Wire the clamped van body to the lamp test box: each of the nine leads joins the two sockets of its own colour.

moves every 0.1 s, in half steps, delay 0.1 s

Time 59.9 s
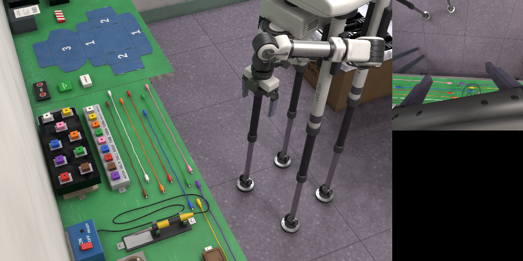C546 R552775546500600500563500423110e637735566

hold
R500494500
R500480500e500482500
R500464500e500464500
R500452500e500452500
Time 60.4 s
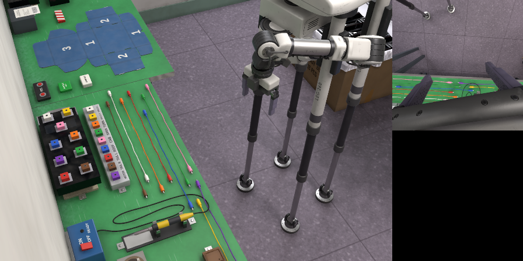C546 R552771546500600500563500423110e637732566

R500450500e500454500
R500454500e500456500
R500466500e502460501
R500482500e503476499
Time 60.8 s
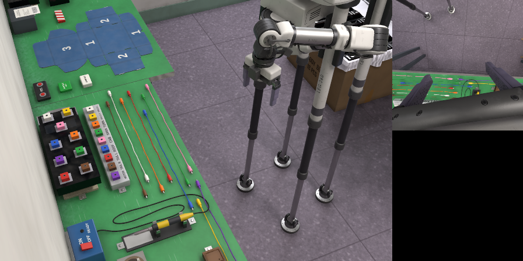C546 R552761546500600500563500423110e637723566

Re501492498
hold
hold
hold
hold
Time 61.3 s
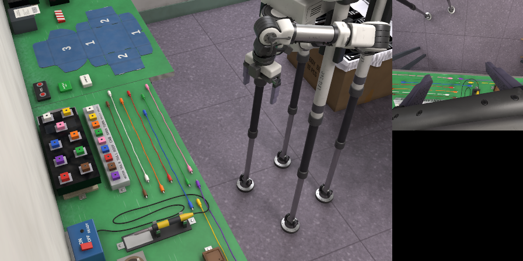C546 R552761546500600500563500423110e637722566

R500500500e499518487
Re497538472
Re494548464
hold
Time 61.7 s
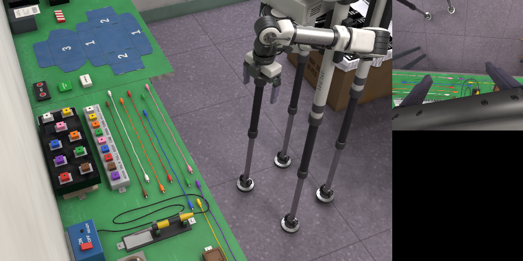C546 R552761546500600500563500423110e637728561

Re497516488
hold
hold
hold
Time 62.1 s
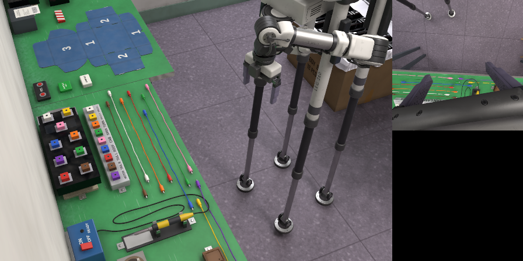C546 R552761546500600500563500423110e636730560

B502501493
B505504478
B510508460
B513511445
B515513437
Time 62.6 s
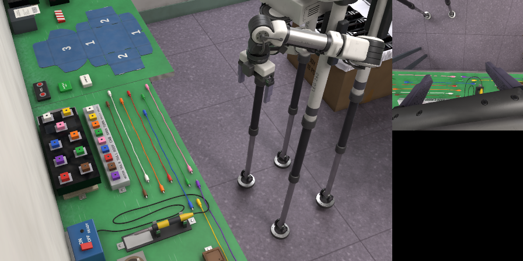C546 R543761548500600500557500418110e626730554

B516513436
B515511442
B512509453
B507506469
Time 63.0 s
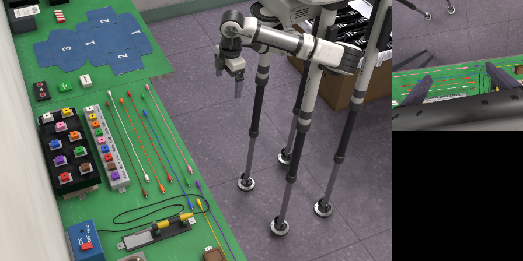C546 R523761555500600500542500409110e607730547

B503502486
hold
hold
hold
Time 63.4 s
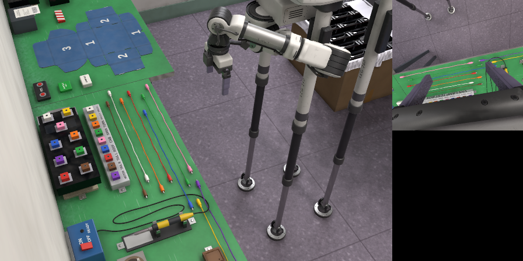C546 R519761558500600500538500408110e604730547

hold
R481518483500500500460
R460536467500498500460
R449550458495486502460
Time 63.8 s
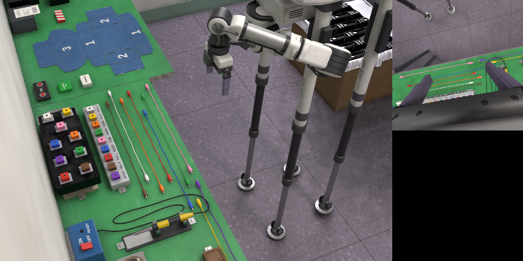C546 R517763556500600500538500408110e601731545

R449552458487472505500
R452550461483464508460e479490493
R453550462483462508460
R454552460484462506460
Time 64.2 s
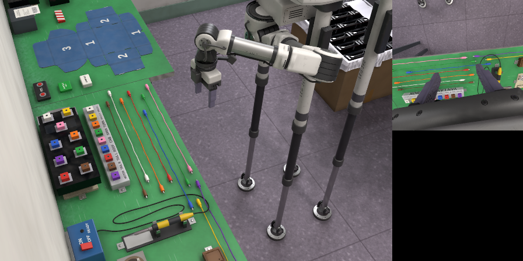C546 R506773547498600493556495417059e595730542

R452554461484462506469
R453554462483462508500
R453552462483462508500
R455552463483462508500
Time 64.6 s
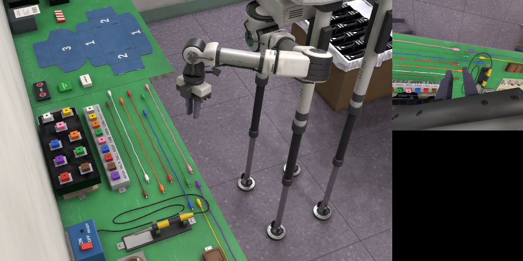C546 R497785539497598481576490436020e586729539

R453554462483464508500
R453554462483464508500
R455554463483462508500
R455554463483462508500
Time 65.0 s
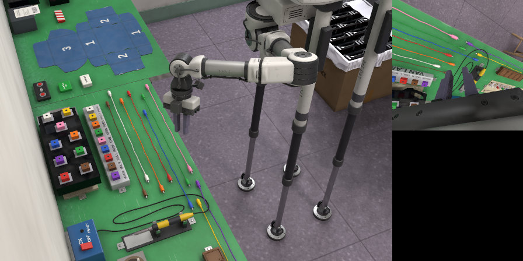C546 R487796531499595469591488460020e575731536

R455554463486462507500
R453552464486464507500
R453552462484464506500
R455554463483464508500
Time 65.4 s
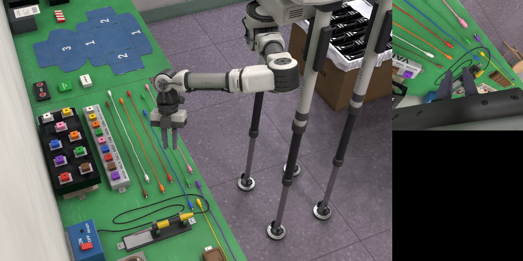C546 R478807523505592460599489487020e560736534

R455554463483462508500
R453552464484462506500
R453552464484464506500
R453554462483464508500
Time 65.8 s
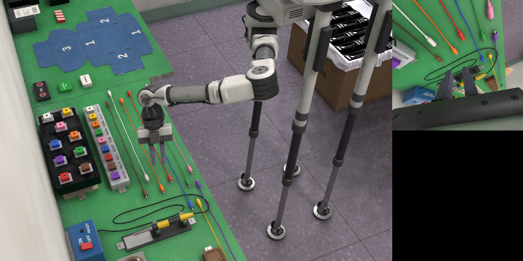C546 R468818516513587452599493515020e545743533

R455552463486466507500
R458548466489474504500
R463540470494486504500
R478524481
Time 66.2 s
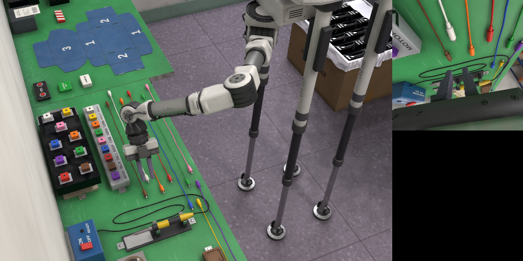C546 R459829508521583448593499536020e531752536

hold
hold
hold
R502520496500500500500
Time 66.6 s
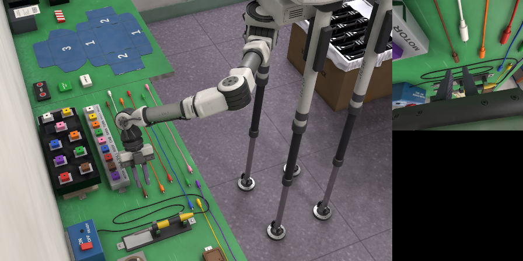C546 R458831506520583448593500537020e531753536

R502540495500498500500
R502552495
R500546496
R501528498498500499500
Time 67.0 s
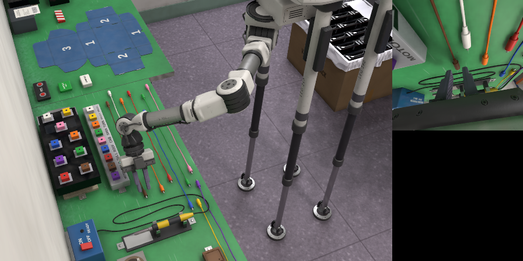C546 R458839505521583448593500538020e529758536

hold
R500502500500500500480
hold
hold
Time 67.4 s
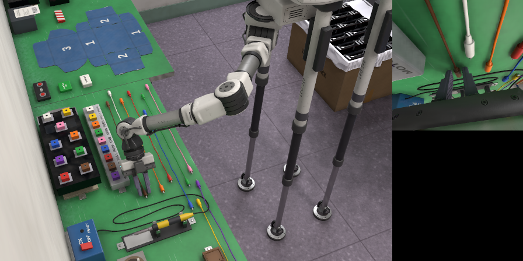C546 R458841505521583448593500538020e529758537

hold
R500502500
hold
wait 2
R497472501
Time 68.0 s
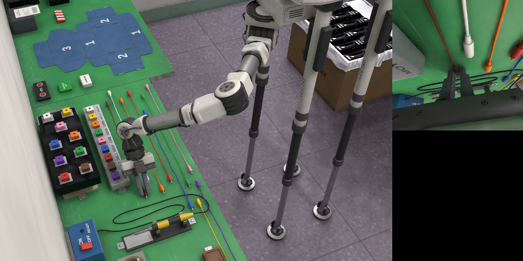C546 R458841505521583448593500538011e529758536

R497446503501498503500e511478496
R497442503507492510500
R498462505512486518500
R495476507515482526500
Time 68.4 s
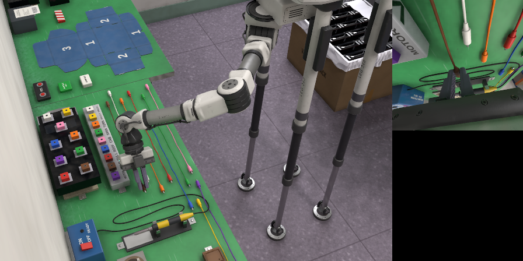C546 R457832506519585451591503541011e533755535

R494480508516480529500
R496482509517480530500
R495484511518480528500
R494488513518480528500
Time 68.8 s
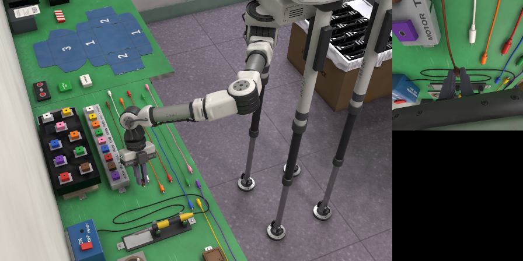C546 R456827508507593463582515554011e541755533

R491488516516480529500
R493488516516480529500
R493490516516480529500
R495492517517480530500
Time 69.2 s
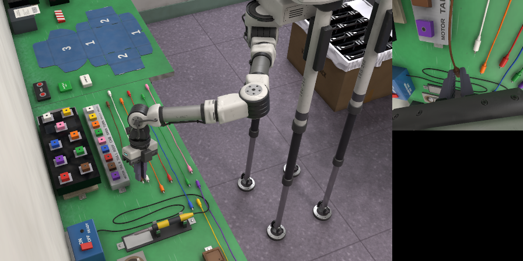C546 R455825511493596474570523568011e550759531

R493492516517482530500
R493492516517482530500
R495492517516480527500
R494494519516480527500
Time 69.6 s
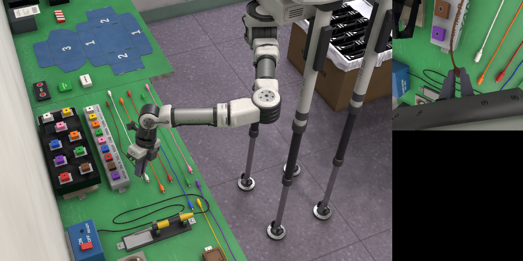C546 R453823515475595484554527580011e559764531

R494494519516480529500
R492494518517480530500
R494494519517480530500
R492494518517480530500
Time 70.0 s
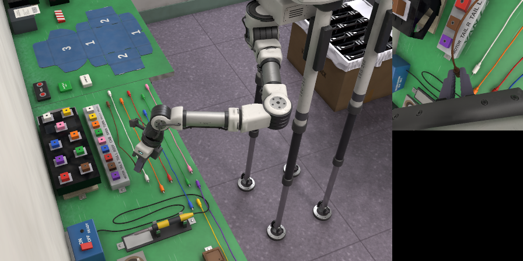C546 R452822518458590490536526590011e567772532

R492494518516480529500
R492494518516482527500
R490496517516482529500
R490496517517480530500
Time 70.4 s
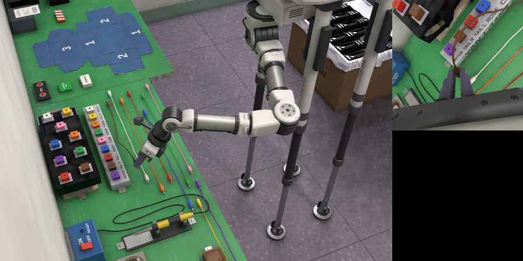C546 R450820522442581493518521596011e575781535

R488498517517480530500
R486498516516480529500
R486500516516480529500
R485502515516480527500
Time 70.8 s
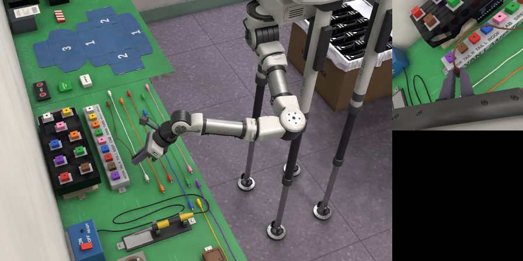C546 R448820525427568492500511599011e580793540

R483504514516482527500
R471510516511488520500
R465514515504494511500
R474510510501498503500
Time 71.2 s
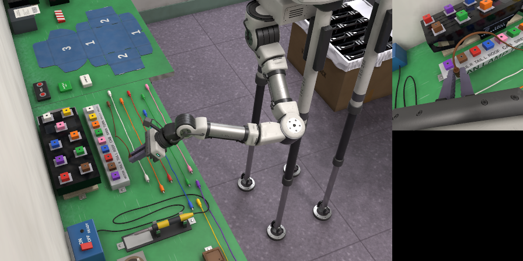C546 R443821528418556490488501599011e578804545

R489504504
hold
hold
R474502499
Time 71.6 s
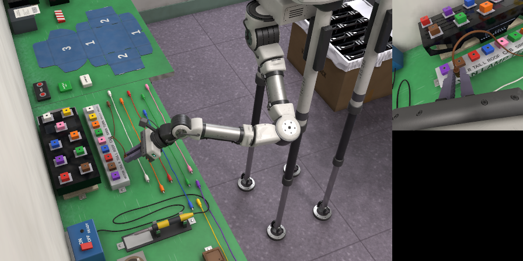C546 R441822529418556490488500599011e577804545

R445504500501500503500
R436508500
R447510501499498502500
R468506499
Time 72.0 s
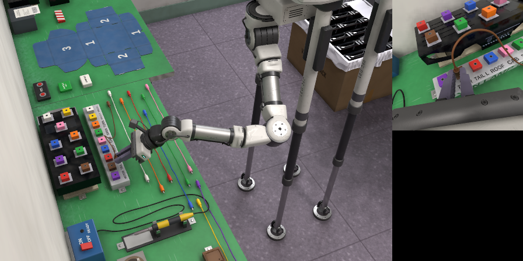C546 R430823529417555490488500599011e567805544

R485508500
R496512498
R500516500
R502520501
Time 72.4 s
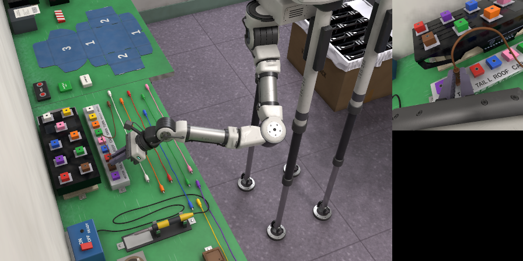C546 R428825529417555489487500599011e565806544

R501524503
R501524503
R501524503
R501524503
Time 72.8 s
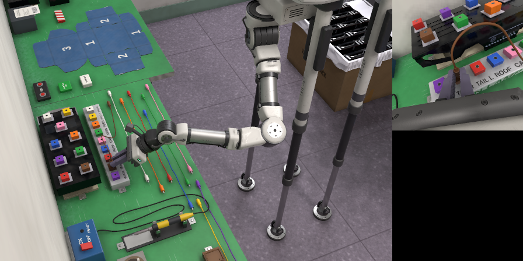C546 R428828529416553489487501599011e566808546

R501522503
hold
hold
R501514503
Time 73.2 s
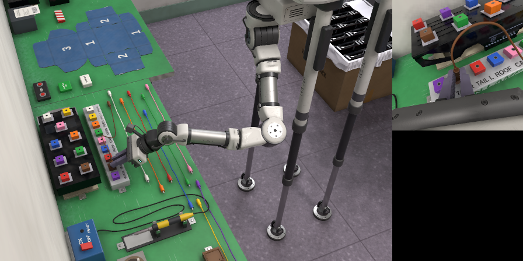C546 R428828529416552489487500599011e566808546

R501506503
R501500503
R501498503
R501496503
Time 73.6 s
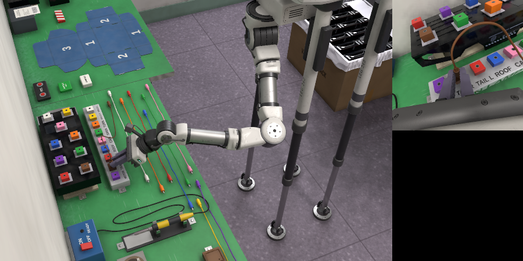C546 R428828529417554489487500599011e565807545

hold
hold
R501498503
R501500503502502501510
R501500503502502501509
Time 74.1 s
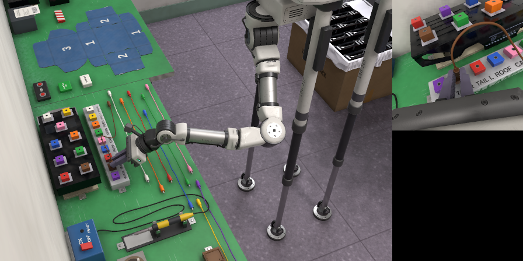C546 R428828529417555489487500599011e565807545

hold
R501502503500500500500
hold
R500500500
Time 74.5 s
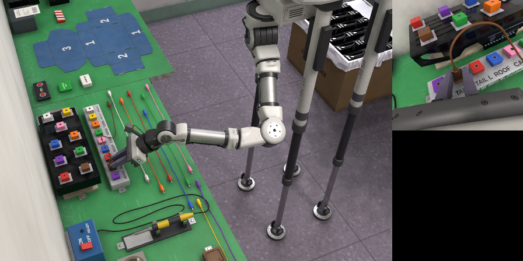C546 R428828529417555489487500599020e565807545

hold
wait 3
R525482502
R548462506501498498500
R556448507510492493500
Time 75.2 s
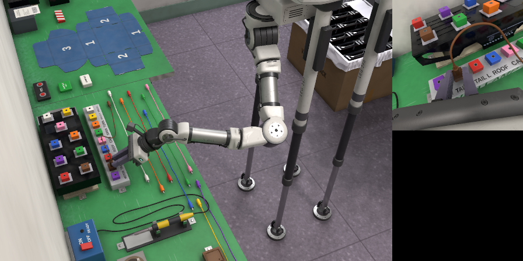C546 R433824530417555489487500599020e570806545

R549444509521484487500
R538442508529478484500
R527438508530478483500e489456471
R515434511530478483500e475446467
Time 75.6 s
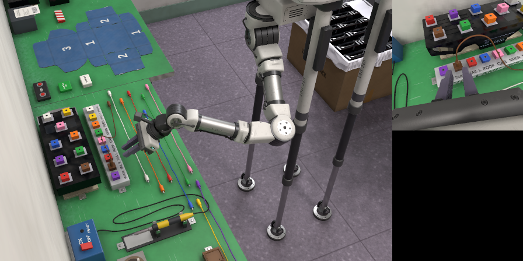C546 R441812531424565489473485595020e571800542

R505432513527478484500
R493440525527478484500
R487454540530478483500
R480474555530476483500
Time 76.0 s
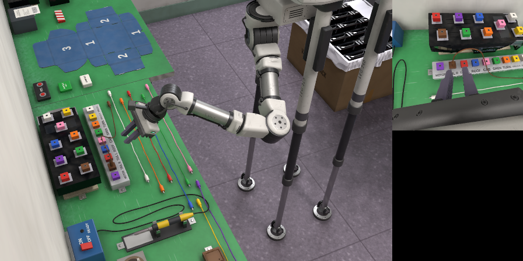C546 R441800537435575492456470585020e562790536

R479490563527476484500
R477506566527478484500
R478512565529478484500
R481520564530478483500
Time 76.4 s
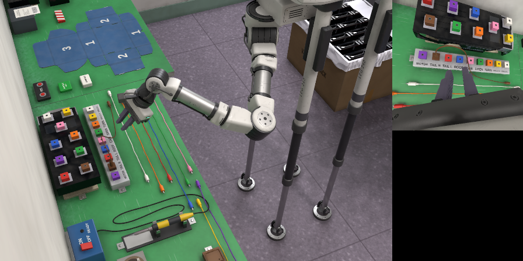C546 R436800550445583499439461569020e550786536

R481522564530478483500
R481522564529478484500
R479522563527478484500
R479524563527478484500
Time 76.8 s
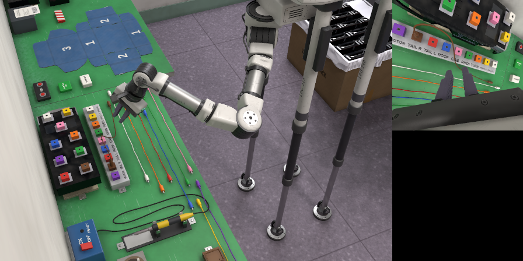C546 R432805563455589509425457550020e539787538

R479524563527478484500
R481524564530478483500
R479522563530476483500
R479522563529476484500
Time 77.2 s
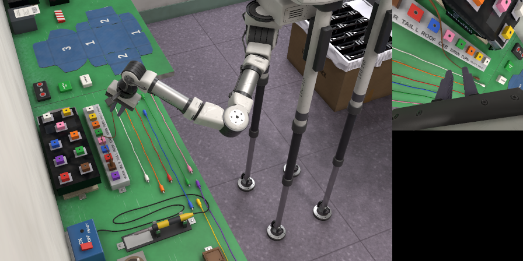C546 R428809576464591521413459527020e529790542

R481522564527478484500
R481522564527478484500
R481524564529478484500
R479524563529478484500
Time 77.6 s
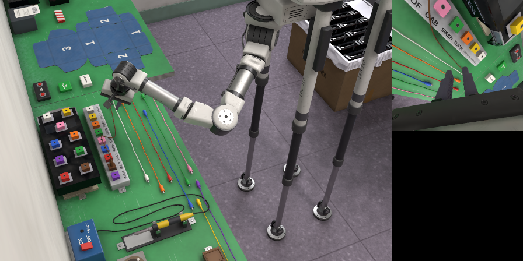C546 R423814589470589533406467505020e522794547

R479524563529478484500
R481522564529478484500
R481524562529478484500
R481526562527478484500
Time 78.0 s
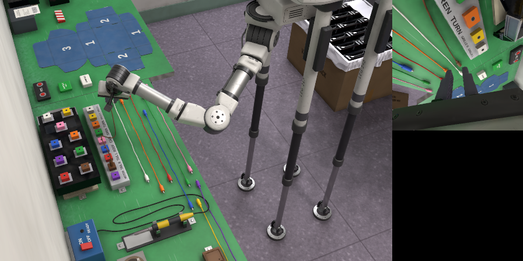C546 R419819602474584547403479484020e517799553

R480530561528478482500
R480536559530478483500
R483540554528478486500
R487544544519484491500
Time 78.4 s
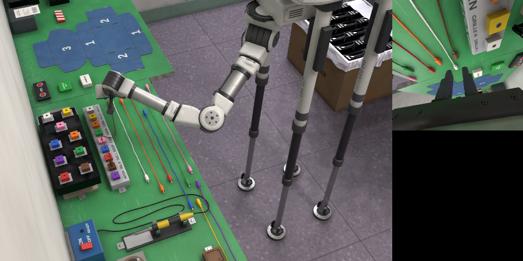C546 R415826614476576560406496467020e514806560

R490544533510492493500
R495532517
hold
hold
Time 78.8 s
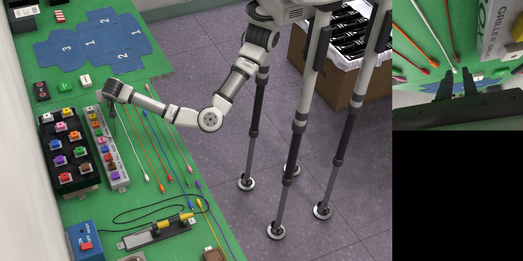C546 R414832619476574562407501463020e514809563

R500498500
R500502500
R496514498
R493526495
R495534496
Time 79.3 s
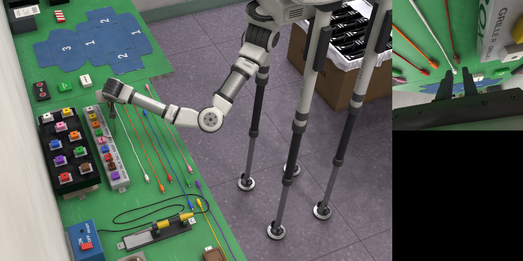C546 R413834618476575562407500463020e514810564

R497532497
R499520497
hold
hold
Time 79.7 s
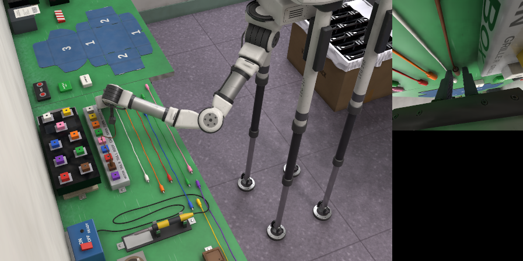C546 R413839618476574562407500463020e514811564

R500500500500498500480
hold
hold
hold
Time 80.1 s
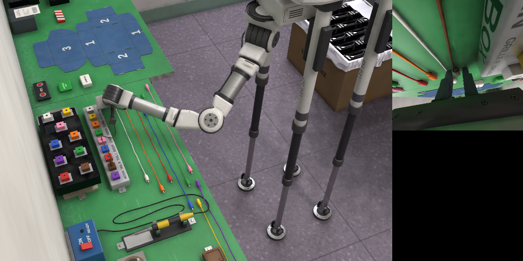C546 R413839618475574562407500462012e514811564

hold
hold
hold
hold
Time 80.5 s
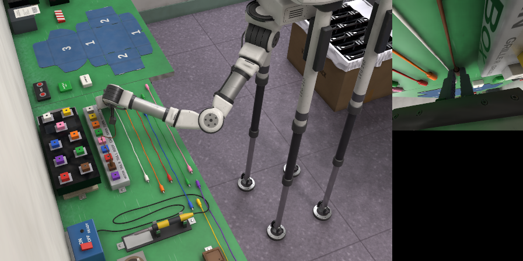C546 R413839618475574562407500462011e514811564

hold
hold
hold
hold
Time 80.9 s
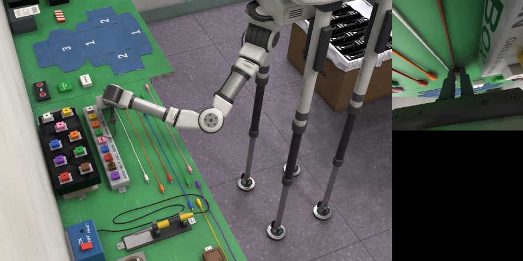C546 R413839618475574562407500463011e514811564

R501474494
R502446486499502502500
R502438470490510507500
R502450457482518512500e490466478
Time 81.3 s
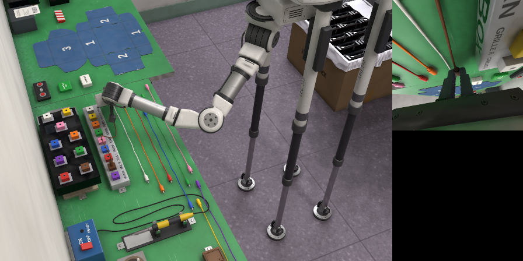C546 R413832616475575562407499464011e514807562

R503464449476522514500
R505472445474524515500
R505476443474524515500
R506480442474524515500
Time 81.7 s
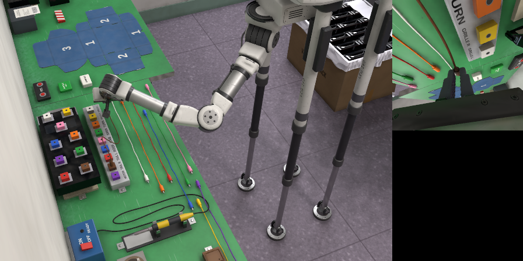C546 R414825605476582552403484480011e513800557

R506482442474524515500
R506482442474524515500
R506480442474524515500
R508482442474524515500
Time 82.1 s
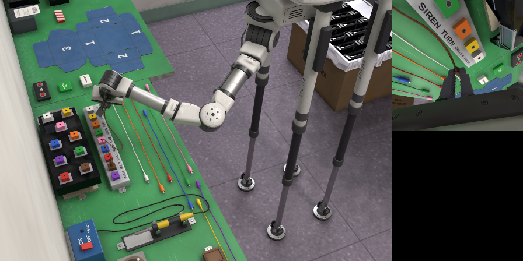C546 R415821593475588540404472501011e515794552

R508482442473524516500
R509482440473524516500
R509482440474524515500
R508482442474524515500
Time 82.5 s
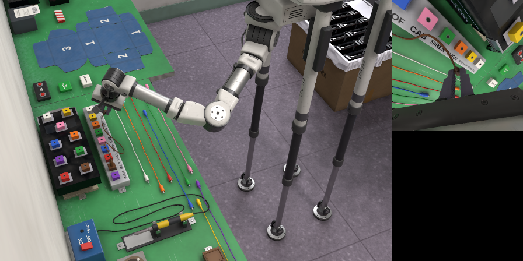C546 R417817581470592527410464524011e519789547

R508484442474524515500
R508484442474524515500
R508484442476524515500
R507482440476524515500e531492483
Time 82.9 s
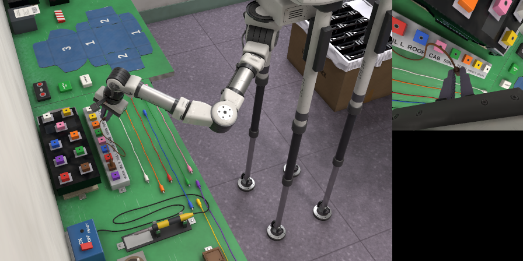C546 R419814568463592515421461548011e525786543

R508482442473524516500e533494484
R508482442473524516500e535496485
R509484440474522515500
R509484440474522515500
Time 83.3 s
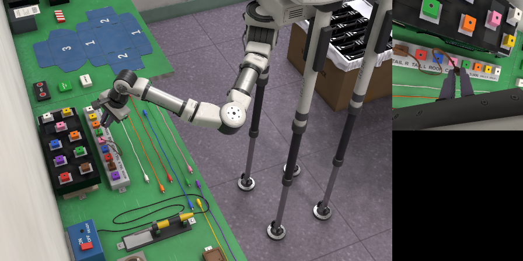C546 R421810557456589506434463565011e532784539

R508484442474524515500
R508484442474526515500
R506484442473524516500
R506484442473524516500
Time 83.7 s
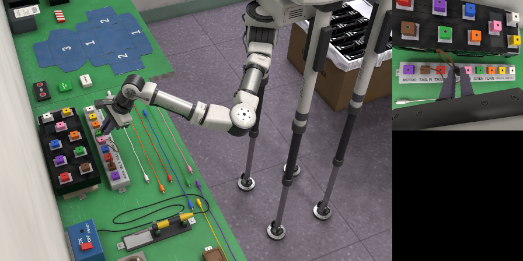C546 R422807545447585497450471582011e540783537

R504486441476524515500
R503488440476524515500
R501492439474524515500
R499494438473524516500
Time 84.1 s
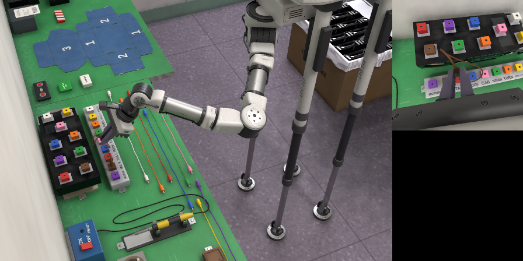C546 R423804533437577493468483593011e547784535

R494496440473524516500
R491500441476522515500
R485506445483516510500
R483510449491508505500
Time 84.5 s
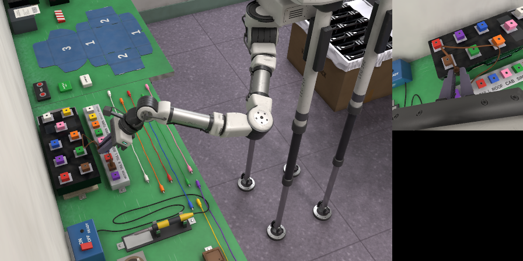C546 R422804520427568491485498599011e551786535

R488508468
hold
hold
hold
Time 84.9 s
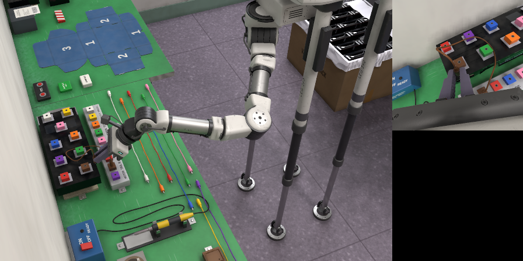C546 R420805515426567491487500599011e549786536

hold
R478502499499500502500
R461504500500500504500
R453506501500500504500
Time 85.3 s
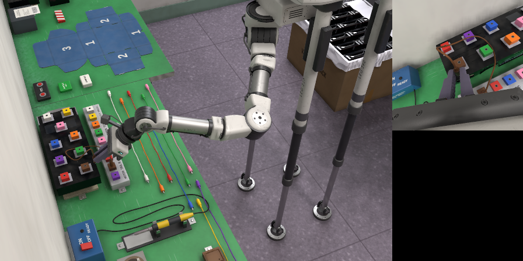C546 R416805515425566491487499599011e546785536

R462508501
R478506499499500502500
R492508499
R498512499
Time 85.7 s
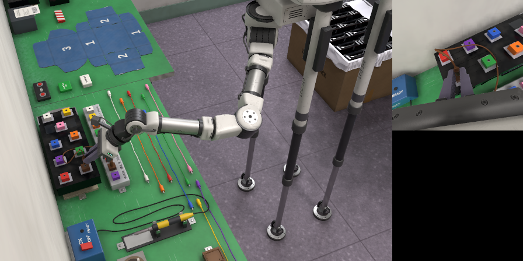C546 R411807515425565491487499599011e542786537

R497516501
R500520500
R499524502
R499528502
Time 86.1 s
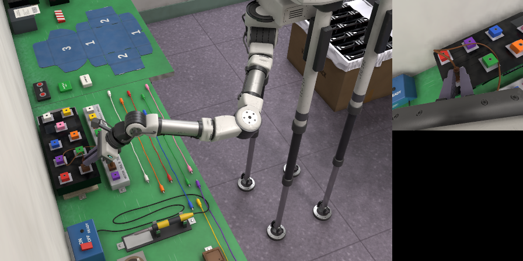C546 R410809514424564490487500599011e542787538

R499530502
R500528500
R500528500
hold
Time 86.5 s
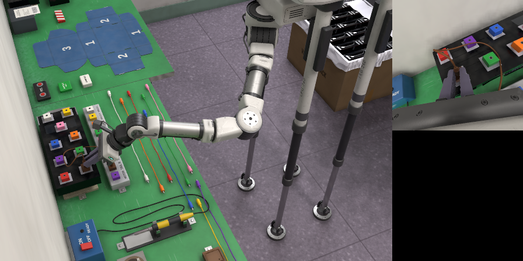C546 R410811514423563490487500599010e542789538

hold
R499516502
R499506502
R499500502
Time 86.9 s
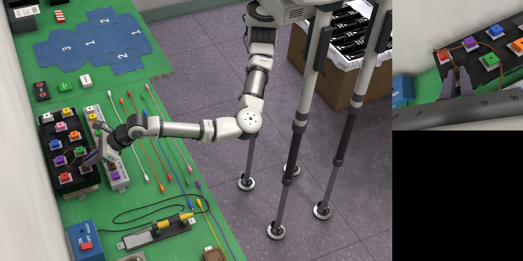C546 R410811514423564490487500599011e542788538

R502496501
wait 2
R502498501
R502500501500500500510
hold
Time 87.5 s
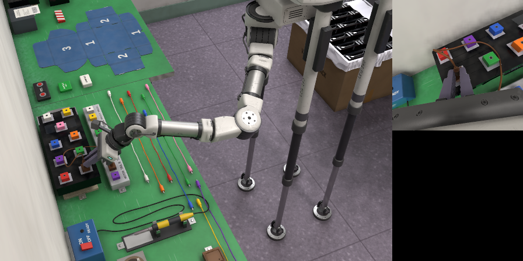C546 R410811514425565490487500599011e542787538

hold
hold
hold
hold
R523480503
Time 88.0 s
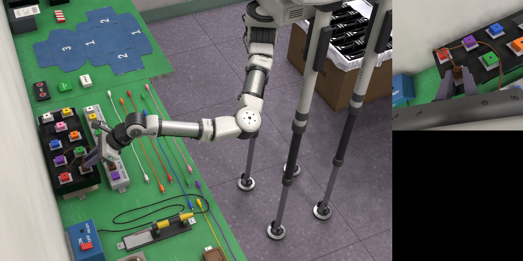C546 R410810515425565490487500599021e542787538

R545458507502498501500
R558436508511490496500
R553432513521482487500
R537428521525478483500
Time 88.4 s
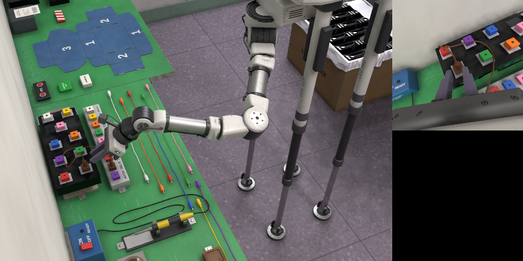C546 R419801516426567490483495598021e549783535

R519432530528478482500
R502452554527476484500
R495478575528476482500
R490500587528476482500
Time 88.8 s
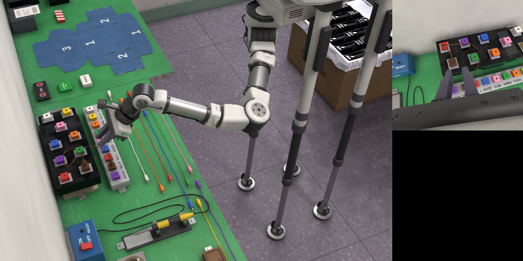C546 R423790525437577493465480592021e544774534

R490510587528476482500
R490520587527476484500
R490522587527476484500
R492524588528476482500
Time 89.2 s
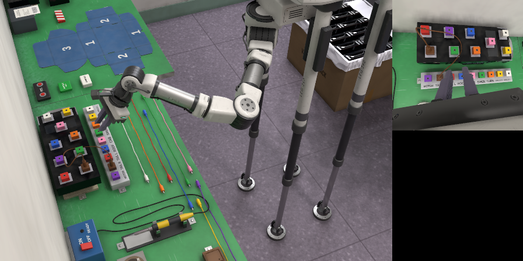C546 R421792543447585499447468579021e535772536

R492524586528476482500
R491524585528474482500
R491524585528474482500
R491524585527476484500
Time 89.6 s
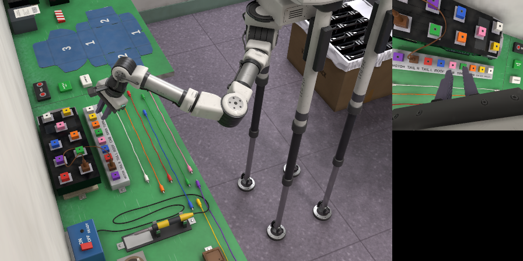C546 R419797560459591508430463561021e525773539

R491524585529476484500
R492522586530476483500e457526527
R492522588528476482500
R490524587527476484500
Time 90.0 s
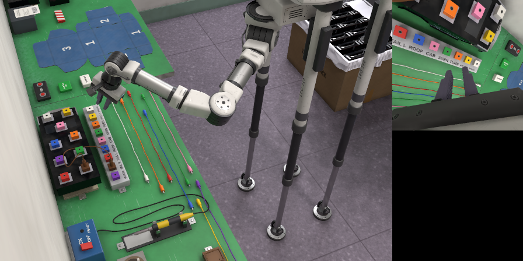C546 R417802578468592520416462539021e517778544

R491524585527476484500
R491522585527476484500
R492522586528476482500
R492524586530476483500
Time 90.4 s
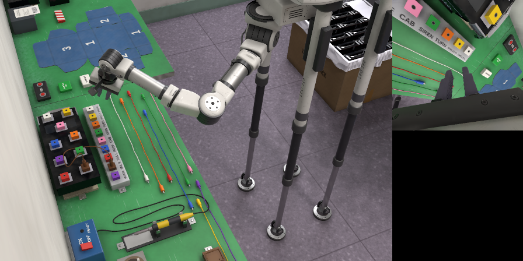C546 R415807596474591533407467517021e510783550

R491524585529476484500
R491526585527476484500
R491528584528476482500
R492536582528476482500
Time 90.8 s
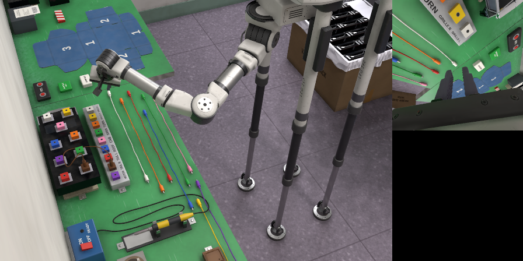C546 R413812614479586547402478495021e506789556

R493544576527474484500
R494556567527474484500
R495564557526476485500
R495566541520484489500
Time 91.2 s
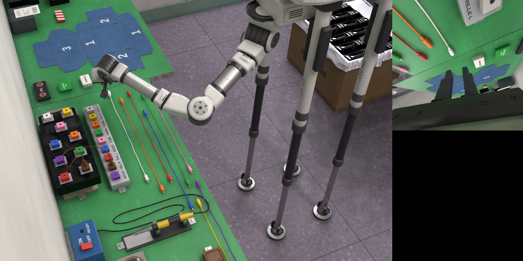C546 R412822629479578559404494474021e505800563

R498560525511492494500
R500538511
hold
R500500500
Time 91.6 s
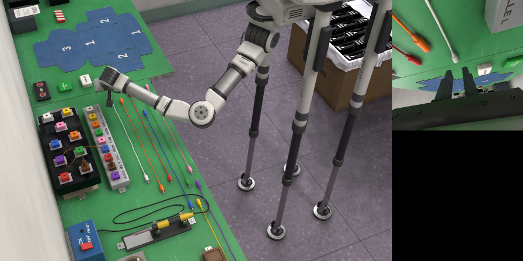C546 R411832634479574564405500469021e507805565

hold
R500502500
R500514500
R500530500
R500536500e506520511
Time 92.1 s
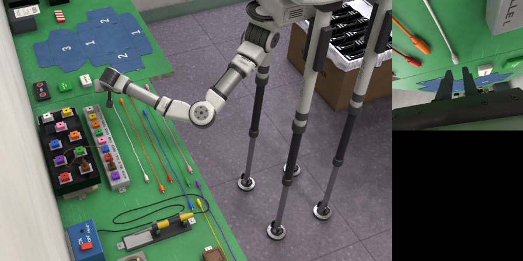C546 R411834634479574564405500469021e507806566

R500534500
R500522500
hold
hold
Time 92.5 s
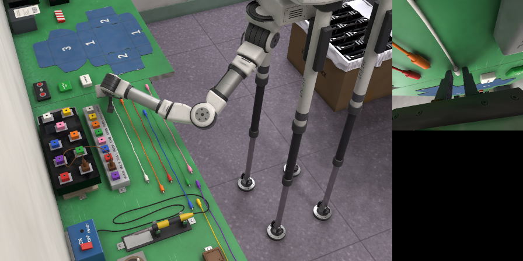C546 R411839634479574564405500469021e508808567

R500500500500500500479
hold
hold
hold
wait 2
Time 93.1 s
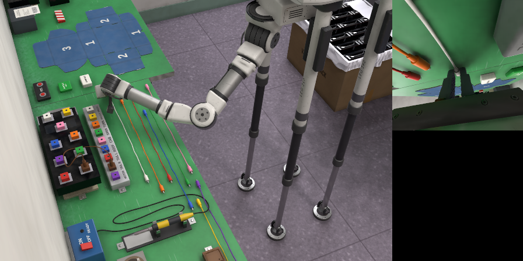C546 R411839634479574564405500469011e508808567

hold
hold
R499468497
R500440496497500501500
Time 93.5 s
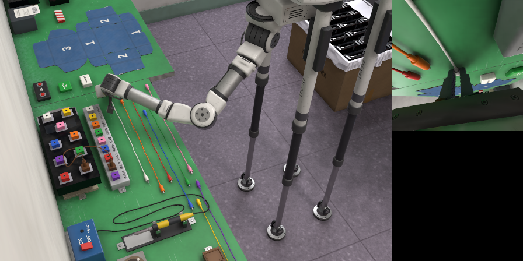C546 R411839634479574564405500469011e508808567

R500440491487508505500
R500462491478516510500
R497476492473522512500
R498480490470522513500
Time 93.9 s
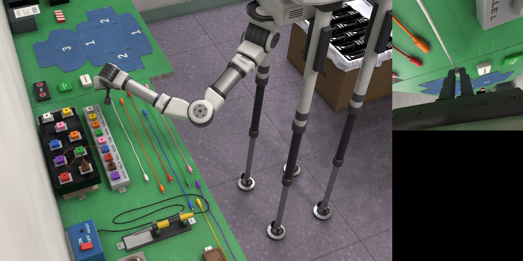C546 R411829632479580557403492476011e504799564

R499482488470522513500
R499484487470522513500
R500486485469524515500
R501488483469524515500
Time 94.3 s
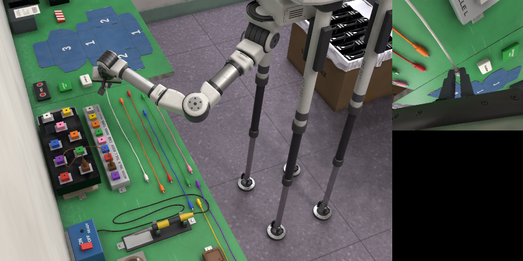C546 R411825630480588542402480495011e500791563

R502490481470522513500
R500488480470522513500
R502488481470522513500
R502490481469522515500
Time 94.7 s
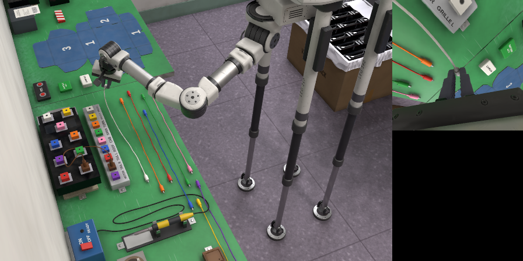C546 R411823626476594526406471517011e498784561

R502492481469522515500
R502490481470524513500
R502492481468524512500
R503492479470522513500
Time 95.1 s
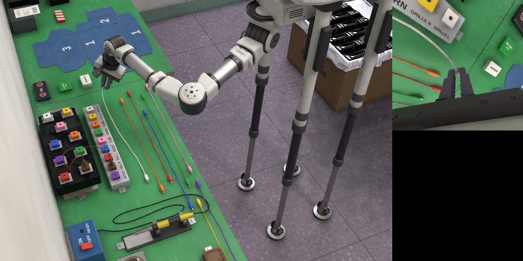C546 R412821622469595510413468538011e498778559

R502492481469522515500
R502492481469522515500
R502492481470522513500
R503494479470522513500
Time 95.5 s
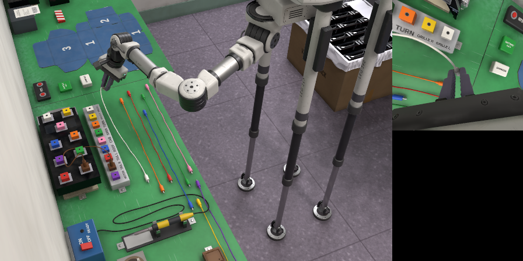C546 R412820618460592494424470558011e498773557

R501494478470524513500
R498494479469524515500
R498496479469522515500
R498500479470522513500
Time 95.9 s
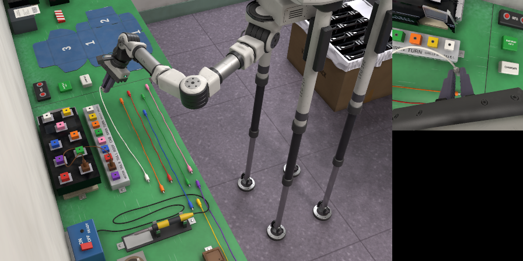C546 R412818614449584483438478576011e500768555

R496500481470522513500
R494500480469522515500
R493502482469522515500
R491506481470522513500
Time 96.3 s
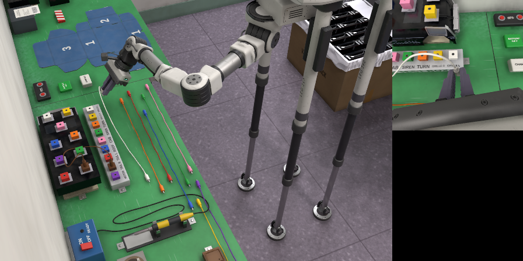C546 R411819609438574474453491588011e501764553

R483514475479516508500
R477520472489508504500
R483516479
R492506492499502502500
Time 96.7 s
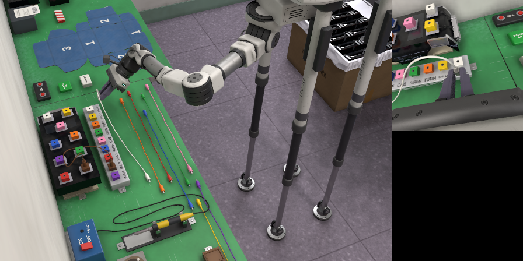C546 R407822604432567471461500592011e502764552

hold
hold
hold
hold
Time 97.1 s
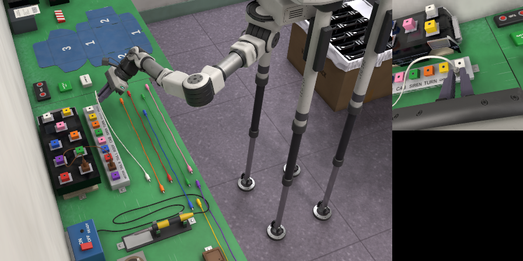C546 R407822604431567472462500593011e503764552

hold
R480502496
R463506490497500501500
R457510489
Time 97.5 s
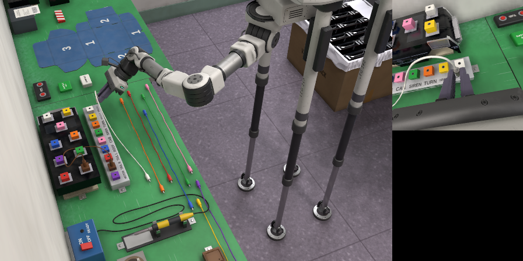C546 R405822603431567472462500593011e501764553

R465512491497500501500
R476510494
R489510495
R498512499
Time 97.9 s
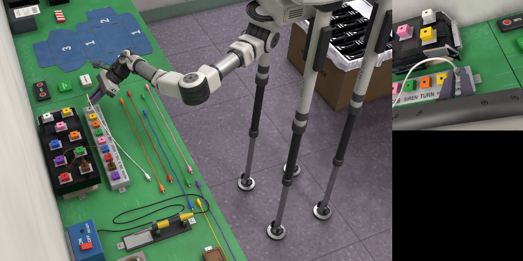C546 R398825602431566471462501592011e499766555

R500514500
R499520502
R499524502
R499528502500500500500
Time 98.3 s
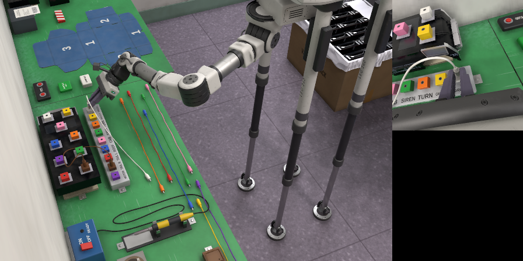C546 R398827602430565470462501592011e499768556

R500530500
R500532500
R500530500
hold
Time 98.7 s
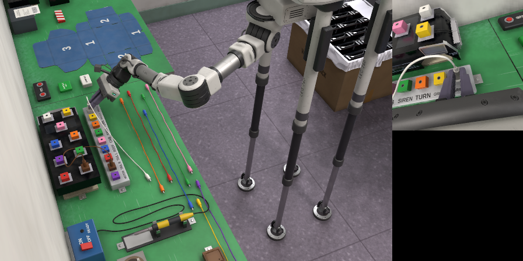C546 R398828602429563470462501592011e499769556

hold
R500516500
R500506500
R500500500
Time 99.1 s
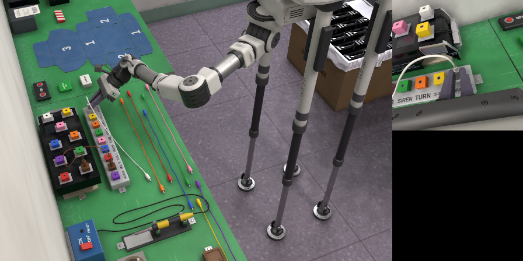C546 R398828602429564470462501592011e499769556

R499496502
hold
hold
R500498500
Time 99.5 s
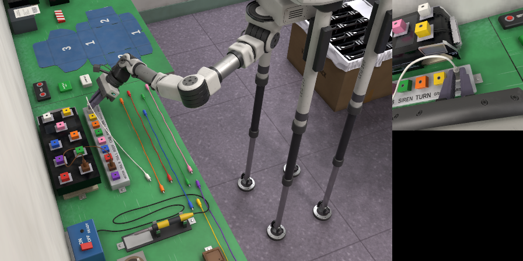C546 R398828602431566470462501592011e499768556

R500500500500500500510
R500500500500500500509
hold
hold
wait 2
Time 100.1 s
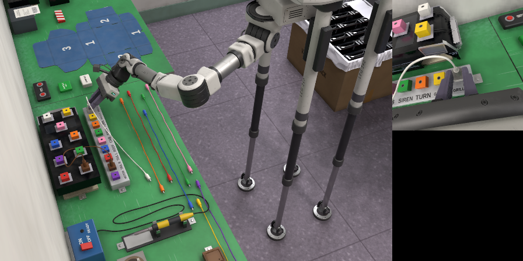C546 R398828602431566470462501592020e499768556

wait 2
R520480509e506480492
R541458516501502498500
R551438518496508489500
R548430515493514477500
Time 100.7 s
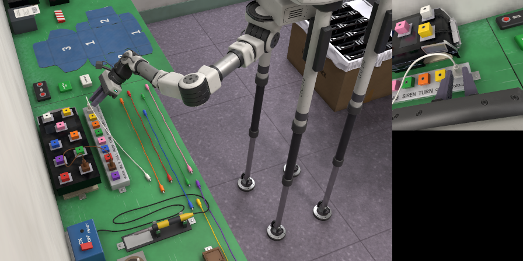C546 R403822604431566471463502593020e501763553

R539422511490518469500
R530420502490520467500
R525422483489522466500
R524432465490522467500
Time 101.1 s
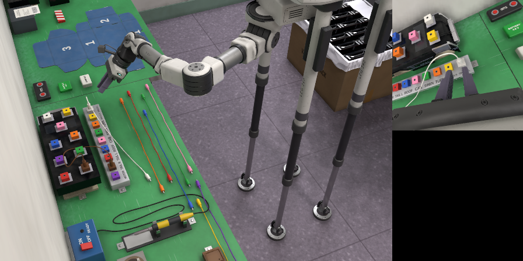C546 R412805604444579475480516597020e504747552

R531452446490520467500
R539474432490520467500
R544494425490520467500
R545504424490520467500
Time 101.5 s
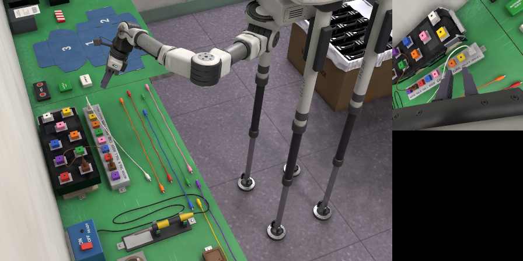C546 R418798594457587477497524597020e512739548

R545510424489522466500
R545514424489522466500
R545516424489520466500
R545514424490520467500
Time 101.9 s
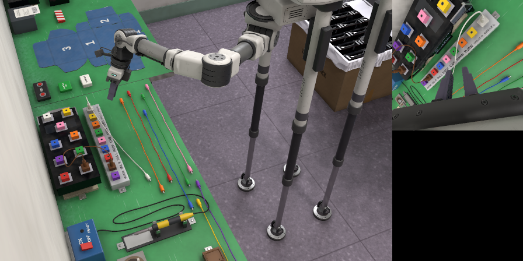C546 R429800576477594474521530593020e518737544

R544514425490522467500
R544514425490522469500
R544514425488520468500
R545514424489520466500
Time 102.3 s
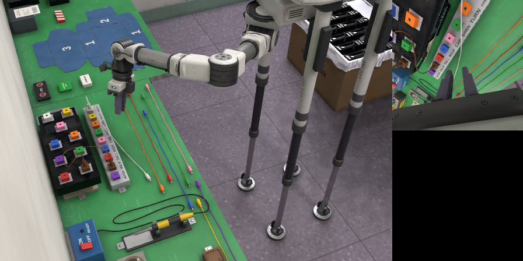C546 R437803563492595471539530587020e523736542

R545514424489520466500
R544514425490520467500
R544514425490520469500
R544518425490522469500
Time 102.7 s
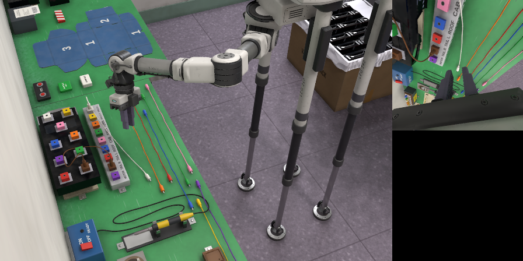C546 R446806547509593464558524578020e525734542

R543526427489522466500
R540534430489520466500
R536546439488520468500
R532558447490522469500
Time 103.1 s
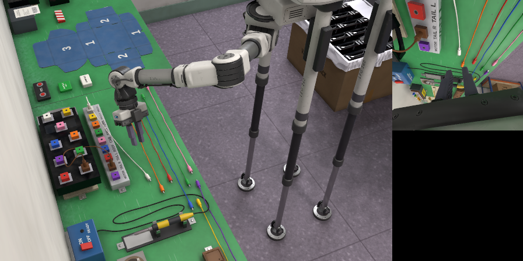C546 R455812532524586455573515567020e524736541

R525570459490522467500
R518576469490520469500
R510574483492514479500
R507564490496508489500
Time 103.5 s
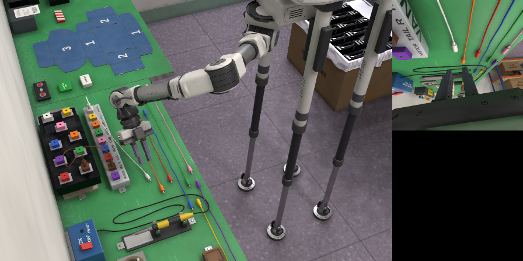C546 R459827524534576445584502554020e518744543

R502538496
hold
hold
hold
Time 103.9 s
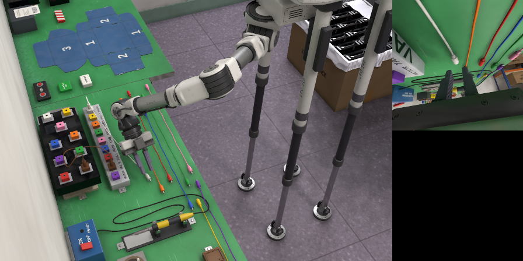C546 R460833523535574443585500552020e517747543

R499514502
R498528504500498500500
R498534504
R499530502e496524500
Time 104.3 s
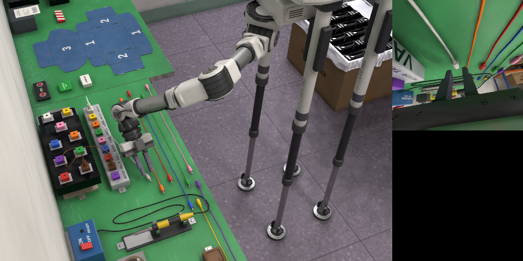C546 R460838524536574444585500553020e516749543

R500520500e498518499
R500508500e501512498
Re500500500
R500500500500500500480
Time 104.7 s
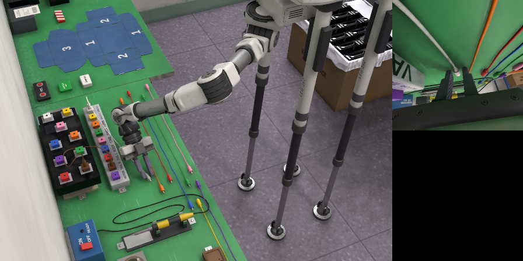C546 R460840524536574444585500553020e516752543

hold
hold
hold
hold
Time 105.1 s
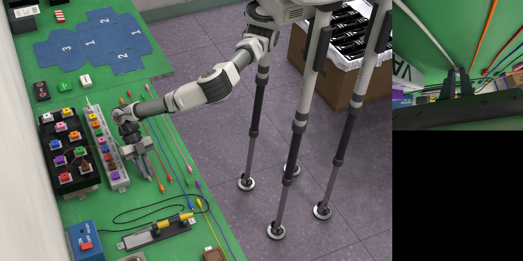C546 R460840524536574444585500553011e516752543

hold
R497470503
R493440506501498503500
R488416508506492511500
R485412509510486522500
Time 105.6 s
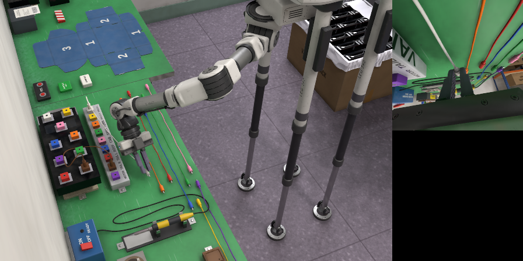C546 R458828525533578447583503556011e518745543

R483410510514482528500
R479412513515482531500
R476414514514482532500
R476416515514482532500
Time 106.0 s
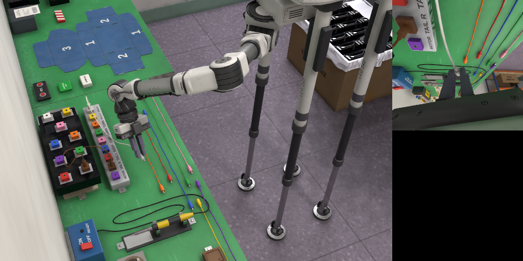C546 R454812527523587457574513566011e526736541

R470418519517482531500e531478494
R462422522517482531500
R452434529515480531500
R444444537515480531500
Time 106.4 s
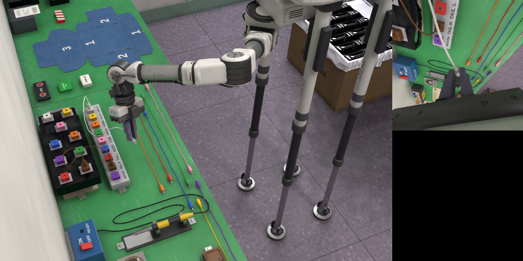C546 R446795532507595469561521577011e531732540

R435458543515482531500
R429472547514482532500
R427490551514482532500
R425500550514482532500
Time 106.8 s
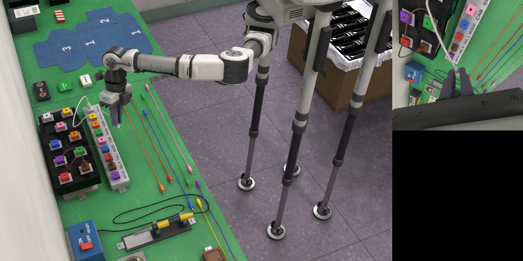C546 R432789542489597479544524586011e528733541

R425506550516482533500
R425508550516482533500
R424510552514482532500
R424510552515482531500
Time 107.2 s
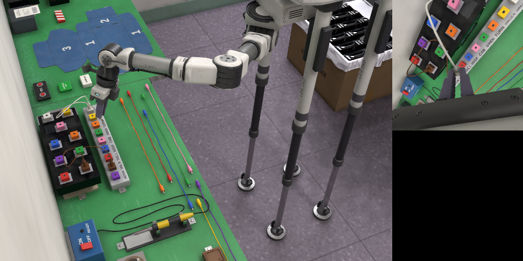C546 R417790552469594486527522594011e523738542

R424510552514482532500
R425512550516482533500
R425516550516482533500
R427518546514482532500
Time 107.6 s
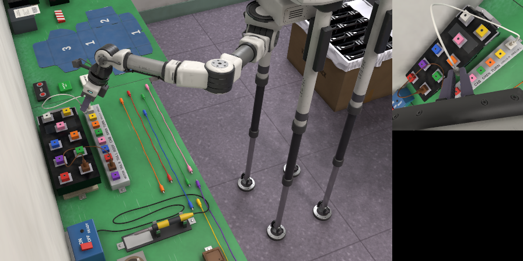C546 R401793562450586491510516598011e517744543

R426524544514482532500
R425530541514482532500
R425536537514482532500
R426540533515482531500
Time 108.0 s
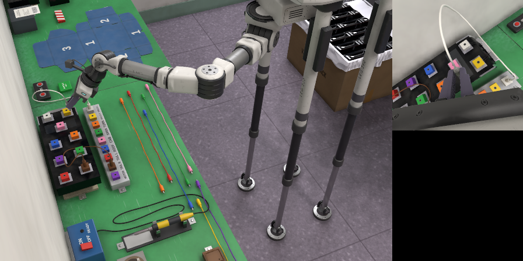C546 R385799571433574492494506600011e510752547

R437542524510488522500
R451536517503494512500
R473522508
R490508502
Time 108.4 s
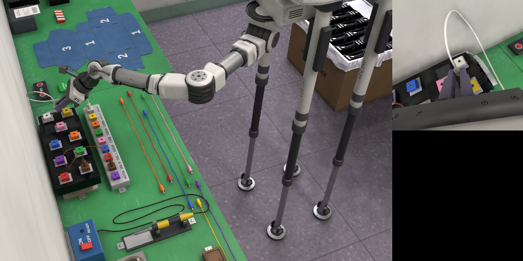C546 R375806575426567491488500599011e503760551

hold
R500500500500500500500
hold
hold
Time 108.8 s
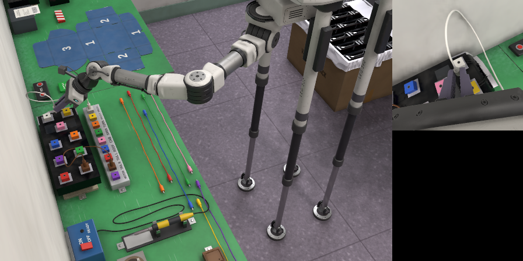C546 R375806575426567491488500599011e503760552

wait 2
R481500498
R461502498501500503500
R454506499
R461510498
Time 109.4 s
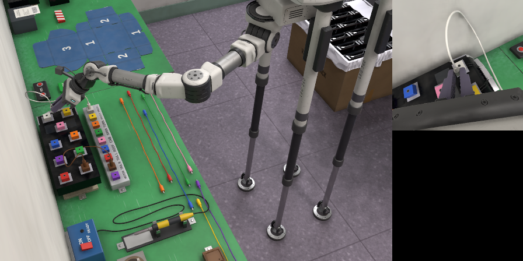C546 R370806575426567491488500599011e499762555

R477508498
R489508500
R497512501
R500516500
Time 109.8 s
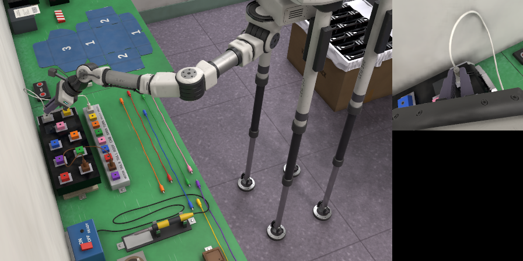C546 R365808574426566491488500599011e496763558

R501520498
R500526500
R500530500
R500534500
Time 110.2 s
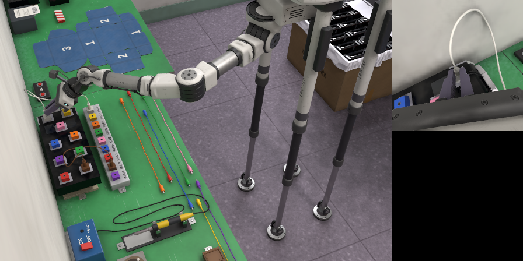C546 R365811574424565491488500599011e496765558

R500532500
R500530500
R500532500
hold
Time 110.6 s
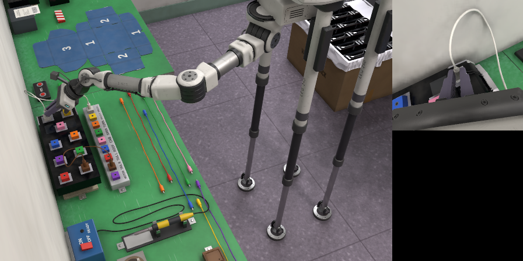C546 R365811574424564491488500599011e497766558

hold
R500518500
R500506500
R500500500
R500496500
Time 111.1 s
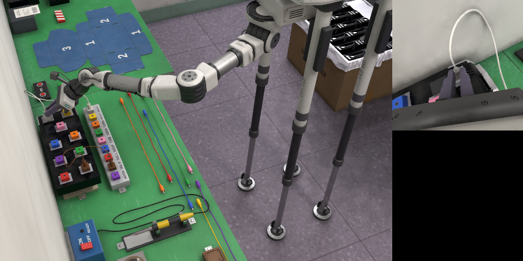C546 R365811574425565491488500599011e496765558

hold
hold
R500498500
R500500500499500502510
R500500500499500502509
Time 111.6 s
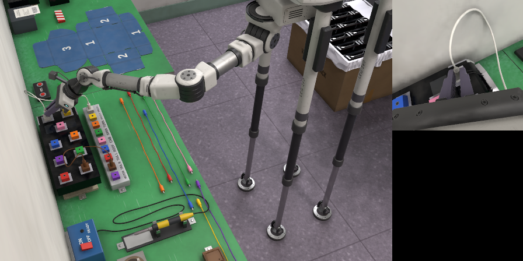C546 R365811574426566491488500599011e496764558

hold
hold
hold
hold
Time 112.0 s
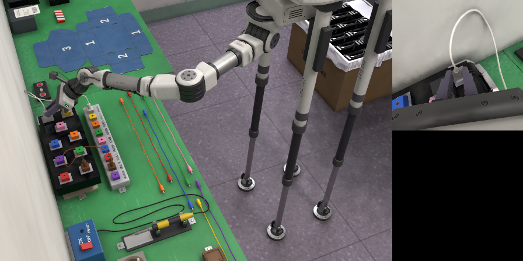C546 R365811574425566491488500599020e496764558

R500502500
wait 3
R521480503
R541458505501498498500
R550444505510490493500
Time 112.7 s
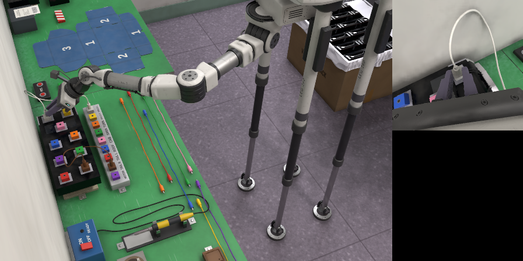C546 R369807575426566490487500599020e499762555

R543444506518482488500
R536444507524478485500
R530442507526476485500
R522440505527476484500
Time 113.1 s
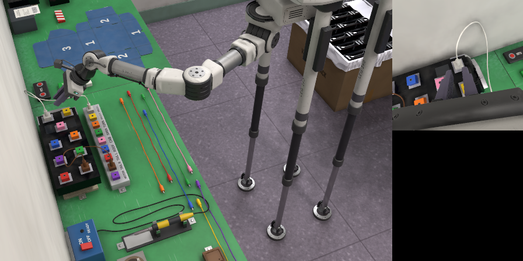C546 R377795576433574491472487595020e502756553

R516440507527476484500
R519446517527476484500
R529458528526476485500
R537476536526476485500
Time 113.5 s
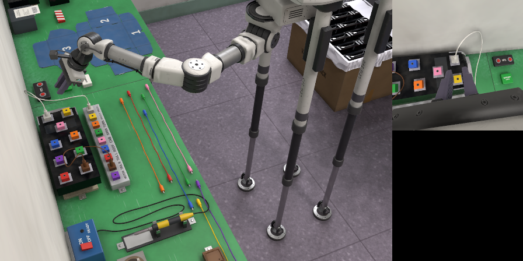C546 R382784580443582496455473585020e500750555

R543492541526476485500
R544506544527476484500
R546514544527476484500
R543520545527476484500
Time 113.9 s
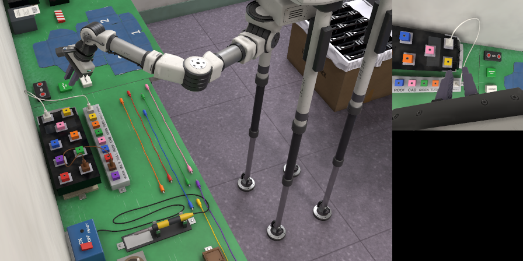C546 R391785588453588503438464570020e501749554

R544520544526476485500
R544522544527476484500
R544522544527476484500
R542524543527476484500
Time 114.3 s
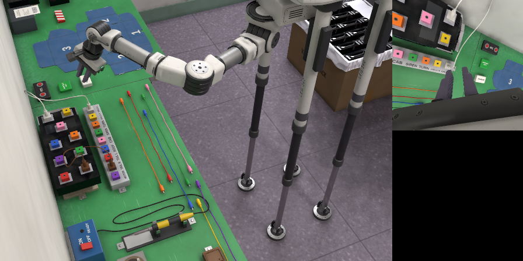C546 R400789598462591513423461550020e502753552

R542522543526476485500
R542522543526476485500
R542524543527476484500
R543526541527476484500
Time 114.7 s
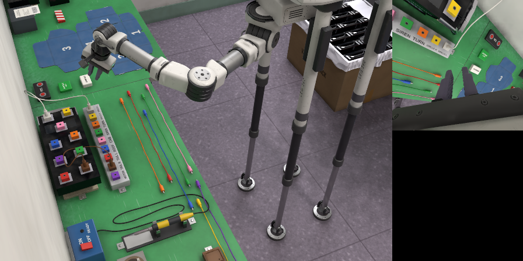C546 R409793606468592524412462528020e505758550

R543528541527476484500
R539532539528478486500
R537538536528478486500
R534546532527476484500
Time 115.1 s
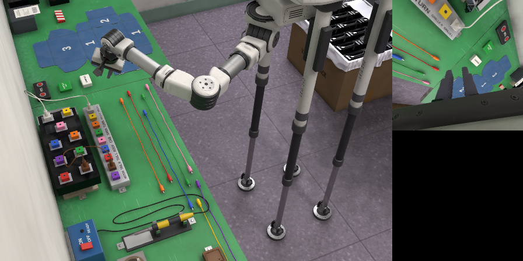C546 R417800614473589537405469506020e509766547

R530550531527476484500
R525554527527476484500
R523558523526476485500
R517560516526476485500
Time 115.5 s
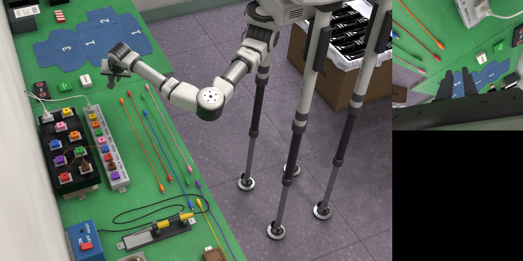C546 R423811620475584549403481484020e514777546

R512562512526476485500
R508564506527476484500
R507566505524478485500
R504562502517484490500
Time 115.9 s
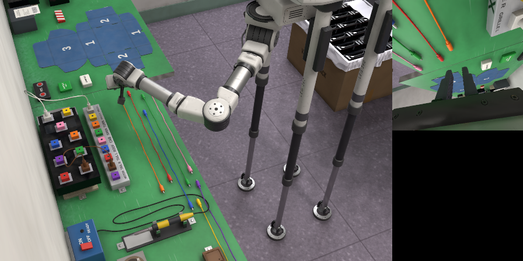C546 R425826622475575561407498464020e520790547

R503556503509492495500
R502536501
hold
hold
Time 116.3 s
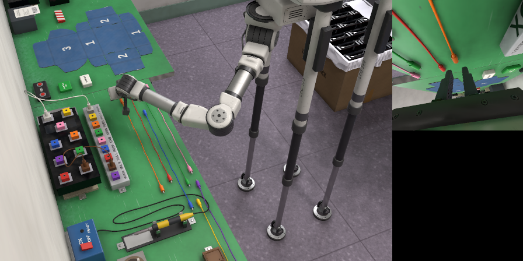C546 R425832622474574562408500462020e522795548

hold
hold
R499514502
R499530502
R499538502
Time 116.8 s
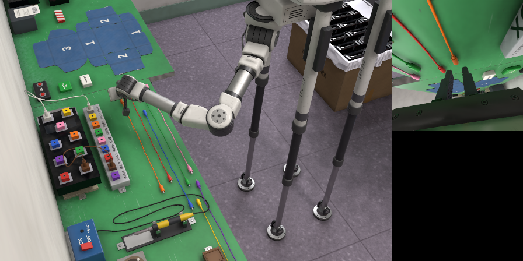C546 R425835622474574562408500462020e522796549

R500534500
R502522501
hold
hold
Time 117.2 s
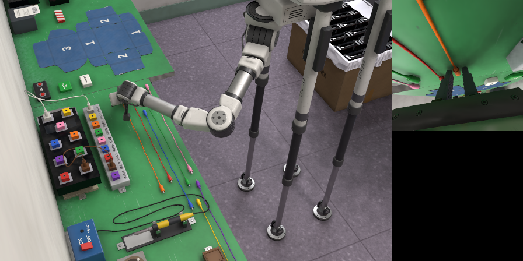C546 R425839623474574562408500462020e522798549

R499500497500500500480
hold
R500500500
hold
hold
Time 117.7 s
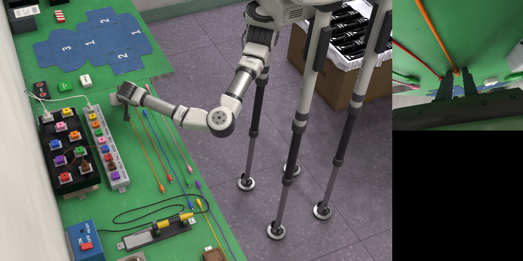C546 R425839622474574562408500462012e522798549

hold
hold
hold
R500470500
R499442497499502502500
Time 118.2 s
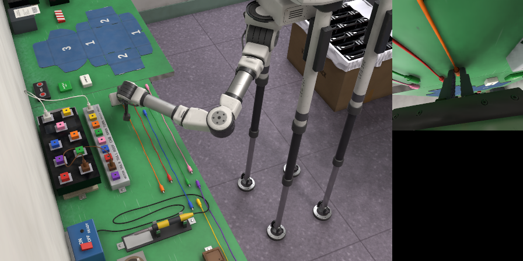C546 R425838622474574562408500462011e522797549

R499438497490510507500
R500454496484518511500
R500466489480524515500
R504476482477526518500
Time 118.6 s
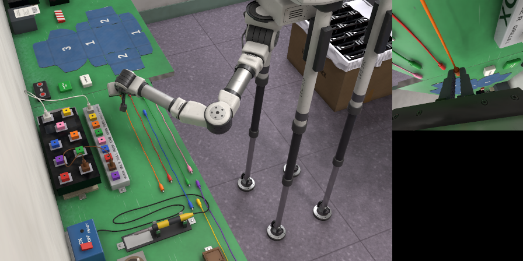C546 R425827621475578557404490472011e519789547

R504482476477526518500
R506488472477526518500
R507492470477526518500
R507492470477526518500
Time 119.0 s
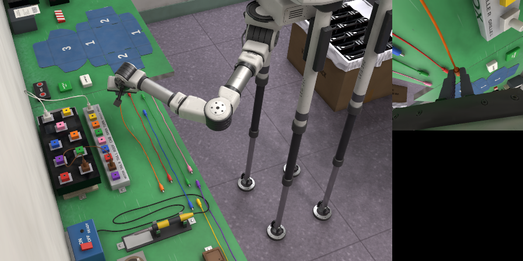C546 R426824616474584548404474494011e520783544

R507494470477526518500
R507494468477526518500
R509496471477526518500
R509496469477524518500
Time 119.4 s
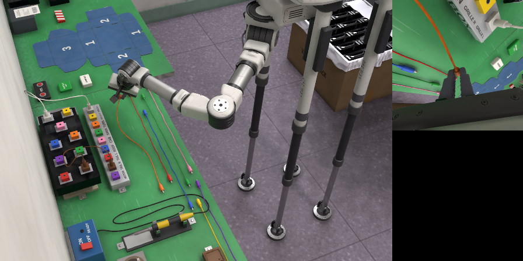C546 R428823610471588539409462517011e522779542

R509496471477524518500
R507496468477526518500
R507496468477526518500
R507496468477526518500
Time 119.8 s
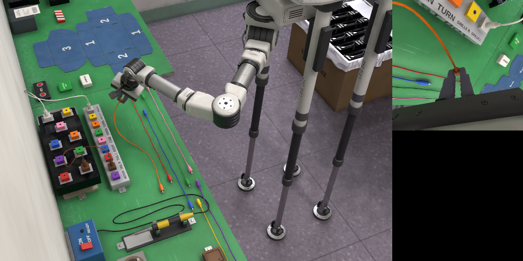C546 R430822603466589530419456539011e526775539

R507496470477526518500
R505496469477526518500
R507496470477526518500
R505496469477524518500
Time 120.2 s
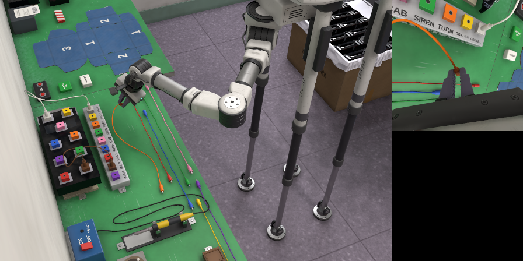C546 R431822597459588522435455561011e532772537

R503494469477524518500
R503494469477526518500
R500496470477526518500
R499496469477526518500
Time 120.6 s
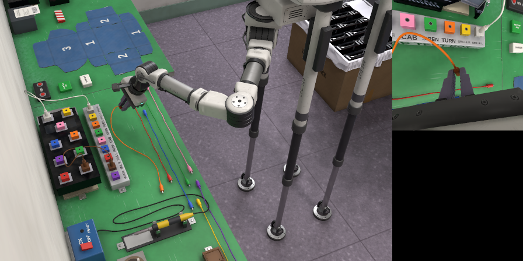C546 R431821590450585515453459578011e537770534

R496494470477526518500
R493494471477526518500
R488494473477524518500
R483492475477524518500
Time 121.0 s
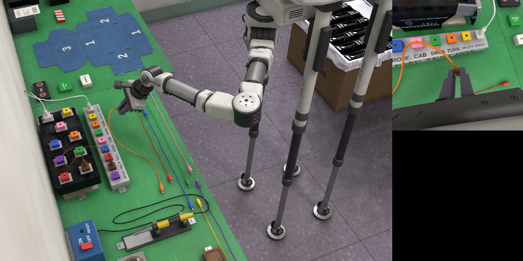C546 R430819584442581511474469591011e542768533

R478492480477526518500
R475494482477526518500
R472498485477526518500
R471500487477526518500
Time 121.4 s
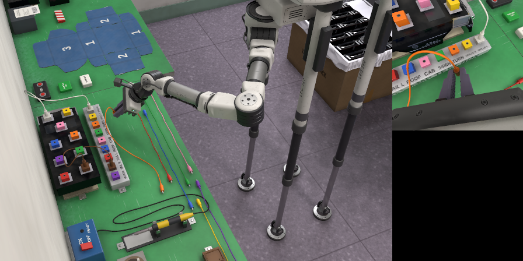C546 R425818581434574509495483598011e543767533

R472504490477526518500
R472508490477524518500
R466518494484516512500
R464526497492508508500
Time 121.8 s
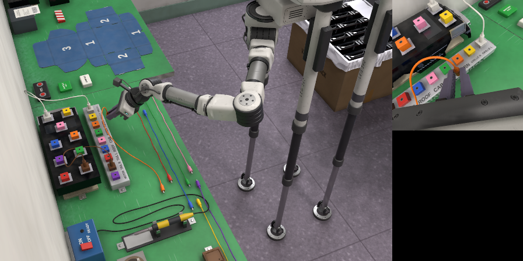C546 R419820579427568510512499599011e541768533

R475518498
R490508498
R500498500500500500500
hold
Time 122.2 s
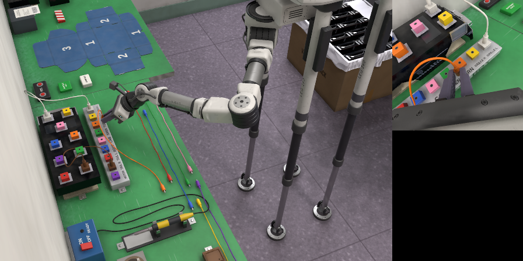C546 R415823578426567510513500599011e539770534

R500500500
hold
hold
hold
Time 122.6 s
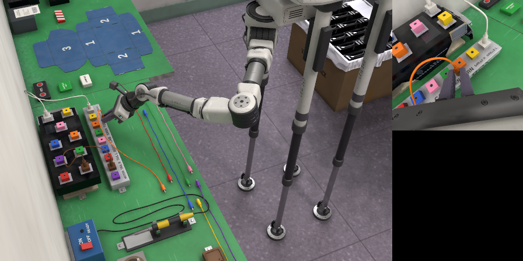C546 R415823578426567510513500599011e539770534

hold
R482500505499500502500
R463502510
R457504514499502502500
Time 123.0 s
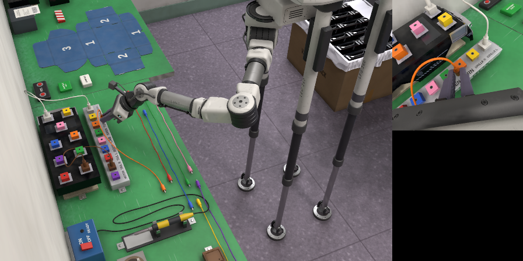C546 R412823579426566510513500599011e536771535

R463506510
R478506505501500503500
R489508504
R497512501
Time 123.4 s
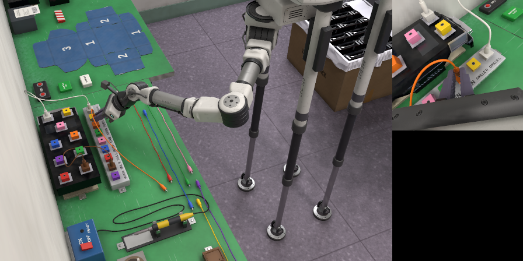C546 R407824581425565511514500599011e531773537

R500516500
R501520498
R502524501
R502526501
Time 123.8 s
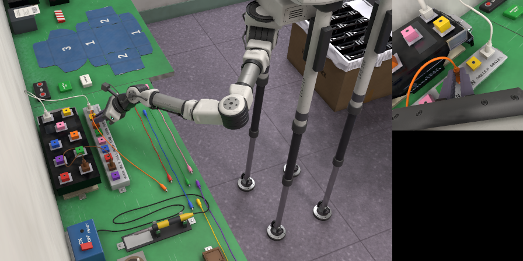C546 R406827581424564511514500599011e531775537

R500528500499500497500
R500524500
R500526500
hold
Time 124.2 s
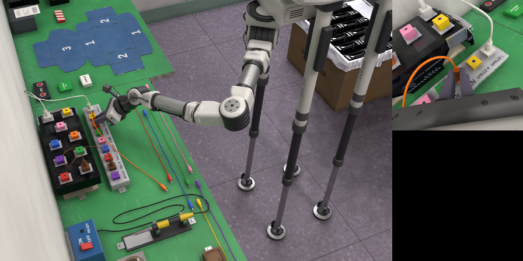C546 R407828581423563510514501599011e532777537

hold
R500516500e491486500
R500506500
R500500500
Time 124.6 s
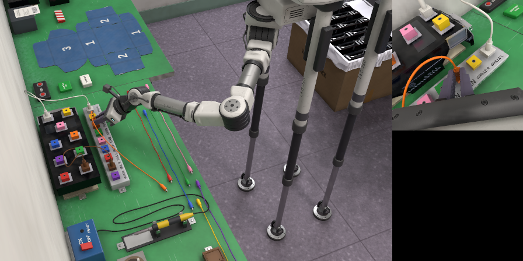C546 R407828581424564511514500599011e532776537

R500496500
hold
hold
R502498501
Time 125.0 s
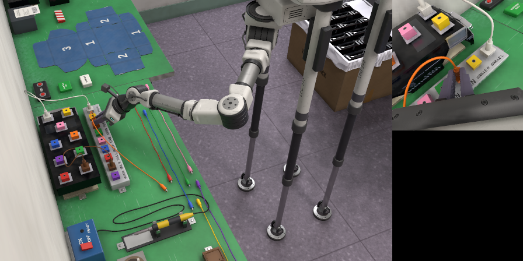C546 R406828581425566510514500599011e531774537

R502500501499500502510
R502500501500500500509
hold
R500500500500500500500
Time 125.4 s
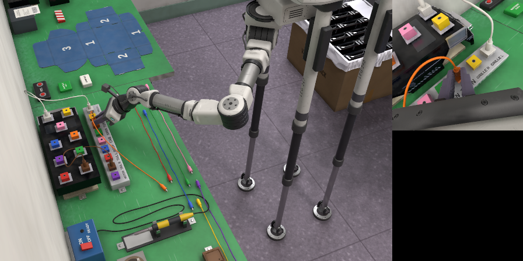C546 R407827581425566510514500599021e531774537

R500502500
hold
hold
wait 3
R521480496
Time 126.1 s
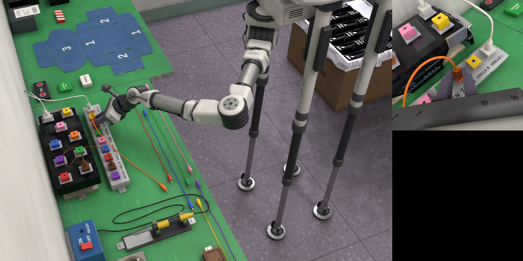C546 R407828581425565510514500599020e531775537

R543456493499500497500
R555436489494504489500
R551430490486510476500
R542424490483512469500
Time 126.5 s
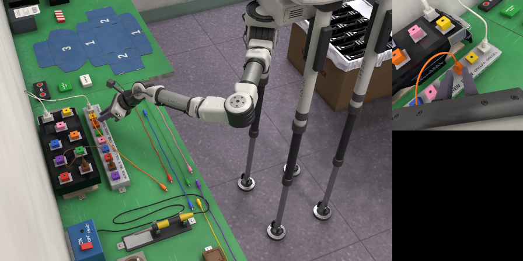C546 R415818579428569510516502599020e537762534

R532420488482514466500
R529422480482514468500
R529434469482514468500
R540462454482514466500
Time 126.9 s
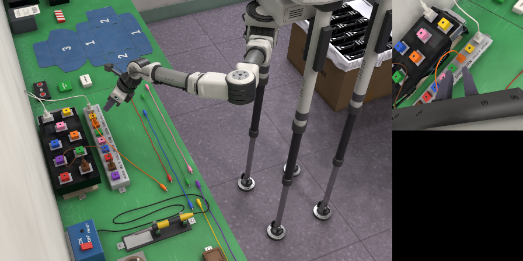C546 R422803576447584505526511596020e535740536

R548488440482512466500
R552510431482512466500
R552520431482512468500
R552528433482514468500
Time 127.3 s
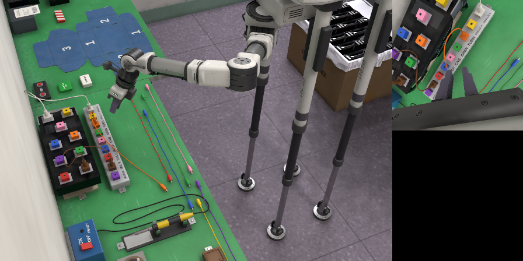C546 R432801564469595498538515591020e536734538

R553530434480514467500
R553530434480512465500
R551528435480512465500
R551530435482512468500
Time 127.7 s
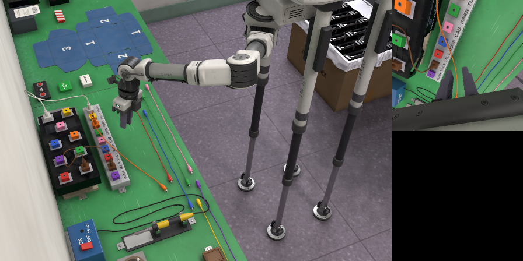C546 R443807550491599487550516585020e534732539

R551530435482514468500
R553530436482514468500
R553530436480514467500
R552530433480512467500
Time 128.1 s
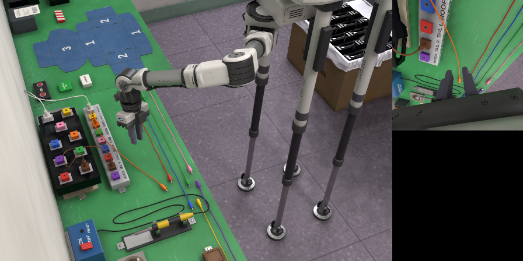C546 R454813537511596474562513577020e532732540

R551530435482512468500
R550532437482512468500
R550534437482514468500
R548540440482514466500
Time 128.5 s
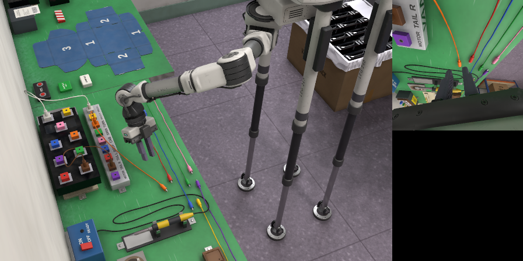C546 R464820523530587460571508570020e528734540

R544546445482512468500
R535552456486508478500
R525548469492504488500
R514530484
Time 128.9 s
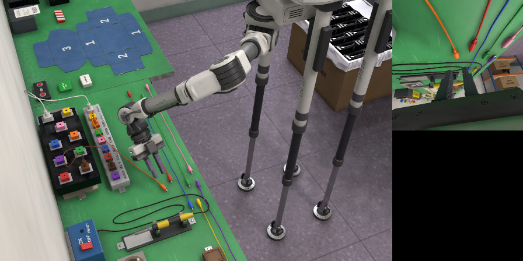C546 R473830513542575449577500564020e524740540

R504512495
hold
hold
R499516502
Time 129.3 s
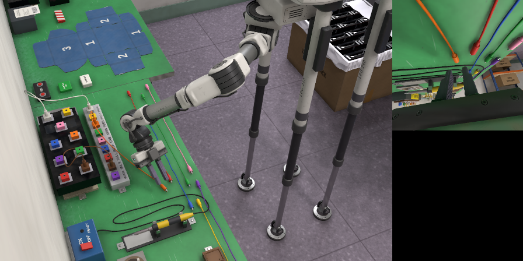C546 R474833512543574448577500564020e524740540

R498530504
R498538504
R499534502499498502500
R500522500
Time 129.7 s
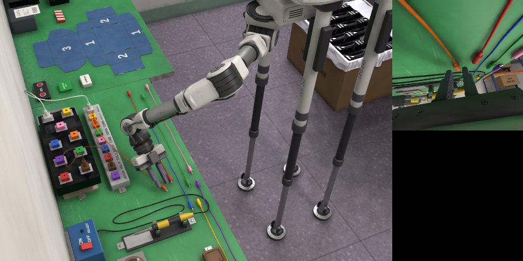C546 R474839512543574448577500564020e523745540

hold
R500500500
R500500500500500500480
hold
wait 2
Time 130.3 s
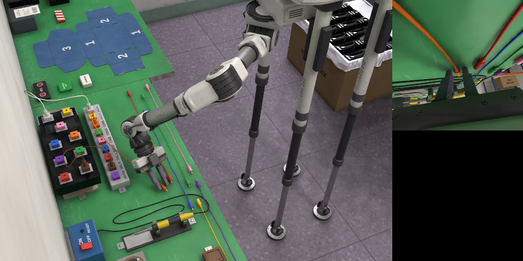C546 R474840512543574449576501564020e522746540

hold
hold
hold
hold
R499470502
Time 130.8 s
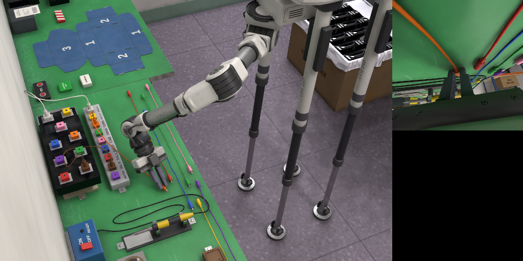C546 R474840512543574449576500564011e522746540

R498442504502500501500
R491426509506494511500
R484432517510488522500
R475448533511486529500
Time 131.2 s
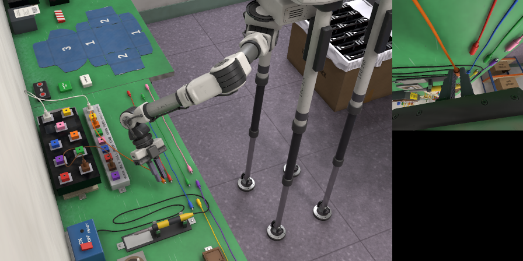C546 R472827514539579453574504567011e527737540

R469466550512484532500
R466478562512484532500
R465482563514484532500
R465484563514484532500
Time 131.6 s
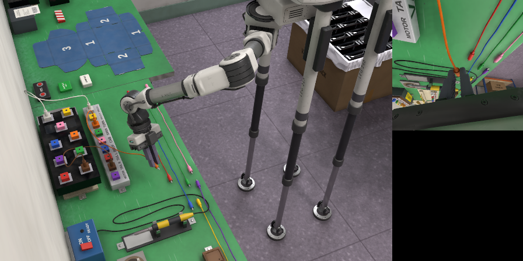C546 R465822526524590463564514576011e533733539

R465484563514482532500
R463486564514484532500
R465488563514484532500
R465488563514484532500
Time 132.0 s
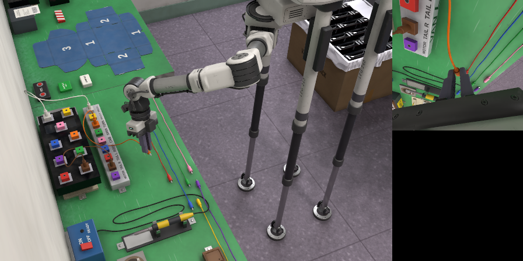C546 R458818539506596474550519584011e537732538

R465488563514484532500
R463488563512484532500
R462486562512484532500
R456484559514484532500
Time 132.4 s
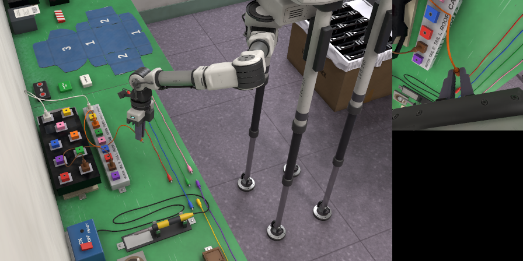C546 R450816552487598482535521591011e541733537

R450482552514484532500
R444480543513484534500e501526494
R440478532513484534500e498526495
R436476515514484532500
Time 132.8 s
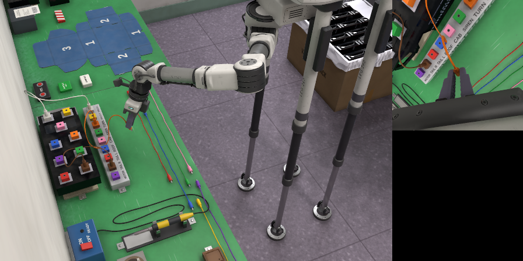C546 R439811561465593489519519596011e541737536

R434474501512484532500
R432476485511484534500
R434478475511484534500
R436480472514484532500
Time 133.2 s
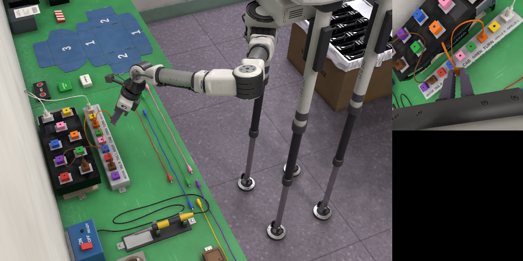C546 R425806559446584492504513599011e540743534

R434482471514484532500
R433488474511484534500
R432496476510484531500
R436504482507488523500
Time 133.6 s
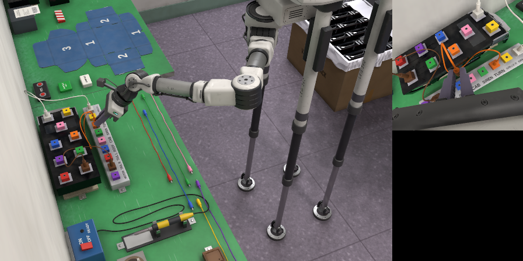C546 R411804553430571492491503600011e538752534

R446512489503494512500
R467510496
hold
hold
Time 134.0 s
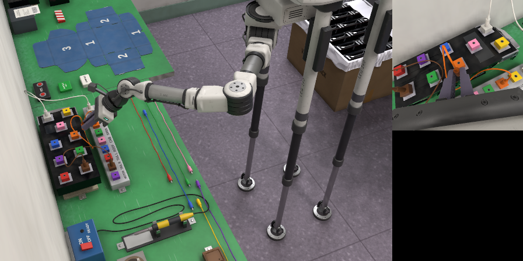C546 R404805552426567491488501599011e534757535

hold
hold
R480502500502500501500
R461504500501500503500
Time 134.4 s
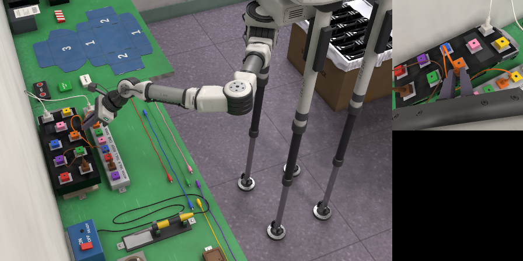C546 R403805552426567491488500599011e533757535

R455508502
R463510499
R477508498499500502500
R489508500
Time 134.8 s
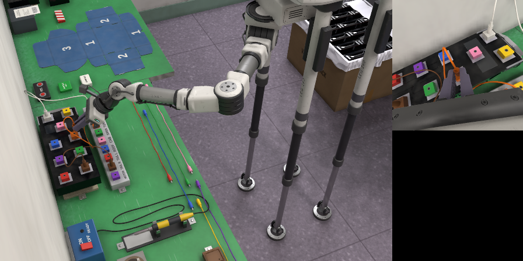C546 R395807552425566491488500599011e526759538

R497510501
R500514500
R500520500
R500524500e495506502
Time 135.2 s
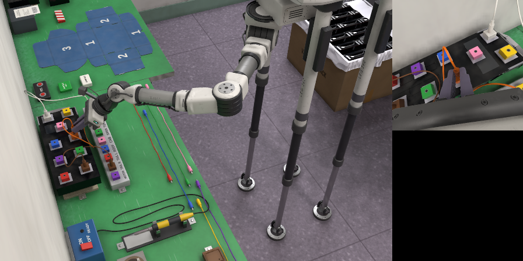C546 R395810552425565491488500599011e526761538

R499528502
R500530500
R500530500
R501526503
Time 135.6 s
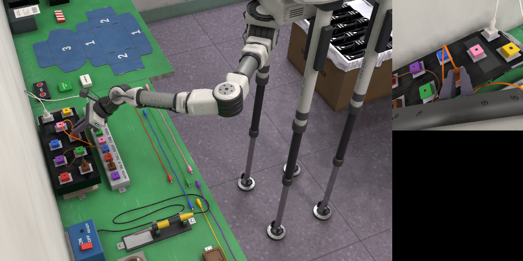C546 R395811551424564490488500599011e526762538

hold
hold
R501516503
R501506503
R501500503
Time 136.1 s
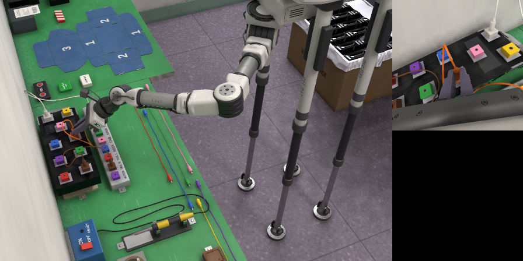C546 R395811551424564490488500599011e526762538

R501496503
R501494503
hold
hold
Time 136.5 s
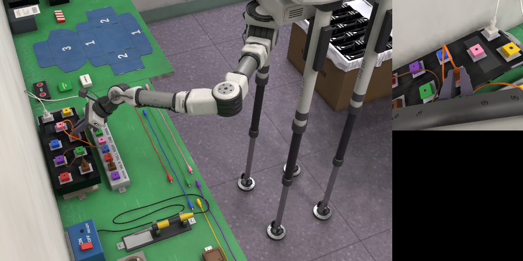C546 R394811551425566491488500599011e526761538

R501496503
R501498503500500500510
R501500503500500500509
hold
hold
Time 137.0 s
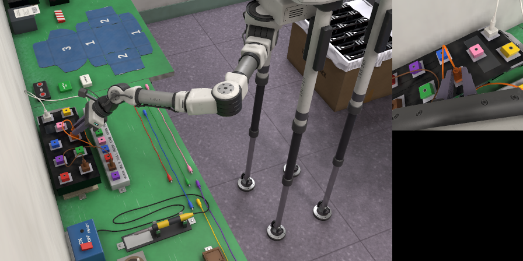C546 R395811552425566490488500599020e525761538

hold
hold
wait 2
R521480503
R541458505498502499500
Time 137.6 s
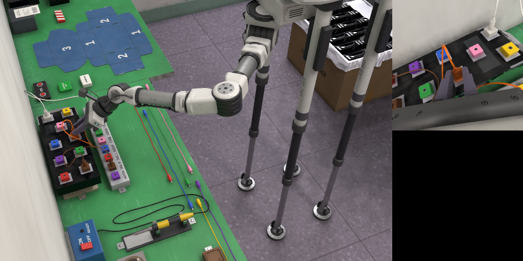C546 R396810552425566491488500599020e527760537

R553440504493508490500
R550438505489514480500
R540434503485518474500
R534430502484520471500
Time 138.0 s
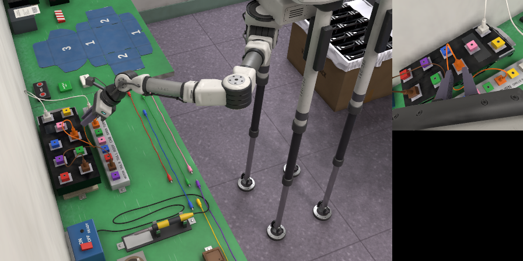C546 R406797553432573491496508600020e533747536

R530430496483520470500
R533438490483520470500
R546460481483520470500
R561484472483520470500
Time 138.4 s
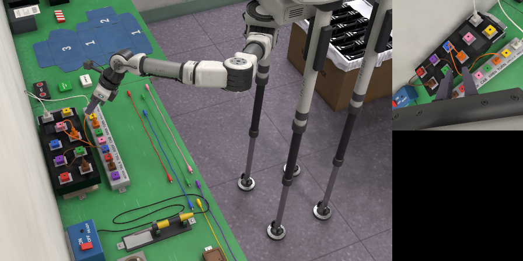C546 R414785551447585491514520597020e533734539

R569506467483518470500
R568518469484518471500
R568526469484520471500
R568528471483520469500
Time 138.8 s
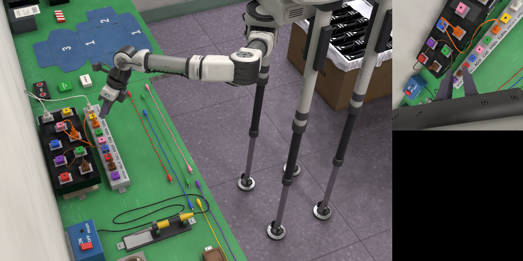C546 R428788545464592486532526591020e538730538

R566530470483520470500
R566528470483520470500
R566530470483520470500e516510494
R566530470483518470500e515520491
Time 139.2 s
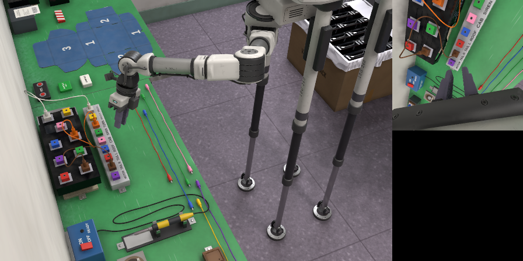C546 R442794539481596478550528582020e541729538

R566530470484518471500
R566528470483520470500
R566528470483520470500
R565530472483520470500e515504496
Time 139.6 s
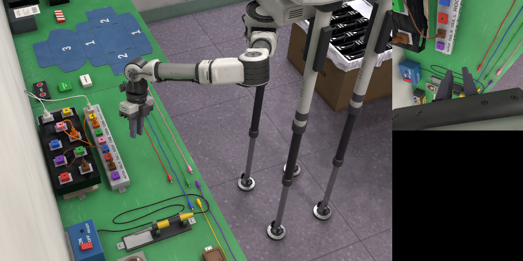C546 R455800532497595468567526570020e544729537

R565534472483518470500e516522489
R562540473483518470500
R557546475483520470500
R552550477484520471500
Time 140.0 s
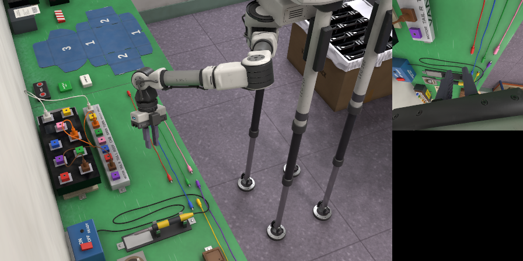C546 R468808527511589456580518557020e547732536

R546558481484520471500
R538564484483520470500
R530570487482520472500
R522570490484518473500
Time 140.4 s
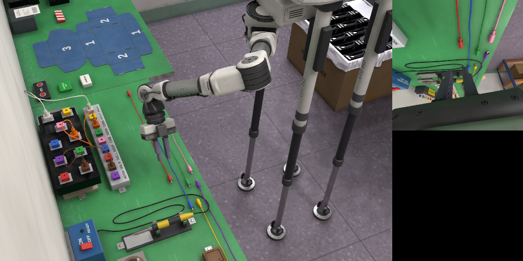C546 R476821523521580443590506543020e542734536

R514568493488512482500
R508558497493506490500
R504536500
R502514501
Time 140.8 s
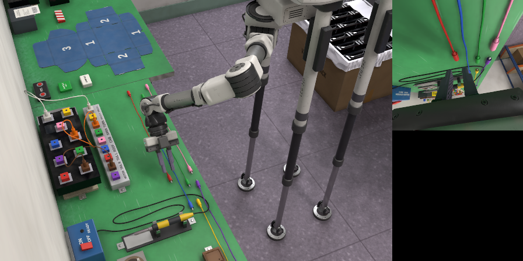C546 R479833522525574437593500537020e536741536

hold
R500500500
R500502500
R500514500
R501528498
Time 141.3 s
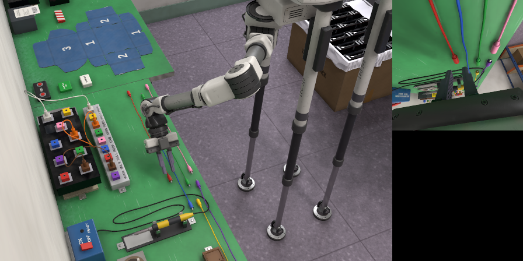C546 R479833522525574438593500537020e536741536

R501536498501498498500
R500534500
R500522500
R500508500
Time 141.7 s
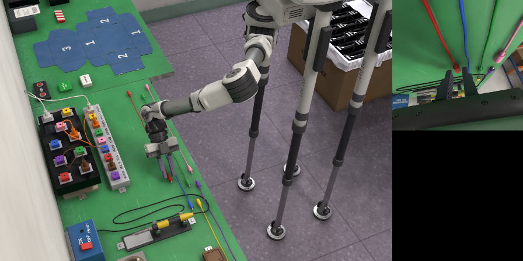C546 R479840522526574438592499538020e534746536

hold
R500500500500500500480
hold
R500500500
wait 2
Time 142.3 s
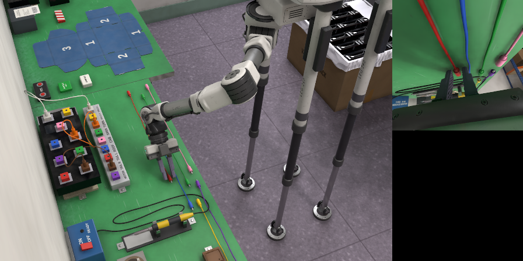C546 R479840522526574438592499538013e534746536

hold
hold
hold
R497472501e512486499
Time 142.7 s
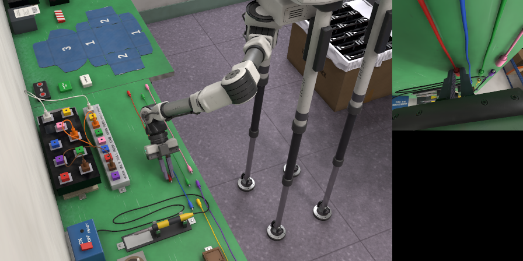C546 R479840522526574438592499538011e534746536

R497444501501498503500
R497430501506492511500
R495438502511486520500
R484450511515482526500
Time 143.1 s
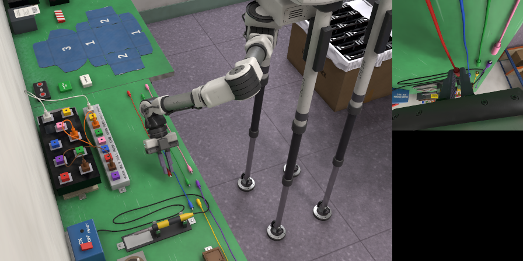C546 R478830522524577441591503541011e540739535

R476460520516480527500
R468468527518480528500
R465474528518480528500
R465476530517480530500
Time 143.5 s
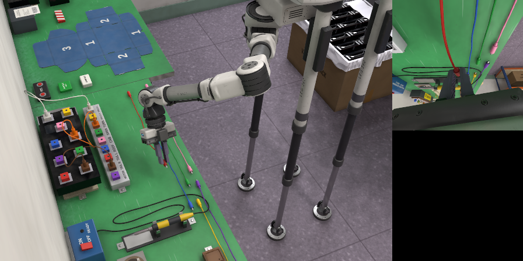C546 R473822527515587454582515555011e546738534

R465478530516480529500
R464478532516480529500
R464480532517480530500
R464480532517482530500
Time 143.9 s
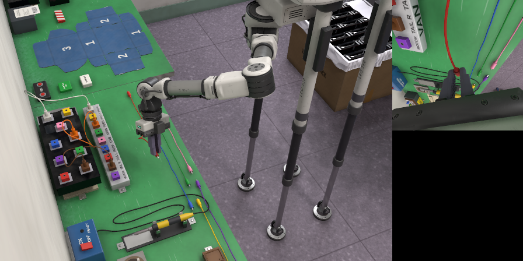C546 R465817533502594465569523568011e549739533

R464480532516482527500
R463478529516480527500
R462476527517480530500
R463474525517480530500
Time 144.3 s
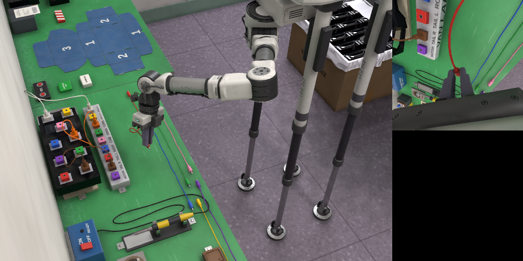C546 R458812539487596476554527580011e552743532

R462472522517480530500
R462468516516480529500e513528495
R463464510516480529500e515524496
R465464500516482529500
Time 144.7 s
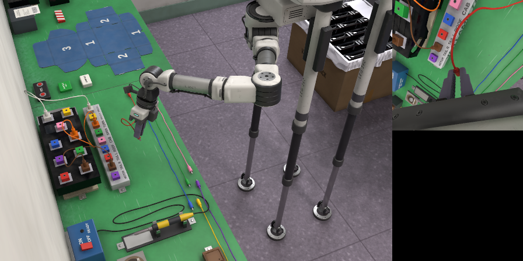C546 R450806543470594484536526590011e555747532

R466466492517482530500
R465480485517480530500
R462500483516480529500
R464524486516480529500
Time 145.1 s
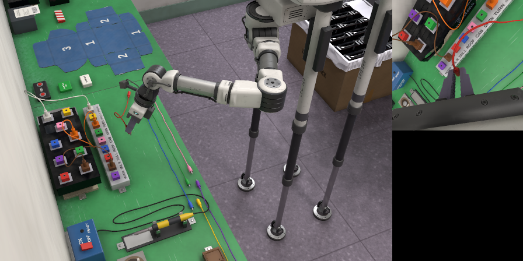C546 R443800542453588490518520596011e558754531

R472540490516480529500
R480548496516480529500
R483550499516480529500
R486552498517480530500
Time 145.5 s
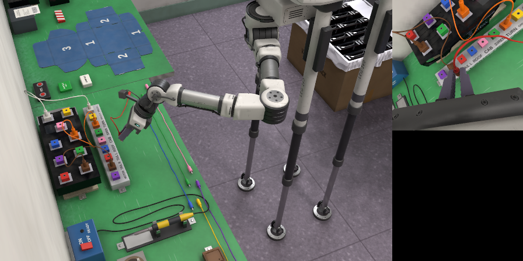C546 R437808540438578492500511599011e563768531

R486552498516482527500
R487554501512488518500
R488550501505494509500
R493532501501498503500
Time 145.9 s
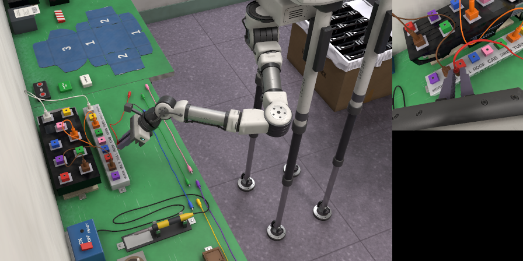C546 R434819539427568491488500599011e566783534

hold
R500500500
hold
hold
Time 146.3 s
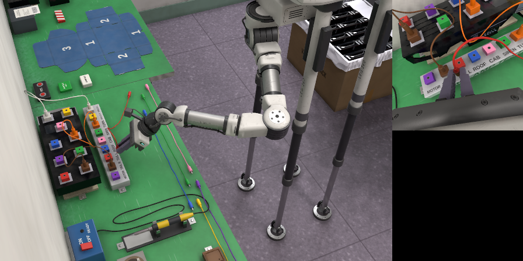C546 R433822540426567491488500599011e566784534

hold
R480502500499500502500
R461504498
R454508499
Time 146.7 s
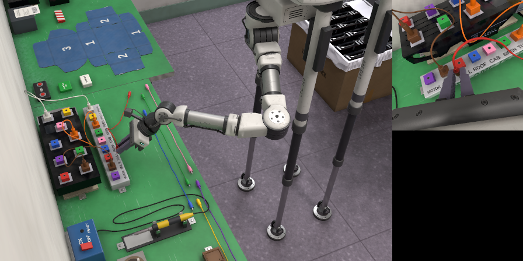C546 R431822540426567491488500599011e562784534

R461508498501498503500
R476508500
R489508500
R497512501
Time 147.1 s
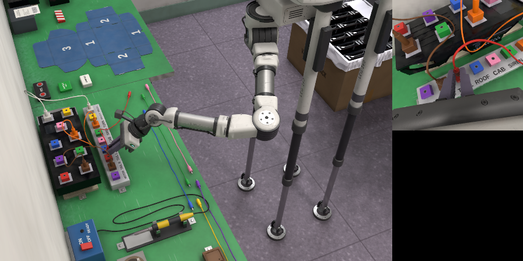C546 R424824539425566491487499599011e557786535

R500516500
R502520501
R502522501
R500526500
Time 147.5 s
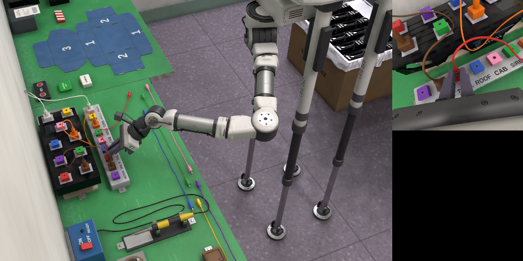C546 R424826539425565491487500599011e558788536

R500528500
R500528500
R500530500501500494500
hold
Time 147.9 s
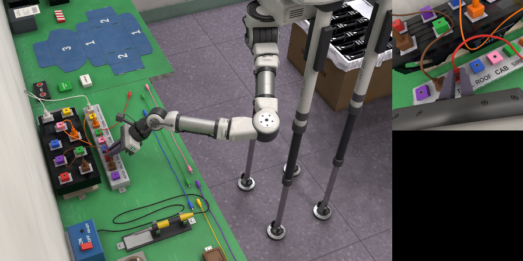C546 R424828539424564490487500599011e558790536

hold
R500514500
R500506500
R500500500
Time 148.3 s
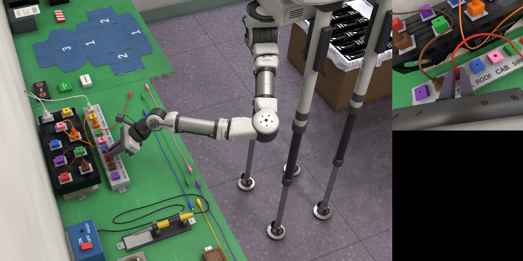C546 R424828539424565490487500599011e558789536

R500496500
hold
hold
R502498501
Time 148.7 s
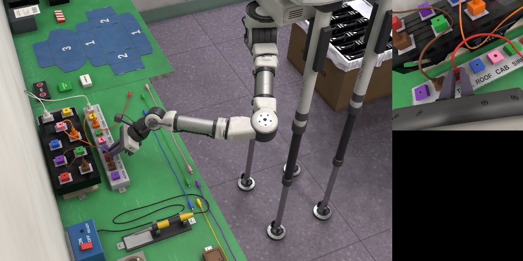C546 R424828539426566491487500599011e557788536

R502500501500500500510
R502500501500500500509
hold
hold
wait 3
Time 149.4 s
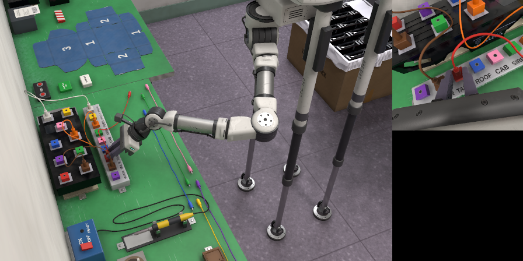C546 R424828539426566491487500599020e557788536

hold
R521478503
R542456508e539474491
R551440514508492492500
R546436520518482484500
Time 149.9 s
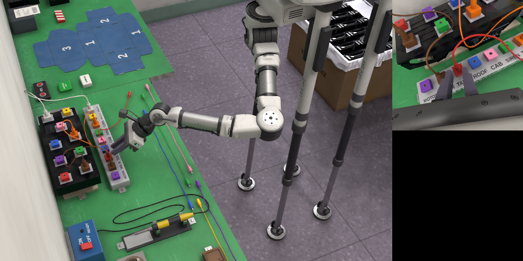C546 R431820541427568490485498599020e563784534

R534432526523478477500
R526430531523476477500
R513432539525476478500
R503438547526476476500
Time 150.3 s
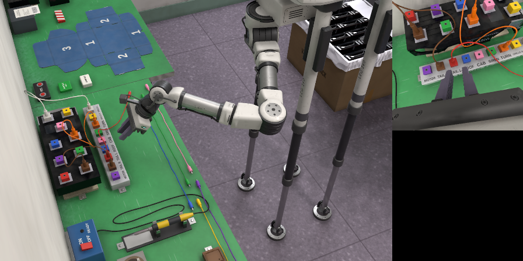C546 R437806547440579492468486594020e559773532

R496452557524476476500
R496466568523476477500
R497488575523476477500
R496502579523478477500
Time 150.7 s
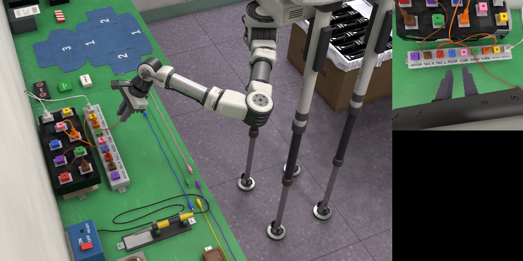C546 R436799561455589497450477583020e545765532

R496516579523478477500
R495524576525476478500
R495530575525476478500
R497532575523476477500
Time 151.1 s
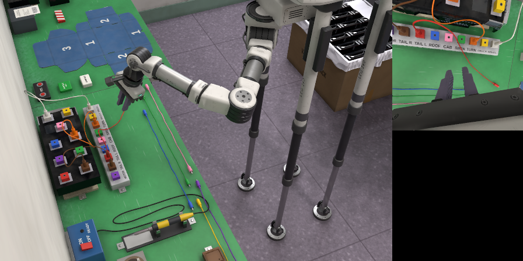C546 R435803577469595507433473569020e533765535

R498532574523478477500
R495532575523478477500
R496532573525476478500
R497532575525476478500
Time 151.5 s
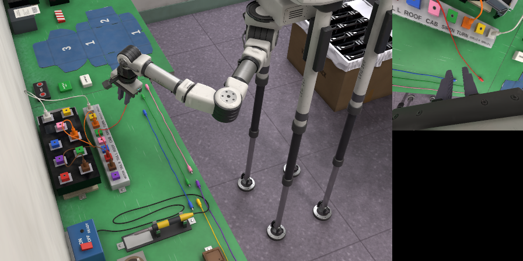C546 R434810592483597519418475552020e523769540

R496534573523476477500
R496534573523478477500
R498534574523476477500
R496534573525476478500
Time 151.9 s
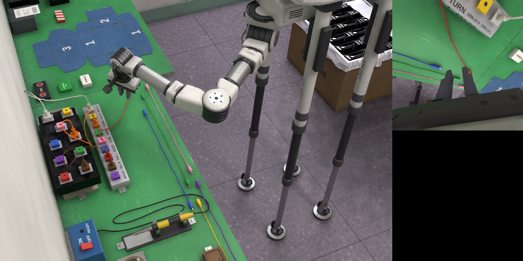C546 R434817607494594533407482534020e515775545

R496536573525476478500
R497538571525476478500
R498540569523478477500
R497542566522478479500
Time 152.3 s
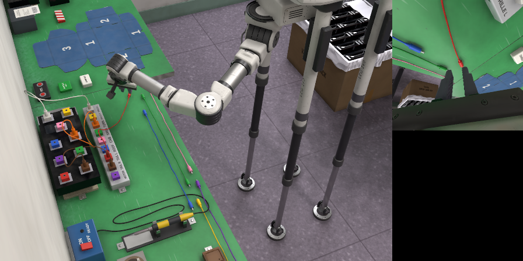C546 R433824622502587549401494515020e510784551

R497544560515484485500
R498540549508492492500
R499524528
hold
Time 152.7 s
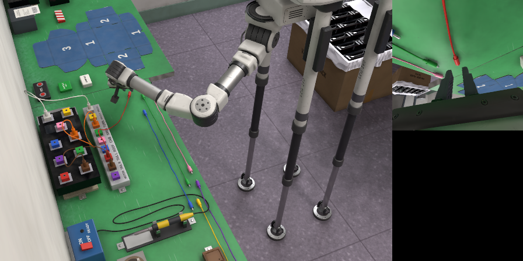C546 R432832632505583556400500507020e508790555

R500500500
hold
R500502500
R499516502
R499530502502498501500
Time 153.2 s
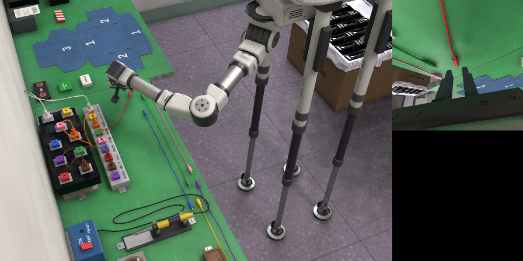C546 R432833632504583555400500508020e508790555

R499536502
R499534502
R500522500
hold
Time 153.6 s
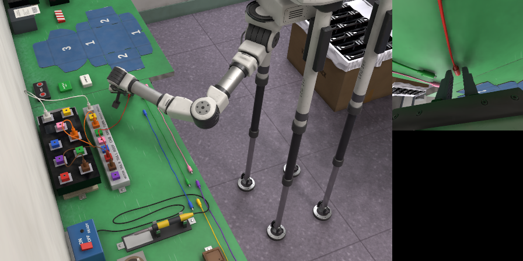C546 R432840632504583556400500507020e509794556

R500500500
R502500501500500500480
hold
R500500500
hold
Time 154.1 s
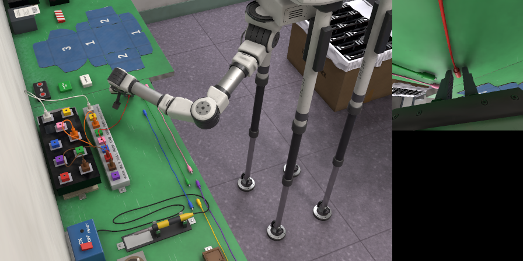C546 R432840632503583556400500507020e509794556

hold
hold
hold
hold
R498470499
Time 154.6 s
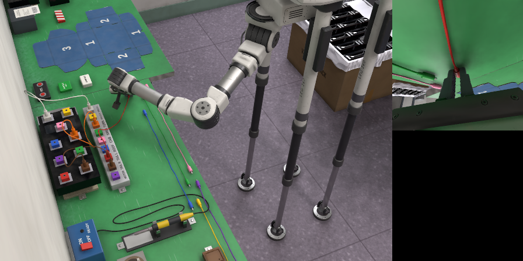C546 R432840632503583556400500507011e509794556

R499438497497502501500
R499408493491508509500e488452488
R498394490486516516500e486442487
R497390483482522521500
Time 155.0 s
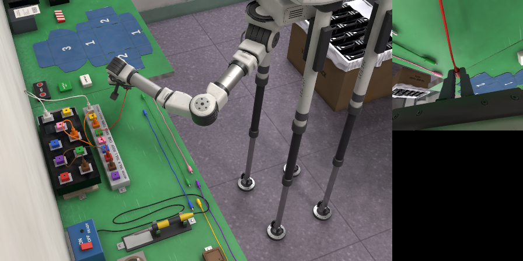C546 R432823631501586552401494512011e507785554

R494392473481524524500
R492402453481524524500
R490416430481522524500
R487436411481522524500
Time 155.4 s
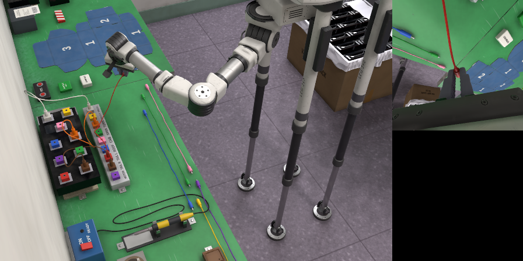C546 R431803622494592539407481530011e507770550

R485452401481524524500
R483464396481524524500
R482470392480524526500
R483474390480522526500
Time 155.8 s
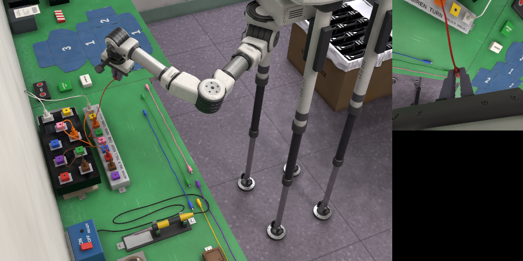C546 R427795601482594528418470549011e514763544

R483474390478522525500e541490477
R483474390479522523500
R482476392479524523500
R482476392481524524500
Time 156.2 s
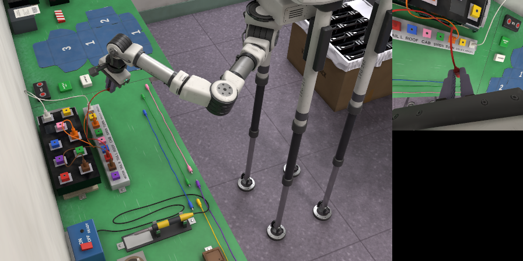C546 R424789578470594518433466566011e523761539

R482474392480524526500
R483474390480522526500
R483474390480522526500
R482474392481524524500
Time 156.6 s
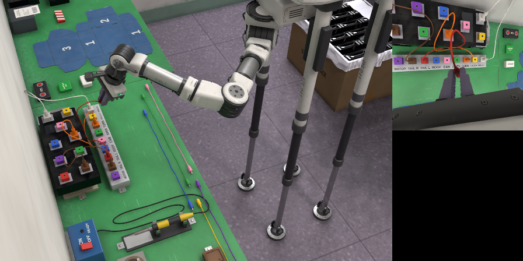C546 R420784556455589511452465580011e531761536

R482476392479524523500
R483476390478522525500
R482474392480522526500
R483476390480524526500
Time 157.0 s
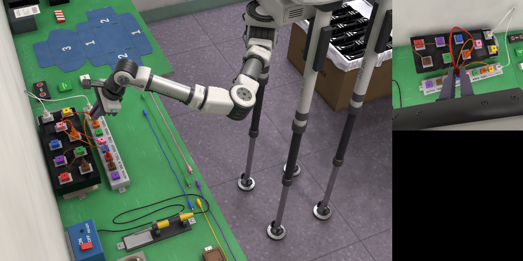C546 R417779533442581507472471592011e535762534

R482480392480524526500
R480498393478524525500
R477520400478522525500
R473552418481522524500
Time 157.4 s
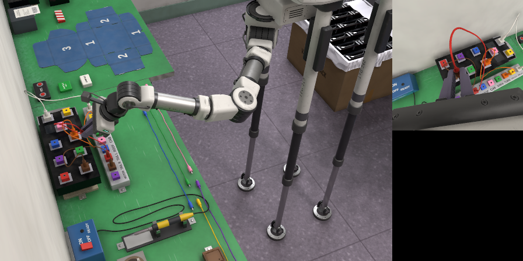C546 R413778511429570507492482598011e534766535

R472578439481522524500
R473598466479524523500
R476604485481522524500
R481592494486516516500
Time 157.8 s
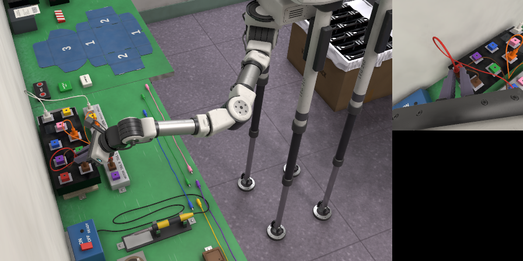C546 R408796502420559510510496599011e532780538

R486570496492508508500
R491536500497502503500
R497514501
hold
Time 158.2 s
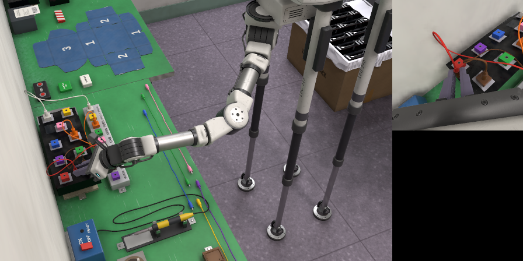C546 R406805501418556511513500599011e531785540

hold
R478500505501500503500
R454502510
R444506512501500503500
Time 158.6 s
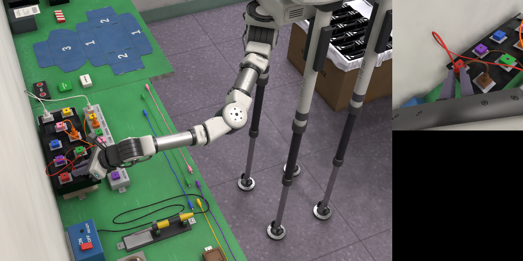C546 R401805502417555511513500599011e527784541

R454508510499500502500
R472508505
R488506501
R498510499
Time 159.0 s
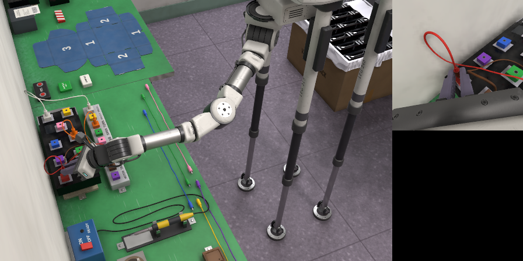C546 R395807504417554511513500599011e520783544

R500516500
R500522500
R500526500
R500532500
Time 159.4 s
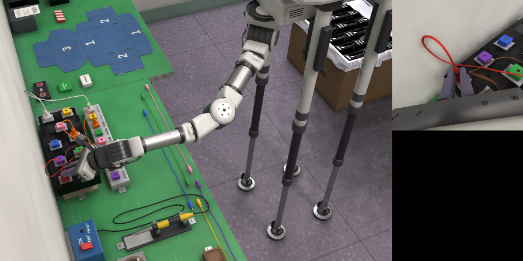C546 R395809504416553511513500599011e520784545

R500534500
R498538499
R498540499
hold
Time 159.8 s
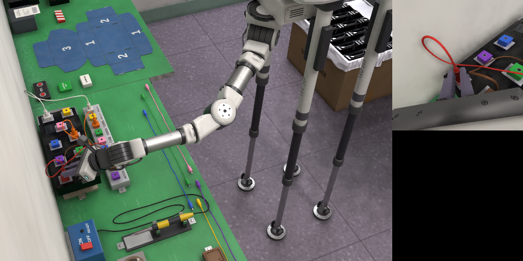C546 R395810504415551511513500599011e520785545

hold
R500530500
hold
R500528500
R500518500
R500508500
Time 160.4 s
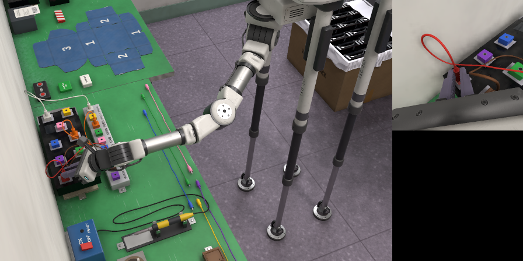C546 R395811504415552511513500599011e520785545

R500502500
R500498500
hold
R501498498500500500500
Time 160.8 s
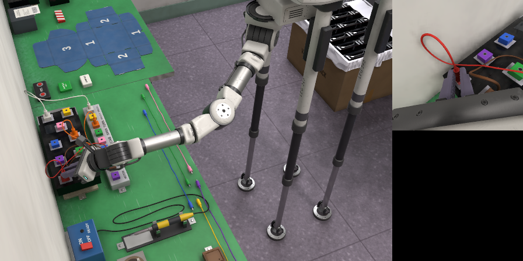C546 R394811504417554511513500599011e520784545

hold
hold
R502500501
R502502501500500500510
R502502501500500500509
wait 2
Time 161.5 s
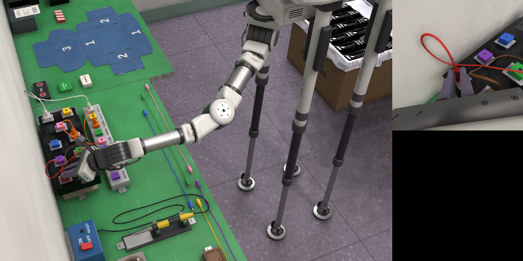C546 R394811504416554511513500599011e520784545

hold
R500502500
hold
hold
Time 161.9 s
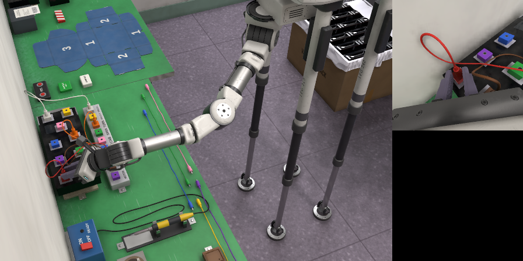C546 R395811504417554511513500599020e520784545

hold
R523482497
R549462493501498498500e554512478
R563446491510490493500e561500470
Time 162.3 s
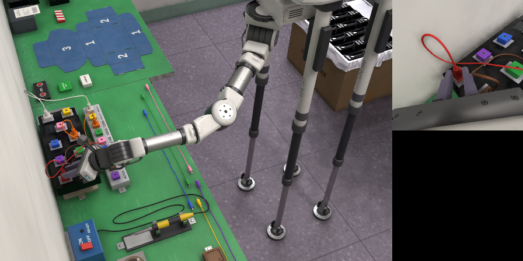C546 R399807503417554511513500599020e525785542

R557440495519484487500
R544430500523478482500
R532426506526476481500
R523426517527476479500
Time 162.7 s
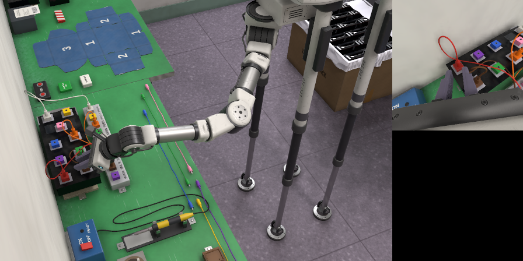C546 R409794503422562508498484599020e533778537

R518432528527476479500
R520452548526476481500
R525474566526476481500
R528496574527476479500
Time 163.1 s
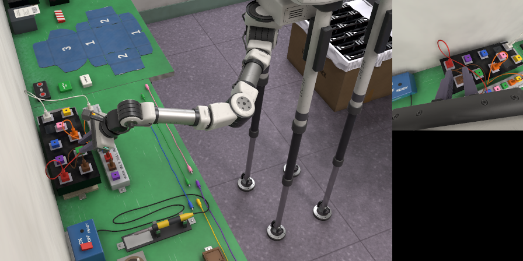C546 R414783512430571508478468592020e536770535

R528506574527476479500
R528516574526476481500
R529520572526476481500
R530524575527478479500
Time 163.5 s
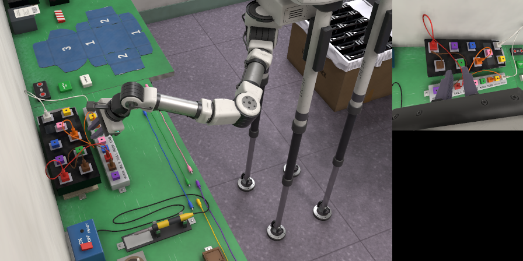C546 R420786527439579510457456579020e539770534

R528524574527478479500
R528522574526476481500
R529522572526476481500
R529522572527476479500
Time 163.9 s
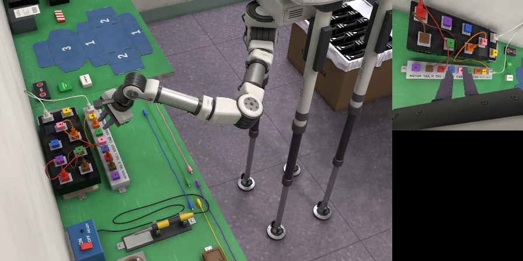C546 R426791543448584516439450562020e541771534

R528522574527476479500
R528522574527476479500
R528522574526478481500
R529522572526478481500
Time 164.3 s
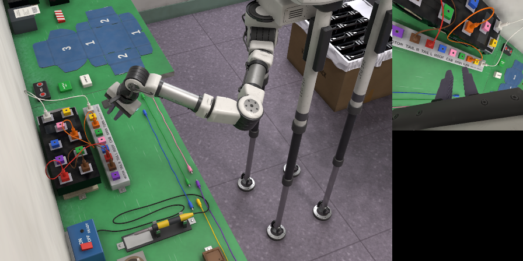C546 R432795558457587524423451541020e541773534

R528522574527476479500
R528522574527476479500
R530522575527476479500e499528506
R531524573526476481500e501532507
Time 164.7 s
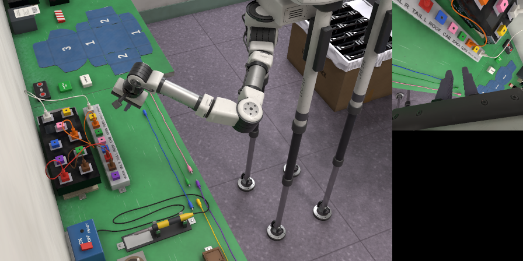C546 R438800573465587534411457517020e541778535

R528522574526476481500e501530507
R528526574526478481500e501528507
R527528571527478479500e505534509
R527538567527476479500e508542512
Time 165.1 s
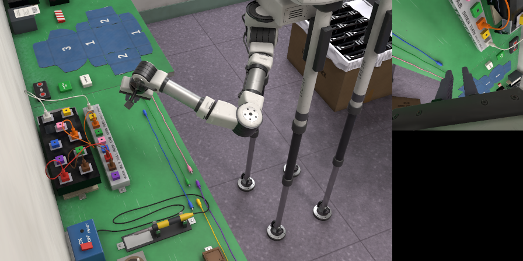C546 R444805588471584545405469495020e542784536

R525544562526476481500e511548514
R523554556524476480500
R520562548524476480500
R516570538526478481500
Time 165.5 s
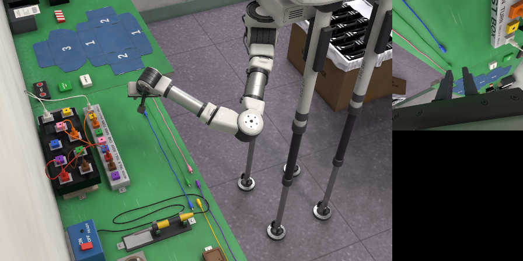C546 R448816600474580555404486474020e545794539

R511574529526478481500
R507572518517484486500
R504562511508492492500
R503538503503498497500
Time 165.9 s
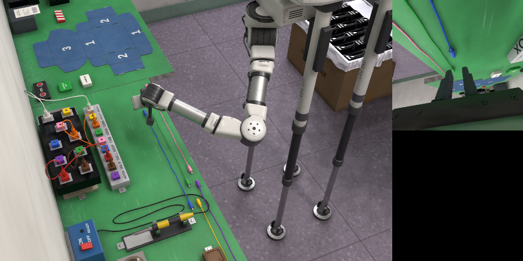C546 R450830605475574562407500462020e550805544

hold
hold
R500500500
R500502500
R500514500
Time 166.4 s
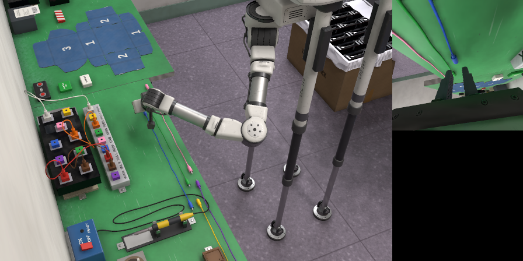C546 R450832605475574562407500462020e550806544

R502528501
R502536501
R502534501e508518512
R500520500e504514511
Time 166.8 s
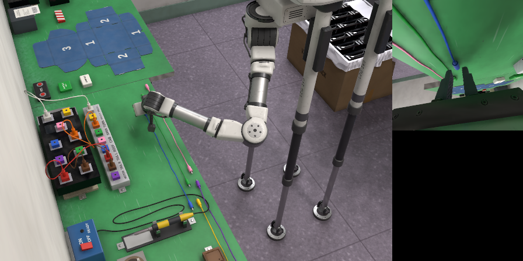C546 R450837605475574562407500462020e551808546

R500508500
hold
R500500500498500499480
hold
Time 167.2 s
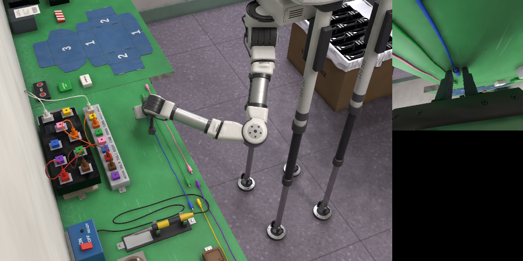C546 R450839605475574562407500462020e551809547

hold
hold
hold
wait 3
R497472507
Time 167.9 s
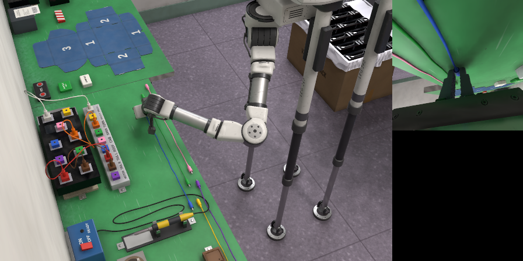C546 R450839605475575562407500462011e551809547

R495446517499500502500
R486444536490508507500
R480458550482516512500
R474472563476522514500
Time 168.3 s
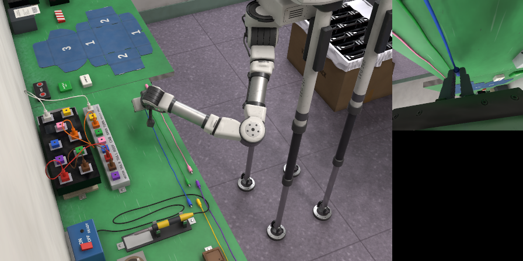C546 R449830610475577559406496466011e544803544

R475482566476524515500
R474490567475524517500
R474494563473524516500
R474492543476524515500
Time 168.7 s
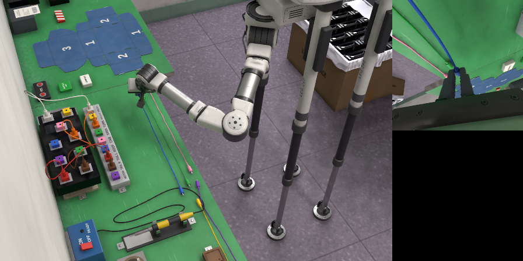C546 R443827623475584549403481484011e528795545

R474488515476522514500
R480482476476522514500
R489478447476522515500
R493474431474524515500
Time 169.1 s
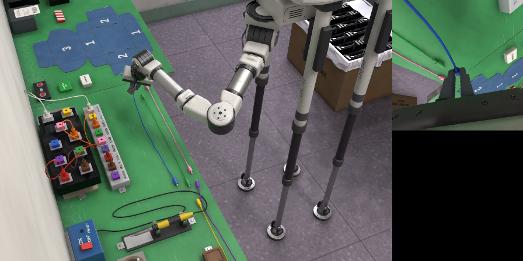C546 R439824624474589538405470505011e523787544

R496472430474524515500
R497470433474524515500
R497470433473524516500
R497468433471524516500e523468482
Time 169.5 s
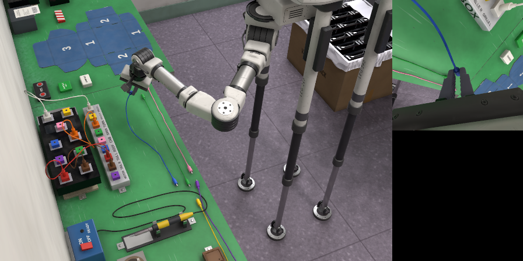C546 R438818610469592526411463527011e527778540

R499470434472524514500e525468483
R498470436474524515500
R496468435473524516500
R498468436473524516500
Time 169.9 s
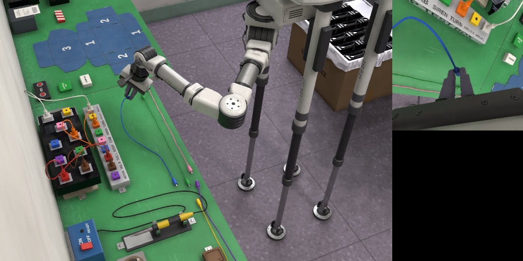C546 R438812596462592514422461549011e533772536

R498468436474524515500
R499468434474524515500
R497468433474524515500
R497470433473524516500
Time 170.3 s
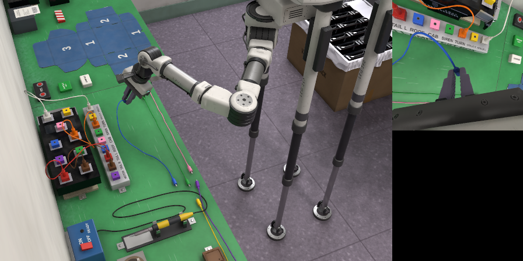C546 R437806583454589503437464569011e541766533

R497474433473524516500
R495482432473524516500
R493492431474524515500
R489506432474524515500
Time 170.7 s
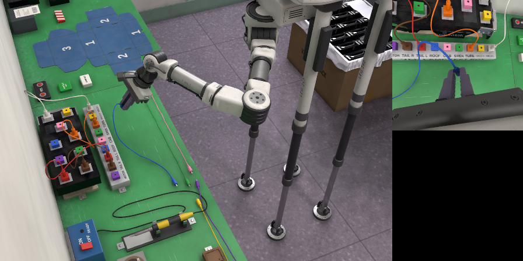C546 R436801569444583496454473585011e550764531

R487522435473524516500
R485538445473524516500
R484550453473524516500
R483560464474526515500
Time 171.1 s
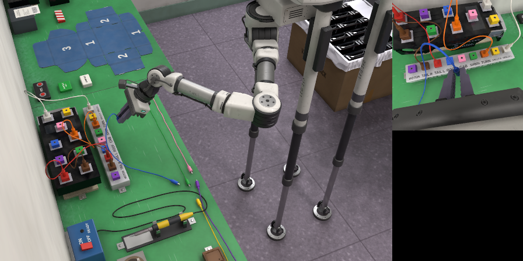C546 R433806556434575492472486595011e557769531

R483564470474524515500
R483562479483516510500
R487554485491508505500
R492534492
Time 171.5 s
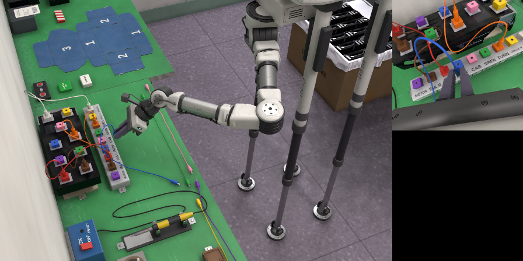C546 R430819551427567491486499599011e560777533

R497514497
hold
hold
hold
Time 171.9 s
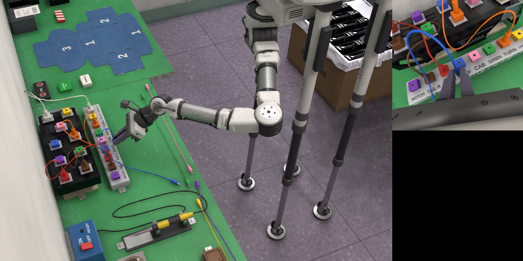C546 R429822550426567491487500599011e559778533

hold
hold
R480500500498500504500
R461504500
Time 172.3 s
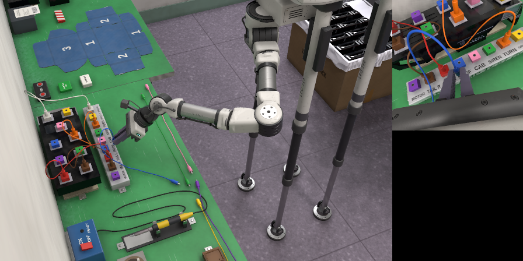C546 R429822550426567491487500599011e558779533

R454508499498500504500
R462508501498500504500
R476508500
R489508500
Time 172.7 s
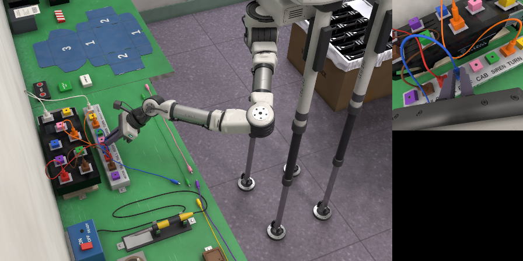C546 R420823550424565490487501599011e552781534

R498512499
R500516500
R500520500
R500524500
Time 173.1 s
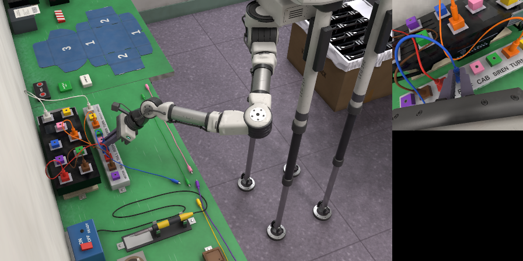C546 R420825550424564490487501599011e551783535

R500526500
R500528500e497504501
R500530500
R500524500
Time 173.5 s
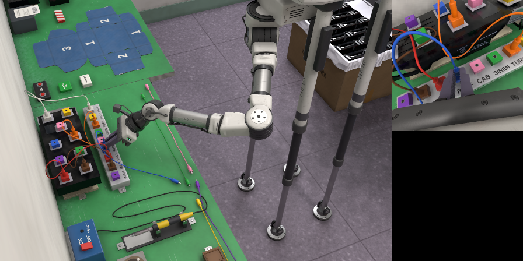C546 R420827550423563490487501599011e552785535

R500524500
hold
hold
hold
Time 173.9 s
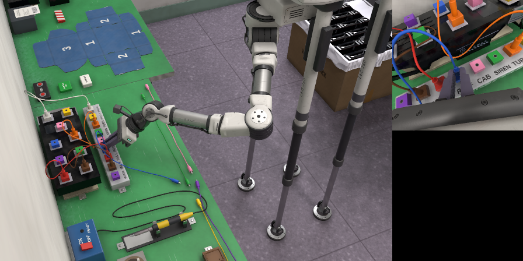C546 R420827550423562490487501599011e552785535

R500514500
R500504500
R500500500
R500496500
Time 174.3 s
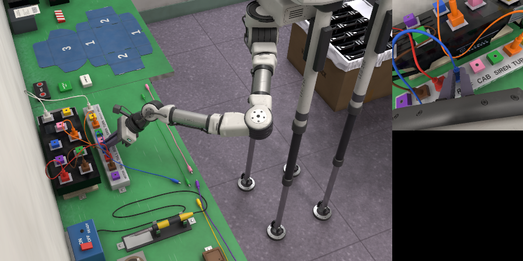C546 R420827550424564490487500599011e552784535

R500494500
hold
hold
R500496500
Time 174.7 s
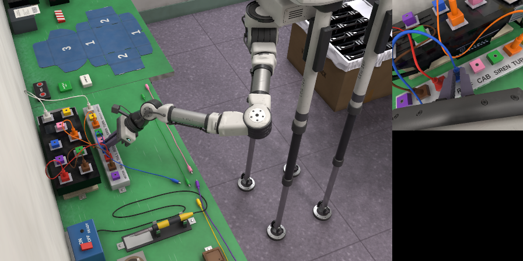C546 R420827550425565490487500599011e551783534

R500498500499500502510
R500500500499500502509
hold
hold
hold
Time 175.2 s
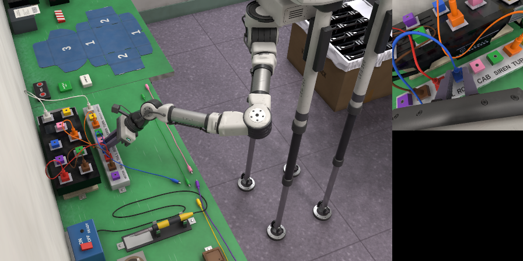C546 R420827550424565490487501599021e551783535

hold
hold
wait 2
R523480503
R544458504501502498500
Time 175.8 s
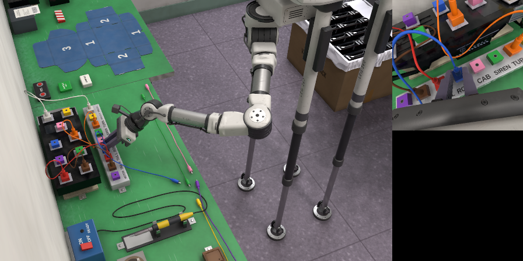C546 R420827550424565490487501599020e553783534

R553442504499504487500
R547438503496508474500
R538436504493510466500
R531432503493512462500
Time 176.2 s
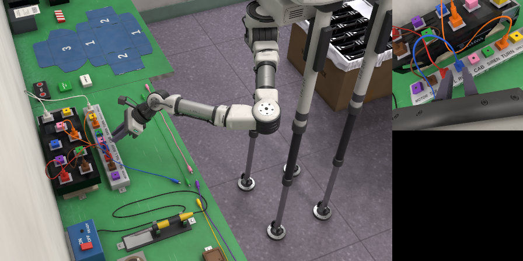C546 R430816551432573491491504600020e556767531

R523428502493512462500
R516430503493512462500
R526456510492512464500
R538486517494510464500
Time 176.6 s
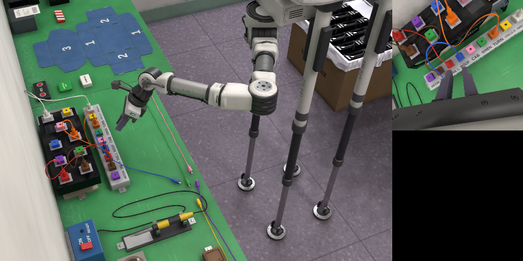C546 R435802551453588492501510599020e549748532

R548520515494510464500
R550540507492510464500
R552548492493512462500
R555542479493512462500
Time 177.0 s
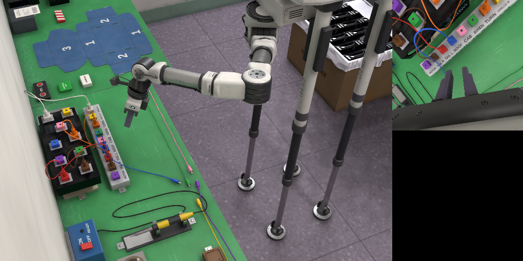C546 R445806554476596490512514598020e544743534

R557536464493510462500
R555530459492510464500
R553526456493510462500
R552524453493512462500
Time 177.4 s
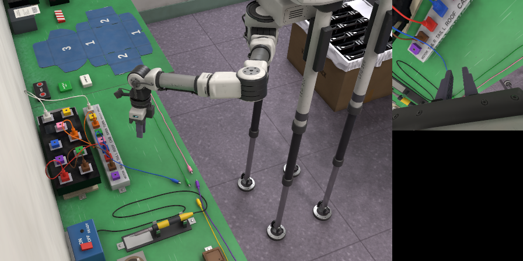C546 R456814546501599486524514596020e542741534

R551522448493512462500
R551520448492510464500
R551520448492510464500
R551522450492512464500
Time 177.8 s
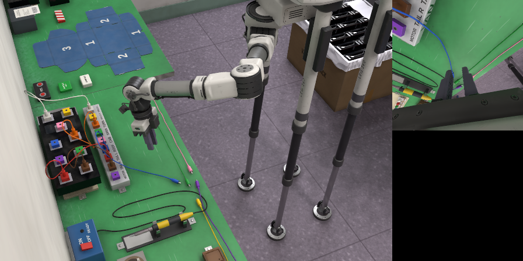C546 R467818536525595480534511593020e538740536

R549524449493512462500
R548526451493510462500
R547532453492510464500
R544538456491512465500
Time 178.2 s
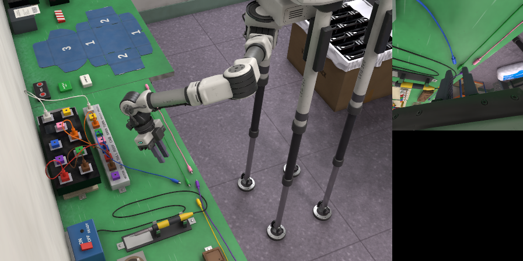C546 R479824525550582472545503589020e533743537

R535544465493508475500
R524546476497504488500
R514530489498502495500
hold
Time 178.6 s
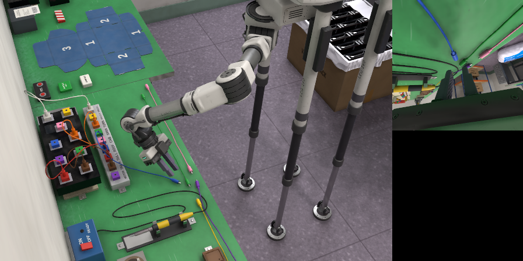C546 R484833519558574467549500587020e530748537

R500500500500500500500
hold
R500502500
R500516500500498500500
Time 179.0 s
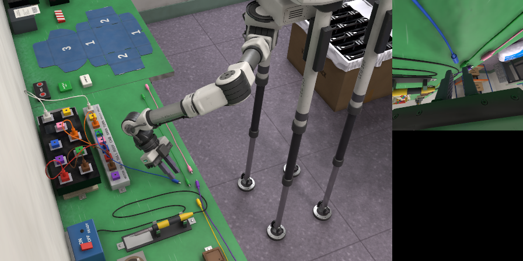C546 R484833519558574467549500587020e530748537

R497530501
R497536501500498500500
R497532501
R500520500
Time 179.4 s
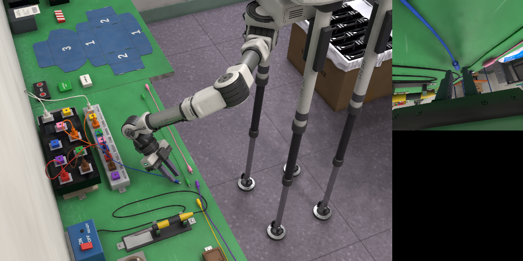C546 R484838519559574468548500588020e528752537

hold
hold
R500500500502498501480
hold
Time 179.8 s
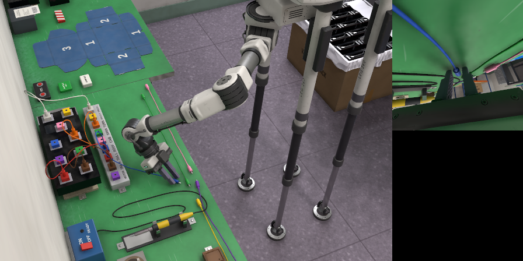C546 R484840519559574468548500588020e528753537

R500500500500500500500
hold
hold
hold
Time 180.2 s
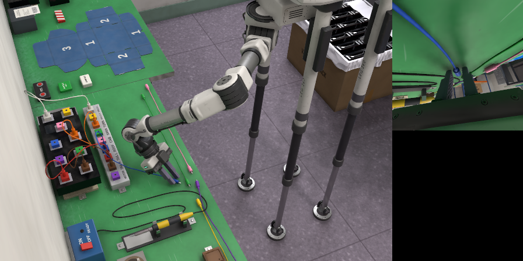C546 R484840519559574469547500588012e528753537

hold
hold
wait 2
R498468499
R498436499501500503500
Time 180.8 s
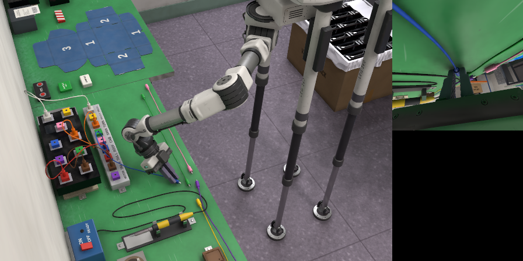C546 R484838519559574468547500588010e528751537

R496406500505500513500
R495394502511498525500
R488388501515498531500
R477390503518498532500
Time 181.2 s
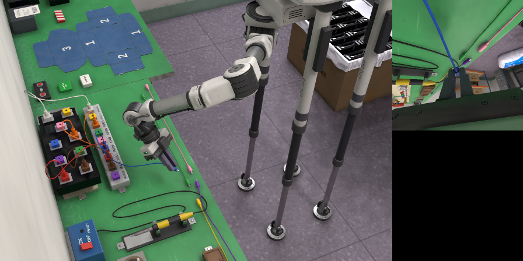C546 R482817519547584474547502588010e539737536

R453398508518498534500
R432410511518498534500
R410426515518498534500
R396440517517498536500
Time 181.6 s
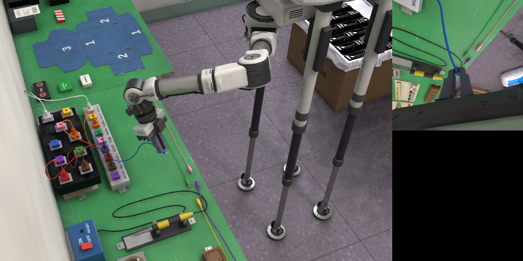C546 R469798522525596486545501589010e543731537

R386452520516498538500
R384458519518498539500
R383460518518498539500
R383460518518498539500
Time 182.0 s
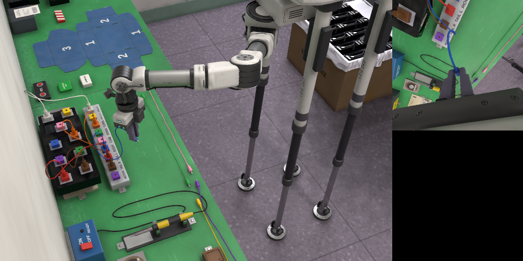C546 R446789525499600498543502590010e535734538

R382460520516498538500
R382462520517498536500
R382462520517498536500
R382466520518498539500
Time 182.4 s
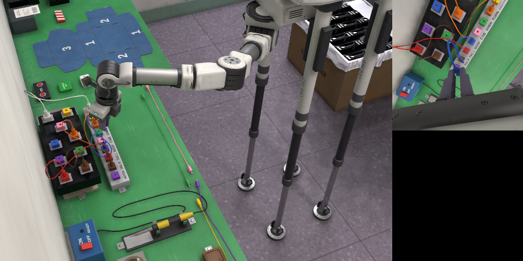C546 R421780529474596511542501591010e524738541

R380480519518498539500
R382504520516498538500
R395542519516498538500
R416574517516498538500
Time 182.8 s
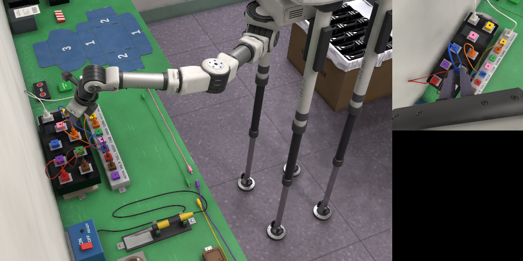C546 R398780533450584521540501592010e512747546

R442598513517498536500
R461606513514498532500
R476596509509498524500
R486574507505500513500
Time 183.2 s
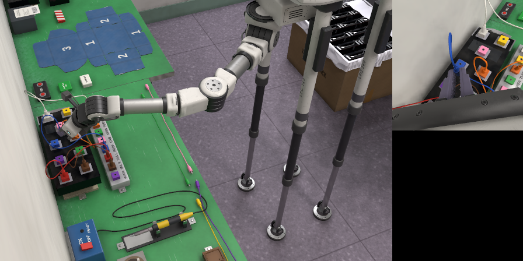C546 R388800536432568528539500592010e515766544

R491542505
hold
R500502500
hold
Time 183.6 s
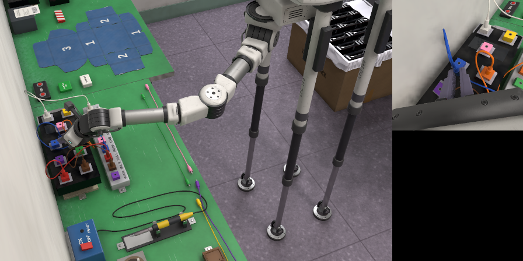C546 R387805536431567529539500592010e514769544

hold
hold
R483502510
R466502518501500503500
R459506523
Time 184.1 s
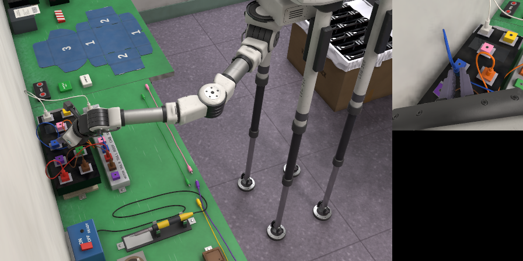C546 R384805538431566529539500592010e511769547

R468508518501498503500
R480508511
R492508503
R497510501
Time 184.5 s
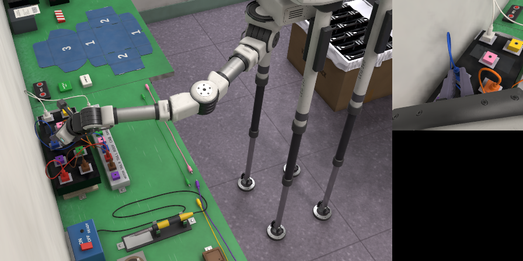C546 R379807540430565529538500592010e507770550

R500514500
R500522500
R500526500
R500526500
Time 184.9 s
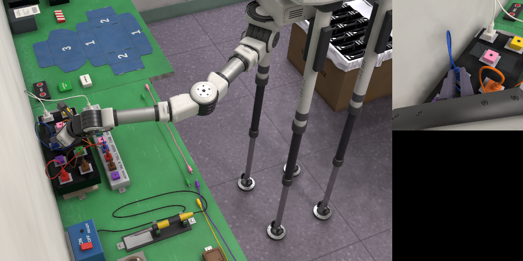C546 R379810541430565529538500592010e507772550

R500526500
R498526499
R499524497
hold
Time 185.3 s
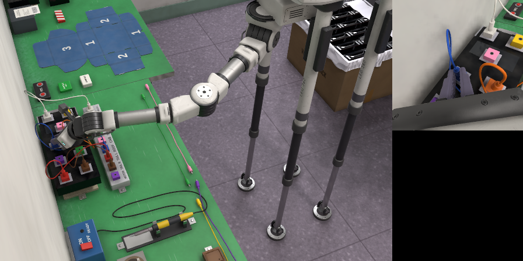C546 R379811541429564529538500592010e507773550

hold
R500512500
R500502500
R500496500
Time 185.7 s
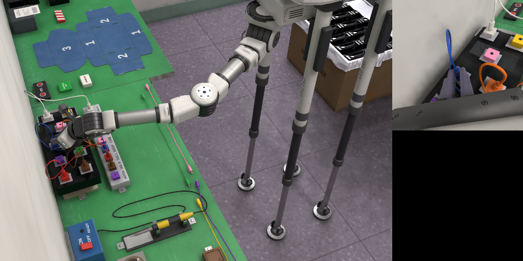C546 R379811541429564529538500592010e507773550

R501492498
hold
hold
R501494498
R501496498499500502510
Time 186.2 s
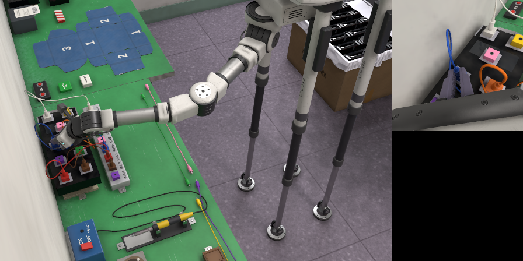C546 R379811541430566529538500592010e506772550

hold
hold
hold
R499504502
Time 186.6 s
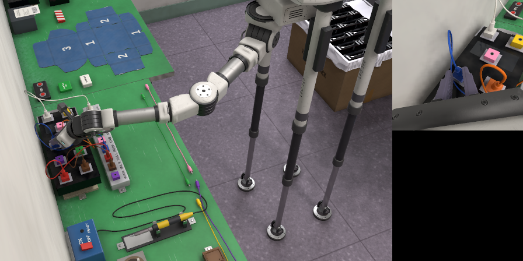C546 R379810540430565529538501592020e507772550

hold
hold
hold
R521480492
R540458483503498499500
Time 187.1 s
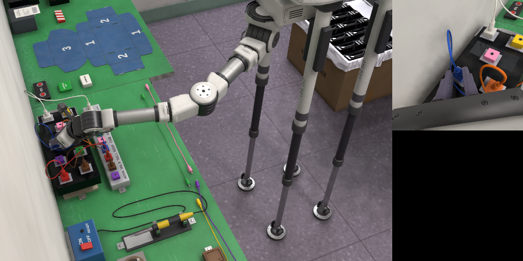C546 R379810541430565529538500592020e508771549

R551442479508490492500
R546438485515482485500
R537432490520476480500
R530430496522474479500
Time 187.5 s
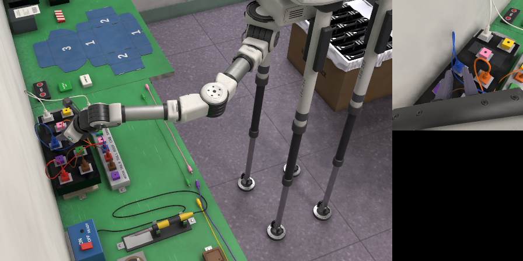C546 R389798537432568527530491595020e516763542

R523430508520474478500
R519436522520474478500
R524452539520474478500
R532472551522472479500
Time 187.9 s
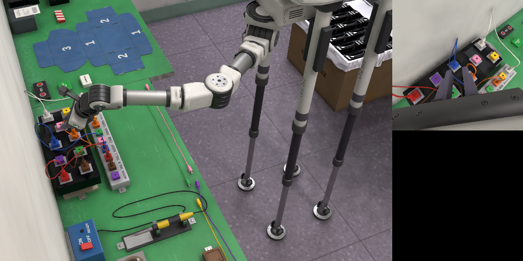C546 R394785540438574526509474596020e518752541

R539492561522472481500
R537504565520474480500
R537514565520474478500
R537518565522474479500
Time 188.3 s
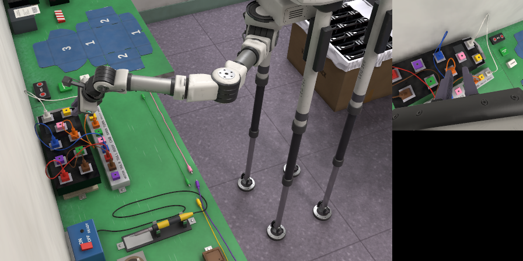C546 R401783552444579525486461591020e524746539

R538520563522472479500
R538520563522474479500
R536520562520474478500
R536522562521474477500
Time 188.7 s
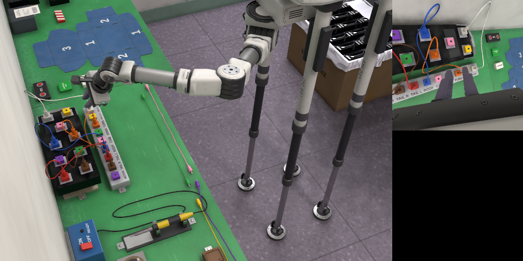C546 R409788565451582528463451579020e528743538

R537520565520474478500
R538520563522474479500
R538522563522474479500
R536522562522472479500
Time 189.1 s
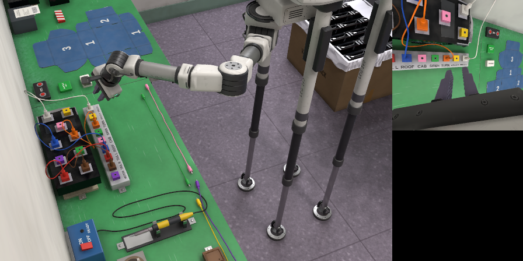C546 R417792578458585532441448562020e529740538

R538522563520472478500
R538520563520474478500
R536520562522474479500
R536520562522474479500
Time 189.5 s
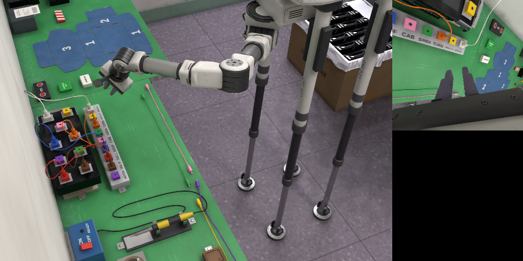C546 R425796591464586537424450541020e530738539

R538522563520474478500
R537522565520474478500
R536522562522474479500e497500501
R536522562522474479500e498504499
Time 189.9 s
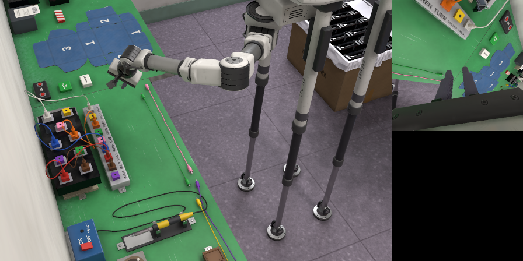C546 R432801604469584544411458518020e530736539

R537526560520474478500e498502499
R535530559520474478500
R532538556520474478500
R529546552522474479500
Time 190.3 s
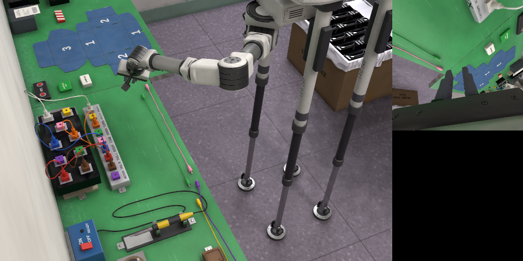C546 R439807617473582551404472495020e528737540

R528554545522474481500
R524560539520474480500
R519566530520474478500
R514568524520474480500
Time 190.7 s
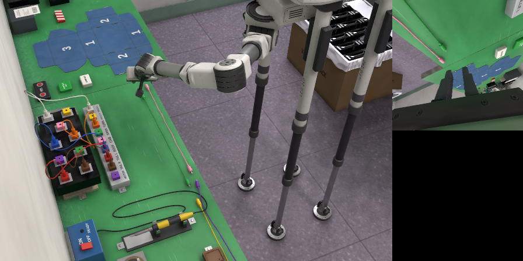C546 R445818626474577558404488473020e525741540

R509566515515482487500
R507560510508490492500
R503538503
hold
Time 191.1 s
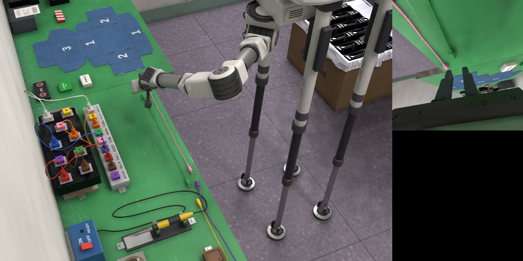C546 R447831629474574562408500462020e523748540

R500500500
hold
R500502500
R500516500e498514499
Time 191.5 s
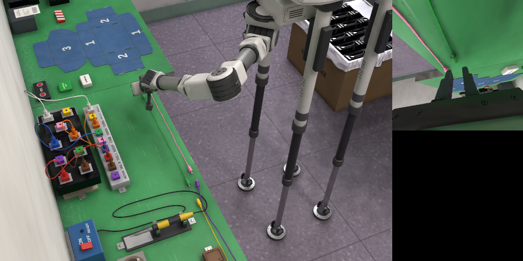C546 R447832629474574562408500462020e522747540

R502530501e493520501
R502538501e490520502
R500534500e489518504
R500522500e495514502
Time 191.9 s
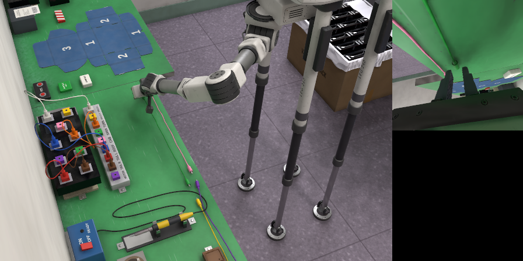C546 R447838629474574562408500462020e521752540

Re497502501
hold
R500498500500498500479
Re503502499
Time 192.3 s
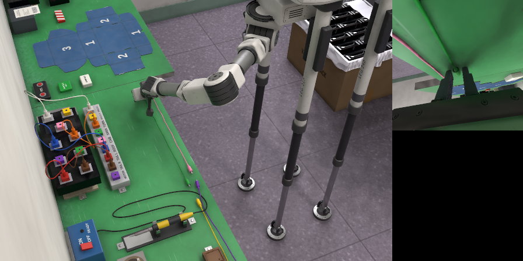C546 R447839629474574562408500462020e520752540

hold
hold
hold
hold
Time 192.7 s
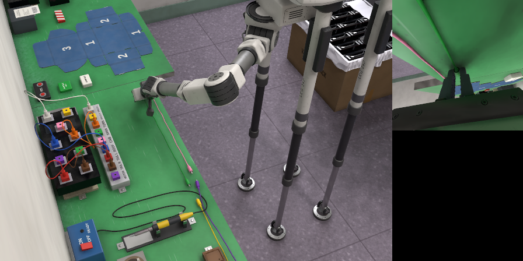C546 R447839629474574562408500461011e521752540

hold
hold
R500472500
R499442497497502501500
R498432495489510504500
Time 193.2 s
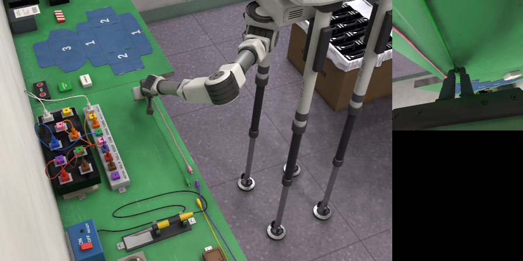C546 R447834629474574561408499461011e522748540

R496442489483518510500
R493458477476522514500
R492472464474524515500
R493478457474524515500
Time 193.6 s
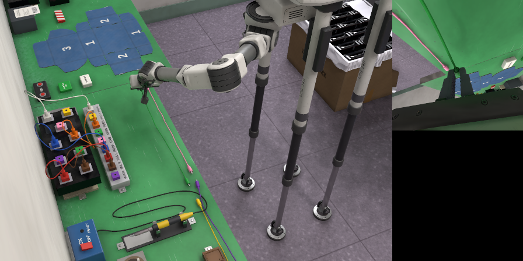C546 R446824624475581553404486476011e523738542

R492482455473524516500e510476502
R490484454473524516500e510476502
R491486452474524515500
R492488453474524515500
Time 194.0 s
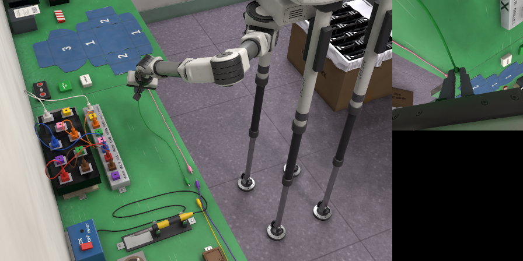C546 R444821615474587541404473497011e525732542

R492488453474524515500e514488498
R492488453473524516500e517502492
R491490452473524516500e517502492
R492490453474524515500e520508489
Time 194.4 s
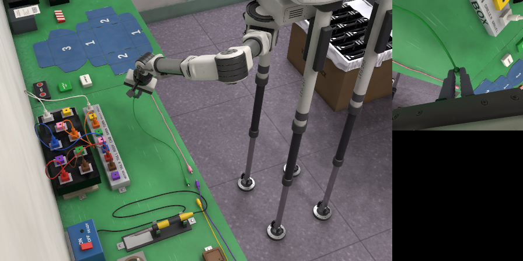C546 R442819605470591529409464520011e528731541

R492490453474524515500e519508491
R492488453474524515500e517496497
R490488454473524516500e518498495
R490488454473524516500e520512489
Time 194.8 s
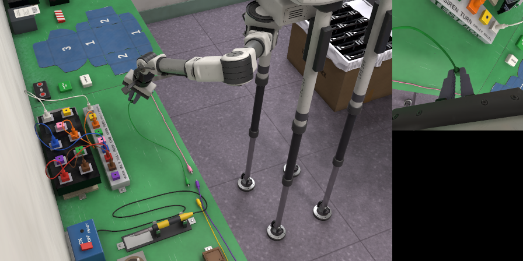C546 R441816596464592517418460542011e533731540

R490488454474524515500e522508490
R490486454474524515500
R487486455474524515500
R486484457473524516500e521508492
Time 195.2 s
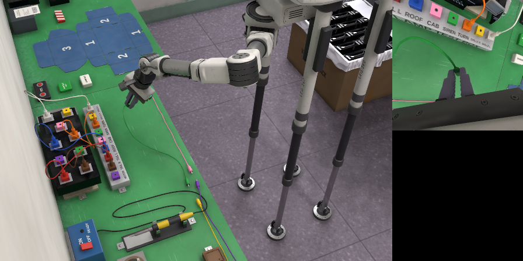C546 R438814586457590507432462563011e537731538

R485482456473524516500e523518488
R484480458473522516500e520506494
R479476462474524515500
R476472470474524515500
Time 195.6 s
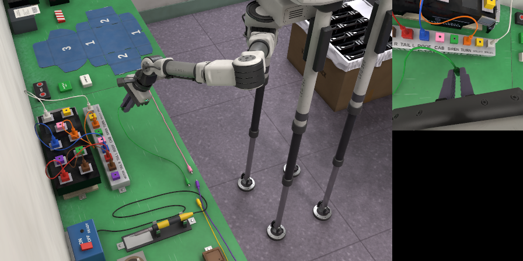C546 R435810578447585498448469580011e541732537

R469474475474524515500e503506497
R465488480473524516500e498532490
R462508483473524516500e491538490
R466524487473524516500e487534494
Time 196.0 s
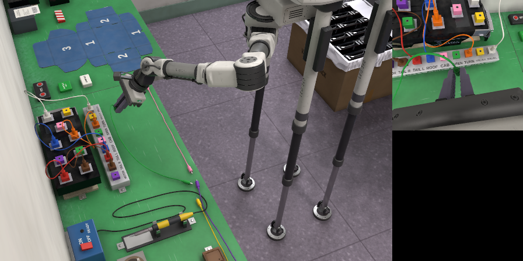C546 R428807573437578493466481592011e540736536

R473536492474524515500
R477542492474524515500
R481544494476522515500
R482548496482516512500
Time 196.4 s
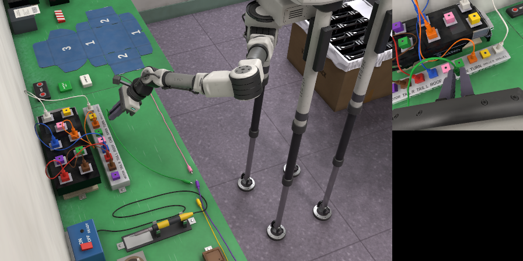C546 R423815571428569491484496599011e539744535

R485548495491508505500
R488532497
hold
R500500500499500502500
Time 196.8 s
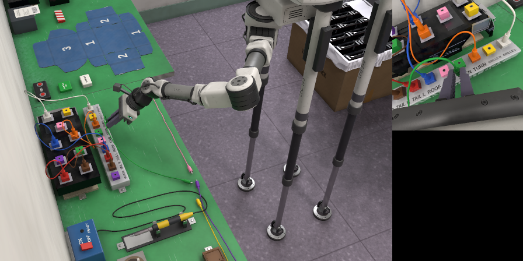C546 R420822571426567491487500599011e537751534

hold
R500500500500500500500
hold
hold
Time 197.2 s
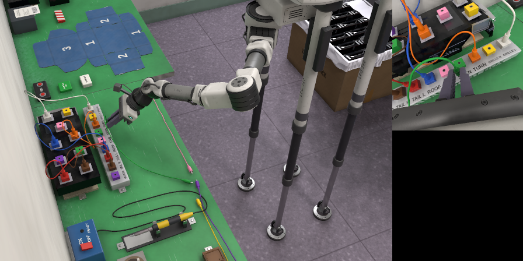C546 R420822571426567491487500599011e537752534

R481502498499500502500e485498504
R461504498
R453508501499500502500
R461510500499500502500
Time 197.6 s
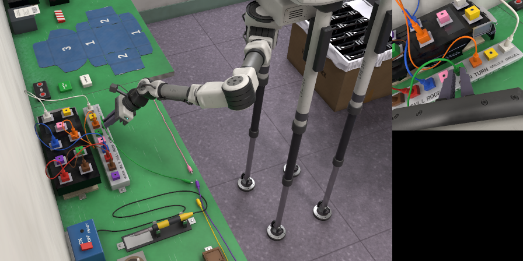C546 R414823571426566490487500599011e532752536

R476508500
R489508500
R497512501
R500516500
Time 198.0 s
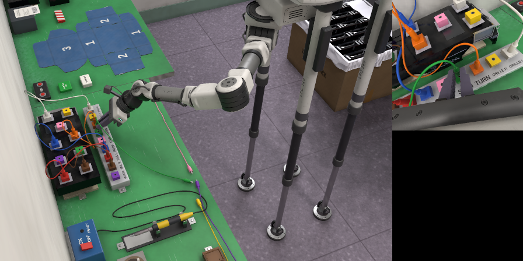C546 R411825571425565490488500599011e529755536

R501520498
R501524498
R501526498e498514499
R501528498501500498500e496510498
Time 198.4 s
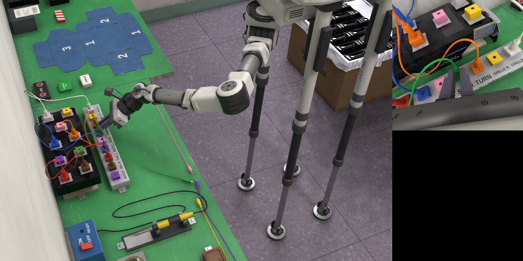C546 R411827571424564490488500599011e530758536

R501530498
R500524500
hold
hold
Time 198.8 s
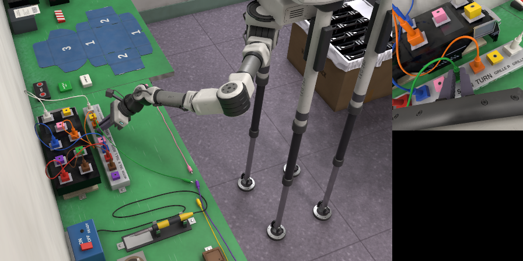C546 R411828571423563490488500599011e530760536

R500514500
R500504500
R500498500
R500494500
hold
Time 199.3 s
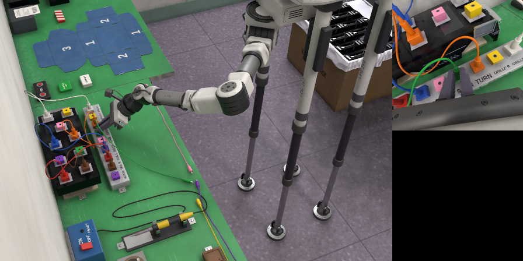C546 R411828571425565491488500599011e529758536

hold
R500496500
R500498500499500502510
R500498500499500502509
hold
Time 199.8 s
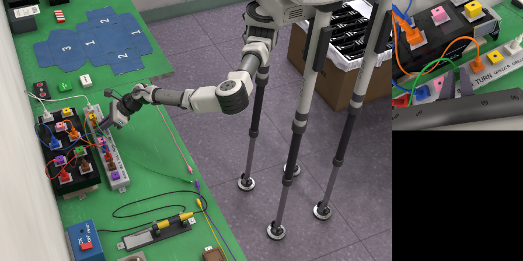C546 R411828571425565490488500599011e529757536

hold
hold
hold
hold
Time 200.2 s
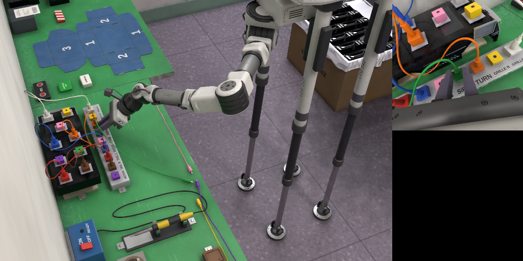C546 R411827571425565490488500599020e529758536

hold
hold
R521482503
R542460503501500498500e535456489
R555440505499502487500e529406498
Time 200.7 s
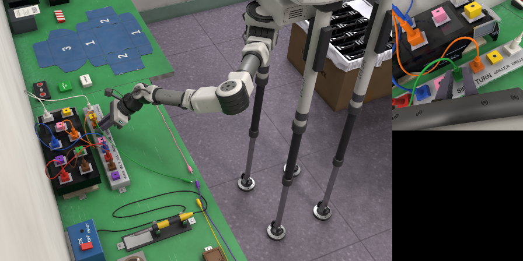C546 R414825571425565490488500599020e533754535

R553430504496506474500e515362515
R543420502495508467500e505362528
R534418498495508463500e509406524
R532422488497508462500e516458509
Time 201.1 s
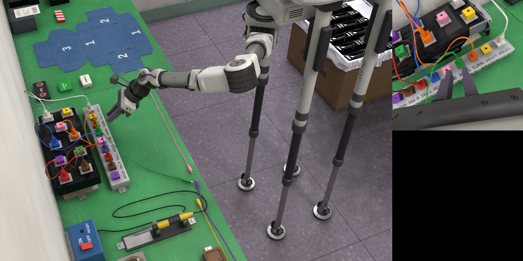C546 R424810571437577491492505600020e535730539

R537436477497510462500e519496496
R551462464497510463500e524520486
R564488454495510463500e524522486
R569510448496508461500
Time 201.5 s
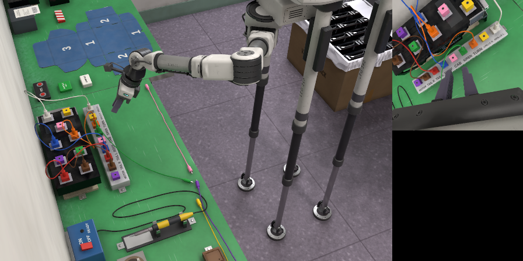C546 R433800566458591492500508600020e540732537

R570522446496508461500
R569528448496508461500
R567530447495508463500
R567530447495508463500
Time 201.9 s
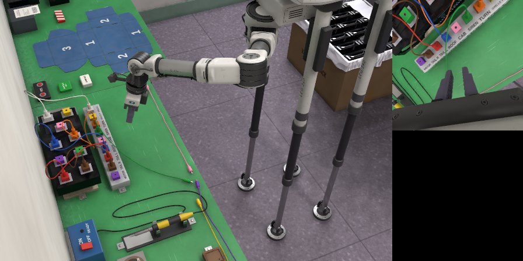C546 R447804555484598491509510599020e542731537

R569532448495510463500
R569530448495510463500
R567530449495508463500
R567530449495508463500
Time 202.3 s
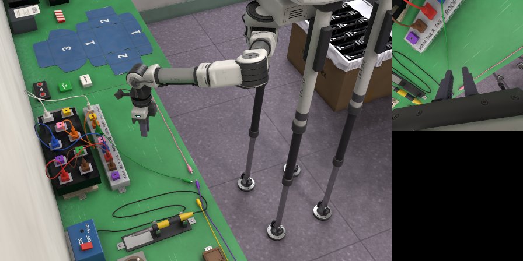C546 R461810544509599488519510598020e542731537

R567530449495508463500
R568530449495508463500
R567530449495508463500
R567534449495510463500
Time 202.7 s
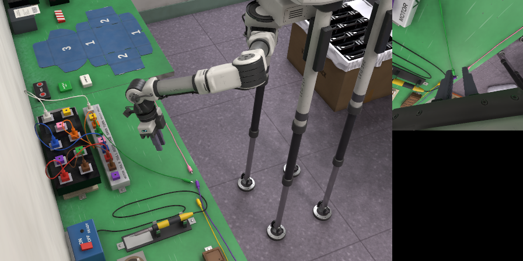C546 R475816534534593484527507596020e540733537

R566536450495510463500
R562542453495508463500
R559546456494508464500
R546550466496506474500
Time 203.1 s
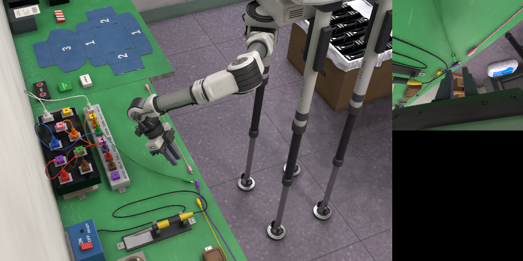C546 R489825523556580478534502594020e536738537

R530548476498504486500
R514530489
R503512497
hold
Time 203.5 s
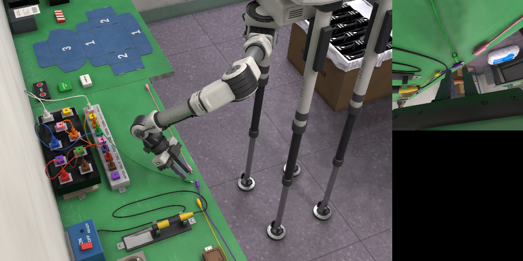C546 R494832519563574475537500593020e534742536

hold
R499514502
R497530503
R497538503500498500500
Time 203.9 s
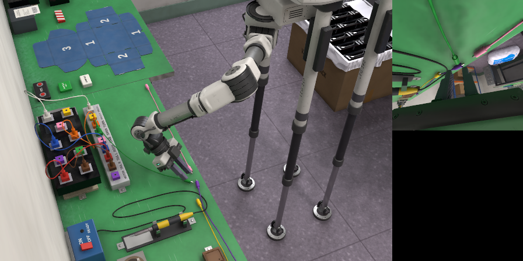C546 R494835520562574475537500593020e534744536

R498534504
R502520501
R500508500
hold
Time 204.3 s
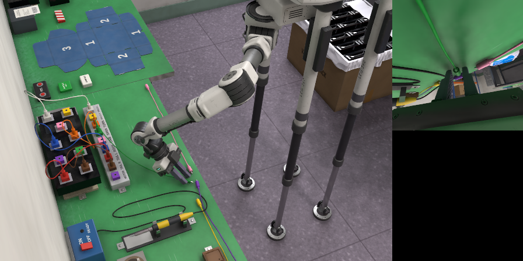C546 R494840520563574476536500593020e532747536

R499500502501500503480
hold
R500500500500500500500
hold
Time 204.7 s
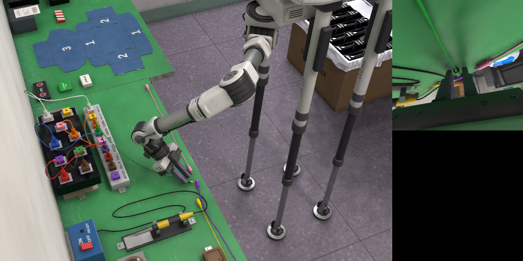C546 R494840520562575476536500593011e533747536

hold
hold
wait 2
R500470500
R498440499501500503500
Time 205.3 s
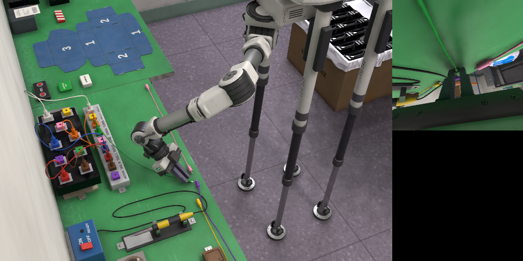C546 R494838520562574476536500593011e533746536

R496416500501494513500
R495412502499490526500
R488410501499488532500
R479414504500486535500
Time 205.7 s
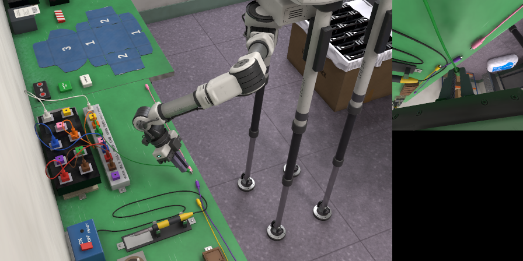C546 R492820520551583479530506595011e543732536

R461422509501486538500e554468502
R446432513501486538500e544500493
R434446516501486538500e527512492
R426454518499486537500
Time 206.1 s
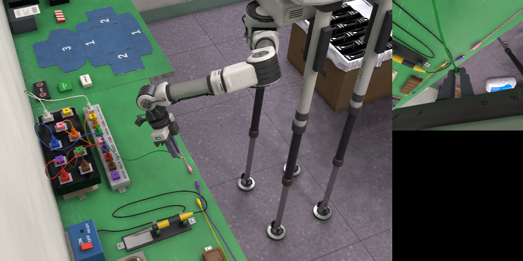C546 R482806523529594483518512598011e552729536

R421460520499488537500
R419462519499488537500
R419466519501486538500
R419466521501486538500
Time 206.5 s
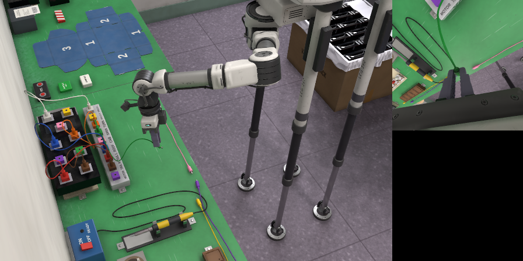C546 R466798526506599484505516599011e551729536

R419466521501488538500
R419468521499488537500
R418468518499486537500
R417468520500486539500
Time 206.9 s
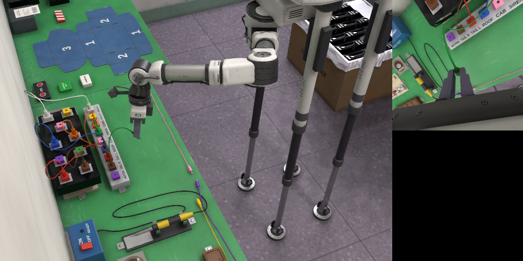C546 R446790531479596483489515598011e549729536

R417468520500488539500
R419470521499488537500
R416480517499486537500
R414496516498486539500
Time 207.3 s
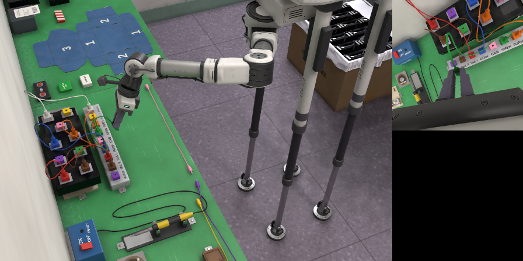C546 R431785535459589480478511597011e545731536

R418520512498486539500
R426542509499488537500
R440562502501488538500
R454574499499488537500
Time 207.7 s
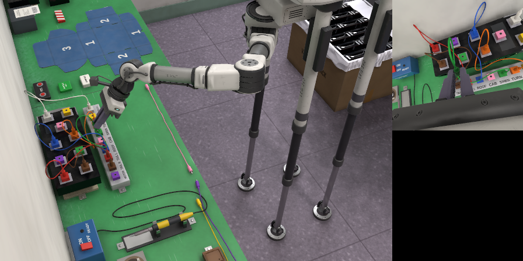C546 R416792536439575475467504594011e540739535

R470576498499492526500
R482566496499496513500
R491538496500498504500
R498514499
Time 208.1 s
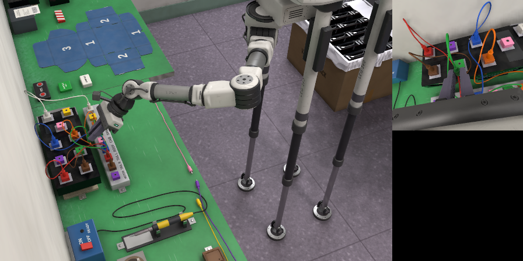C546 R411805536431567472462500593011e539751534

hold
hold
hold
R481504494499500502500
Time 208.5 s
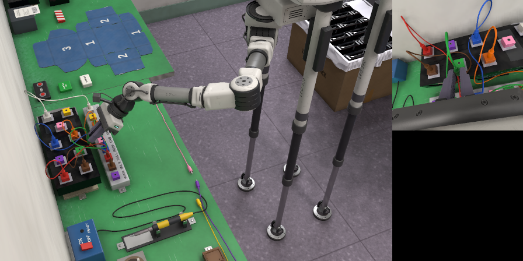C546 R411805536431567472462500593011e539751534

R464506488498500504500
R457510489
R463510490499500502500
R476508494
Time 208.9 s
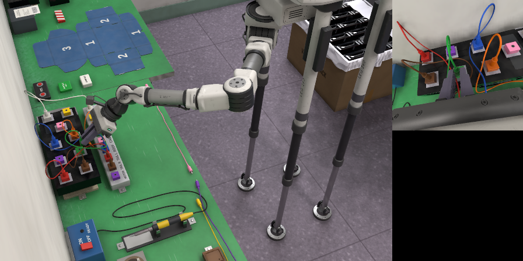C546 R404806534430566472462500593011e532754535

R490508498
R498512499
R500516500
R500520500
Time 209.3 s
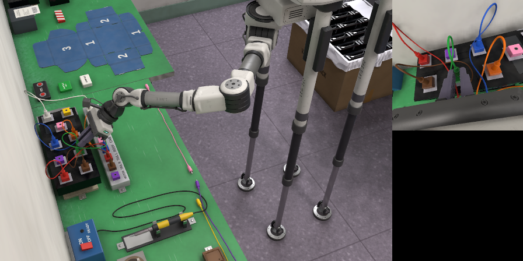C546 R402809533430565472462499593011e531756536

R500524500
R500528500e496510498
R500528500e497506501
R500524500
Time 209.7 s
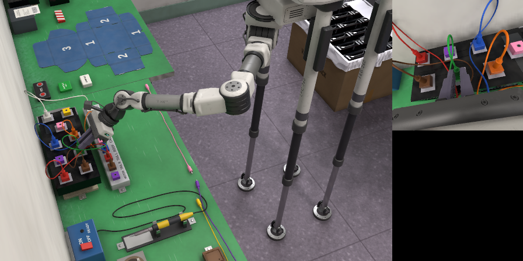C546 R402811533428564471462500593011e531757536

R500528500
hold
hold
R500514500
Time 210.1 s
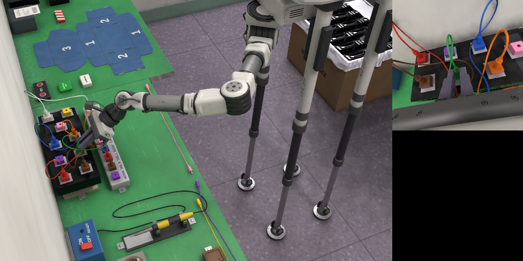C546 R402811533428563471462500593011e532758536

R500504500
R500498500
R500494500
hold
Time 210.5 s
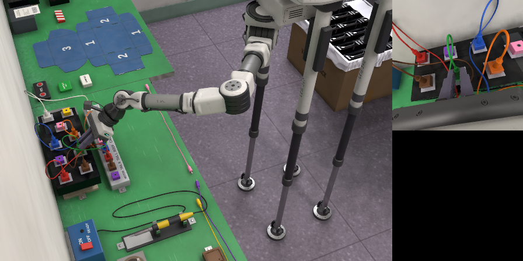C546 R402811533430565472462500593011e531756536

R500492500
hold
hold
R500496500
R500498500499500502510
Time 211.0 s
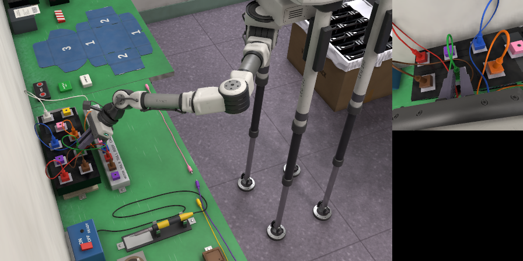C546 R402811533430566472462500593011e531756536

R500498500499500502509
hold
hold
hold
hold
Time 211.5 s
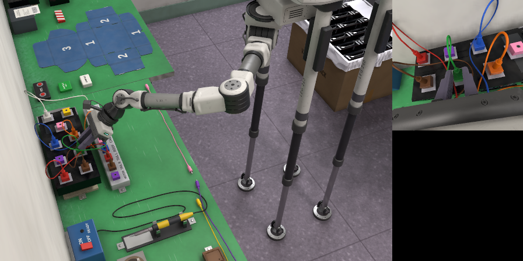C546 R402810533430565472462500593020e531756536

hold
hold
hold
R520482509
R541462516
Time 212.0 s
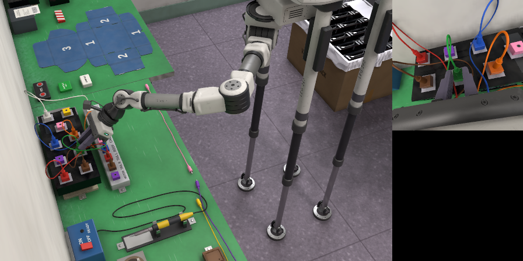C546 R403810533430565472462500593020e532756535

R554450517495508491500
R553452515492516479500
R547454512488520473500
R546454510487522470500
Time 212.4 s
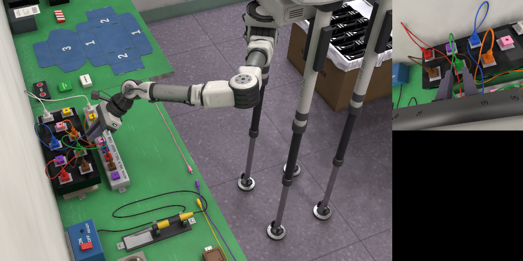C546 R413801537434570474469506595020e539743535

R549456504488522468500
R550458500488522468500
R555472498487522470500
R561488496487522470500e525476502
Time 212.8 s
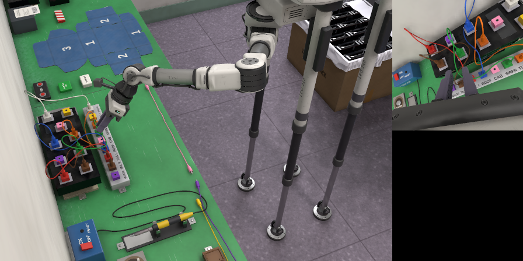C546 R423792538446581476487520597020e543731537

R564502493490522469500e526500496
R563510495490522469500e521500496
R562518494487522470500
R561522496487522470500
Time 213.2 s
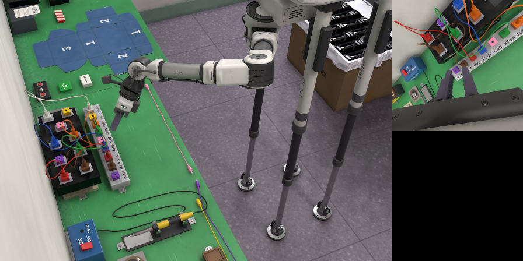C546 R436792537460589476508529595020e548730536

R562526494487522470500e515510496
R559528496487522470500e512518492
R559530496487522470500e511508496
R559528496487522470500
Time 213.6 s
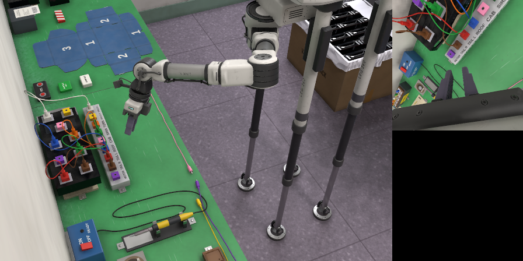C546 R449798536475593473530534589020e551731535

R559528496487522470500
R559528496488522468500e504500500
R560530494488520468500e508520492
R559530496487520470500e507514494
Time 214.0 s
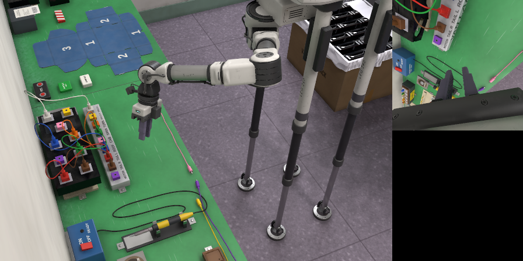C546 R461804535491594467551533579020e553731535

R559528496487522470500
R559528496487522470500
R557530495487522470500
R554534496487522470500e499510497
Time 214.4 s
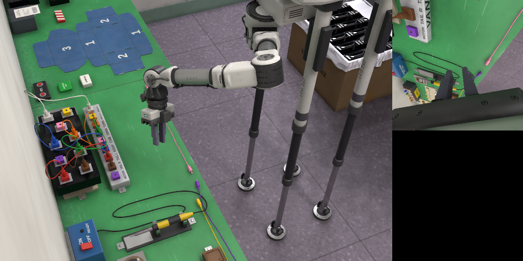C546 R473810534505591459569527567020e554730536

R554536496487522470500e501530492
R554540498489522471500e496526494
R550542496487522470500
R547544497487522470500
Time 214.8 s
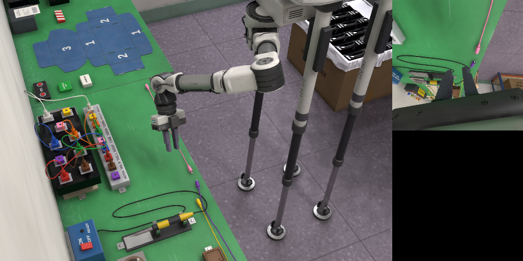C546 R485817533516585449583516553020e553734534

R543548497487522470500
R540550498488520473500
R536552498491514481500
R529548498496506489500
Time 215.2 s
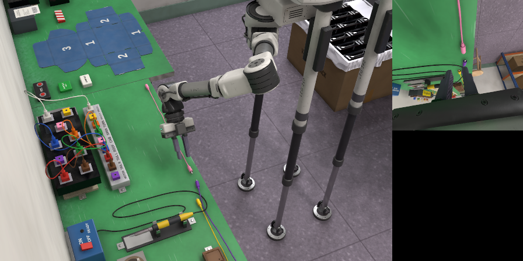C546 R494829532524575438593502538020e548736534

R516530498
hold
hold
R500500500
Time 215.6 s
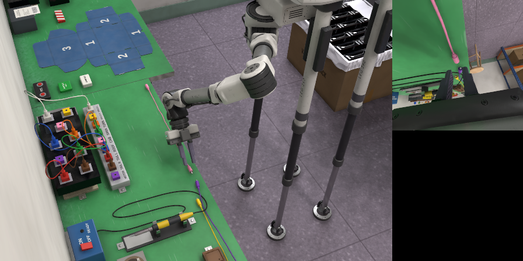C546 R496833532525574438593500537020e548738534

R500502500
R501514503
R500528504
R498536504
R497532501
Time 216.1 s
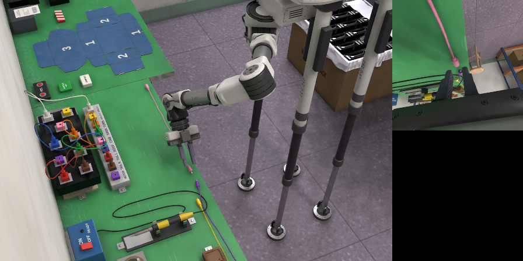C546 R497836533525574438593500537020e546742533

R500520500
hold
hold
R500500500500500500480
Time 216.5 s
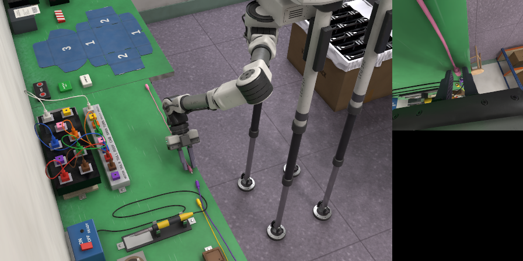C546 R496840533525574438593500537020e545743533

hold
hold
hold
hold
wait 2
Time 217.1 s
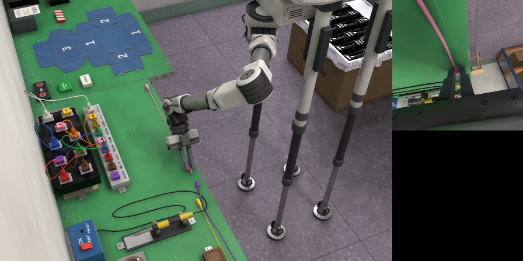C546 R496840533525574438593500537011e545743533

hold
R499472502
R497442503502498501500e518466504
R489428506507492510500
R481434509512486518500
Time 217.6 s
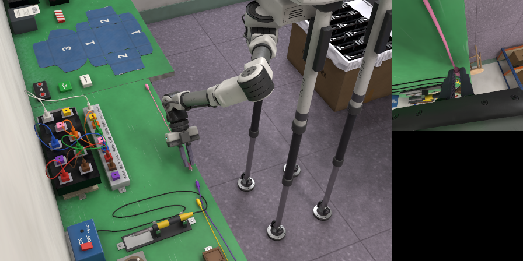C546 R496833533525575439592501538011e549738534

R466448518515482526500
R454464530516480527500
R445474535516480529500
R443478536516480529500
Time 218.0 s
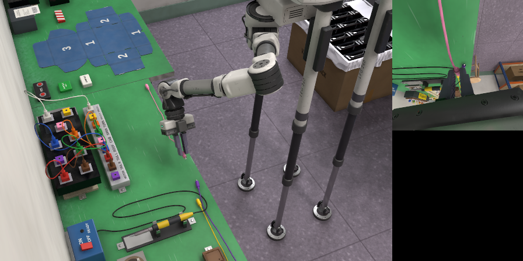C546 R488823538518585450585512551011e553736534

R443482534517480530500
R444484537518480528500
R444484537517480530500
R442484538516480529500
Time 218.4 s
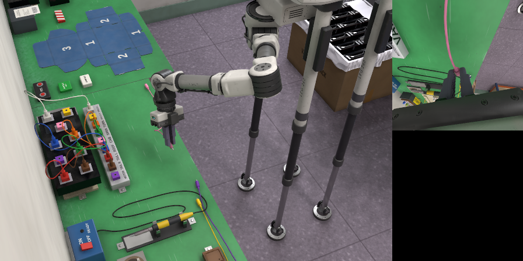C546 R476819545506593463573521564011e552739533

R443484536517480530500
R444484538517480530500
R444484537517480530500e495532496
R442484538516482529500
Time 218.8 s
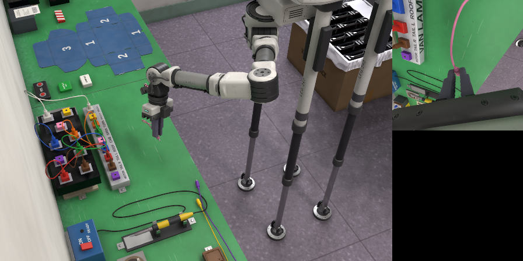C546 R465815553491596474558527577011e551744532

R443484534516482529500
R443482534517480530500
R442478531518480528500
R441476529516480527500
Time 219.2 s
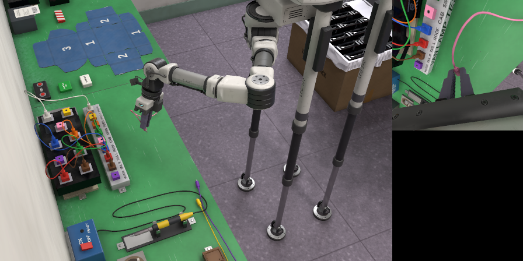C546 R453811560474595483540527588011e549750532

R441470524516480529500
R444466519517480530500
R447458505517480530500
R453460492516480529500
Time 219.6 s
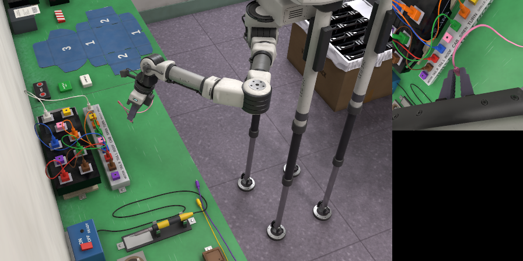C546 R441805565458590489522522595011e547754532

R453480483516480529500
R453510482516482529500
R461540485516482529500
R469558491516480529500
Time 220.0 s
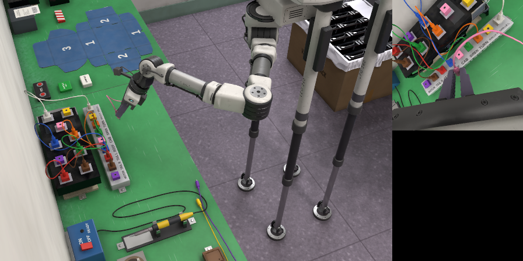C546 R430804561440579492503512599011e549764532

R477566497517480530500
R481566498516482529500
R483564499511486520500
R486556502505492509500
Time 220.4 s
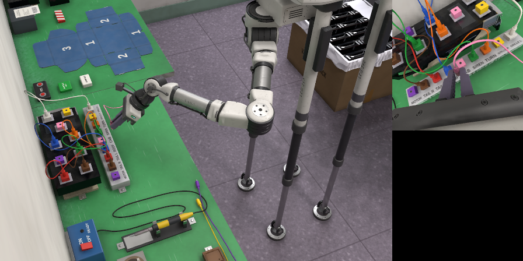C546 R426816560428569492490501599011e553783534

R491536500501498503500
hold
hold
hold
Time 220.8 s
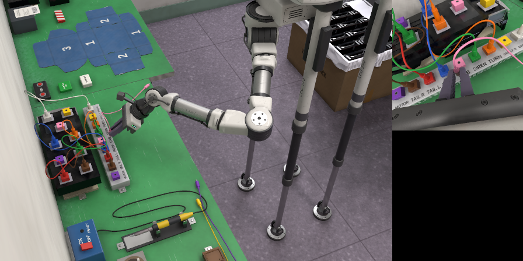C546 R425822560426567491488500599011e553787536

hold
R497500501
R480500500
R463502499501500503500
R456506500
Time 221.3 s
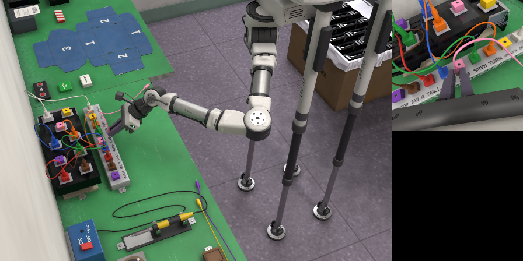C546 R421822560426567491488500599011e549787536

R462508501499498502500
R477506498
R489508500
R498510499
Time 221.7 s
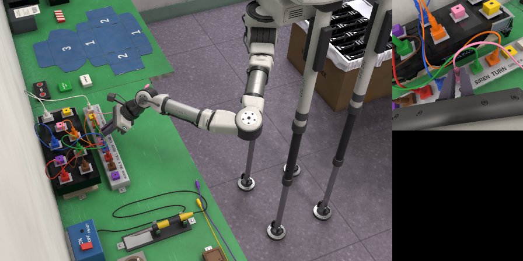C546 R415824560426566490487500599011e544788537

R500516500
R500520500
R500524500
R500524500
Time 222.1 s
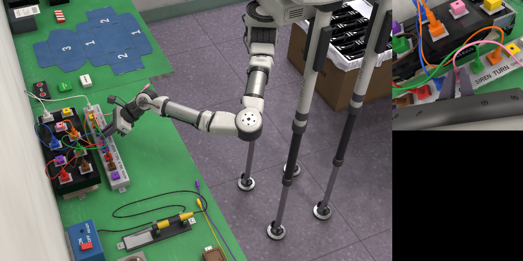C546 R415827560425565490487500599011e545790538

R500526500
R500522500
R500524500
hold
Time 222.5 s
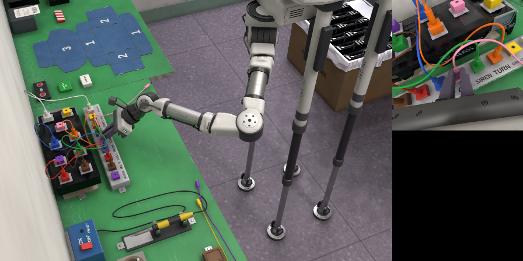C546 R415828560424564490487500599011e545792538

hold
R501514503
R501504503
R501498503
R500494500
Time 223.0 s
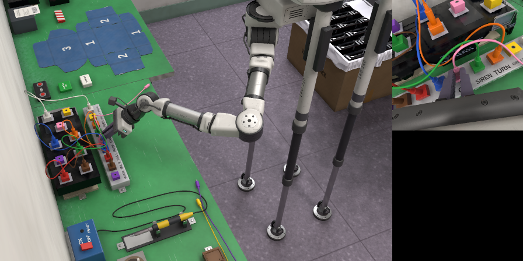C546 R415828560425565490487500599011e545791538

hold
hold
R502496501
R502498501499500502510
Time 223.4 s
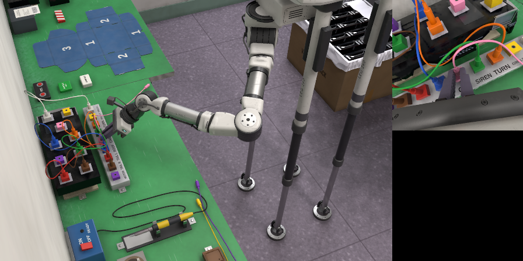C546 R415827560426567490487500599011e544790538

R502500501499500502509
hold
hold
R500500500
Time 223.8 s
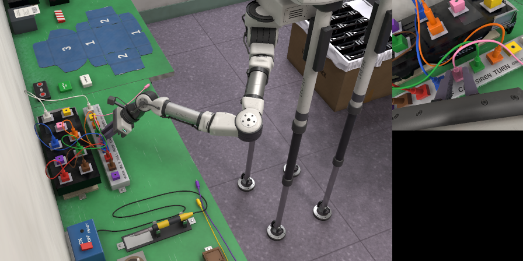C546 R415827560425566490487500599020e545791538

hold
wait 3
R521480503e519486491
R543456506503500499500e533472484
R554436506508494488500
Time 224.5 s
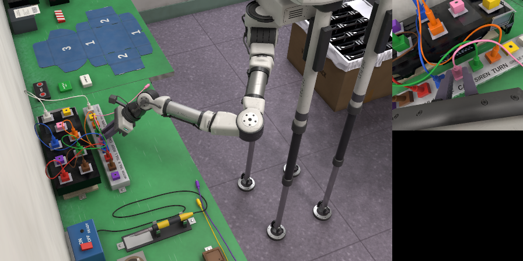C546 R420823561426566490487500599020e548788537

R551430507515490476500
R539424511518486469500
R527420514521484468500
R517422525521484468500
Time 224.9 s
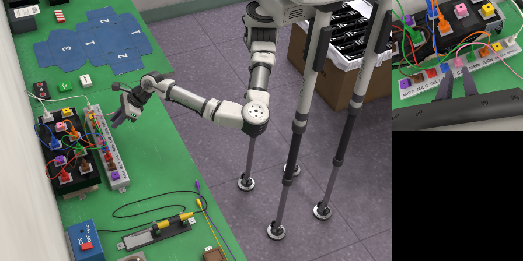C546 R428808563440580493477492597020e546774533

R514434541520486470500
R516460562518486469500
R519486576519484467500
R520510583519484467500
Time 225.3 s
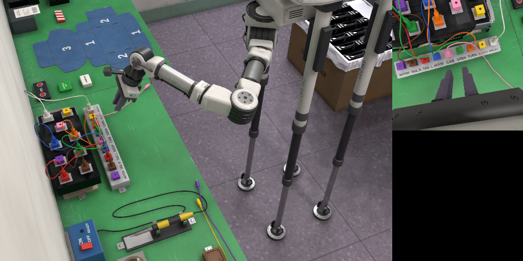C546 R432799574460592500465485592020e534764535

R520522583521484468500
R521528581521486468500
R522530580519486467500
R522530580518486469500
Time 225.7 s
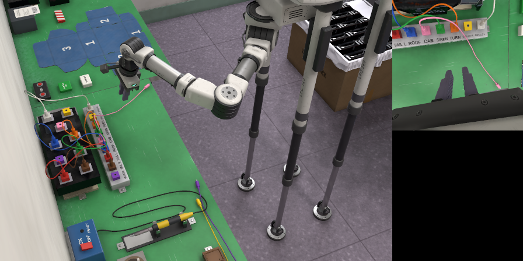C546 R436804591482598510451482585020e522764540

R521532581518484469500
R519532581520484470500
R521532581521484468500
R522530580521486468500
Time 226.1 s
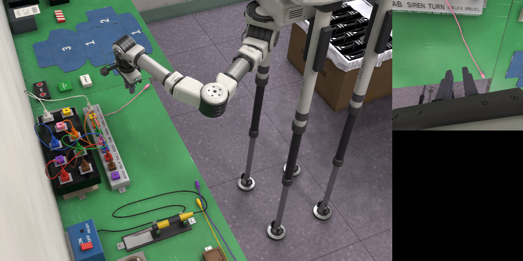C546 R440810608502597523438483577020e513769545

R522530580519486467500
R520530579518484469500
R521532581520484470500
R522534580520484470500
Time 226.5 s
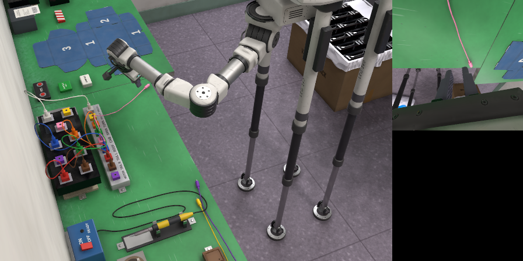C546 R445816624520591537427489567020e506776552

R521536577521486468500
R520542574521486468500
R519548572519486471500
R514552557513490480500
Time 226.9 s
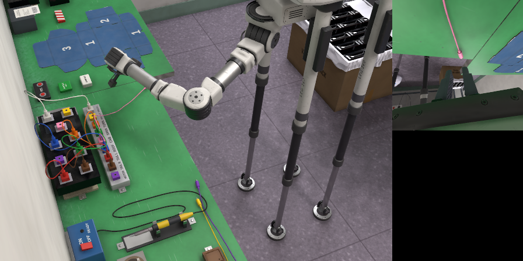C546 R449825640535578552419497558020e502786558

R510550537508494488500
R504530519
R502512505
hold
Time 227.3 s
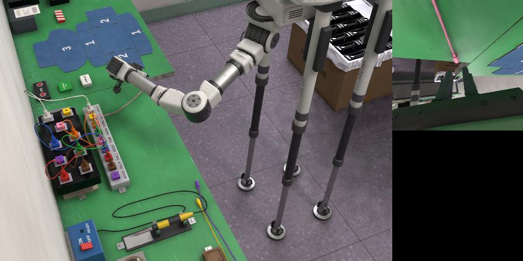C546 R450832645538574556417500556020e501791561

hold
R498516499e503510503
R497530501500498500500e506520507
R499538502
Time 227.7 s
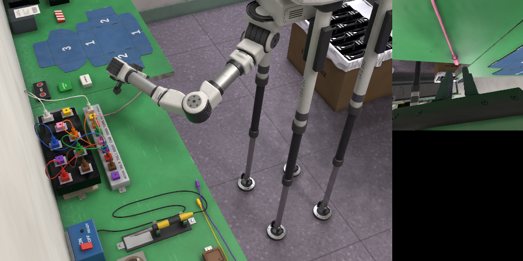C546 R450835645537574556417500556020e502793562

R500534500
R500522500
hold
hold
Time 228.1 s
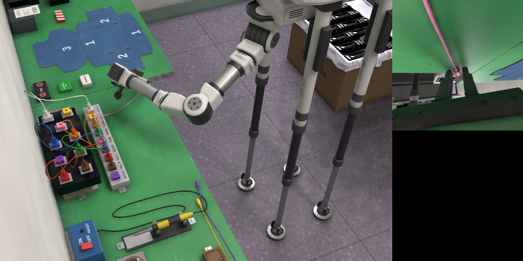C546 R450839645537574556417500555020e503795562

R500500500497500501480
hold
R500500500500500500500
hold
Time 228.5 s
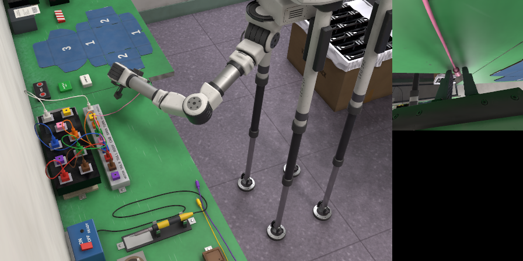C546 R450839645537575555417500555020e502795562

hold
hold
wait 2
R498468499
R497436497499500502500
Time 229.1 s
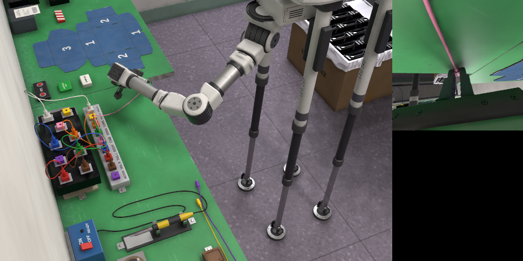C546 R450839645537574556417500555011e502794562

R496408494489502510500
R493398490478504519500
R483396479473506525500
R472404465473508527500e483416490
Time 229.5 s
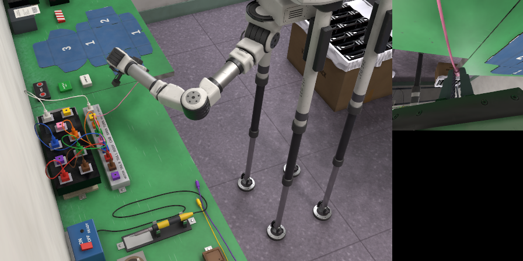C546 R448820644530583547418498557011e499779559

R458420446473508527500
R447436433471506526500
R440450423471506526500
R439456420471506526500
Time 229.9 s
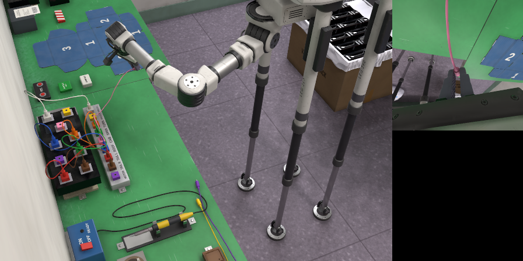C546 R439805632515595528421494562011e497763557

R438462418471506526500
R436464417471506526500
R436464417470508528500
R436464417470508528500
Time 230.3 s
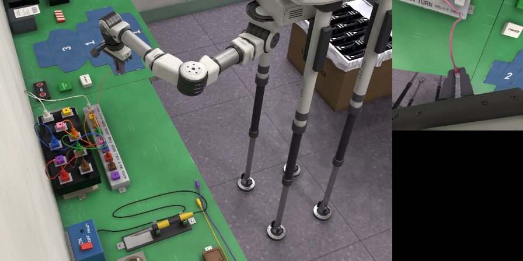C546 R426797615498600507426493566011e498752556

R436464417470506528500
R436464417470506528500
R438464418471506526500
R437466420473506527500
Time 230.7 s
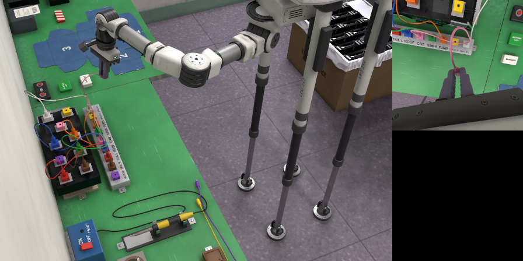C546 R413789598478597487430494572011e500744556

R436472417472506529500
R434484416470508528500e510498491
R435508419470508528500
R438538427470506528500
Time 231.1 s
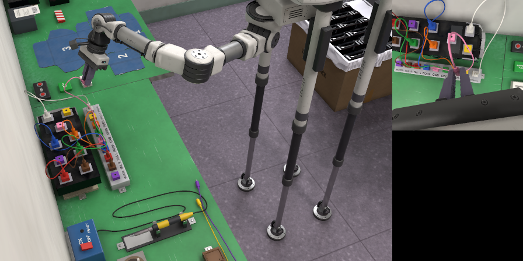C546 R400785581459586470435496576011e502743554

R447566442470506528500
R458584457473508525500
R472584474481506518500
R482570486491502511500
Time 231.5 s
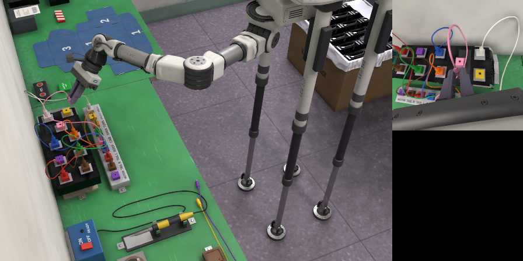C546 R390798569443570456439500579011e502751553

R492542494
hold
hold
hold
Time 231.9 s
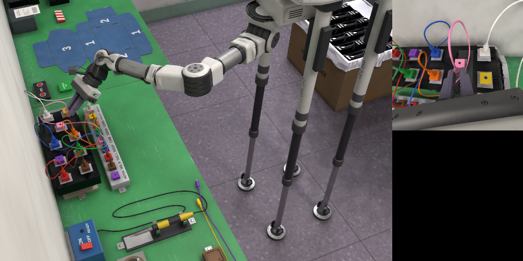C546 R388805568441567455439500579011e502754553

R483504490499500502500
R467506481497500503500
R461510478497500503500
R466508483498502504500
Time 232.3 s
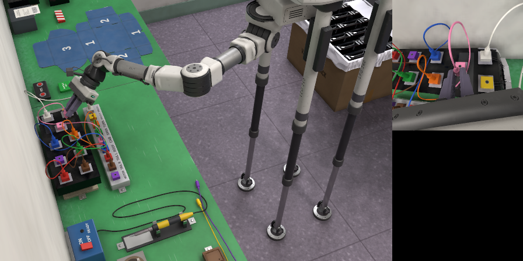C546 R384806565440566454439500579011e499756555

R480508487
R492508494499500502500
R498512499
R500516500
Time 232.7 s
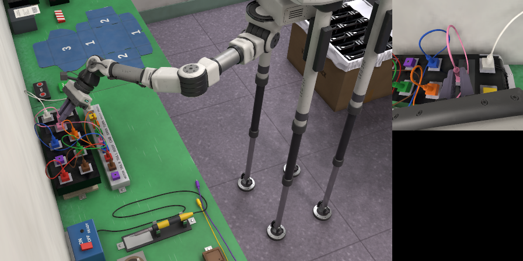C546 R380808563439564454439500580011e498757556

R500522500
R500524500
R500526500
R500528500
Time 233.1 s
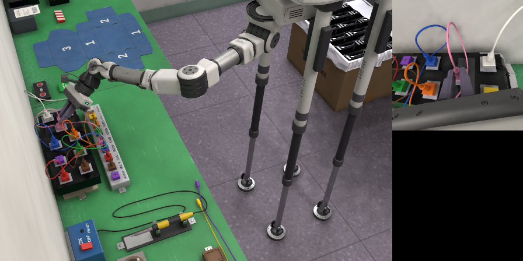C546 R380811563438563453439500579011e498759556

R500530500
R500526500
hold
hold
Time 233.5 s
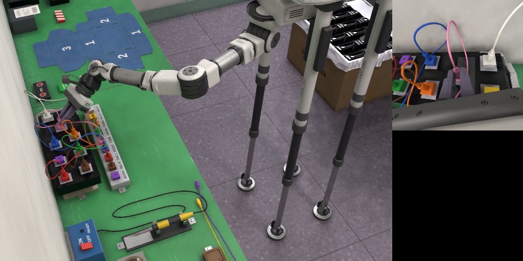C546 R380812563438562453439500579011e498760556

R500514500
R500504500
R500498500
R500494500
hold
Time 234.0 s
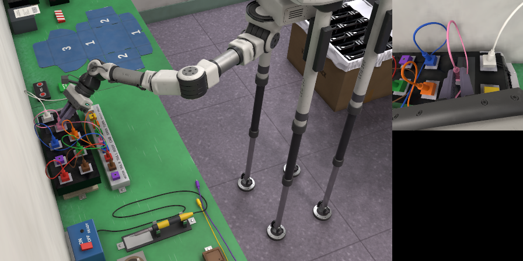C546 R380812563439564454439500579011e498759556

hold
R500496500
R500498500499500502510
R500498500499500502509
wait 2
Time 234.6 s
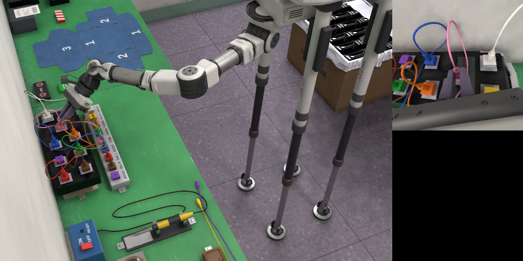C546 R380812563439564454439500579011e498759556

R502500501
hold
hold
hold
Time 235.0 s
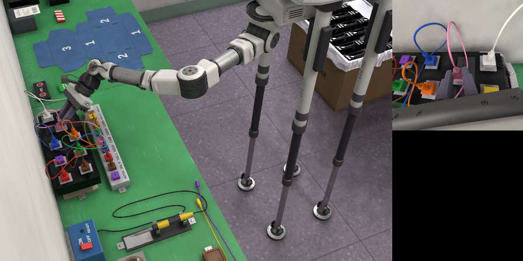C546 R380811563439564454439500579020e498759556

R517480512
R535458524503500499503e518464484
R549432533512494497500e518454484
R552418532523486493500
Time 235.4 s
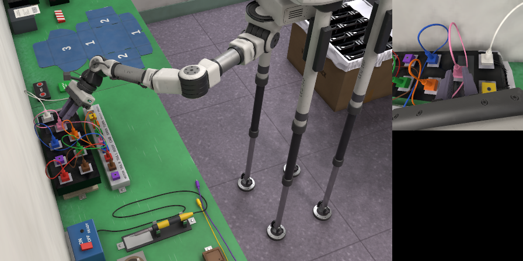C546 R385806566439565454439499579020e501754554

R543408521528482491500
R540408504531482490500
R550424485531482490500
R568450469531482490500
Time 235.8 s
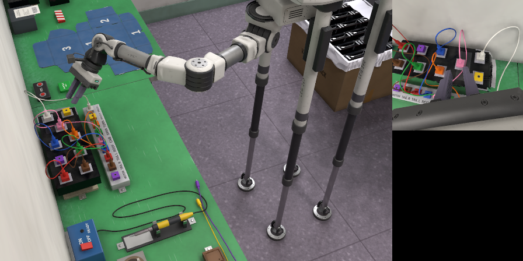C546 R394787569449577462430488570023e506746551

R584480459531480490500
R594502452534480489500
R596520451534480489500
R597526449534480489500
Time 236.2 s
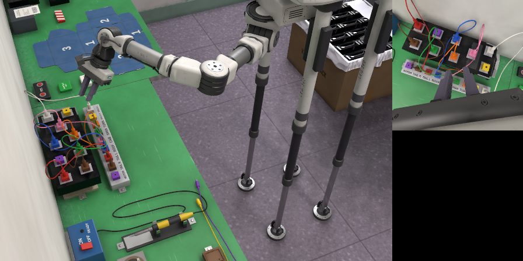C546 R412784561459587474420479556023e520747541

R596530451533480490500
R596530451533480490500
R596530451534482489500
R596530451534482489500
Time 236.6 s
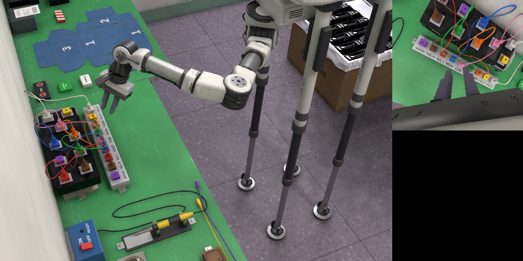C546 R431789551467594490412473539023e538755534

R596528451534480489500
R596528451534480489500
R596528451534480489500
R596528451533480490500
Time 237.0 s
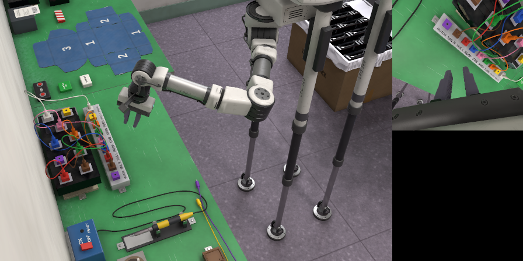C546 R451795541475596509406473520023e555763531

R596528451533480490500
R595528453534482489500
R595528453534482489500
R595530453532482488500
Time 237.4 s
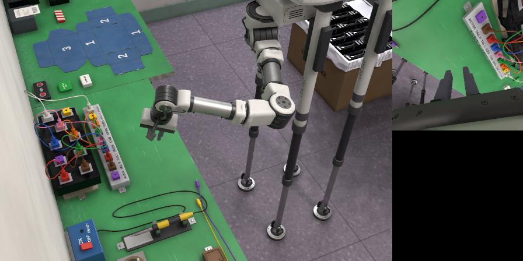C546 R471801531479593529403478500023e570770532

R593534454531482490500
R589540456531482490500e551526514
R582554458533480490500e544518513
R573568463534480489500e534522513
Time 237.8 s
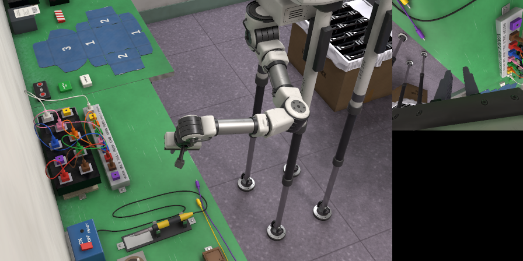C546 R490808522480586546402486483023e582776535

R559584471532482488500
R542592479529484489500
R525584487520488494500
R514566493510494498500
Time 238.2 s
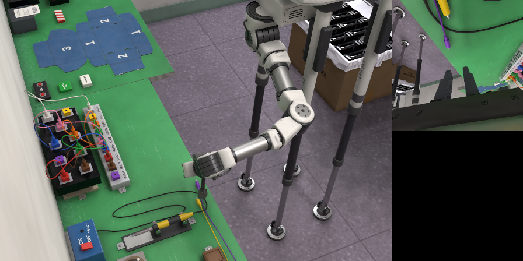C546 R501825516479575562405499469023e583784537

R507538499
hold
R500502500
hold
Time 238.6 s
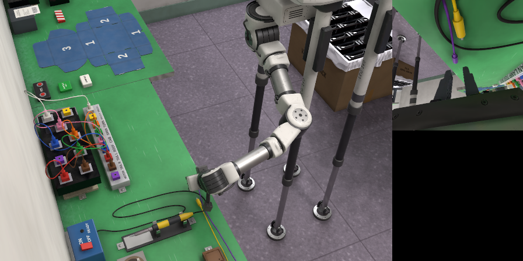C546 R502832516478574563405500468023e583786538

R498502499
R500514500
R499528502500498500500
R501536503
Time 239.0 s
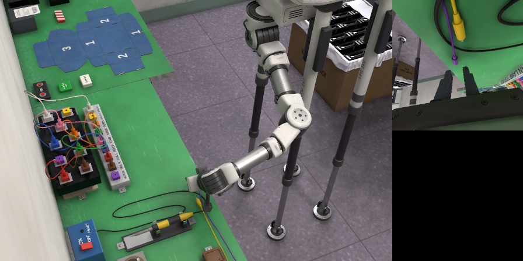C546 R502835516478574563406500467023e583787538

R502534501
R500520500
hold
hold
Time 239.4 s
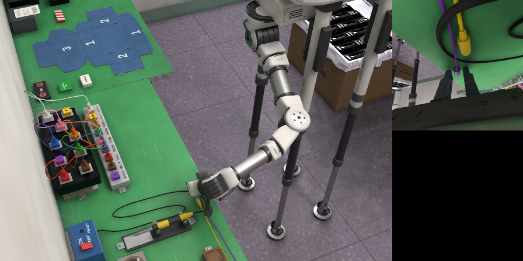C546 R502839516477574563406500467023e582789539

R500500500500500500477
hold
hold
hold
hold
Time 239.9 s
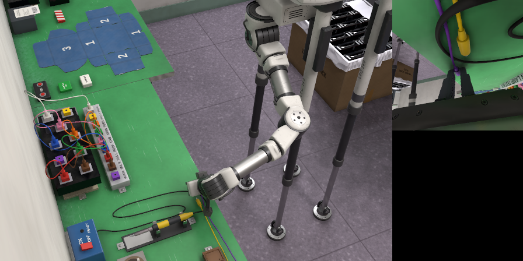C546 R502839516477574563406500467011e582789539

hold
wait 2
R497472507
R492446518498500499500
R480440546492506503500
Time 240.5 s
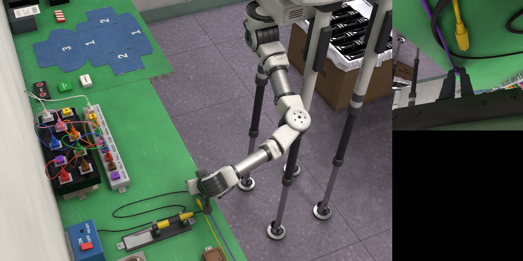C546 R502834517478575563406500467011e584787538

R468452573488512508500
R459470593484516511500e517512510
R456484599484516512500e511516509
R454494604484518512500e501518507
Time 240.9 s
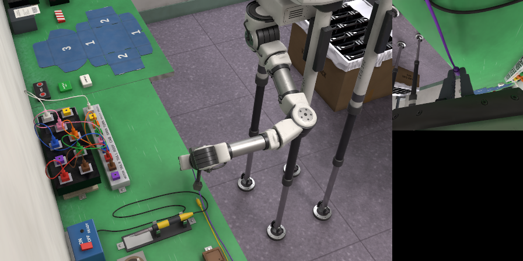C546 R494827535478580556403490477011e588788540

R454498604482518512500
R454498604482518512500
R454498604481518513500
R454500604481518513500
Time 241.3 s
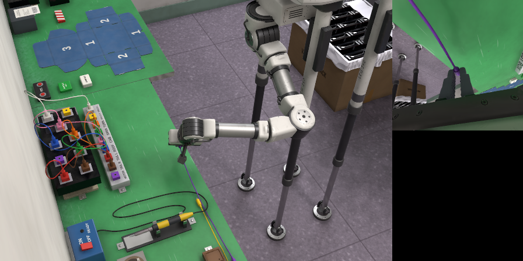C546 R484827556478585548402480491011e585789540

R454500604482516512500
R455500602484516512500e451508491
R454500604484518512500e440508491
R454500604482518512500e431502489
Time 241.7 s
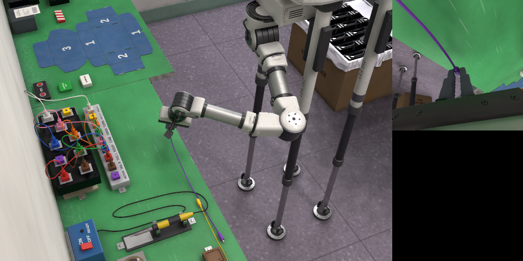C546 R475827578476589539404472506011e576790538

R454498604482518512500e417494489
R454498604481516513500e409494493
R454500604481516513500e400494497
R454500604482518512500
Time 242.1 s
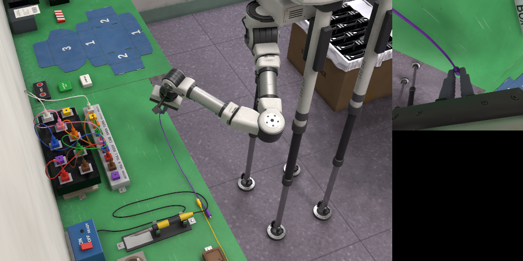C546 R465827599473592530409466522011e557789536

R454498604482518512500
R454498604481518513500
R453496602481516513500
R452490588484516511500
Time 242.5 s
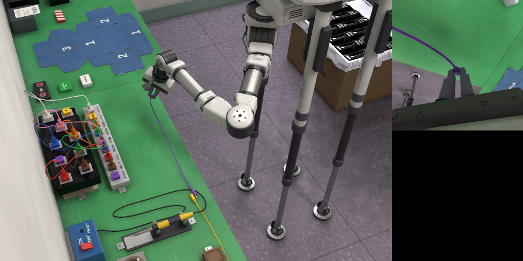C546 R456826621469593521416463539011e531786540

R456480566487514510500
R467468516487512510500
R479458464484512511500
R489452421484516511500
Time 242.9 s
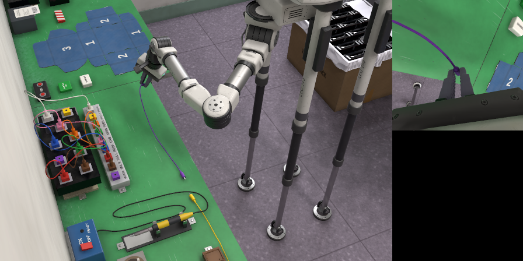C546 R448821626464592514422462550011e519779543

R497450398482518512500
R501454389480518511500
R502458387480518511500
R500460386480518511500
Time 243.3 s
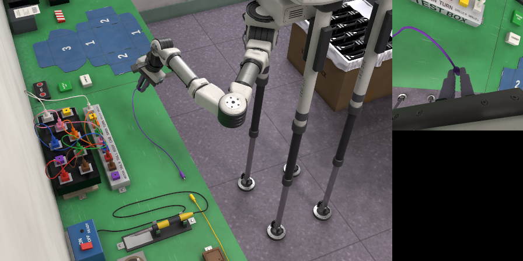C546 R448811604458590507433464565011e534771535

R500460386481518513500
R500462386479516513500
R502462387479516513500
R502462387480518511500
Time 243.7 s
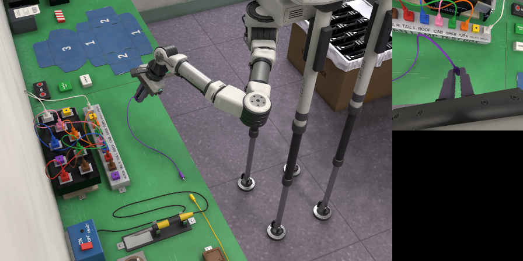C546 R448803581450587500445469577011e551766531

R502464387482518512500
R500462386479518513500
R502462387479518513500
R502466387479518513500
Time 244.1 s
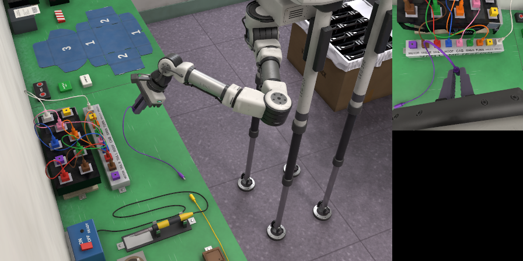C546 R449795557443582495458476588011e566764531

R500474386479518513500
R495498388480518511500
R491522393482518512500
R486556408481518513500
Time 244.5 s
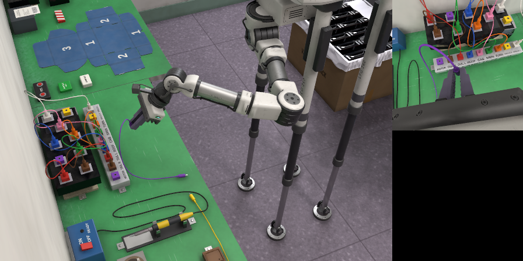C546 R448794534435576492472485595011e574767532

R483580425479518513500
R480598445479518513500
R480602461480516511500
R484590473486512507500
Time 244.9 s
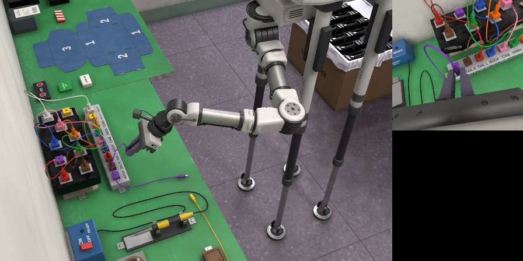C546 R444812521428568491485497599011e576780535

R487570479494506504500
R494540489
hold
R500500500
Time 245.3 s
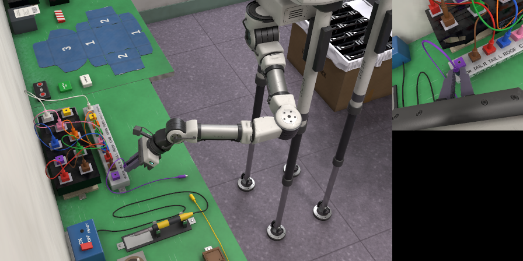C546 R442822519426567491487500599011e575785536

hold
hold
hold
hold
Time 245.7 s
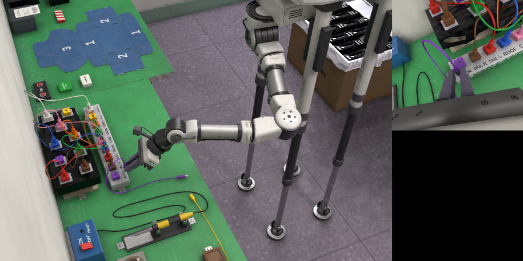C546 R442822519426567491487500599011e575785536

hold
R480502500497500501500
R461504500496500500500
R453506501496500500500
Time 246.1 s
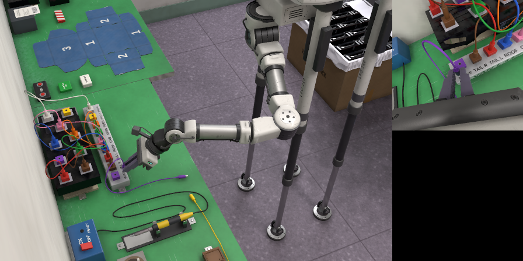C546 R438822519426567490487501599011e571785535

R461508500496500500500
R476508500
R489508500
R498512499
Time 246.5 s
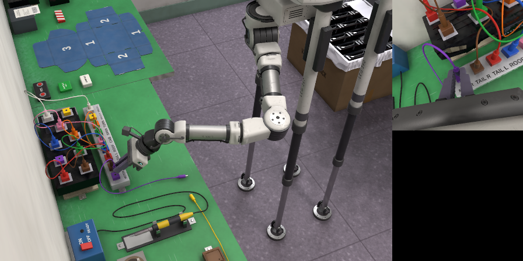C546 R433824518426566489487503599011e566786535

R500516500
R502520501
R502524501
R500524500
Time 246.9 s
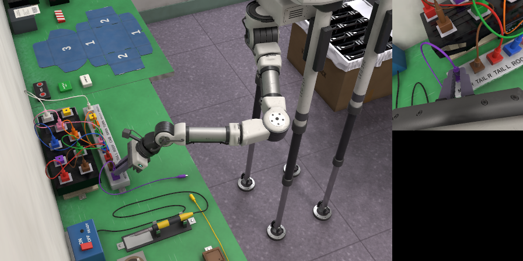C546 R433826519425565488487503599011e566788536

R500526500501500498500
R500526500
R500528500
hold
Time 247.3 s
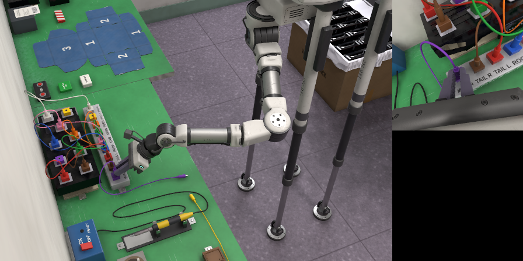C546 R433827519424564488487503599011e567789536

hold
hold
hold
R500512500
R500504500
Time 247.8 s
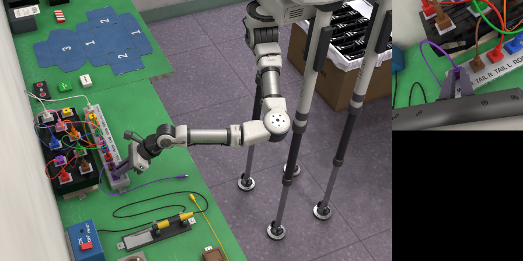C546 R433828519424564488487503599011e566789536

R500498500
R500494500
hold
hold
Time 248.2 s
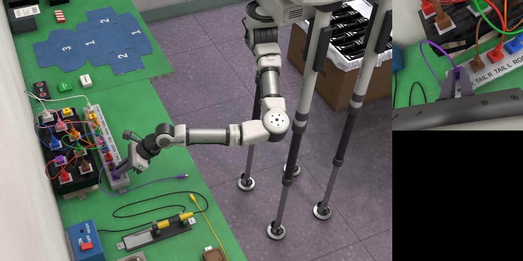C546 R433828519426566489487503599011e566788536

R500496500
R500498500499500502510
R500498500499500502509
hold
hold
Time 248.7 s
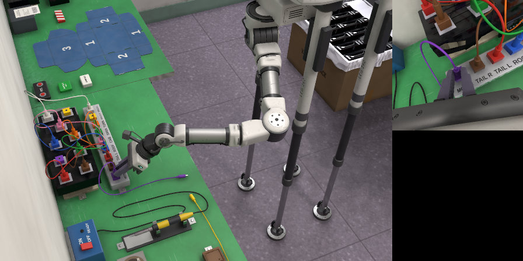C546 R433827519426566489487503599021e566788536

hold
hold
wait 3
R523482503
R543460506501500498500
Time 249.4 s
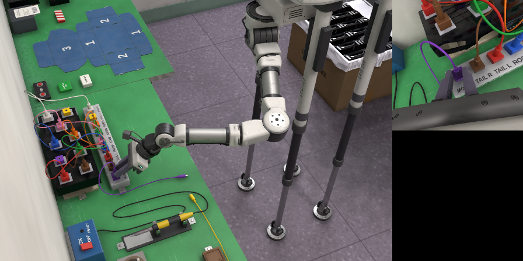C546 R434827519426566489488503599020e567788536

R550448505502498486500
R543452506506498472500
R532454506507498464500
R529452504507498459500
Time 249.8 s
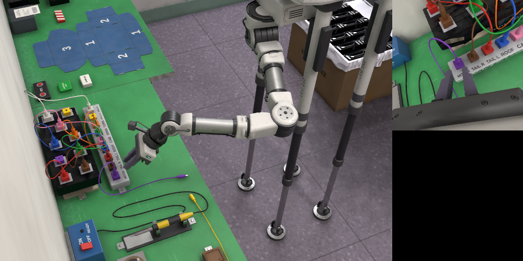C546 R443817520437577490486502599020e570776533

R523450502507498459500
R521450503507498459500
R531464505506498461500
R543482506506498461500
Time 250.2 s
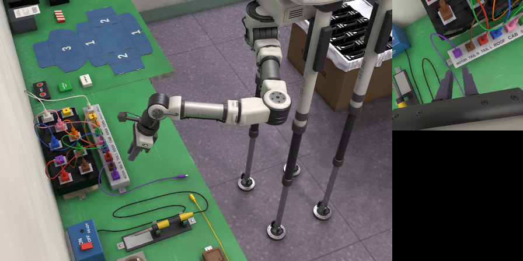C546 R449807521462592493486501599020e561760531

R553502504509498460500
R553512504509498460500
R550520505506498461500
R550524505506498461500
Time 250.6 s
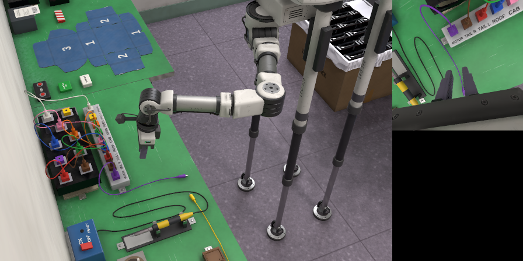C546 R459809522488599498485500599020e556753531

R550524505507498459500
R550526505507498459500
R549526504506498461500
R549528504506498461500
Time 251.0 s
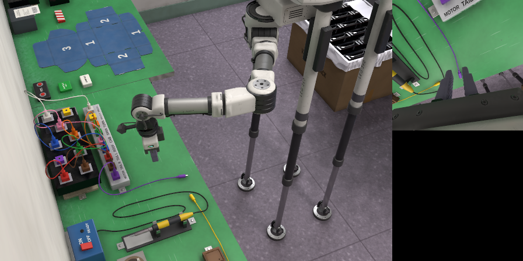C546 R470814523517599503483499599020e549752532

R548528506507498459500e459484508
R546530505507498459500e453470512
R544530504506498461500e448468514
R544532504506498461500e447478516
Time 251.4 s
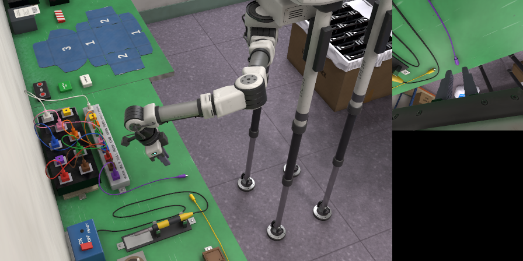C546 R479820524543590509482499598020e540747534

R542534503506498461500e439484519
R538538504505498463500e444506517
R531544503503500473500e465526509
R525548502502500486500e488530501
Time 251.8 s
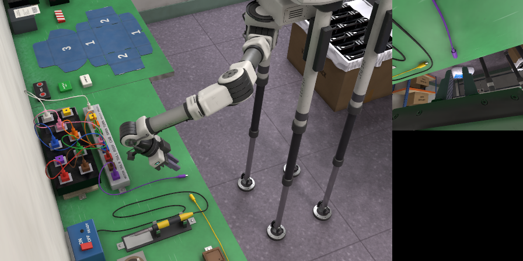C546 R487828525564576513480500598020e530748537

R515532500
hold
hold
hold
R500514500500502500500
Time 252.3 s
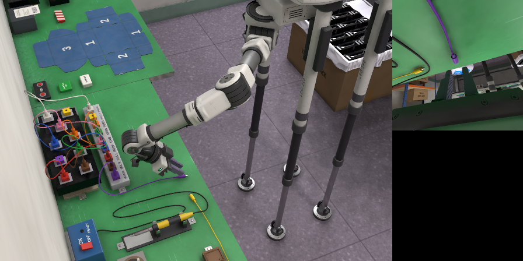C546 R489832525566574513480500598020e530750537

R500530500
R498538499500502500500
R498534499500502500500
R500522500
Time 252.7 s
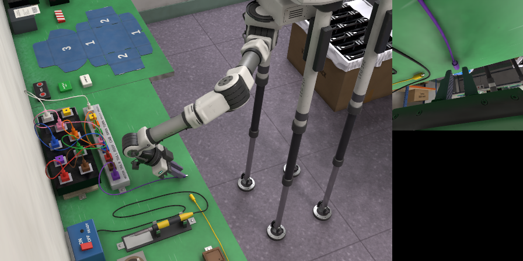C546 R489838525566574512481500598020e528754537

hold
hold
R500500500500500500480
hold
hold
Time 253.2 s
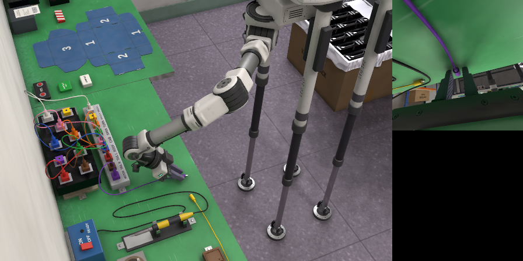C546 R489840525566574512482500598020e528755537

hold
hold
hold
R498468499
R498436499501500503500
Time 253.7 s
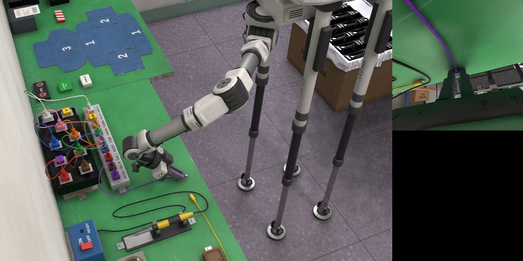C546 R489840525566574512482500598011e528754537

R496408500498500514500
R493396501497500527500
R487388499495502535500
R478390499495502537500
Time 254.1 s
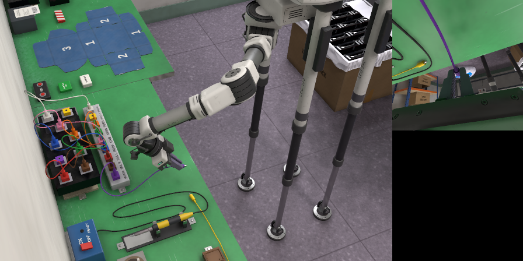C546 R488821525556582510482500598011e539738536

R456400500495500537500
R434410501496500538500
R413424499496502540500
R400436497494502539500
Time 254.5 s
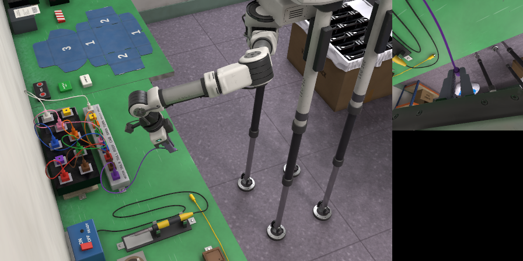C546 R478800525532595506483499599011e546727538

R393450499494500539500e482508501
R389458499493500541500e480524496
R389462499495502541500
R387460498495502541500
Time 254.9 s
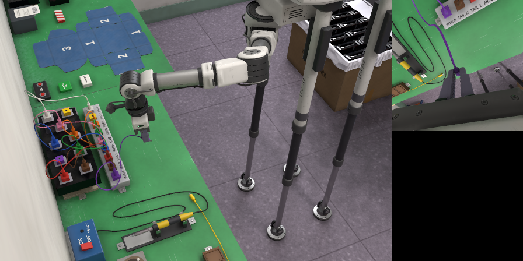C546 R453789524500600501485499599011e541730538

R386460500493502541500
R387460498493500541500
R386462500493500541500
R387466498493502541500
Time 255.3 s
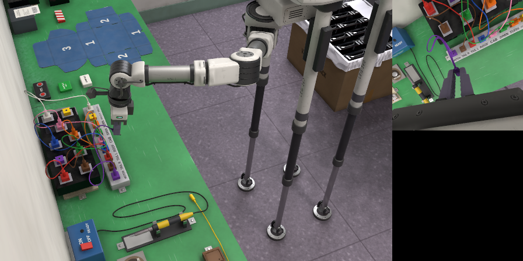C546 R432781524476597498485499599011e534731539

R384482499493502541500
R385506497495502541500
R399544497493502541500
R419576495493500541500
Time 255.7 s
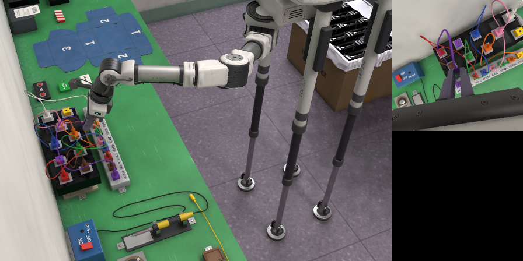C546 R409779524450586494487499599011e527739540

R443598496493500541500
R462604496495502537500
R478594501495502526500
R487576501498500514500
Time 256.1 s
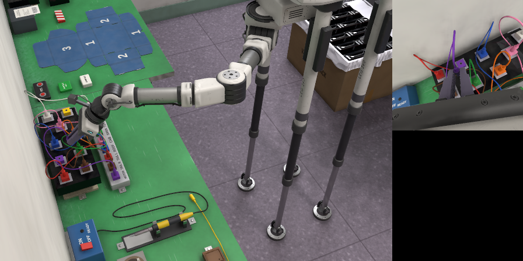C546 R398798523429570491487500599011e529753537

R493542501
hold
hold
R500500500
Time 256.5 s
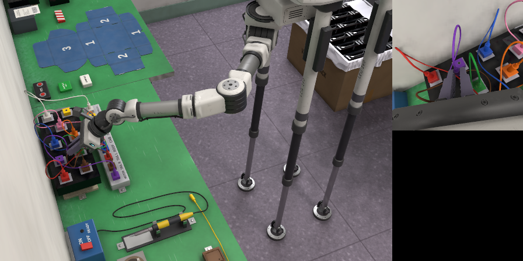C546 R396805523426567490487500599011e529756537

R496502500
R480504500499502502500
R463504499
R456506500499500502500
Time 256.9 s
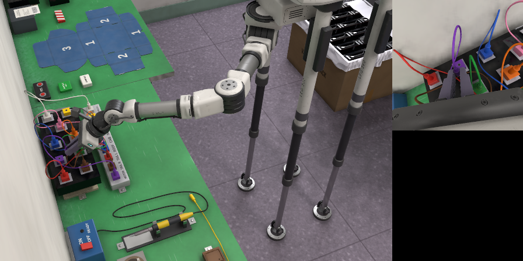C546 R393806523426566491488500599011e525758538

R461508500
R476508500499500502500
R489508500
R498512499
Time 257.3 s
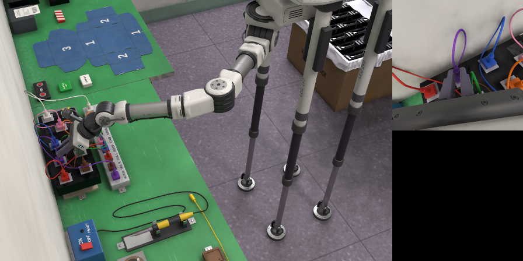C546 R387807523425566491488500599011e520760541

R500516500
R500522500
R499526502
R500528500
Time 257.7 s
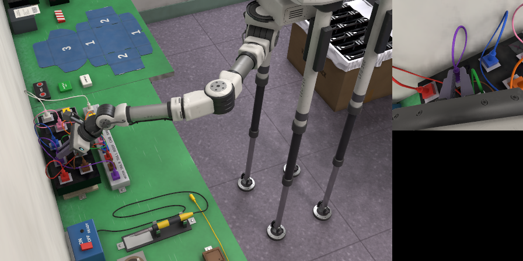C546 R387810523424565490488500599011e520762541

R498530499
R498532499
R497530501
hold
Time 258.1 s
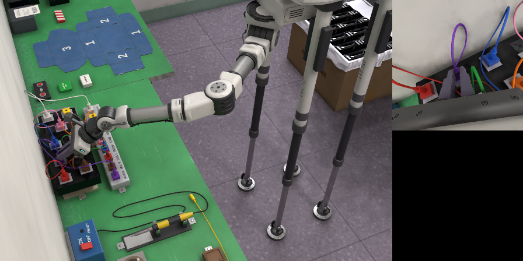C546 R387811523424564490488500599011e520763541

hold
R499516502
R500506500
R499500502
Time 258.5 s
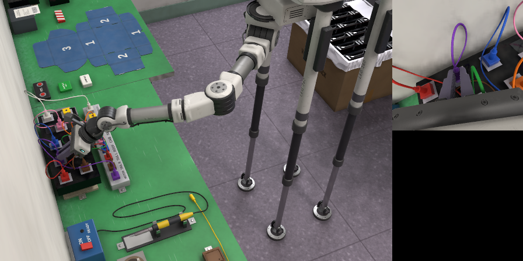C546 R387811523424565490488500599011e520762541

R499496502
hold
hold
R500498500
R500500500500500500510
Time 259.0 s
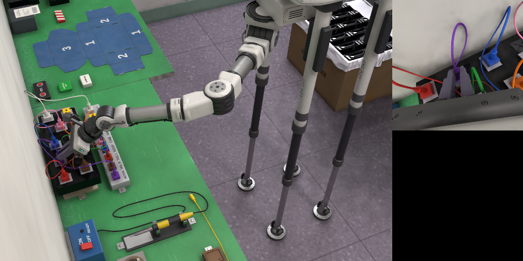C546 R387811523425566490488500599011e519762541

R500500500500500500509
hold
hold
hold
hold
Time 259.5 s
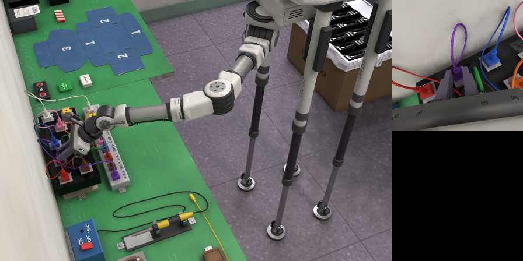C546 R387811523425566490488500599020e519762541

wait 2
R521480503
R543458506502498501500
R555440505508490497500
R552436506519482491500
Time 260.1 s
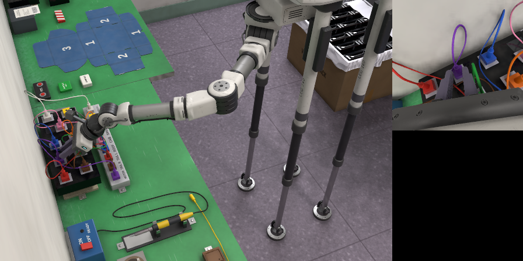C546 R393806523425566490486499599020e527756537

R542430503525476487500
R536428503525474487500
R534428498525472487500
R538434493526472485500
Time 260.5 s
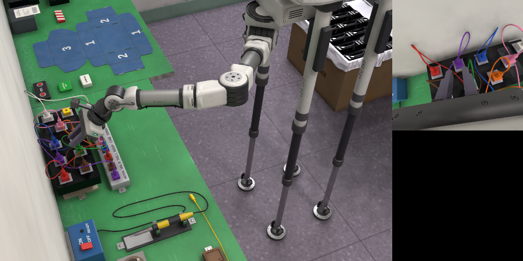C546 R401791524433573489469485594020e531745537

R552456486526474485500
R569480482525474487500
R577500479525474487500
R578510482525472487500
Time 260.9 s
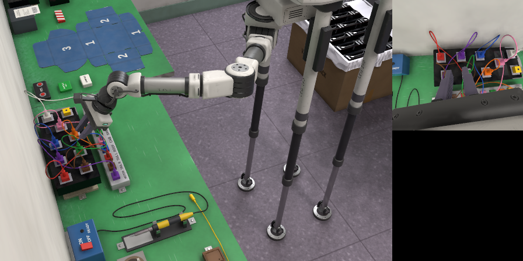C546 R413783521442581492450473582020e538740536

R576520481526472485500
R576524481526474485500
R576526481525474487500
R576526481525474487500
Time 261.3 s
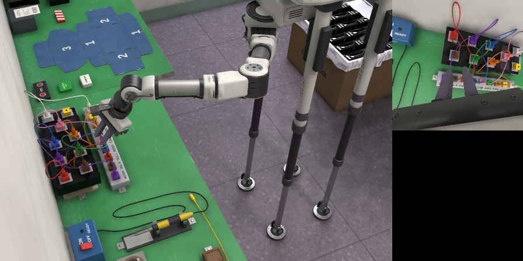C546 R429787517451587497433465565020e548740534

R576526481525474487500
R574524480528474486500
R576524481526472485500
R576524481525472487500
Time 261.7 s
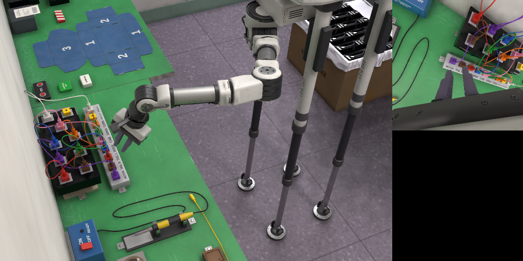C546 R445792513459591505419461543020e557741532

R576524481525474487500
R576526481525474487500
R574526482526474485500
R575526483526474485500
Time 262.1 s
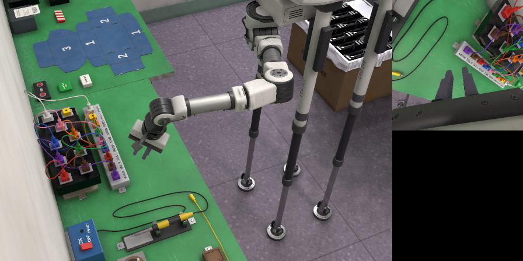C546 R460797510466593514409463519020e566743532

R576524481525474487500
R576524481525472487500
R574528482525474487500
R572534481526474485500
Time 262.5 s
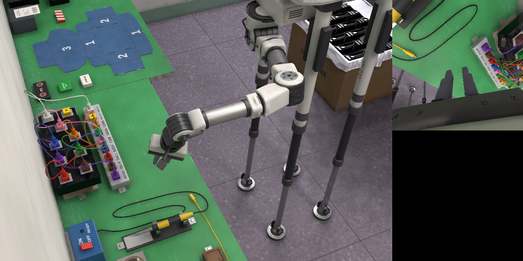C546 R476802506470592526405471495020e574746532

R569542482526474485500
R564546485525474487500
R557556486525472487500
R547564488525472487500
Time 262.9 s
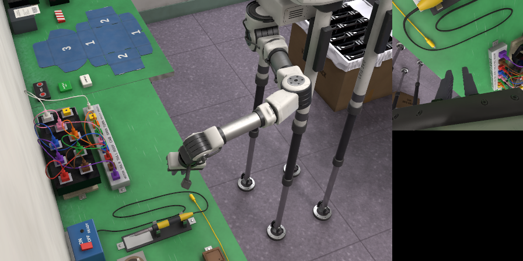C546 R490811503473589537405483473020e579752533

R538572493526474485500
R529574493524476486500
R518570495517482490500
R512562499509490495500
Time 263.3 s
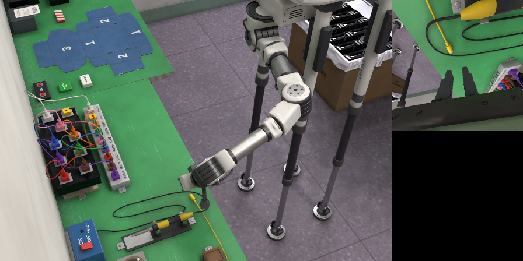C546 R497826501473584548411498454020e578761532

R504536500
R502514501
hold
hold
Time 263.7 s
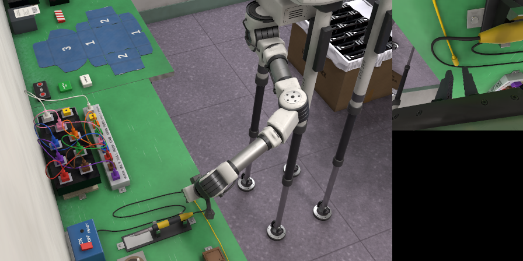C546 R498832501473583549413500452020e578763532

R501514498
R501528498
R500538500
R500534500
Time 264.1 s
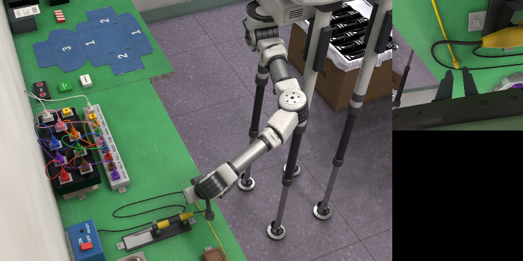C546 R498836501473583549413500452020e577766532

R500522500
hold
R500500500
R500498500500500500480
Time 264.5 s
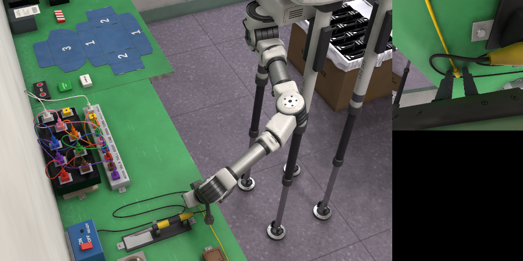C546 R498840501473583549413500452020e576767532

hold
R500500500
hold
hold
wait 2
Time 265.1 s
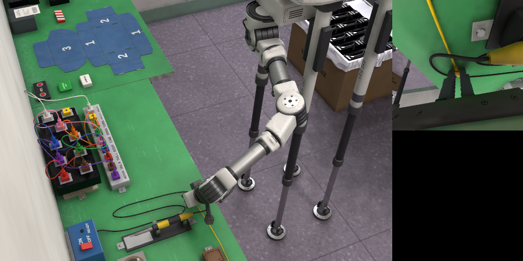C546 R498840501473583549413500452011e576767532

hold
R499472506
R495446517
R483438543490506502500
R472452573483512503500
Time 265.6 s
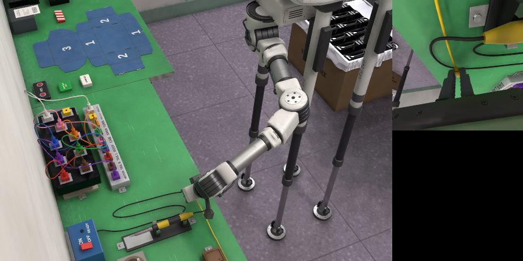C546 R497832505473584547412498453011e580762533

R466468592479514504500
R459482607480516506500
R463492604478516505500
R463496604478518505500
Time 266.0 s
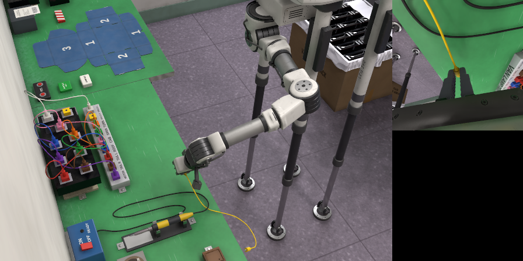C546 R489827525475590536408489463011e586753534

R461496603477518507500
R461498603477516507500e483468499
R463500604478516505500
R461500603476516505500
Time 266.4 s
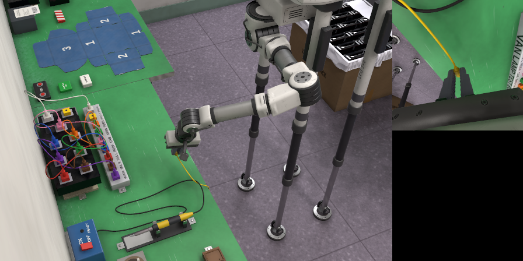C546 R481827546475594523405480477011e582745534

R461500603476516505500
R461498603475516507500
R463498604477516507500
R462500606478516505500e405474502
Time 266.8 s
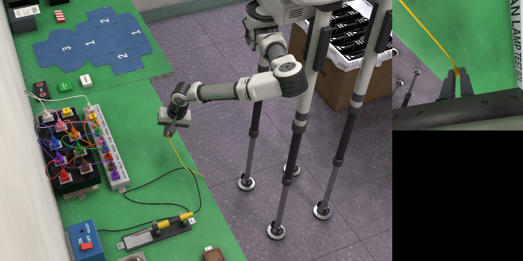C546 R474827568473596509404474493011e567735534

R462500606476516505500e393484505
R460498605476516505500
R461498603475516507500e378516514
R461500603475516507500e374536518
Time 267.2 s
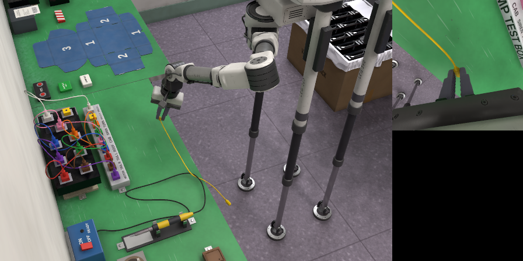C546 R466827589470595496405471509011e544734536

R462500606476516505500
R462500606476516505500
R462500606476516505500
R462500606475516507500
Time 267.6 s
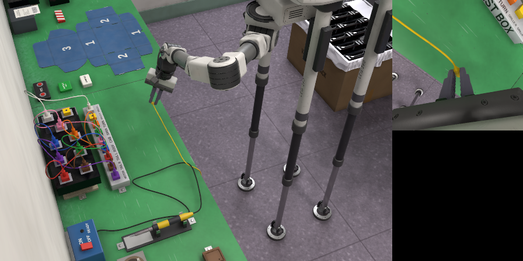C546 R458827611466592483408470525011e515738546

R458496604475518507500e372498601
R457490601478518505500e389494608
R457478582479514504500
R457466553481514504500
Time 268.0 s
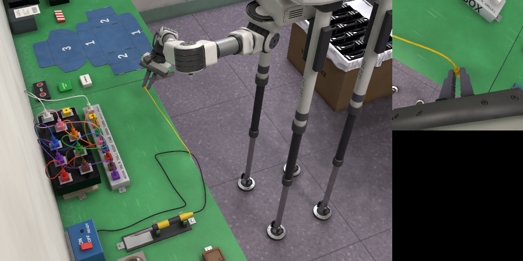C546 R449825630460587472413472540011e492738566

R454446506481514504500e487494520
R450430465478516505500e515480491
R446422439475516507500e529478474
R442420433473516506500e532474473
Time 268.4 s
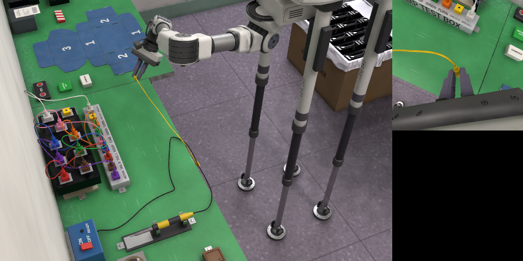C546 R439812626453581464419477554011e493734567

R440420432473518506500e532478473
R439426429473518506500e530488472
R437448426475516507500e527494475
R435478425475516507500e519498482
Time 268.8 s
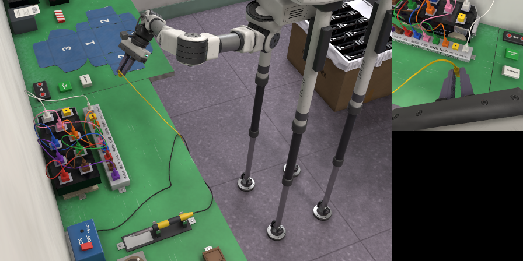C546 R426798612446572456427485566011e499731561

R439522436475516507500
R448562449475516507500
R462592463475518507500
R472600474476518505500e473546512
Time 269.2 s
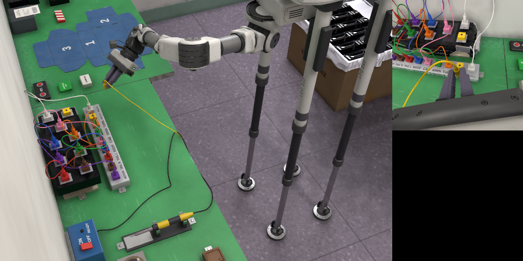C546 R415807600437561451435495576011e498736560

R481590483483512503500e471532520
R486570487e477528518
R492540492
R499516497500500500500
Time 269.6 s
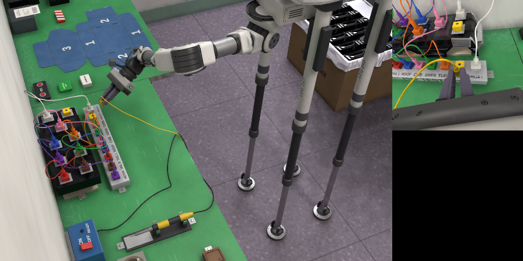C546 R412822597434556450439500580011e493742563

hold
hold
hold
hold
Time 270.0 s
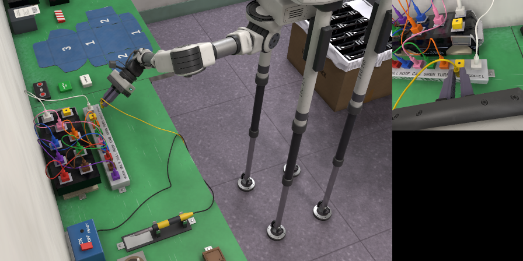C546 R412822597434556450440500580011e493742563

hold
hold
hold
R480502487499500502500
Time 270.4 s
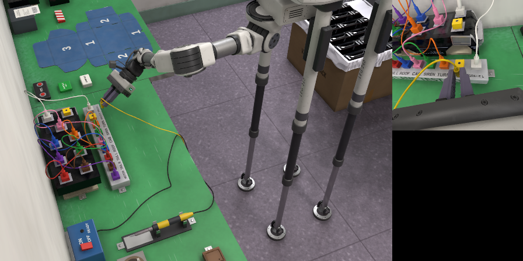C546 R412822597434556450440500580011e493742563

R459504475497500503500
R454508471
R460510476498500504500
R475508487
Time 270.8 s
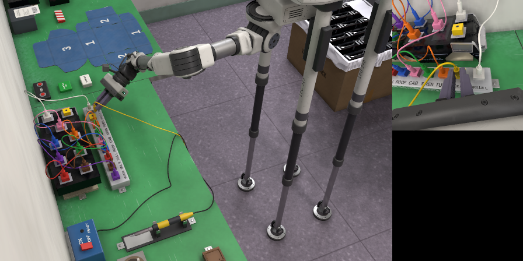C546 R404824592433554449439500579011e492745564

R489508495
R498512499
R500516500e496504505
R500520500
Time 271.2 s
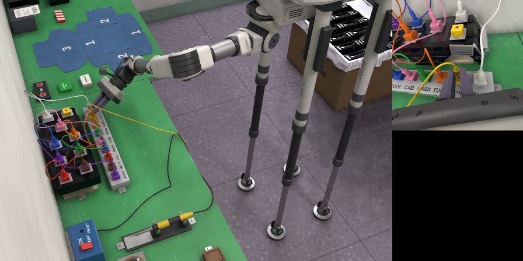C546 R403826591433553449439500579011e492746564

R500522500
R500526500501502498500
R498528499
R498526499
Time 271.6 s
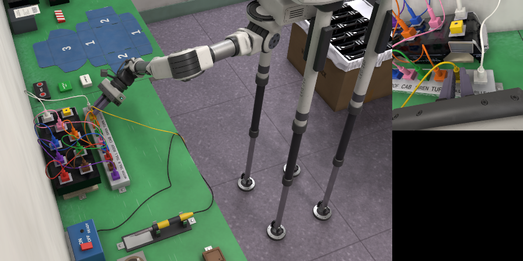C546 R402828591432552448440500580011e491748565

R500524500
hold
hold
hold
R500514500
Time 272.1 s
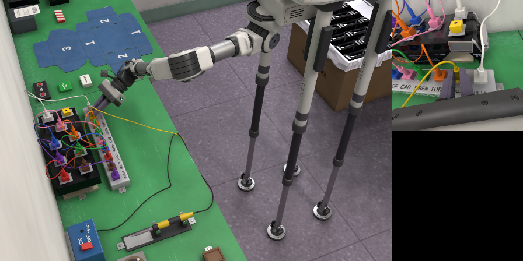C546 R402828591431551448440500580011e491749565

R500506500
R500500500
R500496500
hold
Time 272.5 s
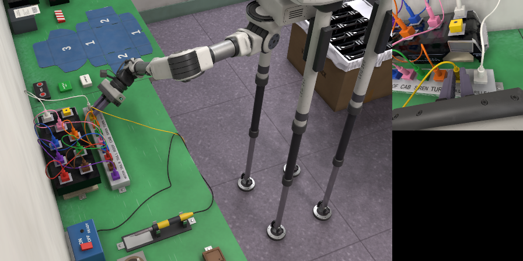C546 R402828591432553449440500580011e492748564

hold
R500498500
R500500500499500502510
hold
hold
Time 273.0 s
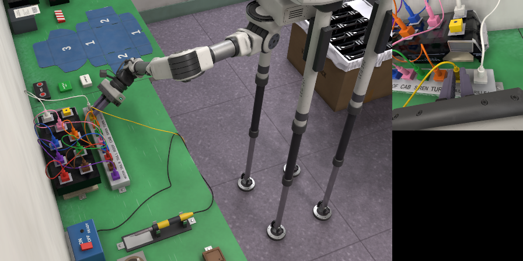C546 R402828591432553449440500580011e492748564

hold
hold
hold
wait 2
R520482515
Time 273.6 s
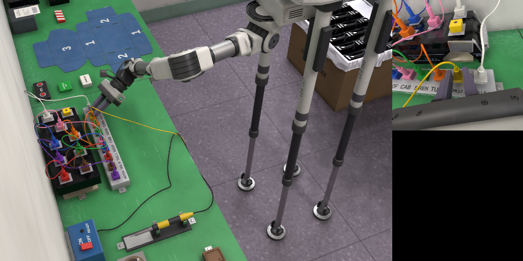C546 R402828591432553449440500580021e492748564

R539464530499500497500e507464499
R548450534497508488500e513444499
R543446530493516475500e521430498
R536440523492520468500e527436492
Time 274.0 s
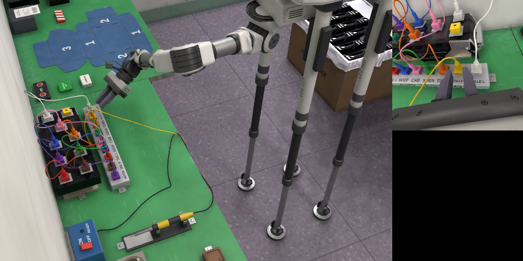C546 R411819597434558452445506583021e494738564

R530434516490520467500e536452479
R524432506490522467500e537480471
R519432497492522468500e540494463
R529444484493522466500e543496462
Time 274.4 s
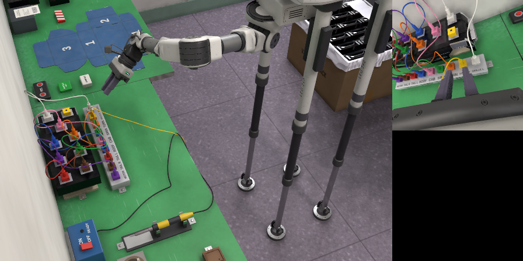C546 R416805599442569457462523589021e502731558

R544458476490522467500e548494460
R556476468490522467500e547502462
R559494465490522467500e549498465
R560508463490522467500
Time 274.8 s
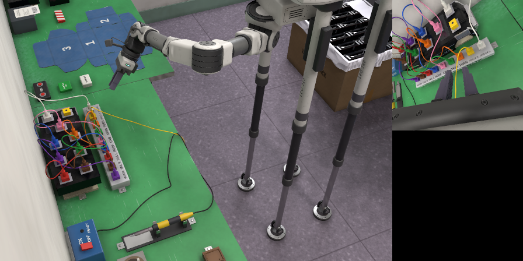C546 R427799593453579461483535592021e512731550

R562516464490522467500e543502471
R562520464490522467500e541522468
R562524464493522466500
R561524466491520465500
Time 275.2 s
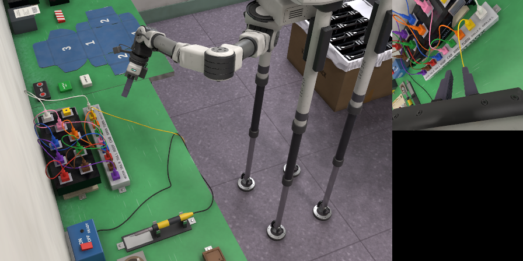C546 R440803586465586463507542591021e521733544

R561522466490520467500
R561522466490522467500
R561524466492522468500
R561522466490522467500
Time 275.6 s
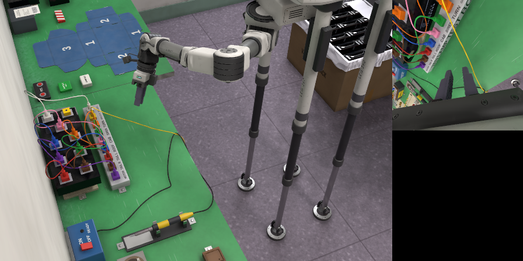C546 R452808579480590462531543585021e527730542

R561522466490522467500e524512486
R559522465490522467500e524530480
R559524465492522468500e522524486
R561524466490522467500
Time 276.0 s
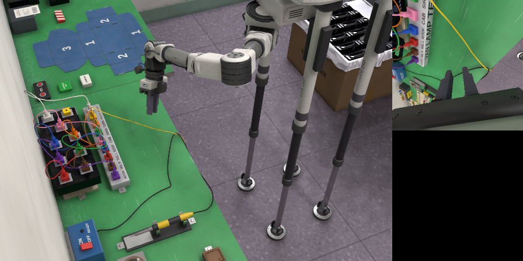C546 R465812572494591458554538575021e532733539

R561522466490520467500
R561522466490520467500
R561522466491522465500
R561522466491522465500
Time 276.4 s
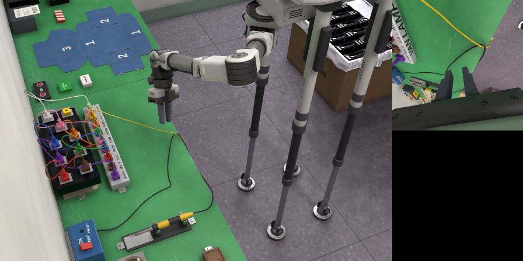C546 R478817565508587452572528563021e535731539

R561524466490522467500
R560526468492522468500
R558528467492522468500
R556532468490520467500
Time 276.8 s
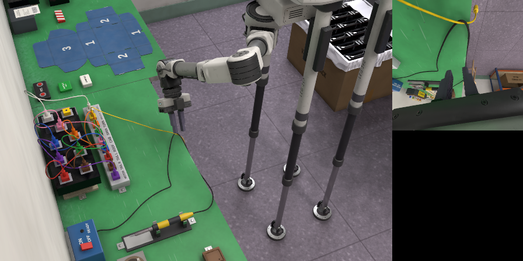C546 R490822558519581445586513549021e537730539

R552538471490520469500
R541546477495514478500
R532546482497508488500
R517530490
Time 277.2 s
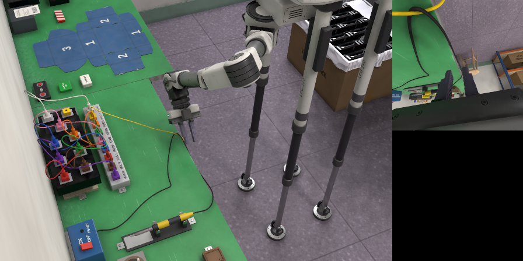C546 R499831553526574439592500539021e535734538

hold
hold
R500500500
R499498502
R490488507503494503500
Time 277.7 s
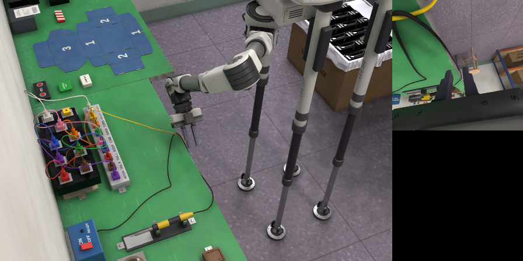C546 R500832553526574438592500539021e535734538

R481474513507486510500
R475470517511478514500
R474474519514472517500e526504492
R473480521513470519500e524508491
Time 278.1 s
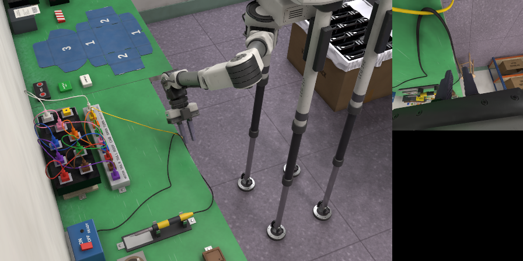C546 R495827556527581447586504552021e538733537

R473482521513470519500
R472486523516470518500
R471488522516470518500
R471492522513470519500
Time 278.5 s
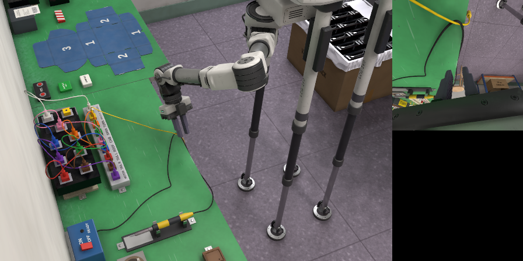C546 R489824560526589462571509570021e542735536

R470494524513470519500
R472496525515470520500
R470496524515470520500
R470498524513470519500
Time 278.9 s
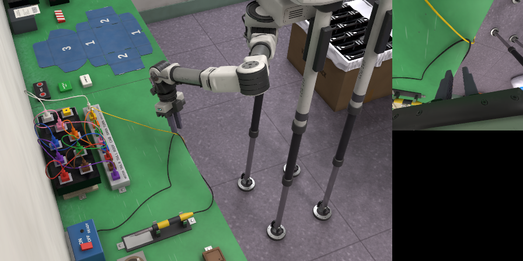C546 R483823565520595477553510584021e544738535

R469502526516470518500
R470504524516468518500
R471506522515468520500
R471512522513470519500
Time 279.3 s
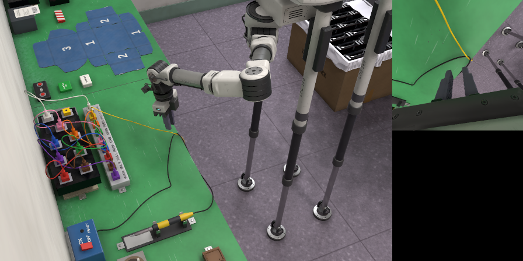C546 R477823570511599491532506595021e547743533

R471516522513472519500
R473522521511478516500
R479524517509484510500
R486518511505492504500
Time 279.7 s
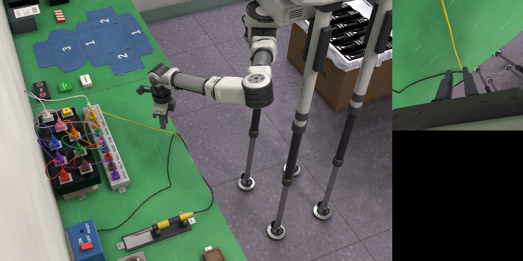C546 R471827574501600499515500599021e548749532

R494508504501496503500
hold
hold
R503518499
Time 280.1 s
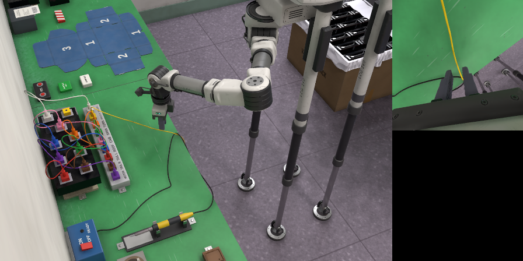C546 R471828575500600500513500599021e547750532

R504536500
R506544501
R504538500
R504526500
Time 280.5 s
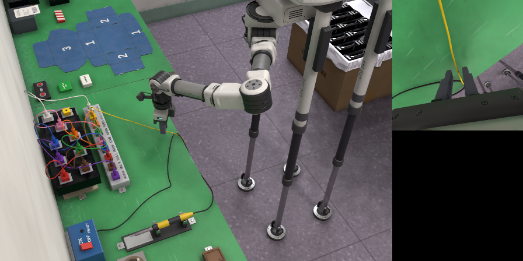C546 R472836575500600500513500599021e547753532

hold
hold
R498498499500500500479
hold
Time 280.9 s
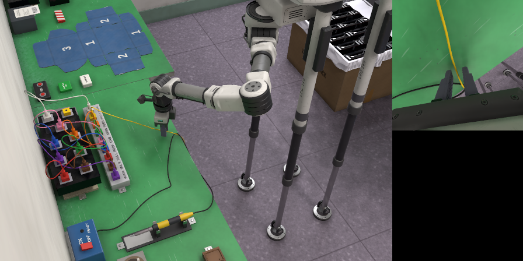C546 R472837575500600500513500599021e547754532

R500500500
hold
hold
hold
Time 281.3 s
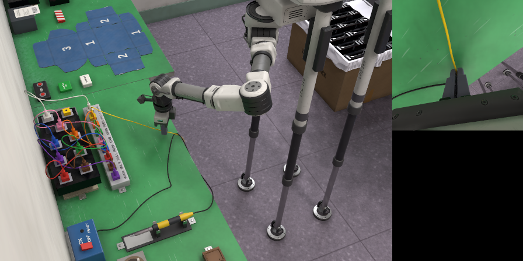C546 R472837575500600500513500599002e547754532

hold
hold
R501478498500504500500
R503456497500510500500
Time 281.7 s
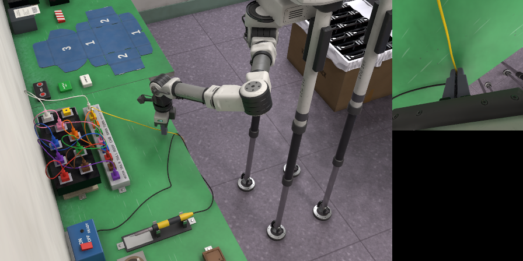C546 R472836575500600500514500599002e547753532

R506442496500514500500
R506442496500518500500
R503440497500520500500
R502442496501520498500e513476501
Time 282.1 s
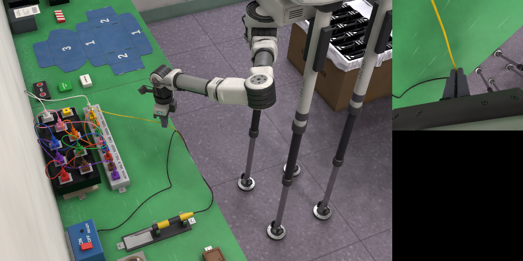C546 R473824574500600500526500596002e550746532

R501442498501520498500e511482500
R501442498500518500500e510478502
R498442499500514500500
R497442501
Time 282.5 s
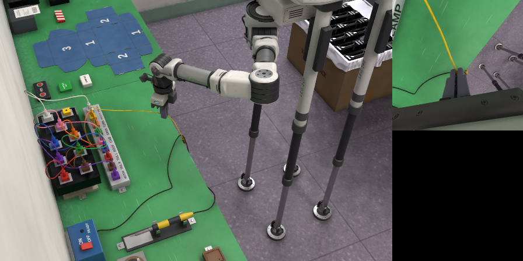C546 R473812574500600500538500592002e552741533

R492442503
R489442504
R487446505
R489452504
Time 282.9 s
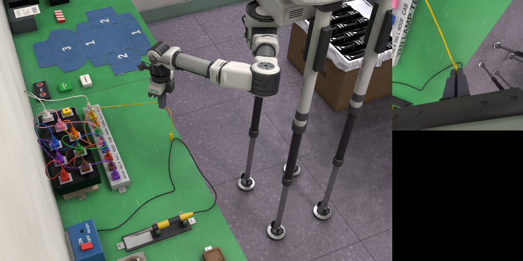C546 R471800574500600500539500592002e551736534

R492470503
hold
hold
hold
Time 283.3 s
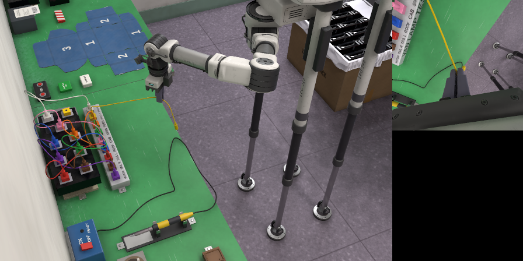C546 R470796575500600500539500592002e551734535

hold
hold
hold
hold
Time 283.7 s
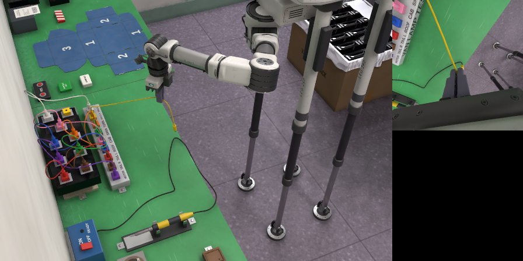C546 R470796575500600500539500592002e551734535

hold
hold
hold
hold
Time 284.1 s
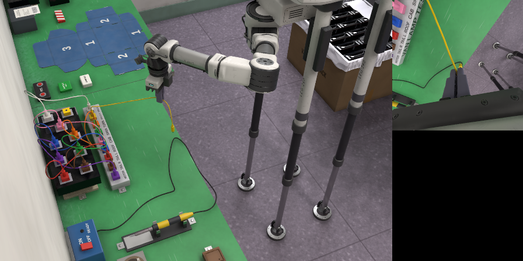C546 R470796575500600500539500592002e551734535

hold
hold
hold
hold
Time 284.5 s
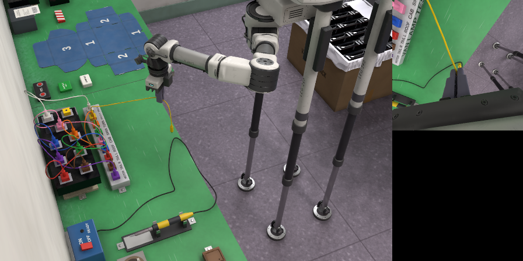C546 R470796575500600500539500592002e551734535

hold
hold
hold
hold
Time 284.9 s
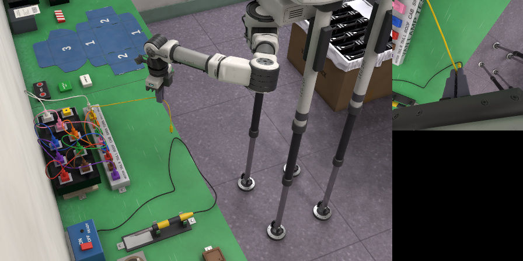C546 R470796575500600500539500592002e551734535

R476504514500504500500
R453508527500508500500
R436514540500518500500
R436522546500526500500
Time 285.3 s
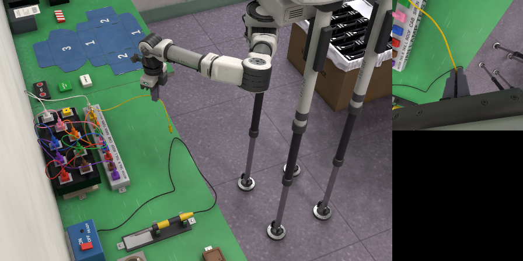C546 R462798579500600500545500590002e541735536

R444536547499532502500
R456550550499532502500
R466556553500532500500
R472556558500532500500
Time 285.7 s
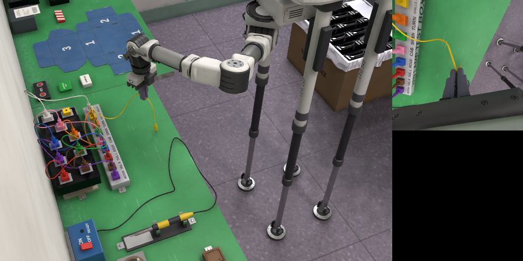C546 R453807590500600500563500577002e526740539

R477556562500532500500
R479556563502532501500
R480558559502532501500
R481562553499530502500
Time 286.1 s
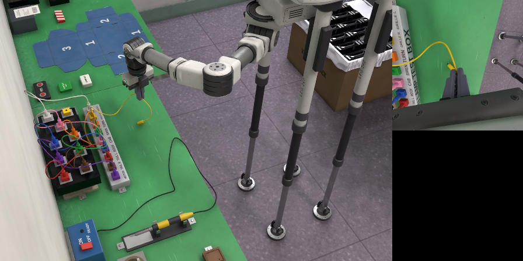C546 R448819602501600500580499561002e515747544

R483570547499520502500
R486572542
R489566535
R493554525500500500518
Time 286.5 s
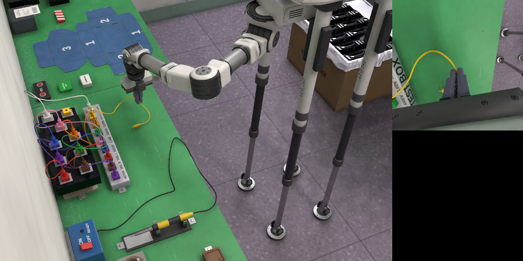C546 R445833611500600500585500553002e507754549

R497532516
hold
R500500500
hold
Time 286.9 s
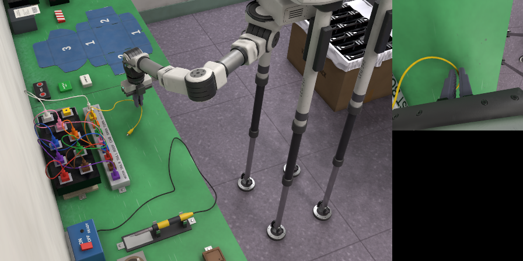C546 R444837613500600500585500553020e505757550

hold
hold
hold
hold
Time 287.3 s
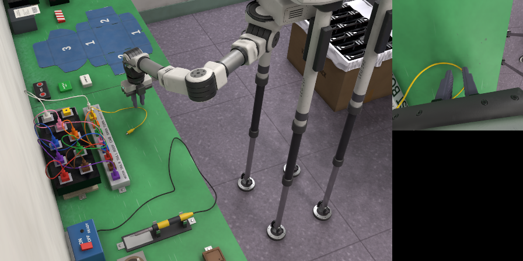C546 R444837613500600500585500553020e505757550

hold
R499474493
R496450485500502500500
R496446479493512501500
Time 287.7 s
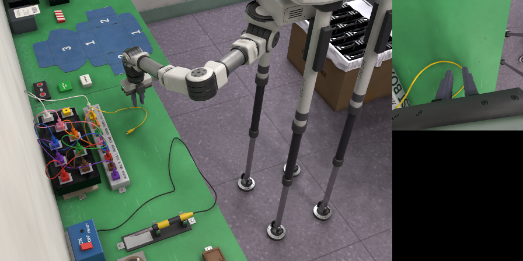C546 R444832611500600500585500553020e506754549

R496462479487522501500
R495476478482528501500
R495484476481532503500
R495488476479532502500
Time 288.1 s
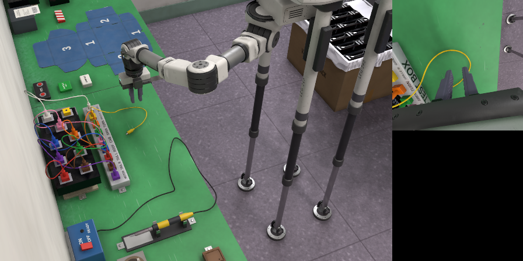C546 R443826607498599489593506536020e506747550

R496490474479532502500e498480505
R495494476479532502500e498482505
R494496473479532502500e501482503
R494496473479532502500
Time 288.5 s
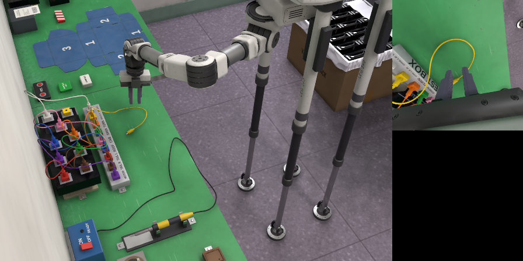C546 R442824602492597476599511512020e505743552

R495498472479532502500
R495498472481532503500
R496498474481532503500
R494498473479532502500
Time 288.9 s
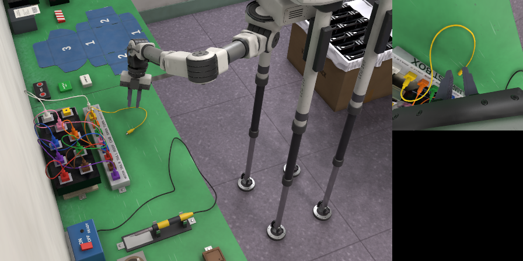C546 R441824596484592466598513488020e506739552

R494500473479532502500
R494502473479532502500
R496502474481532503500
R496504474481532503500
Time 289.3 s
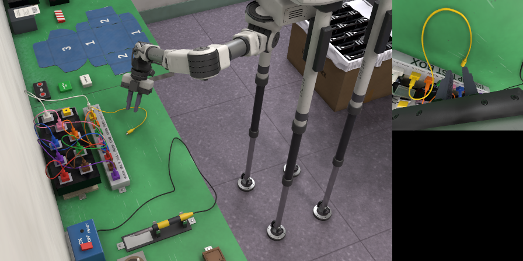C546 R440824590473587458592511463020e507735552

R496506474479532502500
R494508473479532502500
R495510476481532503500
R495512476481532503500
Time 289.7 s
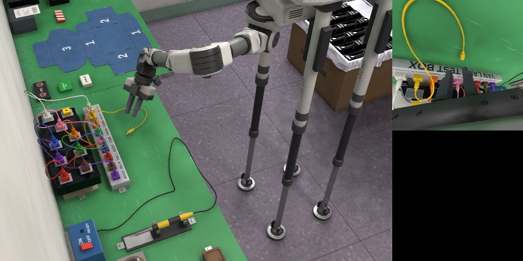C546 R439826585461580454581505442020e509733551

R497516477481530503500e514514484
R495526476486522502500e516540474
R496534474493510501500e512544477
R497526483
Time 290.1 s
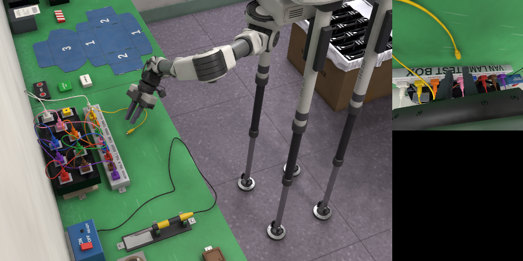C546 R438831580453575453571500430020e512738548

hold
R500500500
hold
R500502500
R502516501
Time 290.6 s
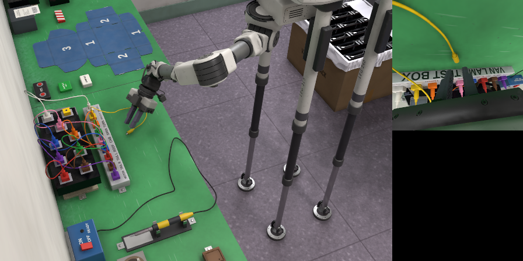C546 R438832579453574453571500430020e512739547

R502530501
R502536501
R503534499
R501522498
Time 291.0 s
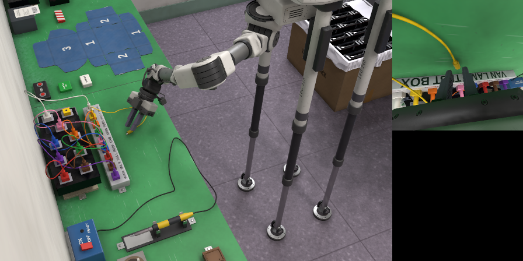C546 R439838579453574453571500430020e510744547

R500508500500498500500
R500500500
R500500500500500500480
hold
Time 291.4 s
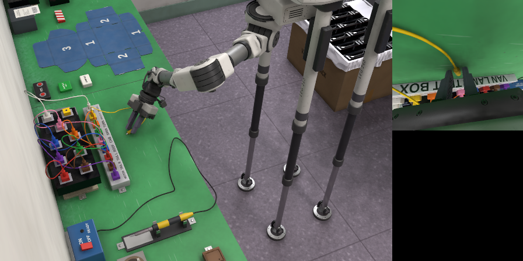C546 R439840579453574452572500430020e510745548

hold
hold
hold
hold
R500468500
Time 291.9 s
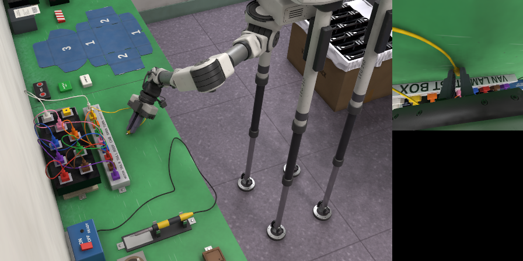C546 R439840579453574452571500430011e510745548

R500438500502498501500
R500428500511488505500
R497440501520480509500
R496448498525474513500
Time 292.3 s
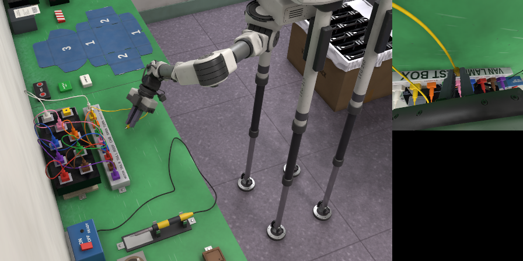C546 R439829579454576454575505434011e515737546

R498452499527472514500
R498450499527472514500
R497450501527472512500
R496452500527472512500
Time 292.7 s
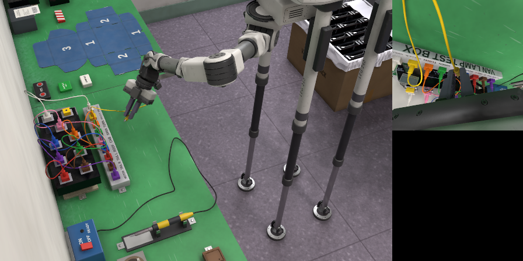C546 R438818579455580459585524453011e522735543

R493452501527472514500
R488454501525472513500
R485454500525472513500
R480456500527472512500
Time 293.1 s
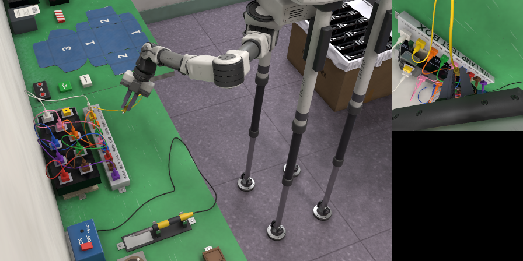C546 R436808579455583465589538476011e526735541

R478456501527472512500
R473458501527472514500
R471460502527472514500
R468464503527472514500
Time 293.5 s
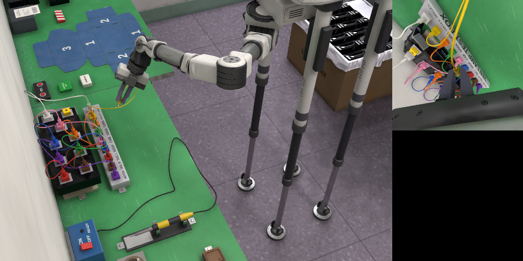C546 R431799579454584472587549503011e528737540

R468464503527472514500
R465464504527472514500
R463466503527474514500
R463470503525474513500
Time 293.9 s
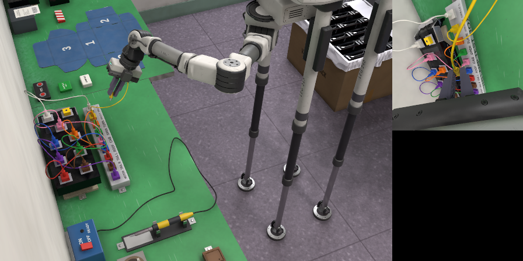C546 R424792580451584479579554530011e526740540

R462470503525472513500
R462470503527472514500
R460470502527472514500
R460472502527472514500
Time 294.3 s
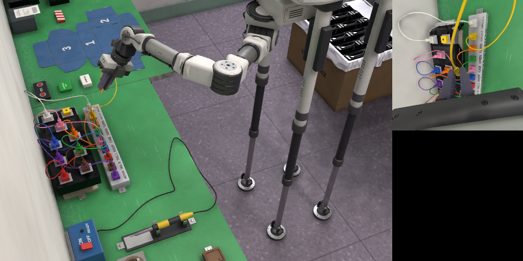C546 R417786581446583485565552555011e523743541

R458474506527472514500
R456480505527472514500
R453486503527472514500
R453496503527472514500e474532510
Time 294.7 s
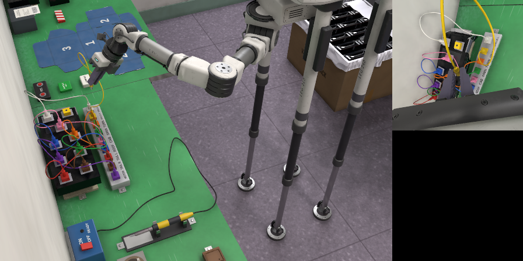C546 R408781582441580489547545576011e518746542

R455508502525472513500
R460520502525474513500
R464530502527472514500
R471540500527472514500
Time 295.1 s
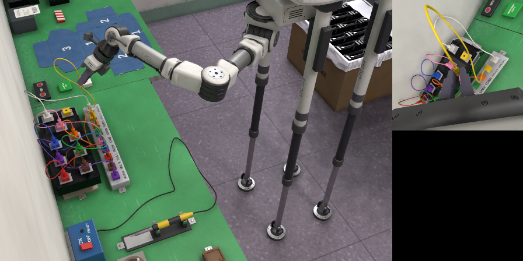C546 R399783582436576492527533590011e514754544

R478546499527472514500
R485548500527472514500
R487548501527472514500
R489548500525472513500
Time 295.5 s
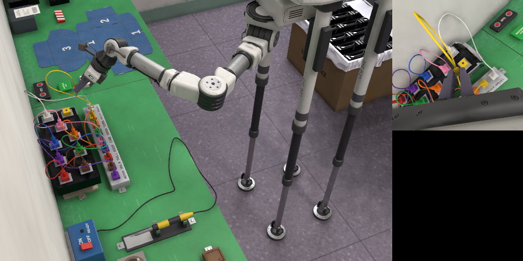C546 R394792582431572492505516599011e513765544

R490550498525474513500
R490552498517482510500
R489550500508490506500
R494534499504496502500
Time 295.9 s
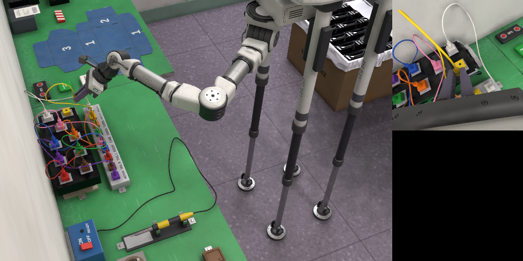C546 R392803581426567491489501599011e514775546

hold
hold
hold
hold
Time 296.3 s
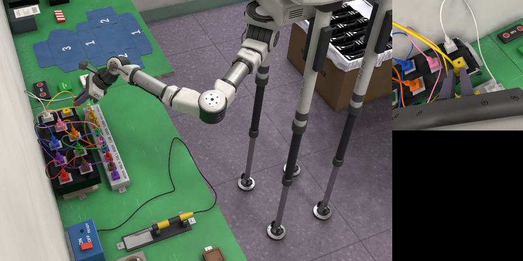C546 R391806581426567491488500599011e514777546

hold
hold
hold
hold
R480502500
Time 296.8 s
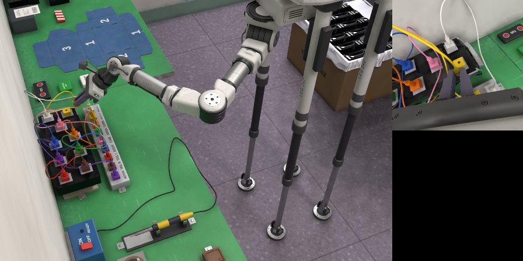C546 R391806581426567491488500599011e514777546

R461502500499500502500
R453506501501500503500
R462508501
R478508501
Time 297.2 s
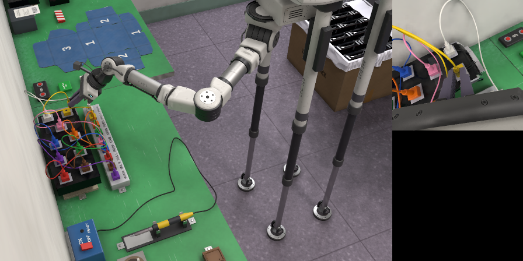C546 R384806581426566492488499599011e509777550

R489508500
R497512501
R500516500
R500520500
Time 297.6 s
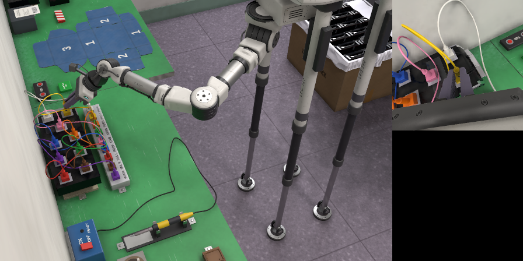C546 R382808581426566491488499599011e508778550

R500526500500500500500
R500530500
R500532500
R500534500
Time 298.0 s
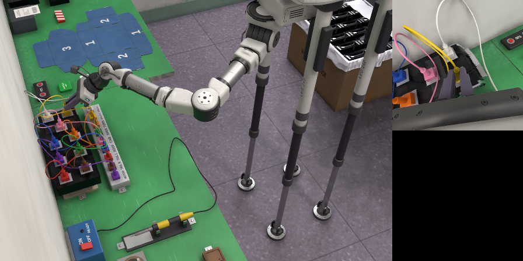C546 R382810581424564491488499599011e509780550

R499534502
R497532501
hold
R500526500
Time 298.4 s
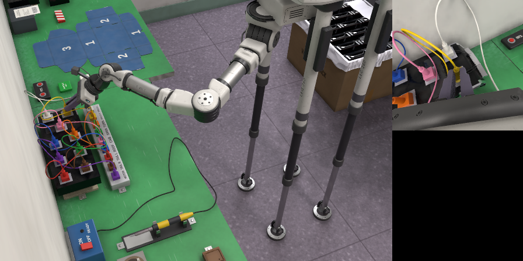C546 R382811581423564491488499599011e509780550

hold
R500524500
R499516502
R499506502
R499500502
R500496500
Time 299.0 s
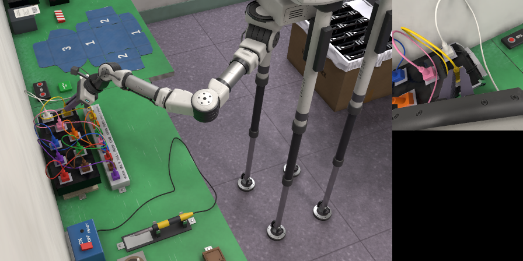C546 R382811581425565491488499599011e508780550

R500494500
hold
hold
R500498500
R500500500499500502510
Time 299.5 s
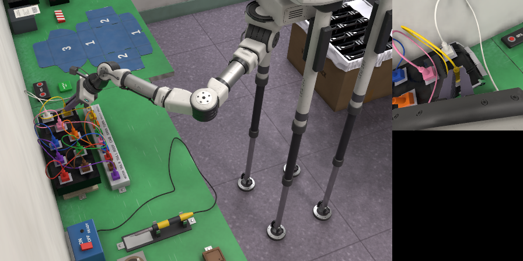C546 R382811581426566491488499599011e508779551

R500500500499500502509
hold
hold
hold
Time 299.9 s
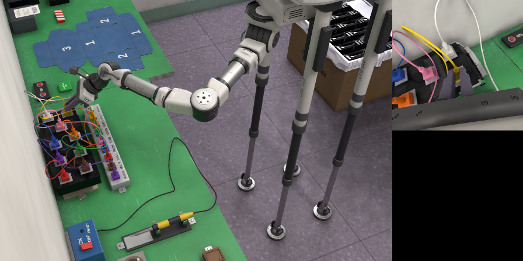C546 R382811581425566491488499599020e508779551

hold
hold
hold
hold
R523478503500500500496
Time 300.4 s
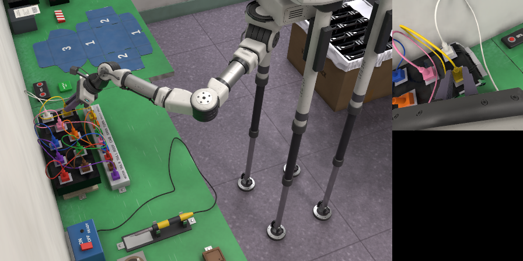C546 R382811581425566491488499599020e508779551

R543454506501498498500
R558430506507488494500
R562424503512478488500e513454482
R559426500515472485500
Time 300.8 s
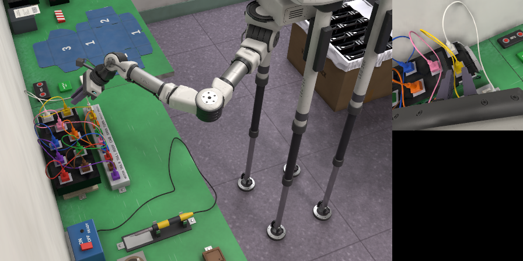C546 R393799582429569488480496598016e512774546

R556434492515472485500
R568460484515470485500
R585488476514470482500
R595510472517468481500
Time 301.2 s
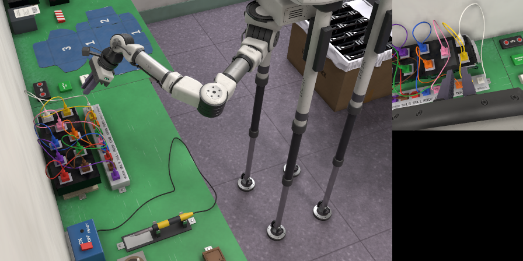C546 R407790580439578482460489591016e516768543

R598522471517468481500
R598528471516468483500
R598528471516468483500
R598528471517468481500
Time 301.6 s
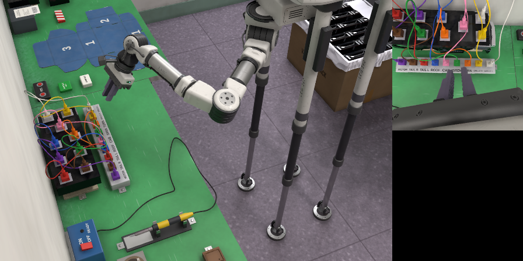C546 R427795574453586480439485578016e526771538

R597530473517468481500
R595530472517468481500e562500479
R596530471517468481500e569482478
R596530471517466481500e573464478
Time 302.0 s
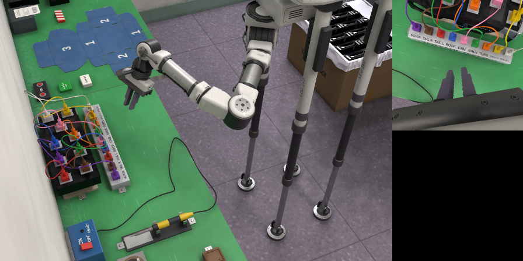C546 R447800568469593482422485560016e539772534

R597532473516468483500e578480482
R593540473516468483500e578488487
R588550474517468481500e574490491
R576562477517468481500e561504496
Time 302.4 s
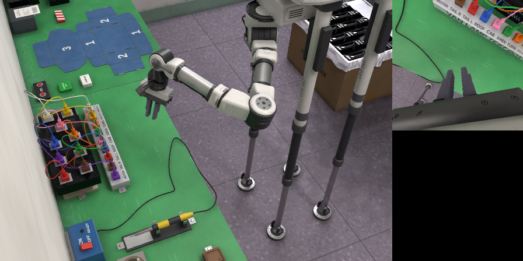C546 R468810562486598489407491536016e555768531

R565576481516468483500e551534503
R548588486516468483500
R533592490516470483500
R519586496512480488500
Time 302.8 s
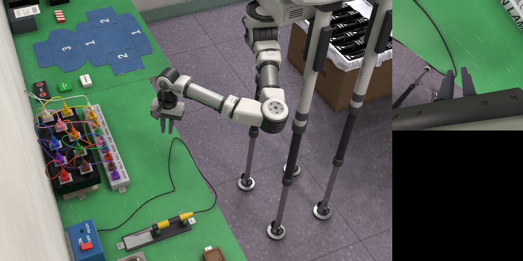C546 R477826560497600498401498516016e563776532

R510568498505490493500
R504538500
hold
R500500500
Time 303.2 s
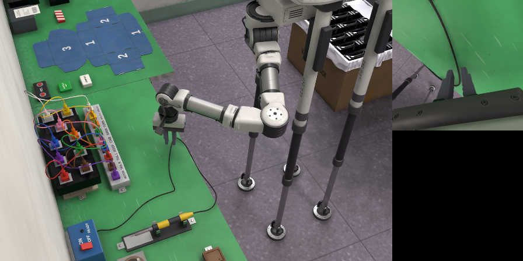C546 R478835560500600500401500512016e564781533

R498500499
R498502499
R500514500
R500526500
R500534500
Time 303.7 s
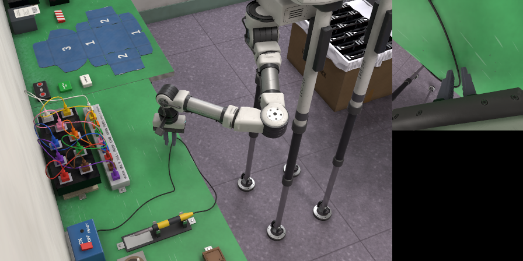C546 R478838559500600500401500512016e564782534

R500530500
R501518498
hold
R500502500
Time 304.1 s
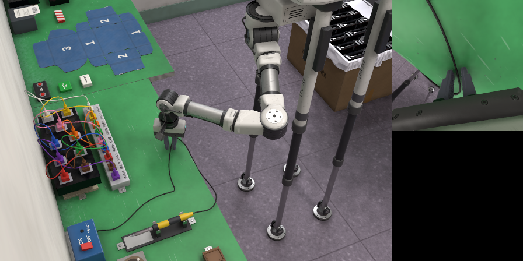C546 R478842559500600500401500512016e564783534

R500500500500500500484
hold
hold
hold
hold
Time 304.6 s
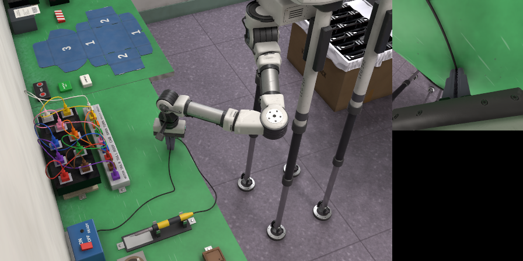C546 R478842559500600500401500512003e564783534

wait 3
R501480483500498500500
R502462466501494503500
R501460452503482503500
R498472451505470504500
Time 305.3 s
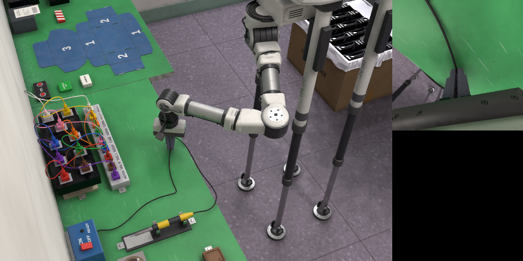C546 R478837555499600500400499509003e567781534

R495482447505462504500
R493486447504460506500
R489486447504460506500
R486488448504462506500
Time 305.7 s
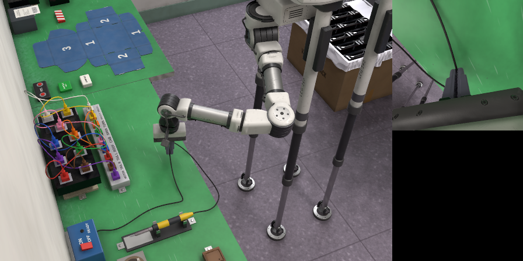C546 R477833544495600503402496482003e569781534

R481490448504462506500e495510502
R479490449504462506500
R475490452504462506500
R473490453504462506500
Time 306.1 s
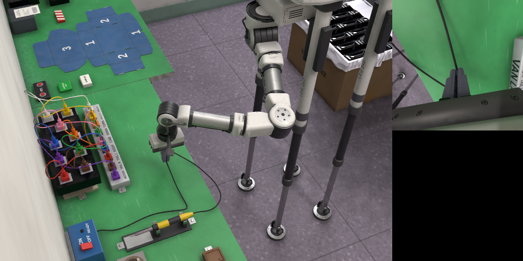C546 R473830533490599504411493456003e568782534

R470492454504462506500
R470492454504460506500
R467492455504460506500
R467494455504462506500
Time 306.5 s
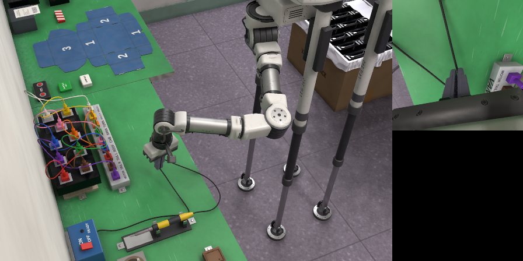C546 R467829524485599504427492432003e564782534

R468496453504462506500
R471498452504462506500
R474500451504462506500
R474502451504462506500
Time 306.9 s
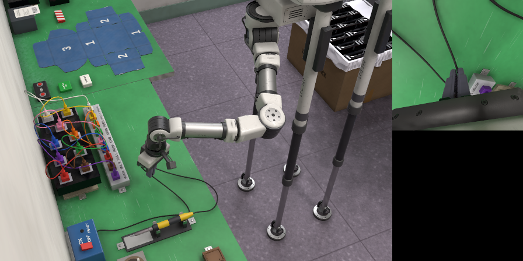C546 R461828514480598503448492415003e558782534

R474502451502460505500
R474504451502460505500
R479506449504462506500
R479508449504462506500
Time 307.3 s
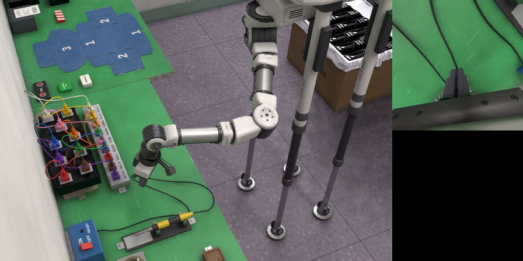C546 R455829504476597499474493404003e553782534

R481510448504462506500
R479510449504462506500
R481514450504462506500
R480518452504462506500
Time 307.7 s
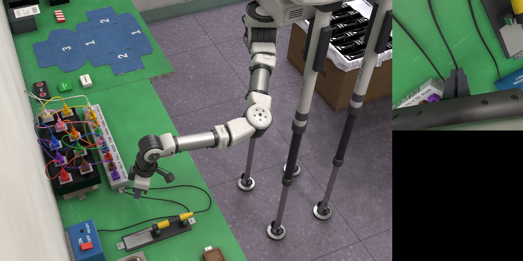C546 R451831493473596496501496400003e547782535

R481522454502460505500
R480526456502462505500
R479534462502474505500
R482538468501486503500
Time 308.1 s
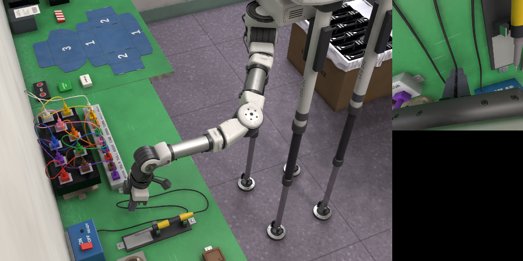C546 R447836483471595491528500404003e540783537

R488526482
hold
hold
hold
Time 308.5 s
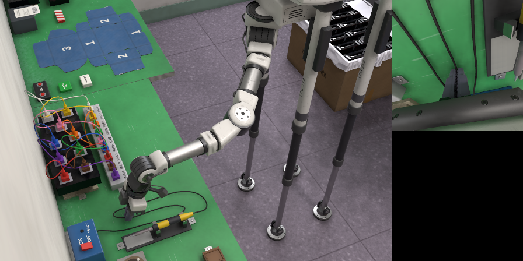C546 R445840480471595490532500405003e536783537

R500500500500500500517
hold
hold
hold
hold
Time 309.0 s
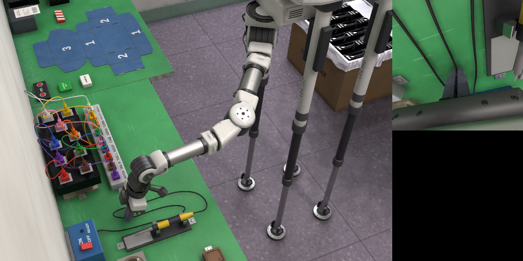C546 R445840480471595490532500405012e536783537

hold
R500496500
R504476502
R511450505
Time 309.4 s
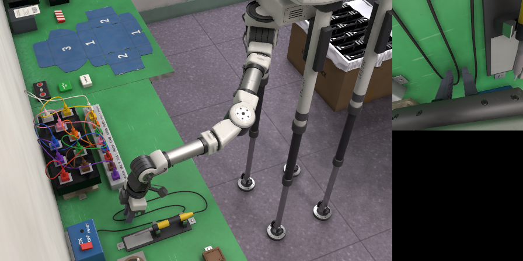C546 R445838480471595490531500405020e537782537

R524426511501504498500
R536416518502506496520
R546414525502508495500
R555422533503510493500
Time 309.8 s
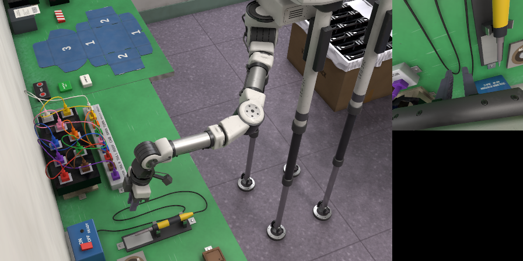C546 R452822484472596492528500404020e546777534

R564430539503512493500
R569438546503512493500e559506496
R571440547501510492500e550520500
R573442548502510490500e545520502
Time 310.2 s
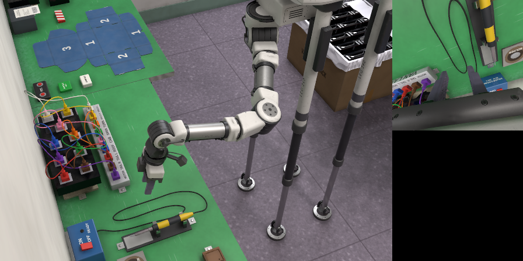C546 R466808493477597494520499402040e558777533

R573442548504512491500e540514503
R569446546504512491500e536510503
R557454539e524520506
R544466528502504496500e511520505
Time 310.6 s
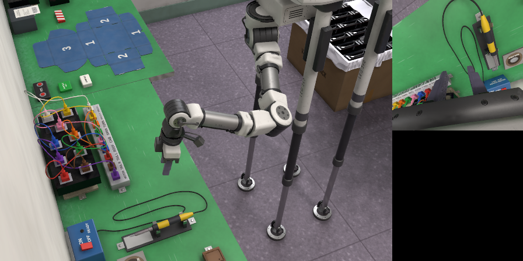C546 R480797502482598496514499401040e565780533

R524484515e503514503
Re499506502
hold
R500500500
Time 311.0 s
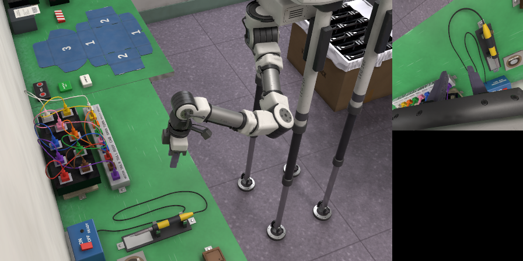C546 R483795504482598497513499401040e566782534

hold
hold
hold
hold
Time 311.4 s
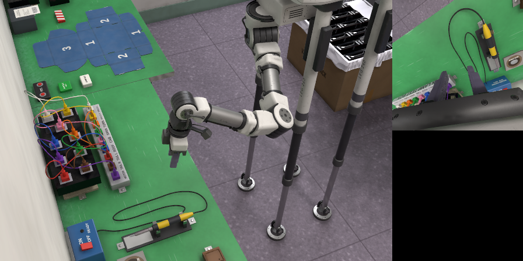C546 R483795504482598497513500401040e566782534

hold
hold
hold
hold
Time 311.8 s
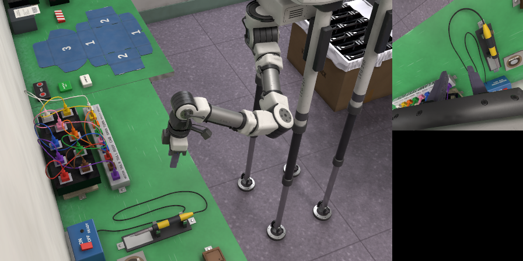C546 R483795504482598497513500401040e566782534

done
